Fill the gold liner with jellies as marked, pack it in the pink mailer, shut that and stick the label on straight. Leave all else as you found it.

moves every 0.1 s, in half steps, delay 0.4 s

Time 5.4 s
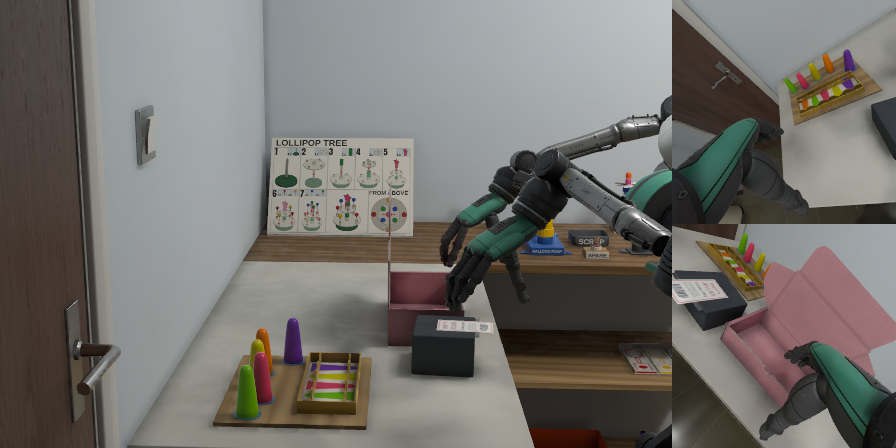C512 R569623727500600500402500478096t515488623i521606624m504606625r487607622l472604602e673555733 L558609608501600500598499522096t515512623i521394624m504394625r487393622l472396602e611575533

hold
Lm500502500
Li498500500m500519499r500511501l500502501
Li496500500m500544485r500542494l502524507
Li495500500m501556462r502564467l506554496
Lm502543456r503553447l507562468
Li498500500m502519467r502525453l504539454
Lm501505486r501504475l502513464
Lm501501493
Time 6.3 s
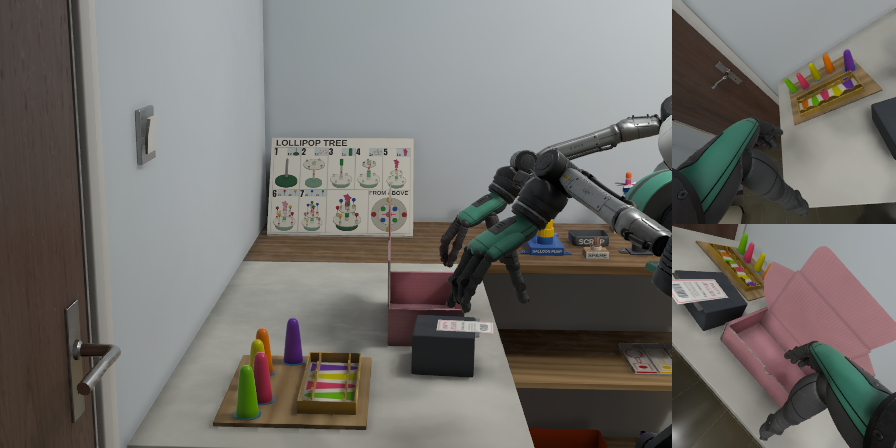C512 R569623727500600500402500478096t515488623i521606624m504606625r487607622l472604602e673555733 L558609608501600500598499522087t515512623i518394624m504426618r487421621l473409608e611575533

Lm500500496r500500498
Lr500500498l501500498 B502500497
B507498489
Lm500500499l500500498 B515496478
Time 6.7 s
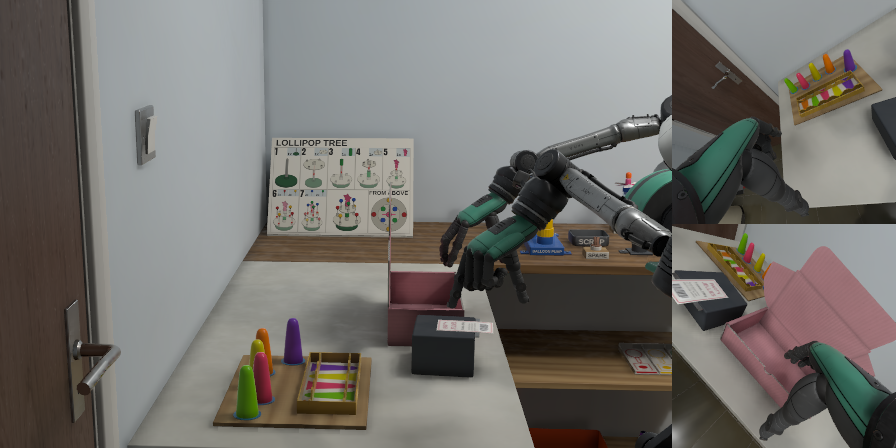C512 R569623727500600500402500478096t515488623i521606624m504606625r487607622l472604602e673555733 L558609608501600500598499522072t515512623i516395624m506456578r490460568l478461564e611575533

Ll500500498 B522494467
B528493458
R496502501 L496502501 B532491451
Ll500500499 B536490446
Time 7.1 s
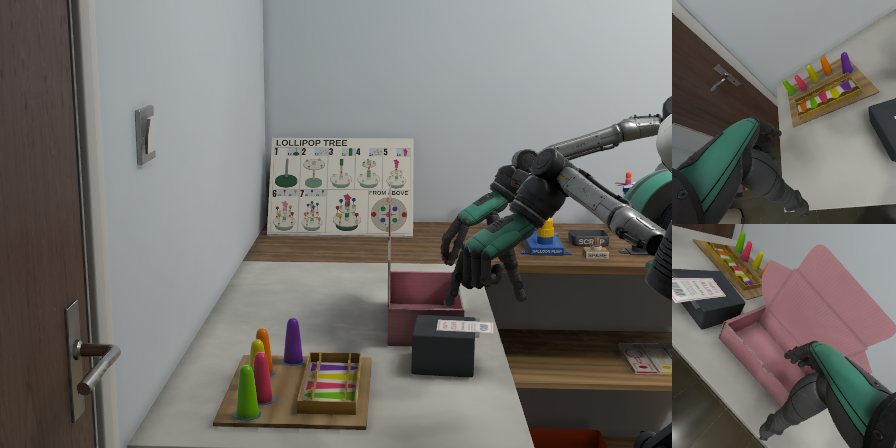C512 R570623729499600501402500480096t515488623i521606624m504606625r487607622l472604602e674555733 L556609610500600500598499520072t515512623i516394624m506456575r490460566l479461562e608575534

B538489442
B539488440
B538488441
B536489444
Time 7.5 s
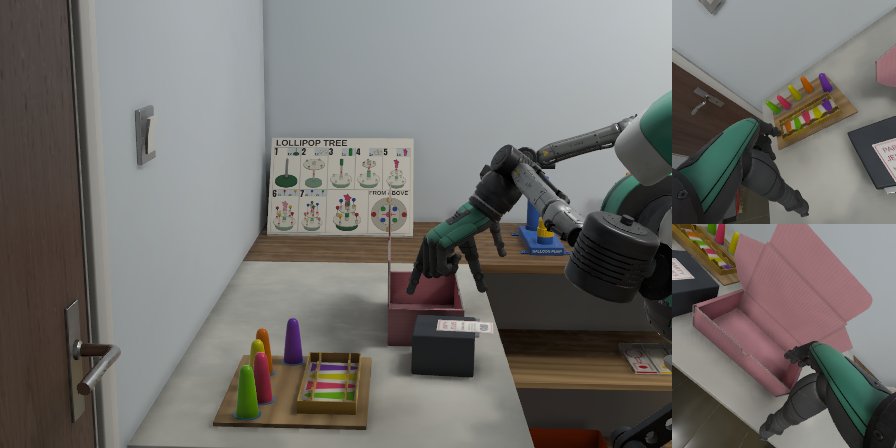C512 R571623743500600501400500493096t515488623i521606624m504606625r487607622l472604602e675555734 L541609628501600500600499507072t515512623i516394624m506456574r490460566l479461560e586575544

B533491450
B528492457
B523494465
B516496475
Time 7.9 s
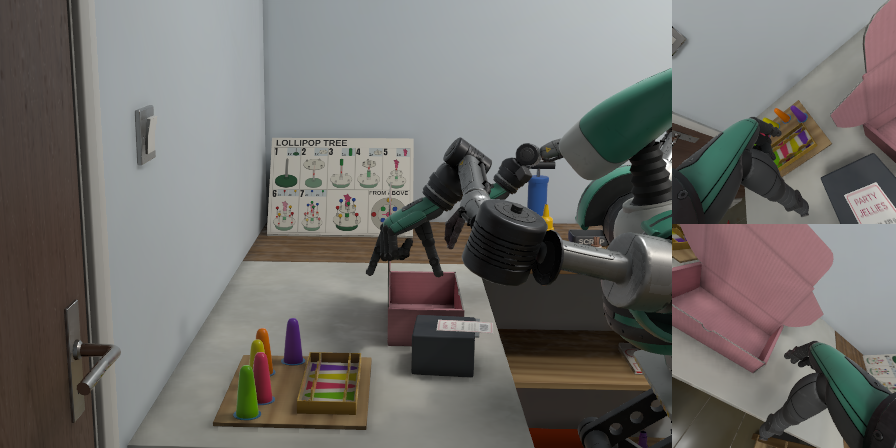C512 R575624763500600500401500511096t515488623i521606624m504606625r487607622l472604602e676555735 L526610654501600500599499489072t515512623i516394624m506456574r490460566l478461560e556575564

B509498486
hold
hold
hold
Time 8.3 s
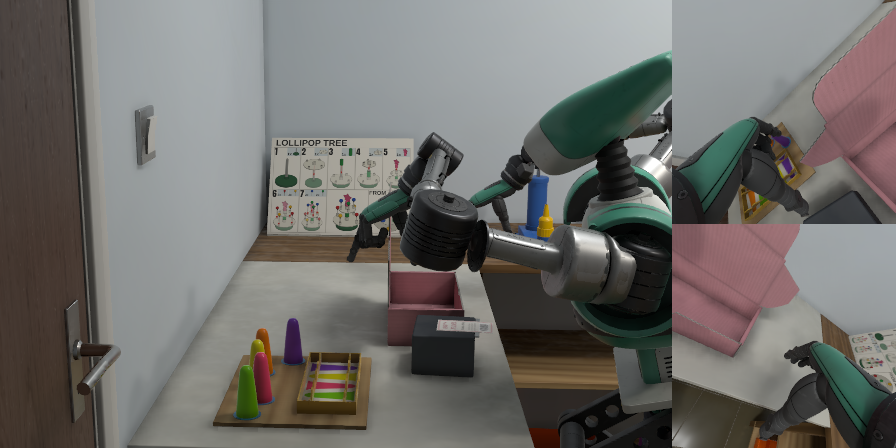C512 R581624776500600500403500523096t515488623i521606624m504606625r487607622l472604602e678555735 L519610674501600499597499477072t515512623i516394624m506456574r490460566l478461560e536575582

hold
hold
hold
hold
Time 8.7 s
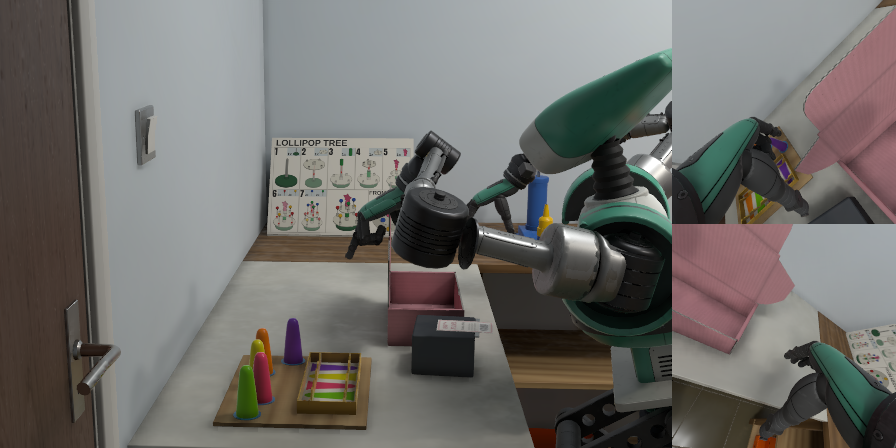C512 R582623777500600501403500524096t515488623i521606624m504606625r487607622l472604602e678555735 L519609676501600500597499476072t515512623i516394624m506456574r490460566l478461560e532575586

hold
L493504487498504502500t500495501i500504501
L486510472495510507500t500490501i500510501
L478516455492518512500t500489501i500511501
L474520444491524516500t500487500i500513500
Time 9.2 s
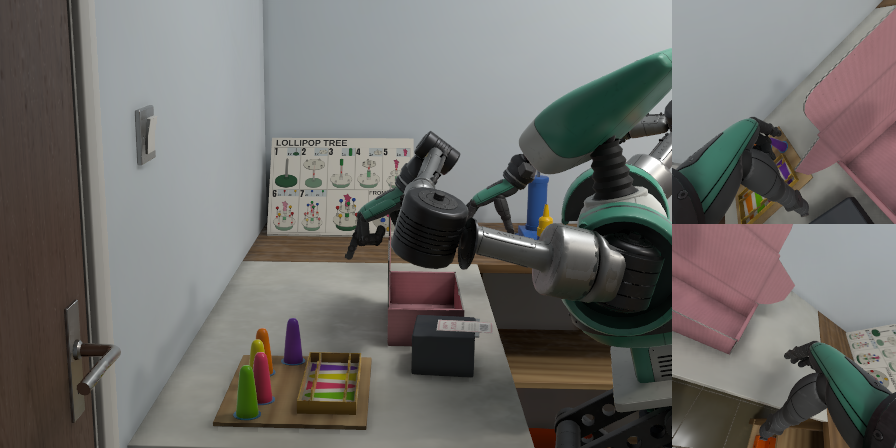C512 R582623777500600500403500524096t515488623i521606624m504606625r487607622l472604602e678555735 L518609676501600500597499476072t515512623i516394624m506456574r490460566l478461560e532575585

L473520440490526519500t499488500i499513500
L474520442488528519500t499487500i499513500
L476520446488528519500t500486500i500513500e520510430
L477518450488528519500t500495500i500504500r500499500
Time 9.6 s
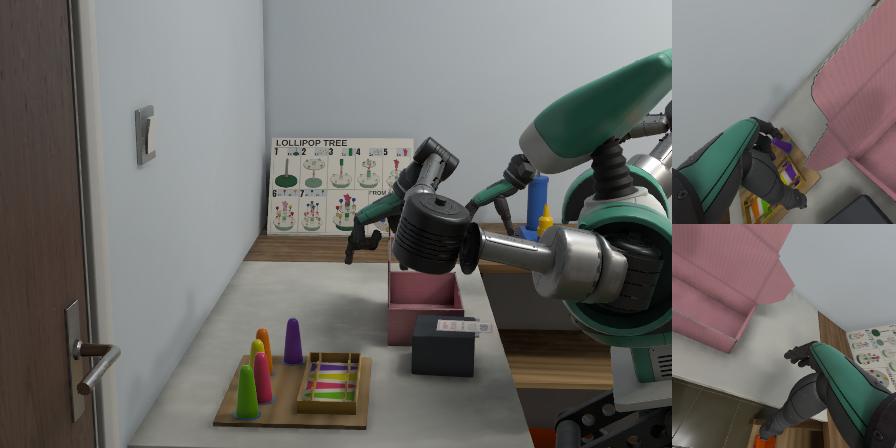C512 R582623777500600500403500524096t515488623i521606624m504606625r487607622l472604602e678555735 L515611670496600497595503468058t515503624i516404625m506456574r490460566l478461560e532577579

L480516451488528519500t501484498i501515498m500500498r500499498l501499498
L480518451488528519500t500499500i500503500m500501500r500499500l501500500
L480518453490528519500t500498500m500500501
L480516453490528520500t500495500i500506500m500500501
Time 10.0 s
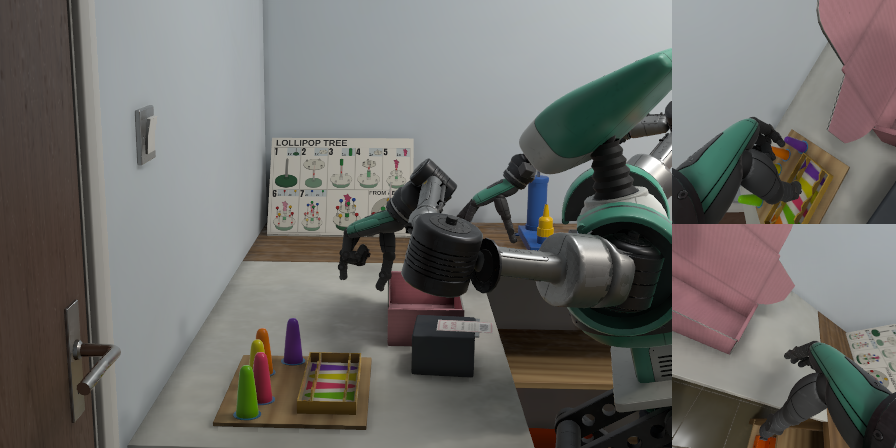C512 R582623777500600500403500524096t515488623i521606624m504606625r487607622l472604602e678554735 L509616658480598491585512449035t515488624i515419625m506456574r490460566l478461560e535580564

L482516455488528521500t500500501i500499500r500500501
L482516455488528519500
L480516455488528519500t500503500
L480518453488528519500
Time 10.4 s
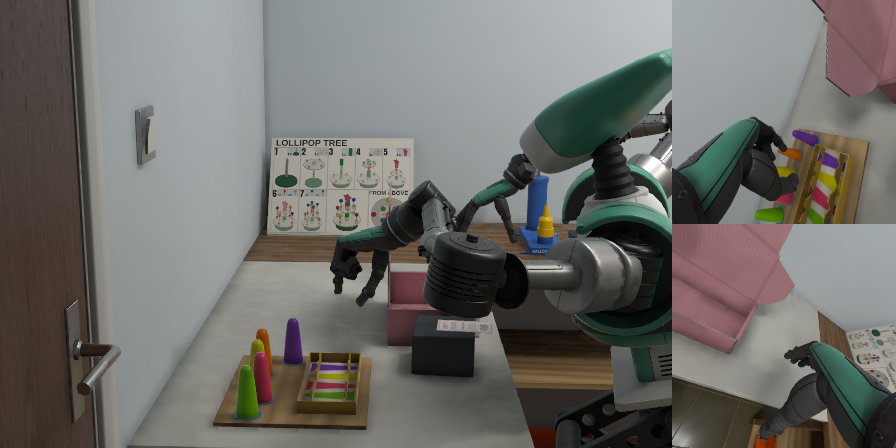C512 R582623777500600500403500524096t515488623i521606624m504606625r487607622l472604602e678554735 L504620647464593489570519431024t515481624i515427625m506457574r490459565l479461559e542584550

L478518454490528519500
L478518454490528519500
L478518454488528519500
L478518454488528519500
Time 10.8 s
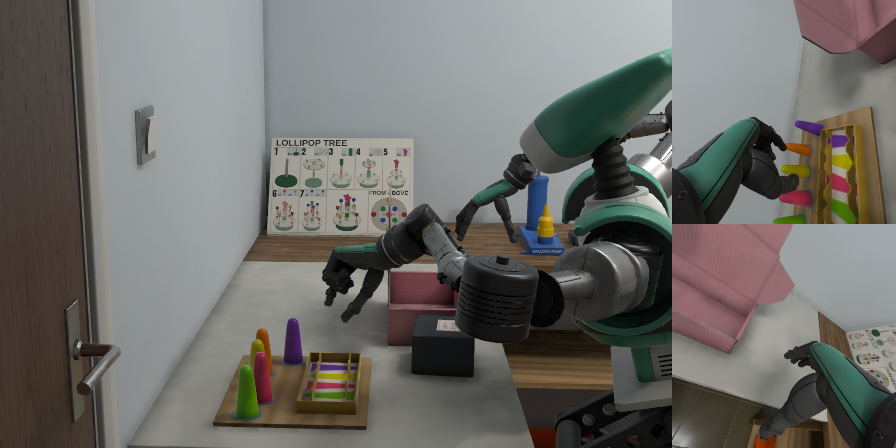C512 R582623777500600500403500524096t515488623i521606624m504606625r487607622l472604602e678554735 L499623638448585490551521416024t515481625i515426625m506456574r490460566l479461560e551588538

L478520452488528519500
L475522450488528519500
L473522450488528519500
L471522451488528519500
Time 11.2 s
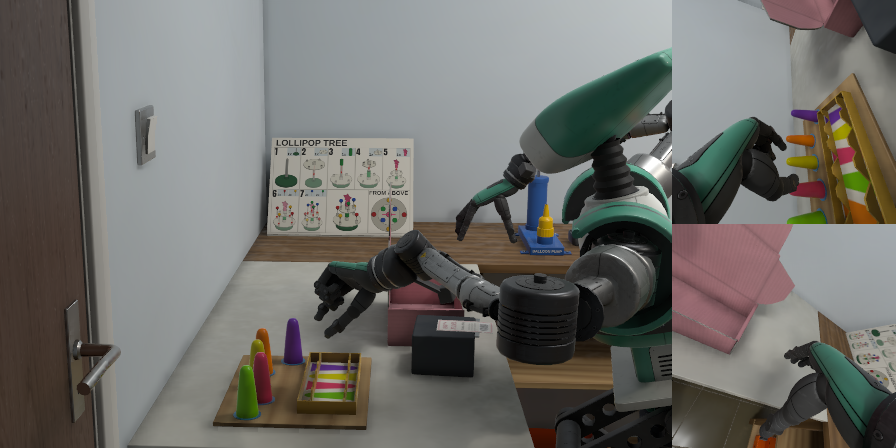C512 R582623777500600500403500524096t515488623i521606624m504606625r487607622l472604602e678554735 L494626628435576496529519406025t515481624i515426625m506456574r490460566l479461560e562591528

L472522453489526517500
L472522455491524516500
L469522458491522516500
L465524460491522514500
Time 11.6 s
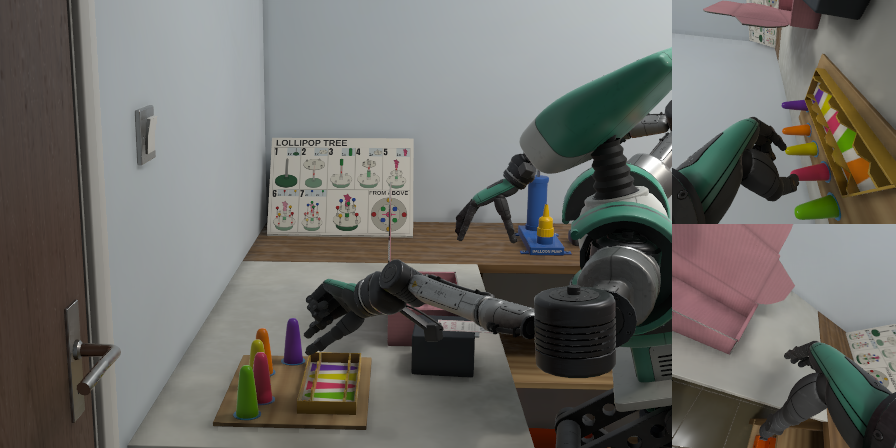C512 R582623777500600500403500524096t515488623i521606624m504606625r487607622l472604602e678554735 L488631618425566504506513401025t515481624i515426625m506456574r490460566l479461560e571593522

L464524463490520512500
L466522474494514509500
L471518490497508507500
L483510497
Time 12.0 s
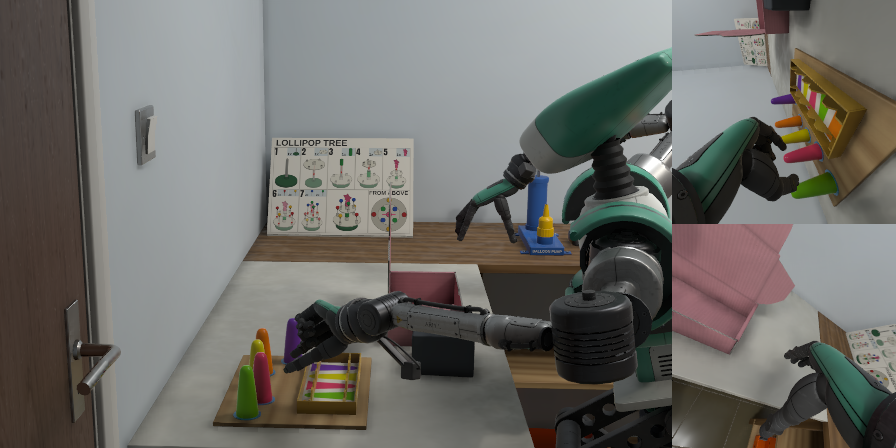C512 R582623777500600500403500524096t515488623i521606624m504606625r487607622l472604602e678554735 L481635608419557514487506401025t515481624i515426625m506456574r490460566l479461560e575594521

hold
hold
hold
hold
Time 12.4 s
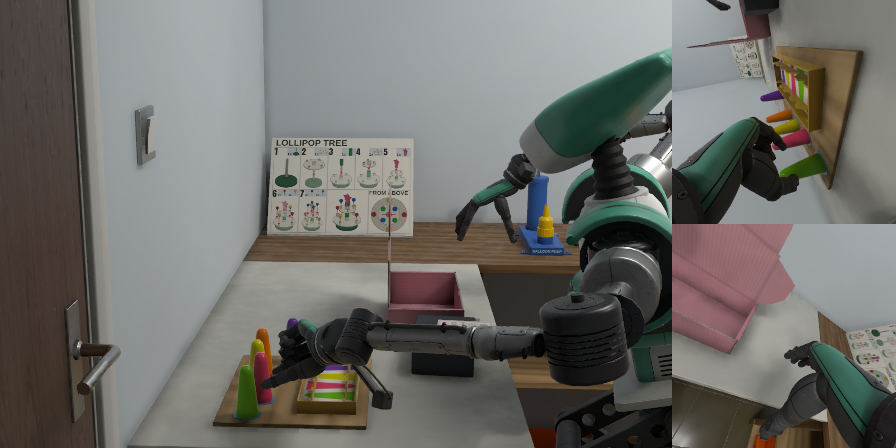C512 R582623777500600501403500524096t515488623i521606624m504606625r487607622l472604602e678554735 L474640603417552520477501403025t515481624i515426625m506456574r490460566l479461560e573595522

L492504500
L482508500
L472514502
L468518505e472500514
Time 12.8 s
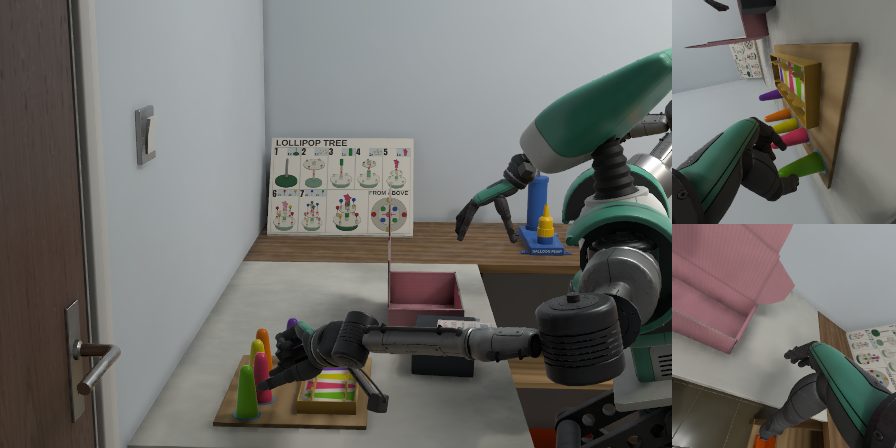C512 R582623777500600501403500524096t515488623i521606624m504606625r487607622l472604602e678554735 L473640603417552520477500403025t515481624i515426625m506456574r490460566l479461560e572595522

L473514506
L480508504
L492506502
hold
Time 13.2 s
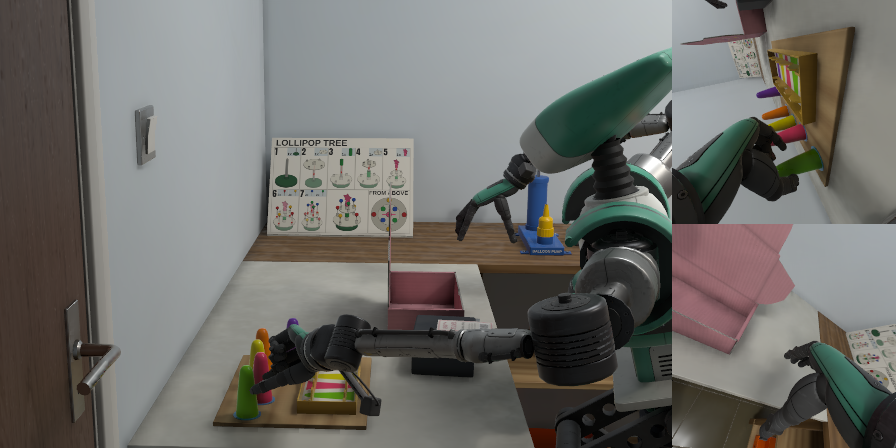C512 R582623777500600501403500524096t515488623i521606624m504606625r487607622l472604602e678554735 L470642603417552520477500403025t515481624i515426625m506456574r490460566l479461560e569596524

hold
hold
Lt500495500i500503500
hold
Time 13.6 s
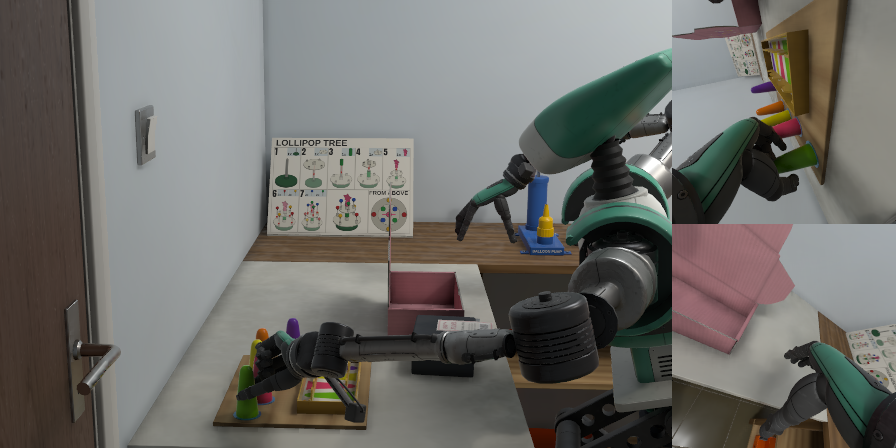C512 R582623777500600501403500524096t515488623i521606624m504606625r487607622l472604602e678555735 L465645604417552520477500403025t515481624i515426625m506456574r490460566l479461560e565596526

Li500503500
Lt500496500i500503500
Lt500497500i500503500
Lt500497500i500503500
Lt500497500i500503500
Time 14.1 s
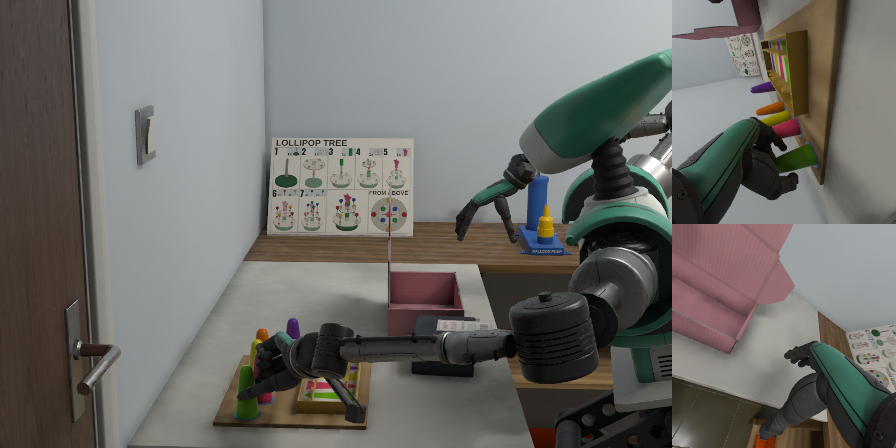C512 R582623777500600501403500524096t515488623i521606624m504606625r487607622l472604602e678555735 L465645604417552520477500403020t515478624i515428625m506457574r490460566l479461560e565596526

Lt500497500i500503500
Lt500496500i500503500
Lt500496500i500503500
Lt500499500i500501500
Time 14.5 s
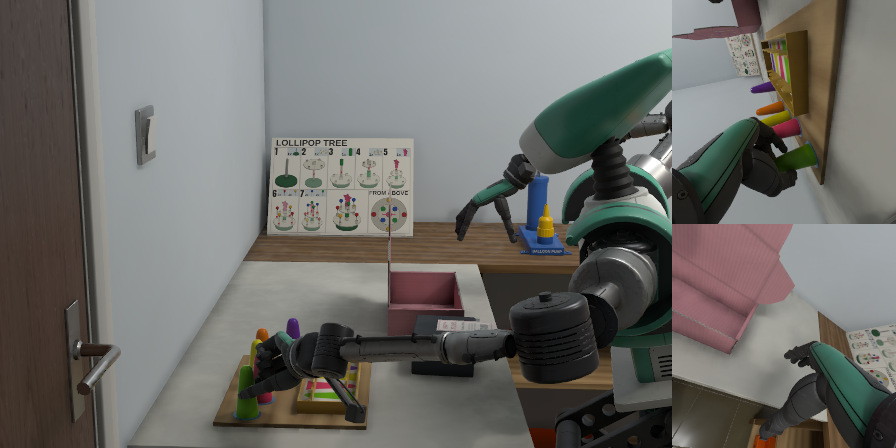C512 R582623777500600500403500524096t515488623i521606624m504606625r487607622l472604602e678555735 L465645604417552520477500403015t515474624i516431625m506457574r490460566l479461560e565596526

Lt500495499i500505499m500500499r500500498l500500499
Lt501491497i501510497m500500497r500500497l500500497
Lt501490497i501511497
L500490500500500498500t501489497i501511497m500500497r500500497l501500497
L502476502m500500497r500500497l501499497
L507462505500498490500m500500497
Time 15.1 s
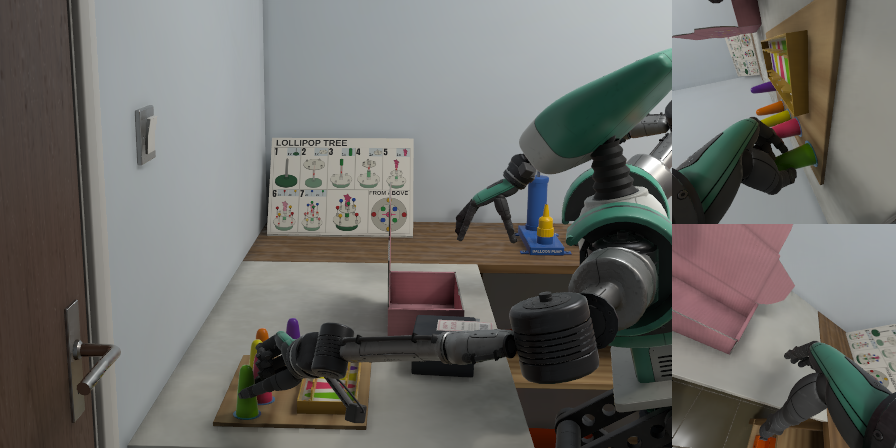C512 R582623777500600500403500524096t515488623i521606624m504606625r487607622l472604602e678555735 L465645603417552520477500403012t515471625i515432625m506457574r490460566l479461560e565596526

L512458510497498476500m500500497r500500497l500500498
L515460511495498466500m500500497r500500497l500500498
L517470513495496464500
L519478514494496462500m500500497r500499497l500499498
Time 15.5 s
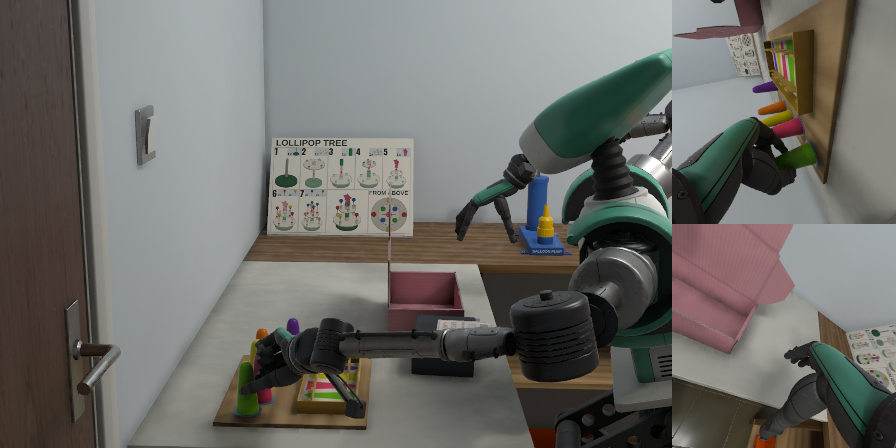C512 R582623777500600500403500524096t515488623i521606624m504606625r487607622l472604602e678555735 L465643604417552520477500403010t515470624i515434625m506456570r490460562l479461556e565595526

L522482516494496462500e477474517
L522484516495496464500e475474519
L520488516495496464500m500499498r499499499l500499499e474478522
L520494516494496462500
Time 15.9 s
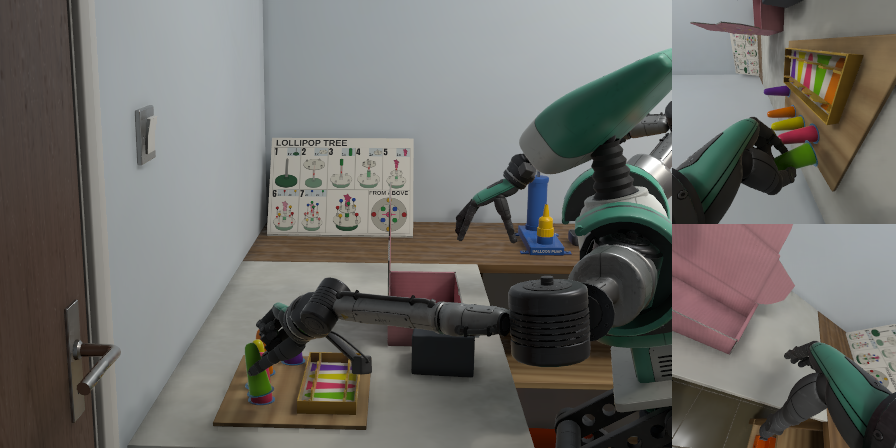C512 R582623777500600501403500524096t515488623i521606624m504606625r487607622l472604602e678555735 L469635606430569517479502402010t515470624i515434625m506456566r490460559l479460553e563591527

L518494517497498464500
L517496515497498464500t500490497r500498499
L519498514495496464500
L519498514495496464500
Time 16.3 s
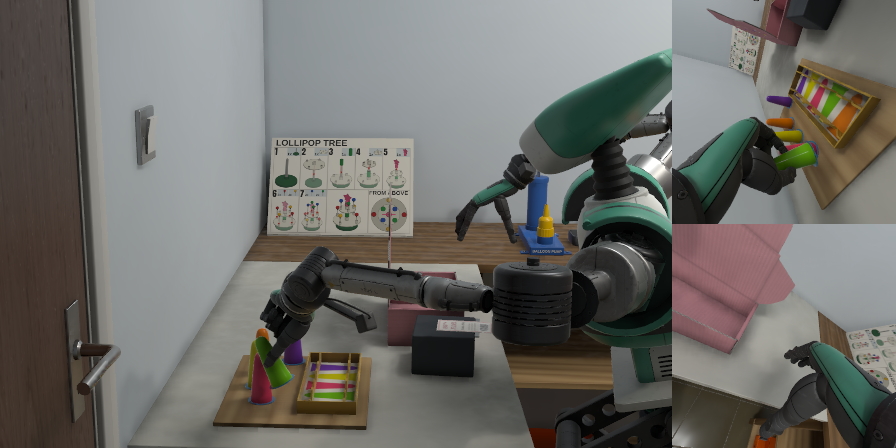C512 R582623777500600500403500524096t515488623i521606624m504606625r487607622l472604602e678555735 L474633609451586512482503402010t515470624i515434625m507456564r490459557l479459552e558586531

L517500515495498464500
L517502515494498462500e471486537
L518504517494496462500
L518504517495496464500
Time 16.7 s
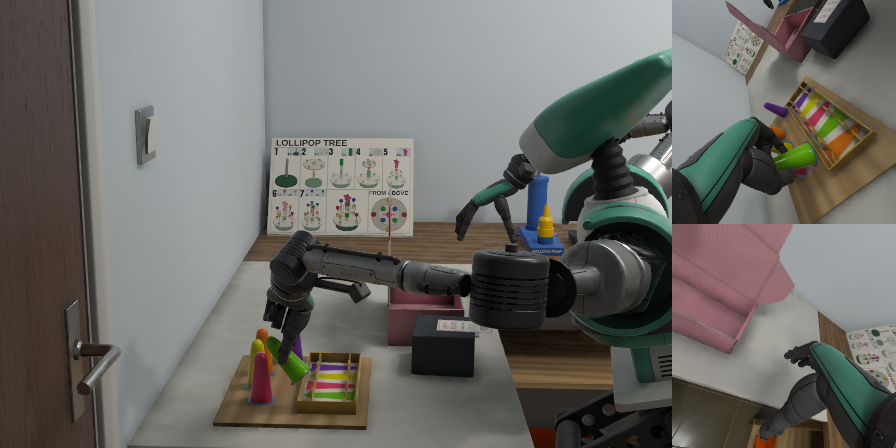C512 R582623777500600501403500524096t515488623i521606624m504606625r487607622l472604602e678555735 L479633612476597508485504401010t515470624i515434625m507455563r490457556l478459551e552583537

L520506516495498464500
L519508514495498464500
L520510516495496464500
L522514516495496464500
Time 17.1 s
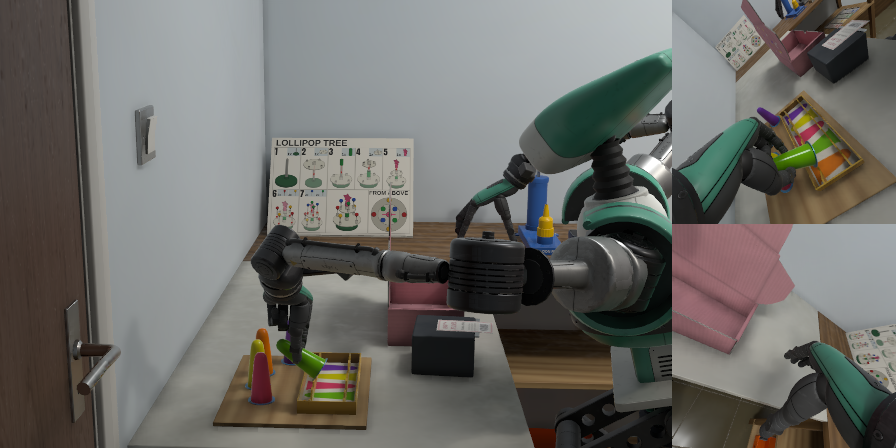C512 R582623777500600501403500524096t515488623i521606624m504606625r487607622l472604602e678554735 L484633615503600503489504401010t515470624i515434625m506455563r490457556l478459551e546581544

L522518518495496464500e480528531
L519524514495498468500e483538526
L512528510497498478500e488534519
L507522505500500488500
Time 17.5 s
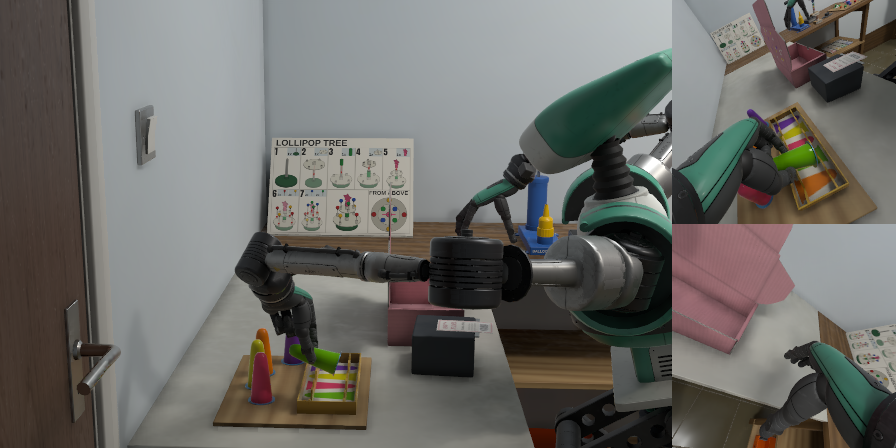C512 R582623777500600501403500524096t515488623i521606624m504606625r487607622l472604602e678554735 L489635619530595500492502400010t515470624i515434625m507455563r490457556l478459551e541583552

hold
hold
hold
hold
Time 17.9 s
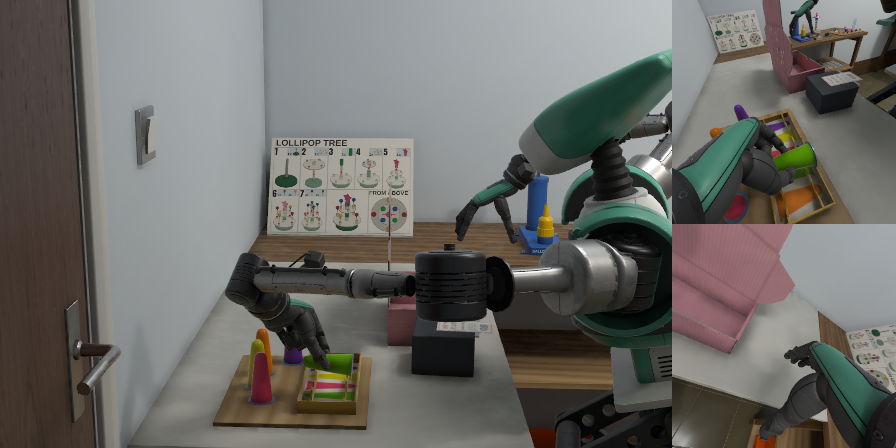C512 R582623777500600501403500524096t515488623i521606624m504606625r487607622l472604602e678555735 L494640622550586498494501400010t515470624i515434625m507455563r490457556l478459551e537589558

L500510500500498498500
L500518500499498496500
L500524500499500496500e497522507
L500522500500500498500e499522504
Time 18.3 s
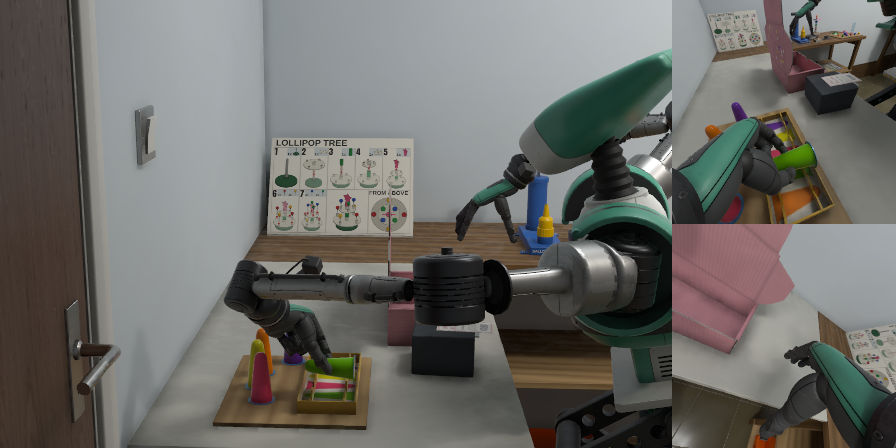C512 R582623777500600501403500524096t515488623i521606624m504606625r487607622l472604602e678555735 L495641622552585498494501400010t515470624i515434625m507455563r490457556l478459551e536590558

L500520500
L500514500
hold
L500502500
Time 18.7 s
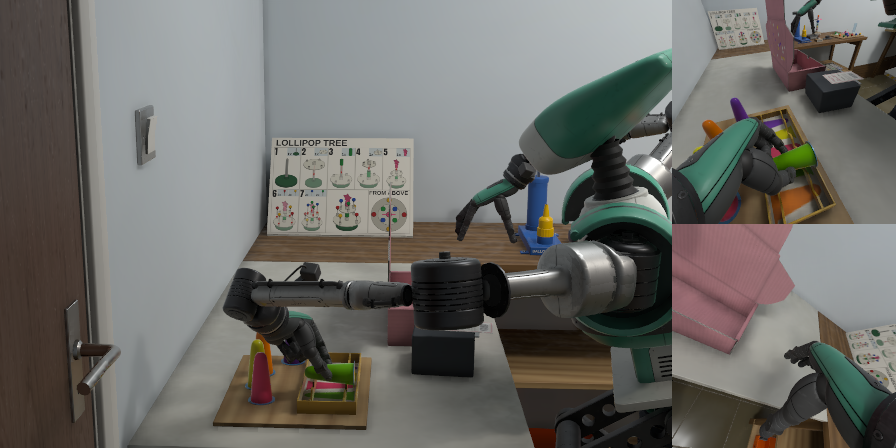C512 R582623777500600501403500524096t515488623i521606624m504606625r487607622l472604602e678555735 L495644622554584497494501400010t515470624i515434625m507455563r490457556l478459551e536593559

hold
hold
Lt500492498i501508498
Lt500497500i500503500
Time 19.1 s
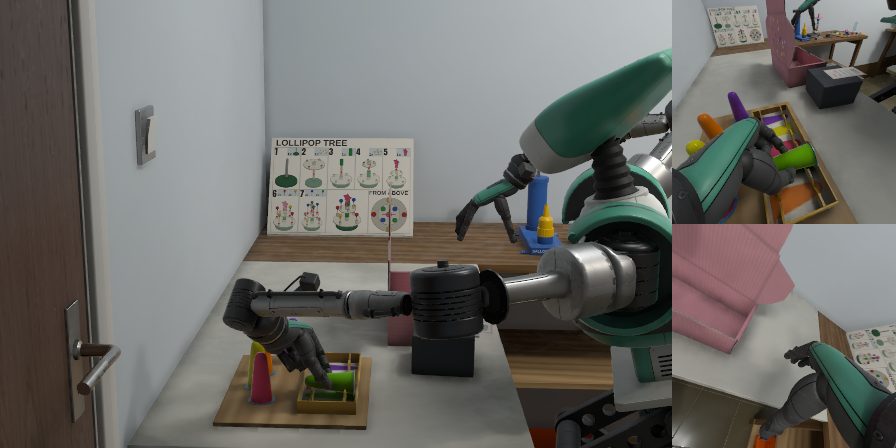C512 R582623777500600500403500524096t515488623i521606624m504606625r487607622l472604602e678554735 L495647622554584498495501400010t515470624i515434625m506455563r490457556l478459551e536595560

Lt500501500i500499500
Lt500501500i500499500
Lt500502500i500498500
Lt500502500i500498500
Lt500503500i500497500
Lt500503500i500498500m500500501r500501501l500500501
Lt500503500i500499500m500501505r500502504l500500503
Lt500503500m500502507r500501503l500501503
L500496500m500502508r500502506l501502505
L500482500t501501500i500499500m500500506r500501504l500501503
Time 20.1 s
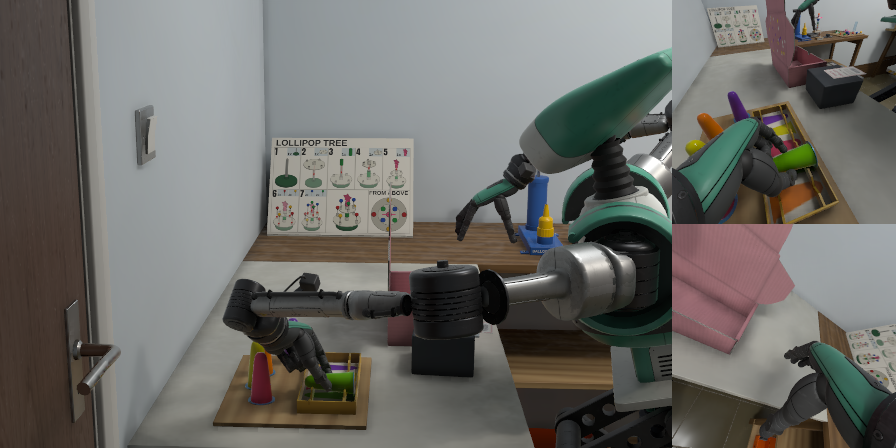C512 R582623777500600500403500524096t515488623i521606624m504606625r487607622l472604602e678554735 L495648622554584498495500400016t514474624i515430625m506455563r490457556l478459551e536595560

L497466496500498500500r500500504l500500503
L493450485501490496500r500500503l500500502
L492442471503482493500m500499502
L485450456504474491500r500500502
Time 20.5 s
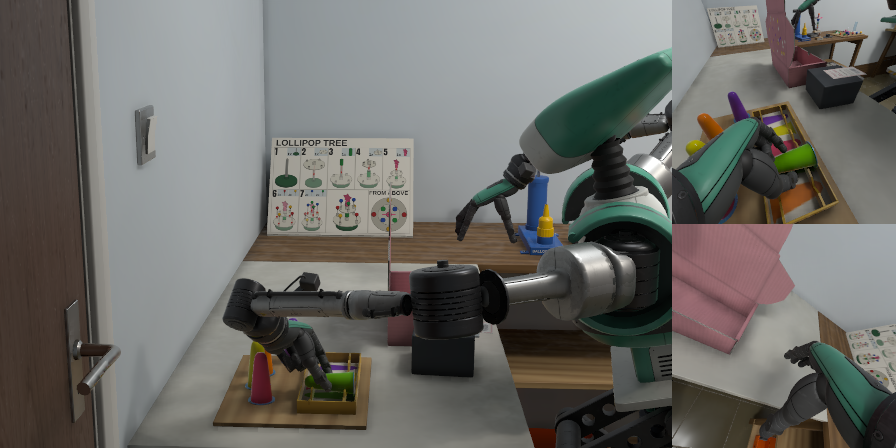C512 R582623777500600500403500524096t515488623i521606624m504606625r487607622l472604602e678554735 L495647622554584498495500400018t514477624i515429625m507458571r490459561l478460555e536595560

L477462450505468487500r500500502l501500501
L469480449505464487500
L462490455505464487500e510518481
L457498462505464487500l500501501e506524491
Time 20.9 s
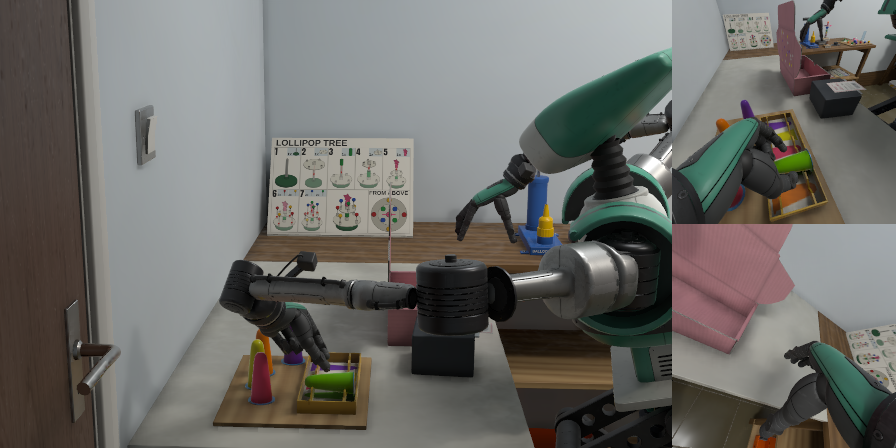C512 R582623777500600500403500524096t515488623i521606624m504606625r487607622l472604602e678554735 L493636618556582504504502400020t515477624i515428625m507456574r490459565l478460558e538592556

L453504469505464487500e498524502
L448506476505464487500e496522511
L448508484505466487500e493524518
L446512495505466487500e492522522
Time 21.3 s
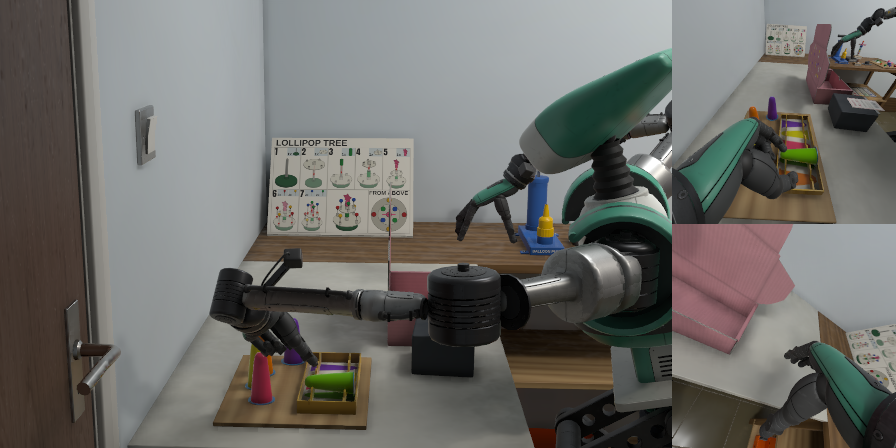C512 R582623777500600500403500524096t515488623i521606624m504606625r487607622l472604602e678555735 L485632608561575525534504406020t515477624i515428625m507456574r490459566l479461559e541595550

L444514504506464489500e489520525
L444516516506466489500e486520531
L448520525504468489500
L468524531503478493500
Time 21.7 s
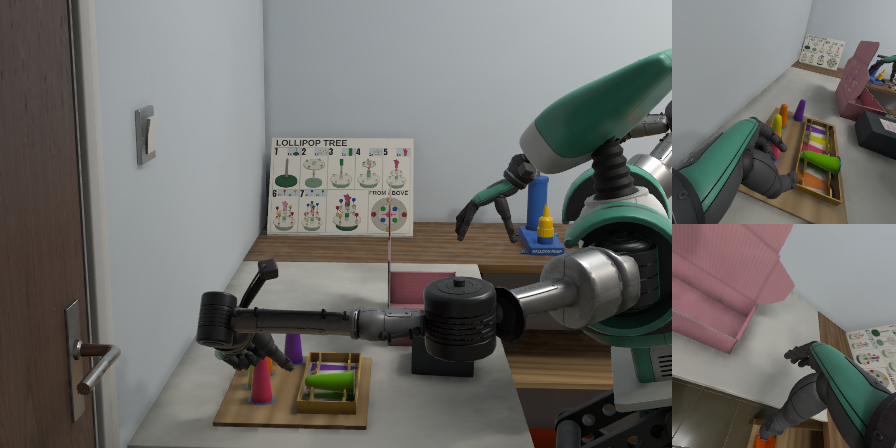C512 R582623777500600500403500524096t515488623i521606624m504606625r487607622l472604602e678554735 L475633604560568542555503416020t515477624i515428625m507456574r490459566l479461560e540599552

L486518530502490498500
L497510517
hold
hold
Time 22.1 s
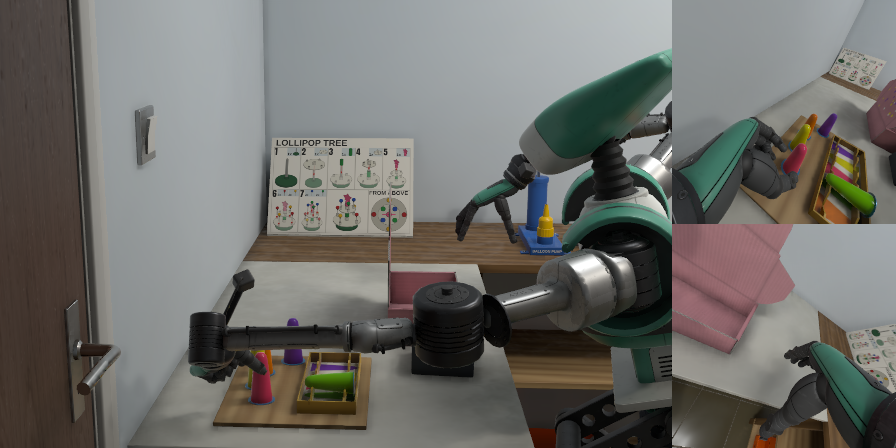C512 R582623777500600501403500524096t515488623i521606624m504606625r487607622l472604602e678555735 L463637609553561558573500432020t515477624i515428625m507456574r490459566l479461560e537603559

hold
L505506505t500504500i500497500
L511512514
L516516519
L517520523
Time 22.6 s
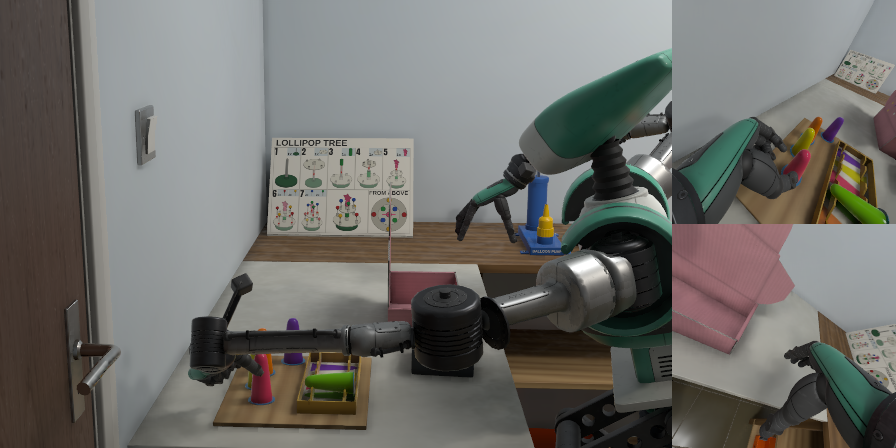C512 R582623777500600501403500524096t515488623i521606624m504606625r487607622l472604602e678555735 L462639612552561559575500434020t515477624i515428625m507456574r490459566l479461560e537604560

L516518519
L511512514
L508506507
L502502502
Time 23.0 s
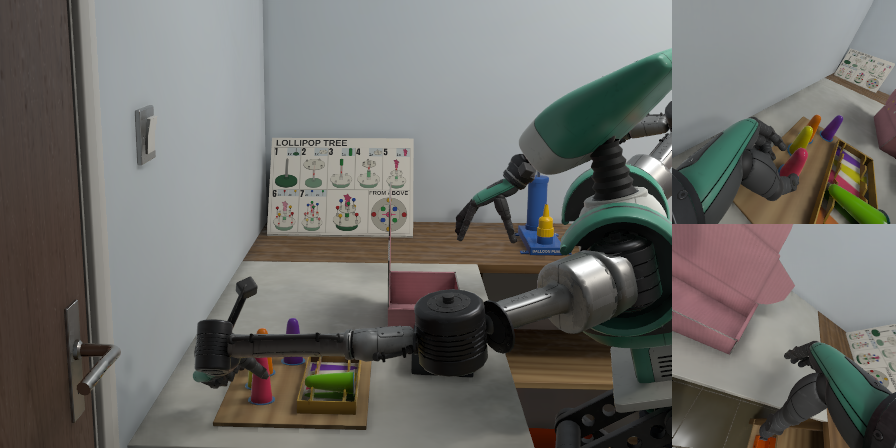C512 R582623777500600500403500524096t515488623i521606624m504606625r487607622l472604602e678555735 L464641615552561559575500434025t515480624i515426625m507456574r490459566l479461560e538606557

hold
hold
Lt500497500i500502500
Lt500495500i500504500
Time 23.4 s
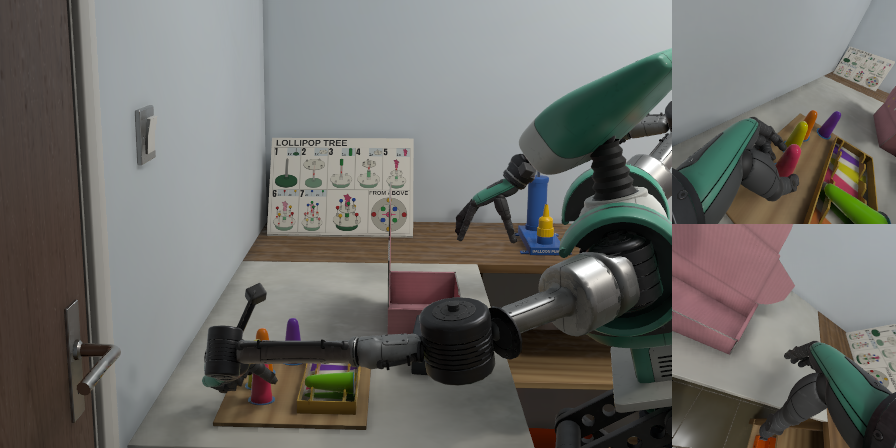C512 R582623777500600500403500524096t515488623i521606624m504606625r487607622l472604602e678555735 L467644618553561559575500434025t515481624i515425625m507456574r490459566l479461560e540607555

Lt500495500i500504500
Lt500496500i500504500
Lt500496500i500504500
Li500504500
Lt500496500i500504500
Lt500496500i500504500
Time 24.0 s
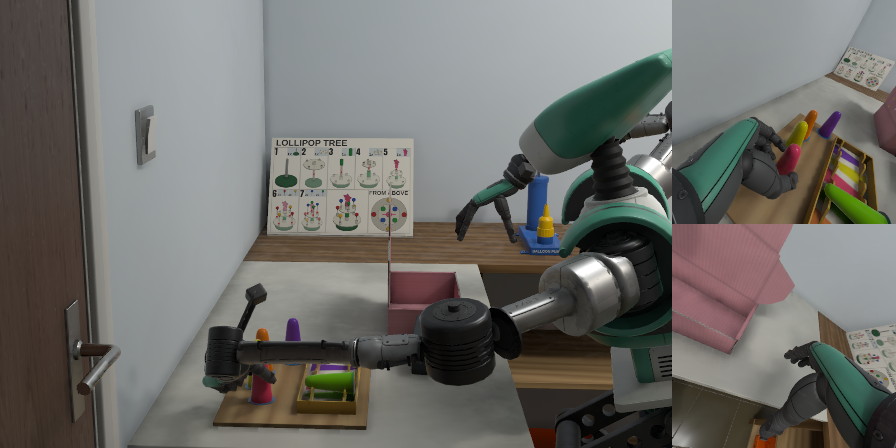C512 R582623777500600500403500524096t515488623i521606624m504606625r487607622l472604602e678555735 L467644618552561559575500434020t515477624i515428625m507456574r490459566l479461560e540607555

Lt500496500i500504500
Lt500499500i500502500
Lt500495498i501506498m500500498r500500498l500499499
Lt501490497i502510497m500500497r500500497l501500497
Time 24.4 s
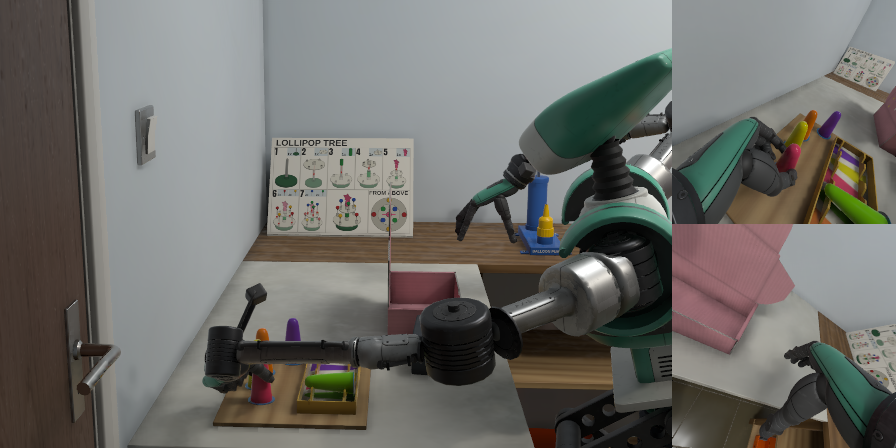C512 R582623777500600501403500524096t515488623i521606624m504606625r487607622l472604602e678555735 L467644618552561559575500434013t515473624i515433625m507456574r490459566l479461560e540607555

L500498500t501489497i502510497
L502484500t501489497i501510497m500500497r500500497l501499497
L504468501499500504500m500500497r500500497l501499497
L509462504493506514500m500500497
L514462507488514523500m500500497r500500497l500500498
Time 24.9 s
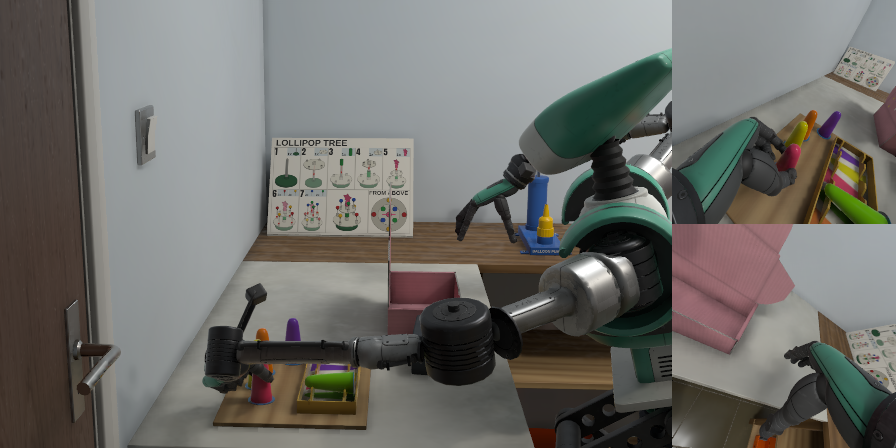C512 R582623777500600500403500524096t515488623i521606624m504606625r487607622l472604602e678555735 L467644618552561559575500434011t515472624i516435625m507456572r490459564l479461558e540607555

L517466511485516528500
L521474512486516530500m500500497r500500497l500500498
L523478514486516530500
L523482514485516528500m500500497r500499497l500499498
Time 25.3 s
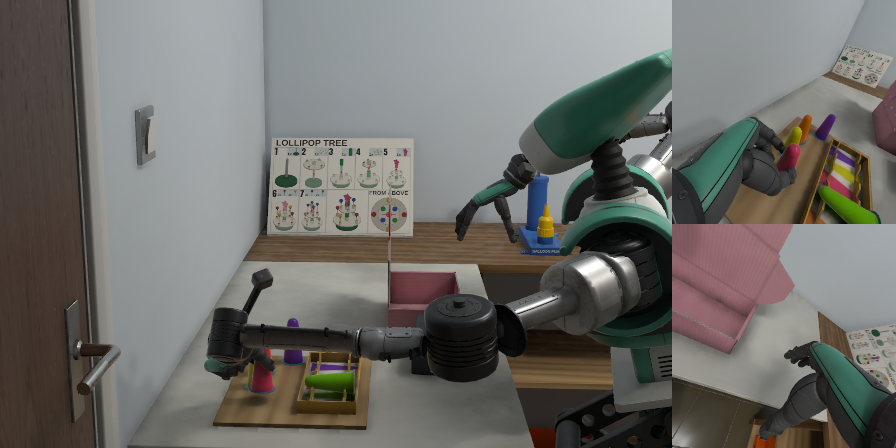C512 R582623777500600501403500524096t515488623i521606624m504606625r487607622l472604602e678555735 L468638618550566556573503431011t515471624i515435625m507456569r490460561l479460555e541605552

L525486513485518528500e511478483
L525488511485516528500m500499497
L523488514486516530500r499499499l500499499
L523494514486516530500
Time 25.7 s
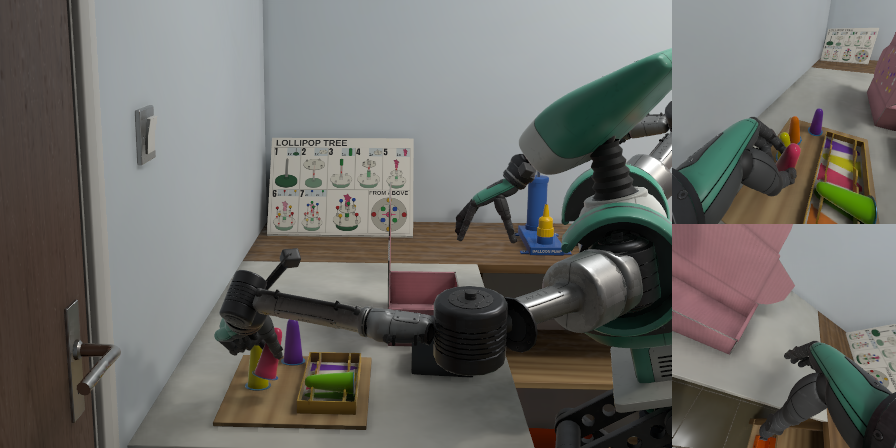C512 R582623777500600500403500524096t515488623i521606624m504606625r487607622l472604602e678555735 L472634620540582542563510423011t515471624i515435625m507456566r491460558l479460553e543601548

L523494514485516528500
L525494511485516528500
L525494511485516528500
L525496511486516530500
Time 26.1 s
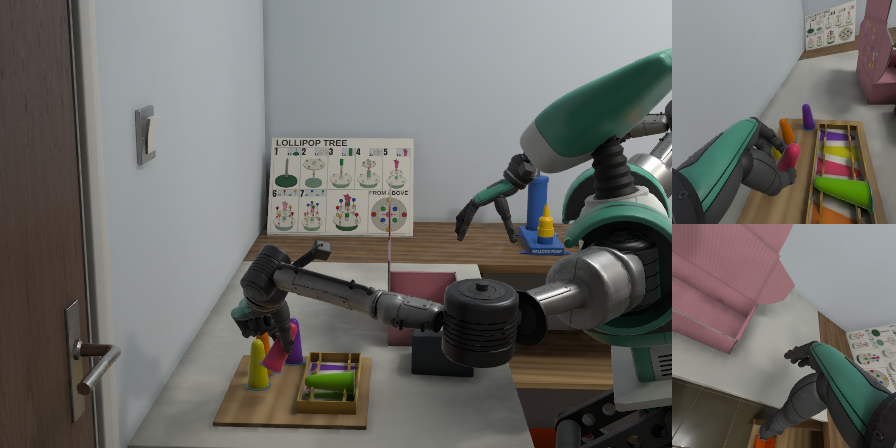C512 R582623777500600500403500524096t515488623i521606624m504606625r487607622l472604602e678554735 L477632623525593528550513414011t515471624i515435625m507455563r490458556l478459551e545597544

L525498513484518530500
L525500513483518528500
L525500513485516528500
L525500513485516528500
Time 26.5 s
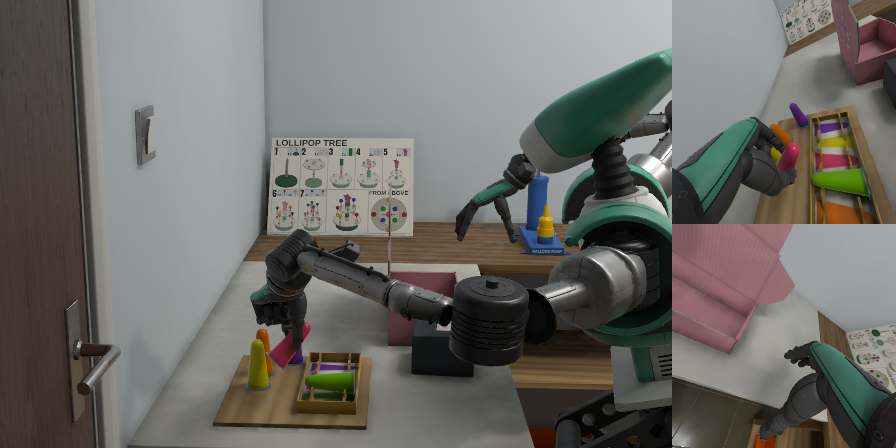C512 R582623777500600500403500524096t515488623i521606624m504606625r487607622l472604602e678554735 L481631625507599516537512408011t515471624i515435625m507455562r490458556l478458551e547595541

L525500511485516528500
L525502511485516528500
L527504513486516530500
L527506513486516530500e508492490
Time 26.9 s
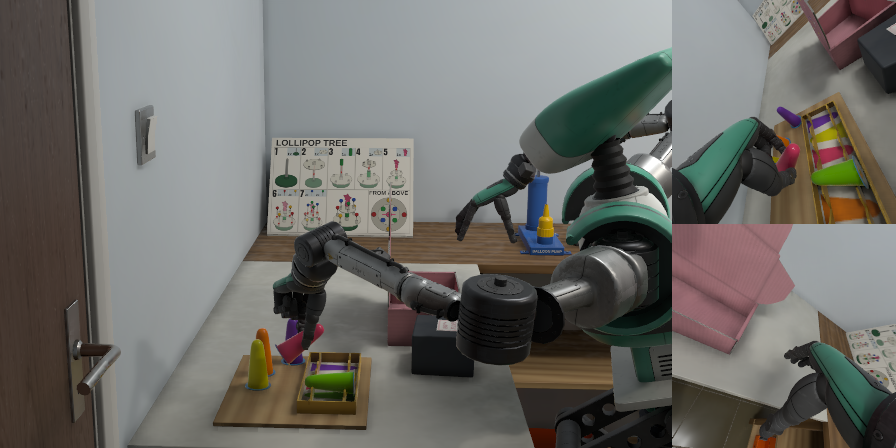C512 R582623777500600500403500524096t515488623i521606624m504606625r487607622l472604602e678554735 L486632627487599504522507403011t515471624i515435625m507455562r490458556l478458551e549594539

L527508513485516528500e507492492
L527510513485516528500
L529516512485516528500
L529522512485516526500
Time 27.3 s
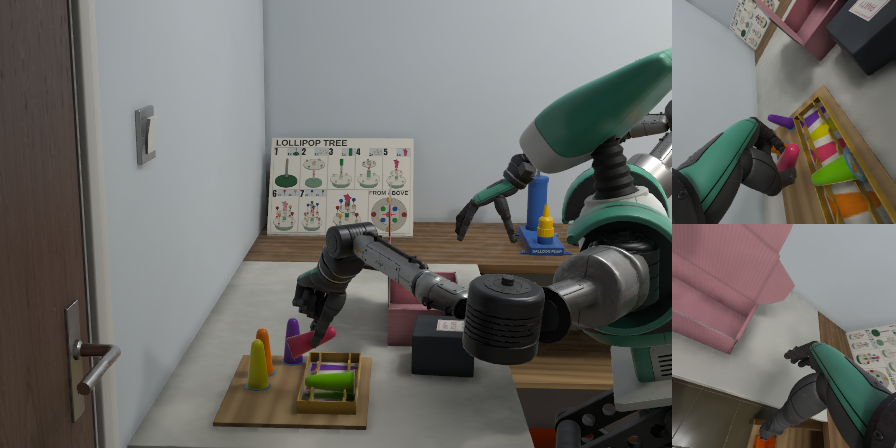C512 R582623777500600500403500524096t515488623i521606624m504606625r487607622l472604602e678554735 L490632629465594497509500400011t515471624i515435625m507455562r490458556l478458551e551594537

L520522508490512520500
L511522506493508514500
L505514503
hold
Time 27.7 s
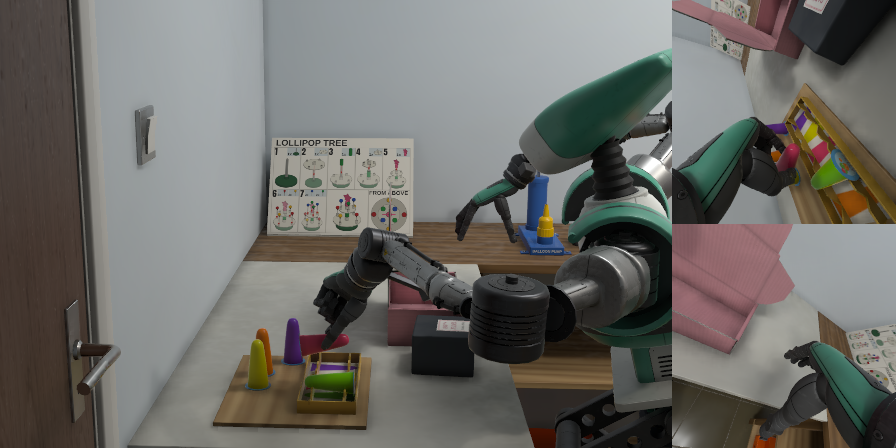C512 R582623777500600501403500524096t515488623i521606624m504606625r487607622l472604602e678555735 L496635632446584492498490401011t515471624i515435625m507455562r490458556l478458551e553593535

hold
hold
L502510498501500504500
L504520497501500506500
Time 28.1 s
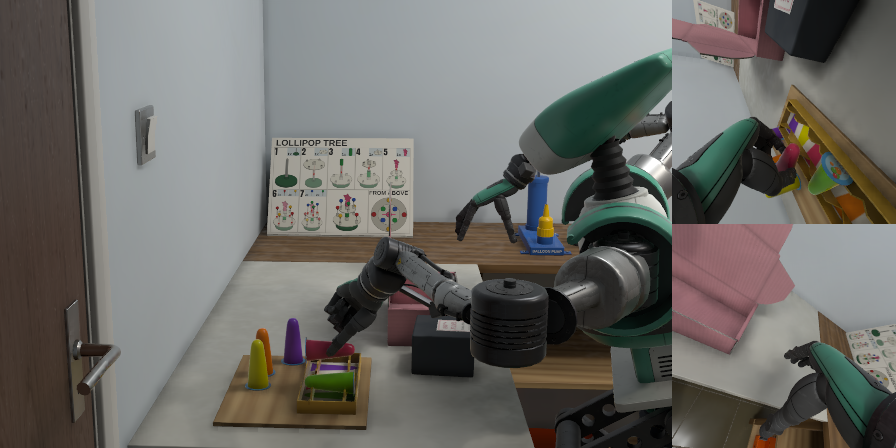C512 R582623777500600500403500524096t515488623i521606624m504606625r487607622l472604602e678555735 L498638633439578491495485401011t515471624i515435625m507455562r490458556l478458551e553594535

L506526499500500508500
L504528499500500508500
L502528500
L502524500500500502500
L500520500
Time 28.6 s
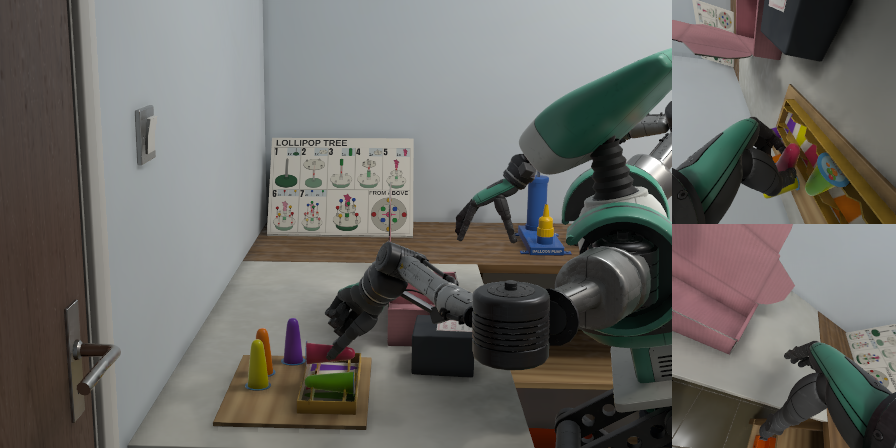C512 R582623777500600500403500524096t515488623i521606624m504606625r487607622l472604602e678555735 L498640633437577492495485401011t515471624i515435625m507455562r490458556l478458551e554595535

L500516500
hold
hold
hold
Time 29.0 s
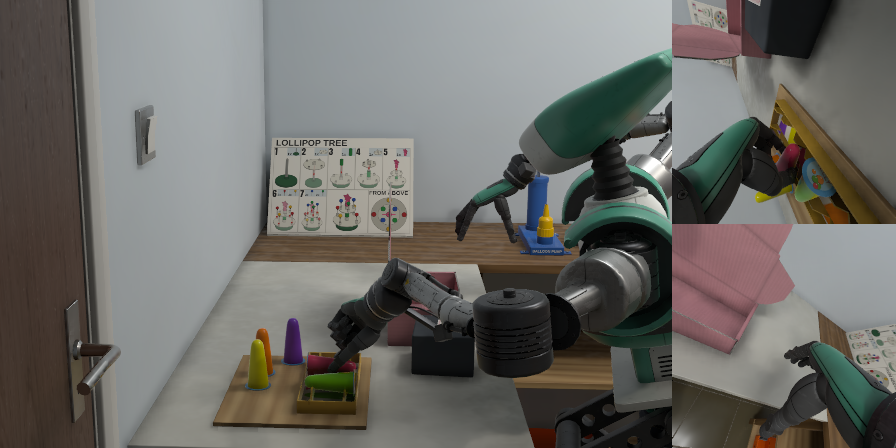C512 R582623777500600500403500524096t515488623i521606624m504606625r487607622l472604602e678555735 L498646633434575491496485401011t515471624i515435625m507455562r490458556l478458551e554597534

Lt500495499i501505499
L500500500t500499500i500501500
Lt500501500i500499500
Lt500501500i500498500
Lt500502500i500498500
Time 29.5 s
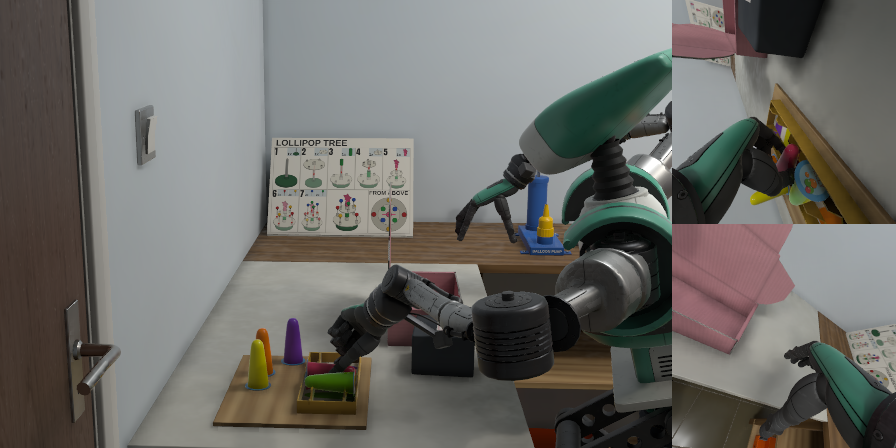C512 R582623777500600501403500524096t515488623i521606624m504606625r487607622l472604602e678555735 L498648633434575491496485401011t515471624i515435625m507455562r490458556l478458551e554598534

Lt500503500i500497500
Li500498500
hold
Lt501502500
Lt501502500
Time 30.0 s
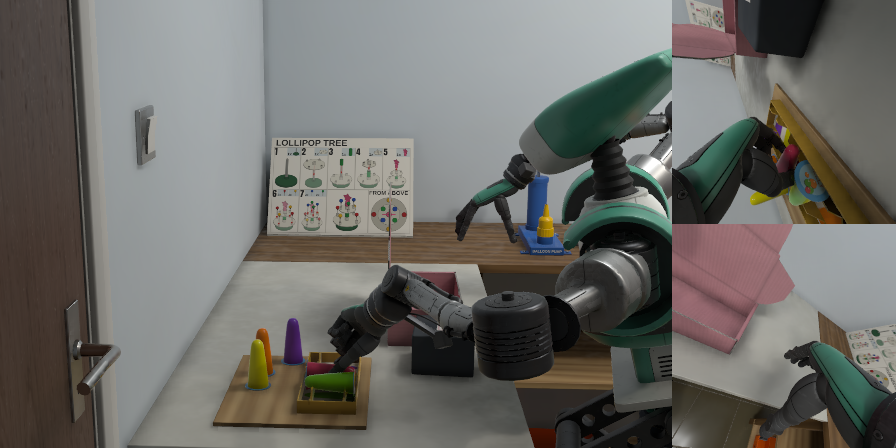C512 R582623777500600500403500524096t515488623i521606624m504606625r487607622l472604602e678555735 L498648633434575491496485401015t515473624i515432625m507455562r490458556l478458551e554598534

L502494500
L504482499
L504466501500500502500
L504452501502500502500m500501503r500501502l500501502
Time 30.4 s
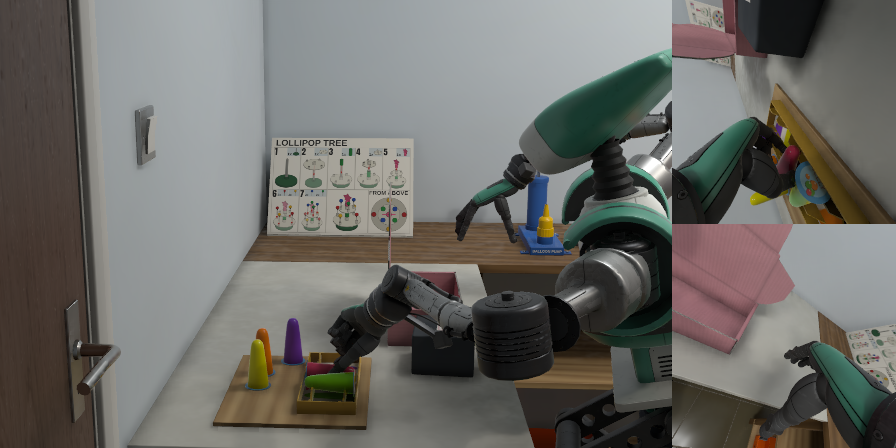C512 R582623777500600500403500524096t515488623i521606624m504606625r487607622l472604602e678555735 L498648633434575491496485401017t515475624i515431625m507455562r490458556l478458551e554598534

L490444500505502505500i500499500m500502507r500501504l500501503
L467442499511502512500t499501500m499501508l501503504e507482494
L443460500513502516500i500498500m499501507r500501506l501501505
L424492499516504517500m500500502
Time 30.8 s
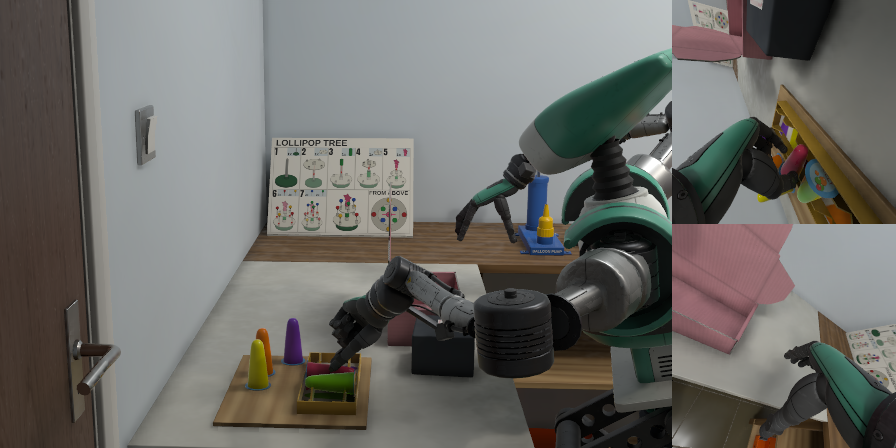C512 R582623777500600500403500524096t515488623i521606624m504606625r487607622l472604602e678555735 L499643633433574492496485401019t516477624i515431625m507455562r490458556l478458551e554597534

L422518500515504515500m500500502r500500504l500500503
L431526500511502514500m500500502r500500502
L447526501508502509500r500500502l500500502
L465522501m500500502
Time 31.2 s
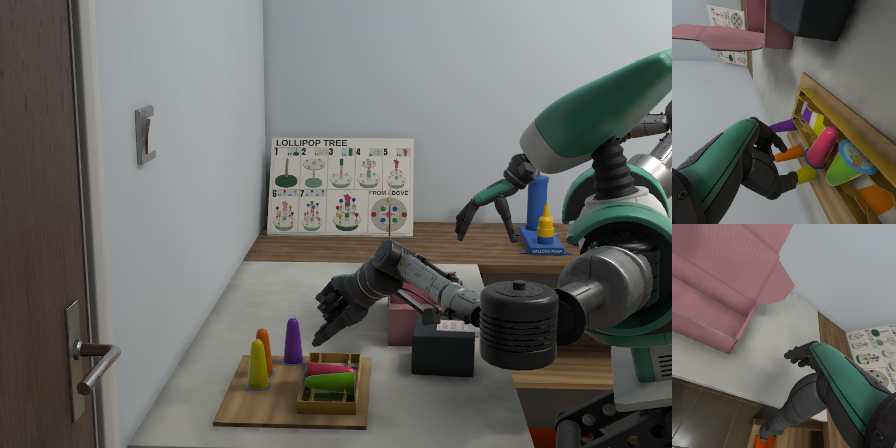C512 R582623777500600501403500524096t515488623i521606624m504606625r487607622l472604602e678554735 L490633633427569499495493400019t515477624i515429625m506457571r490460562l479461556e555594533

L480512500500500502500
L492506500m500499501
L500502502500500502500
hold
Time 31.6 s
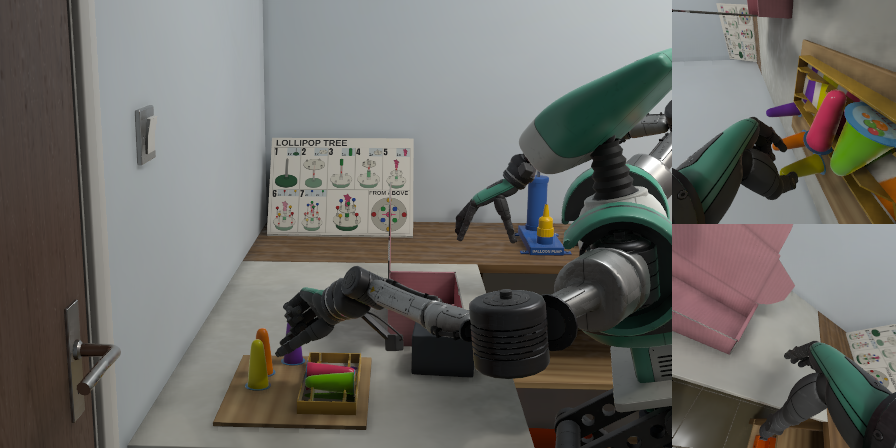C512 R582623777500600500403500524096t515488623i521606624m504606625r487607622l472604602e678554735 L476638634422563505493500400020t515478624i515428625m506457573r490460565l478461559e553598535

hold
L500498500
L496502499t500503500i500497500
L487506499
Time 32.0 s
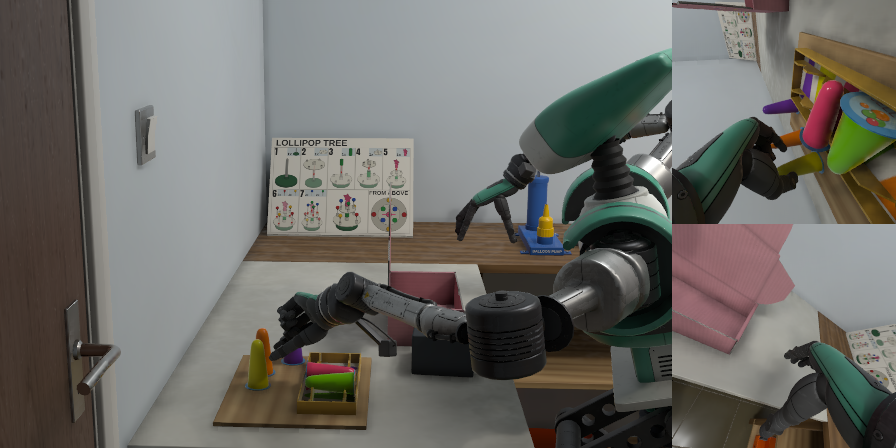C512 R582623777500600501403500524096t515488623i521606624m504606625r487607622l472604602e678554735 L474640634422562505494500400020t515478624i515428625m506456574r490460566l478461559e552599536

L482512500
L473518499
L473520499
L480514502
L488508500
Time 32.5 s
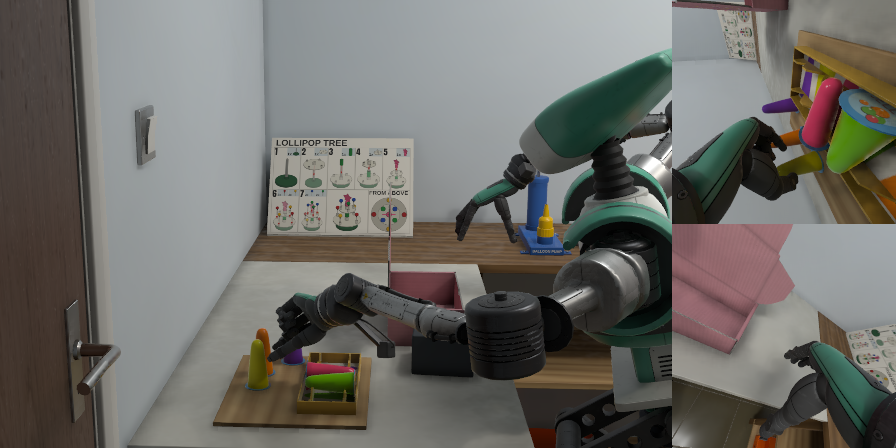C512 R582623777500600501403500524096t515488623i521606624m504606625r487607622l472604602e678554735 L473640634422562505494500400023t515479624i515426625m506456574r490460566l478461559e552599537

hold
hold
hold
L500500500t500495500i500504500
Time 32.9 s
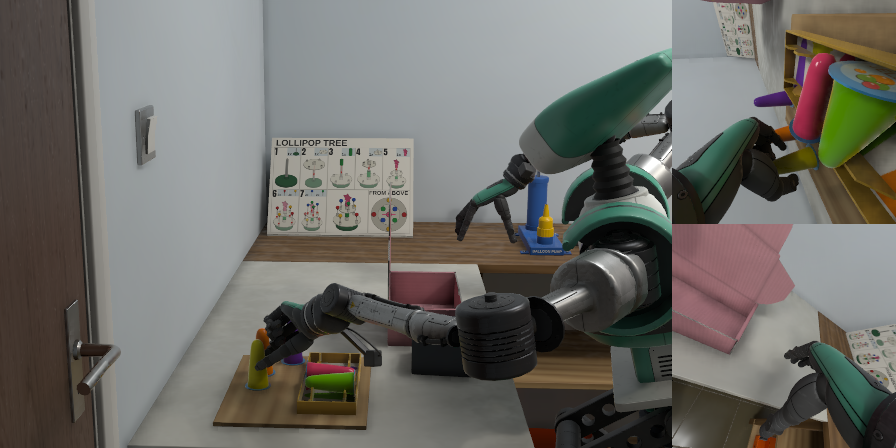C512 R582623777500600500403500524096t515488623i521606624m504606625r487607622l472604602e678554735 L468644634422562505494500400024t515480624i515425625m506456574r490460566l478461559e550600539

hold
Li500504500
Lt500497500i500504500
Lt500497500i500504500
Li500504500
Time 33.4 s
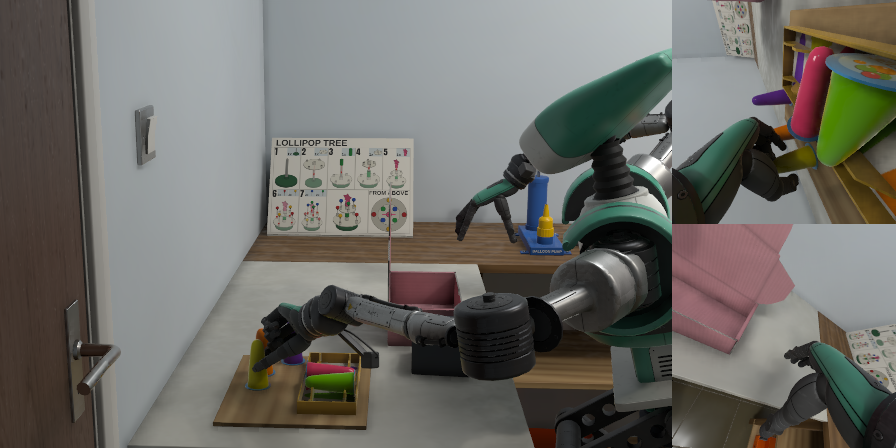C512 R582623777500600501403500524096t515488623i521606624m504606625r487607622l472604602e678554735 L467645634422562505494500400024t515480624i515426625m506456574r490460566l478461559e549600539

Lt500497500i500504500
Lt500497500i500504500
Lt500497500i500504500
Lt501500500i500501500
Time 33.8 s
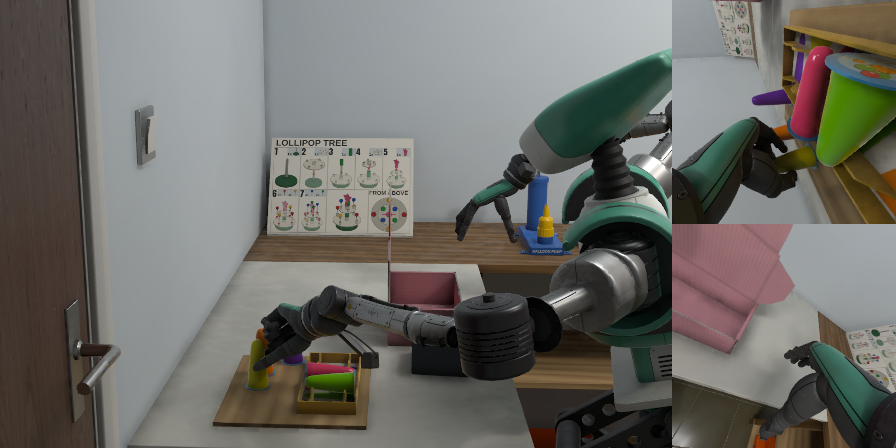C512 R582623777500600500403500524096t515488623i521606624m504606625r487607622l472604602e678554735 L467645634422562505494500400016t515475624i515431625m506456574r490460566l478461559e549600539

Lt500496499i500505499m500500499r500500499
Lt501491498i501509498m500500497r500500497l501500498
Lt501489497i502511497
Lm500500497r500500497l501499497
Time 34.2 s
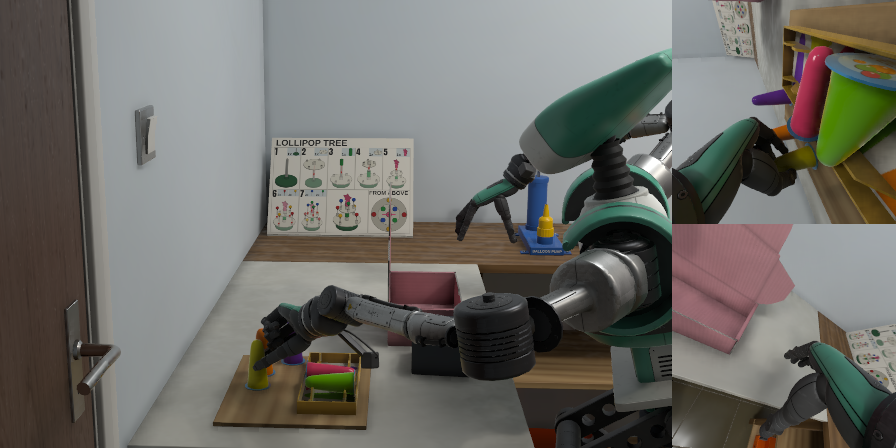C512 R582623777500600500403500524096t515488623i521606624m504606625r487607622l472604602e678554735 L467645634422562505494500400012t515472624i515434626m506456574r490460566l478461559e549600539

L500490500t501488497i502511497m500500497r500500497
L502476502500500498500i501511497m500500497l501500498
L504462501500498490500m500500497r500500497l500500498
L507456503497496476500e488464511
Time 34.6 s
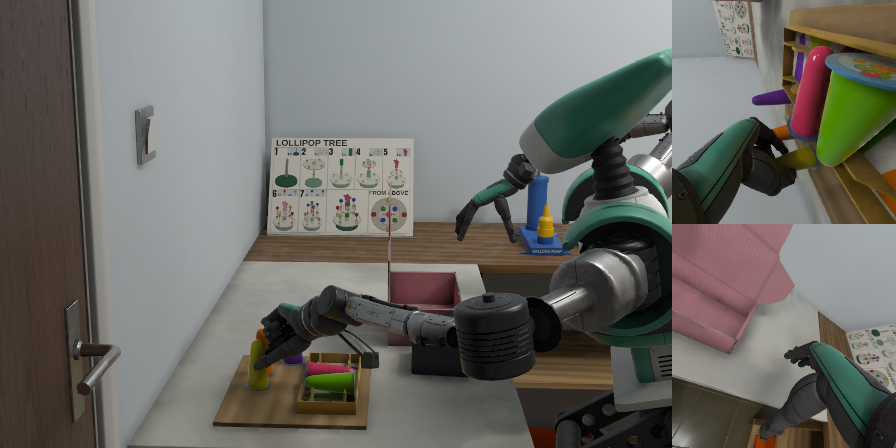C512 R582623777500600500403500524096t515488623i521606624m504606625r487607622l472604602e678554735 L467645634421562505494500400010t515471624i516436625m506456571r490460563l479460557e549600539

L509456506495498466500m500500497r500499497l500500498
L514460507495498464500
L518468507494498462500m500500497r500499498l500499498
L518474507496496462500
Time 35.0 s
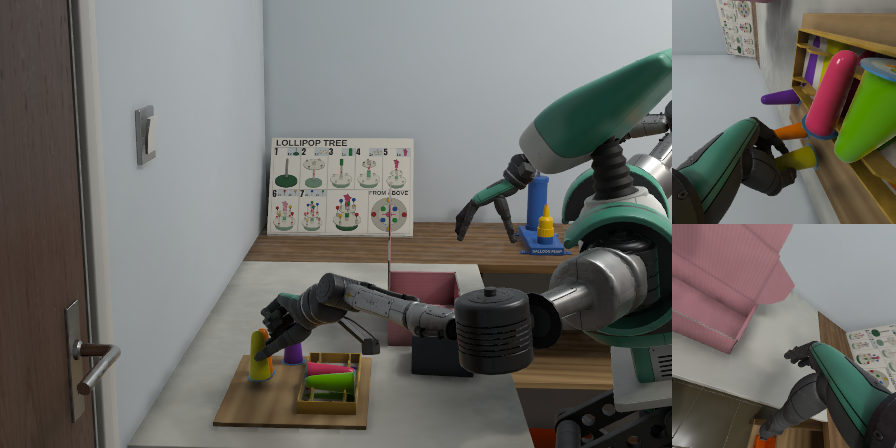C512 R582623777500600501403500524096t515488623i521606624m504606625r487607622l472604602e678554735 L468639634425566504495500400010t515471624i516436625m506456568r490460560l479460555e549598539

L518478508496496462500
L518482508495498464500m500499498r500499499l500499498
L520486508495498464500
L520488508495496464500
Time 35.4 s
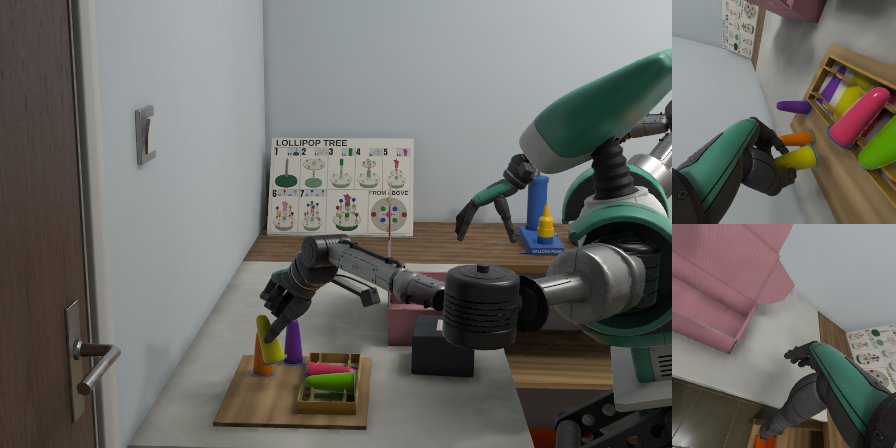C512 R582623777500600501403500524096t515488623i521606624m504606625r487607622l472604602e678554735 L472632635445584500496497400010t515471624i515436625m507456565r490459558l478459553e545592544

L520492508495496464500r499499499e481486535
L520494510494496462500e481488537
L520496508494498462500e483494536
L520500508497498464500e483498536
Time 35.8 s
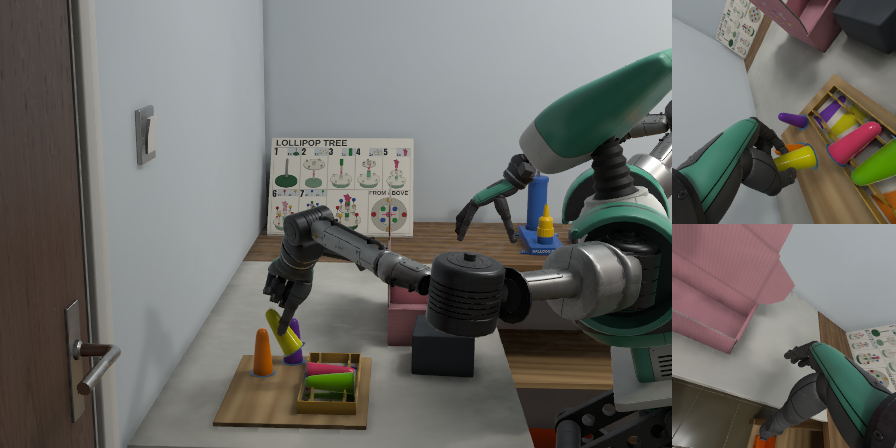C512 R582623777500600501403500524096t515488623i521606624m504606625r487607622l472604602e678554735 L477629637470595496497494400011t515471624i515436625m507455563r490458557l478458551e541589550

L520502508497496464500
L522504510495496464500
L520506510495498464500
L520510510495498464500
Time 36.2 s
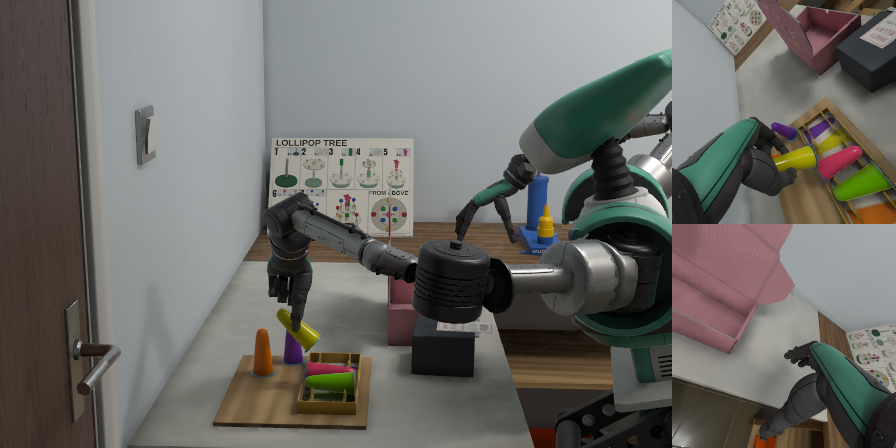C512 R582623777500600501403500524096t515488623i521606624m504606625r487607622l472604602e678555735 L482628639497600491497491400011t515471624i515436625m507455562r490458556l478458551e537587558

L520514508495498464500
L522516508495496464500
L522522508494496462500
L520528508494498462500
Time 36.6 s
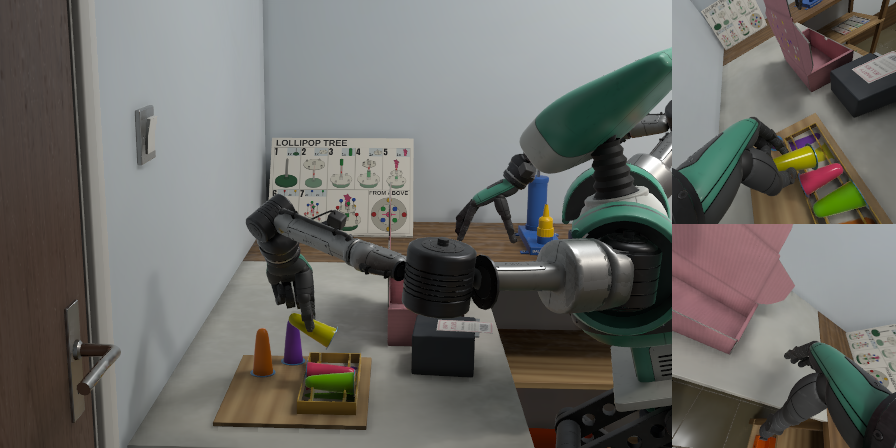C512 R582623777500600500403500524096t515488623i521606624m504606625r487607622l472604602e678554735 L489630641527595488496488401011t515471624i515436625m507455562r490458556l478458551e533589568

L516532507495498468500
L509530504498498480500
L504522501498498488500
hold
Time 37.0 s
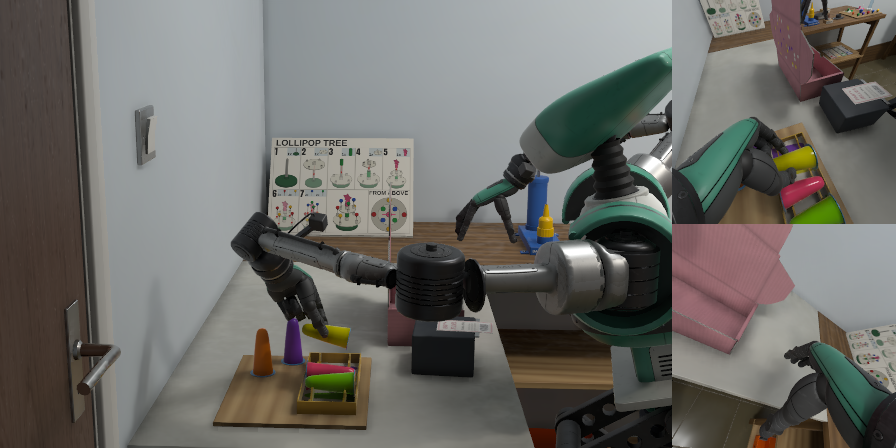C512 R582623777500600501403500524096t515488623i521606624m504606625r487607622l472604602e678554735 L494633642550586485495486401011t515471624i515436625m507455562r490458556l478458551e532592574

L502502500
hold
hold
L500510498504500499500e499500496
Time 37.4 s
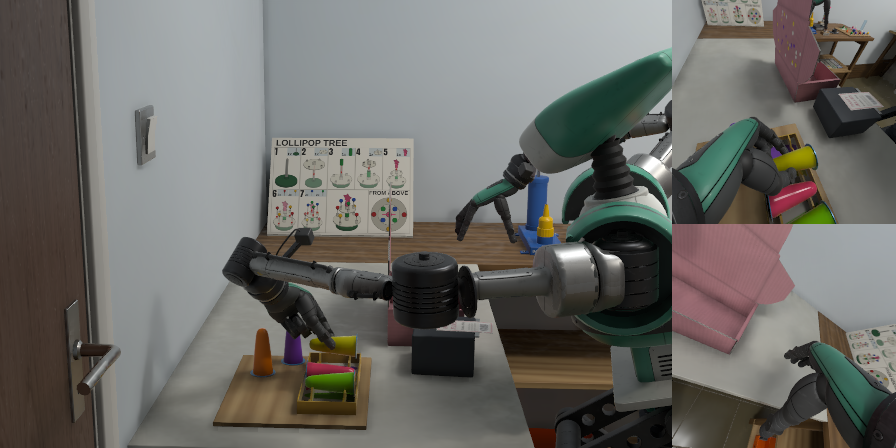C512 R582623777500600501403500524096t515488623i521606624m504606625r487607622l472604602e678554735 L496639643562577484494484401011t515471624i515436625m507455562r490458556l478458551e531597580

L500524498508498498500
L500532498508498498500
L500530498506500499500
L500526500
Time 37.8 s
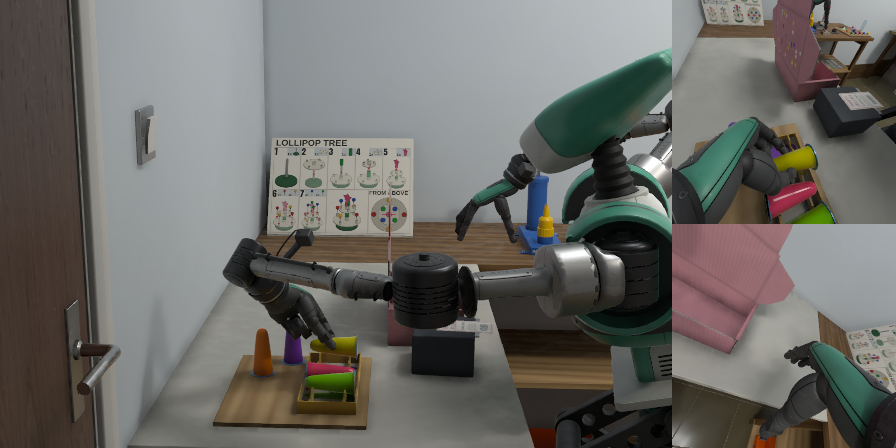C512 R582623777500600500403500524096t515488623i521606624m504606625r487607622l472604602e678554735 L496639643561577484494485401011t515471624i515436625m507455562r490458556l478458551e531597580

L500520500
hold
L500504500
hold
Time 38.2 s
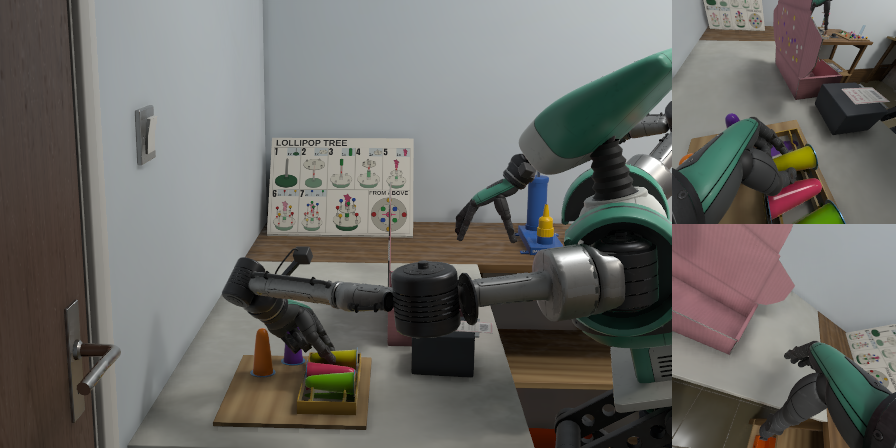C512 R582623777500600501403500524096t515488623i521606624m504606625r487607622l472604602e678555735 L496646642563577488495489401011t515471624i515436625m507455562r490458556l478458551e531600579

hold
Lt500492498i501509498
Lt500497499i500503499
Lt500501500i500499500
Lt500501500i500499500
Lt500502500i500498500
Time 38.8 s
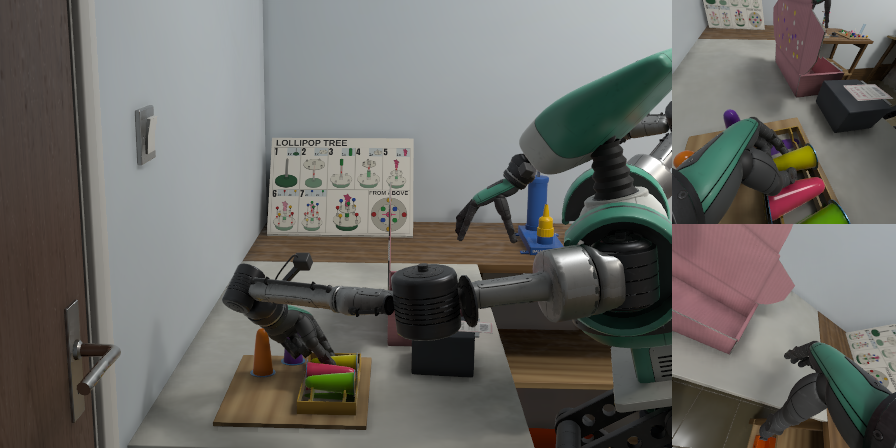C512 R582623777500600500403500524096t515488623i521606624m504606625r487607622l472604602e678555735 L496647643562577488495490401012t515472624i515435625m507455562r490458556l478458551e531601580

L502500500t500502500i500498500
Lt500505500i500495500m500501502r500501501l500501501
Lm500501506r501503503
Lm500501508r500502506l501502505
Lt499503500m500501507r500501505l501501504
L500496500m500500506l501501506
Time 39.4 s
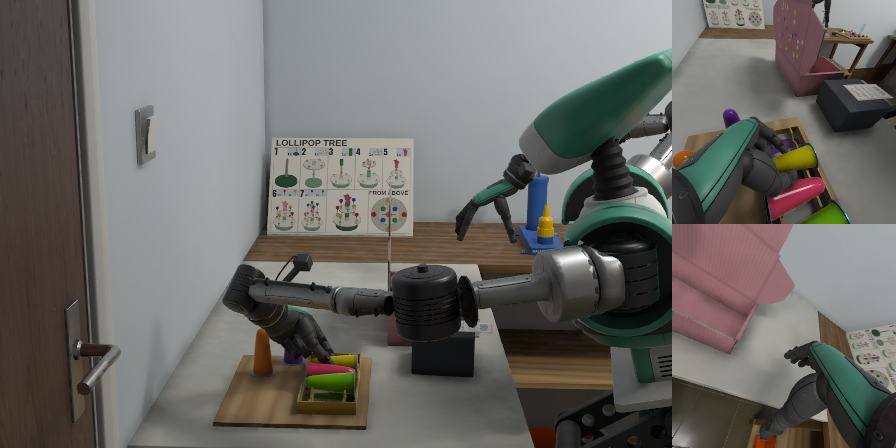C512 R582623777500600500403500524096t515488623i521606624m504606625r487607622l472604602e678555735 L496648643562577488495489401015t515474624i515433625m507455562r490458556l478458551e531601579

L498484498t499502501m500500502r500500502
L496468499502498500500m500500502r500500502l500501504
L494448499504490499500m500500502r500500502l500500502
L491436496504482497500t500499500r500500502
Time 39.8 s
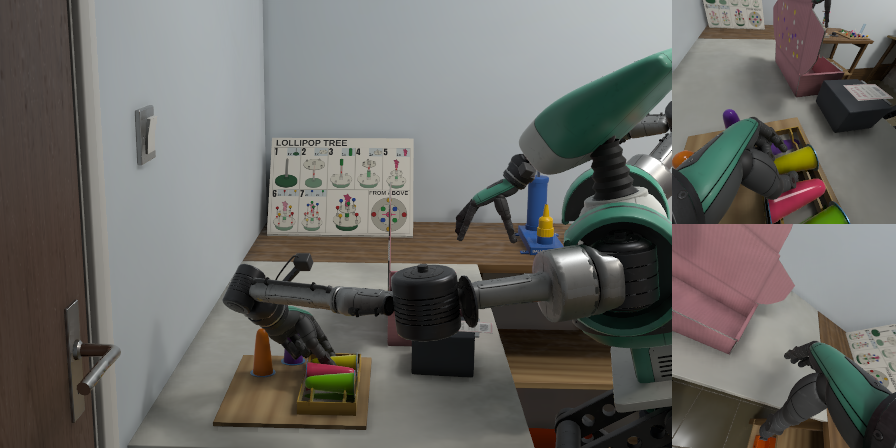C512 R582623777500600500403500524096t515488623i521606624m504606625r487607622l472604602e678555735 L496648643562577488495489401019t515477624i515429626m507457571r490460562l478460555e531601579

L480436490505472495500r500500502l501500501e504474469
L469448486507466492500r500500502
L458466484509464492500
L452484484509464492500
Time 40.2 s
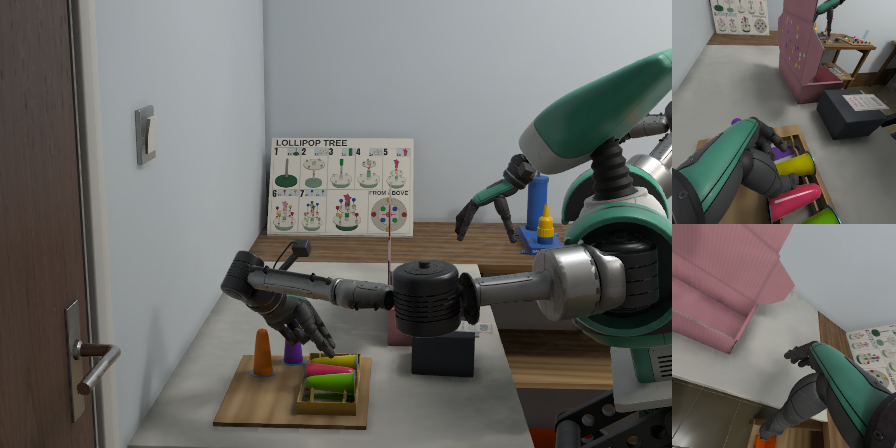C512 R582623777500600500403500524096t515488623i521606624m504606625r487607622l472604602e678555735 L494638643564577494502491400021t515479625i515429626m507457574r490460564l478461559e531598576

L448496486509464492500
L449502488507464494500
L450508488507464494500
L451510490507464492500
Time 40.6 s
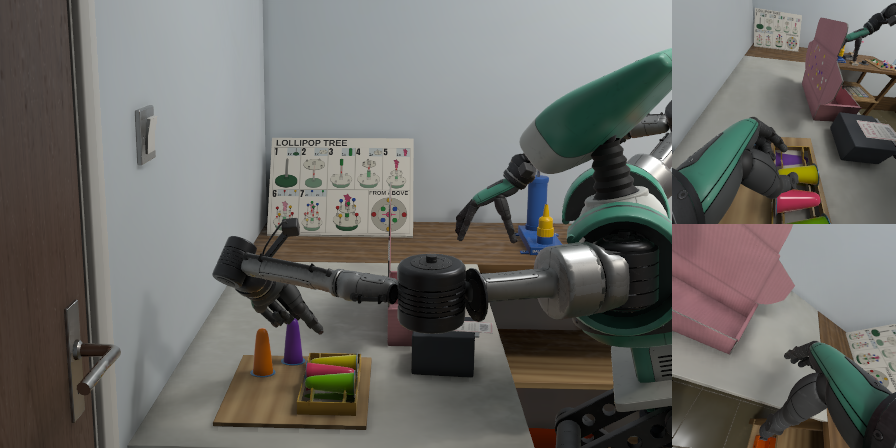C512 R582623777500600500403500524096t515488623i521606624m504606625r487607622l472604602e678554735 L487630641567574513524495403020t515478625i515429626m507457574r490460566l479461560e532596572

L448516495509464492500
L446518497509464494500
L445526501507464494500
L446528507507468494500
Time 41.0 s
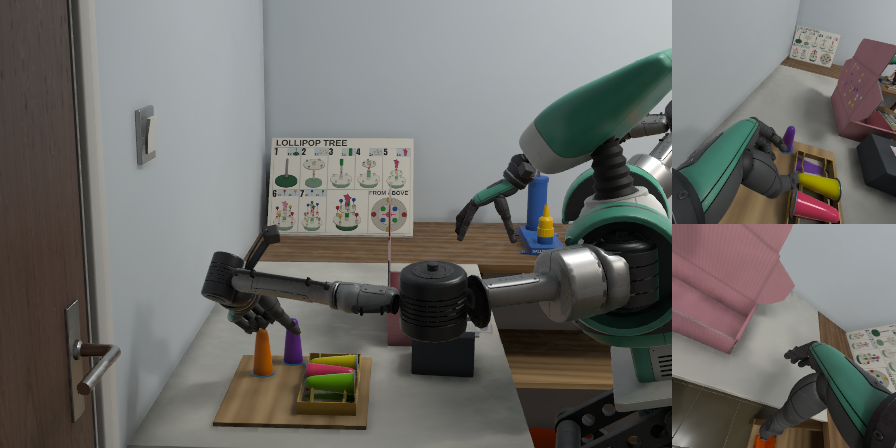C512 R582623777500600500403500524096t515488623i521606624m504606625r487607622l472604602e678554735 L476630639564569534549498413020t515478625i515429626m507457574r490460566l479461560e533598570

L466530513505478497500
L485526517502490498500
L496516511500496500500
hold
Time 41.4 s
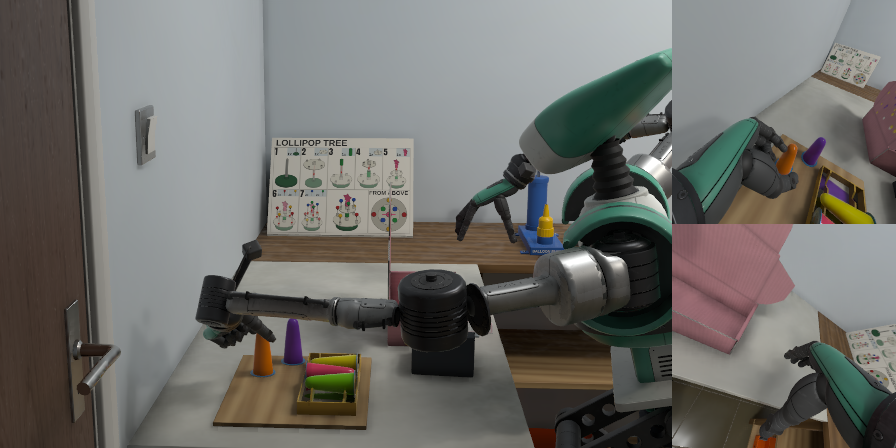C512 R582623777500600501403500524096t515488623i521606624m504606625r487607622l472604602e678554735 L464635639556563554570500428020t515478625i515429626m507457574r490460566l479461560e533602570

hold
hold
L506504507t500502500i500498500
L509512514t500503500i500497500
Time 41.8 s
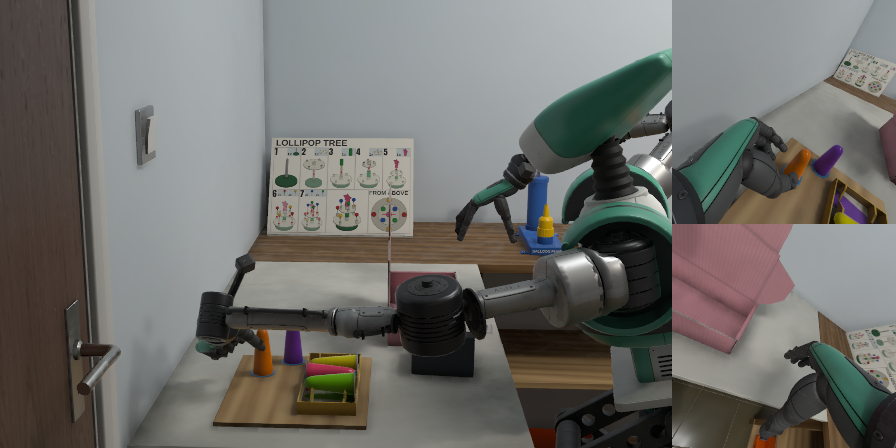C512 R582623777500600500403500524096t515488623i521606624m504606625r487607622l472604602e678554735 L460639642552561559575500434020t515478625i515429626m507457574r490460566l479461560e532605574

L514518519
L517520521
L514518518
L511512512
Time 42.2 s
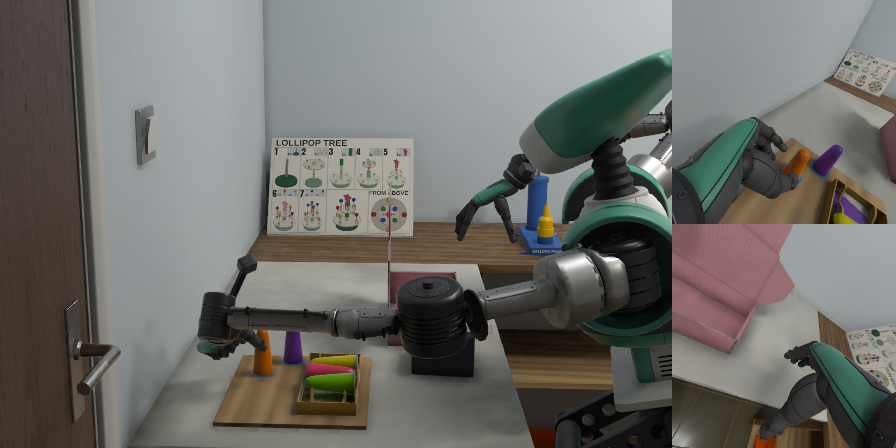C512 R582623777500600500403500524096t515488623i521606624m504606625r487607622l472604602e678554735 L461640643552561559575500434022t515479625i515428626m507457574r490460566l479461560e533605573

L508506507
hold
L500500500
hold
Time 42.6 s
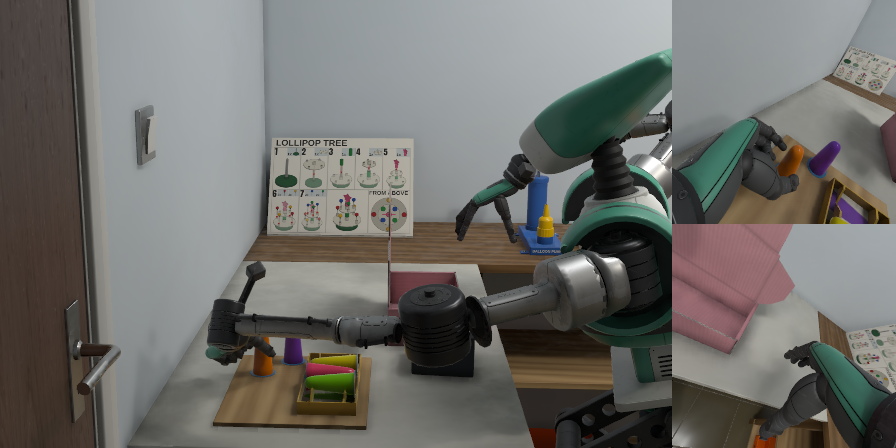C512 R582623777500600500403500524096t515488623i521606624m504606625r487607622l472604602e678554735 L464644647552561559575500434025t515481625i515426626m507457574r490460566l479461560e533607571

Lt501495500i500503500
Lt501493500i500505500
Lt500494500i500505500
Lt500494500i500506500
Lt500495500i500506500
Lt500495500i500506500
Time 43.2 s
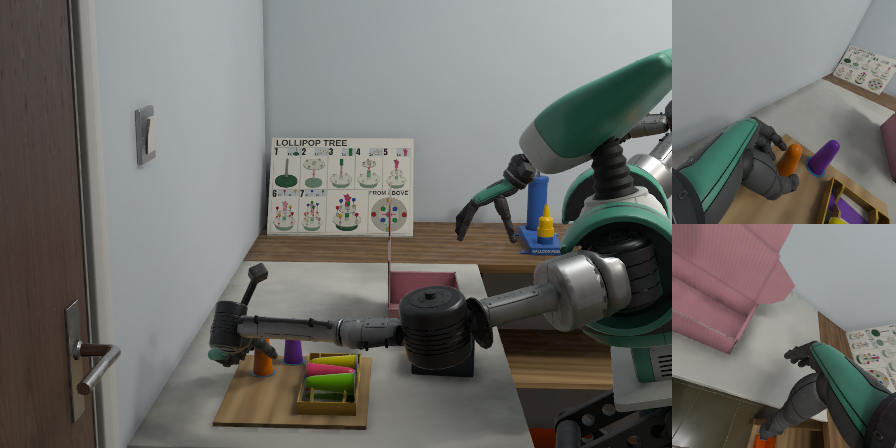C512 R582623777500600500403500524096t515488623i521606624m504606625r487607622l472604602e678554735 L465645648552561559575500434024t515480625i515426626m507457574r490460566l479461560e534608571

Lt500499500i500502500
Lt500495498i500505498m500500499r500500499l500500499
Lt500491497i501509497m500500497r500500497l500500497
Lt501487496i502512496
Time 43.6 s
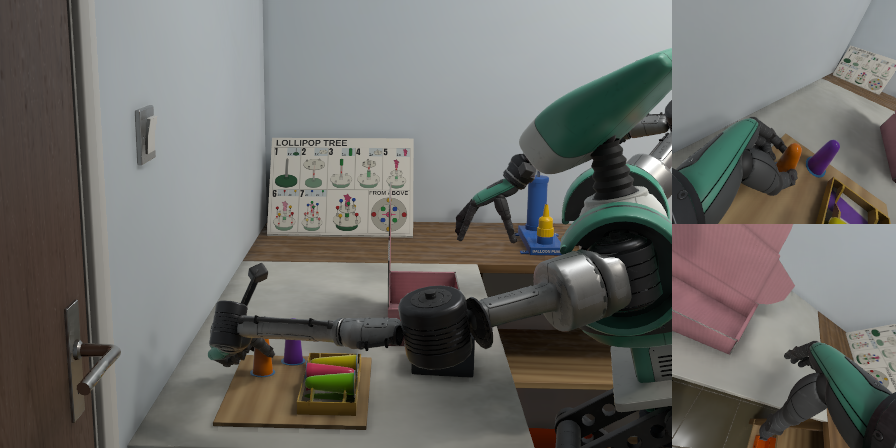C512 R582623777500600500403500524096t515488623i521606624m504606625r487607622l472604602e678554735 L465645648552561559575500434013t515473625i515433626m507457574r490460566l479461560e534608571

L500496500t501488497i502511497m500500497r500500497
L502484498m500500497r500500497l501499497
L505468495499502504500m500500497
L512458487495506515500m500500497r500500497
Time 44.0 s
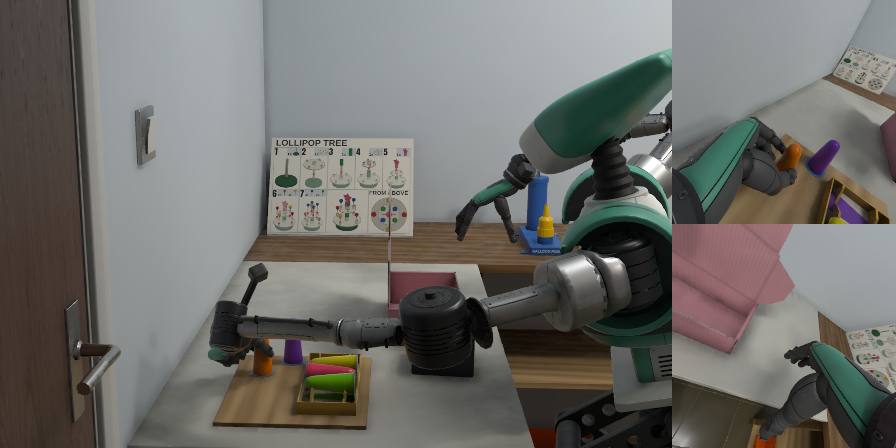C512 R582623777500600500403500524096t515488623i521606624m504606625r487607622l472604602e678554735 L465645648552561559575500434011t515472624i515435625m507457572r490460564l479461558e534608571

L520456479491510526500m500500497r500499497l500500498
L527462474490512531500
L529472472489512533500m500500497r500499497l500500498
L527480472489512533500e522478448
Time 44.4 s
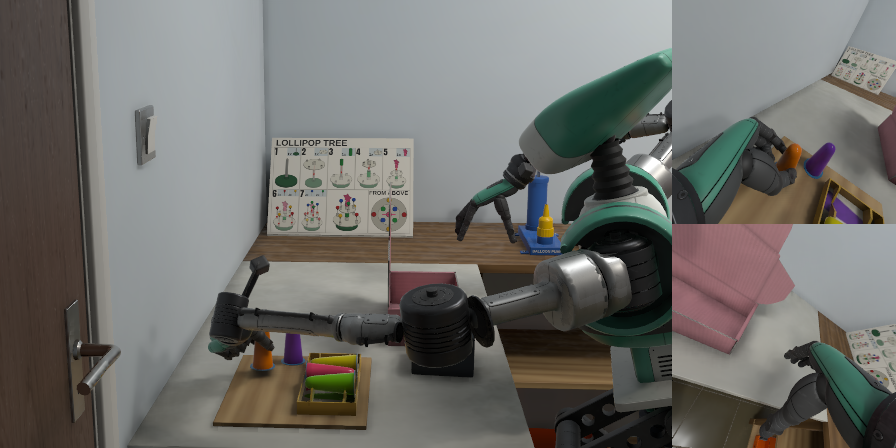C512 R582623777500600500403500524096t515488623i521606624m504606625r487607622l472604602e678554735 L465640647551563558574501433011t515471624i516435625m507456569r490460561l479460555e534607569

L525484474490514533500m500500497r500499498l500499498e521480455
L526488476490514531500
L526492476488512531500
L525492474489512533500m500499499r499498499l500499499
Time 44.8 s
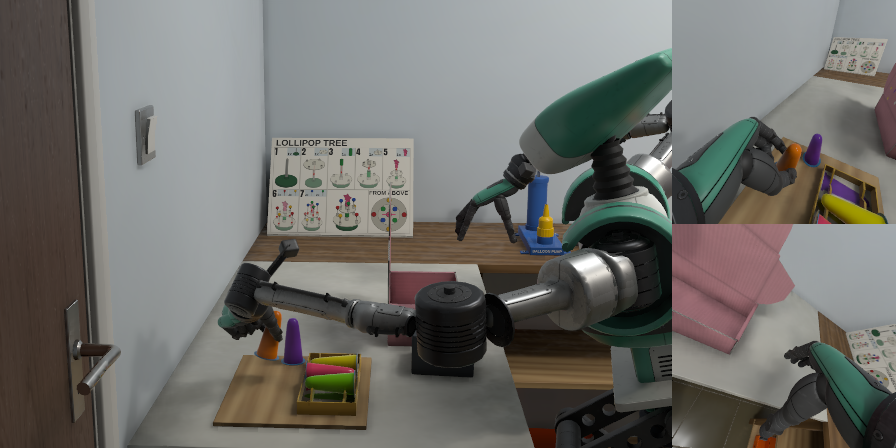C512 R582623777500600500403500524096t515488623i521606624m504606625r487607622l472604602e678554735 L470634641539578548567513426011t515471624i516435625m507456566r490459558l479460553e537602558

L525492474490514533500
L528494476490514531500
L526496476490512531500
L526498476490512531500
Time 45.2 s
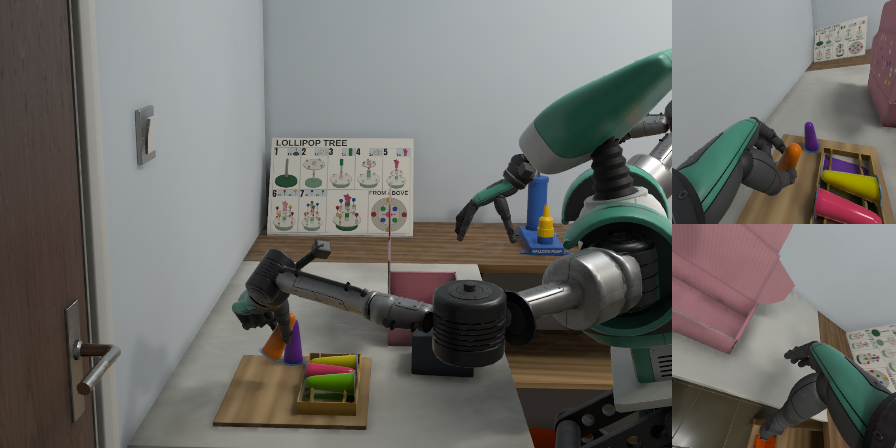C512 R582623777500600500403500524096t515488623i521606624m504606625r487607622l472604602e678555735 L475632636523589539555521419011t515471624i516435625m507456563r490458556l478459551e542599548

L526500476488514531500
L526500476489514533500
L526500476490512533500
L528500476490512531500
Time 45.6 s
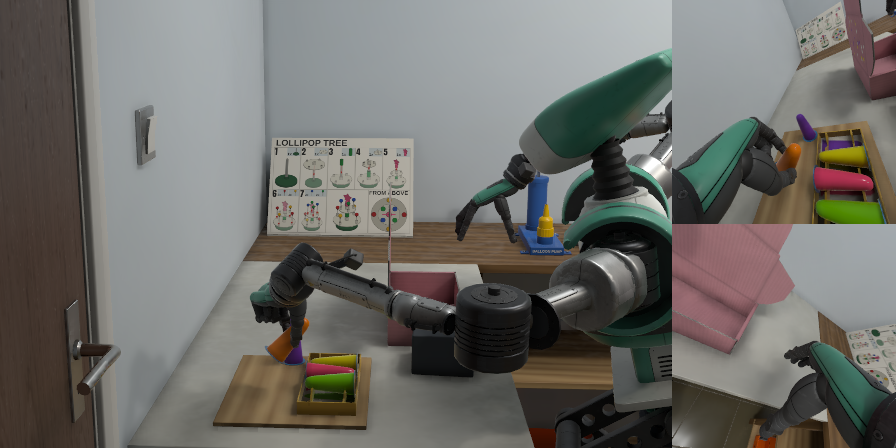C512 R582623777500600500403500524096t515488623i521606624m504606625r487607622l472604602e678555735 L480631630503595531541527413011t515471624i516435625m507455563r490457556l478458551e549598540

L528502476488514531500
L527504474488514531500
L527506472490512531500
L529508472490512533500
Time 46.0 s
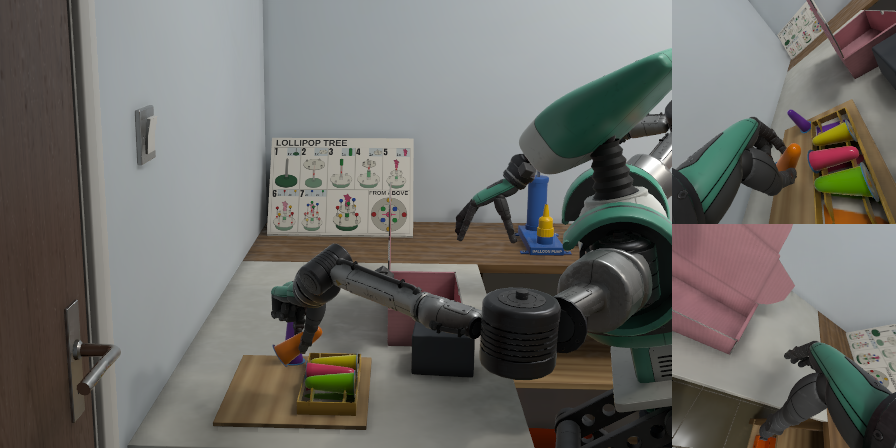C512 R582623777500600500403500524096t515488623i521606624m504606625r487607622l472604602e678555735 L485632624482596524526528407011t515471624i516435625m507455563r490457556l478458551e556597533

L531508471489512533500
L532514469488514531500
L530520467490512529500
L523524475492510522500
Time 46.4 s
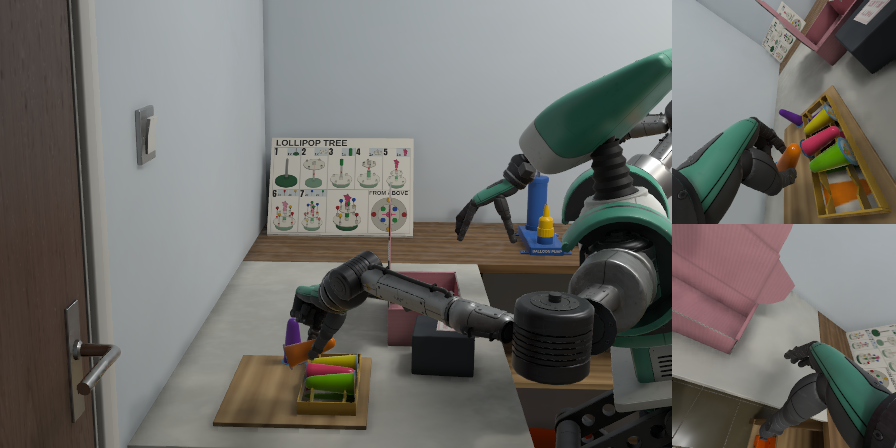C512 R582623777500600500403500524096t515488623i521606624m504606625r487607622l472604602e678555735 L490633618462591519511524404011t515471624i516435625m507455563r490457556l478458551e565596526

L513526485495506515500
L505518495
L502506500
hold
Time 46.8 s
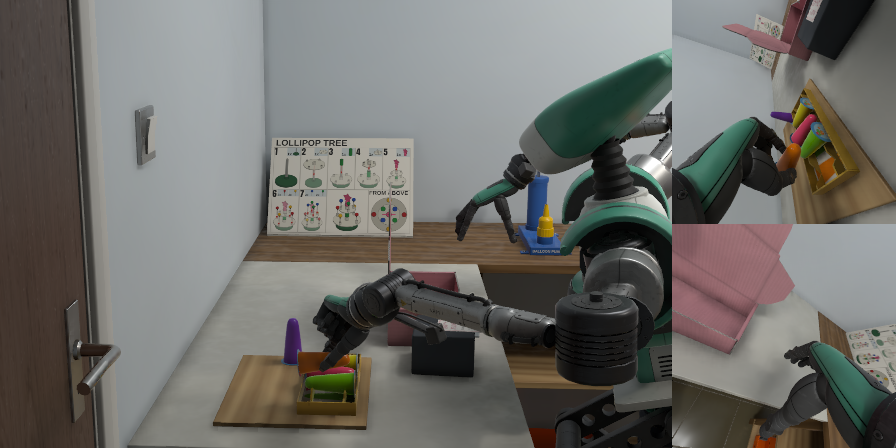C512 R582623777500600500403500524096t515488623i521606624m504606625r487607622l472604602e678555735 L496636611442580516496517402011t515471624i516435625m507455563r490457556l478458551e578594519

hold
L502508498500498502500
L504518497499496506500
L504526497500496508500
L504526499500496508500
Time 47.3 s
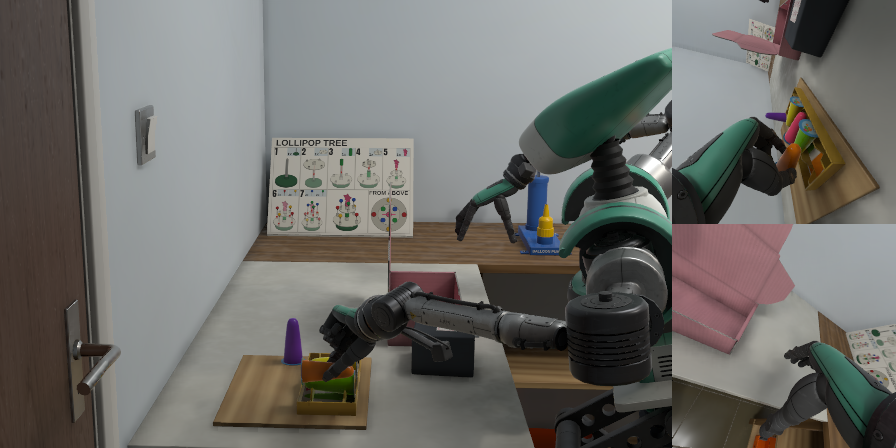C512 R582623777500600500403500524096t515488623i521606624m504606625r487607622l472604602e678555735 L496639610440578516495516401011t515471624i516435625m507455563r490457556l478458551e579594519

L502524500499496506500t502488497
L502522502
L500518502
L500514500
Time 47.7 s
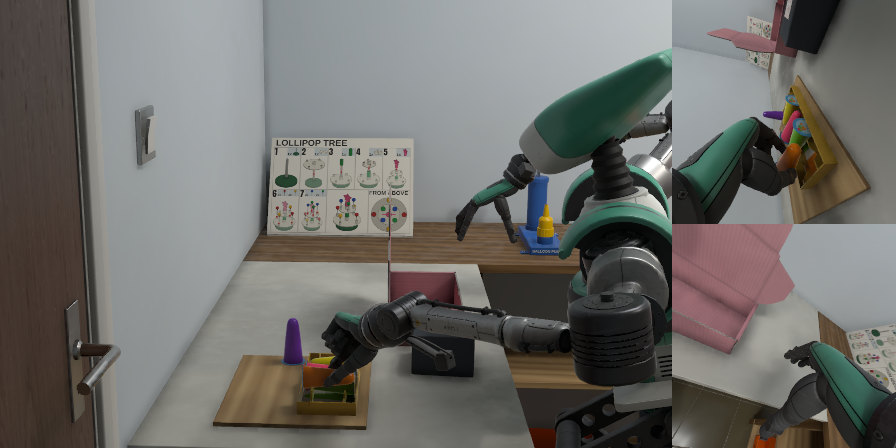C512 R582623777500600500403500524096t515488623i521606624m504606625r487607622l472604602e678555735 L497642610437576514496516401011t515471624i516435625m507455563r490457556l478458551e581594519

L500508498
hold
hold
hold
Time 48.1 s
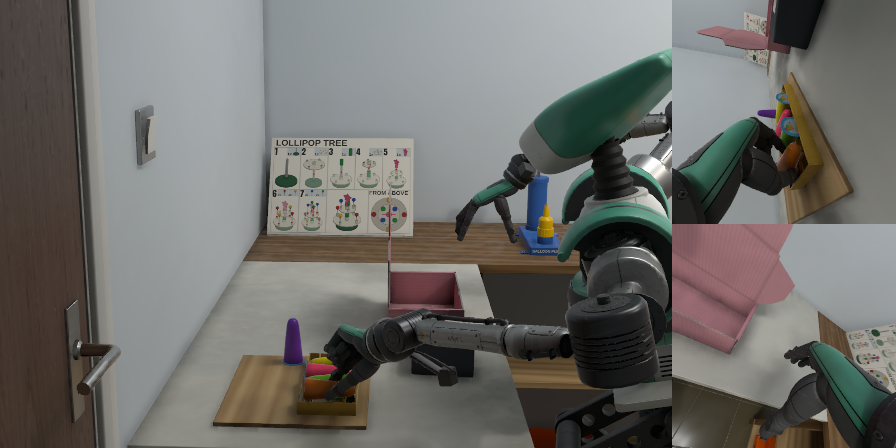C512 R582623777500600501403500524096t515488623i521606624m504606625r487607622l472604602e678555735 L497647610434574513497515401011t516471624i516435625m507455563r490457556l478458551e580594519

hold
Lt502492498i501508498
Lt500497499i500503499
Lt500501500i500499500
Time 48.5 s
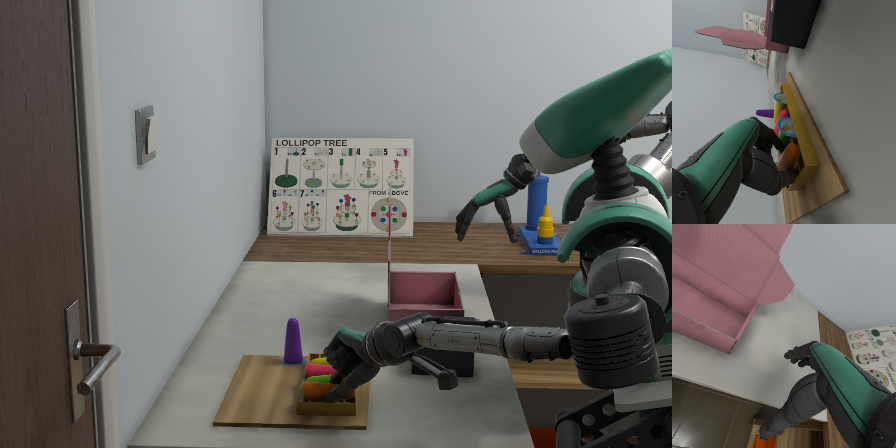C512 R582623777500600501403500524096t515488623i521606624m504606625r487607622l472604602e678555735 L497648610434574513497515401011t515471624i516435625m507455563r490457556l478458551e580594519

Lt500502500i500499500
Lt500503500i500498500
L500502500500500500500t500504500i501497500
Lt500505500i501496500
Lt500506500i501495500
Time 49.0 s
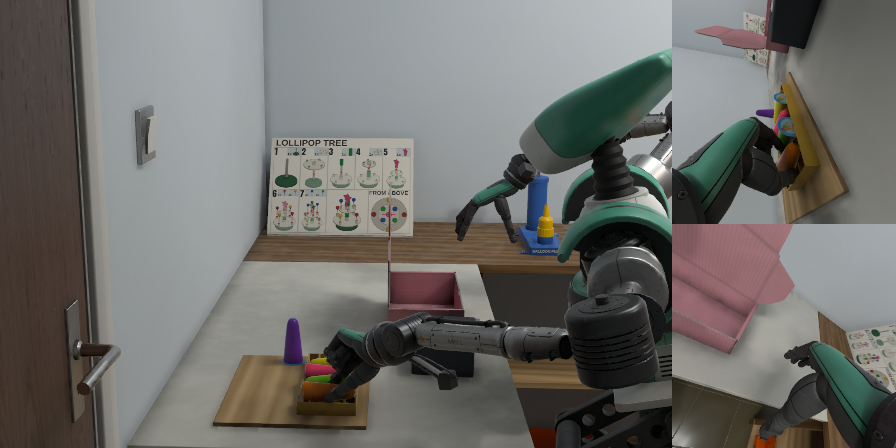C512 R582623777500600500403500524096t515488623i521606624m504606625r487607622l472604602e678555735 L497648610434574513497515401012t515471624i515434625m507455563r490457556l478458551e580594519

Lt500507501
Lt499508501i501495501
L500500498i501494501
L502488498t499509501
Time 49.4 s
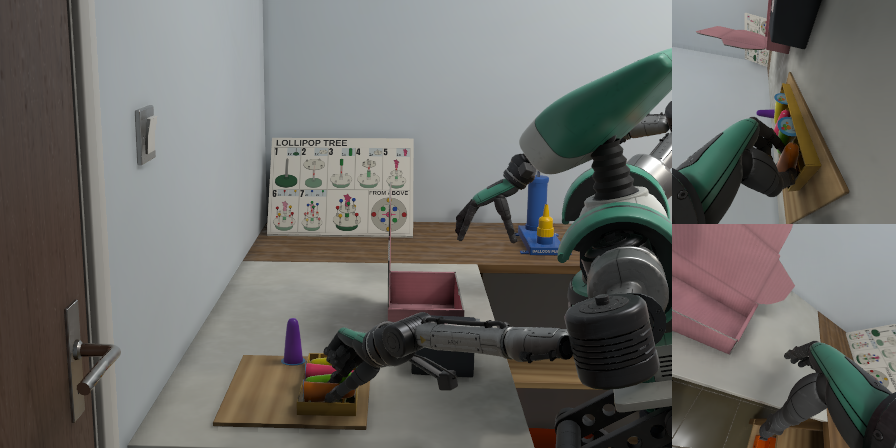C512 R582623777500600501403500524096t515488623i521606624m504606625r487607622l472604602e678555735 L497648610434574514497516401013t516472624i515433625m507455563r490457556l478458551e580594519

L504470499498500498500t498510502i501494501
L502452508502496489500
L495442515506494480500t500500501i499501500m500501503r500502502l500501502
L485450526508492472500t501496500i499503500m500501507r500501504l500501503
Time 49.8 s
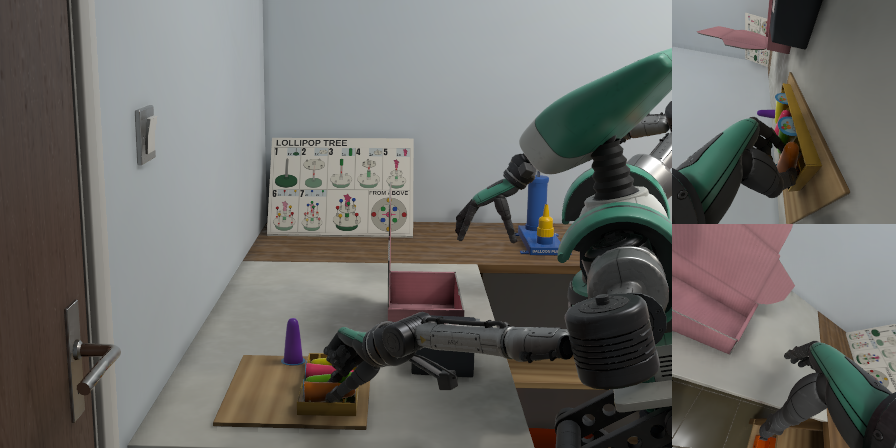C512 R582623777500600500403500524096t515488623i521606624m504606625r487607622l472604602e678555735 L497647610434574514497516401014t517472623i516432625m507455563r490457556l478458551e580594519

L476464534510490467500m500501509r500502507l501502506
L471476537511490465500t500497499l501501504
L470484535511490465500m499500505r500500504e439502531
L472488532509490465500r500500502l500500502
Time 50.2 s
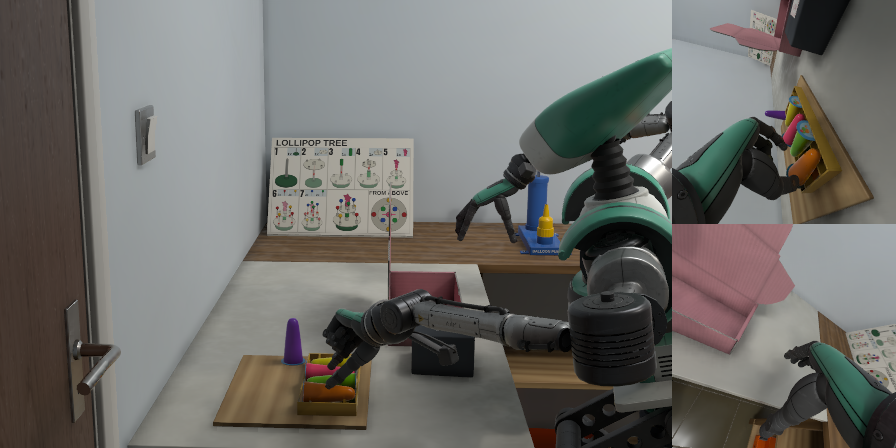C512 R582623777500600501403500524096t515488623i521606624m504606625r487607622l472604602e678555735 L497639612440579514501518402026t515482625i516426626m507456563r490457556l478458551e580594519

L472490532509490465500r500500502
L472496532511490465500r500500502
L472498530511488465500r500500502l501500501
L473500528511488465500l501500501
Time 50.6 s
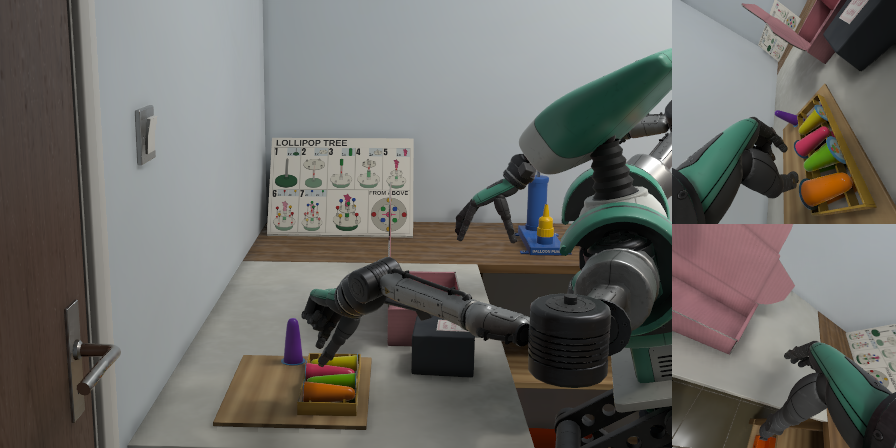C512 R582623777500600501403500524096t515488623i521606624m504606625r487607622l472604602e678555735 L492634619461591517513523404019t515477624i516429626m507457572r490459563l478460556e567596524

L473498528511490465500i499500500r500501501
L473500528509490465500l500501501
L474502530509490465500
L474504530511490467500
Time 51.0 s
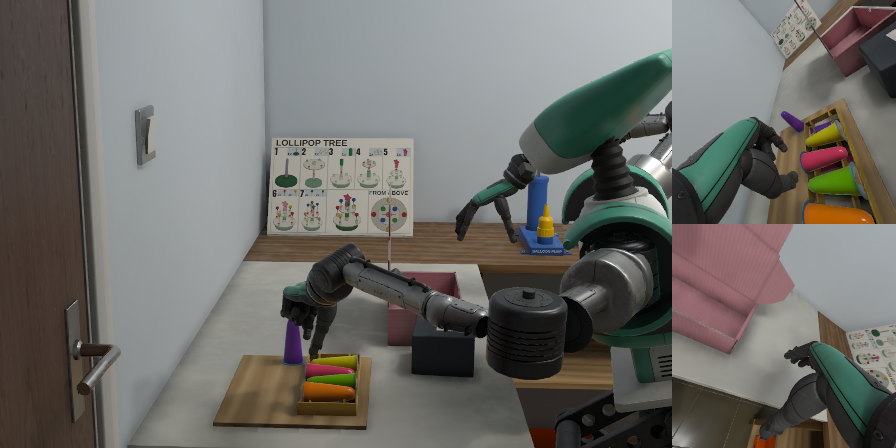C512 R582623777500600501403500524096t515488623i521606624m504606625r487607622l472604602e678555735 L487633626485597521527525407019t515477624i516429626m506457574r490459565l478460558e556596532

L473504528511488467500
L473506528509488465500
L474506530509490465500
L474508532509490465500
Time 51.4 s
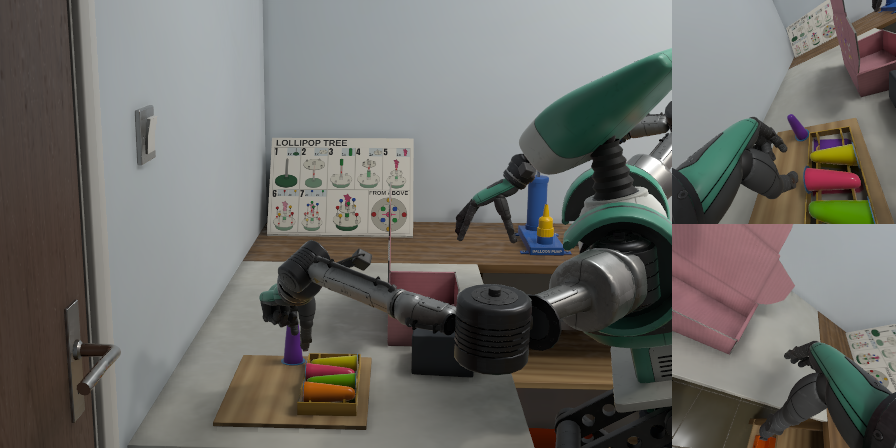C512 R582623777500600501403500524096t515488623i521606624m504606625r487607622l472604602e678555735 L482633633509596528540522411019t515477624i515429626m506457574r490460566l478461559e548598541

L474508534511490465500e472506553
L477510537511490465500
L478512539509488465500
L478516543510488467500
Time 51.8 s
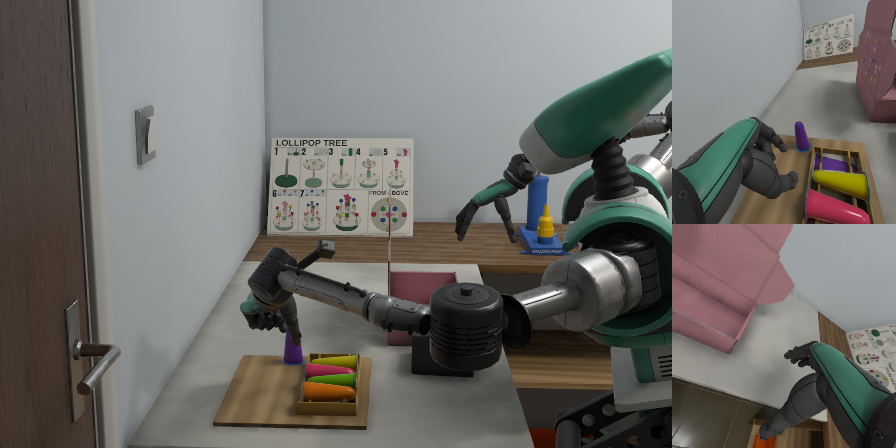C512 R582623777500600501403500524096t515488623i521606624m504606625r487607622l472604602e678555735 L478634639531588537552517417019t515477624i515429626m506457574r490460566l478461559e541601551

L483520546510490469500
L496522542507494476500
L507518531503496487500
L507510515
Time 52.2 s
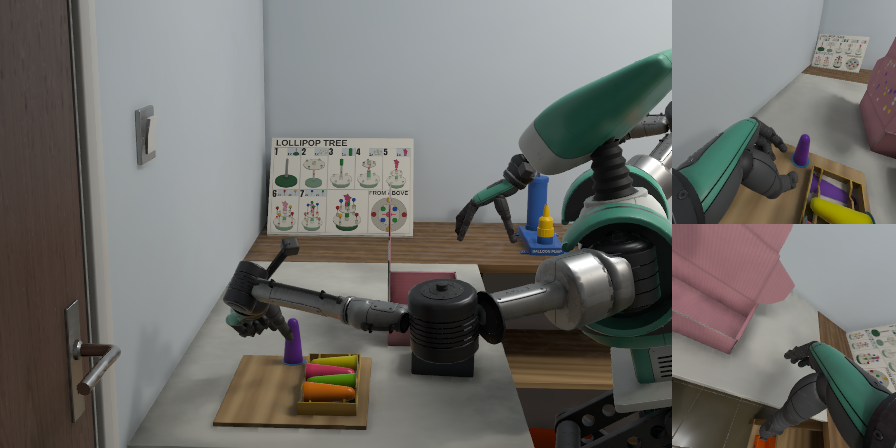C512 R582623777500600501403500524096t515488623i521606624m504606625r487607622l472604602e678555735 L473635648550574546562507422019t515477624i515429626m506457574r490460566l478461559e535603563

hold
hold
L500500500
Lt500503500i500498500
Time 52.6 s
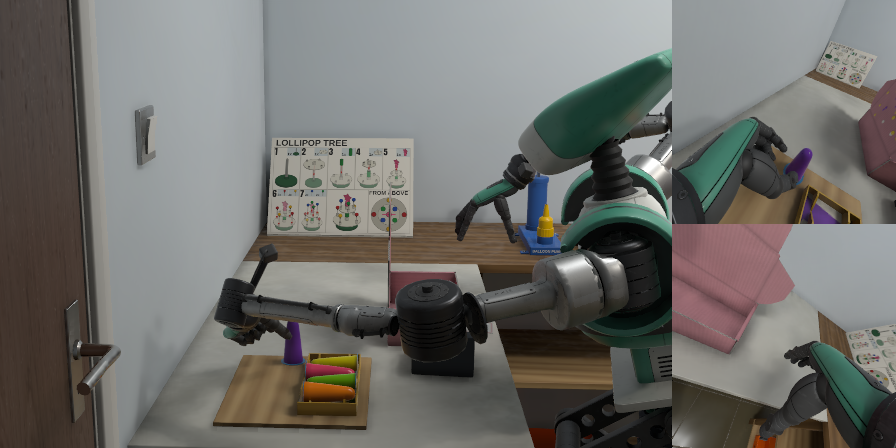C512 R582623777500600500403500524096t515488623i521606624m504606625r487607622l472604602e678555735 L472639657559561552567500425019t515477624i515429626m506457574r490460566l478461559e533606574

L505504505t500504500i500497500
L513508512
L518516517
L520520518
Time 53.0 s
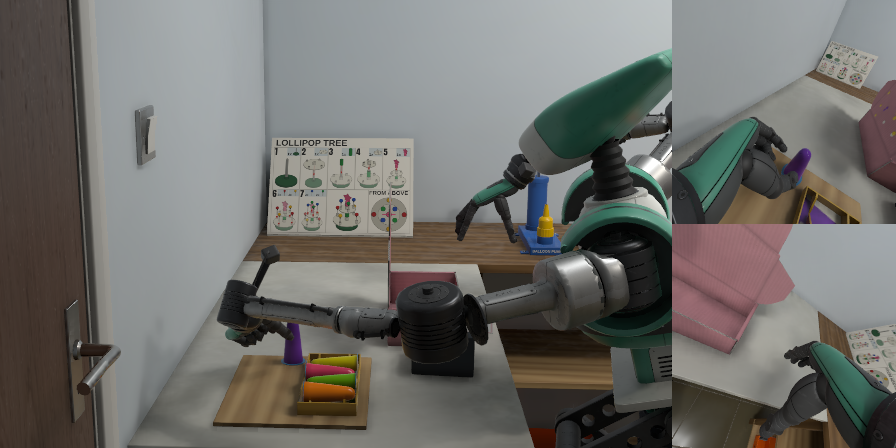C512 R582623777500600500403500524096t515488623i521606624m504606625r487607622l472604602e678555735 L472640657559562553567500426019t515477624i515429626m506457574r490460566l478461559e533607573

L520518516
L515510511
L507506505
L502502502
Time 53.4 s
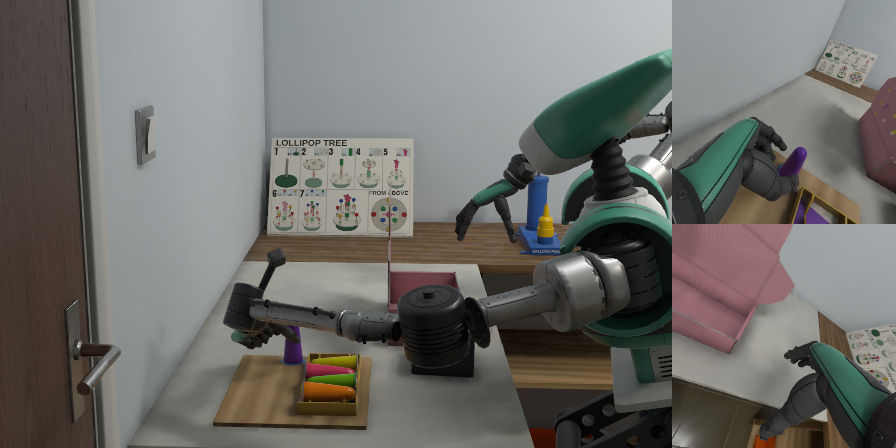C512 R582623777500600500403500524096t515488623i521606624m504606625r487607622l472604602e678555735 L475642660559562553567500426025t515481624i515426626m506457574r490460566l478461559e533608572

hold
hold
Lt500497500i500504499
Lt500494500i500506499
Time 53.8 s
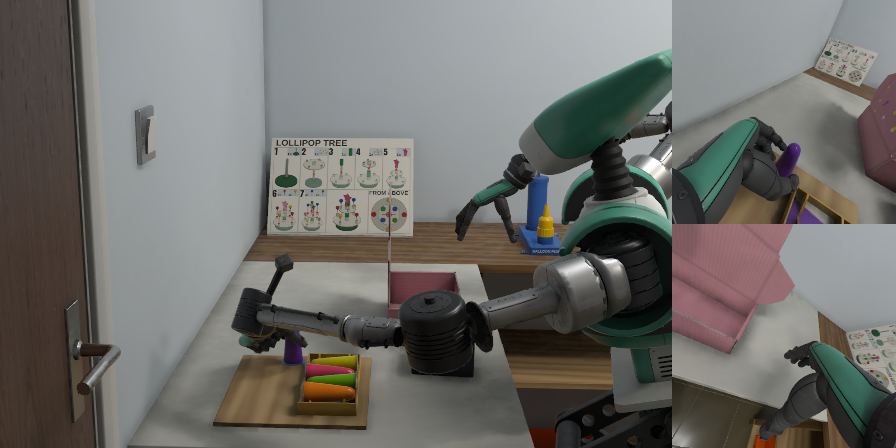C512 R582623777500600500403500524096t515488623i521606624m504606625r487607622l472604602e678555735 L478645662559562553567500426025t515481624i515426626m506457574r490460566l478461559e534610571

Li500506500
Lt500496500
Lt500496500i500504500
Li500505500
Lt500496500i500506500
Lt500496500
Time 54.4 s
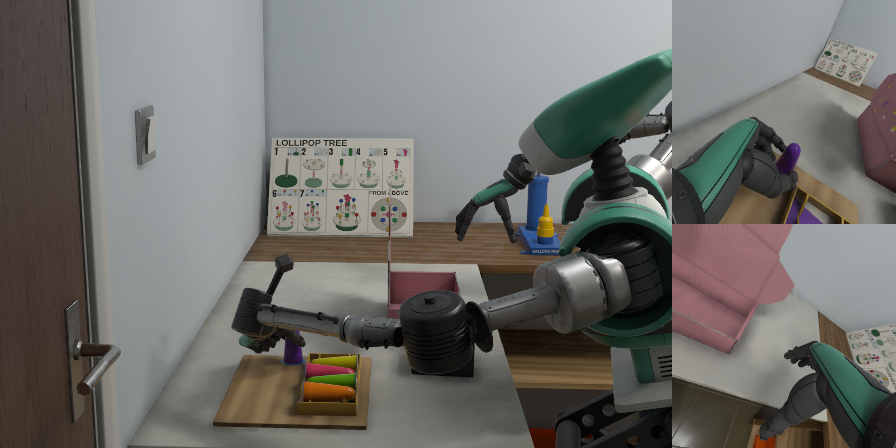C512 R582623777500600500403500524096t515488623i521606624m504606625r487607622l472604602e678555735 L478645662559562553567500426017t515476624i515431625m506457574r490460566l478461559e534610571

Lt500497499i500503499
Lt501493498i501507498m500500498r500499498l501499498
Lt501489497i502511496m500500497r500500497
Ll501499497
L500496500t500488497i501511497m500500497r500500497
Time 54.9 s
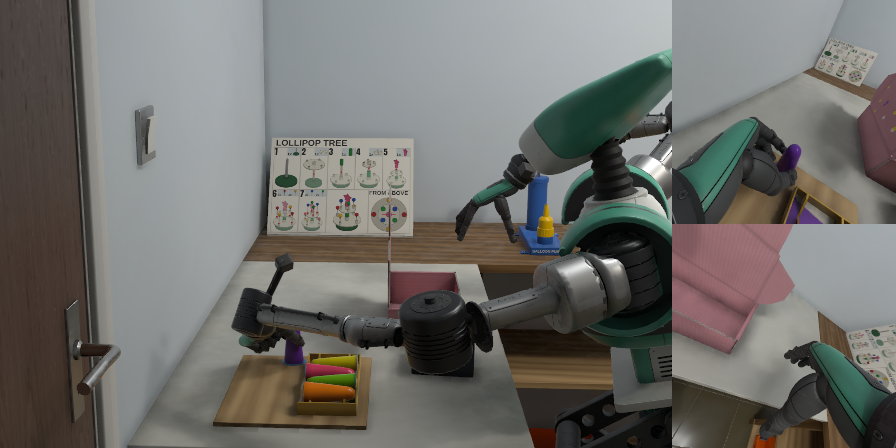C512 R582623777500600501403500524096t515488623i521606624m504606625r487607622l472604602e678555735 L478644662559562553567500426012t515473625i515435626m506457574r490460566l478461559e534610571

L502484500500500502500t501488497m500500497r500500497l501500498
L502470500499502504500m500500497l500500498e498478492
L506462499493508516500m500500497r500500497l500500498
L508462498489512527500
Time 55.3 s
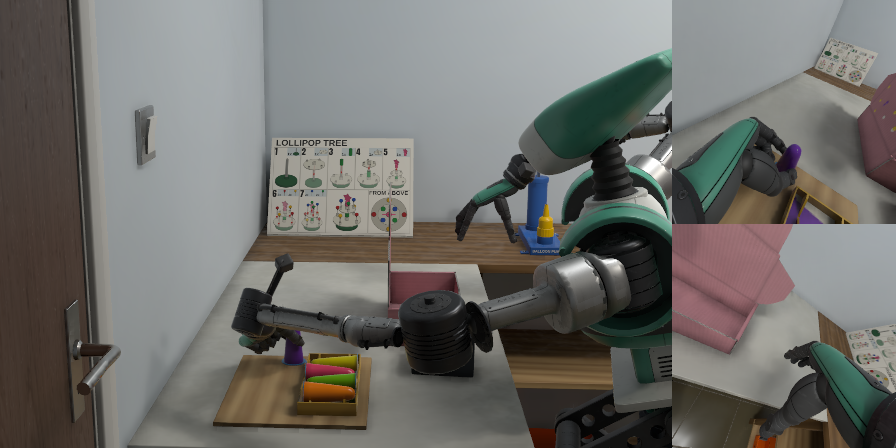C512 R582623777500600500403500524096t515488623i521606624m504606625r487607622l472604602e678555735 L478645662559562553567500426011t515472624i516436625m506457571r490460563l479460557e534610571

L512470498488514531500m500500497r500499497l500499498
L514474497486514531500
L515478495486516531500m500500497r500499498l500499498
L518480496486516531500
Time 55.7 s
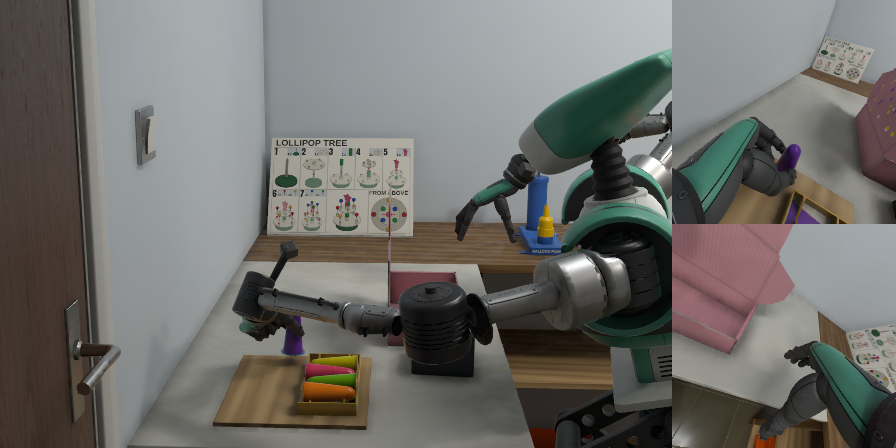C512 R582623777500600500403500524096t515488623i521606624m504606625r487607622l472604602e678555735 L478639662555568548564503423011t515472624i515435625m506457568r490460560l479460554e533606570

L520484496486514531500m500499498r500499498l500499498
L521486494486514531500
L521488494488516531500
L519490494488516531500r500498499e507476482
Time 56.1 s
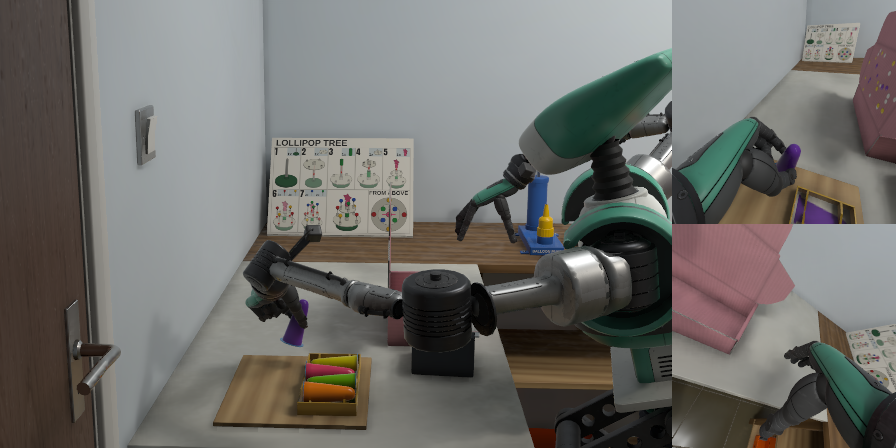C512 R582623777500600500403500524096t515488623i521606624m504606625r487607622l472604602e678555735 L481634661542584535553509416011t515472624i515435625m506457564r490459558l478459552e534600566

L519492494486514531500
L522494496486514531500
L523498495486516531500
L521498494486516531500
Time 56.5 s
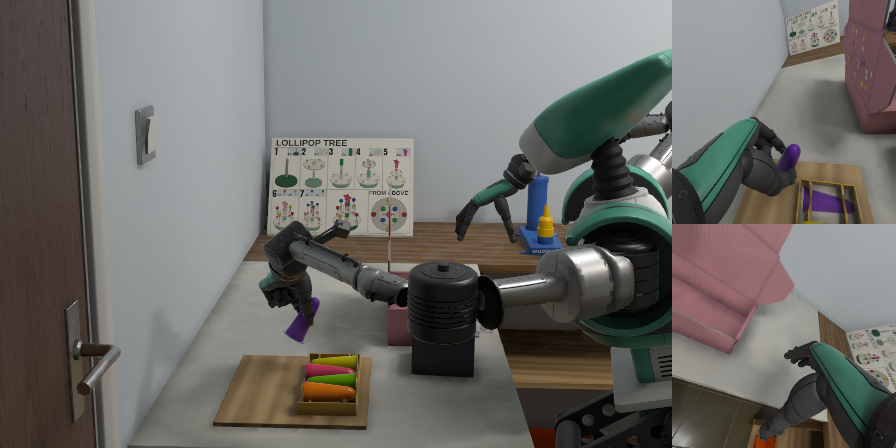C512 R582623777500600500403500524096t515488623i521606624m504606625r487607622l472604602e678555735 L484632659524594523541512410011t515472624i515435625m506456563r490458556l478458551e535596562

L521498494486514531500
L521498494488514531500
L523500493488516531500
L523502493486516531500
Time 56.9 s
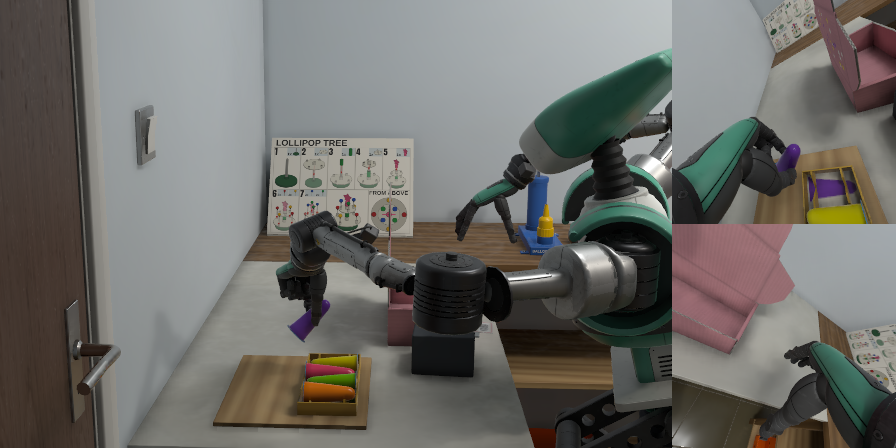C512 R582623777500600500403500524096t515488623i521606624m504606625r487607622l472604602e678555735 L488632657502599512528511405011t515472624i515435625m506456563r490457556l478458551e537591558

L523504493486514531500e509484486
L523506491486514530500
L523508493486514530500
L523512493486514531500
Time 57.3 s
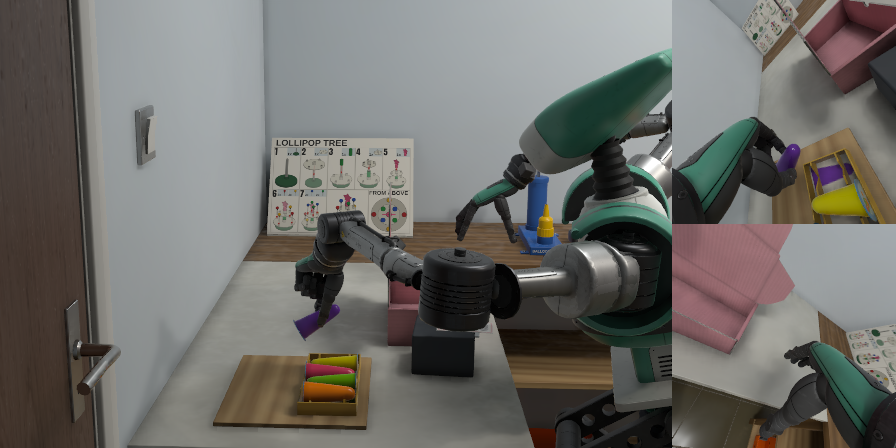C512 R582623777500600500403500524096t515488623i521606624m504606625r487607622l472604602e678555735 L492632656479598504515507401011t515472624i515435625m506456563r490457556l478458551e539589554

L523516491486514531500
L521518492488514529500
L515522495490512522500
L507522496493508516500
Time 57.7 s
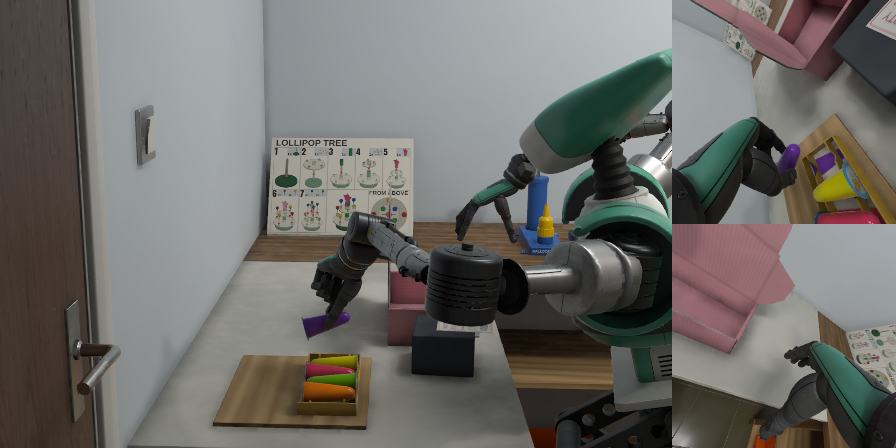C512 R582623777500600500403500524096t515488623i521606624m504606625r487607622l472604602e678554735 L496633654457590497504499400011t515472624i515435625m506456563r490457556l478458551e540587551

L504514499
hold
L500500500
hold
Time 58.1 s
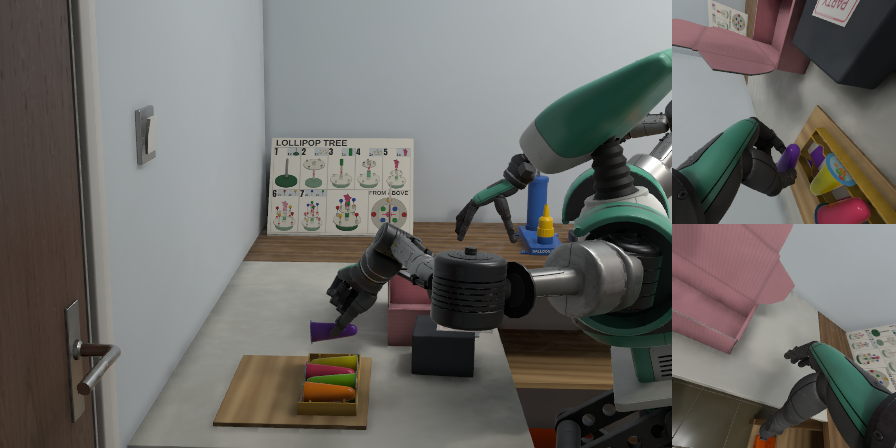C512 R582623777500600500403500524096t515488623i521606624m504606625r487607622l472604602e678554735 L499637652440580495496490401011t515472624i515435625m506456563r490457556l478458551e542588549

L500502500
L502512500500500502500
L502524500501500504500
L502532500501500504500
L502532500e498508502
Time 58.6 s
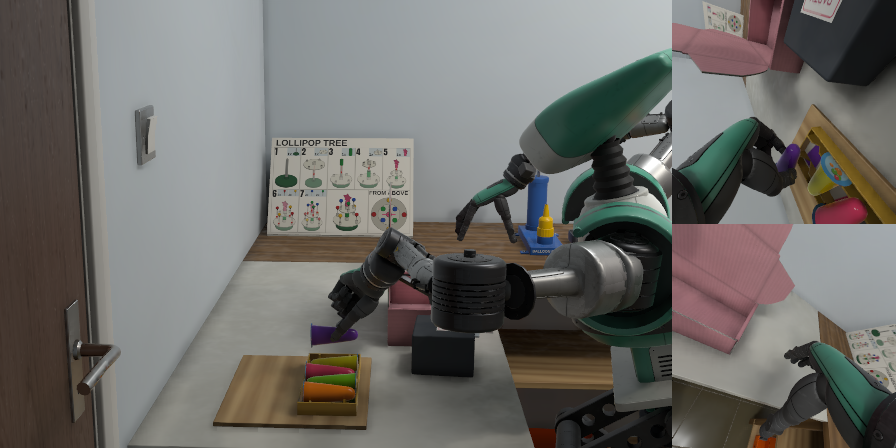C512 R582623777500600500403500524096t515488623i521606624m504606625r487607622l472604602e678554735 L499638652439579495495489401011t515472624i515435625m506456563r490457556l478458551e542588549

L502528500500502502500
L500520502
hold
L500502500
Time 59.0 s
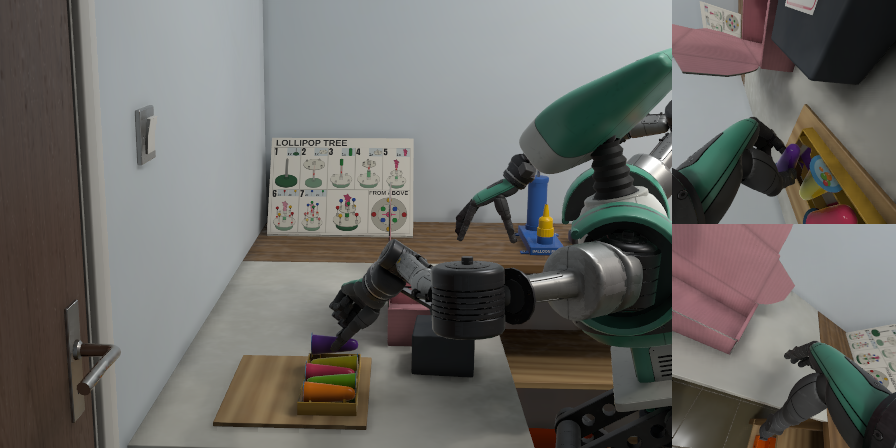C512 R582623777500600500403500524096t515488623i521606624m504606625r487607622l472604602e678554735 L499644652437578495495490401011t515472624i515435625m506456563r490457556l478458551e542591549

hold
hold
Lt500494499i501506499
Lt499500500i500501500
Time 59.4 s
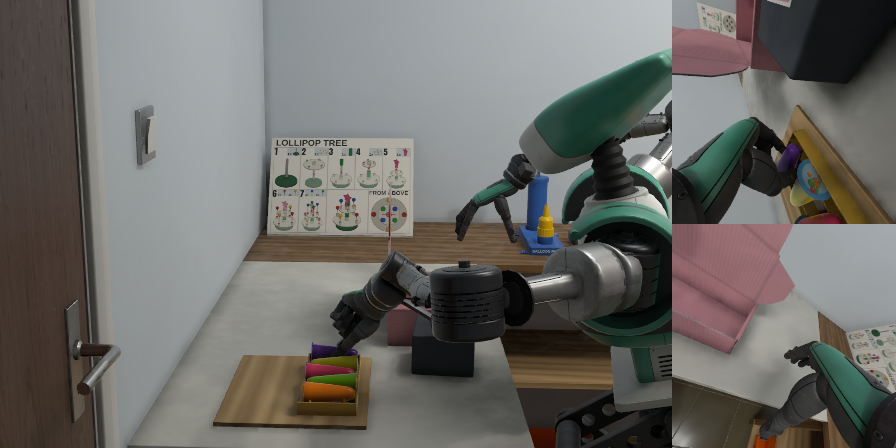C512 R582623777500600501403500524096t515488623i521606624m504606625r487607622l472604602e678554735 L499648652436577496494490401011t515472624i515435625m506456563r490457556l478458551e542592549

Lt500501500i500499500
Lt500502500i500499500
Lt500502500i500498500
Lt500503500i500497500
Lt500504500i500495500
hold
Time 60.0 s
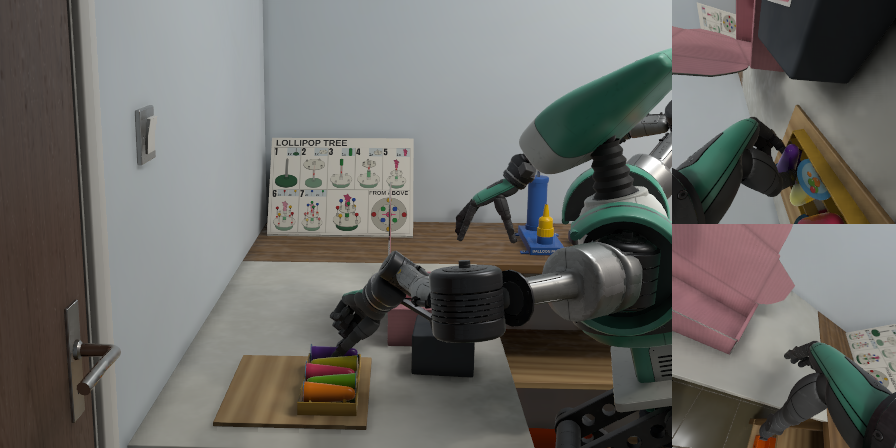C512 R582623777500600500403500524096t515488623i521606624m504606625r487607622l472604602e678554735 L499648652437577496494490401014t515474624i515434626m506456563r490457556l478458551e542592549

Lt501504500i500495500
Lt501504500i500495500
L502494500t501504500i500495500
L504478499t501505500i500495500
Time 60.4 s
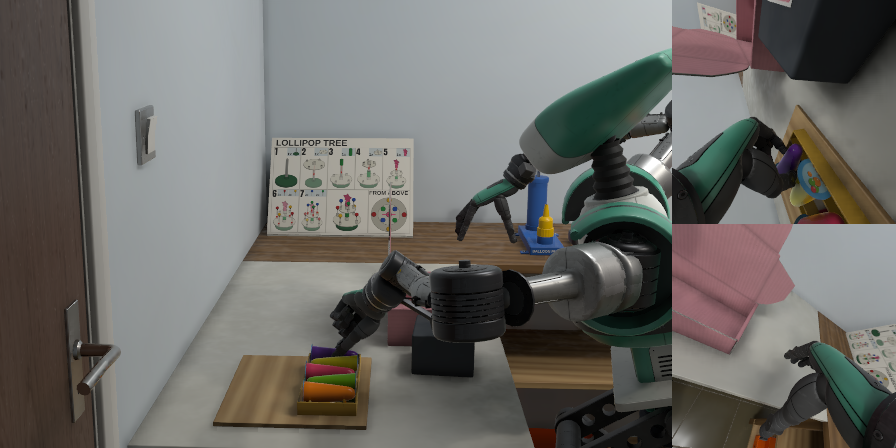C512 R582623777500600500403500524096t515488623i521606624m504606625r487607622l472604602e678554735 L499647652436577496494490401016t515475624i515432625m506456563r490457556l478458551e542592549

L504464499502494498500i500496500
L504458499505484495500t500500501i499500500m500501503r500502502l500501502
L504462497509476492500t500498500i500502500m500500506r500501504l500501503
L503468495512470491500t499497500m500500507r500502507l501502506
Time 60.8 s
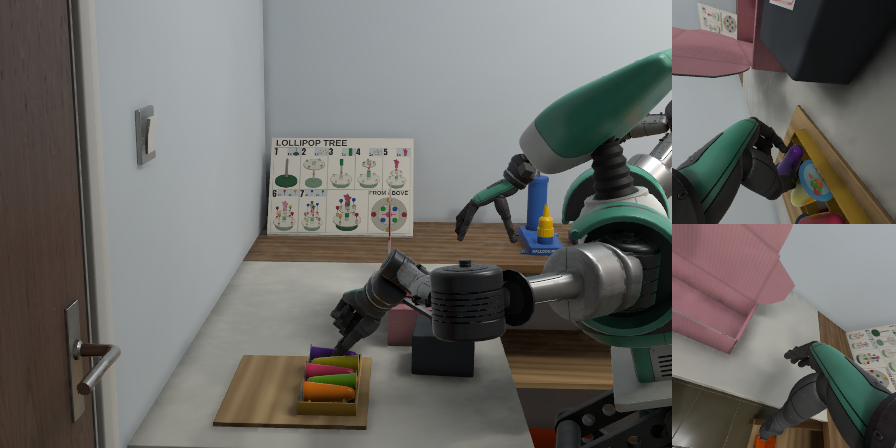C512 R582623777500600500403500524096t515488623i521606624m504606625r487607622l472604602e678554735 L500646652437577496494490401021t515478624i515428625m506456563r490457556l478458551e542592549

L501474494514466491500m500500506l501501503
L499478494514466489500m500500502
L498480492512466489500m500500502r500500502l500500502
L498482490512466489500m500500502r500500502e497490505
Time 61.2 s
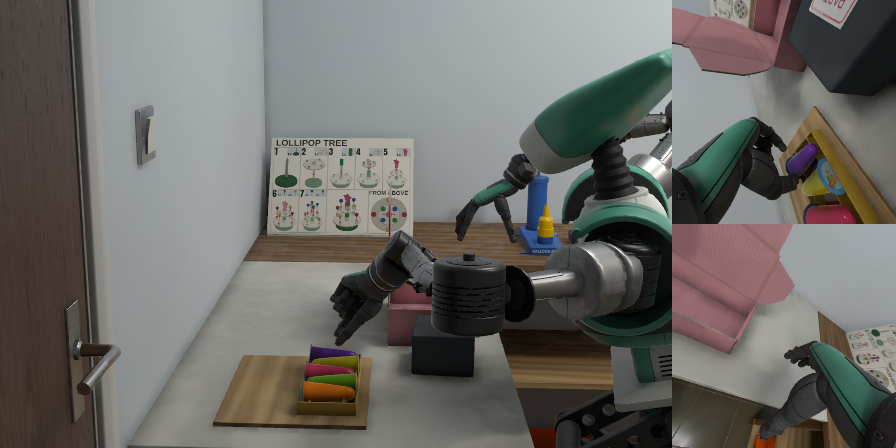C512 R582623777500600500403500524096t515488623i521606624m504606625r487607622l472604602e678554735 L500638651441580491507494400022t516479624i515428625m506456567r490458558l478459553e542590549

L498486488514466489500
L497486486514466489500m500500502r500500502l500500502
L495488485512466489500m500500502
L494490483512466489500r500501501
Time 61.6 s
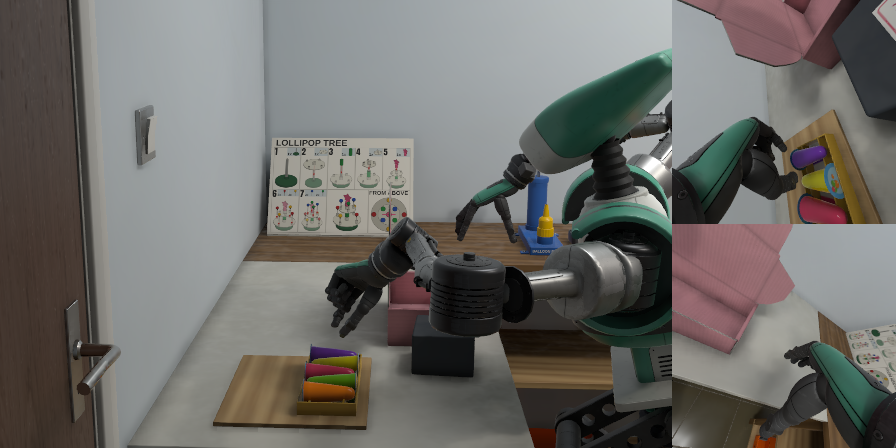C512 R582623777500600500403500524096t515488623i521606624m504606625r487607622l472604602e678554735 L501634650451586485532503405020t515477624i515428625m506456571r490459563l478460556e541590549

L494494483512466489500r500501501l501501501
L494494483512466489500
L494496483512466489500
L494498483514466489500
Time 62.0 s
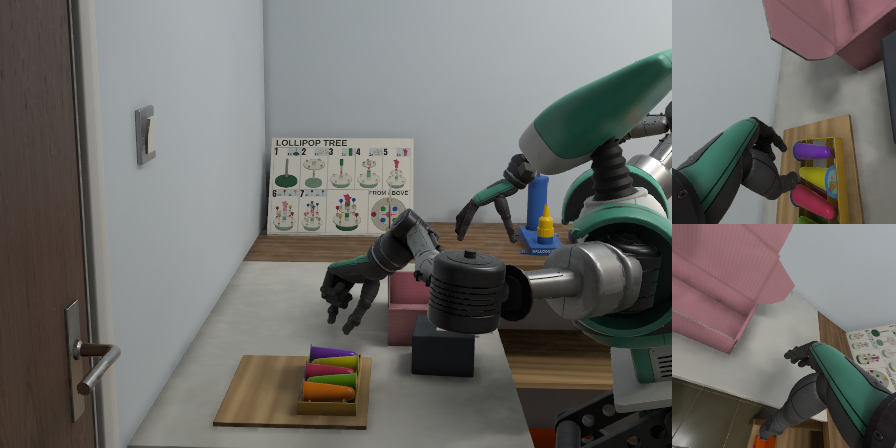C512 R582623777500600501403500524096t515488623i521606624m504606625r487607622l472604602e678555735 L500632646464592483558508419020t515477624i515428625m506457574r490459565l478460559e541589549

L494498483514466489500e502496498
L494498481512466489500
L494498481512466489500
L494502479512466489500
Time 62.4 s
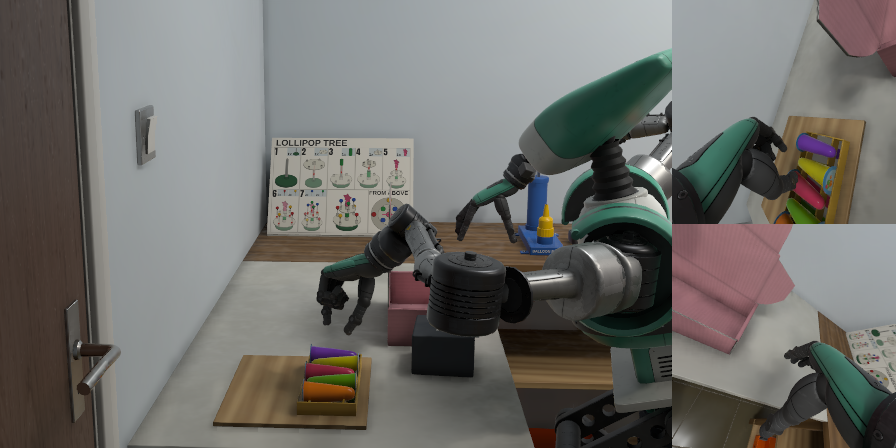C512 R582623777500600500403500524096t515488623i521606624m504606625r487607622l472604602e678555735 L499631643474595484575509435020t515477624i515428625m506457574r490460566l479461559e541589550

L494504479512466489500
L494504479512466489500
L493504477514466489500
L493506475514466489500
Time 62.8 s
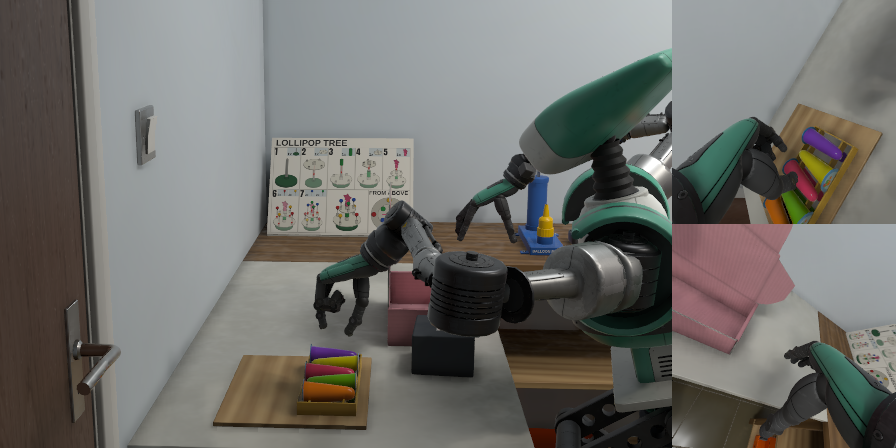C512 R582623777500600500403500524096t515488623i521606624m504606625r487607622l472604602e678555735 L498631639486598489590508457020t515477624i515428625m506457574r490460566l479461559e541589549

L493510475511472492500
L496516478505482495500
L497516486502492498500
hold
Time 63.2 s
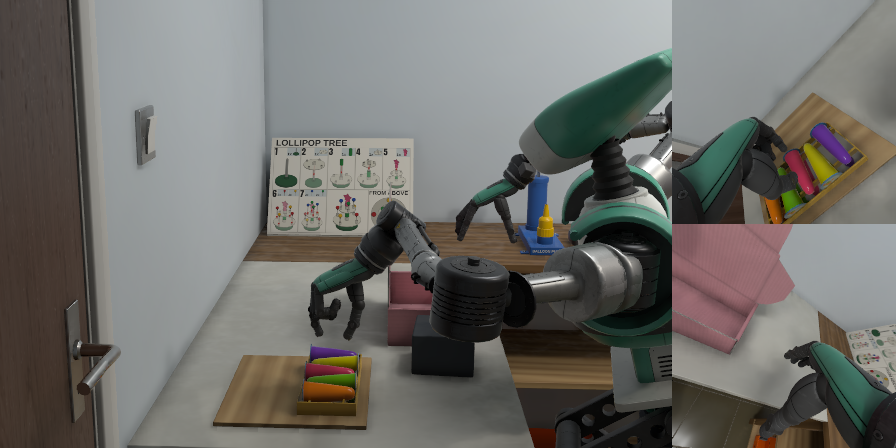C512 R582623777500600500403500524096t515488623i521606624m504606625r487607622l472604602e678555735 L497632634496600496598503483020t515477624i515428625m506457574r490460566l479461559e542590548

L500502500500500500500
L502500500
Le502492498
hold
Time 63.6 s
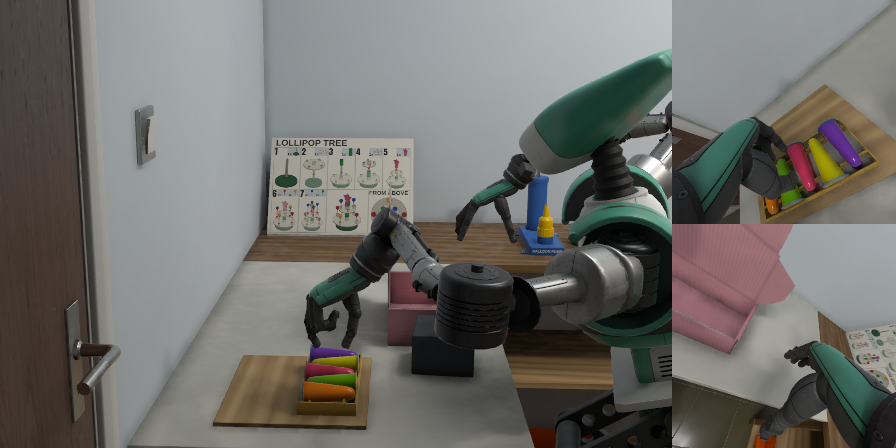C512 R582623777500600500403500524096t515488623i521606624m504606625r487607622l472604602e678555735 L496635631500600500600500494020t515477624i515428625m506457574r490460566l479461559e543592546

hold
hold
Lt500501501i500499501m500500501
Lt500508502i501491502m499499510
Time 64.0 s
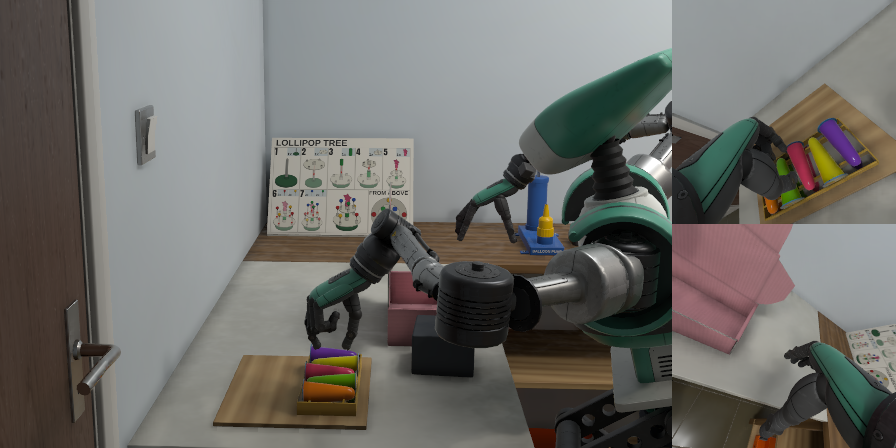C512 R582623777500600501403500524096t515488623i521606624m504606625r487607622l472604602e678555735 L497635631500600500600500494020t515477624i515428625m506457574r490460566l479461559e543591546

Lt500520502i501479502m498486535
Lt500528499i505472499m499463547
Lt500527497i504477497m499442539
Li507486497m501455518
Lm502473502
Lm502488499
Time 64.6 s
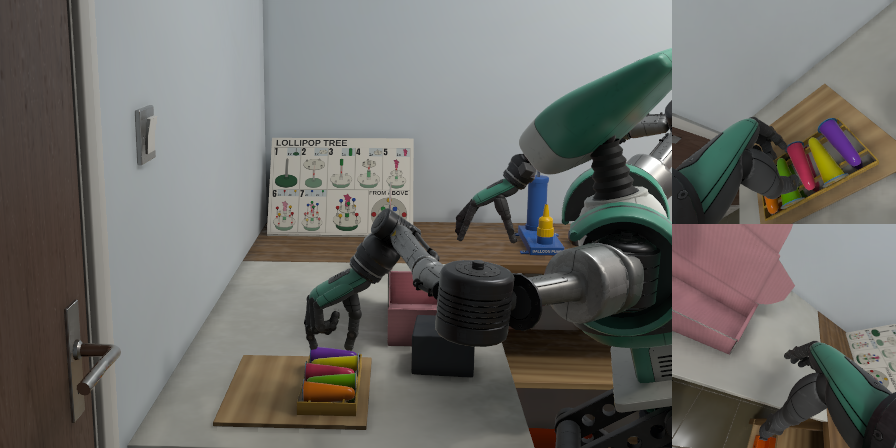C512 R582623777500600500403500524096t515488623i521606624m504606625r487607622l472604602e678555735 L497635631500600500600500494033t515485626i516419627m505456587r490460566l479461559e543591546

hold
hold
hold
hold
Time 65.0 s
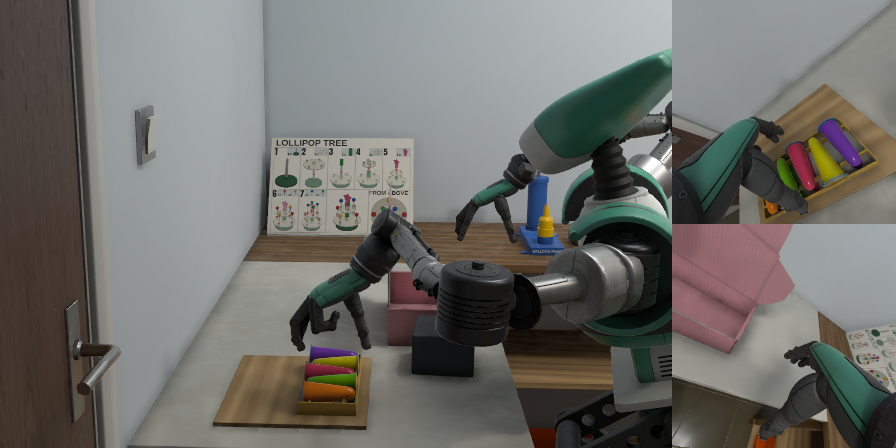C512 R582623777500600500403500524096t515488623i521606624m504606625r487607622l472604602e678555735 L497635631500600500600500494096t515511623i523395624m505401625r490460566l479461559e543591546

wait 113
L500502500
L500510500
L500522502
L500538502
L500548500500502500500
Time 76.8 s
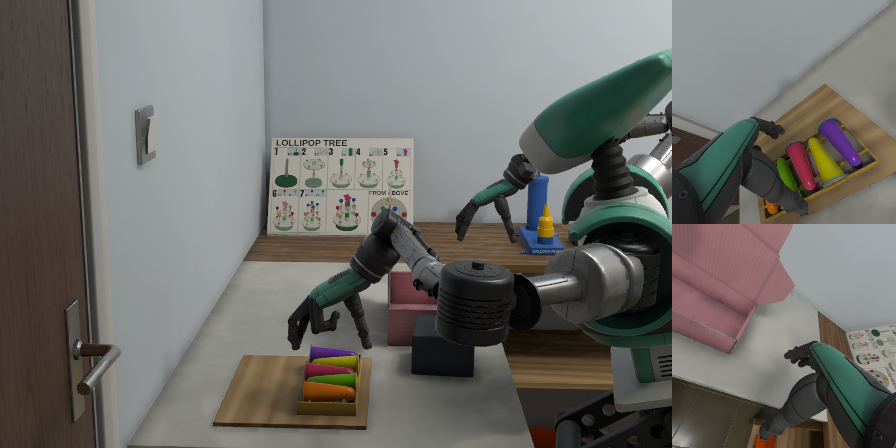C512 R582623777500600500403500524096t515488623i521606624m504606625r487607622l472604602e678555735 L497635631500600500600500494096t515512623i524394624m507394625r490460566l479461559e543591546

L502550500
L502546500
L500536500
L500526500
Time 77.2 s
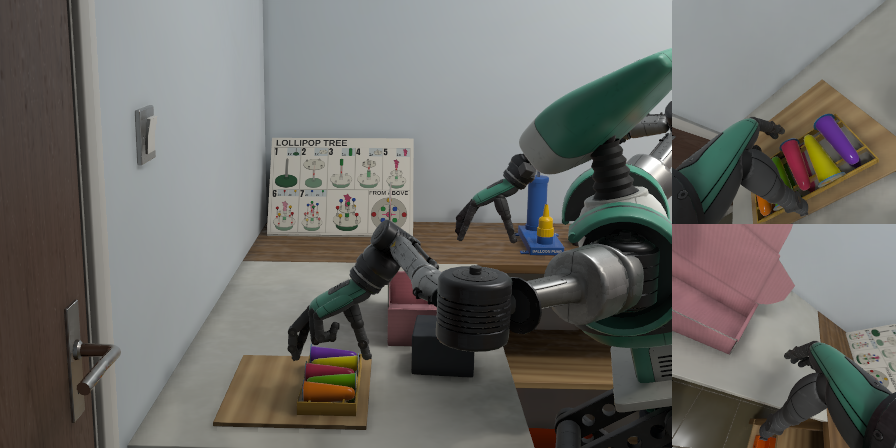C512 R582623777500600500403500524096t515488623i521606624m504606625r487607622l472604602e678555735 L497641631500600500600500494096t515512623i524394624m507394625r490460566l479461559e543593546

hold
L502504500
hold
hold
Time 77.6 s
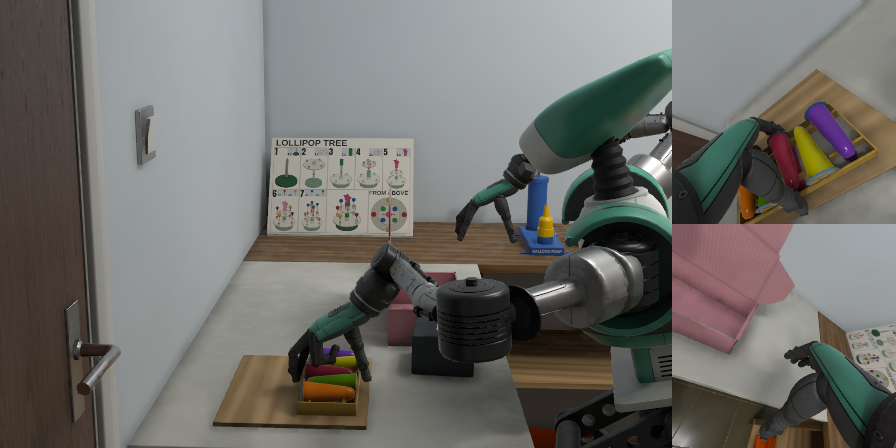C512 R582623777500600500403500524096t515488623i521606624m504606625r487607622l472604602e678555735 L497650631500600500600500493096t515512623i524394624m507394625r490460566l479461559e544597546

hold
Lt500491501i500504501m500506500
hold
Lt500491501i500503501m500506500
Lt500499500m500501500
Lt500493502i500505502m500504501r500500499
Lt501487502i500509502m500506501r500500497l500500498
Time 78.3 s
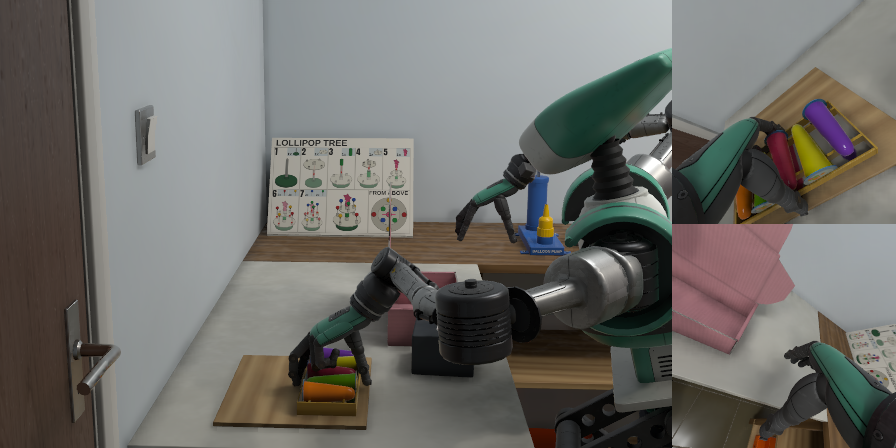C512 R582623777500600500403500524096t515488623i521606624m504606625r487607622l472604602e678555735 L497651631500600500600500493096t515510623i524395624m507395625r490460566l479461559e544598546

Lt501482502i499511502m500508501
Lt501482502i499509502r500500497l501500497
Lr500500497
Ll501499497
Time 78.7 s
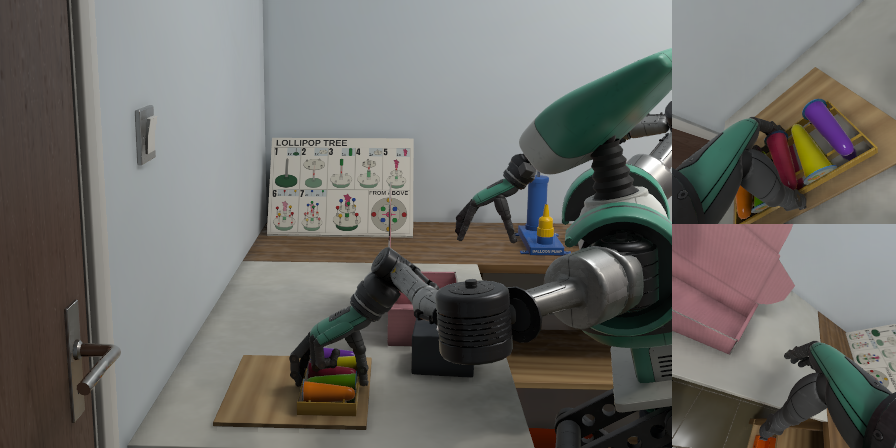C512 R582623777500600500403500524096t515488623i521606624m504606625r487607622l472604602e678555735 L497651631500600500600500493093t515506624i524396625m507399625r490460566l479461559e544598546

Lm500508500r500500497
hold
Lr499500497l500500498
R494496499499500504500 L500492500
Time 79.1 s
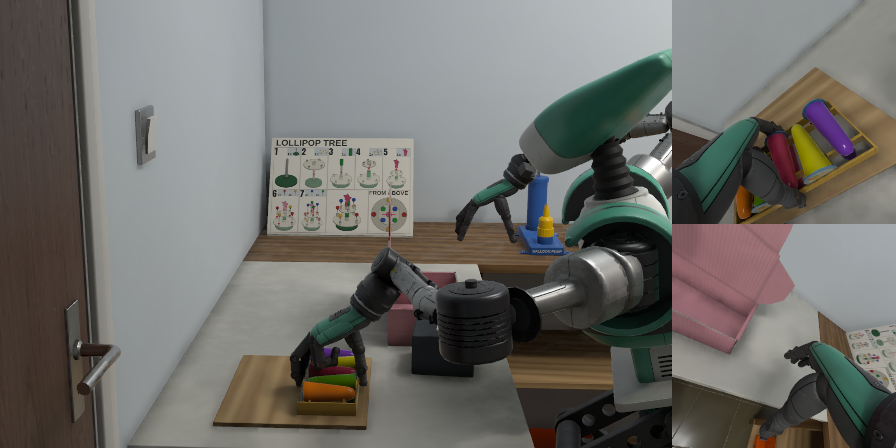C512 R582623777500600500403500524096t515488623i521606624m504606625r487607622l472604602e678555735 L497651631500600500600500493090t515504624i524398625m507400625r491460562l479461556e544598546

R480492500498502511500 L502476500
R465488501497504517500 L508454498t500483502r500499498l500499498e502478498
R456484503497506525500 L517436494500502500500e506470491
R451482502495508534500 L537426490500504500500
R453484502495508536500 L562430485500506500500
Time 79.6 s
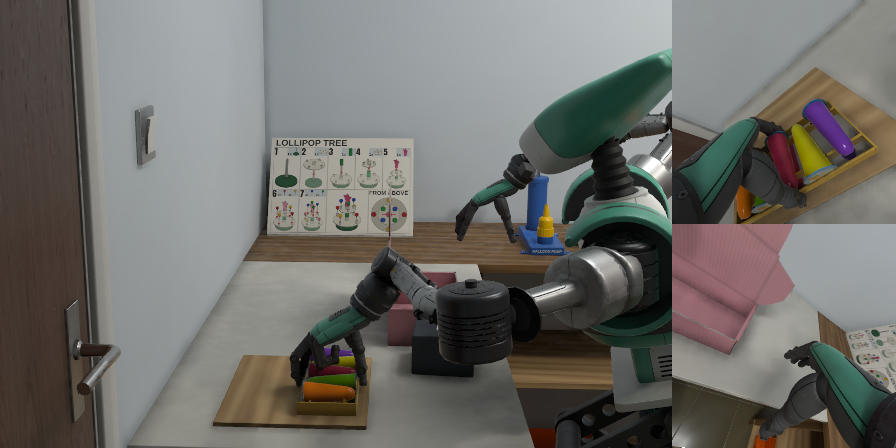C512 R581623777499600500403499524096t515488623i521606624m504606625r487607622l472604602e678555735 L497651631500600500600500493090t515504624i524398625m507400625r490460559l479460553e544598546

R457484501495506536500e503520514 L577444480500506500500i500508502r500498499l500499499
R459484500495506536500e500518512 L581460477500506500500
R459486500495508534500 L570472481500506500500
R459488500495508534500 L550482487
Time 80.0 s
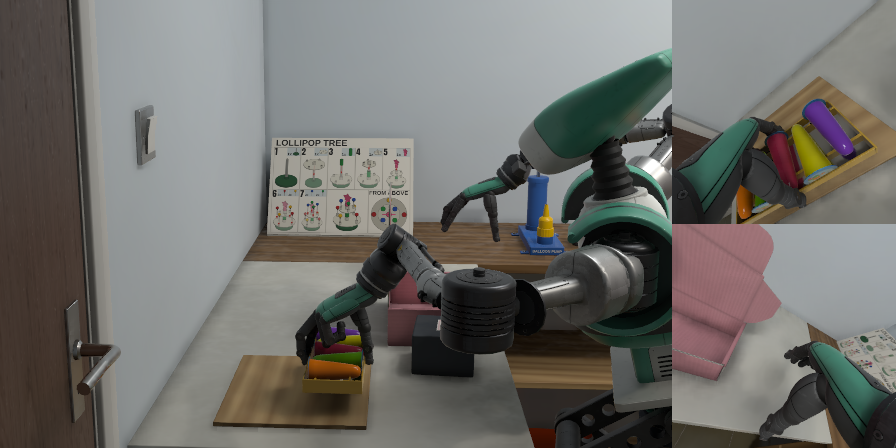C512 R572620777481598498406482529096t515488623i521606624m504606625r487607622l472604602e678558738 L501639630500600500600500492090t515504624i524398625m507400625r490459557l479459552e545593544

R460488502495508536500 L529486494
R460490502495508536500
R457488501495508536500
R455488501497508533500
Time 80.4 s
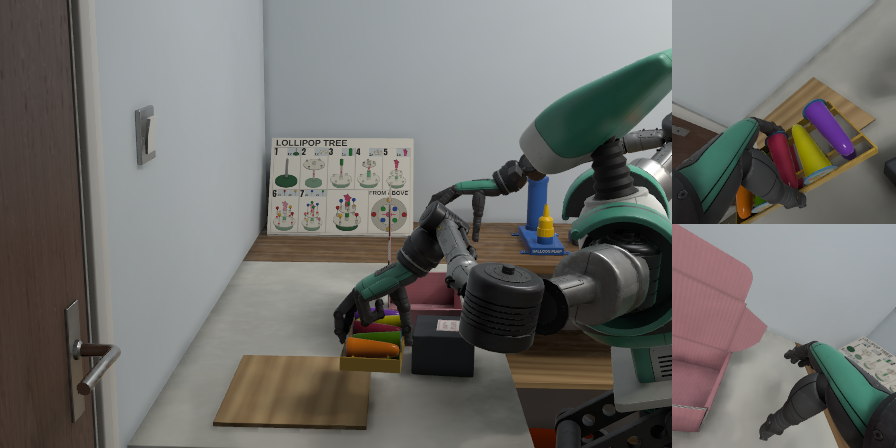C512 R561616777456590496415460534096t515488623i521606624m504606625r487607622l472604602e679563742 L517630625499600500599501487090t515504624i524398625m507400625r490458556l478458551e551590537

R451486502497508533500e485580534
R449484500495506534500e478590533
R451486500496504529500
R461490500498504521500
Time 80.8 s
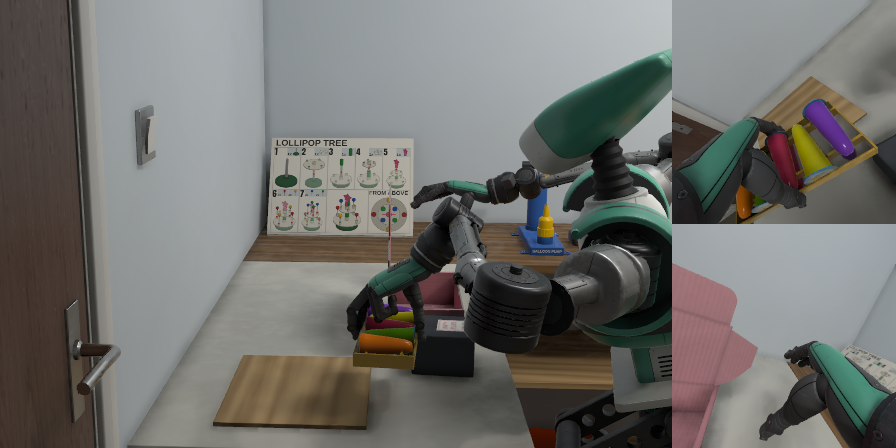C512 R551613778434575496430441540096t515488623i521606624m504606625r487607622l472604602e679575747 L521629625500600500599500487090t515504624i524398625m507400625r490458556l478458551e552590536

R475490499499504513500
hold
R500498498
hold
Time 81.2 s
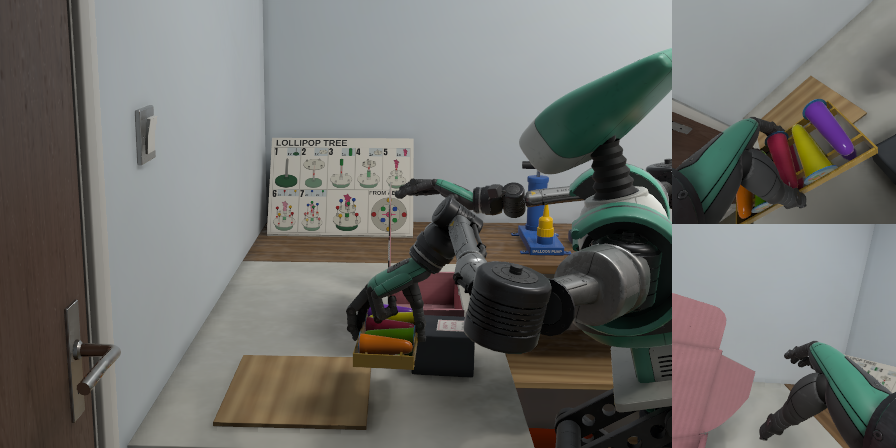C512 R540610778418557497448427545096t515488623i521606624m504606625r487607622l472604602e674592754 L521629625500600500599500487090t515504624i524398625m507400625r490458556l478458551e552590536

hold
R502492502 L502490500
R504476501500500502500e504498499 L502474500e502508502
R504458499e506490501 L504456499e506510507
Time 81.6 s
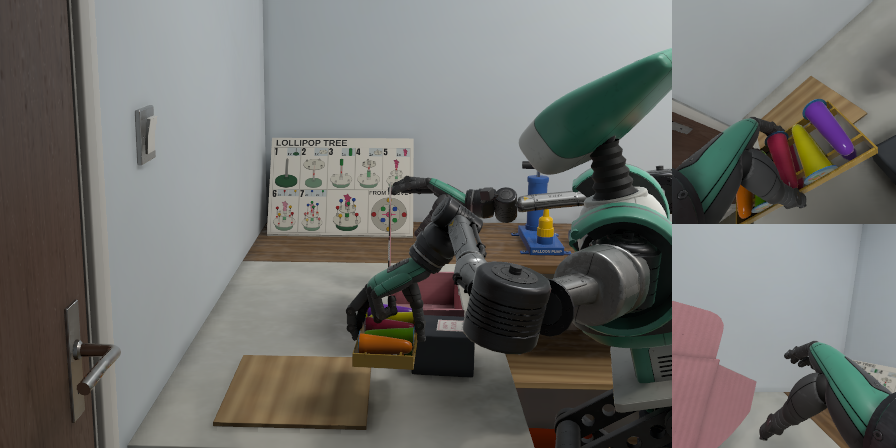C512 R537609778415553499453425546096t515488623i521606624m504606625r487607622l472604602e672594756 L521629625500600500599500487090t515504624i524398625m507400625r490458556l478458551e552589536

R504444497e503474504 L504446499500500502500e508500509
R504450499e501466504 L504450497e508500511
R500456500e501468504 L500454500e507502513
R496468501e499474504 L496466501500500498500e509504514
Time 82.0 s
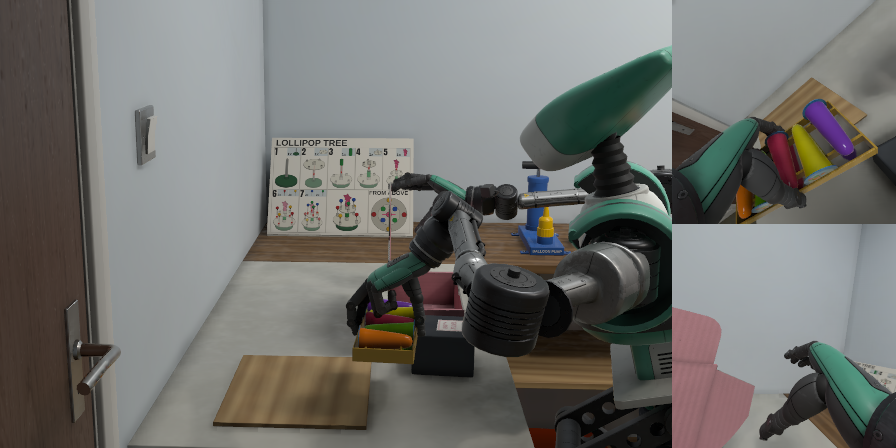C512 R537605778414552499454424546096t515488623i521606624m504606625r487607622l472604602e672594756 L520625625500600500599500487090t515504624i524398625m507400625r490458556l478458551e552590536

R496486501500500498500e496486503 L496484501e509516514
R498500500e496500501 Le504524511
Re498504500
hold
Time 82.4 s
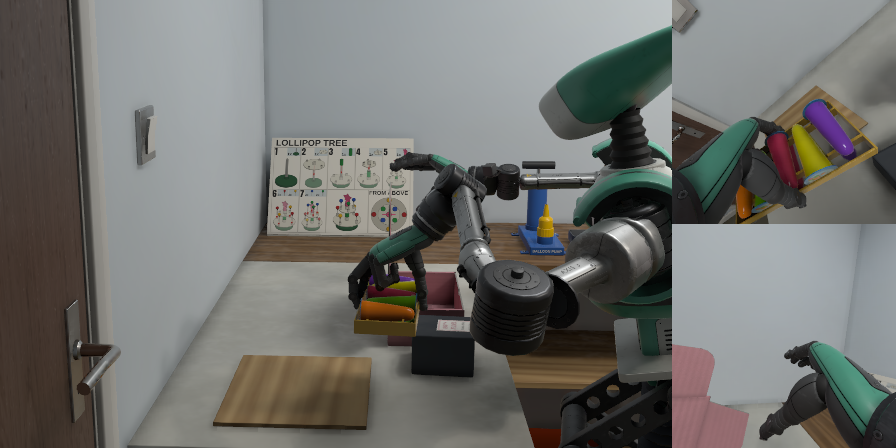C512 R537594778414552498454424546096t515488623i521606624m504606625r487607622l472604602e673588757 L521615625499600500599501487090t515504624i524398625m507400625r490458556l478458551e554590539

hold
hold
B499499500
B498494502
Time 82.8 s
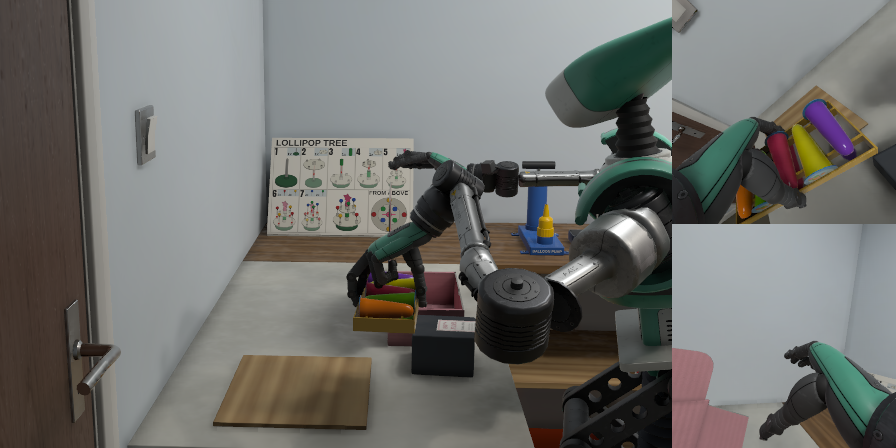C512 R536594778415552498453425546096t515488623i521606624m504606625r487607622l472604602e672587757 L521614625500600500599500487090t515504624i524398625m507400625r490458556l478458551e555594541

B496488504
B493482506
B491476508
B489470510
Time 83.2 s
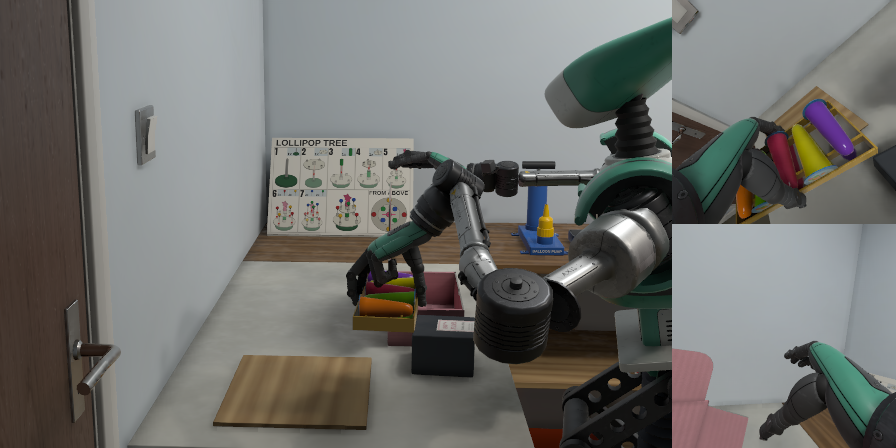C512 R537594778415552498453425546096t515488623i521606624m504606625r487607622l472604602e673587757 L521614625500600500599500487090t515504624i524398625m507400625r490458556l478458551e555594541

L502496502 B488466511
B486462512
B485458513
B484454515
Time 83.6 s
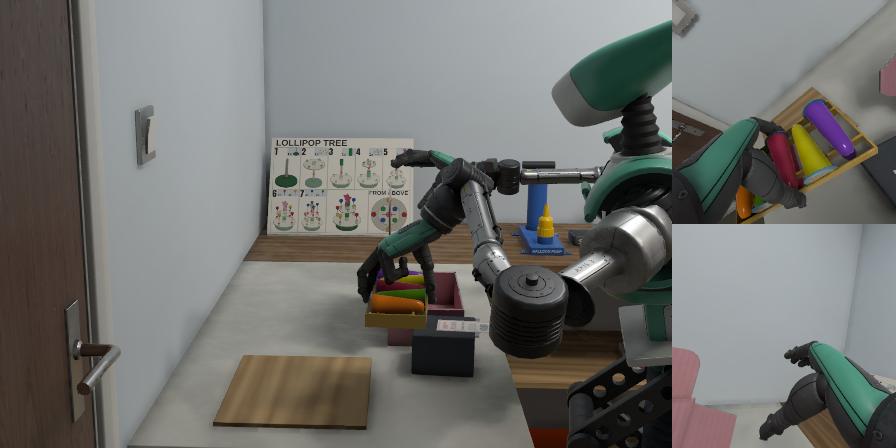C512 R539594784415552497452425545096t515488623i521606624m504606625r487607622l472604602e675587764 L526614630500600500599500489090t515504624i524398625m507400625r490458556l478458551e561594546

B483452516
B482451516
B482451516
B483451516
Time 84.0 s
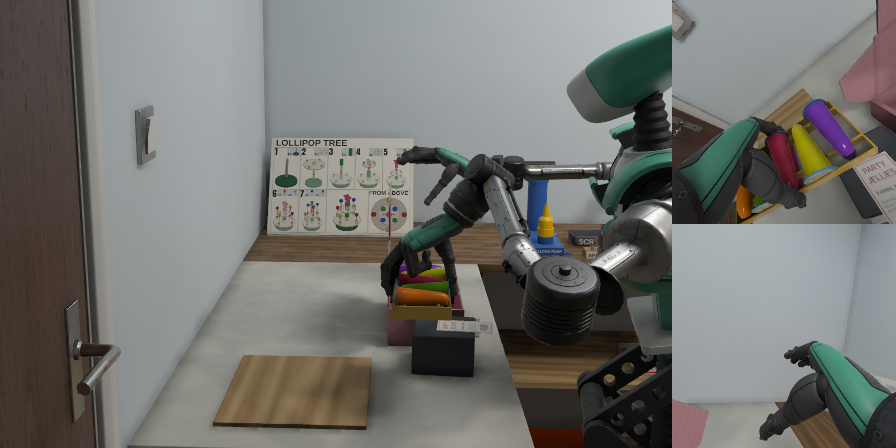C512 R543594795415552493450425543096t515488623i521606624m504606625r487607622l472604602e680587780 L536614641500600500600500492090t515504624i524398625m507400625r490458556l478458551e574594558

B483452516
B483454515
B484457514
B486460513
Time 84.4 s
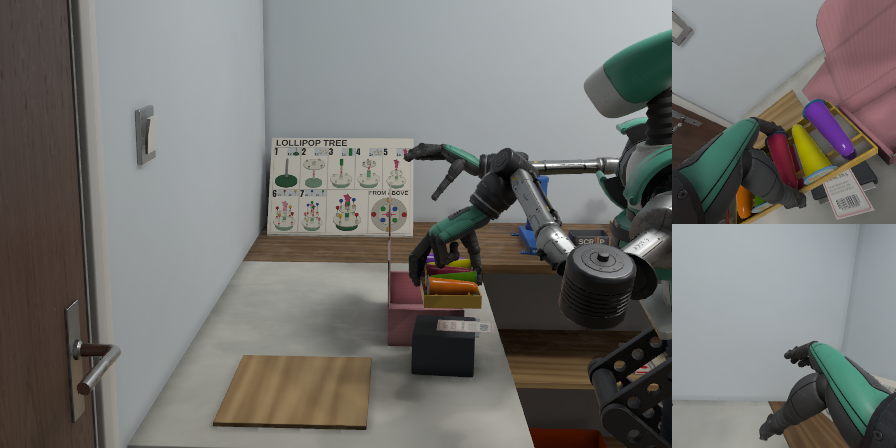C512 R548594810415552489448425541096t515488623i521606624m504606625r487607622l472604602e685587800 L549614655500600500600500497090t515504624i524398625m507400625r490458556l478458551e590594573

B487464512
B488468510
B490474508
B493479507
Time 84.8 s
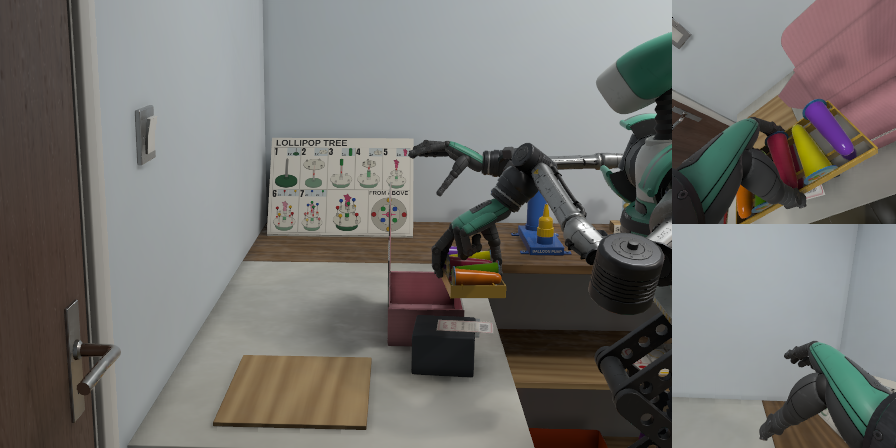C512 R553594825416552485446425539096t515488623i521606624m504606625r487607622l472604602e690587824 L561614670500600500600500502090t515504624i524398625m507400625r490458556l478458551e608594593

B495485505
B497492503
hold
hold
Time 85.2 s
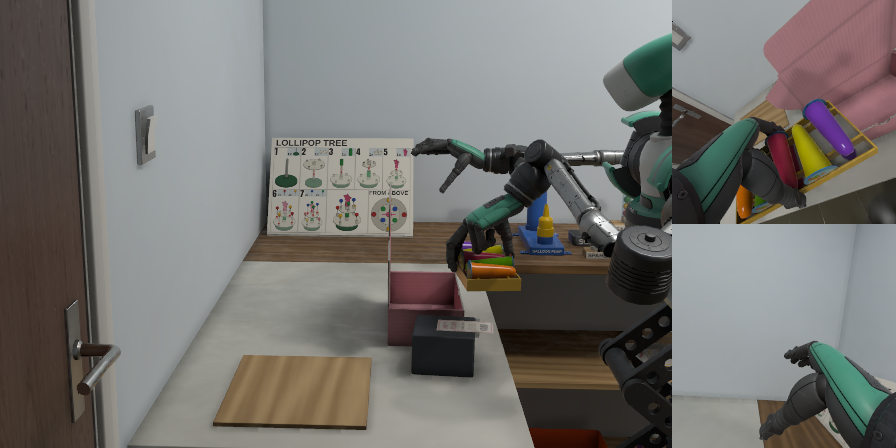C512 R555594832416552483445425537096t515488623i521606624m504606625r487607622l472604602e692587834 L566614678500600500600500505090t515504624i524398625m507400625r490458556l478458551e614594601

hold
hold
hold
hold
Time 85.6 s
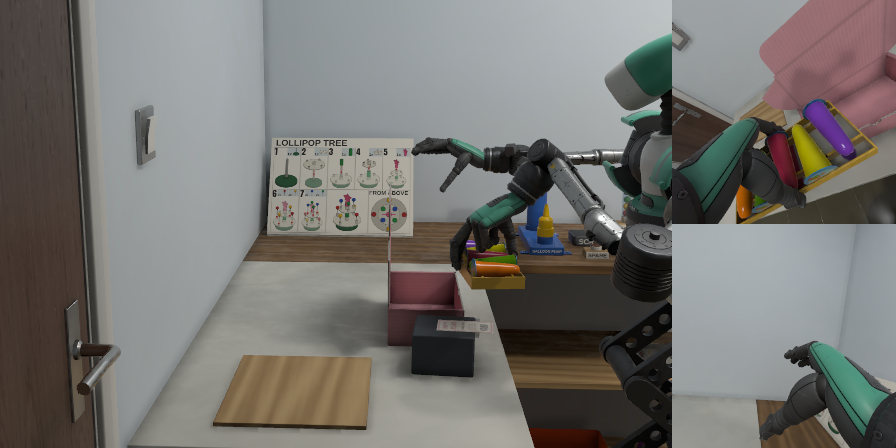C512 R555594834417552482445425537096t515488623i521606624m504606625r487607622l472604602e692587838 L568614680500600500600500506090t515504624i524398625m507400625r490458556l478458551e617594604

hold
hold
hold
Ri498500500m500487500r500495501
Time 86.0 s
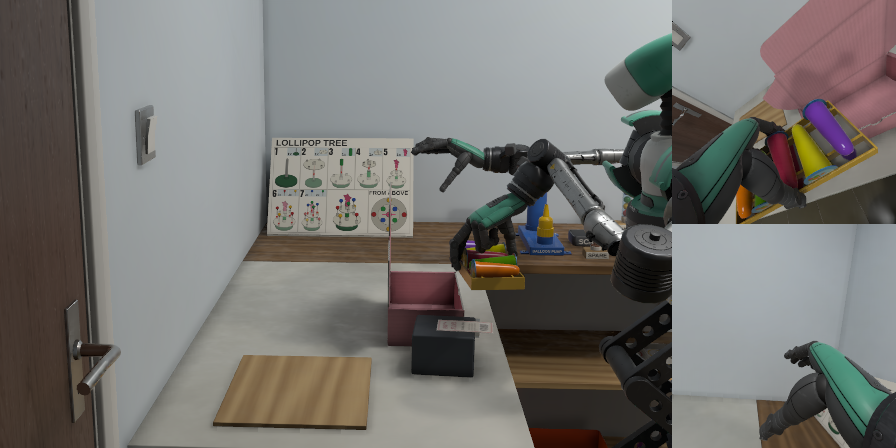C512 R555594834417552482445425537096t515488623i521606624m504606625r487607622l472604602e692587838 L568614680500600500600500505090t515504624i524398625m507400625r490458556l478458551e617594604

Ri496500500m500461491r500472499l501485506
Ri495500500m501443468r501440477l505454502
Rm502452453r502440452l507436478
Ri498500500m502476459r504464447l506451454
Rm501494478l504479458
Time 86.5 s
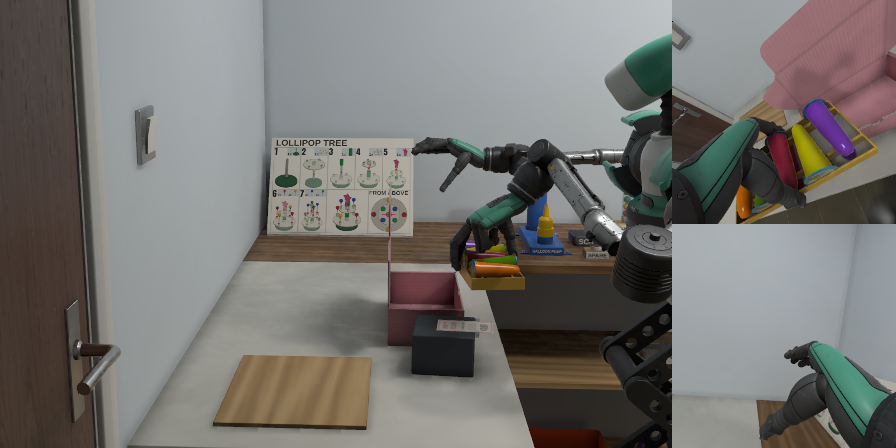C512 R555594834417552482445425537096t515488623i521606624m504604625r487606622l472604602e692587838 L568614680500600500600500505090t515504624i524398625m507400625r490458556l478458551e617594604

Rr500500487l501499479
Rr500501497l500501493
R499498496498502498500t500504501i499496501l501501496 L499500506
R494498483492504491500t500510501i499490501m500500499 L494504520
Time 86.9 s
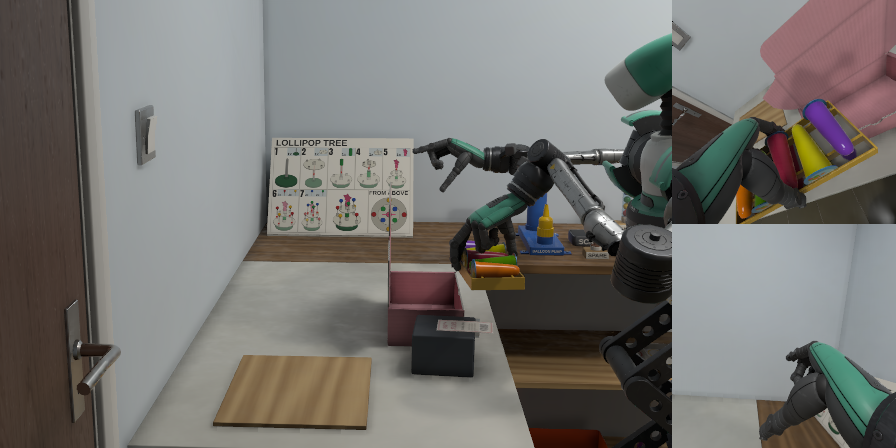C512 R555594834417552482445425537071t515488623i516604624m506544582r490540580l478540584e692587838 L568614680500600500600500505090t515504624i524398625m507400625r490458556l478458551e617594604

R488498470485508485500t500511501i500489501 L485510538500502500500
R482500461479510480500t500513500i500487500 L476516560500504500500
R479500457477512476500t500512500i500487500 L470522580500506500500
R479500459476514474500t500513500i500487500 L466526593502508502500
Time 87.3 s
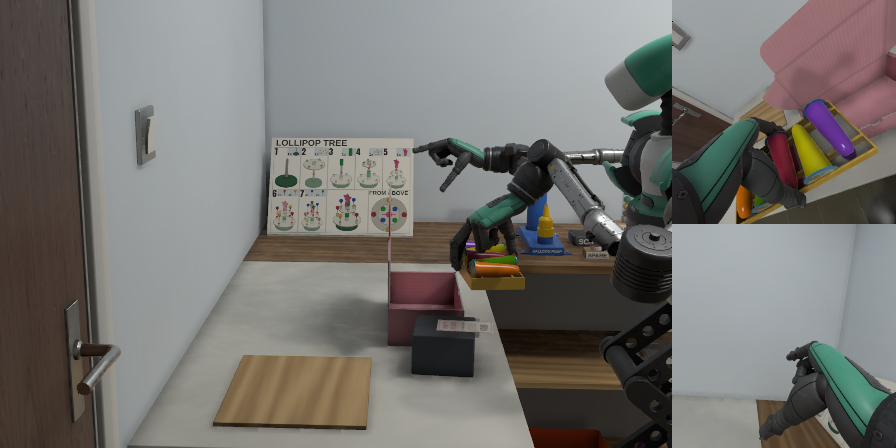C512 R554594834417553483445425538071t515488623i515605624m506544575r490540566l478538561e692586839 L567614680500600500600500505090t515504624i524398625m507400625r490458556l478458551e617594604

R484498462474514473500t500514500i500487500 L465528597502508502500
R484498464474512473500t500513500i500488500 L463528598502508502500e457512578
R484498464474512475500t500510500i500489500 L460528592502508502500e465506575
R485498466474512475500t500508500i500495500 L458528580502508502500e473506567
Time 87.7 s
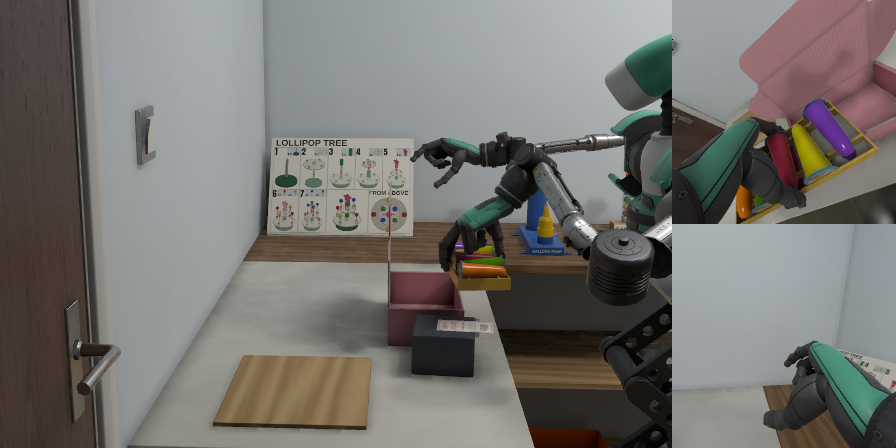C512 R551593826423561480439439551047t515504624i515588625m506544574r490541566l479539560e686576841 L563618692500600500600500503090t515504624i524398625m507400625r490458556l478458551e608598615

R485496468476512474500t500501500i500496500 L458528564500506502500e480506553
R485498468476514474500t500502500 L463520538
R486498470476514474500i500497500 L475512517502502502500
R486496470474512475500t501513497i502487497m500500498r500500498l500500498 L487502505
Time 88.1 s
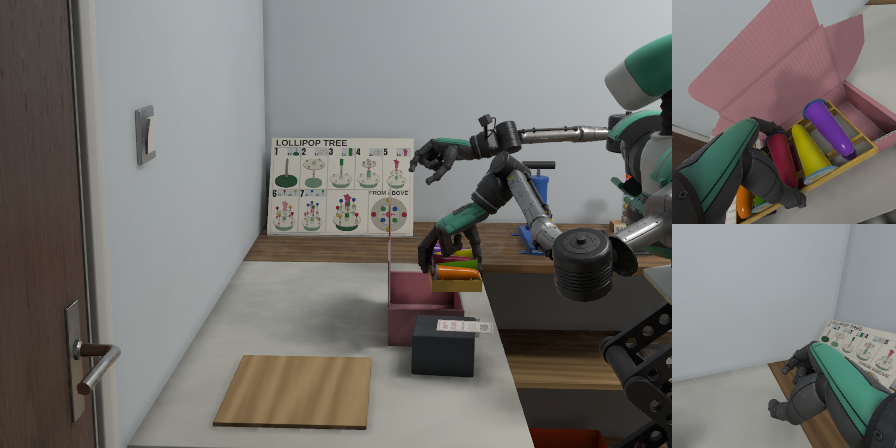C512 R547594818434570474435463567025t515519624i515573625m506544574r490541566l479539560e676574843 L555625713500600501600500497090t515504624i524398625m507400625r490458556l478458551e599601632

R488496470475512477500t500502500i500499500m500500501r500499500l500500499 L498498498
R488498472477514476500m500500501l500500501
R486498474476514474500r500500501l500500501
R484498473476512474500
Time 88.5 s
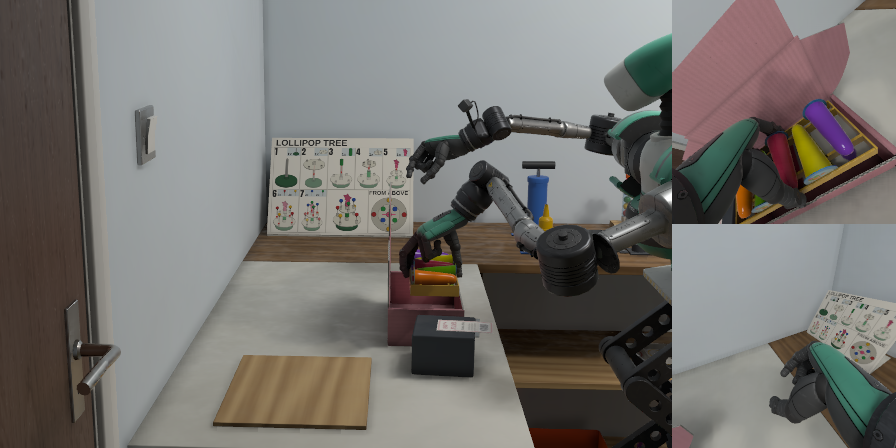C512 R544594811445576466438489578020t515522624i515570625m506544574r490541566l479539560e663575843 L547630723500600501600500494090t515504624i524398625m507400625r490458556l478458551e596602640

R486498472476512474500 L500498500
R486498474476514474500
R486498474475514477500
R486500474475514477500
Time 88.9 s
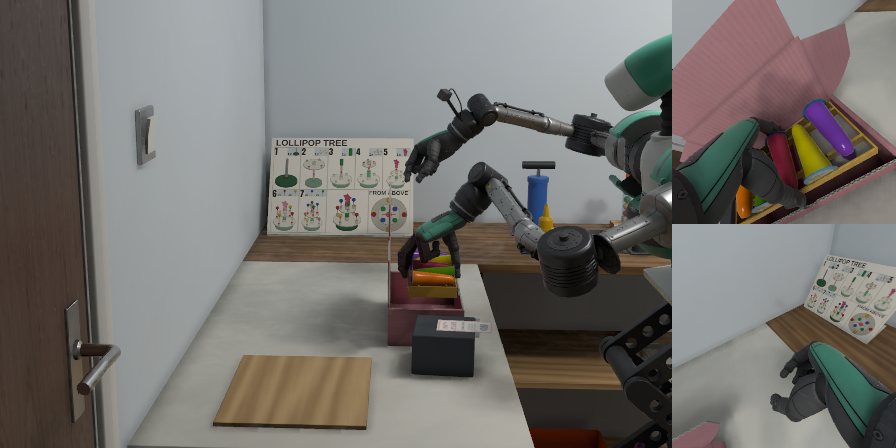C512 R542594804455578456446515583016t515525624i516568625m506544574r490540566l479539560e651575841 L547630723499600502600501494090t515504624i524398625m507400625r490458556l478458551e596602640

R488500474476512474500
R488500472476512474500
R488500472475512477500e463490479
R488500474475514477500
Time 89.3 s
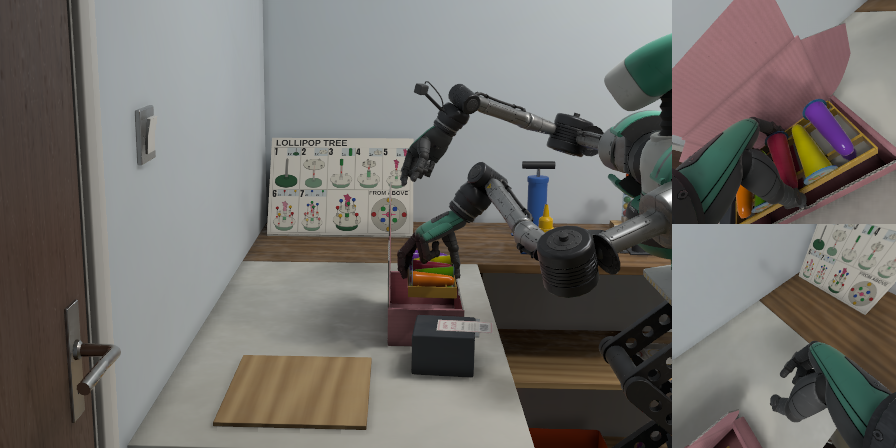C512 R538594797466575444461543582017t515524624i516568625m506544574r490540566l478539560e637574837 L546630723499600502600501494090t515504624i524398625m507400625r490458556l478458551e596602640

R488500474476514474500
R488500472476512474500
R488500470475512477500
R488502470475514477500
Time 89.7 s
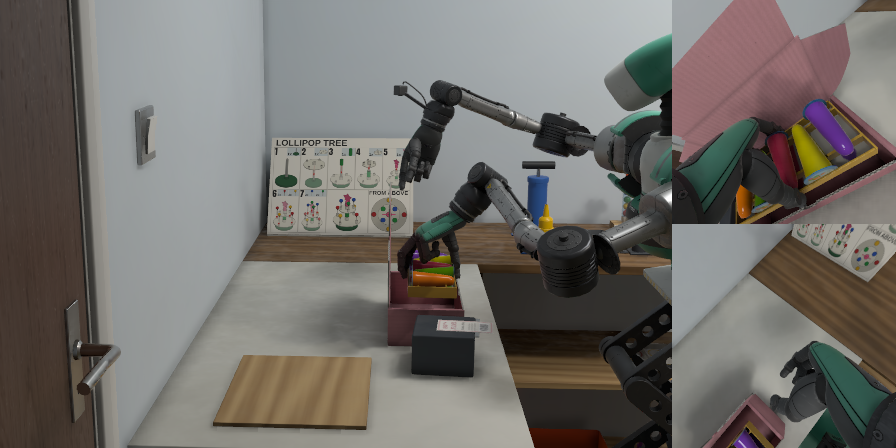C512 R536594791474569433479564574017t515524624i516568625m506544574r490540566l478539560e629573832 L546630723499600502600501494090t515504624i524398625m507400625r490458556l478458551e596602640

R488502470476514474500
R490500469476512474500
R489500468475512477500
R489502468475514477500
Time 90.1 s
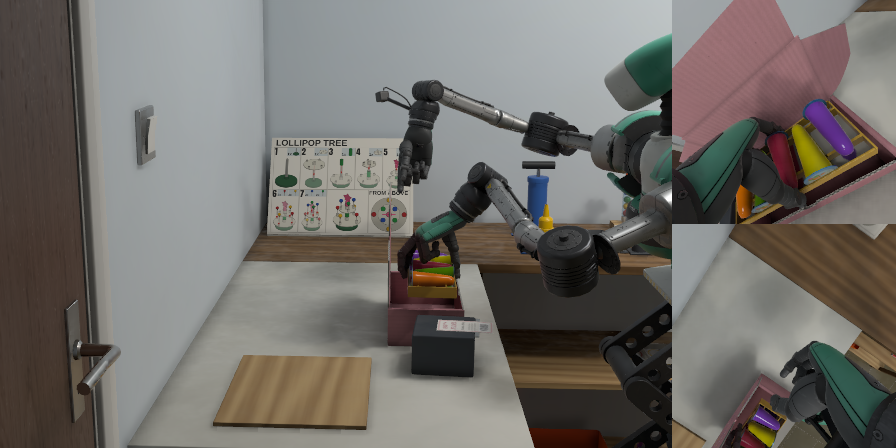C512 R533594785478561424496577563017t515524624i516568625m506544574r490540566l478539560e623573828 L546630723499600502600501494090t515504624i524398625m507400625r490458556l478458551e596602640

R489502466475514477500
R490502463474512475500
R489500459474512475500
R491502457477514476500
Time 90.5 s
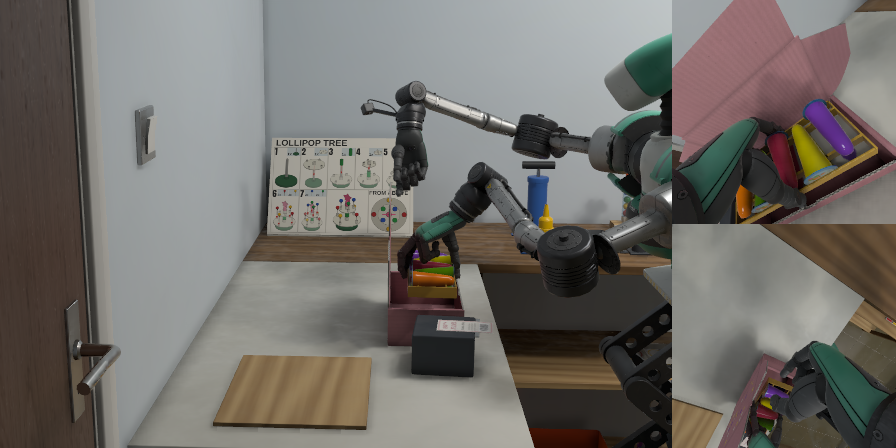C512 R531594778481550415517586547017t515524624i516568625m506544574r490540566l478539560e615574822 L546630723499600502600501494090t515504624i524398625m507400625r490458556l478458551e596602640

R493502457477512478500
R496500462480510482500
R498500472487506486500
R501500485
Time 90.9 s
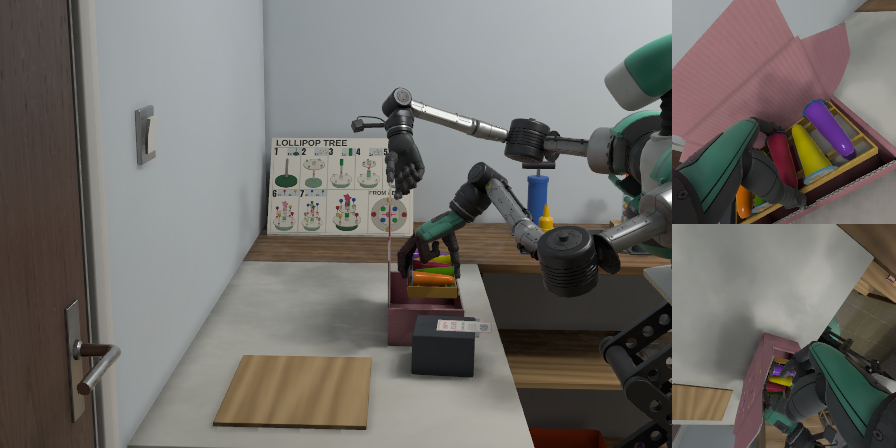C512 R528594769480535408540588525017t515524624i516568625m506544574r490540566l478539560e609576814 L546630723499600502600501494090t515504624i524398625m507400625r490458556l478458551e596602640

hold
hold
Li498508502r499499500
hold
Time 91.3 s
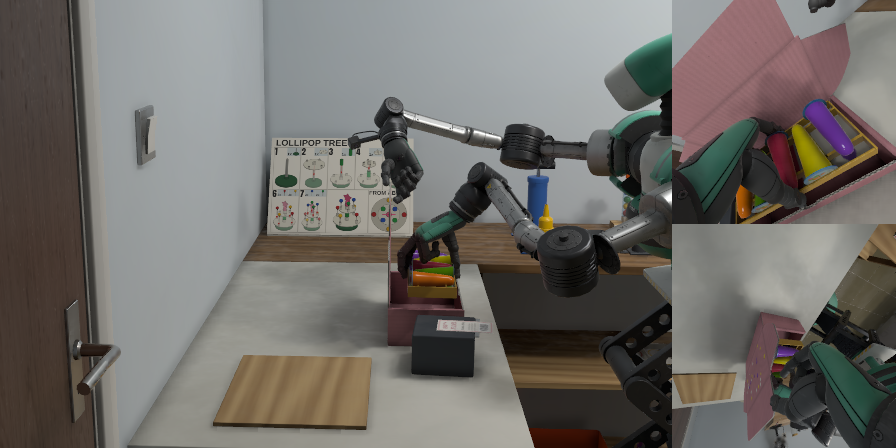C512 R527594762478526406551585512017t515524624i516568625m506544574r490540566l478539560e607578811 L546630723499600502600501494090t515504624i524398625m507400625r490458556l478458551e596602640

hold
hold
R502496502
hold
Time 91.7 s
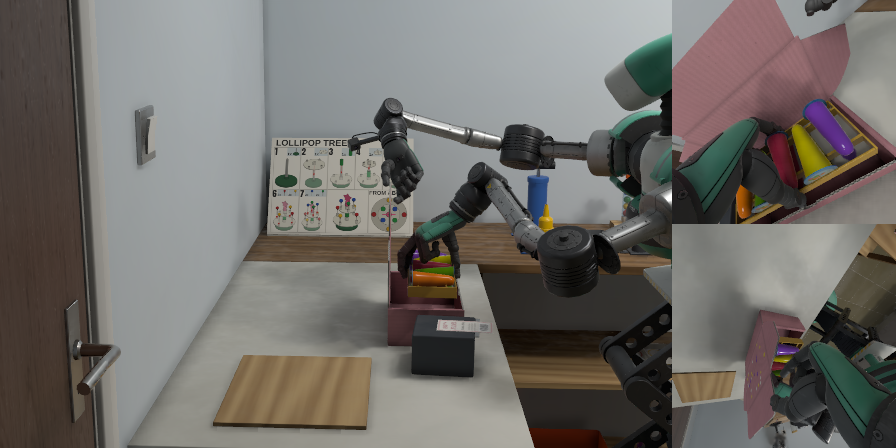C512 R527594761478526406552585512017t515524624i516568625m506544574r490540566l478539560e606578811 L547630723499600502600501494090t515504624i524398625m507400625r490457556l478458551e596602640

hold
hold
R499500494 L494510499
R500498488500502500500 L488524500
R498498482 L488542500500502500500
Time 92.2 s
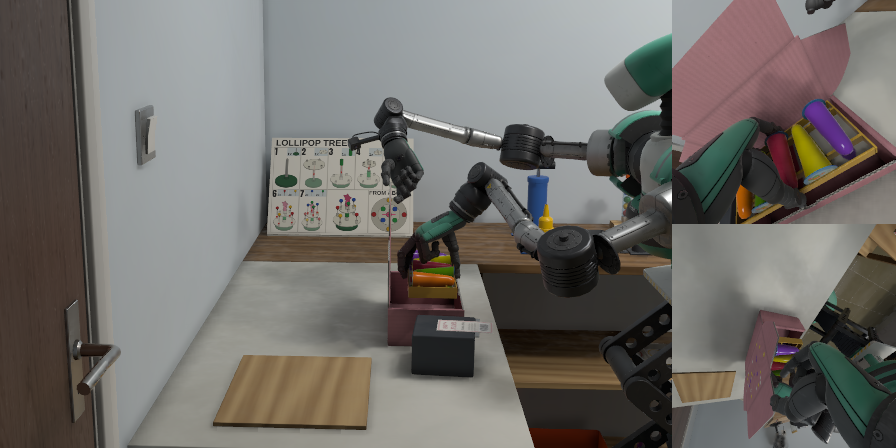C512 R527594761478526406552585512017t515524624i516568625m506544574r490540566l478539560e607578811 L546630723500600502600501494090t515504624i523398625m506400625r490457556l478458551e596602640

R499498478 L492552500
R498498472 L496560499t500484502i500508502m500508501
R500498469498502500500 L500558500
R501498473e500496498 L502550500
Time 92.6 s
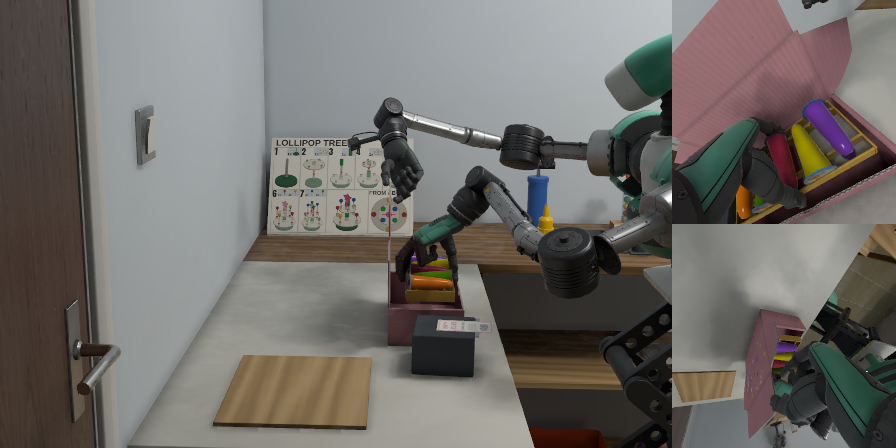C512 R527594760478526406552585511017t515524624i516568625m506544574r490540566l478539560e606578810 L545633723500600502600501494090t515504624i523398625m506400625r490457556l478458551e596603640

R501498477 L502538500
R500498482 L502526500
R501500487 L502520500
R499498494 L500508500
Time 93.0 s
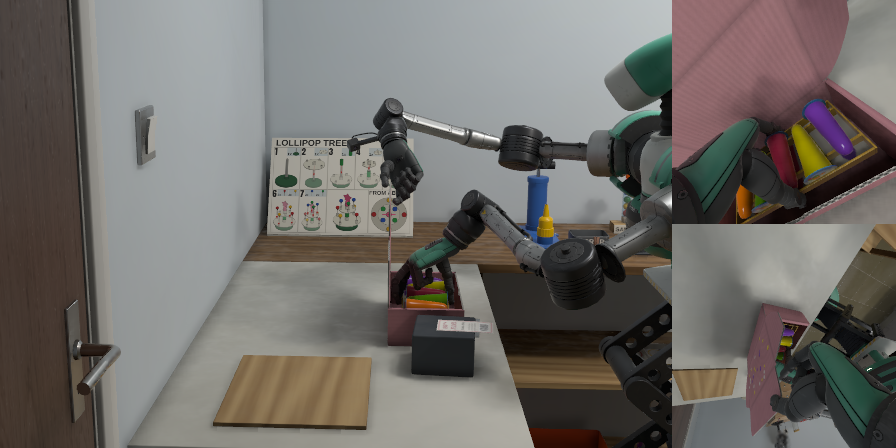C512 R526593754477526406552585511017t515524624i516568625m506544574r490540566l478539560e605579809 L544646723500600502600500493091t515504625i523398625m506400626r490457556l478458551e599608640

hold
R500500500
hold
R500500502500500502500
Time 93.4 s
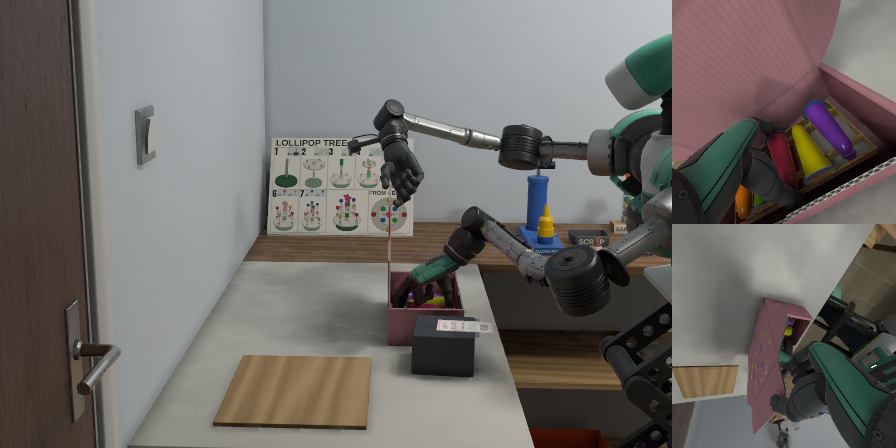C512 R526593750477525406552585510017t515524624i516568625m506544574r490540566l478539560e605578808 L544653723499600502600501493091t515505625i524398625m506400626r490457556l478458551e600611640

R502500502502500510500
R506500501500498518500
R510502498499498527500
R510504500500496531500
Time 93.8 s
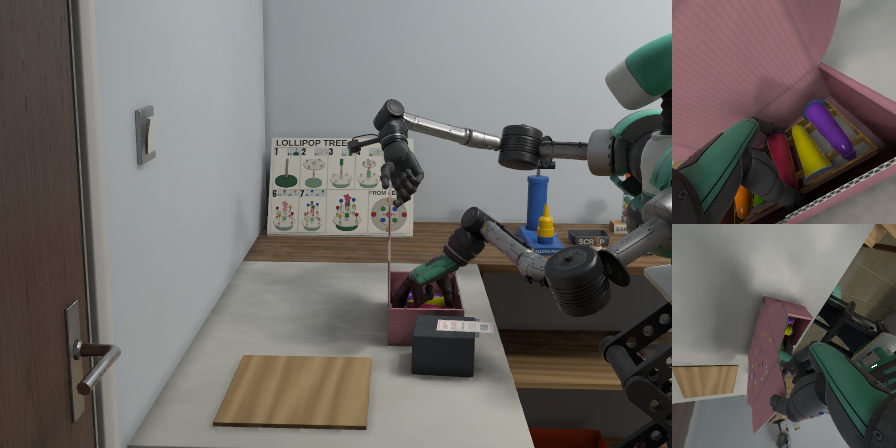C512 R526593750477525406552585510017t515524624i516568625m506544574r490540566l478539560e605578808 L544653723500600502600501493091t515505624i524398625m506400626r490457556l478458551e600611640

R510502500501496535500
R510502500501496536500
R512504500501496536500t499501500i500501500
R512504500501494535500t498501500i500501500
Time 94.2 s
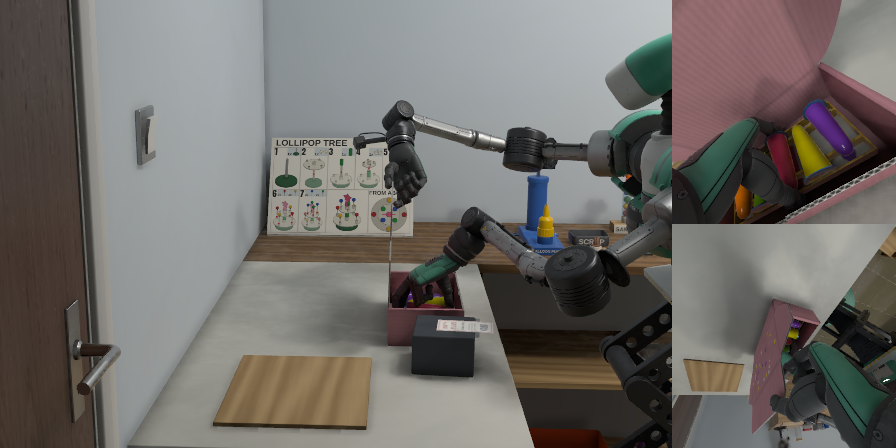C512 R527594750474522406538592511017t515524624i516568625m506544574r490540566l478539560e608580813 L544653723500600502600501493091t515505624i524398625m506400626r490457556l478458551e600611640

R512506500501494535500
R510508500501494536500t496502499
R510508500501494536500
R510508498503494536500t494503499e534506528
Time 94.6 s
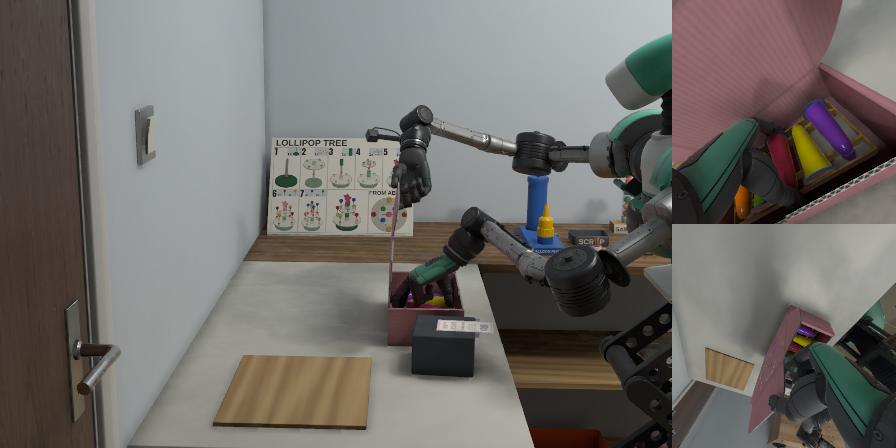C512 R529594750472516405512598513019t517523625i515569625m506544574r490540566l478539560e615584821 L544653723500600502600501493091t515505624i524398625m506400626r490457556l478458551e600611640

R510510498504494538500t493504499 Le496496499
R508512498504494538500t495505499i501497500m500500499
R506512499504494538500t497510498i502492499m500500497r500500497l500500498
R506512499504494538500t497516497i502487497l501500497
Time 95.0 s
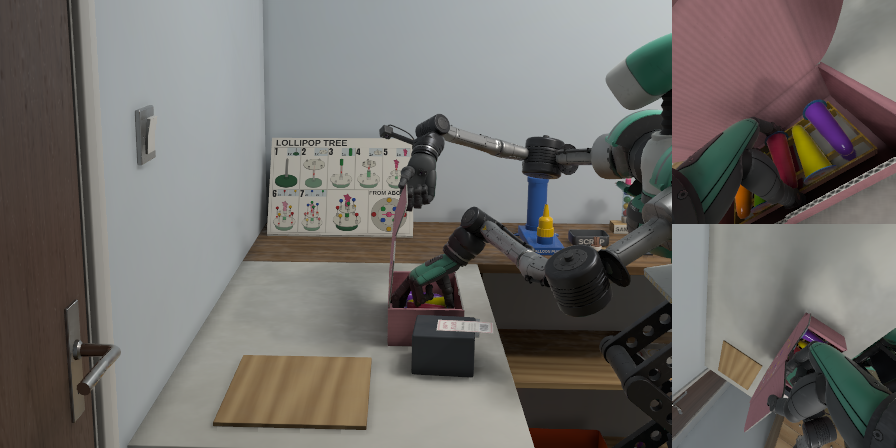C512 R532595750473510404485598515019t519522625i514569625m506544574r490540566l478539560e622587827 L544653723500600502600501493091t515505625i524398625m506400626r490457556l478458551e600611640

R506514499504494538500t497515497i502489497m500500497r500500497
R506512499504496538500t496511498i502493498m500500497r500500497l501501497
R506512499506496538500t495505499i501496499m500500497r500500497
R504512499506496538500t494503500i500498500m500500497l500500498
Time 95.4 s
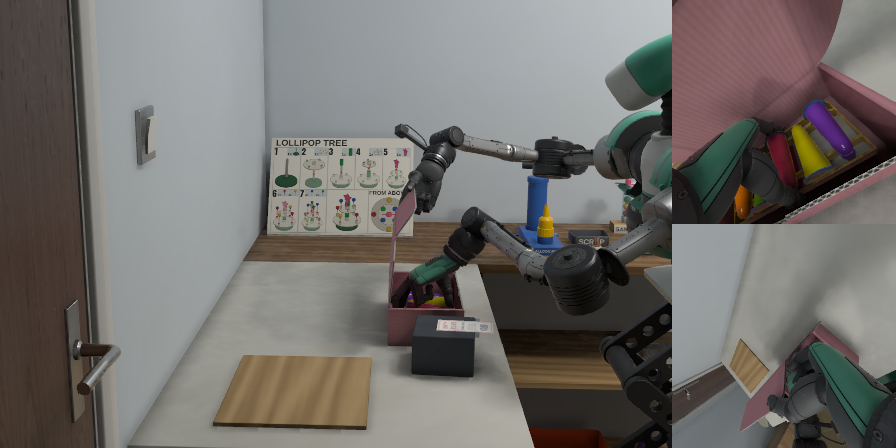C512 R534597750475507403459590517018t520523624i515567625m506544573r490540565l478539559e629588831 L544653723500600502600501493091t514505625i523398625m506400626r490457556l478458551e600610640

R502512500506496538500t494502499i500499500m500500497r500501497l500500498
R502514500506496538500t494501500r500501499
R500514498505496536500m500500501r500501500l500501500
R500514498507496535500t494501500i500500501r500500502l500500502
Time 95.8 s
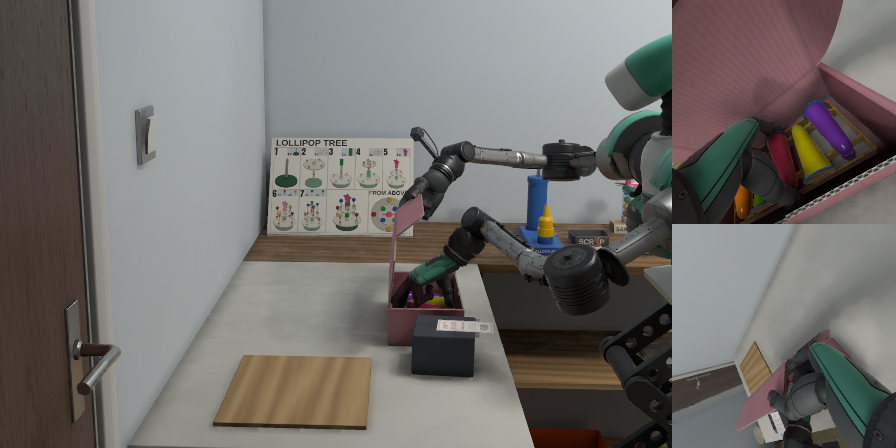C512 R536599750477505403436575519012t521527624i515564624m506544569r490540561l479540555e635591834 L544653723500600502600501493091t514505625i523398625m506400626r490457556l478458551e600610640

R500514498508496537500i500501501m500500503r500500502
R500514498508498537500m500500503r500500503l501499502
R498514498508498537500m500500503l501499502
R497514496508496537500
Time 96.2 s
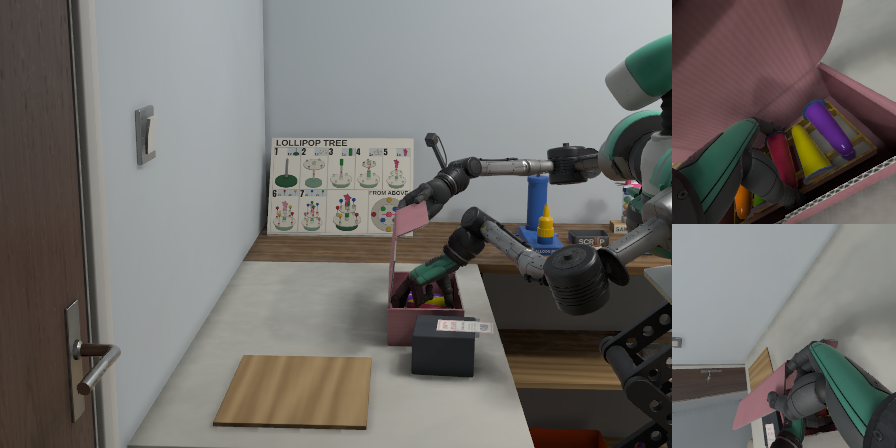C512 R536601750479503402418554520013t521526624i515564624m506544567r490541560l478540554e639593836 L544653723500600502600501493091t514505625i523398625m506400626r490457556l478458551e600610640

R497514496507498535500t494499500i500503500m500500502r500500501
R497514496507498535500l500500501
R495512495508498537500r500500501
R495512495508498537500
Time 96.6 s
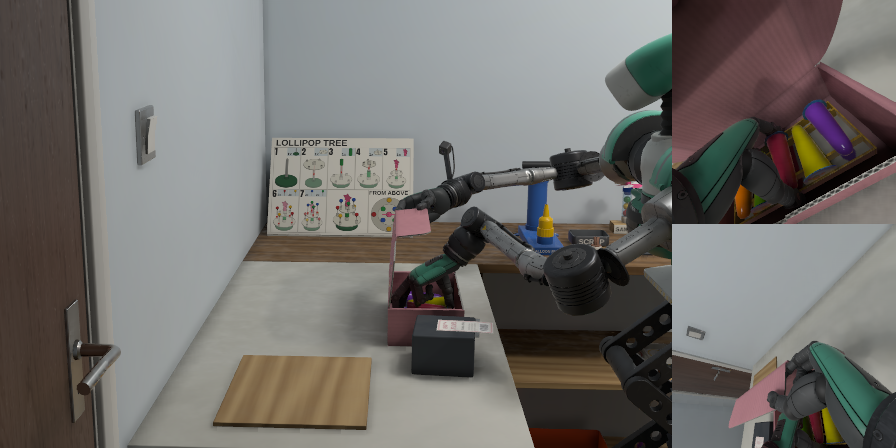C512 R537604750480504402406529521013t521526624i515565625m507543571r490541563l479539557e642596836 L544653723500600502600501493091t514505625i523398625m506400626r490457556l478458551e600610640

R495510497505500536500
R496508499505500534500
R496506501504500530500
R496504501503500524500m500500501
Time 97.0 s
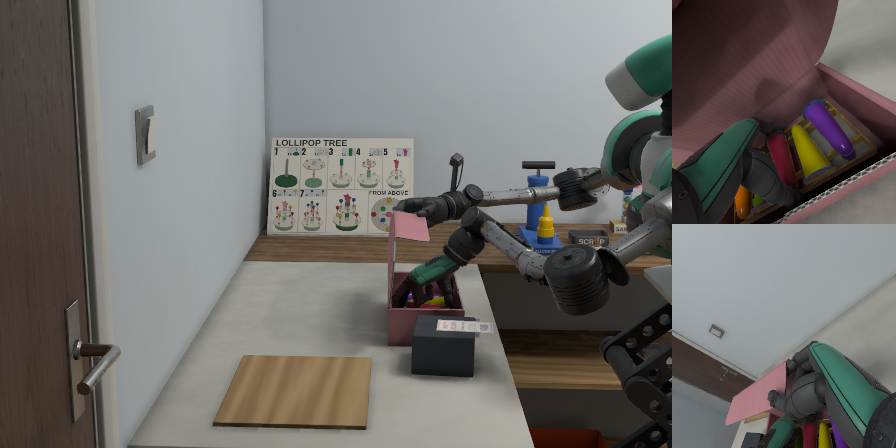C512 R536606750479505402402502521012t521528624i515567625m507543572r490541564l479539558e644607832 L544653723500600502600501493091t514505625i523398625m506400626r490457556l478458551e600610640

R498502500501500514500
hold
hold
hold
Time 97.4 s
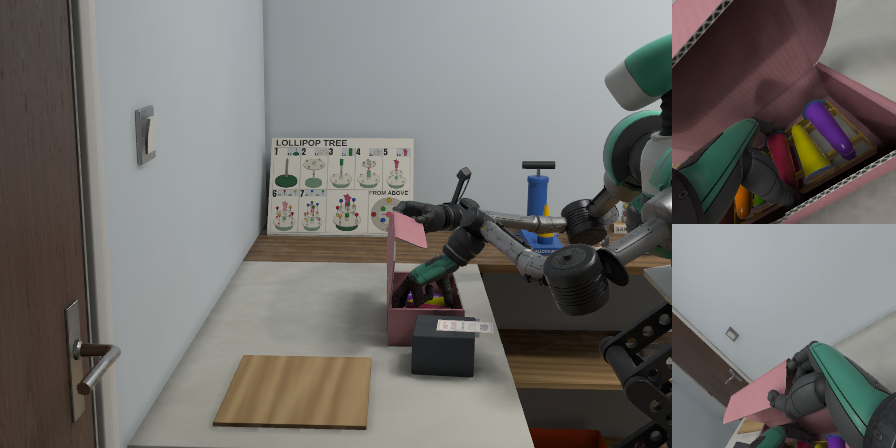C512 R536609750478504403404481521012t521528624i515567625m507543572r490541564l479539558e648626820 L544653723500600502600501493091t515505625i523398625m506400626r490457556l478458551e600610640

Rt493495500i500503500r500500501l500500501 L502504500t500492501i500504501m500504500
Rt493490500i500508500 Lt501500500i500501500m500500501
Rt493485500i500513500m499500501l500500501 Lt500501500i500499500m500499500
Rt494485500i501514500r500500501 Lt500502500i500499500m500499500
Rt493486500i501513500m500500501 Li500499500m500499500
Rt496492500i501508500
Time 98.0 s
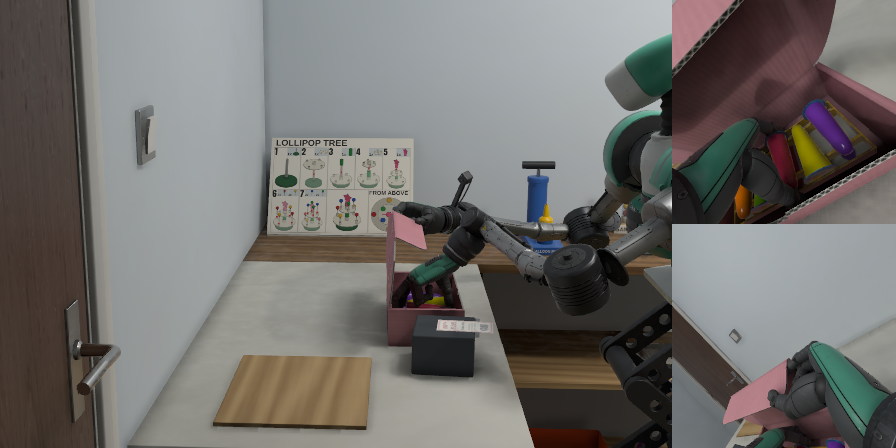C512 R536609750478503403405478521012t521528624i515567625m507543573r490541565l479539558e648630816 L544653723500600502600501493091t515505624i523398625m506400626r490457556l478458551e600610640

Rt499498500i500504500
R500500500500500502500 Lm500501500
Li500502501
Ri500500501e502516481
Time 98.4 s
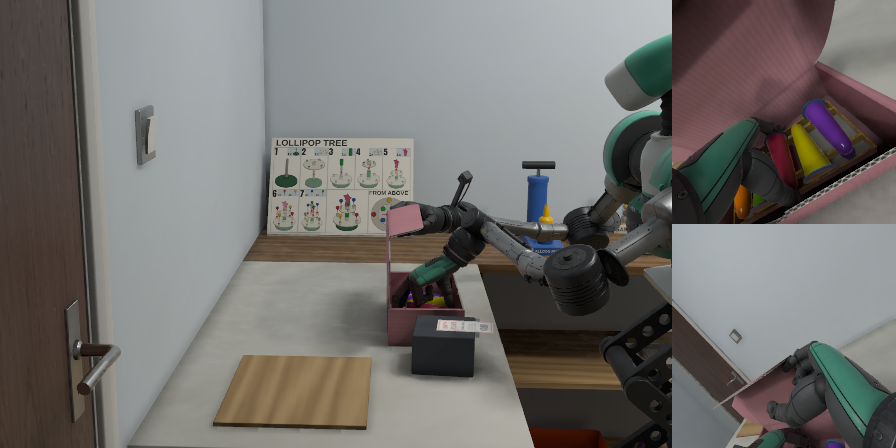C512 R535609750478503403405477521034t516513624i515581625m506543574r490541566l478539559e648630816 L544653723499600502600501493096t515508624i524394624m506398626r490457556l478458551e600610640

Ri500499500e503526467
Ri500499500e504530458 Li499502501
R503498505e507526464 L500492500
R512498520i500499500e514518479 L500476500i499503501
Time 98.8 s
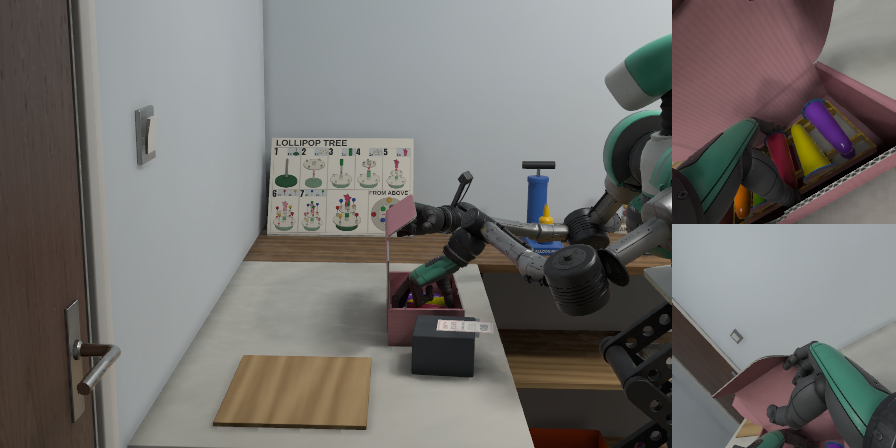C512 R535609750478503403405476521038t514510624i515584625m507543574r490541566l478539559e648632814 L544653723499600502600501493096t515508624i524394624m506398626r490457556l478458551e600610640

R518498535502502498500 L502456502
R518498547505506495500 L502440502
R514496556510512490500 L508432498t500502500i501499500m500499500r500502503l500501503
R506492560515518483500 L515430493504498501500r500503504
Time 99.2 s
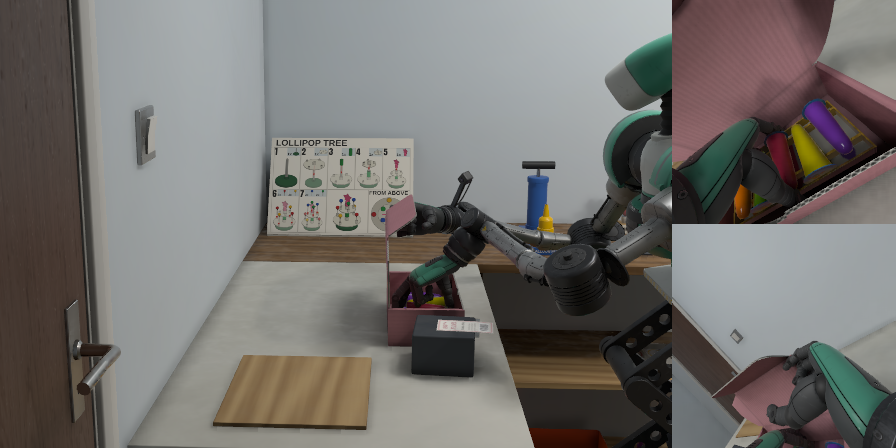C512 R536609750478503403405476521038t515511624i515583625m507543574r490541566l478539559e649636808 L544653723500600502600501493096t515508624i523395625m506398626r490457556l478458551e600610640

R500486557518522478500 L522434479513494501500r501503504l501503503
R498482551518522478500 L526438460519490504500r501502503l501502503e517488445
R493480546518522478500 L523452452521490504500m500499499r500500502l501501503
R487482546518524478500 L514466458519492502500r500500502l501501503
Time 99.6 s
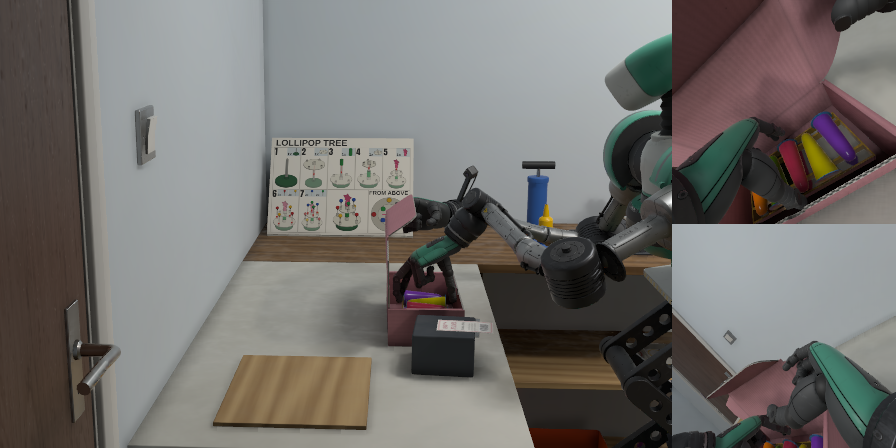C512 R539609760473508404405479525037t515511624i515582626m507543574r490541566l478539559e655634813 L545641723499600502600501493093t515506625i523398625m506398626r490457556l478458551e598607640

R476492544518526478500 L505484474512496500500r500500502l500500502
R466504542518526478500 L500494490r500500502l500500502
R465514528516522480500 L500498500500500500500r500500502
R473518506511514485500 Lr500500502l500500502
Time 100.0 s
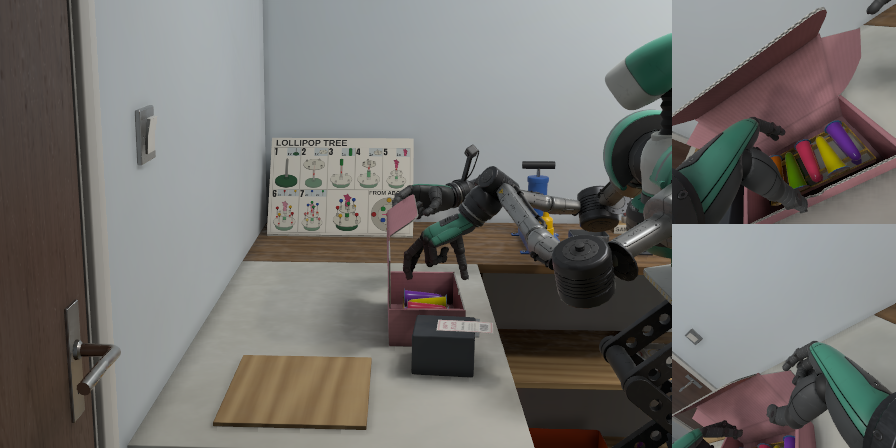C512 R538605772461525411408490538037t515511624i515582626m507543574r490541566l478539559e658617830 L549628716496599514600504499096t515509624i523397625m506397626r490460561l479461555e601604630

R482516493507508492500 Lr500500502
R492508491504504497500
R499502496
R502498500
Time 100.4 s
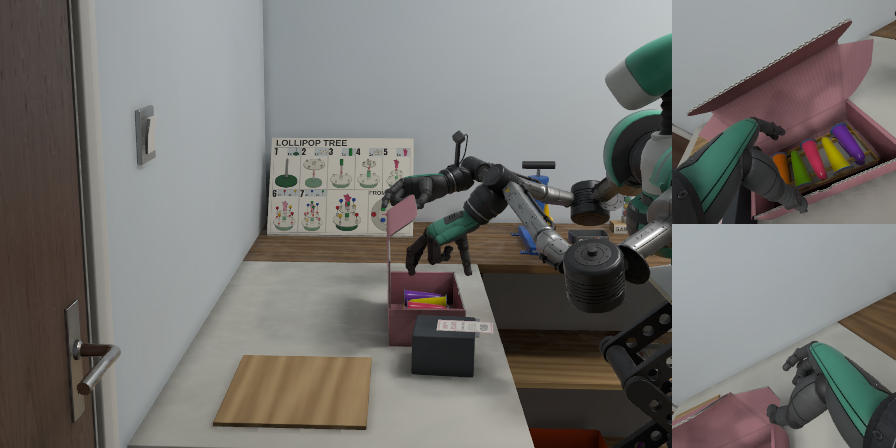C512 R532607780452543424415498553037t515511624i515582626m507543574r490541566l478539559e652616830 L550626713496598519600504501096t515509624i524397625m506396625r490460564l479461558e603605626

hold
Lm500501500
Lt500501500i498499500m499515499
Lt500502499i494498499m499545484
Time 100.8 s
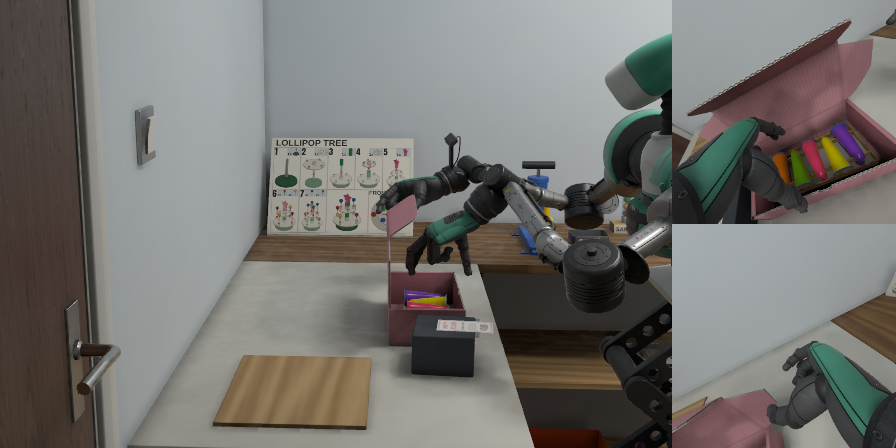C512 R529609780451547427417500556037t515511624i515582626m507543574r490541566l478539559e649617828 L550626713496598519600504501096t515509624i524397625m506396625r490460565l478461559e603605626

Lt500502499i492498499m499553465
Lt500502500m501542453
Lm501518465
hold
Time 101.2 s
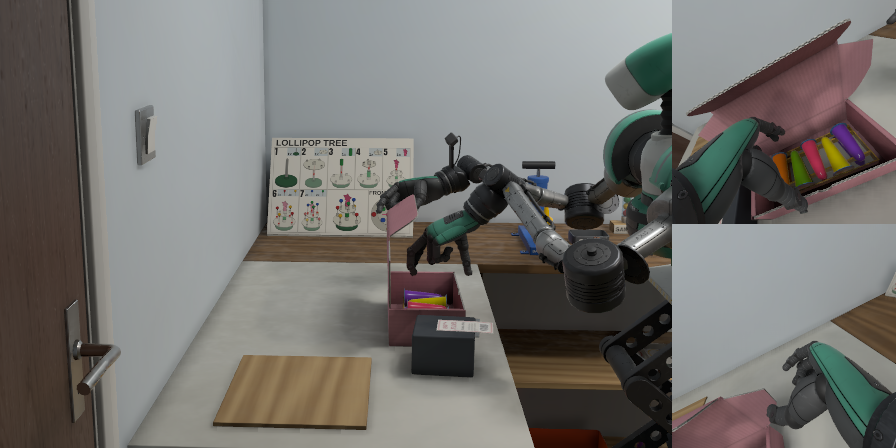C512 R529609780451547427417500556037t515511624i515582626m507543574r490541566l478539559e649617828 L550626713496598519600504501094t515510624i523396625m506405625r490460565l478461559e603605626

Lm500501494
hold
Rt501506501i500495500 L500496492504498501500t500495501i499505501
Rt501512501i500489500 L502488479509496502500t500489501i499511501
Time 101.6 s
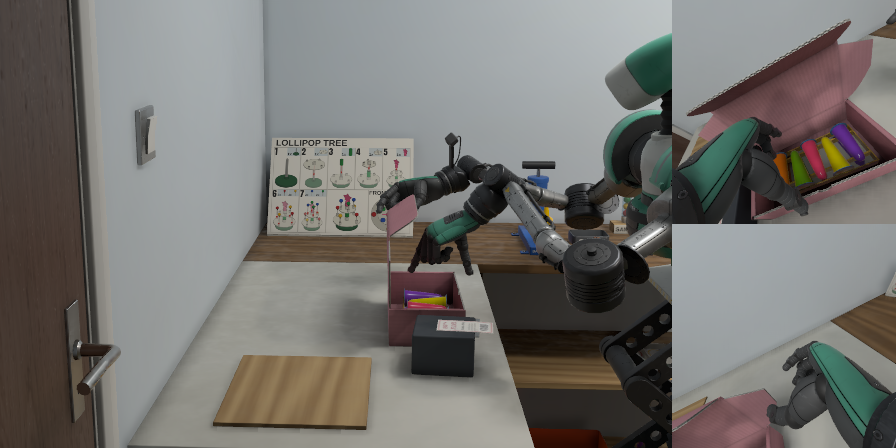C512 R529609780451547427417500556037t515511624i515582626m507543574r490541566l478539559e649617828 L550626713496598519600504501071t515512623i515396624m506456578r490460565l478461559e603605626

Rt500512500i500488500 L500480461517492503500t500487501i500512501
Rt500502500i500497500 L499472445526488505500t500487500i500508499
Rt501514497i502485497m500500498r500500498l500500499 L495470436530488506500t500488500i500508499
Rt500502500i500498500m499500500r500499500l501500500 L490470435530488506500t500487500i500511500
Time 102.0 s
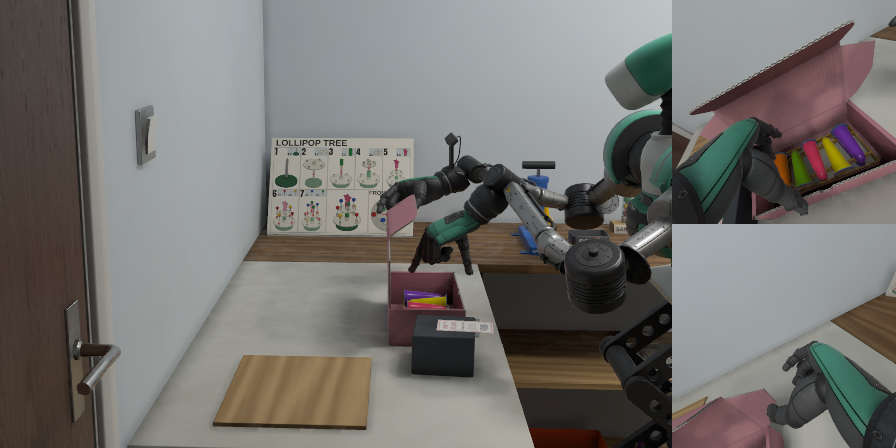C512 R529609780451547427417500556034t515513624i515580626m507543574r490541566l478539559e649617828 L550625712495598521600505502066t515510624i515400625m506456574r490460565l478461559e604605625

Rt501509498i501489498m500500499r500500499 L487474435530486506500t500486500i500513500e560484436
Rt501519495i502482494m500500497r500500498l500501498 L485478438532486506500t500488500i500512500e561478440
Rt499497501i499503501m500500501r500500501l500500501 L483478436532486506500t500490500i500512500
Rt499493502i498510502l500500501 L479480437532486506500t500493500i500505500
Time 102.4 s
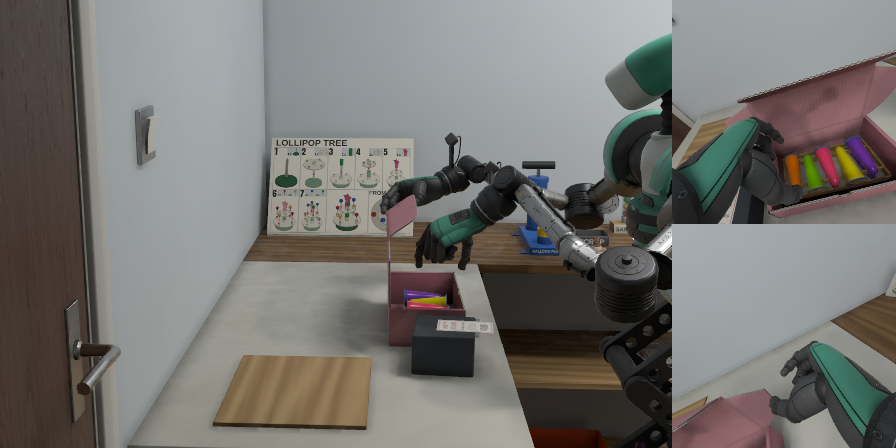C512 R529609780451547427417500556015t516525624i516567625m507543573r490541565l478539559e649617828 L549619701489592538599507511044t515493624i515412625m506456574r490460565l478461559e612605613

Rm500500502 L473482438532486506500t500499500i500505500
Rm500500501 L468484437532486506500t500498500
L464486436530486508500i500505499
L458490437530486508500t501493499i501509499m500500498r500499499l501499499
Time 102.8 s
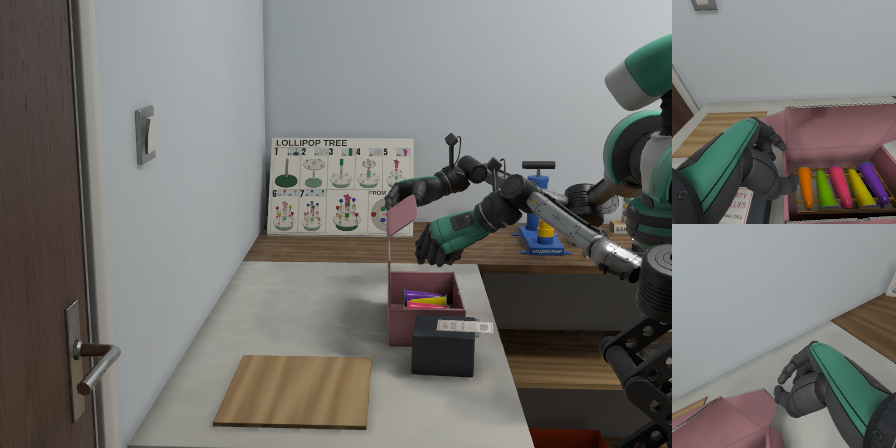C512 R529609780451547427417500556002t516534623i516559624m506543573r490540565l479539559e649617828 L545614688480580557597507524022t515479624i515427625m506457574r490460565l478461559e626601601

L449494443530486506500t500499500i500501500m500500501r500500501l501500500
L441500453527488504500t500494499i500505499m500500499r500499500l500500499
L445506473521490504500t499502500i499496500m500500502r500500501l500500501
L460512496515492503500t500502500
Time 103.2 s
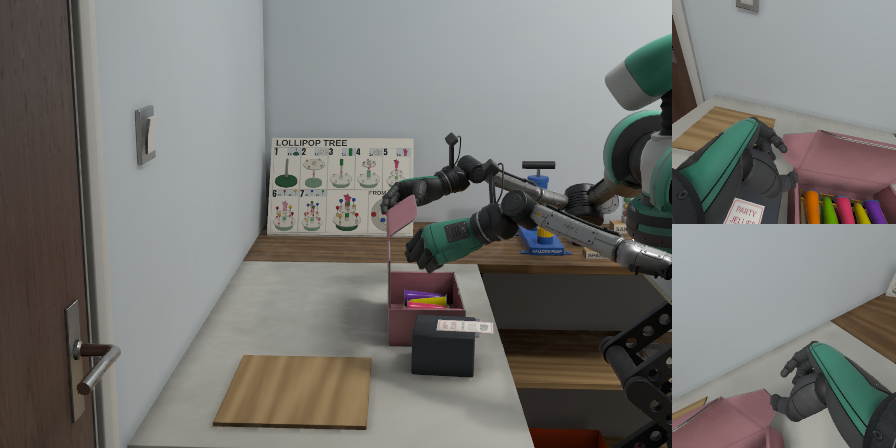C512 R529609780451547427417500556017t515525624i515569625m506543574r490540566l479539560e649617828 L537610675470564571593505535018t515477624i515431625m506457574r490460565l478461559e637595593

L479510506i500496501
L493504506502498502500
hold
hold
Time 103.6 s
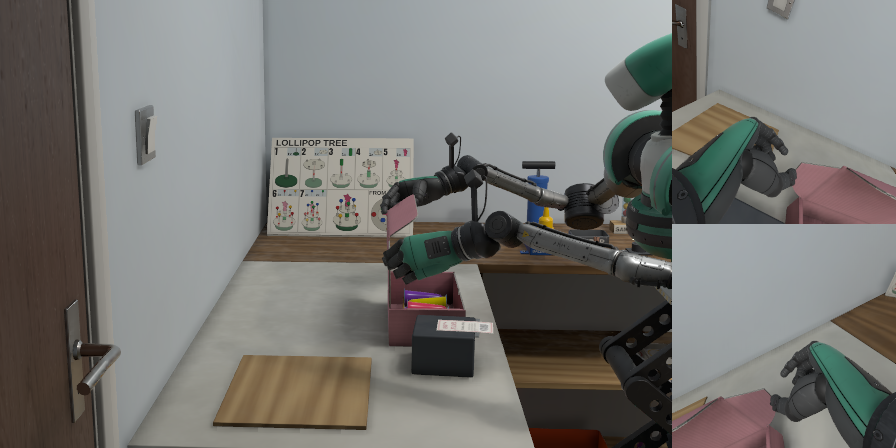C512 R529609780451547427417500556017t515524625i515569625m506543574r490540566l479539560e649617828 L525610667462549579590500543013t515473624i515433625m506457574r490460566l479461559e637597594

hold
R494508489t500505500i500495500 L500508510t500496500i500505500
R487516476500498500500 L501514522500498500500e490514510
R486516460 L500514537500496500500t500496500i500505500e485524517
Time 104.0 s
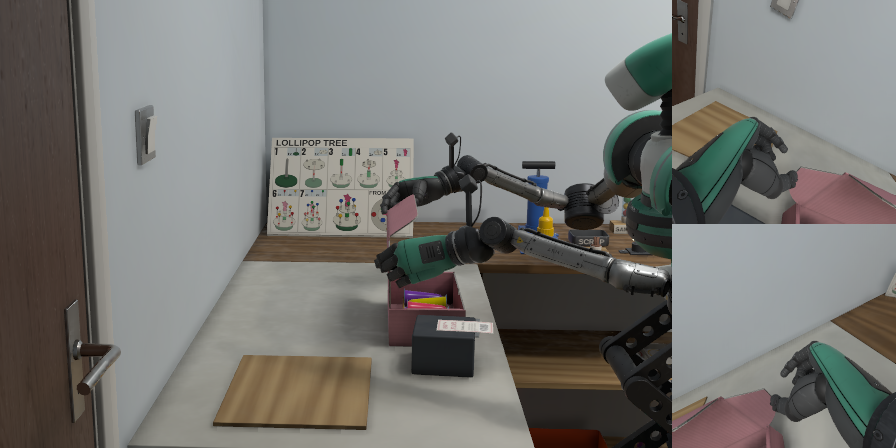C512 R529609780451547427417500556017t515524625i515569625m506543574r490540566l479539560e649617828 L524611668461547579590500544017t515476624i515430625m506457575r490460566l479461560e636601595

R489512449500498500500t500505499i500496499 L500508547500496500500t500500501i500502499
R494506452500498500500t501513496i502488496m500500497r500500497l500500498 L503506544t500496499i500506498m500500498r500500499l500500499
R497502464t500503499i500497499m500501500r499500500l501500500 L503502532500498500500t500499500i500501500m500500499r499500500l501500500
R500498482t501507498i501492498m500500498r500500498l500500498 L501498516t500497499i500502500l500500499
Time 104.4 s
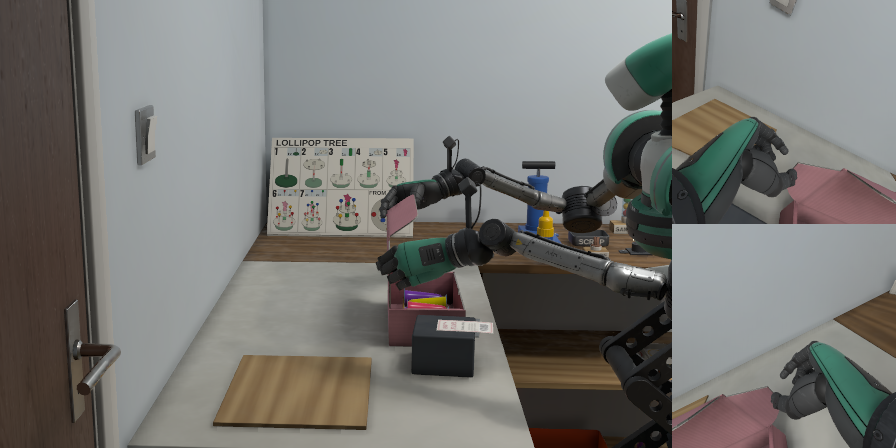C512 R527611776451547426417500555011t515528625i515566625m506543574r490540566l479539560e647619826 L523613671460547579589500545012t515473624i516434626m506457575r490460566l479461560e635602596

R501500494t501510497i502490497m500500497r500500497l500500497 Lt501493499i501505499m500500498r500500498l500500499
Rr500500497l501500497 Lt500500501i499499500m500500501r500500501l500500501
Rt499491503i498509503m500500502r500500502l500500502 Lt500498500i500502500m500500501r501500500l500500501
Rt499495502i498506502 Lt499501501i499498501r500500501
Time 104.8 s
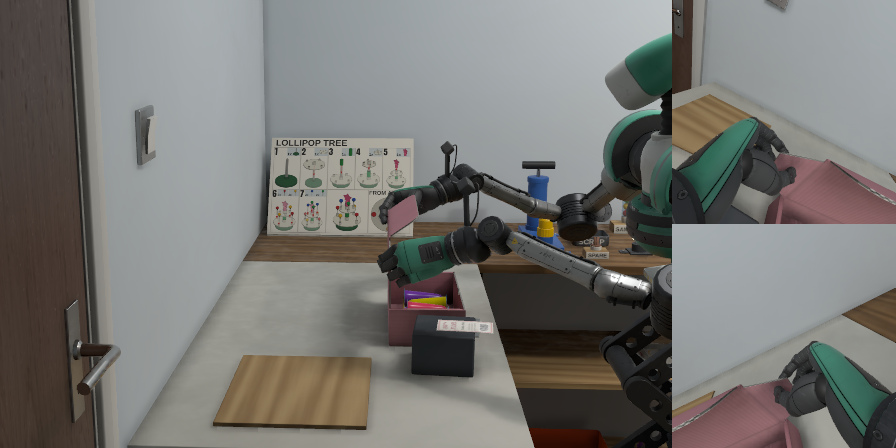C512 R526612767452547426416500554000t516536622i516559623m506544573r490540565l479539559e643622821 L524614679459547578588500547008t515470624i516438625m506457573r490460566l479461559e631608601

R502500500500502500500t500507498i500494498m500500501r500501501l500500501 L504500499500498500500t500496500i500502501
R506498501500504500500t502523491i504478491m500500497r500500497l501500497 L506500499500496500500i500503500
R508498500500504500500t503525489i505476489r500500497l501500497 L506498501500494500500t500495500i501504500
R508498498500506500500t500500501i499502501m500500502r500500502l500500502 L507498503500494500500t500496500i501505500
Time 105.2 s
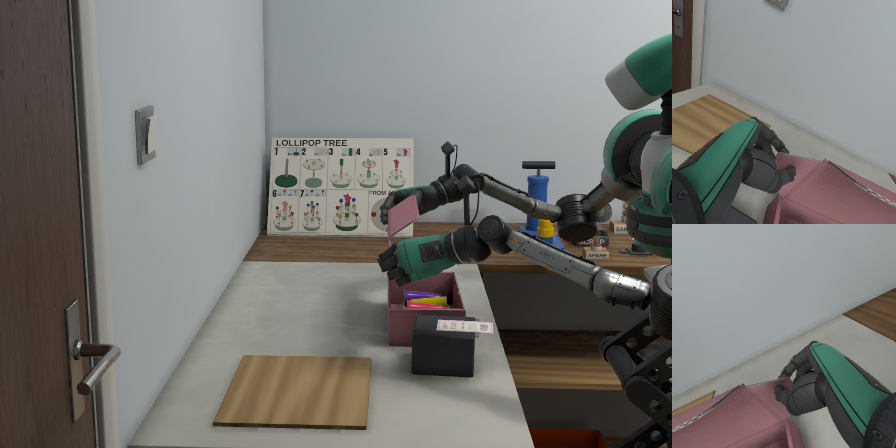C512 R526612767452547426416500554000t516537623i516558624m506543572r490540564l479539558e643623821 L524614680459547578588500547005t515468624i516439625m506457574r490460566l479461560e631608602

R506496499500506502500t502508497i501492497m500500501r500501501l500500501 L509500502500494500500t499496500
R506498499500508500500t503518492i503483492m500500498r500501498l500501499 L508500500500494500500t500496500i499500500
R508498498500508500500t504521491i504479490r500500497 L508498500502492500500t499496500
R508498498498508500500t504521491i504479490m500500497r500500497l501501498 L508498500500492500500t500496498i500506498
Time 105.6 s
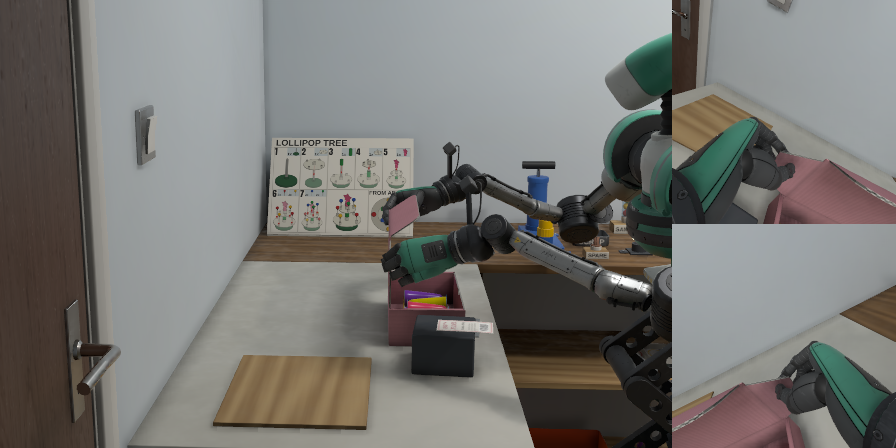C512 R527613767450547427417500556000t515541622i517554623m507543570r490540562l479539556e644624820 L525614679456547577587500550000t515464624i516442625m506457574r490460566l478461560e631609602

R508498498500508500500m500500497r500500497l500501498 L509500502500492500500t501487495i503518494m500500498r500500498l501500498
R510498498500508500500i504478489m500500497l500500498 L509500502500492500500t503478490i505527488m500500497r500500497
R509500496500510500500m500500497r500500497l500500498 L509500502500490500500t504474488i506527487m500500497l501500497
R507500496500510500500m500500497r499501497l500501498 L509500502500488500500t504474487i505525487m500500497r500500497l501500497
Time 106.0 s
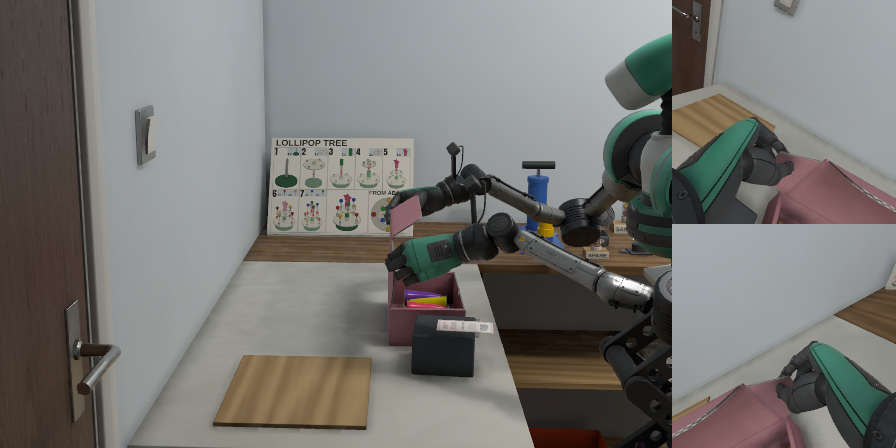C512 R528612767446547430421500561000t515542622i517555624m507543569r490541562l479540556e644625819 L526614680452547575584499554000t515461625i516442626m506457574r490460566l478461560e632611602

R507500496500512500500 L509498504500488500500m500500497r500500497
R509500496500512500500 L509498504500488500500t504475488m500500497l500500498
R511500494500512500500t505519491m500501498r500501499l500500498 L509498504500488502500m500500497r500500497l500500498
R509500494500512500500 L509498504500488502500
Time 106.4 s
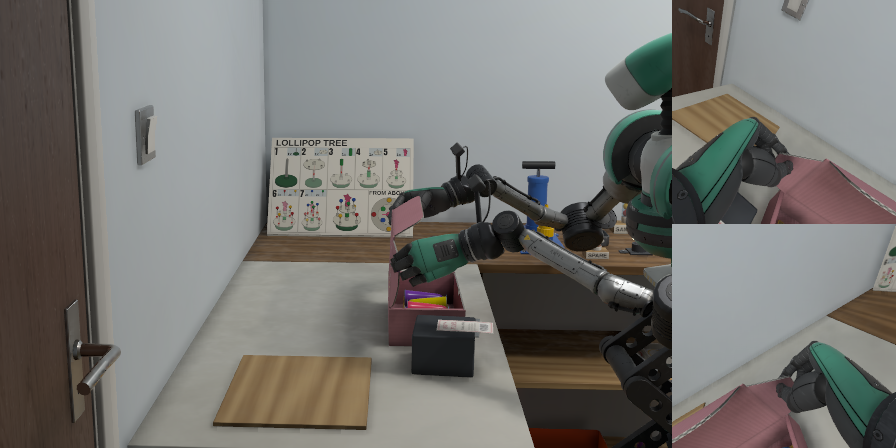C512 R530612766442547434425500566000t514543622i516555624m507544566r491541559l479540554e645628817 L528614680448547571580499560000t514459624i516447625m506457571r490460563l479461557e633613603

R509500494500512500500 L509500506500488500500m500500497r500499497l500499498
R509500494500512500500 L509500506500488500500e490510512
R509500492500512500500 L509500506500488500500t505475488m500500497l500499498
R510500490500512500500e495508487 L510500508500488500500
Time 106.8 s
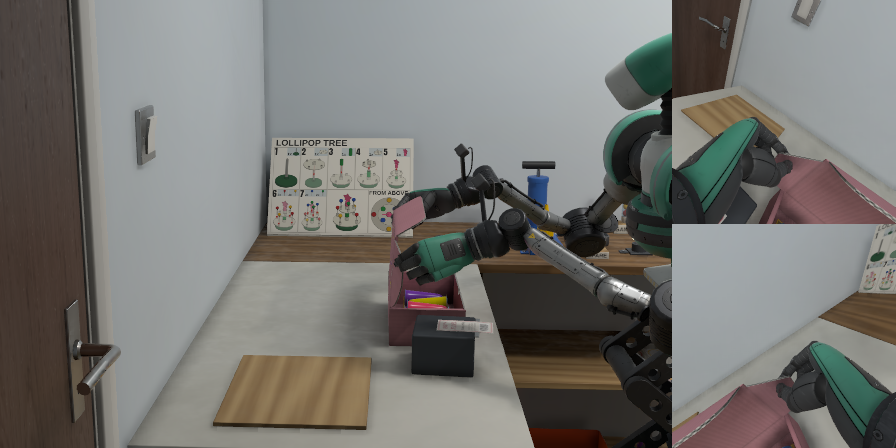C512 R531613766436547439431500573000t514543622i516555624m507544564r490542557l478542552e646630814 L529614680441547566575499567000t514459623i517447625m506457568r490460560l479461554e632616606

R510498490500512500500 L510498508500488500500m500499498r499499499l500499498
R510498490500512502500 L510498508500488502500
R510500490500510502500 L510500510500488502500
R510502488498510500500t506518492r500501499 L511502512500488500500m500499499r500499499l500499500
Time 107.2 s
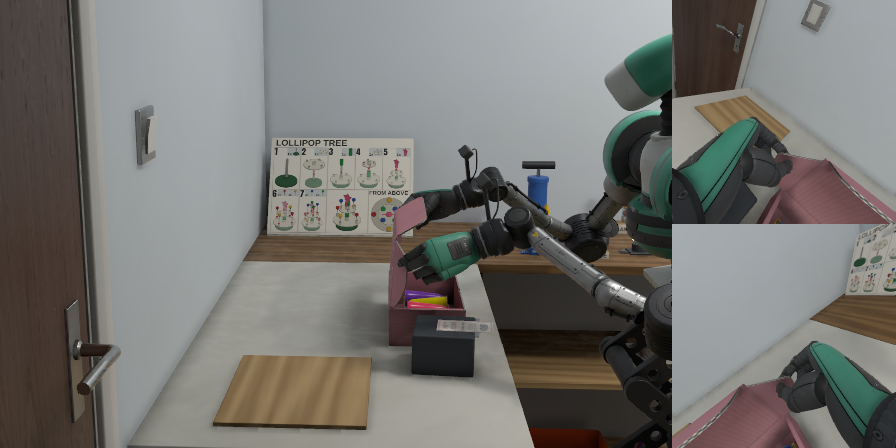C512 R533613765431547445438500579000t514543622i516555624m507545563r490542556l478541551e646633811 L531614681436547561568499573000t514458623i517447625m506456565r490459558l479460552e631619608

R511502485498512500500 L513502512500488500500
R511500485500512500500 L513500514500488502500
R511500483500512502500 L513502514502488502500
R513502483498514502500 L513502516502488502500
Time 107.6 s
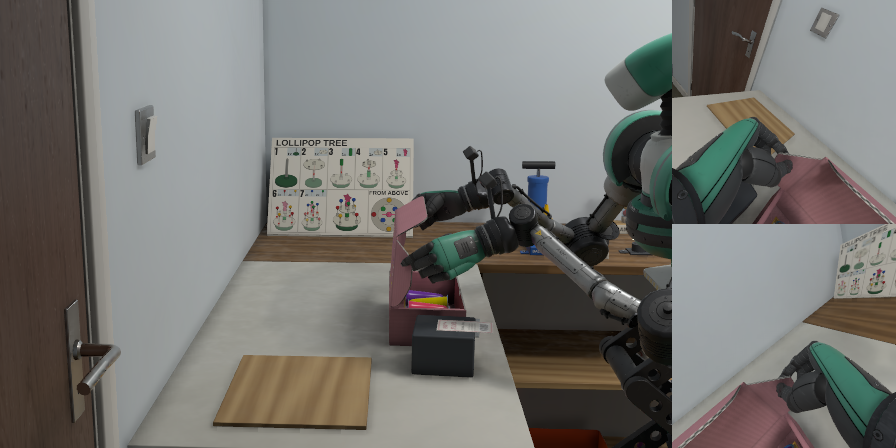C512 R535613764426546452445500584000t514543622i516555624m507545563r490542556l478541551e645635808 L533614681430546554561499579000t514458623i517447625m506455563r490459557l478459551e630622611

R512502481498514502500 L514502518500486502500
R514502479498516502500 L517502521501484504500
R514504477499518504500 L517504525503482504500
R515506472497520505500 L516506527503482504500e483518544
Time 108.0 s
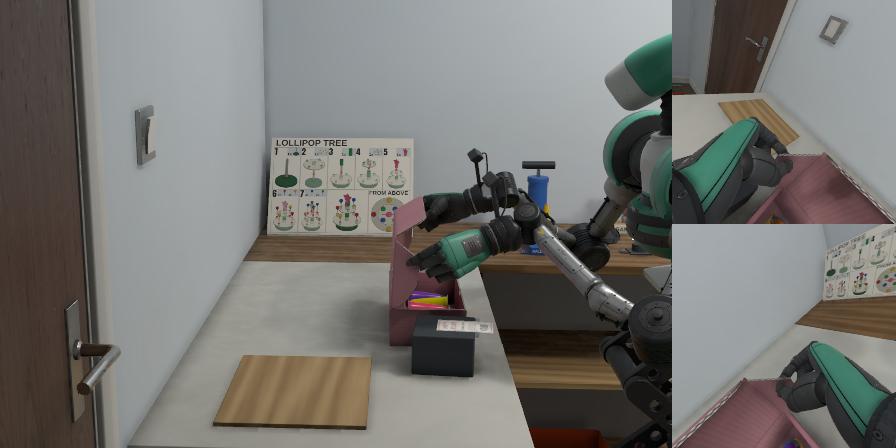C512 R537613762420545460455500589000t515543622i516555624m507545563r490543556l478541551e645638802 L535615683424545547552499585000t515458623i517447625m506455563r490458556l478458551e628626618

R513506467497522505500 L515508534501478506500e478518552
R513508465499522506500 L518510535501478506500
R519514474498516509500 L522516526504486507500
R526522486498506509500t503521490i504480490e525508503 L528522515504494509500
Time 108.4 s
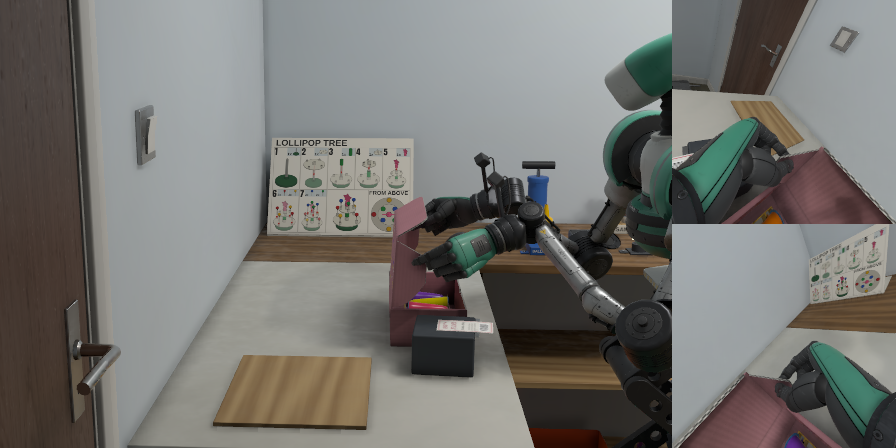C512 R539614759415543469466500594000t516542622i517554623m507545563r490543556l478541551e644640796 L538615687418543538542499591000t516459623i517447625m506455563r490458556l478458551e627630624

R527528492498500511500e537506521 L530528506502500510500
R524530497498498511500e540504524 L527532504502504510500e538516488
R522534499498496509500 L525536503504506507500e549520490
R520536500498494509500 L523538501504506507500e546514484
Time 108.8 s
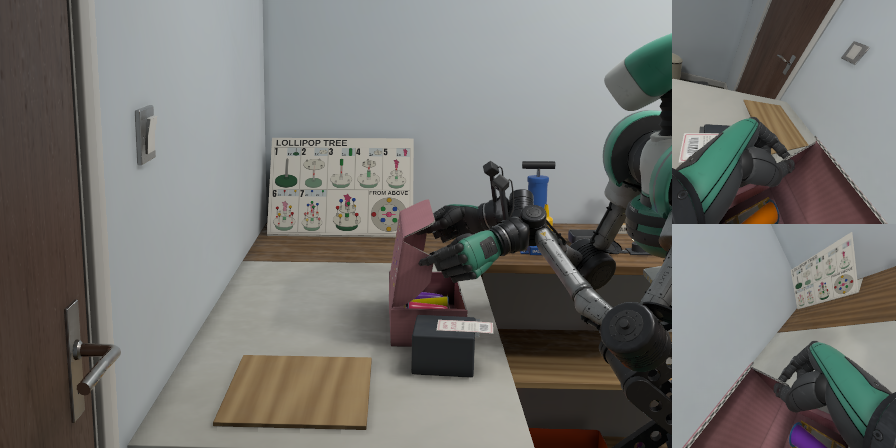C512 R543616754409537480479500598000t517541623i517553623m507545563r490543556l478541550e643643788 L542617691411537527529499596000t517459624i517447625m506455563r490458556l478458551e624633633

R516534501497492507500 L516536499501508506500e536504476
R511532502497492505500 L512534500501510504500e527498474
R504522499498494502500 L506524501t500474487r500499499
R500512498 L500514502500504500500
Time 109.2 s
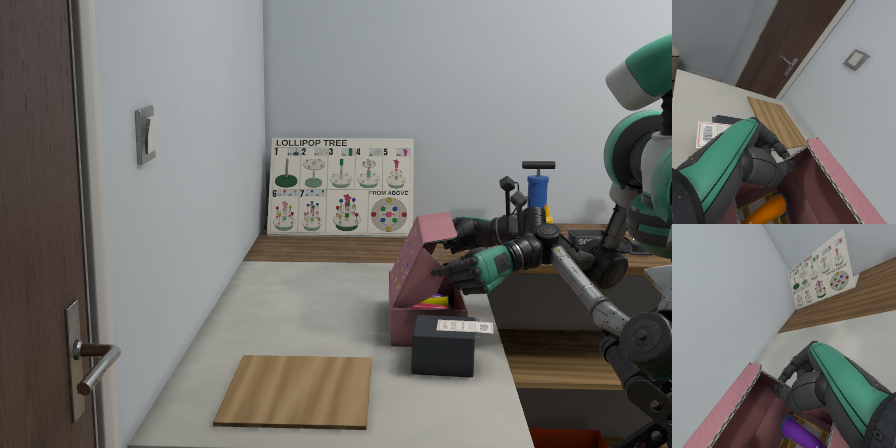C512 R549621754407529479478500598000t517541623i517553623m507545563r490543556l478541550e652644792 L547622691409529529530499595000t517460624i517448624m506455563r490458556l478458551e632637631

hold
L497508505
Rt501517493i503486494
Rt500506498i501495498
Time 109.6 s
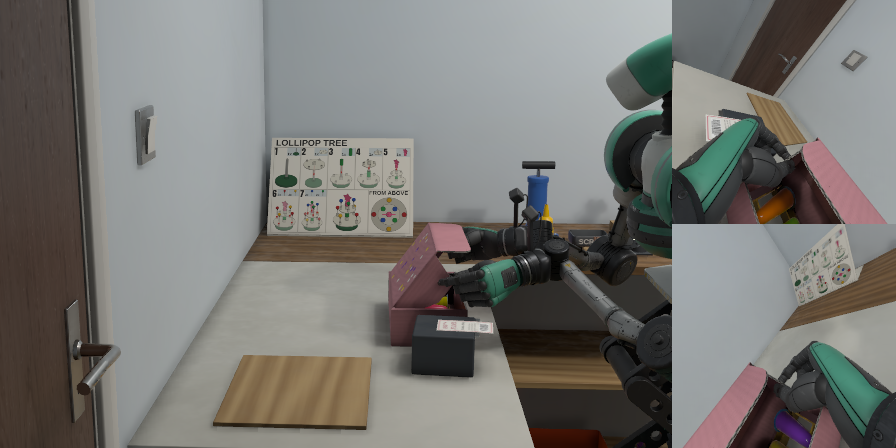C512 R551625754406525475474500597000t517541623i517553623m507545563r490543556l478541550e658643797 L550626690409525533533500594000t517460624i517448624m506455563r490457556l478458551e638637626

Rt500499500i499500500
Rt500499500i498501500
Rt500498500i499502500
Rt500498500i500502500
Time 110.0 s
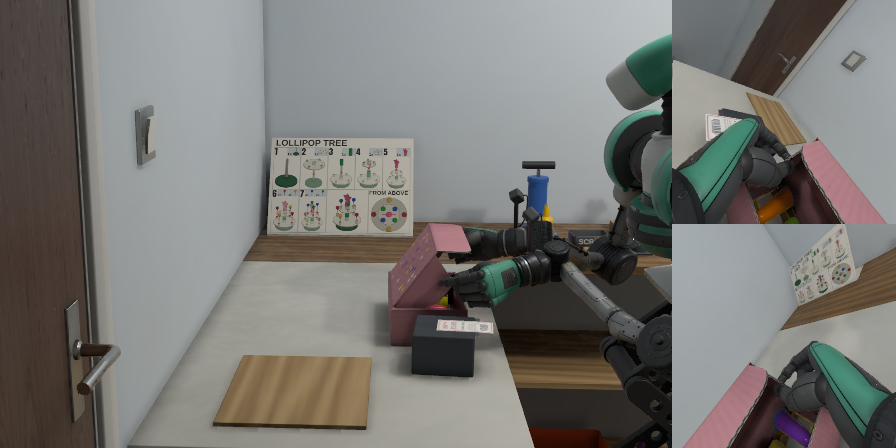C512 R552626754406525475474500597000t517541623i519554623m507545563r490543556l478541550e658643798 L550627690409525533534500594000t517460624i517448624m506455563r490457556l478458551e638637626

Rt499492500i499506500m500500502r500499501l500499501
Rt499491501i499509501r500499502l500499503
Rt498492501i498511502m500499507r500498506l501498506
Rt499495501i499506502m500499504r500499504
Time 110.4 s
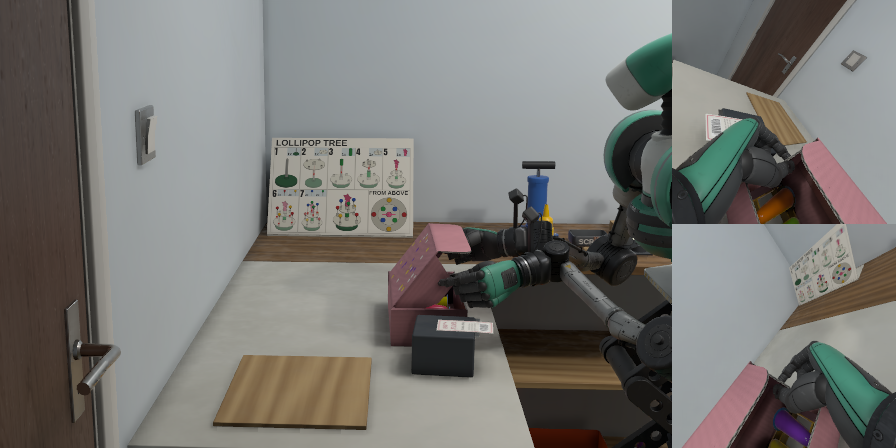C512 R551626754407525475474500597000t517539623i517556624m507545563r490543556l478541550e658643798 L550627690409525533534500594000t517460624i517448624m506455563r490457556l478458551e638637626

R500498502i500501501m499499507r500497504 Lt500472487i504523489
R511494506i500498500m499500505r500499505l500500502
R525486511t499499500m500500505l500500502
R532478524
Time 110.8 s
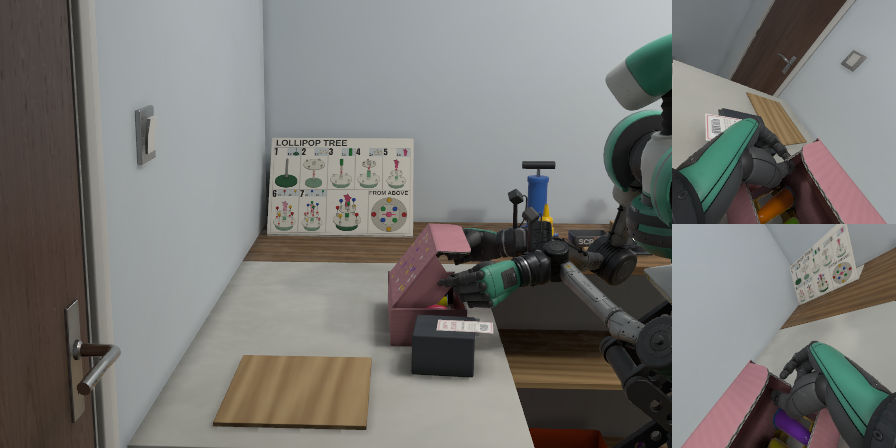C512 R551626753407526474474500596010t516530624i515567625m507544567r490541560l478540555e658643797 L550627690409525533534500594000t517460624i517448624m506455563r490457556l478458551e638637626

R526474535l500500502
R502466549504496497500r500500501
R480458551509490492500e484472548
R471450527516484487500l501500501e457472540
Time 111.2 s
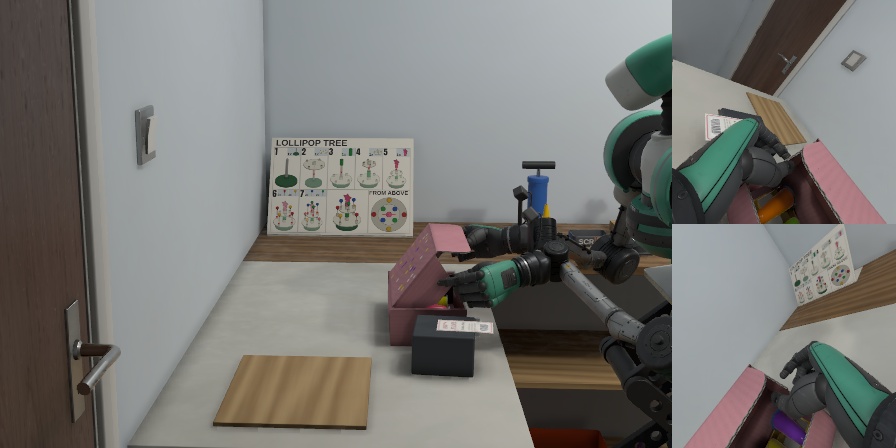C512 R555624755407526474474500596012t515528624i515567626m506543573r490540565l478539558e660643799 L550627690409525533534499594000t516460624i517448625m506455563r490457556l478458551e638637626

R469446496519480484500e439478519
R467446480521478481500e427480505
R466446476523478481500e420478500
R466448476523476481500e420472496
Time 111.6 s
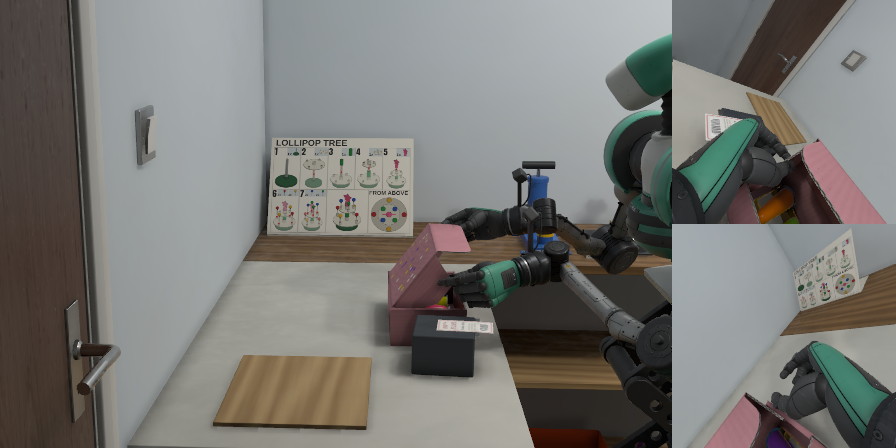C512 R555616765409531471469497595012t515528624i515566626m507543574r490540566l478539559e662639807 L550627690409525533534499594000t516460624i517448625m506455563r490457556l478458551e638637626

R469450478521478481500e423470494
R474458483515482485500e435470493
R481468486512486489500
R490482492507492494500
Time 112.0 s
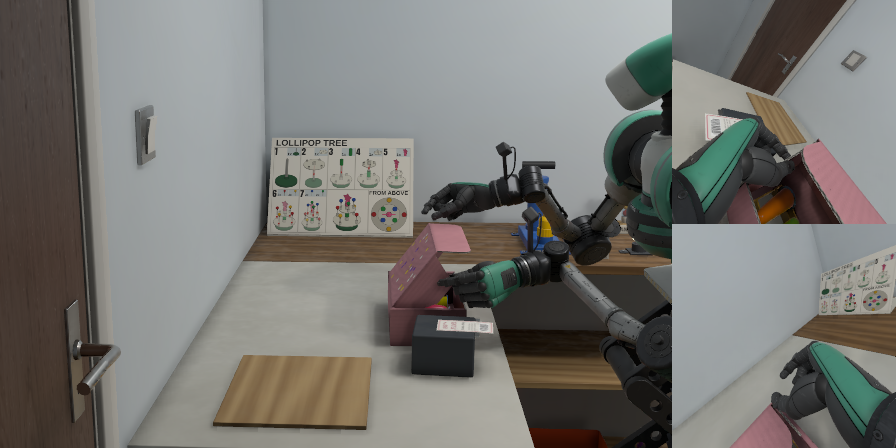C512 R548605760420547463453488588012t515528624i515566626m507543574r490540566l479539560e647634810 L550627690409525533534499594000t516460624i517448625m506455563r490457556l478458551e638637626

hold
hold
hold
hold
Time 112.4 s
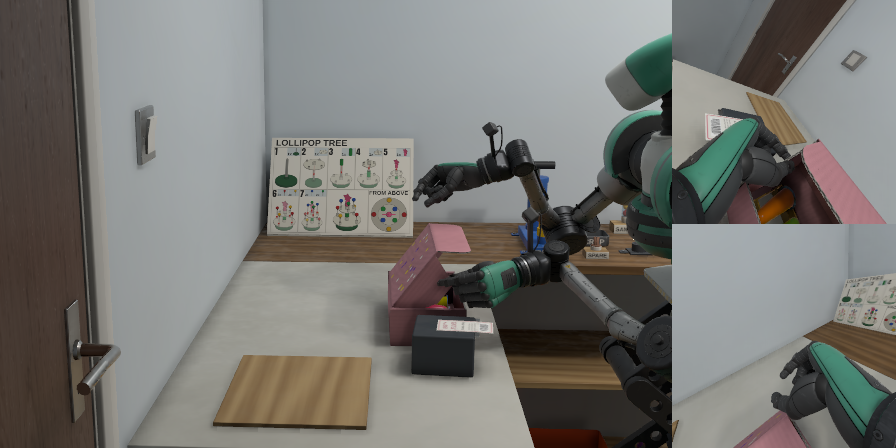C512 R543597756430559460441484579012t515528624i515566626m507543574r490540566l479539560e633628808 L550627690409525533534499594000t516460624i517448625m506455563r490457556l478458551e638637626

R498502502
R496504503
hold
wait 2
Rt500499500i500502500m499500501
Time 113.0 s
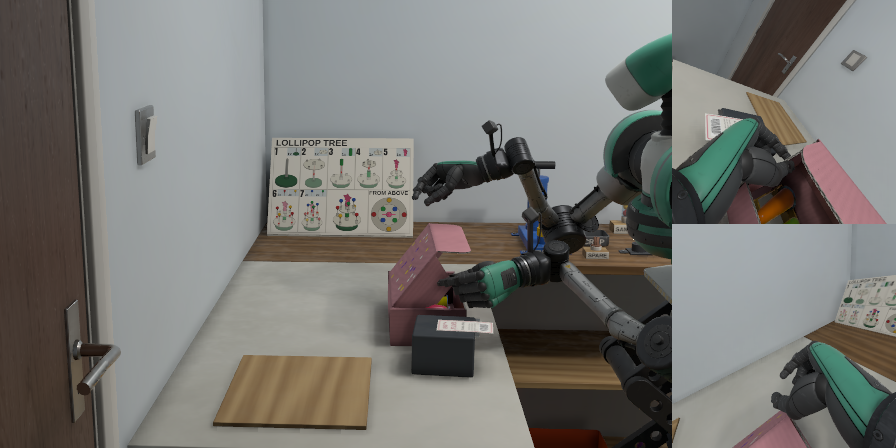C512 R543597756430560460441484579012t515528624i515566626m507543574r490540566l479539560e632628808 L550627690409525533534499594000t516460624i517448625m506455563r490457556l478458551e638637626

Rt500490502i500511502m499501512r500499505l500499501
Rt500477502i500525502m498510532r499501524l501497513
Rt500466499i502529500m498538547r496526550l499509537
Rt500469497i505527497m497560539r496557550l493542547
Ri506517496m499553519r498559531l491563531
Rm500526503r500544507l494553508
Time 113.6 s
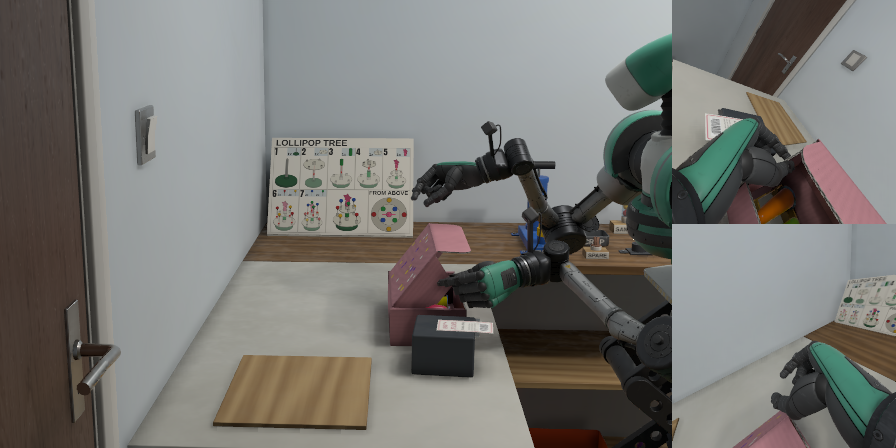C512 R543597756430560460441484579015t515526625i515569626m506543576r490540567l479539560e632628808 L550627690409525533534499594000t516460624i517448625m506455563r490457556l478458551e638637626

Ri502503499m501510499r501520498
Rr501509498l501510495 Lt500472486i504522489
Rl500506497
Rt500503501i500498501m500499500r500500499l500502499
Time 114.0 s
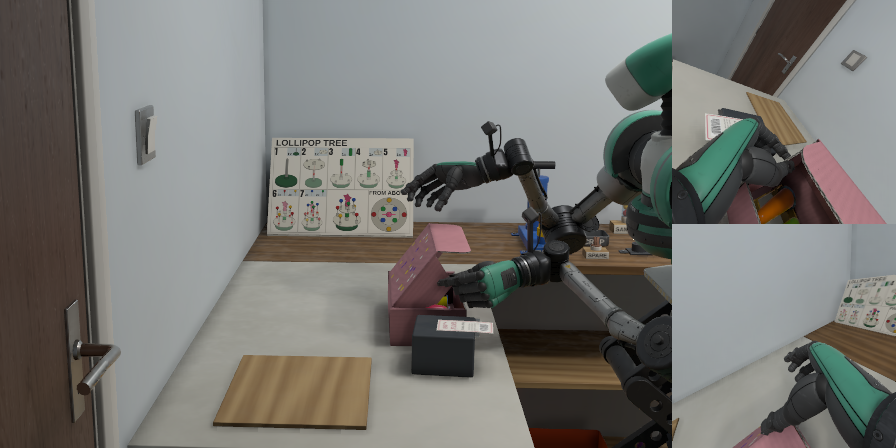C512 R543597756430560460441484579094t515490624i519603625m503596626r486586624l474573610e632628808 L550627690409525533534499594000t516460624i517448625m506455563r490457556l478458551e638637626

R499492496503496495500t500510501i500489501m500493500r500494500l500494503
R500480488509490492500t500515501i500484501m500488500r500488500l500491504
R503478477514484487500t500513500m500488500r500487500l500490504
R505484464519480484500t500511500i500490500m500488500r500488500l500491503
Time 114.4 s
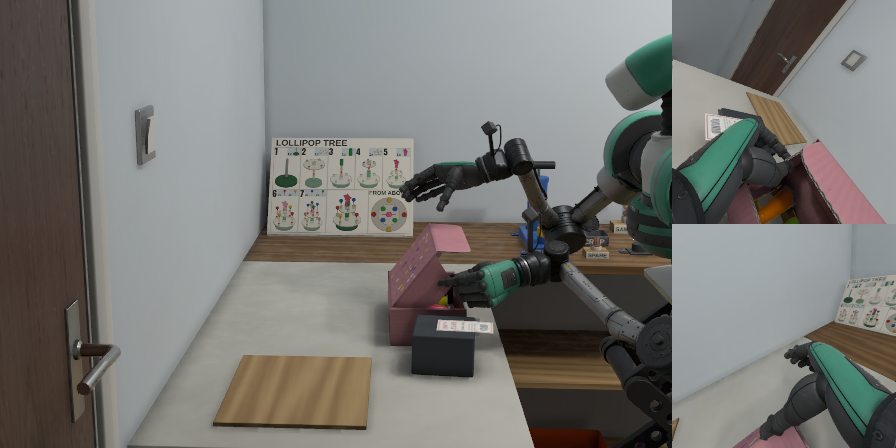C512 R543597756430560460441484579096t515488623i521606624m504606625r488606622l473600604e632628808 L550627690409525533534499594000t516460624i517448625m506455563r490457556l478458551e638637626

R506490460523478481500t500505500m500489500r500489500
R506496460523476481500t500505500i500495500m500495500r500494500
R504500462521476481500t500502500i499500500m500501500r500496500l500498500
R503502465520476479500t501511500i500496500m500499500
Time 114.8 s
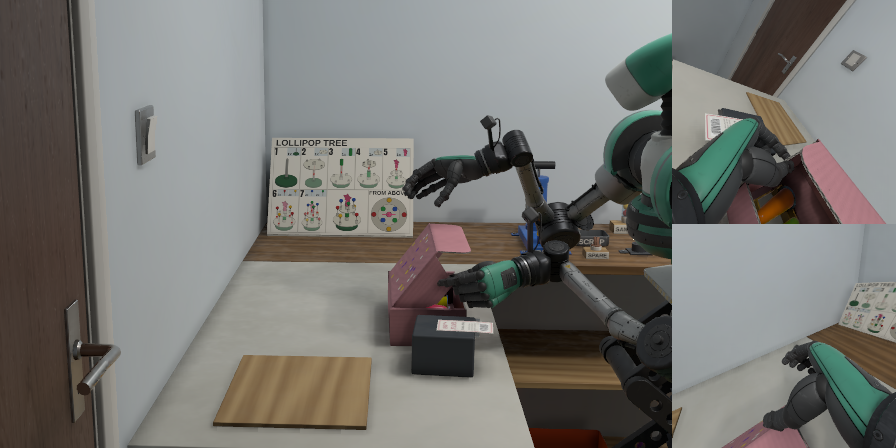C512 R544595754437566459435484574076t515502624i521591625m504595625r488595621l472593608e627625807 L550627690409525533534500594000t516460624i517448625m506455563r490457556l478458551e638637626

R503500467520476479500t500501500i500499500m500498500
R503502467521476481500t501508500i500495500m500496500
R503504467521478481500t500496500i500501500m500498500
R503506465523478481500
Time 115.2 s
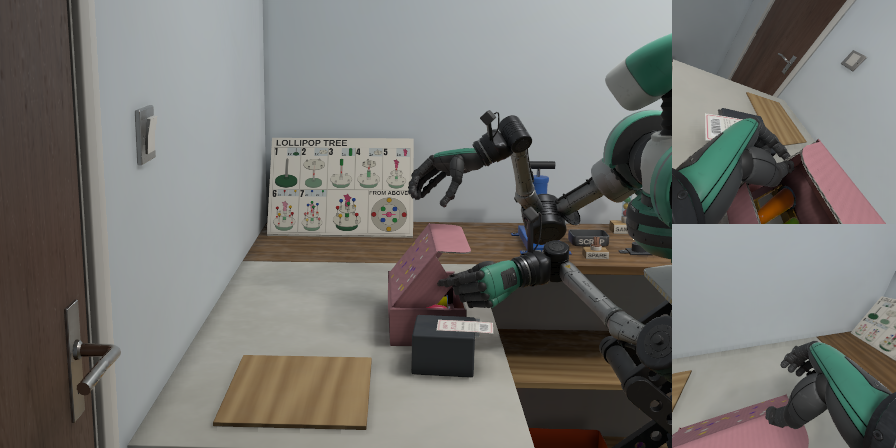C512 R546594745454580461421483559063t515508624i521585625m504586625r488586621l472587609e618619803 L550627690409525533534500594000t516460624i517448625m506455563r490457556l478458551e638637626

R503506465523476481500
R503508467521476481500e472462483
R505512464521476481500e474454491
R503514467521478481500e476452491
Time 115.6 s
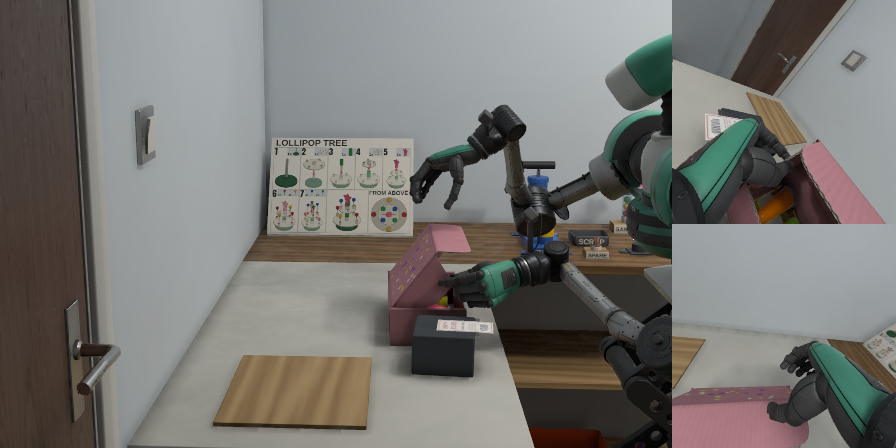C512 R547595738473591468410488542054t515514624i521582625m504584625r488585621l472586609e611613798 L550627690409525533534500594000t516460624i517448625m506455563r490457556l478458551e638637626

R503520467521478481500e477456488
R503528467520478479500e481460488
R503532473517480482500e486466493 Lt499471486
R501530484514484487500e492470502
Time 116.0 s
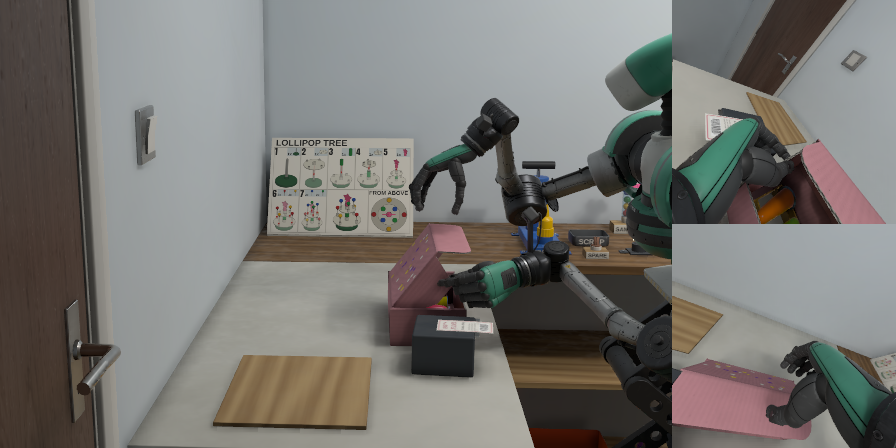C512 R549597730491598481403495524059t515510624i521584625m504584625r488585621l472586609e605605794 L550627690409525533534500594000t516460624i517448625m506455563r490457556l478458551e638637626

R499522494509490492500e497482505
R498510500e499492504
hold
R500500500
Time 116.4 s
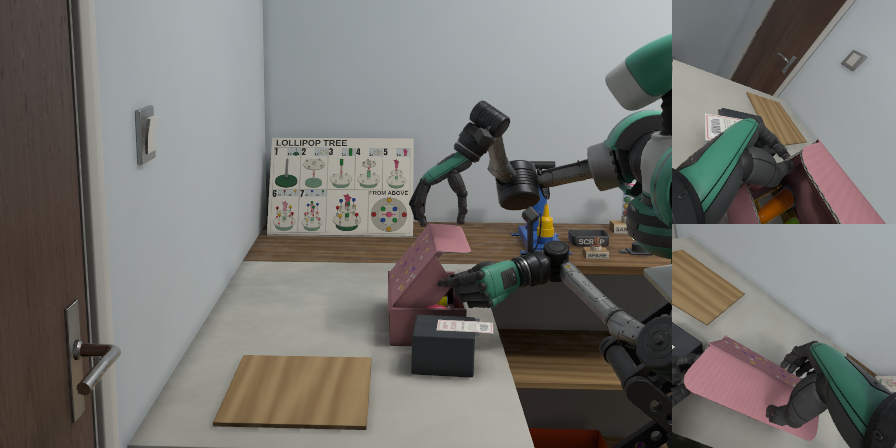C512 R550603724507600496401507508059t515510624i521584625m504584625r488585621l472586609e601597792 L550627690409525533534499594000t516460624i517448625m506455563r490457556l478458551e638637626

hold
hold
hold
hold
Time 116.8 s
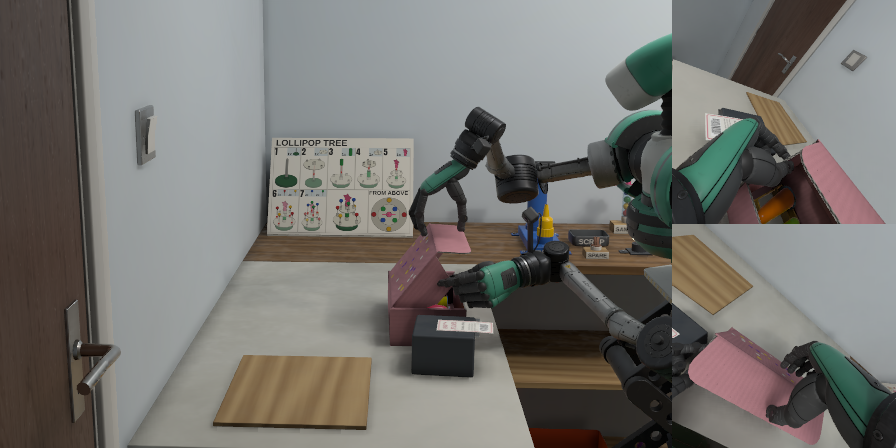C512 R550606723511599500401511504059t515510624i521584625m504584625r488585621l472586609e600594792 L550627690409525533534499594000t515460624i517448625m506455563r490457556l478458551e638637626

R500498500
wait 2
R500504500 Lt500473486i504521489
R500514500500500502500e502498512 Lt500486495i502510496
R502526500499500506500e506494521 Lt500501500i500500501
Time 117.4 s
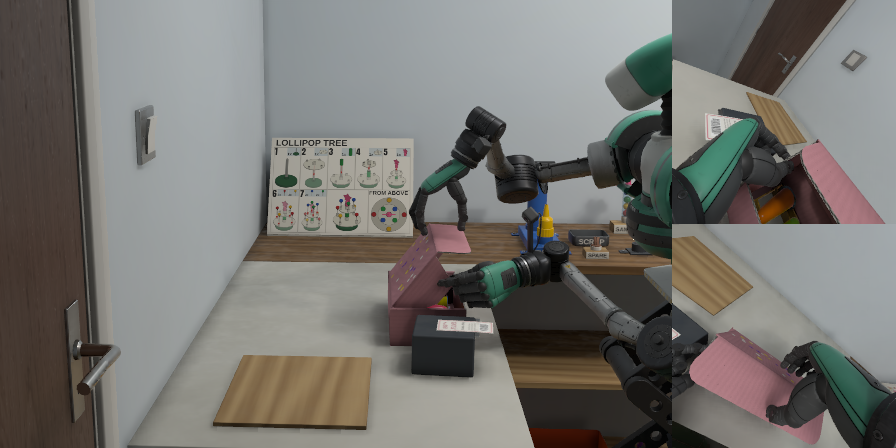C512 R550605723510599500401510504059t515510624i521584625m504584625r488585621l472586609e600594792 L550627690409525533534499594000t515460624i517448625m506455563r490457556l478458551e638637626

R502526500499500506500e508500519 Li500499500
R502520500499500504500e506506511 Lt499502500i499499500
R502514500 Lt500502500i500499499
Lt500503500i500498499
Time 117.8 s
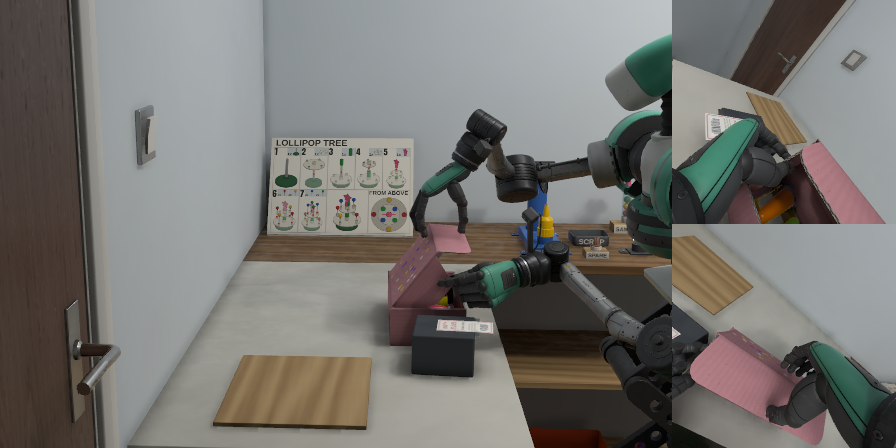C512 R551607723509600500401509504059t515510624i521584625m504584625r488585621l472586609e600594793 L550627690409525533534499594000t516460624i517447625m506455563r490457556l478458551e638637626

Lt500509500i499491499m500500503r500501502l500500502
Li498488499m500502507r500502506l501502505
Lm500503506r500501505l501503505
Li499496501m500501506r500503505l501502505
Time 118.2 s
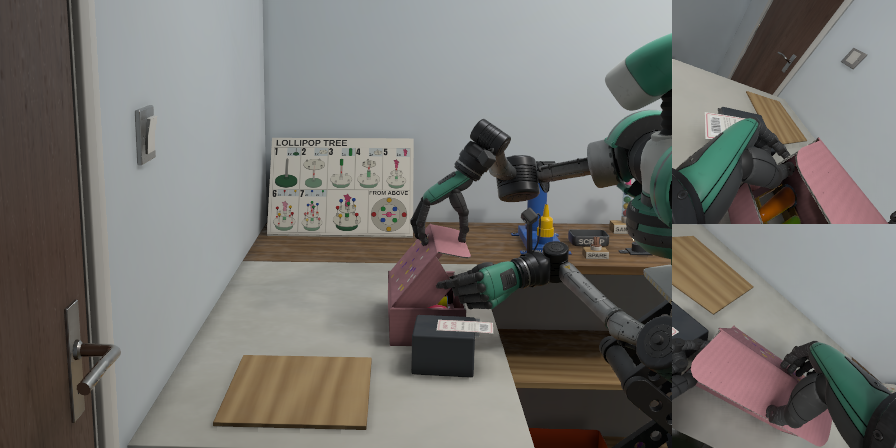C512 R551611723506600499400506504060t515509624i521584625m504584625r488585621l472586609e601594796 L550628691409526533534499594000t515463624i516444625m506455563r490457556l478458551e638637626

Lt500502500i500500501m500499504r500502504l500500503
Rm500501500 L502498498t500501500m500499505l500500502
L515492493m500500502r500500502l500500502
L527486484m500500502r500499502
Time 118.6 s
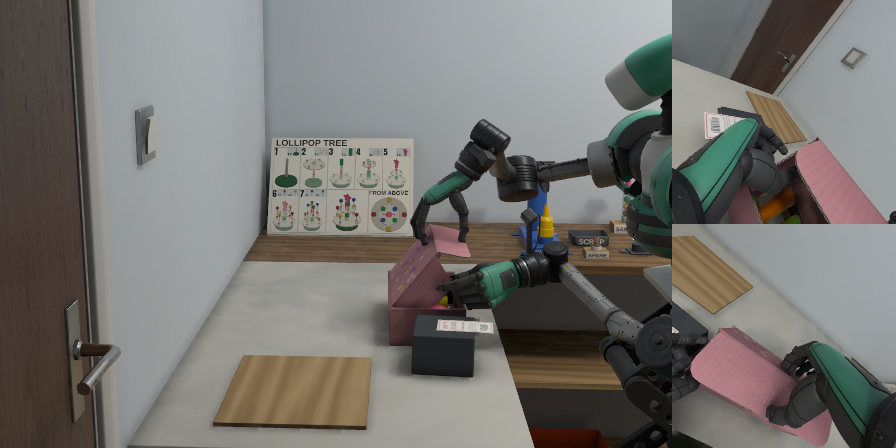C512 R551611723506600499400506504060t515509624i521584625m504584625r488585621l472586609e601594796 L550628691409526533535500594011t515471624i515433624m506457569r490459561l478460556e638637626

L531478471
Rm500499500 L524476460
L500476449e509470453
L473478448498502500500e498464453
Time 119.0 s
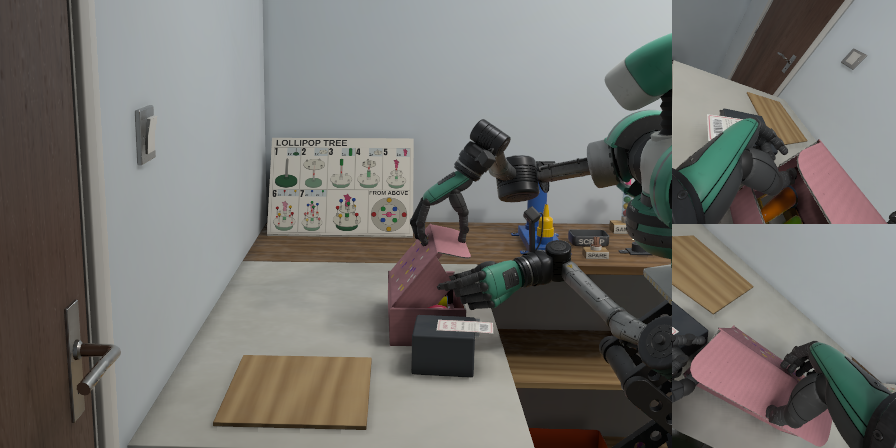C512 R551611723506600499400506504060t515509624i521584625m504585625r488585621l472586609e601594796 L552627690409526533535499594012t515472624i515434625m507456573r490461564l478461559e638637625

Rt499500500 L455482462490512502500e494458452
Ri500499500 L451488480482524502500
L453492491476528503500
L454496497474530503500
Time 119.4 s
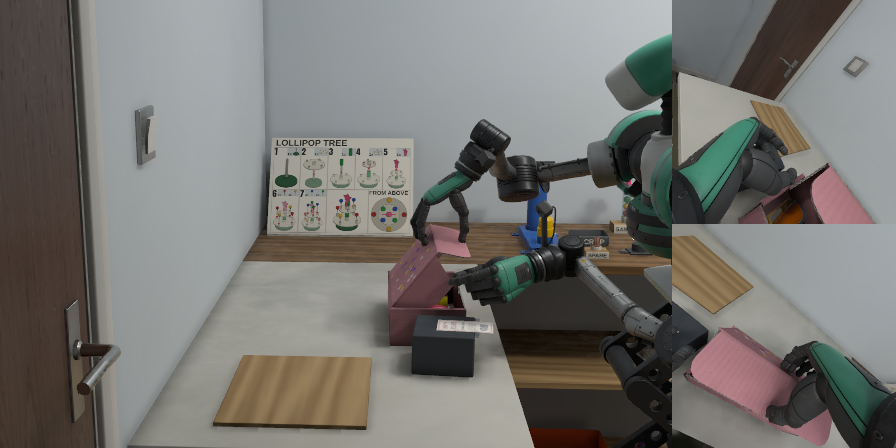C512 R551611723506600499400506504060t515509624i521585625m504585625r488585621l472586609e601594796 L554622680409526534535500594012t515472624i515434625m507456574r490460566l478460559e642633617

L458500503476530503500
Rt500501500 L460498506476530503500
L463500510476530503500
L466500511477530505500
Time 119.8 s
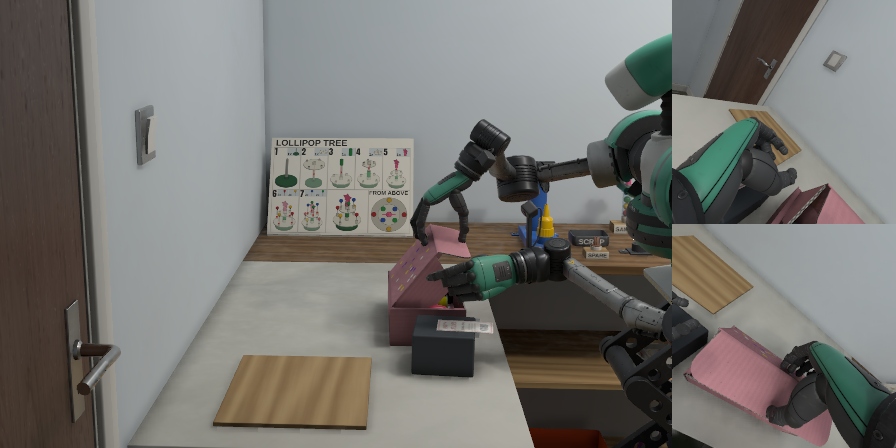C512 R551611723506600499400506504060t515509624i521584625m504584625r488585621l472586609e601594796 L544620677416530545550513586012t515472624i515434625m507456574r490460566l478460559e641623607

L468502513477532505500e485466485
L469502517474532503500
L471502518474530503500
L473502520476530503500
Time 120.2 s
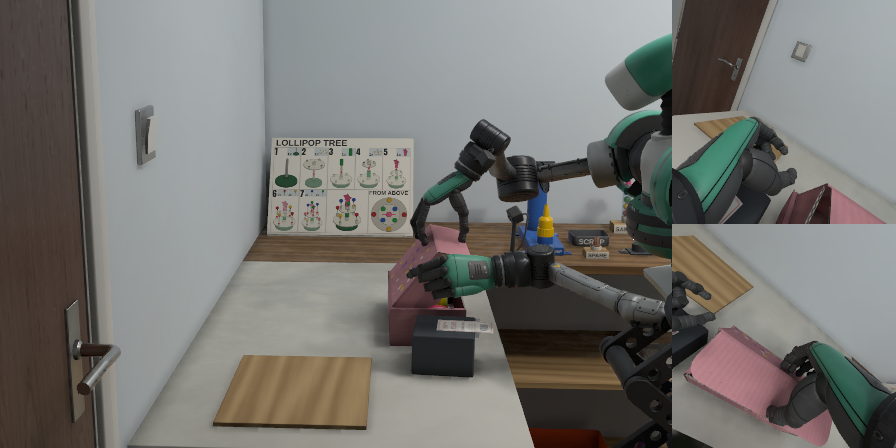C512 R551611723506600499400506504060t515509624i521584625m504584625r488585621l472586609e601594796 L536620679426536557567528569012t515472624i515434625m507456574r490460566l478460559e639616602

L476502521476530503500
L476502521476530503500
L478504523476530503500
L481504524476530503500
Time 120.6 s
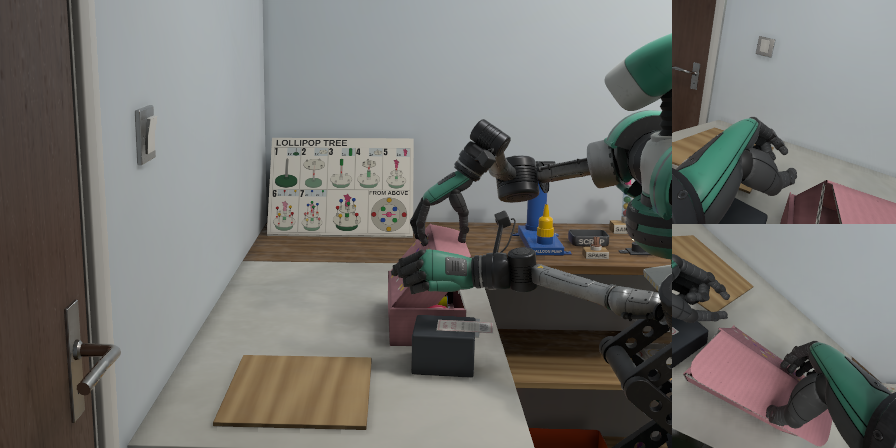C512 R551611723506600499400506504060t515509624i521584625m504584625r488585621l472586609e601595796 L530621683439545565579541546012t515472624i515434625m507456574r490460566l478460559e635610600

Ri501499500 L481502526476530503500
L483502526476530503500
Rm499499500 L485502528476530503500
L485502528476530503500
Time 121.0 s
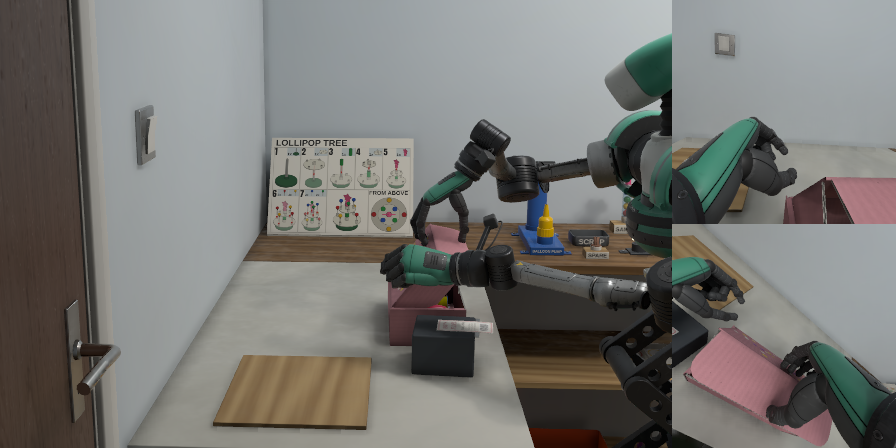C512 R551611723506600499400506504060t515509624i521584625m504584625r488585621l472586609e601595796 L525622688454557568586549516012t515472624i515434625m507456574r490460566l478460559e628603600

L488502529477530505500
Ri499499500 L488502529477530505500
Rt501501500 L490504531474530503500
Rm501499500 L490502529474530503500
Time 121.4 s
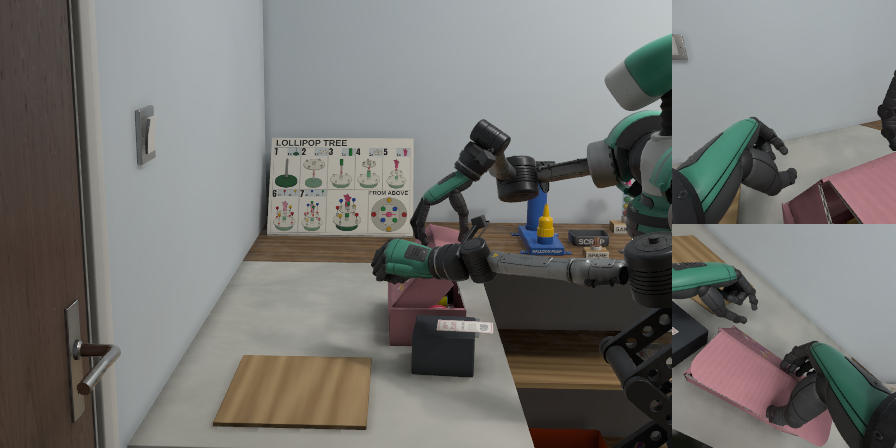C512 R551611723506600499400506504060t515509624i522584625m504584625r488585621l472586609e601595796 L522623694466566567585552492012t515472624i515434625m507456574r490460566l478460559e621595601

L492504528474530503500
L494506530474530503500e461432559
L494506532476528503500e468446560
L495508534476528503500e470454563
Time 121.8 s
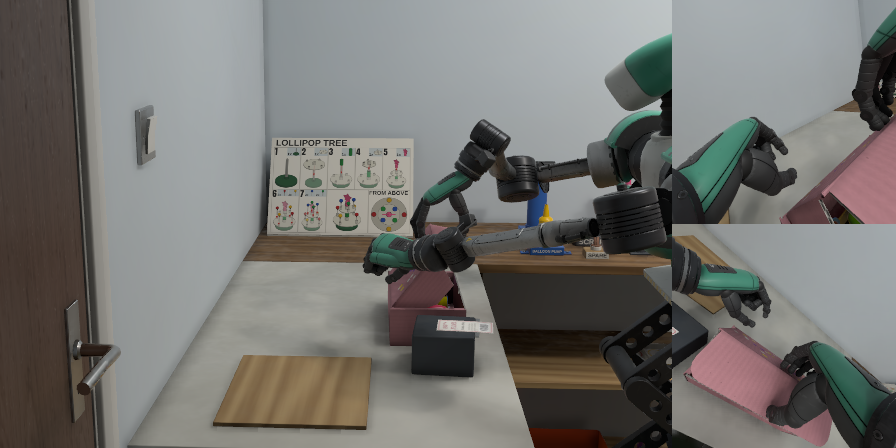C512 R551611723506600499400506504060t515509624i521584625m503584625r488585621l472586609e601595796 L520624700478577560578551464012t515472624i515434625m507456574r490460566l478460559e610577607

L497506535474530503500e471462567
L499508535474530503500e472480563
L500506537476530503500e477490558
L501510536476530503500e477502556
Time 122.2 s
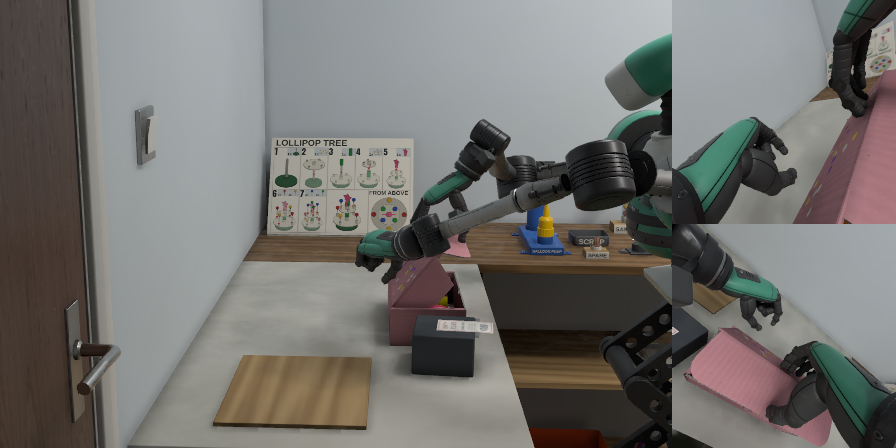C512 R551611723506600499400506504059t515510624i521584625m504584625r488585621l472586609e601594796 L519625706488586550566544439012t515472624i515434625m507456574r490460566l478460559e602562620

Rt499500500 L502512538476530503500e481506555
Ri500500499 L504514540477528505500e480512553
L507518543477528505500e480520553
L507516543478528504500e483524555
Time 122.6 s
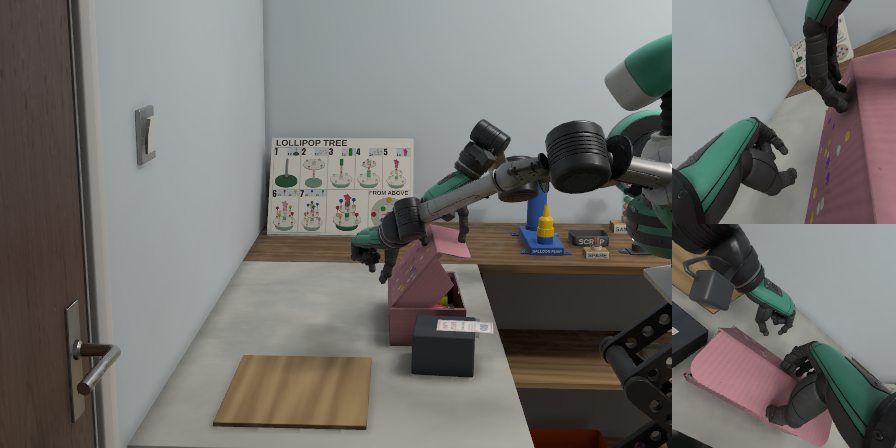C512 R551611723506600499400506504059t515510624i521584625m504584625r488585621l472586609e601595796 L519628713496594535549532419012t515472624i515434625m507456574r490460566l478460559e596557633

Ri500500501 L508530537480526502500e485530556
Ri500500501 L506534529484520501500e489534545
L510536516490512502500e493532516
Rm500500499 L511524504e496520493
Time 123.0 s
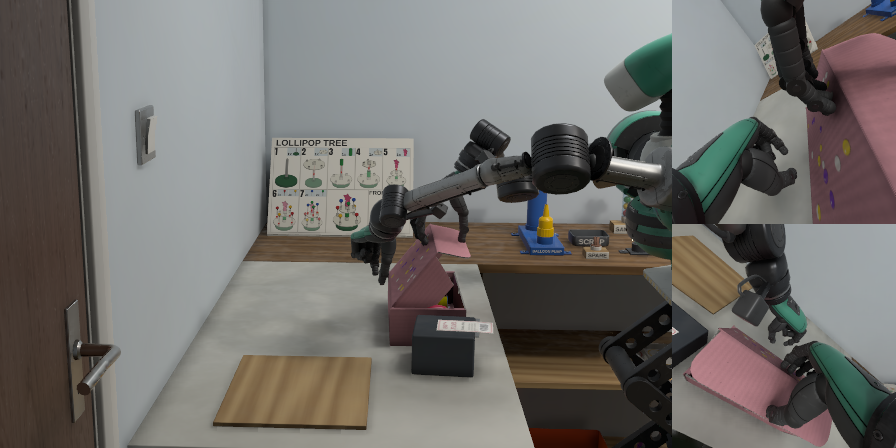C512 R551611723506600499400506504059t515510624i521584625m504584625r488585621l472586609e601595796 L520631721498598518528518406012t515472624i515434625m507456574r490460566l478460559e592560645

L510514498
hold
hold
Rm500500501
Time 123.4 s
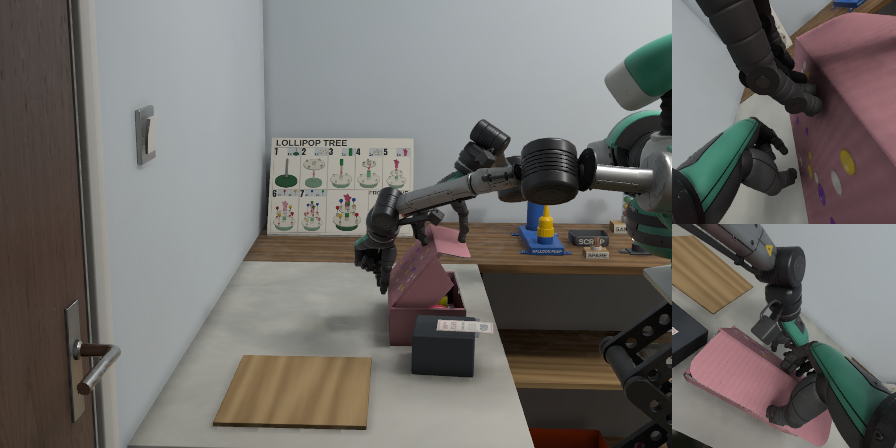C512 R551611723506600499400506504060t515509624i521584625m504584625r488585621l472586609e601595796 L522638726499600509516509402012t515472624i515434625m507456574r490460566l478460559e589567654

Rt501500500
R502502500500500502500
R502506502500500510500
R504512501500500520500
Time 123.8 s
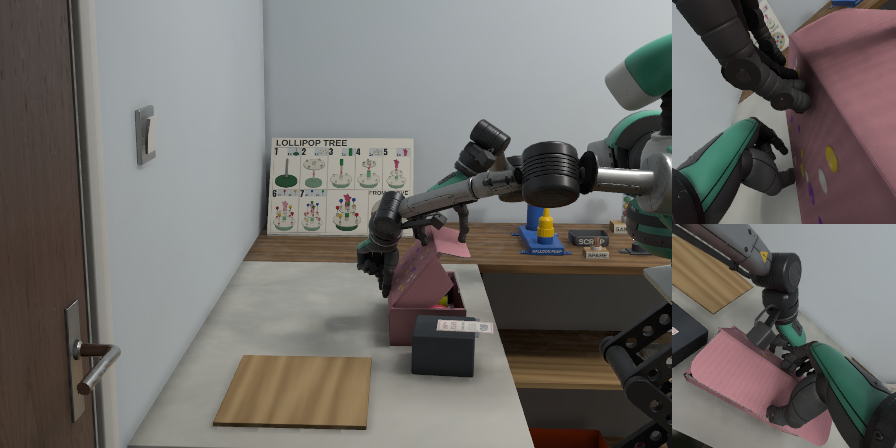C512 R551611723506600499400506504060t515509624i521584625m504584625r488585621l472586609e601594796 L522639726499600509516509402012t515472624i515434625m507456574r490460566l478460559e589568652

R508514500501500526500
R510514500502500530500
R510514500501500535500
R510514500501500536500
R508514500501500536500t499500500
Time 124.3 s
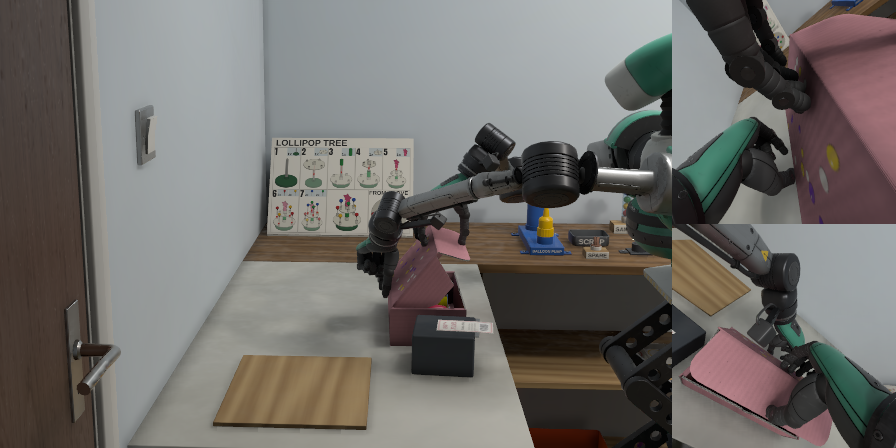C512 R551612723499600500400499504060t515509624i521584625m504584625r488585621l472586609e603596798 L522639726499600509516509402012t515472624i515434625m507456574r490460566l478460559e589568652

R506518499501500533500
R500524500500500520500
R494530499500500510500e508508509
R486532501
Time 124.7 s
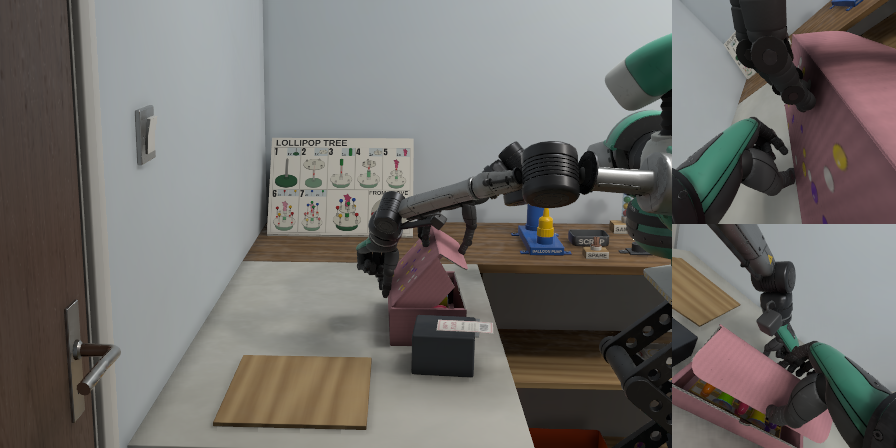C512 R552615723475597501403475504060t516510624i521584625m504584625r488585621l472586609e606599802 L522639726499600509516509402012t515472624i515434625m507456574r490460566l478460559e589568652

R482530502
R484530501
R488530500
R498532500
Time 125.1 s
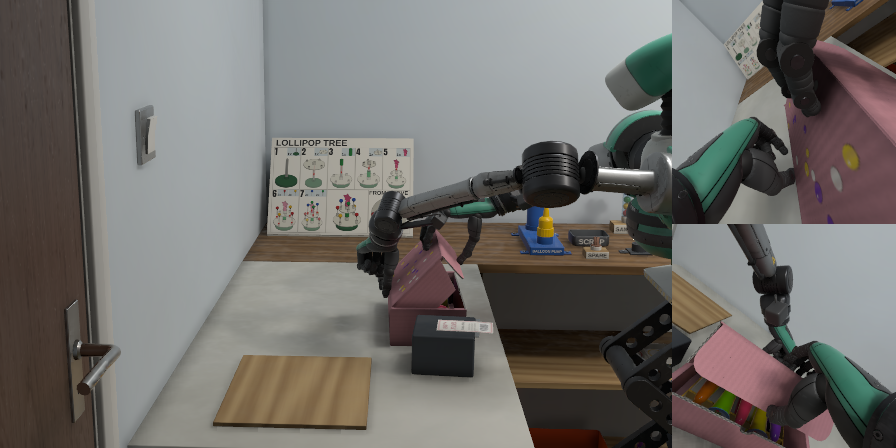C512 R551619723459591502409459504060t515510624i521584625m504584625r488585621l472586609e608601804 L522639726499600509516509402012t515472624i515434625m507456574r490460566l478460559e589568652

R504534499 Lt500501500
R506532501t501502500
R506526501t501504500r500498500l500498500
R504518501500500498500t501511500i500496500m500497500r500495500l500495500
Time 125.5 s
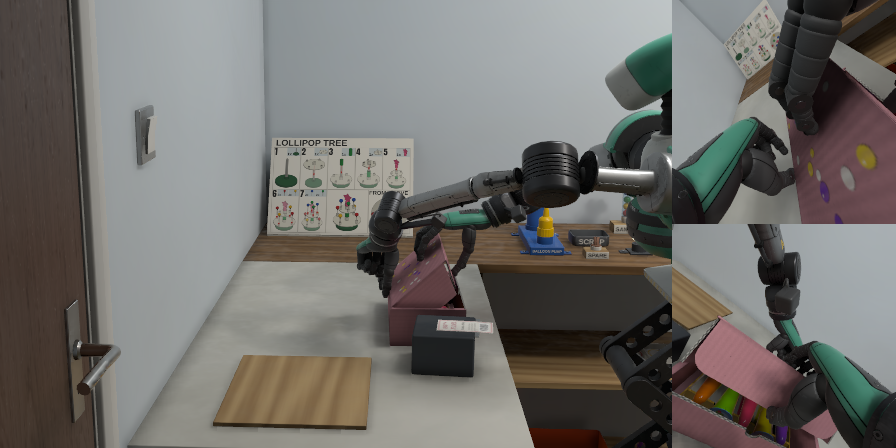C512 R549625723459591502409459504061t514508624i521584625m504585625r488585621l472586609e609603805 L522639726499600509516509402012t515472624i515434625m507456574r490460566l478460559e589568652

R500512500 Lt501500500
Rr500499500
Rt500509500i500496500r500499500
hold
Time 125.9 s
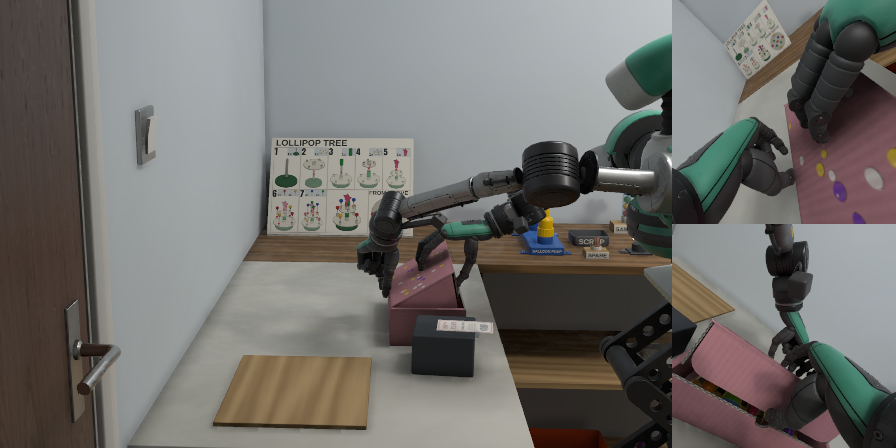C512 R550630723458591502409458504066t514506624i521586625m504586625r488585621l472586609e610606805 L523639726498600509516509402012t514472624i515434625m507456574r490460566l478460559e589568652

R498506500499500496500t500505500i500497500m500498500r500499500
R498508500500500488500t500501500i500499500m500499500 Lt502501500
R500510502500500480500t500499500i500501500m500501500r500501500l500501500e493492497
R506510501501500473500t500499500i500502500m500502500r500502500l500502500e491490496
R511510502500500469500t500499500i500503500m500502500r500503500l500503500e493492495 Lt502500501
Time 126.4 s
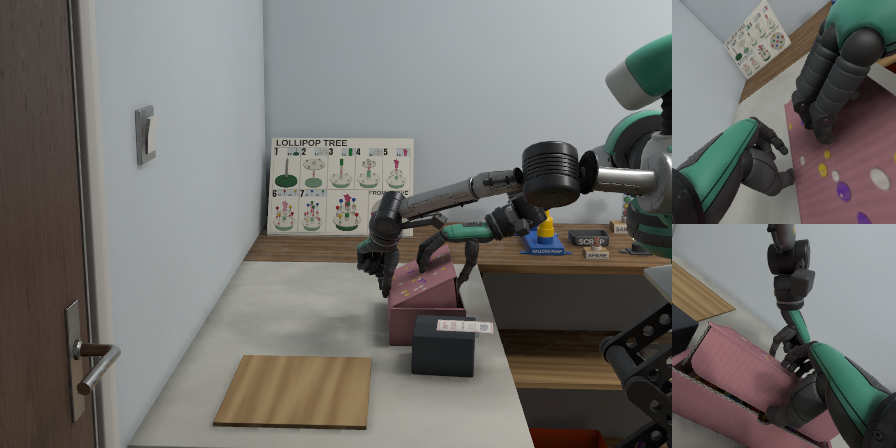C512 R550631723458591502409458504062t515509624i521585625m504586625r488583621l472581609e611606805 L523639726499600509516509402012t514472624i515434625m507456574r490460566l478460559e589568652

R520510500499500467500t500498500i500503500m500502500r500503500l500503500
R524508499498500470500t500495500i500505500m500503500r500508500l500507500 L500498500
R527512501499500474500l500509499 L498490500
R524516499499500478500m500498501 L496478501t499500500
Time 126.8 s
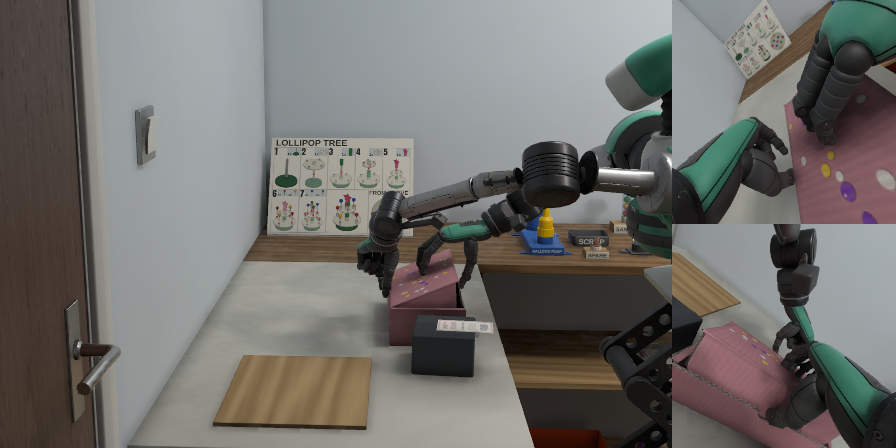C512 R551631723468595502405468504066t514506624i521587625m504588625r488584621l472582609e609605804 L523639726499600509516509402012t515472624i515434625m507456574r490460566l478460559e589568652

R522518499500500480500l501504499 L494468501t499500499
R518516498500500482500m500495501 L492464500
R512510500500500488500i500499500m500494501 L494468499
Rt501500500m500494501 L496478501
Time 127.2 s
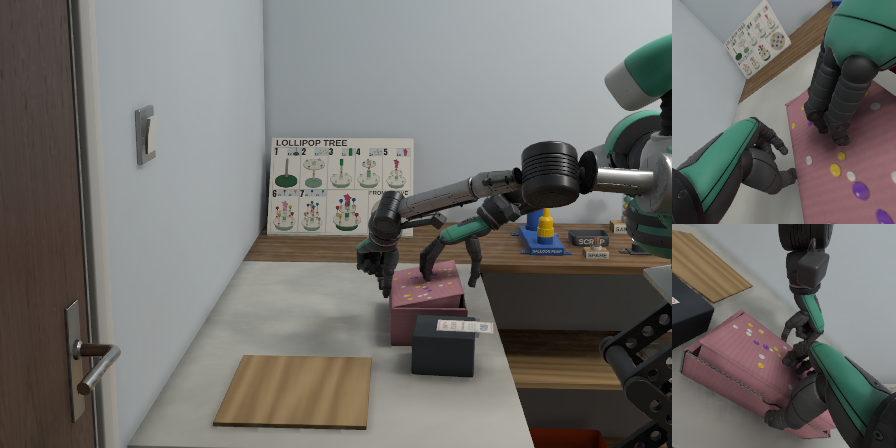C512 R556633723488599500401488504077t514503624i521594625m504597624r488591622l472590609e609605803 L522639726499600509516509402012t516473625i515434625m507456574r490460566l478460559e589567652

Rm500493501 L498490500
hold
Rm499493500
Rm499493500
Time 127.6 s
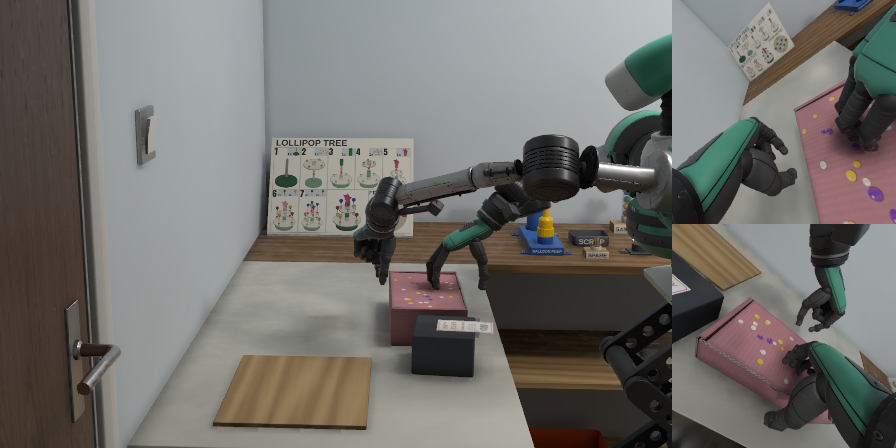C512 R560635723499600500400499504078t514502624i521593625m504596625r488593621l473592608e609606803 L521632726498600509516509402012t515472624i515434625m507456574r490460566l478460559e589565653

hold
Lt499505502i500493502m499500506
Lt499517502i500480502m499497522
Rm501496500 Lt500530501i505469501m497469546
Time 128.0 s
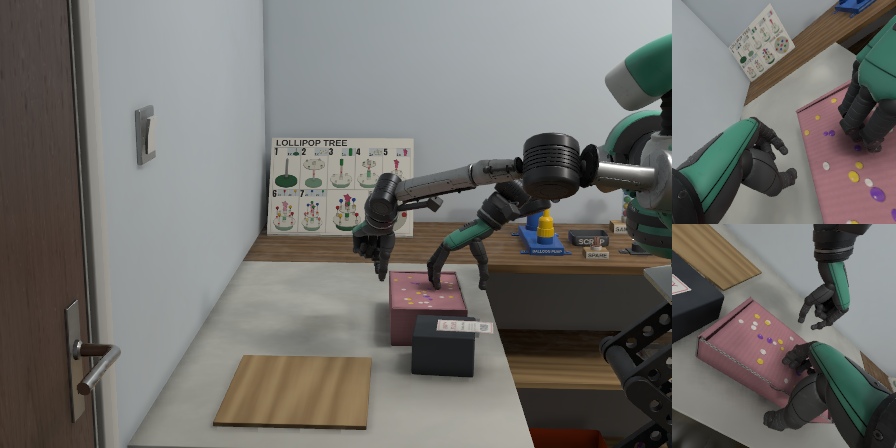C512 R560635723499600500400499504076t515502624i521593625m504593625r488593621l473592608e609605803 L520631726499600509516509402012t515473624i515434625m507456574r490460566l478460559e590564653

Lt500533498i506471498m499446545
Lt501525496i506479496m500448527
Rm500497501 Lt500513497i505490497m503467506
Rm500497501 Lm502483500
Li502497499
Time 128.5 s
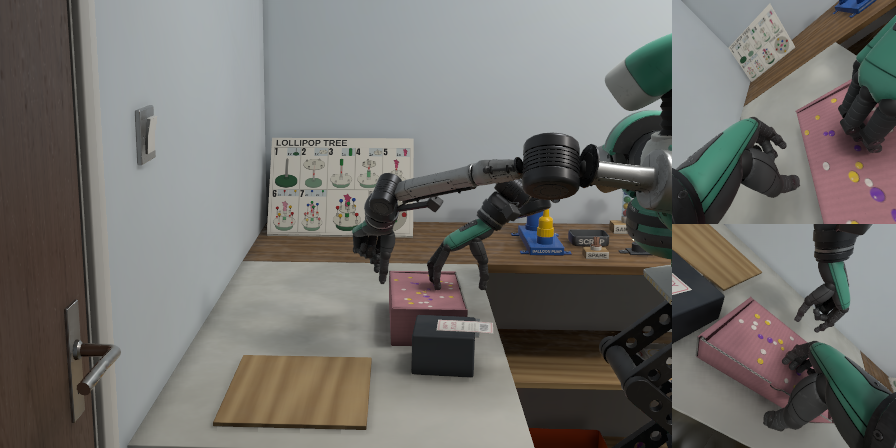C512 R560635723499600500400499504076t515502624i521593625m503592625r488593621l473592608e609606803 L520631726499600509516509402039t515488626i516415628m505453598r490460566l478460559e590564653

Rm500498501
R500500500t500503500i500495500m500495500r500496500l500496501 L499498496t500496501i500502500m500504499
R498488502t500505500i500493500r500495500l500495501 L500496482502496502500t500490501i500508500m500511499
R495472507500496498500t500505500r500495500l499495501 L498492462505494503500t500488501i500511500m500511500
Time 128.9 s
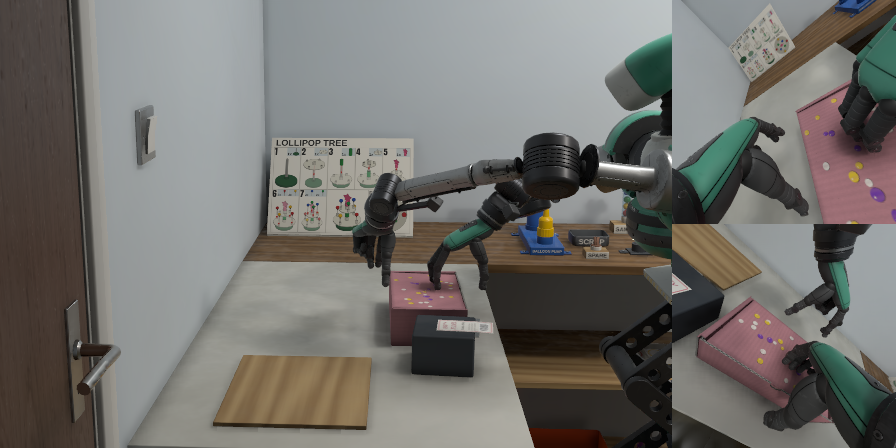C512 R560635723499600500400499504075t515502624i521593625m504591625r488593621l473592608e609606803 L520631726499600509516509402096t515512623i523397625m506399625r490460566l478460559e589564653

R484456522500484500500t500505500i500493500m500495500r500495500l499499499 L497486435508490507500t500487500m500513500
R473452538500474500500t500505500i500494500m500495500r500495500l499501499 L498484415510484510500t500488500i501508499m500513500
R466464550500468500500t500505500i500494500m500495500r500495500l499503498 L500486400513480514500t500487500i501511500m500512500
R462480553500464502500t500505500i500495500m500495500r500495500l499503498 L502488393513478514500t500486500i500512500m500512500
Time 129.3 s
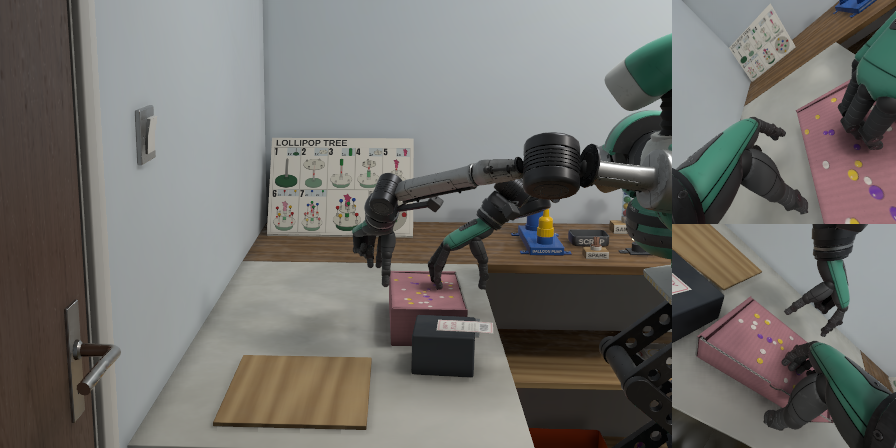C512 R560635723500600500400500504069t515504624i521589625m504588625r488590621l473587610e609605803 L520630724498600509517510402093t515508624i523400626m506399625r490460566l478460559e590564651

R462490553500464502500t500505500i500495500m500495500r500495500l499504498e531480551 L504490391515476515500t500488500i500512500m500512500
R464494551500464502500t500504500i500495500m500495500r500495500l499508498 L506490391516476517500t500490500i500512500m500511500
R464498551500464502500t500504500i500495500m500495500r500495500 L510492392518474517500t500499500i500502500m500501500
R462500553500464500500t500504500i500496500m500495500r500495500 L513494395518474517500t501489498i499506499m500505499r500500498l501500499
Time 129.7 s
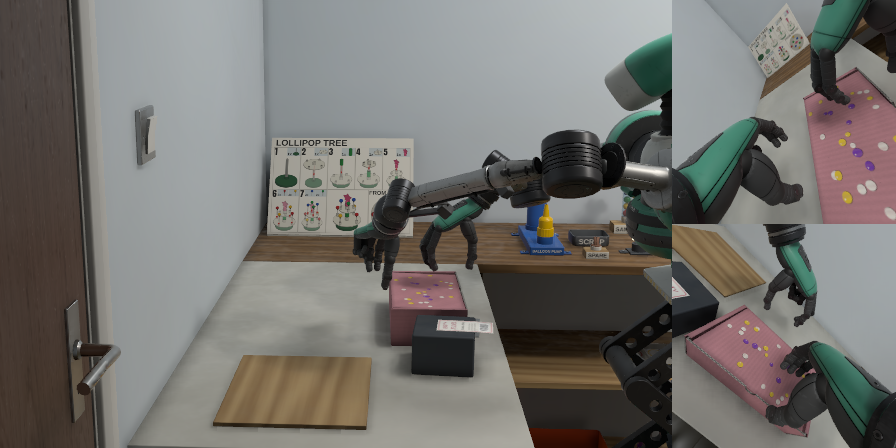C512 R555626730500600500401500487057t515510624i521581625m504582625r488584621l473582611e611601810 L519628707489598516527518405063t515492624i524413625m506415625r490460566l478460559e595560633

R461500557498466500500t500504500i500496500m500495500r500495500 L518496398518474517500t500498500i500503500m500502500r500500501l501501500
R462502555498468502500t500504500i500496500m500495500r500495500 L520496402518472517500t500497500r500500501
R471500545500476502500t500504500i500496500m500495500r500495500 L527498406518472517500t500494499i500504499m500504499r500499500
R478498531500486502500t500504500i500496500m500495500r500495500 L533500411518474517500t500501500i500501500m501500500r500499500
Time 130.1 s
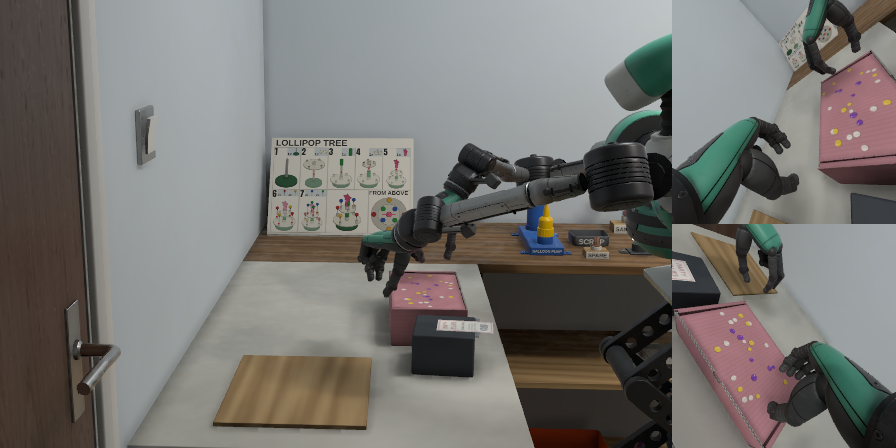C512 R547625742498600501408498461046t515515624i521575625m504577625r488578622l473588610e617597819 L520625684474593524540534415038t515480624i524427625m506427625r490460566l478460559e609563610

R489496515500494500500t500504500i500496500m500495500r500495500 L535500423515478515500t500492498i499504499m500504499r500500499l500499499
Rt500504500i500496500m500495500r500495500 L536502437513480514500t500504501i500498501m500498501r500500501l500499500
Rt500504500i500496500m500495500r500495500 L536502448511482512500
Rt499504500i500496500m500495500r500495500 L537504460508486509500m500498501r500500501l500500501
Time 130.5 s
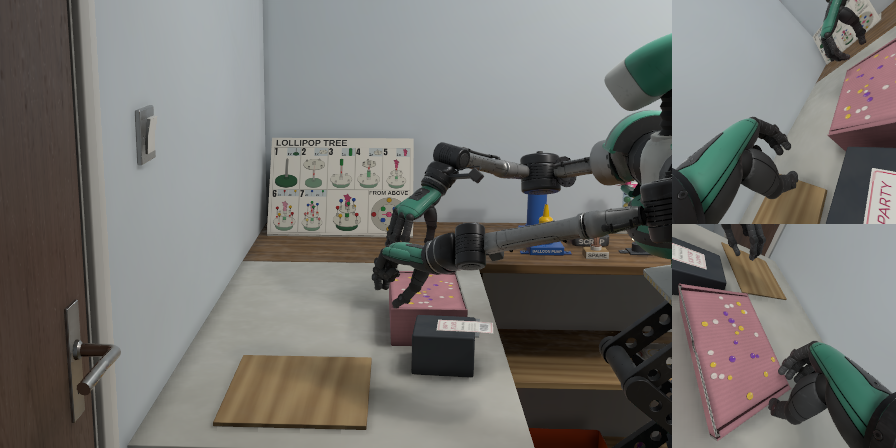C512 R539625753497600500419498441036t515519624i521570625m504570625r488572622l472590609e621596823 L524624663456585529551550430031t515476624i524430625m506430625r490460566l479461559e627572595

Rt499504500i500496500m500495500r500495500 L535502472508490509500
Rt500504500i500496500m500495500r500495500 L532502479508490509500
Rt500504500i500496500m500495500r500495500 L532504479508488507500
Rt500504500i500496500m500494500r500495500 L539504480508488509500
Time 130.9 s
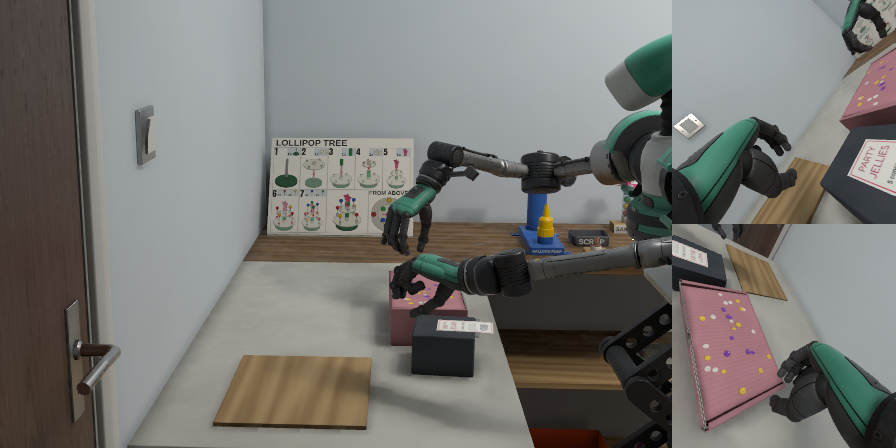C512 R537624755497600500421498439026t516524624i521565625m504564625r488566622l472590609e621596823 L531624649443577529555562445030t515475624i523430625m506430625r490459566l479460559e644579588

Rt500504500i500496500m500494500r500495500 L557506488510486510500
Rt500504500i500496500m500494500r500495500 L573510495513482512500
Rt500504500i500496500r500495500 L581514508513478516500
Rt500504500i500496500r500496500 L590518528516476517500
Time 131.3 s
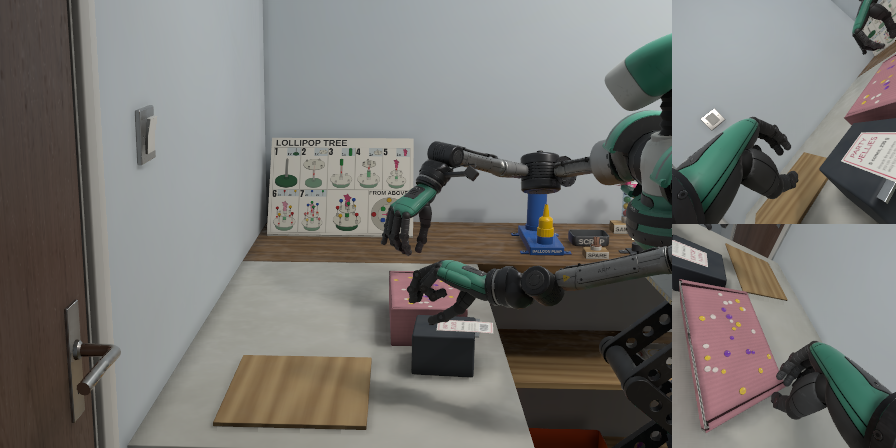C512 R537624755497600500421498439016t515529624i521560625m504558626r488560622l472590609e620596823 L538624643437572528556568453032t515477624i523429626m506430625r490460566l479461560e654577587

Rt500504500i500495500 L592522548515476515500e516500501
Rt500505500i500496500 L586526562515476515500e487520499
Rt500505500i500497500 L572528569513480514500
Rt500505500 L553534569513484512500
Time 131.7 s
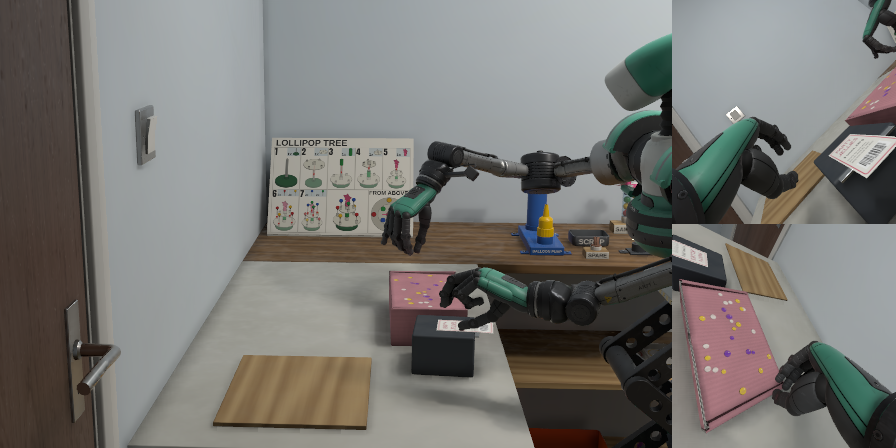C512 R538624755497600500421498439004t515534624i521555625m504551626r488553622l472590609e621596823 L554626642425561524554578469032t515477624i523429626m506430625r490460566l479461560e666573586

Rt500505500 L532534557510488508500
Rt501508497i500495498m500498499 L514534538505492505500
Rt502519492i499489495m500495497l500499500 L502524520503496504500
Rt502522490i499487495m500494497 L500510510
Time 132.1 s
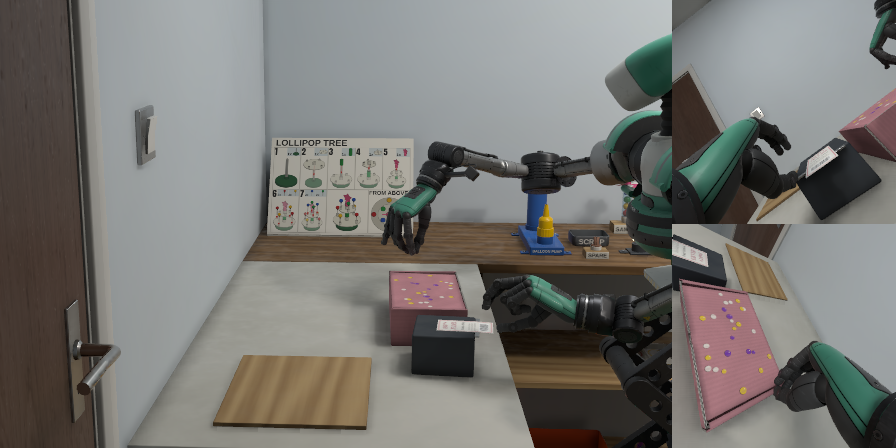C512 R538624755497600500421498439000t515538625i521551625m504551626r488551622l472590609e620596823 L570631653416552517550585485032t515477624i523429626m506430625r490460566l479461560e663576586

Rt501513495i499492497m500497498
Rt501502499i499496499m501500500l500499500
Rt501499499i499498499
hold
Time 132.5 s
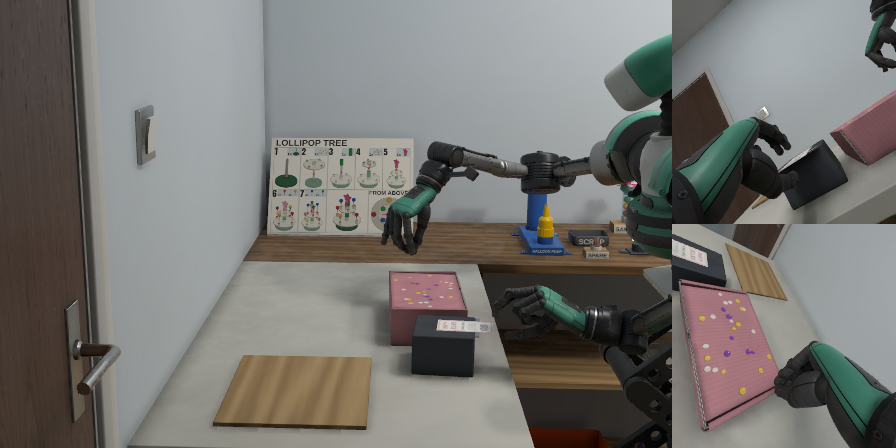C512 R537624755497600500421498439000t515542624i521551625m504549625r488551622l472590609e620596823 L574637661413547513547588493032t515477624i523429626m506430625r490460566l479461560e650586588

Rt500502499l500499500 L498500498
L487502497
L474504495
R500500500 L469504500
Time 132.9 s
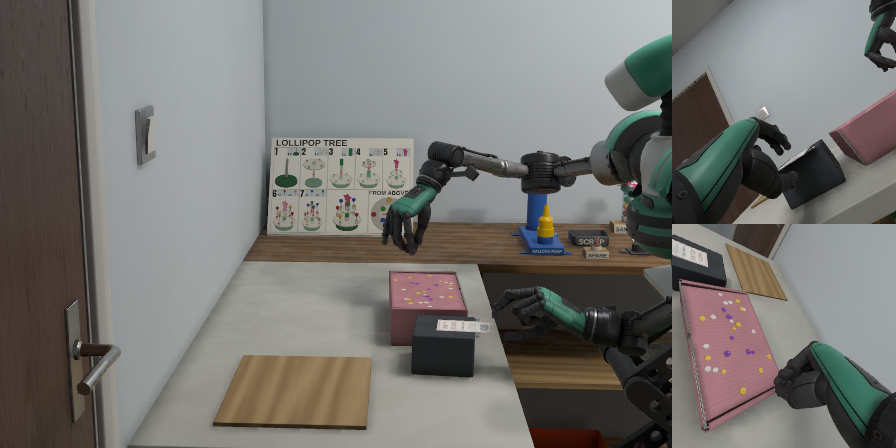C512 R537624755497600500421498439000t515542624i521551626m504549625r488551622l472588609e620596823 L574638661413547513547588493032t515477624i523429626m506430625r490460566l479461560e649587588

L472502504
L484500501
Rl500499500 L494498501
L500498500
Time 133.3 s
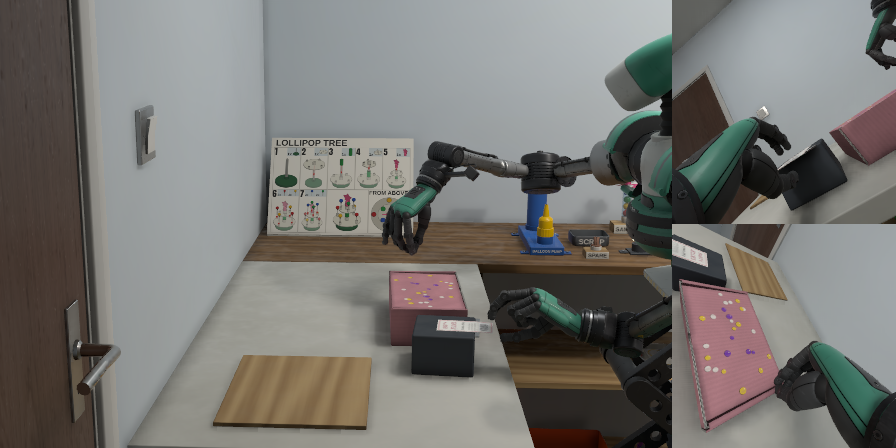C512 R538624755497600500421498439000t515541623i521551625m505549625r488551622l472587609e620596823 L571638661413547514547588493032t515477624i523429626m506430625r490460566l479461560e648587588

hold
Lt500497500i500503500m500503500
Lt500495500i500506500m500505500
Ri500497499l500499500 Lt500495500m500505500
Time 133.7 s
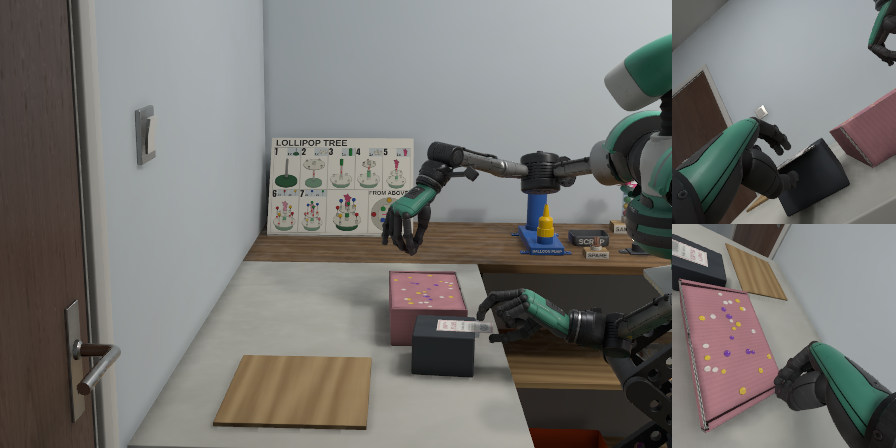C512 R537624755497600500421498439000t515541624i521551625m505549625r488551622l472586609e620596823 L567638661413547514547588493032t515477624i523429626m506430625r490460566l479461560e646588589

Lt500495500i500506500m500505500
Lt499496500i500506500m500505500
Lt499496500i500506500m500505500
Rt501503499i499497499 Lt500496500i500506500m500505500
Lt500496500i500506500m500506500
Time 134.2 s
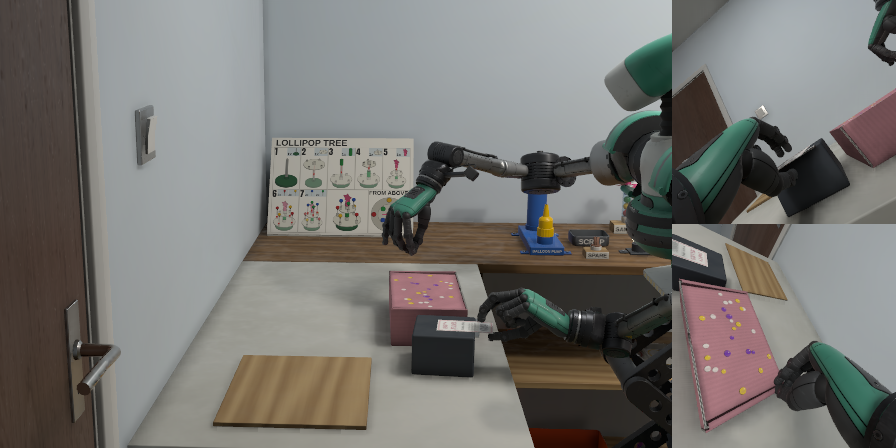C512 R537624755497600500421498439000t515541624i521551625m505549625r488551622l472586609e620596823 L567638661413547514547588493024t516473624i524434626m506434625r490460566l479461560e646588589

Lt500496500i500506500m500506500
Lt500496500i500506500m500506500
Lt500495500i500505500m500506500
Rt500503499i500498499 Lt500495500
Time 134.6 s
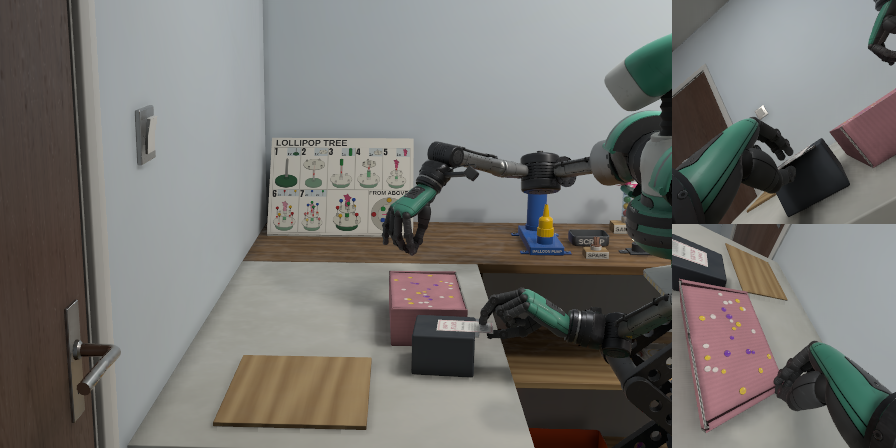C512 R537624755497600500421498439000t515541624i522551625m505549625r488551622l472585609e620596823 L567638661413547514547588493013t515468624i524441626m506440626r490460566l479461560e646588589

Lt500495500i500502499m500501499
Lt500495498i499505498m500503498
Lt501489496i498508497m499506496r500500497l500500498
Lt502483493i498509496m499509496
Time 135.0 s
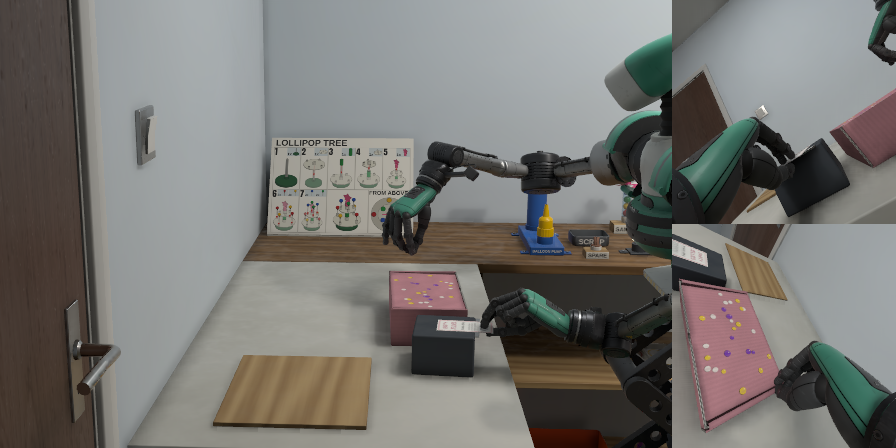C512 R537624755497600500421498439000t515541624i521551625m505549625r488551622l472585609e620596823 L568638661413547514547588493002t515464625i524447626m506447626r490460566l479461560e646588589

L500500500t502481493l501500497
L500496500r500500497
Ri499497499 L500490500i497508497l501499498
L500480502r500500497l500500498
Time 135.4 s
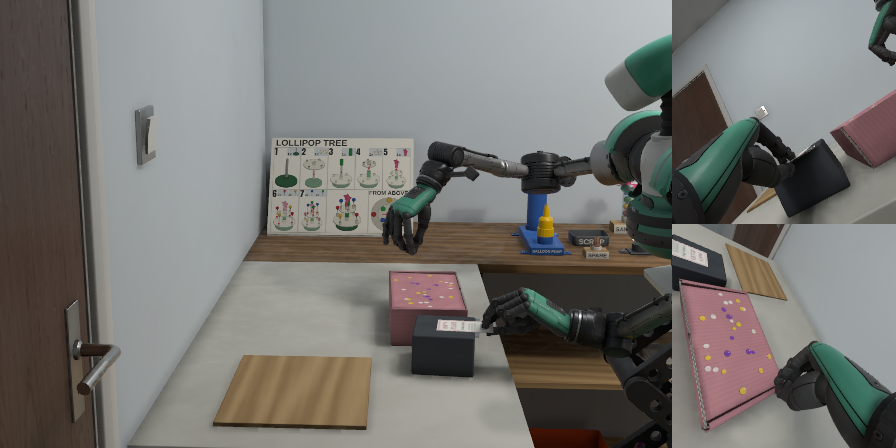C512 R537624755497600500421498439000t515541623i521551625m505549625r488551622l472585609e620596823 L568638661413547514546588493000t515464625i524450626m506448625r490460566l479461559e646588589

L501472504r500500497l500500498
Ri500497499 L500462510l500500498
L498454519498498500500r500500497l500499498
L491448535500496500500
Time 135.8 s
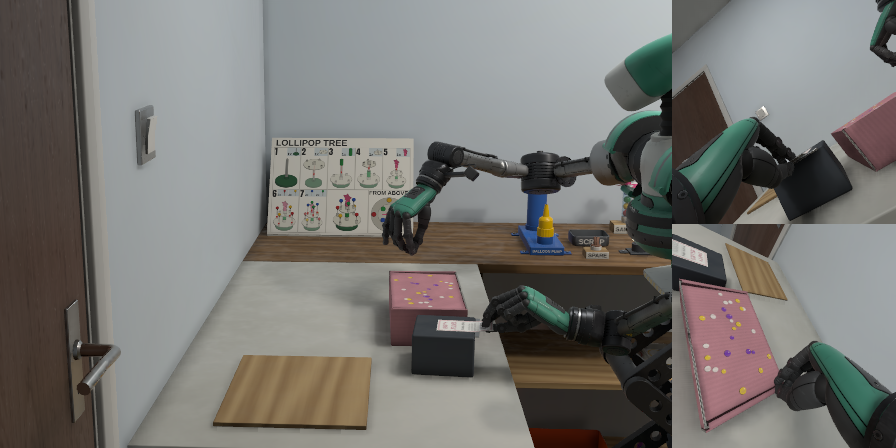C512 R537625755497600500421498439000t515541623i521551625m505549625r488551622l472585609e620596823 L567637661413547514546588493000t515462624i524451625m506450625r490460562l479460556e647587589

L482446553500496502500r499499498l500499498
L477454574500496502500e423526524
L473464587500496500500e398536542
L473476594500494500500i499506497r500499499l500499499e388542558
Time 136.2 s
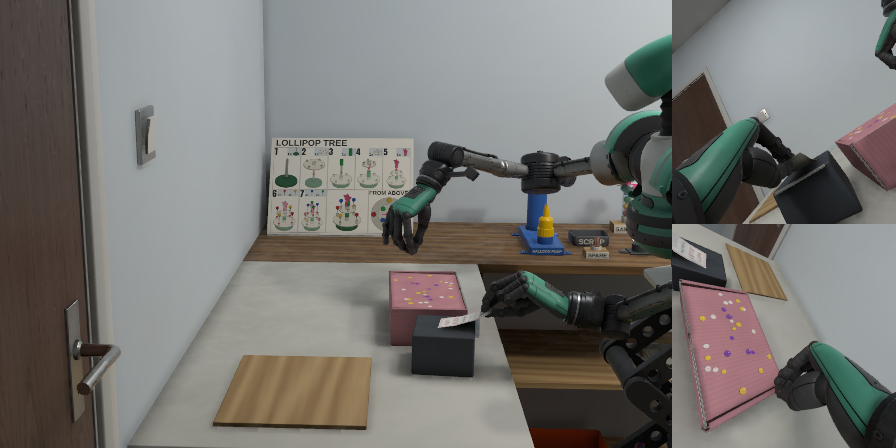C512 R538624755497600500421498439000t515541623i521551625m505549625r488551622l472585609e620596823 L567629664413547513547588493000t514461624i523451625m506450625r491460559l479460554e649585588

L473486596500494500500e391546574
L471490598500494500500e399544584
L473496598500494500500i498505498r500499499e411542592
L473498598500496500500e424538598
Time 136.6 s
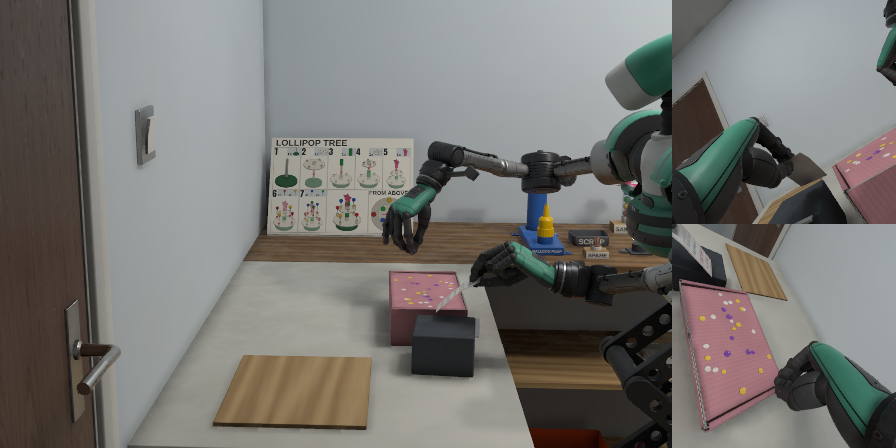C512 R537624755497600500421498439000t515541623i521551625m505549625r488551622l472585609e621596823 L562619678412547510547588495000t514461624i523452625m506450625r490459557l478459552e634590593

L473500596500496500500e438534597
L475502587500496500500e452528592
L479504576e465520579
L485506554500498500500
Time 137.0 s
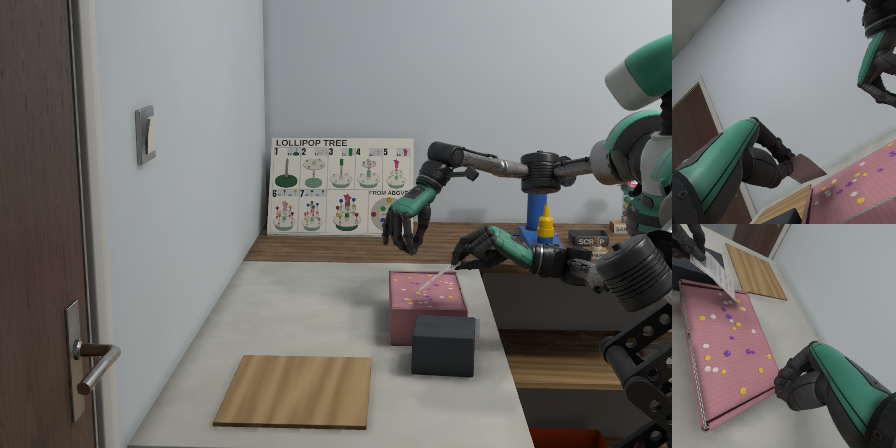C512 R537624755497600500421498439000t515541623i521551625m505549625r488551622l472585609e620596823 L556618699412547506547588497000t514461624i524452625m506450625r490458556l478458551e612600611

L490506533e495520534
L497504515e503516514
hold
hold
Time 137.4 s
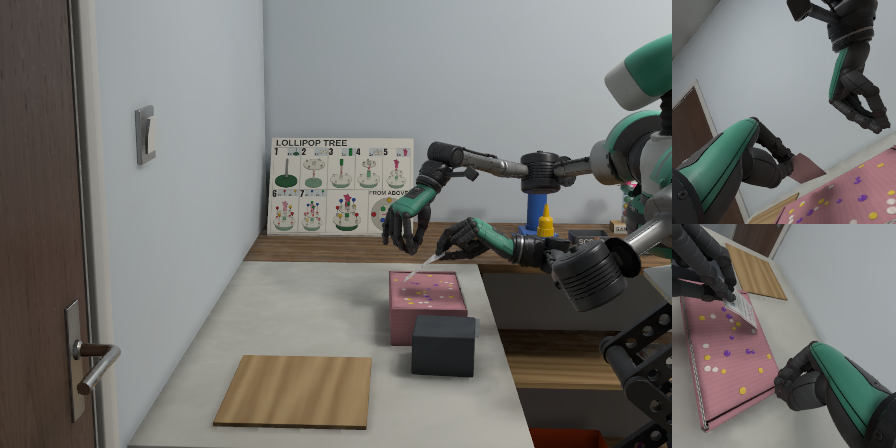C512 R537624755497600500421498439000t515541623i521551625m505549625r488551622l472585609e620596823 L551618718412547503547588498000t514461624i523452625m506450625r490458556l478458551e601606630

hold
R499500486 L500506500506496501500
R498500470 L502516502512492500500e511532514
R496500450 L507526503515490495500e522548516
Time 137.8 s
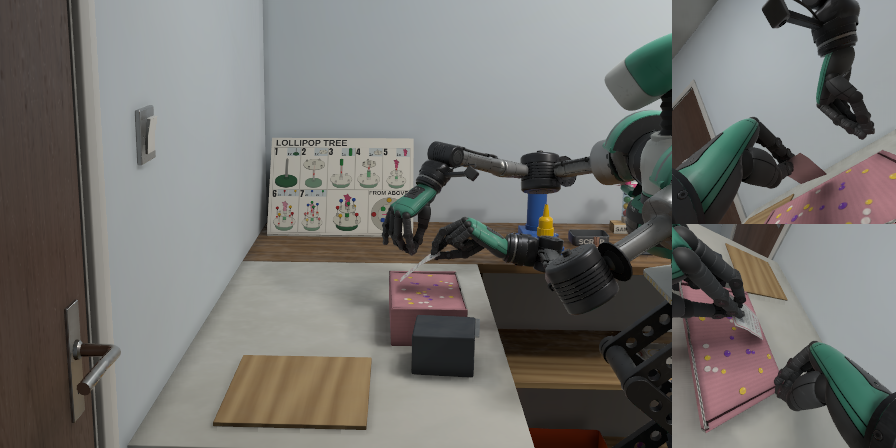C512 R537624755497600500421498439000t515541623i521551625m505549625r488551622l472585609e621596823 L549619722412547503547588498000t514461624i523452625m506450625r490458556l478458551e601609635

R495498429 L508532500514490491500e528550515
R493496416 L510530500507494486500e528542508
R493500409 L512530500503498483500e523530501
R495506415500500502500 L510528500500500482500e520524500
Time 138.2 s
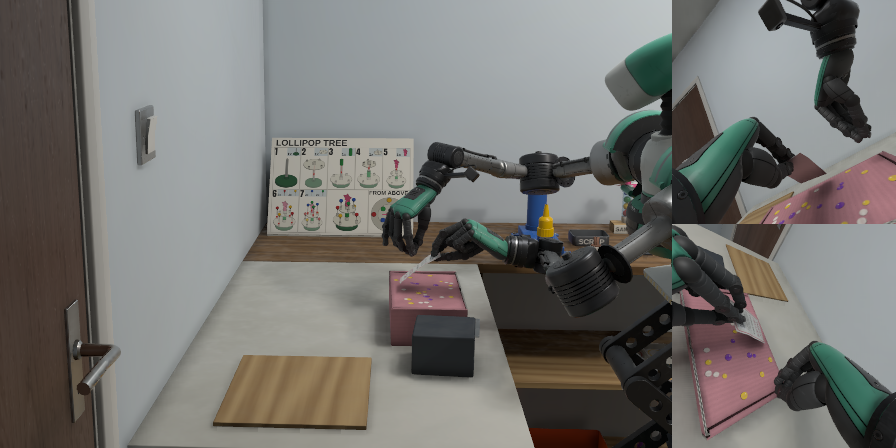C512 R537625752497600500421498439000t515541623i521551625m505549625r488551622l472585609e619596821 L550621722412547502547588503000t514461624i523452625m506450625r490458556l478458551e602612637

R495512427 L506528499500500482500e522526499
R496516452 L504524499498500482500e516520501
R499520476 L502518500499500486500i499504499m499507496r500499500
R498526492 L502508502
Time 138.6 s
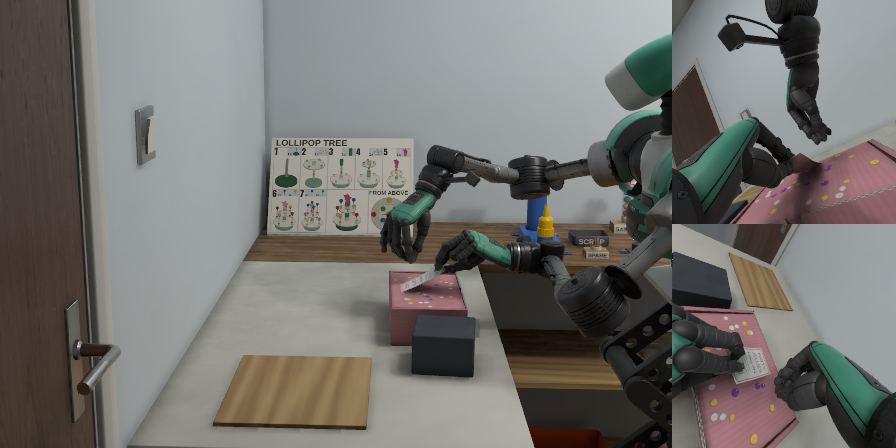C512 R536625735498600500421498439000t515541623i521551625m505549625r488551622l472585609e611597811 L552628723417556502555583511000t514461624i523452625m506450625r490458556l478458551e607621639

R500530498 L502504500500500498500
R500528500
R500522500
R500516500 L500498500
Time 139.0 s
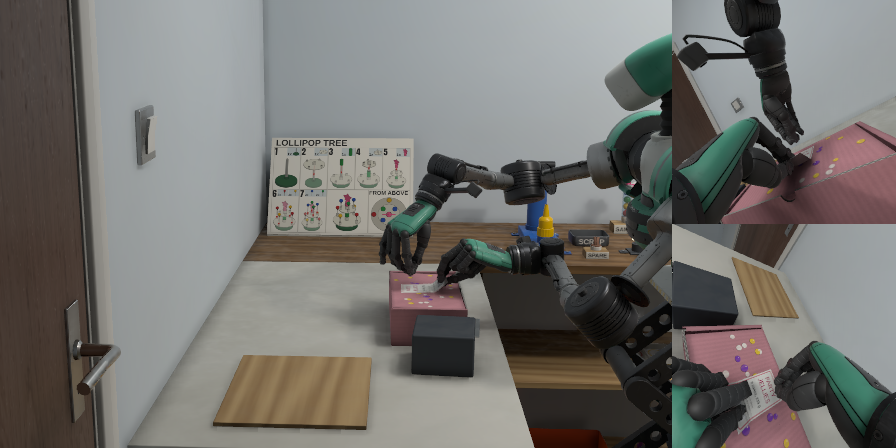C512 R535628724497600500421498439000t515541623i521551625m505549625r488551622l472585609e606598804 L553634722425566501565575511000t514461624i523452625m506449625r490457556l478458551e610625639

R500512500 Li498506497m500509495
Rt501509497i499494498m500499499l500499500
Rt503521491i499488495m500495497
Rt505532484i498482492m500492496l500498500
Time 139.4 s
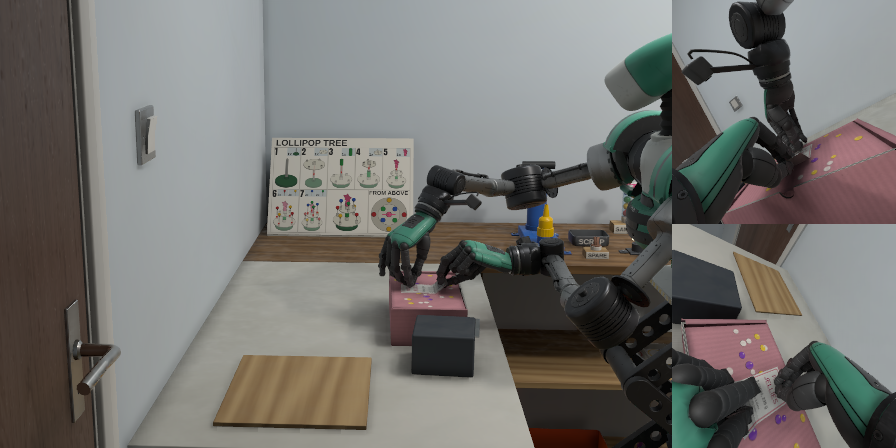C512 R534634723497600500421498439000t515541623i521551625m505549625r488551622l472585609e607601803 L553634722425566501566574510000t514460624i524451625m505449625r490457556l478458551e611625639

Rt505531484i498482491l500498500
Rl500498500 Lt501500500i500497501m500496500l501500500
Rl500498500 Lt501500500m501496500
Rl500498500 Lt500499500i500496501
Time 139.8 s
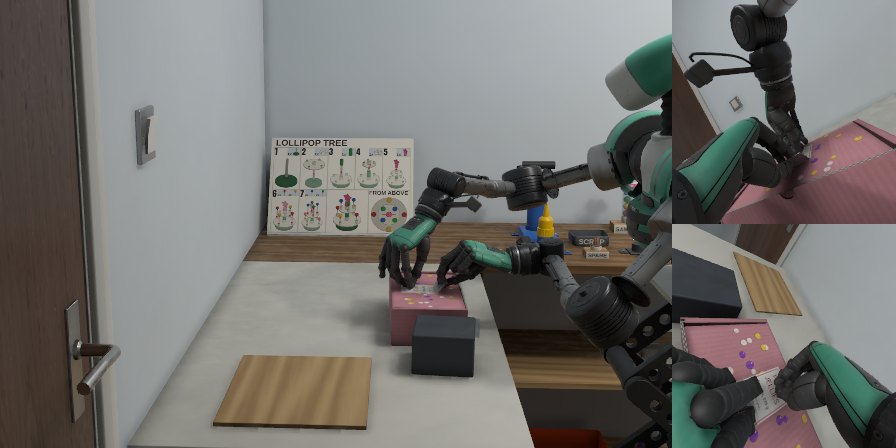C512 R534635723497600500421497439000t514542623i521550625m505549624r488551622l472584609e607601803 L553634722425566501566574510000t514460624i524451625m505449625r490457556l478458551e611625639

Rl500498500 Lt499500500i500496501m501496500
Rl500498500 Lm500496500
Rt505524487i498484492m501493496l500498500 Li501497501
Rt504516492i499489495m501496498 Li501497501m500496500
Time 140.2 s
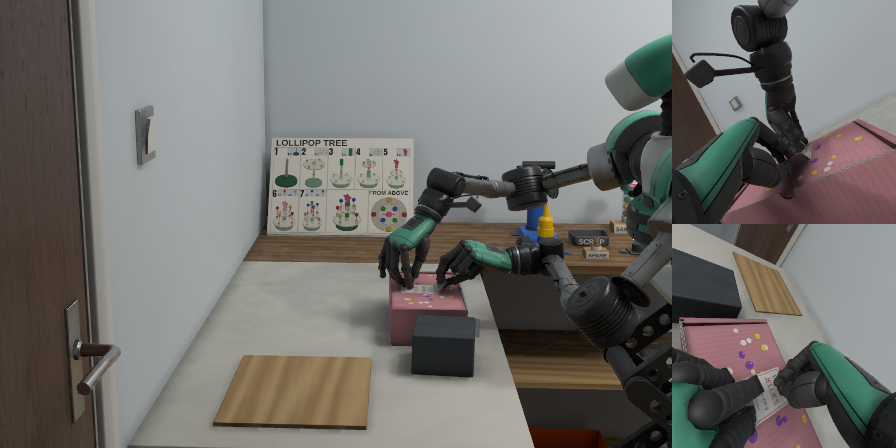C512 R534635723497600500421497439000t513546622i521549625m503549625r488551622l472582609e607602803 L553634722425566501566574511000t515461624i524449626m505446625r490457556l479458551e611625639

Rt502507496i500494498m500498499 Lt500499500i501497501m500496500
Rt501499499i500499499m500501500 Li501497501m500496500
Rt500497500i499500500 Li501497500m500496500
Rt500498500m500501501 Li501497500m500495500
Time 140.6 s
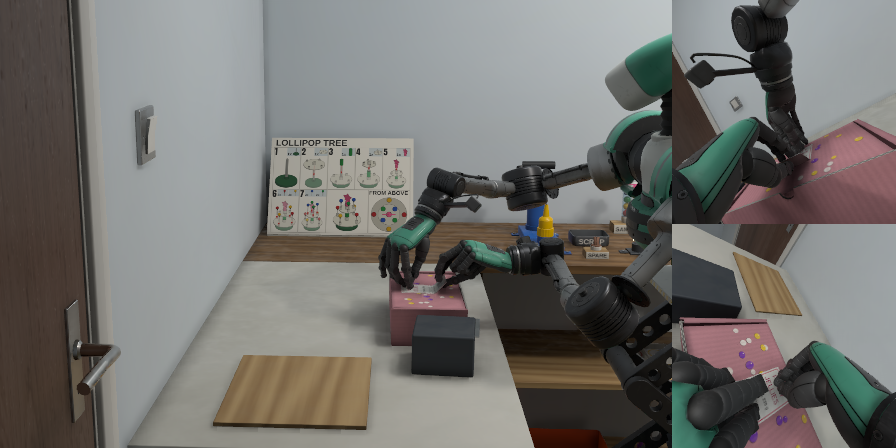C512 R534635723497600500421497439000t513547622i521550625m503549625r488551622l472579609e607602803 L553634722425566501566574511003t514461624i524445627m506442625r490457556l479458551e611625639

Ri500500501 Li501497501m500495501
Li501497501m500494501
R502504502 Li501497501m500494501
R500492502 Li501497500m500495500
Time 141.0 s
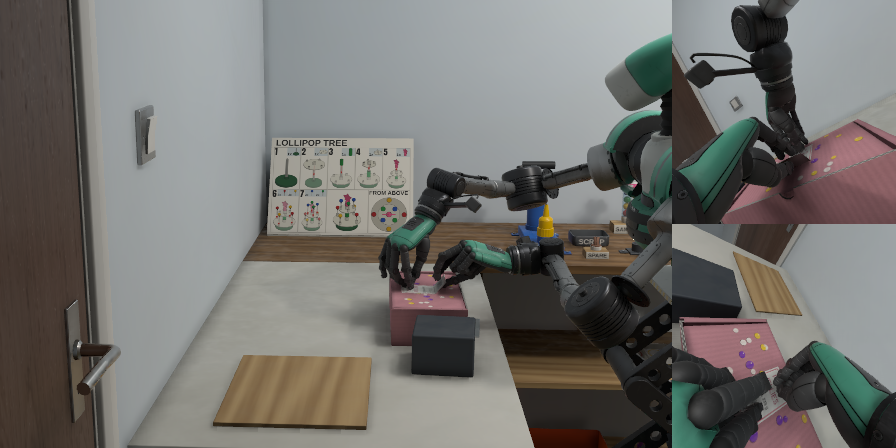C512 R534635723497600500421497439000t513543622i522550625m503550625r488551622l472579609e607602803 L553634722425566501566574511007t514461624i525440628m506437625r490457556l479458551e611625639

R497476507 Lm500496500
R498464531m500499500e504478522
R502462561t501501500 L502500500500500498500i500497500
R505470585m501499499 L500500500500500490500i500497500e509508502
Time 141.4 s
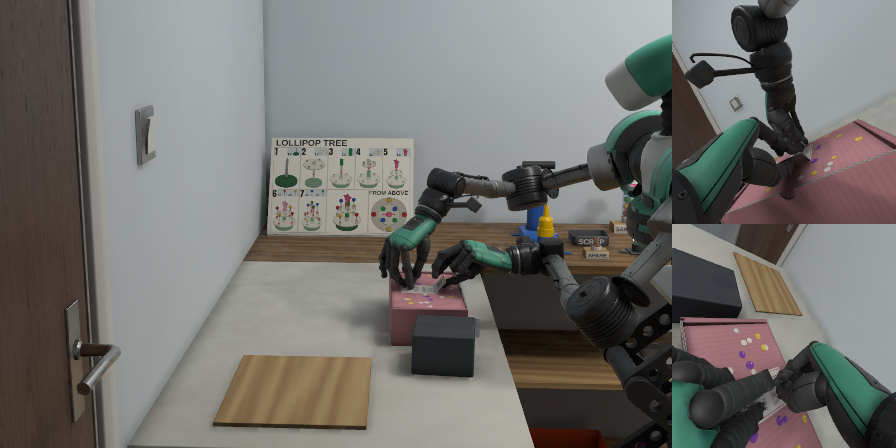C512 R534635723497600500421497439000t513541622i522550625m503550625r488551622l472579609e607602803 L553634722425566501566574511011t514461624i526439628m506430626r490457556l479458551e611625639

R506476597t501502500i500499500 L498498500500500480500i500497500e516520507
R505478601 L496498501500500471500i501497500e521528514
R505478601 L494500501499500465500i501497500e523530524
R505480593 L494500499498500462500t500501500i501497500e525532534
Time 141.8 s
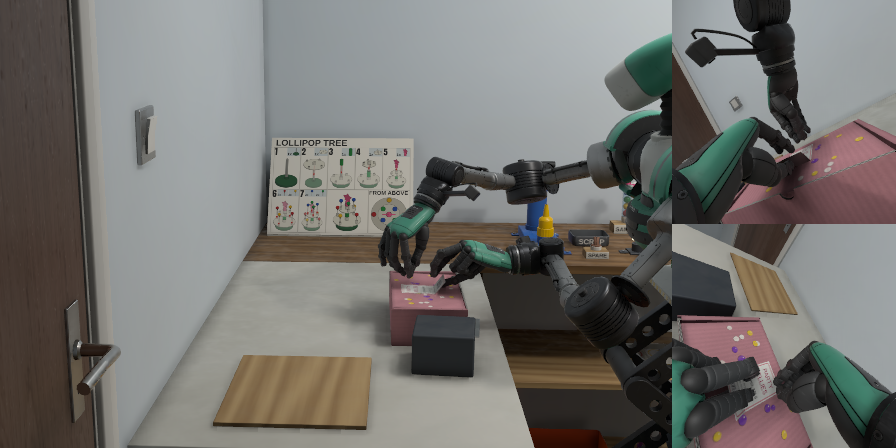C512 R534628732497600500421497439000t513541623i522550626m503550626r488551622l472579609e611597811 L553634722426567501567573510014t515460624i527436628m506426626r490457556l479458551e611625639

R505484581 L494500499498500462500i501497500e524530544
R502488561i499499500 L492502500498500462500i501497500e521528551
R502492538 L492502500499500464500i501497500e516522556
R500496518 L491502498499498465500i500497500e520522567
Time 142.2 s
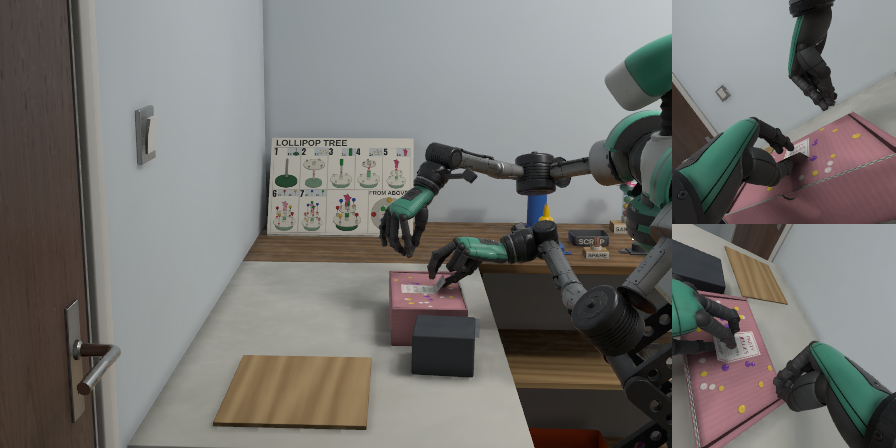C512 R535624751496600500421497439000t514542623i522550626m504550625r488551622l472579609e618595820 L553634723440580501580559510014t514459624i527432628m506426626r490457556l479458551e615630642

Rt501502500 L494502499498498470500e525520570
Ri500498500 L508502498498500480500
L522498497i499498500e515510515
L530494498i498496500m499498500e518512507
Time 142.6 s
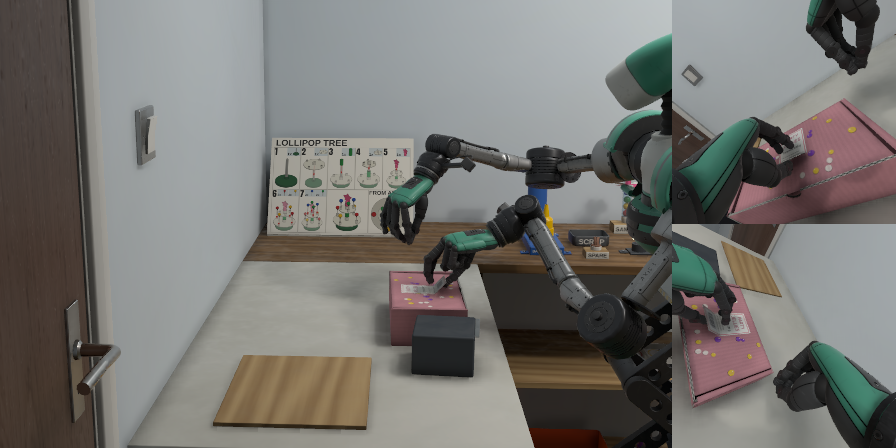C512 R537621765497600500421497439000t514542623i522550626m504550625r488551622l472579609e624593827 L553635723465594500593534509018t514460624i528429628m506426626r490457556l479458551e619635652

L526494499e520512506
L516496501i498496499m498498499
Li498496499
Li498496499
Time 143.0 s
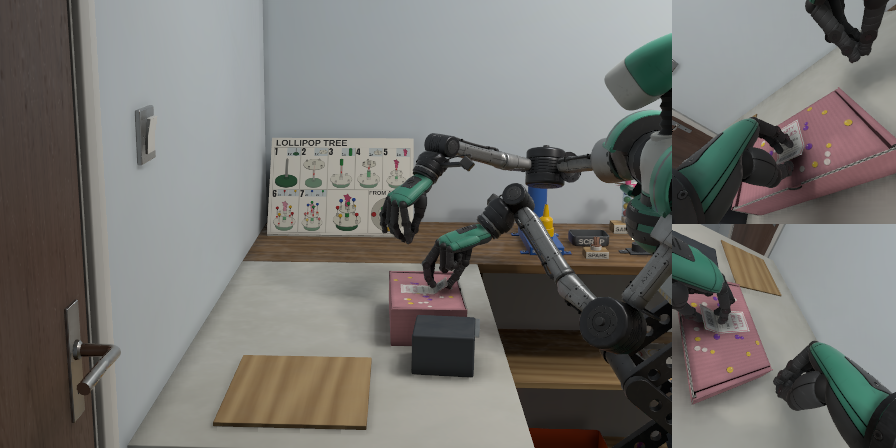C512 R536621766497600500421498439000t514542623i522550626m504550625r488551622l472579609e624593827 L555635722481598499598519509019t514461624i528426628m506426626r490457556l479458551e623639662

Li497498499m500499500
hold
L492494502501504496500i497501499
L482490502500510492500i498502499e493496518
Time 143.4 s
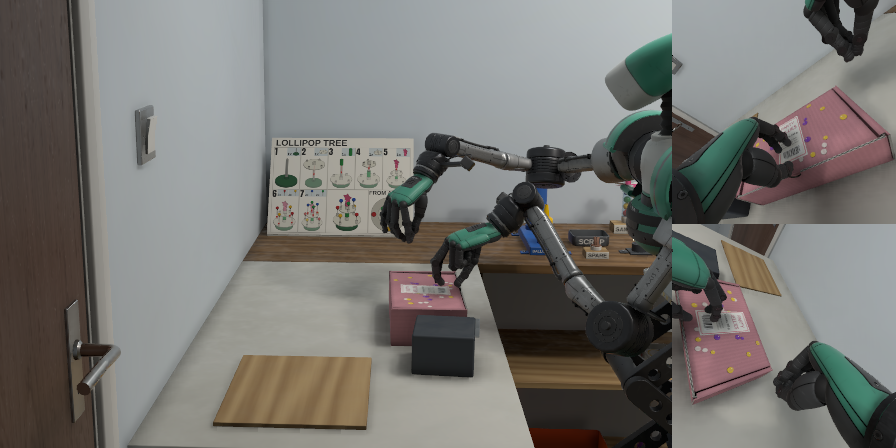C512 R536621766497600500421498439000t514542623i522550625m504550625r488551622l472579609e624593827 L558634722480598499598520509023t514461624i525422628m504424625r490457556l479458551e626640663

L470492504500516488500i499502499e507500543
L466502505499520484500i500503499e519502559
Rt501502499 L476512503500514490500e519502543
L490518502499506496500e515504513
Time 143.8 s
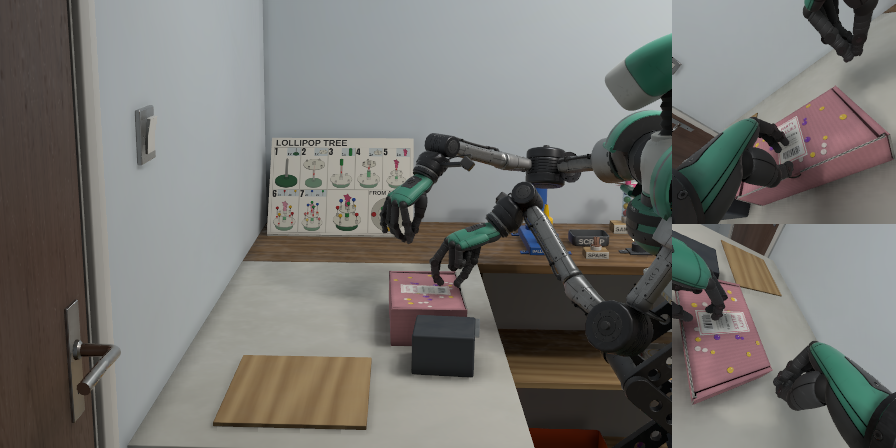C512 R536621766497600500421498439000t514542623i522550625m504550625r488551622l472579609e624593827 L558634722481598499598519508024t514461624i522420626m504424625r490457556l479458551e625640663

R502500500 L498518500e510506498
L500516498
L500514498
hold
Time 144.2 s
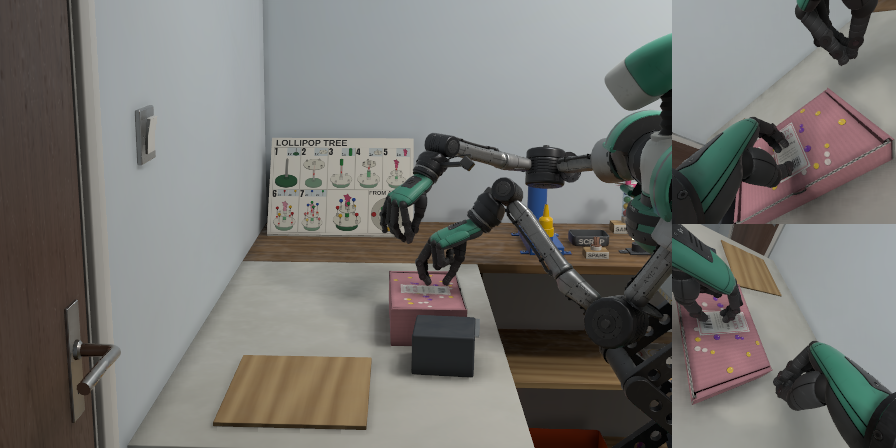C512 R536621766497600500421498439000t514542623i522550625m504550625r488551622l472579609e624593827 L552635723491600501600509497022t514461624i521423625m504424625r490457556l479458551e628640673

hold
Rt501501500i501500500 L498500498t501517501i502506500m502506500r500502507l500502505
Rt500489503i501512503m499511503r498513503l500506500 L497486496t501529500i502500500m502500500
Rt500464504i503535504m499532505r498534505l500516498 L499462494t501538499i502494500m502494500r500502506
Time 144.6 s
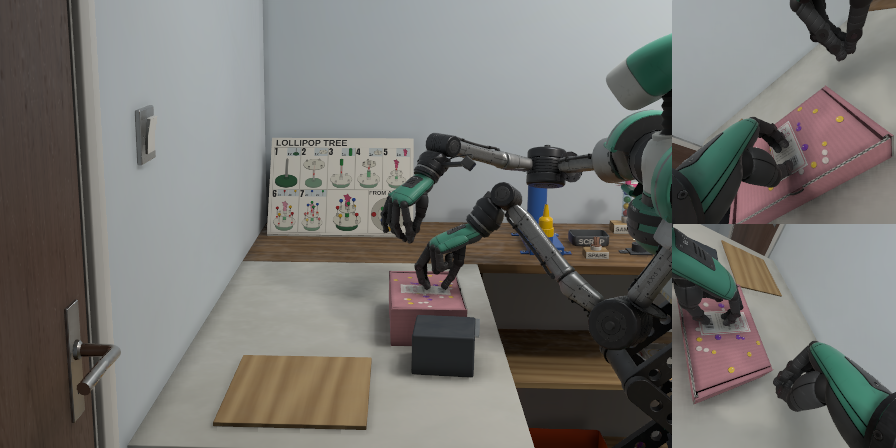C512 R537620766497600500421497439000t514541623i522550625m504550625r488551622l472579609e624593827 L552636723491600501599509496021t514459623i521423625m504424625r490457556l479458551e629640673

Rt500451500i500551500m500551501r499546501l500521495 L503440487t500527499i501486500m501486500e481484518
Rt501457496i500539497m501540498r501537499l500519493 L507428474t500517500i501483500m500483500r500500502l500500502e480482521
Ri497526495 L509428463t499512501i500482500m500482500r500500502e479484517
Rm500511497r501513497 L507438458t500513500i500483500m500482500e482486510
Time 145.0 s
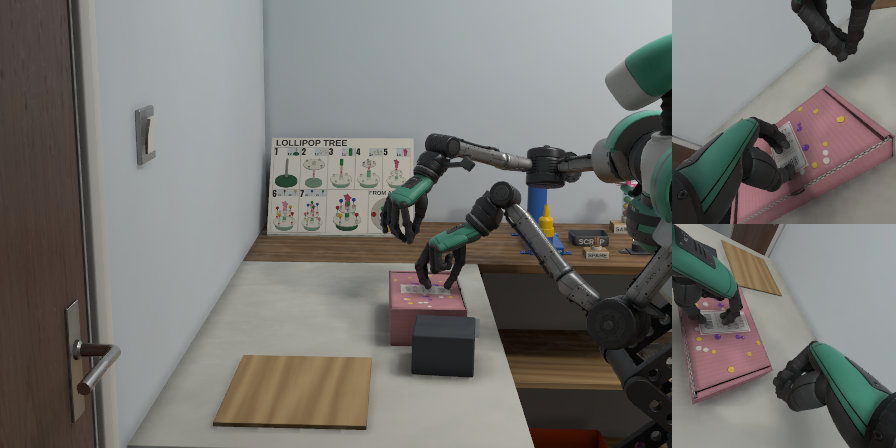C512 R536621766497600500421498439000t514540624i523551626m504552626r488553622l472580609e624593827 L552635723491600500600509496030t515472624i523427625m506427625r490459561l479460555e628640673

Rt501497499 L507452458t500511499i500487499m500486500r500500502l500500501e485488507
L506464468t500507499i500493499r500501501l500500501e489490504
L504478479e491492504
L502488491
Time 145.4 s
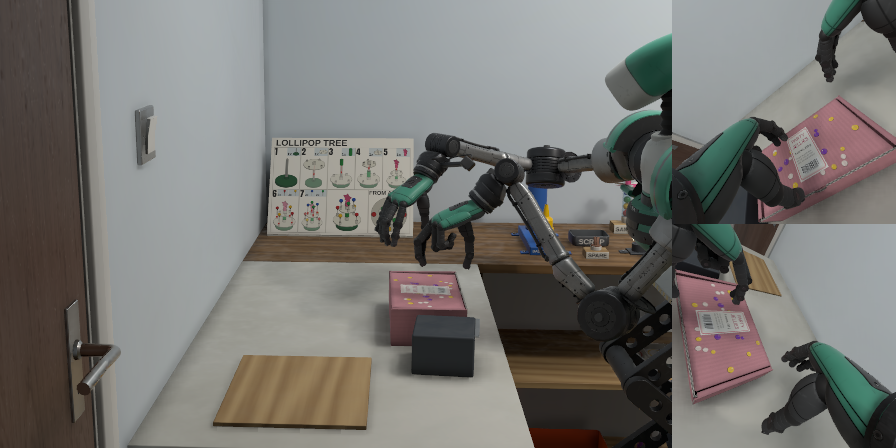C512 R537621766497600500421498439094t514491624i523600626m504600627r487599624l472603603e624593827 L553621718491600500599509496078t515501624i524408626m506408626r490459564l478460557e624637677

L502496498l501501501
hold
hold
hold
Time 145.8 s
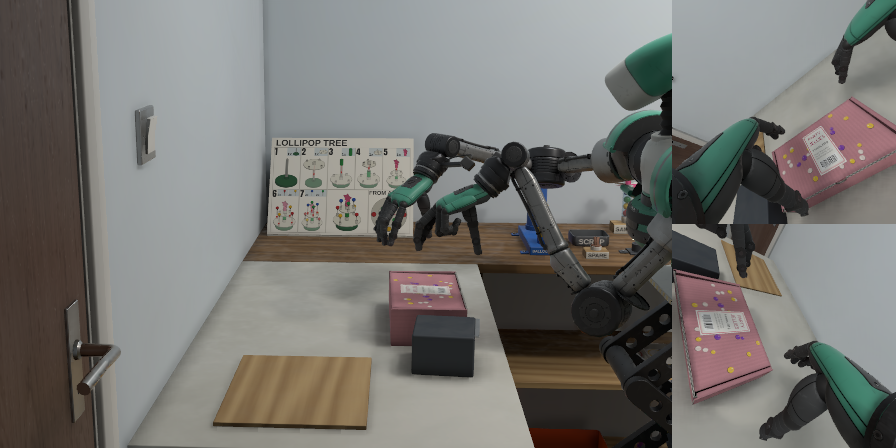C512 R536621766497600500421498439096t515488623i521605624m504606625r487607622l472604602e624593827 L554613711491600501599509496096t515512623i524395625m507394626r490460566l478460559e621635678

hold
hold
hold
hold
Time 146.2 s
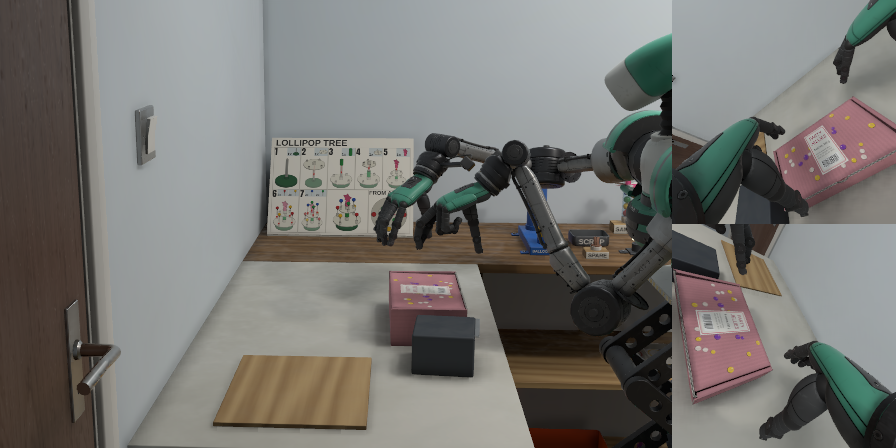C512 R536621766497600500421498439096t515488623i521605624m504606625r487607622l472604602e624593827 L554613711491600500599509496096t515512623i524395625m506394626r490460566l479461559e621635678

hold
hold
hold
hold
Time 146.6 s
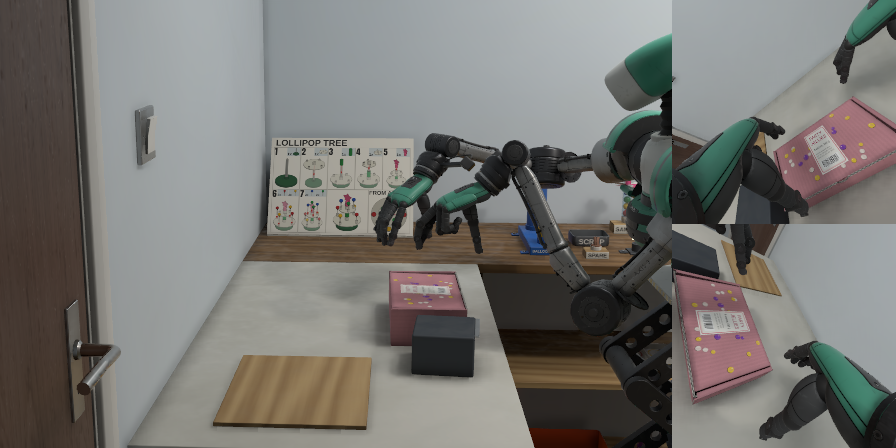C512 R536621766497600500421498439096t515488623i521605624m504606625r487607622l472604602e624593827 L554613711491600500599509496096t515512623i524395625m506394626r490460566l479461559e621635678

hold
hold
hold
hold
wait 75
done
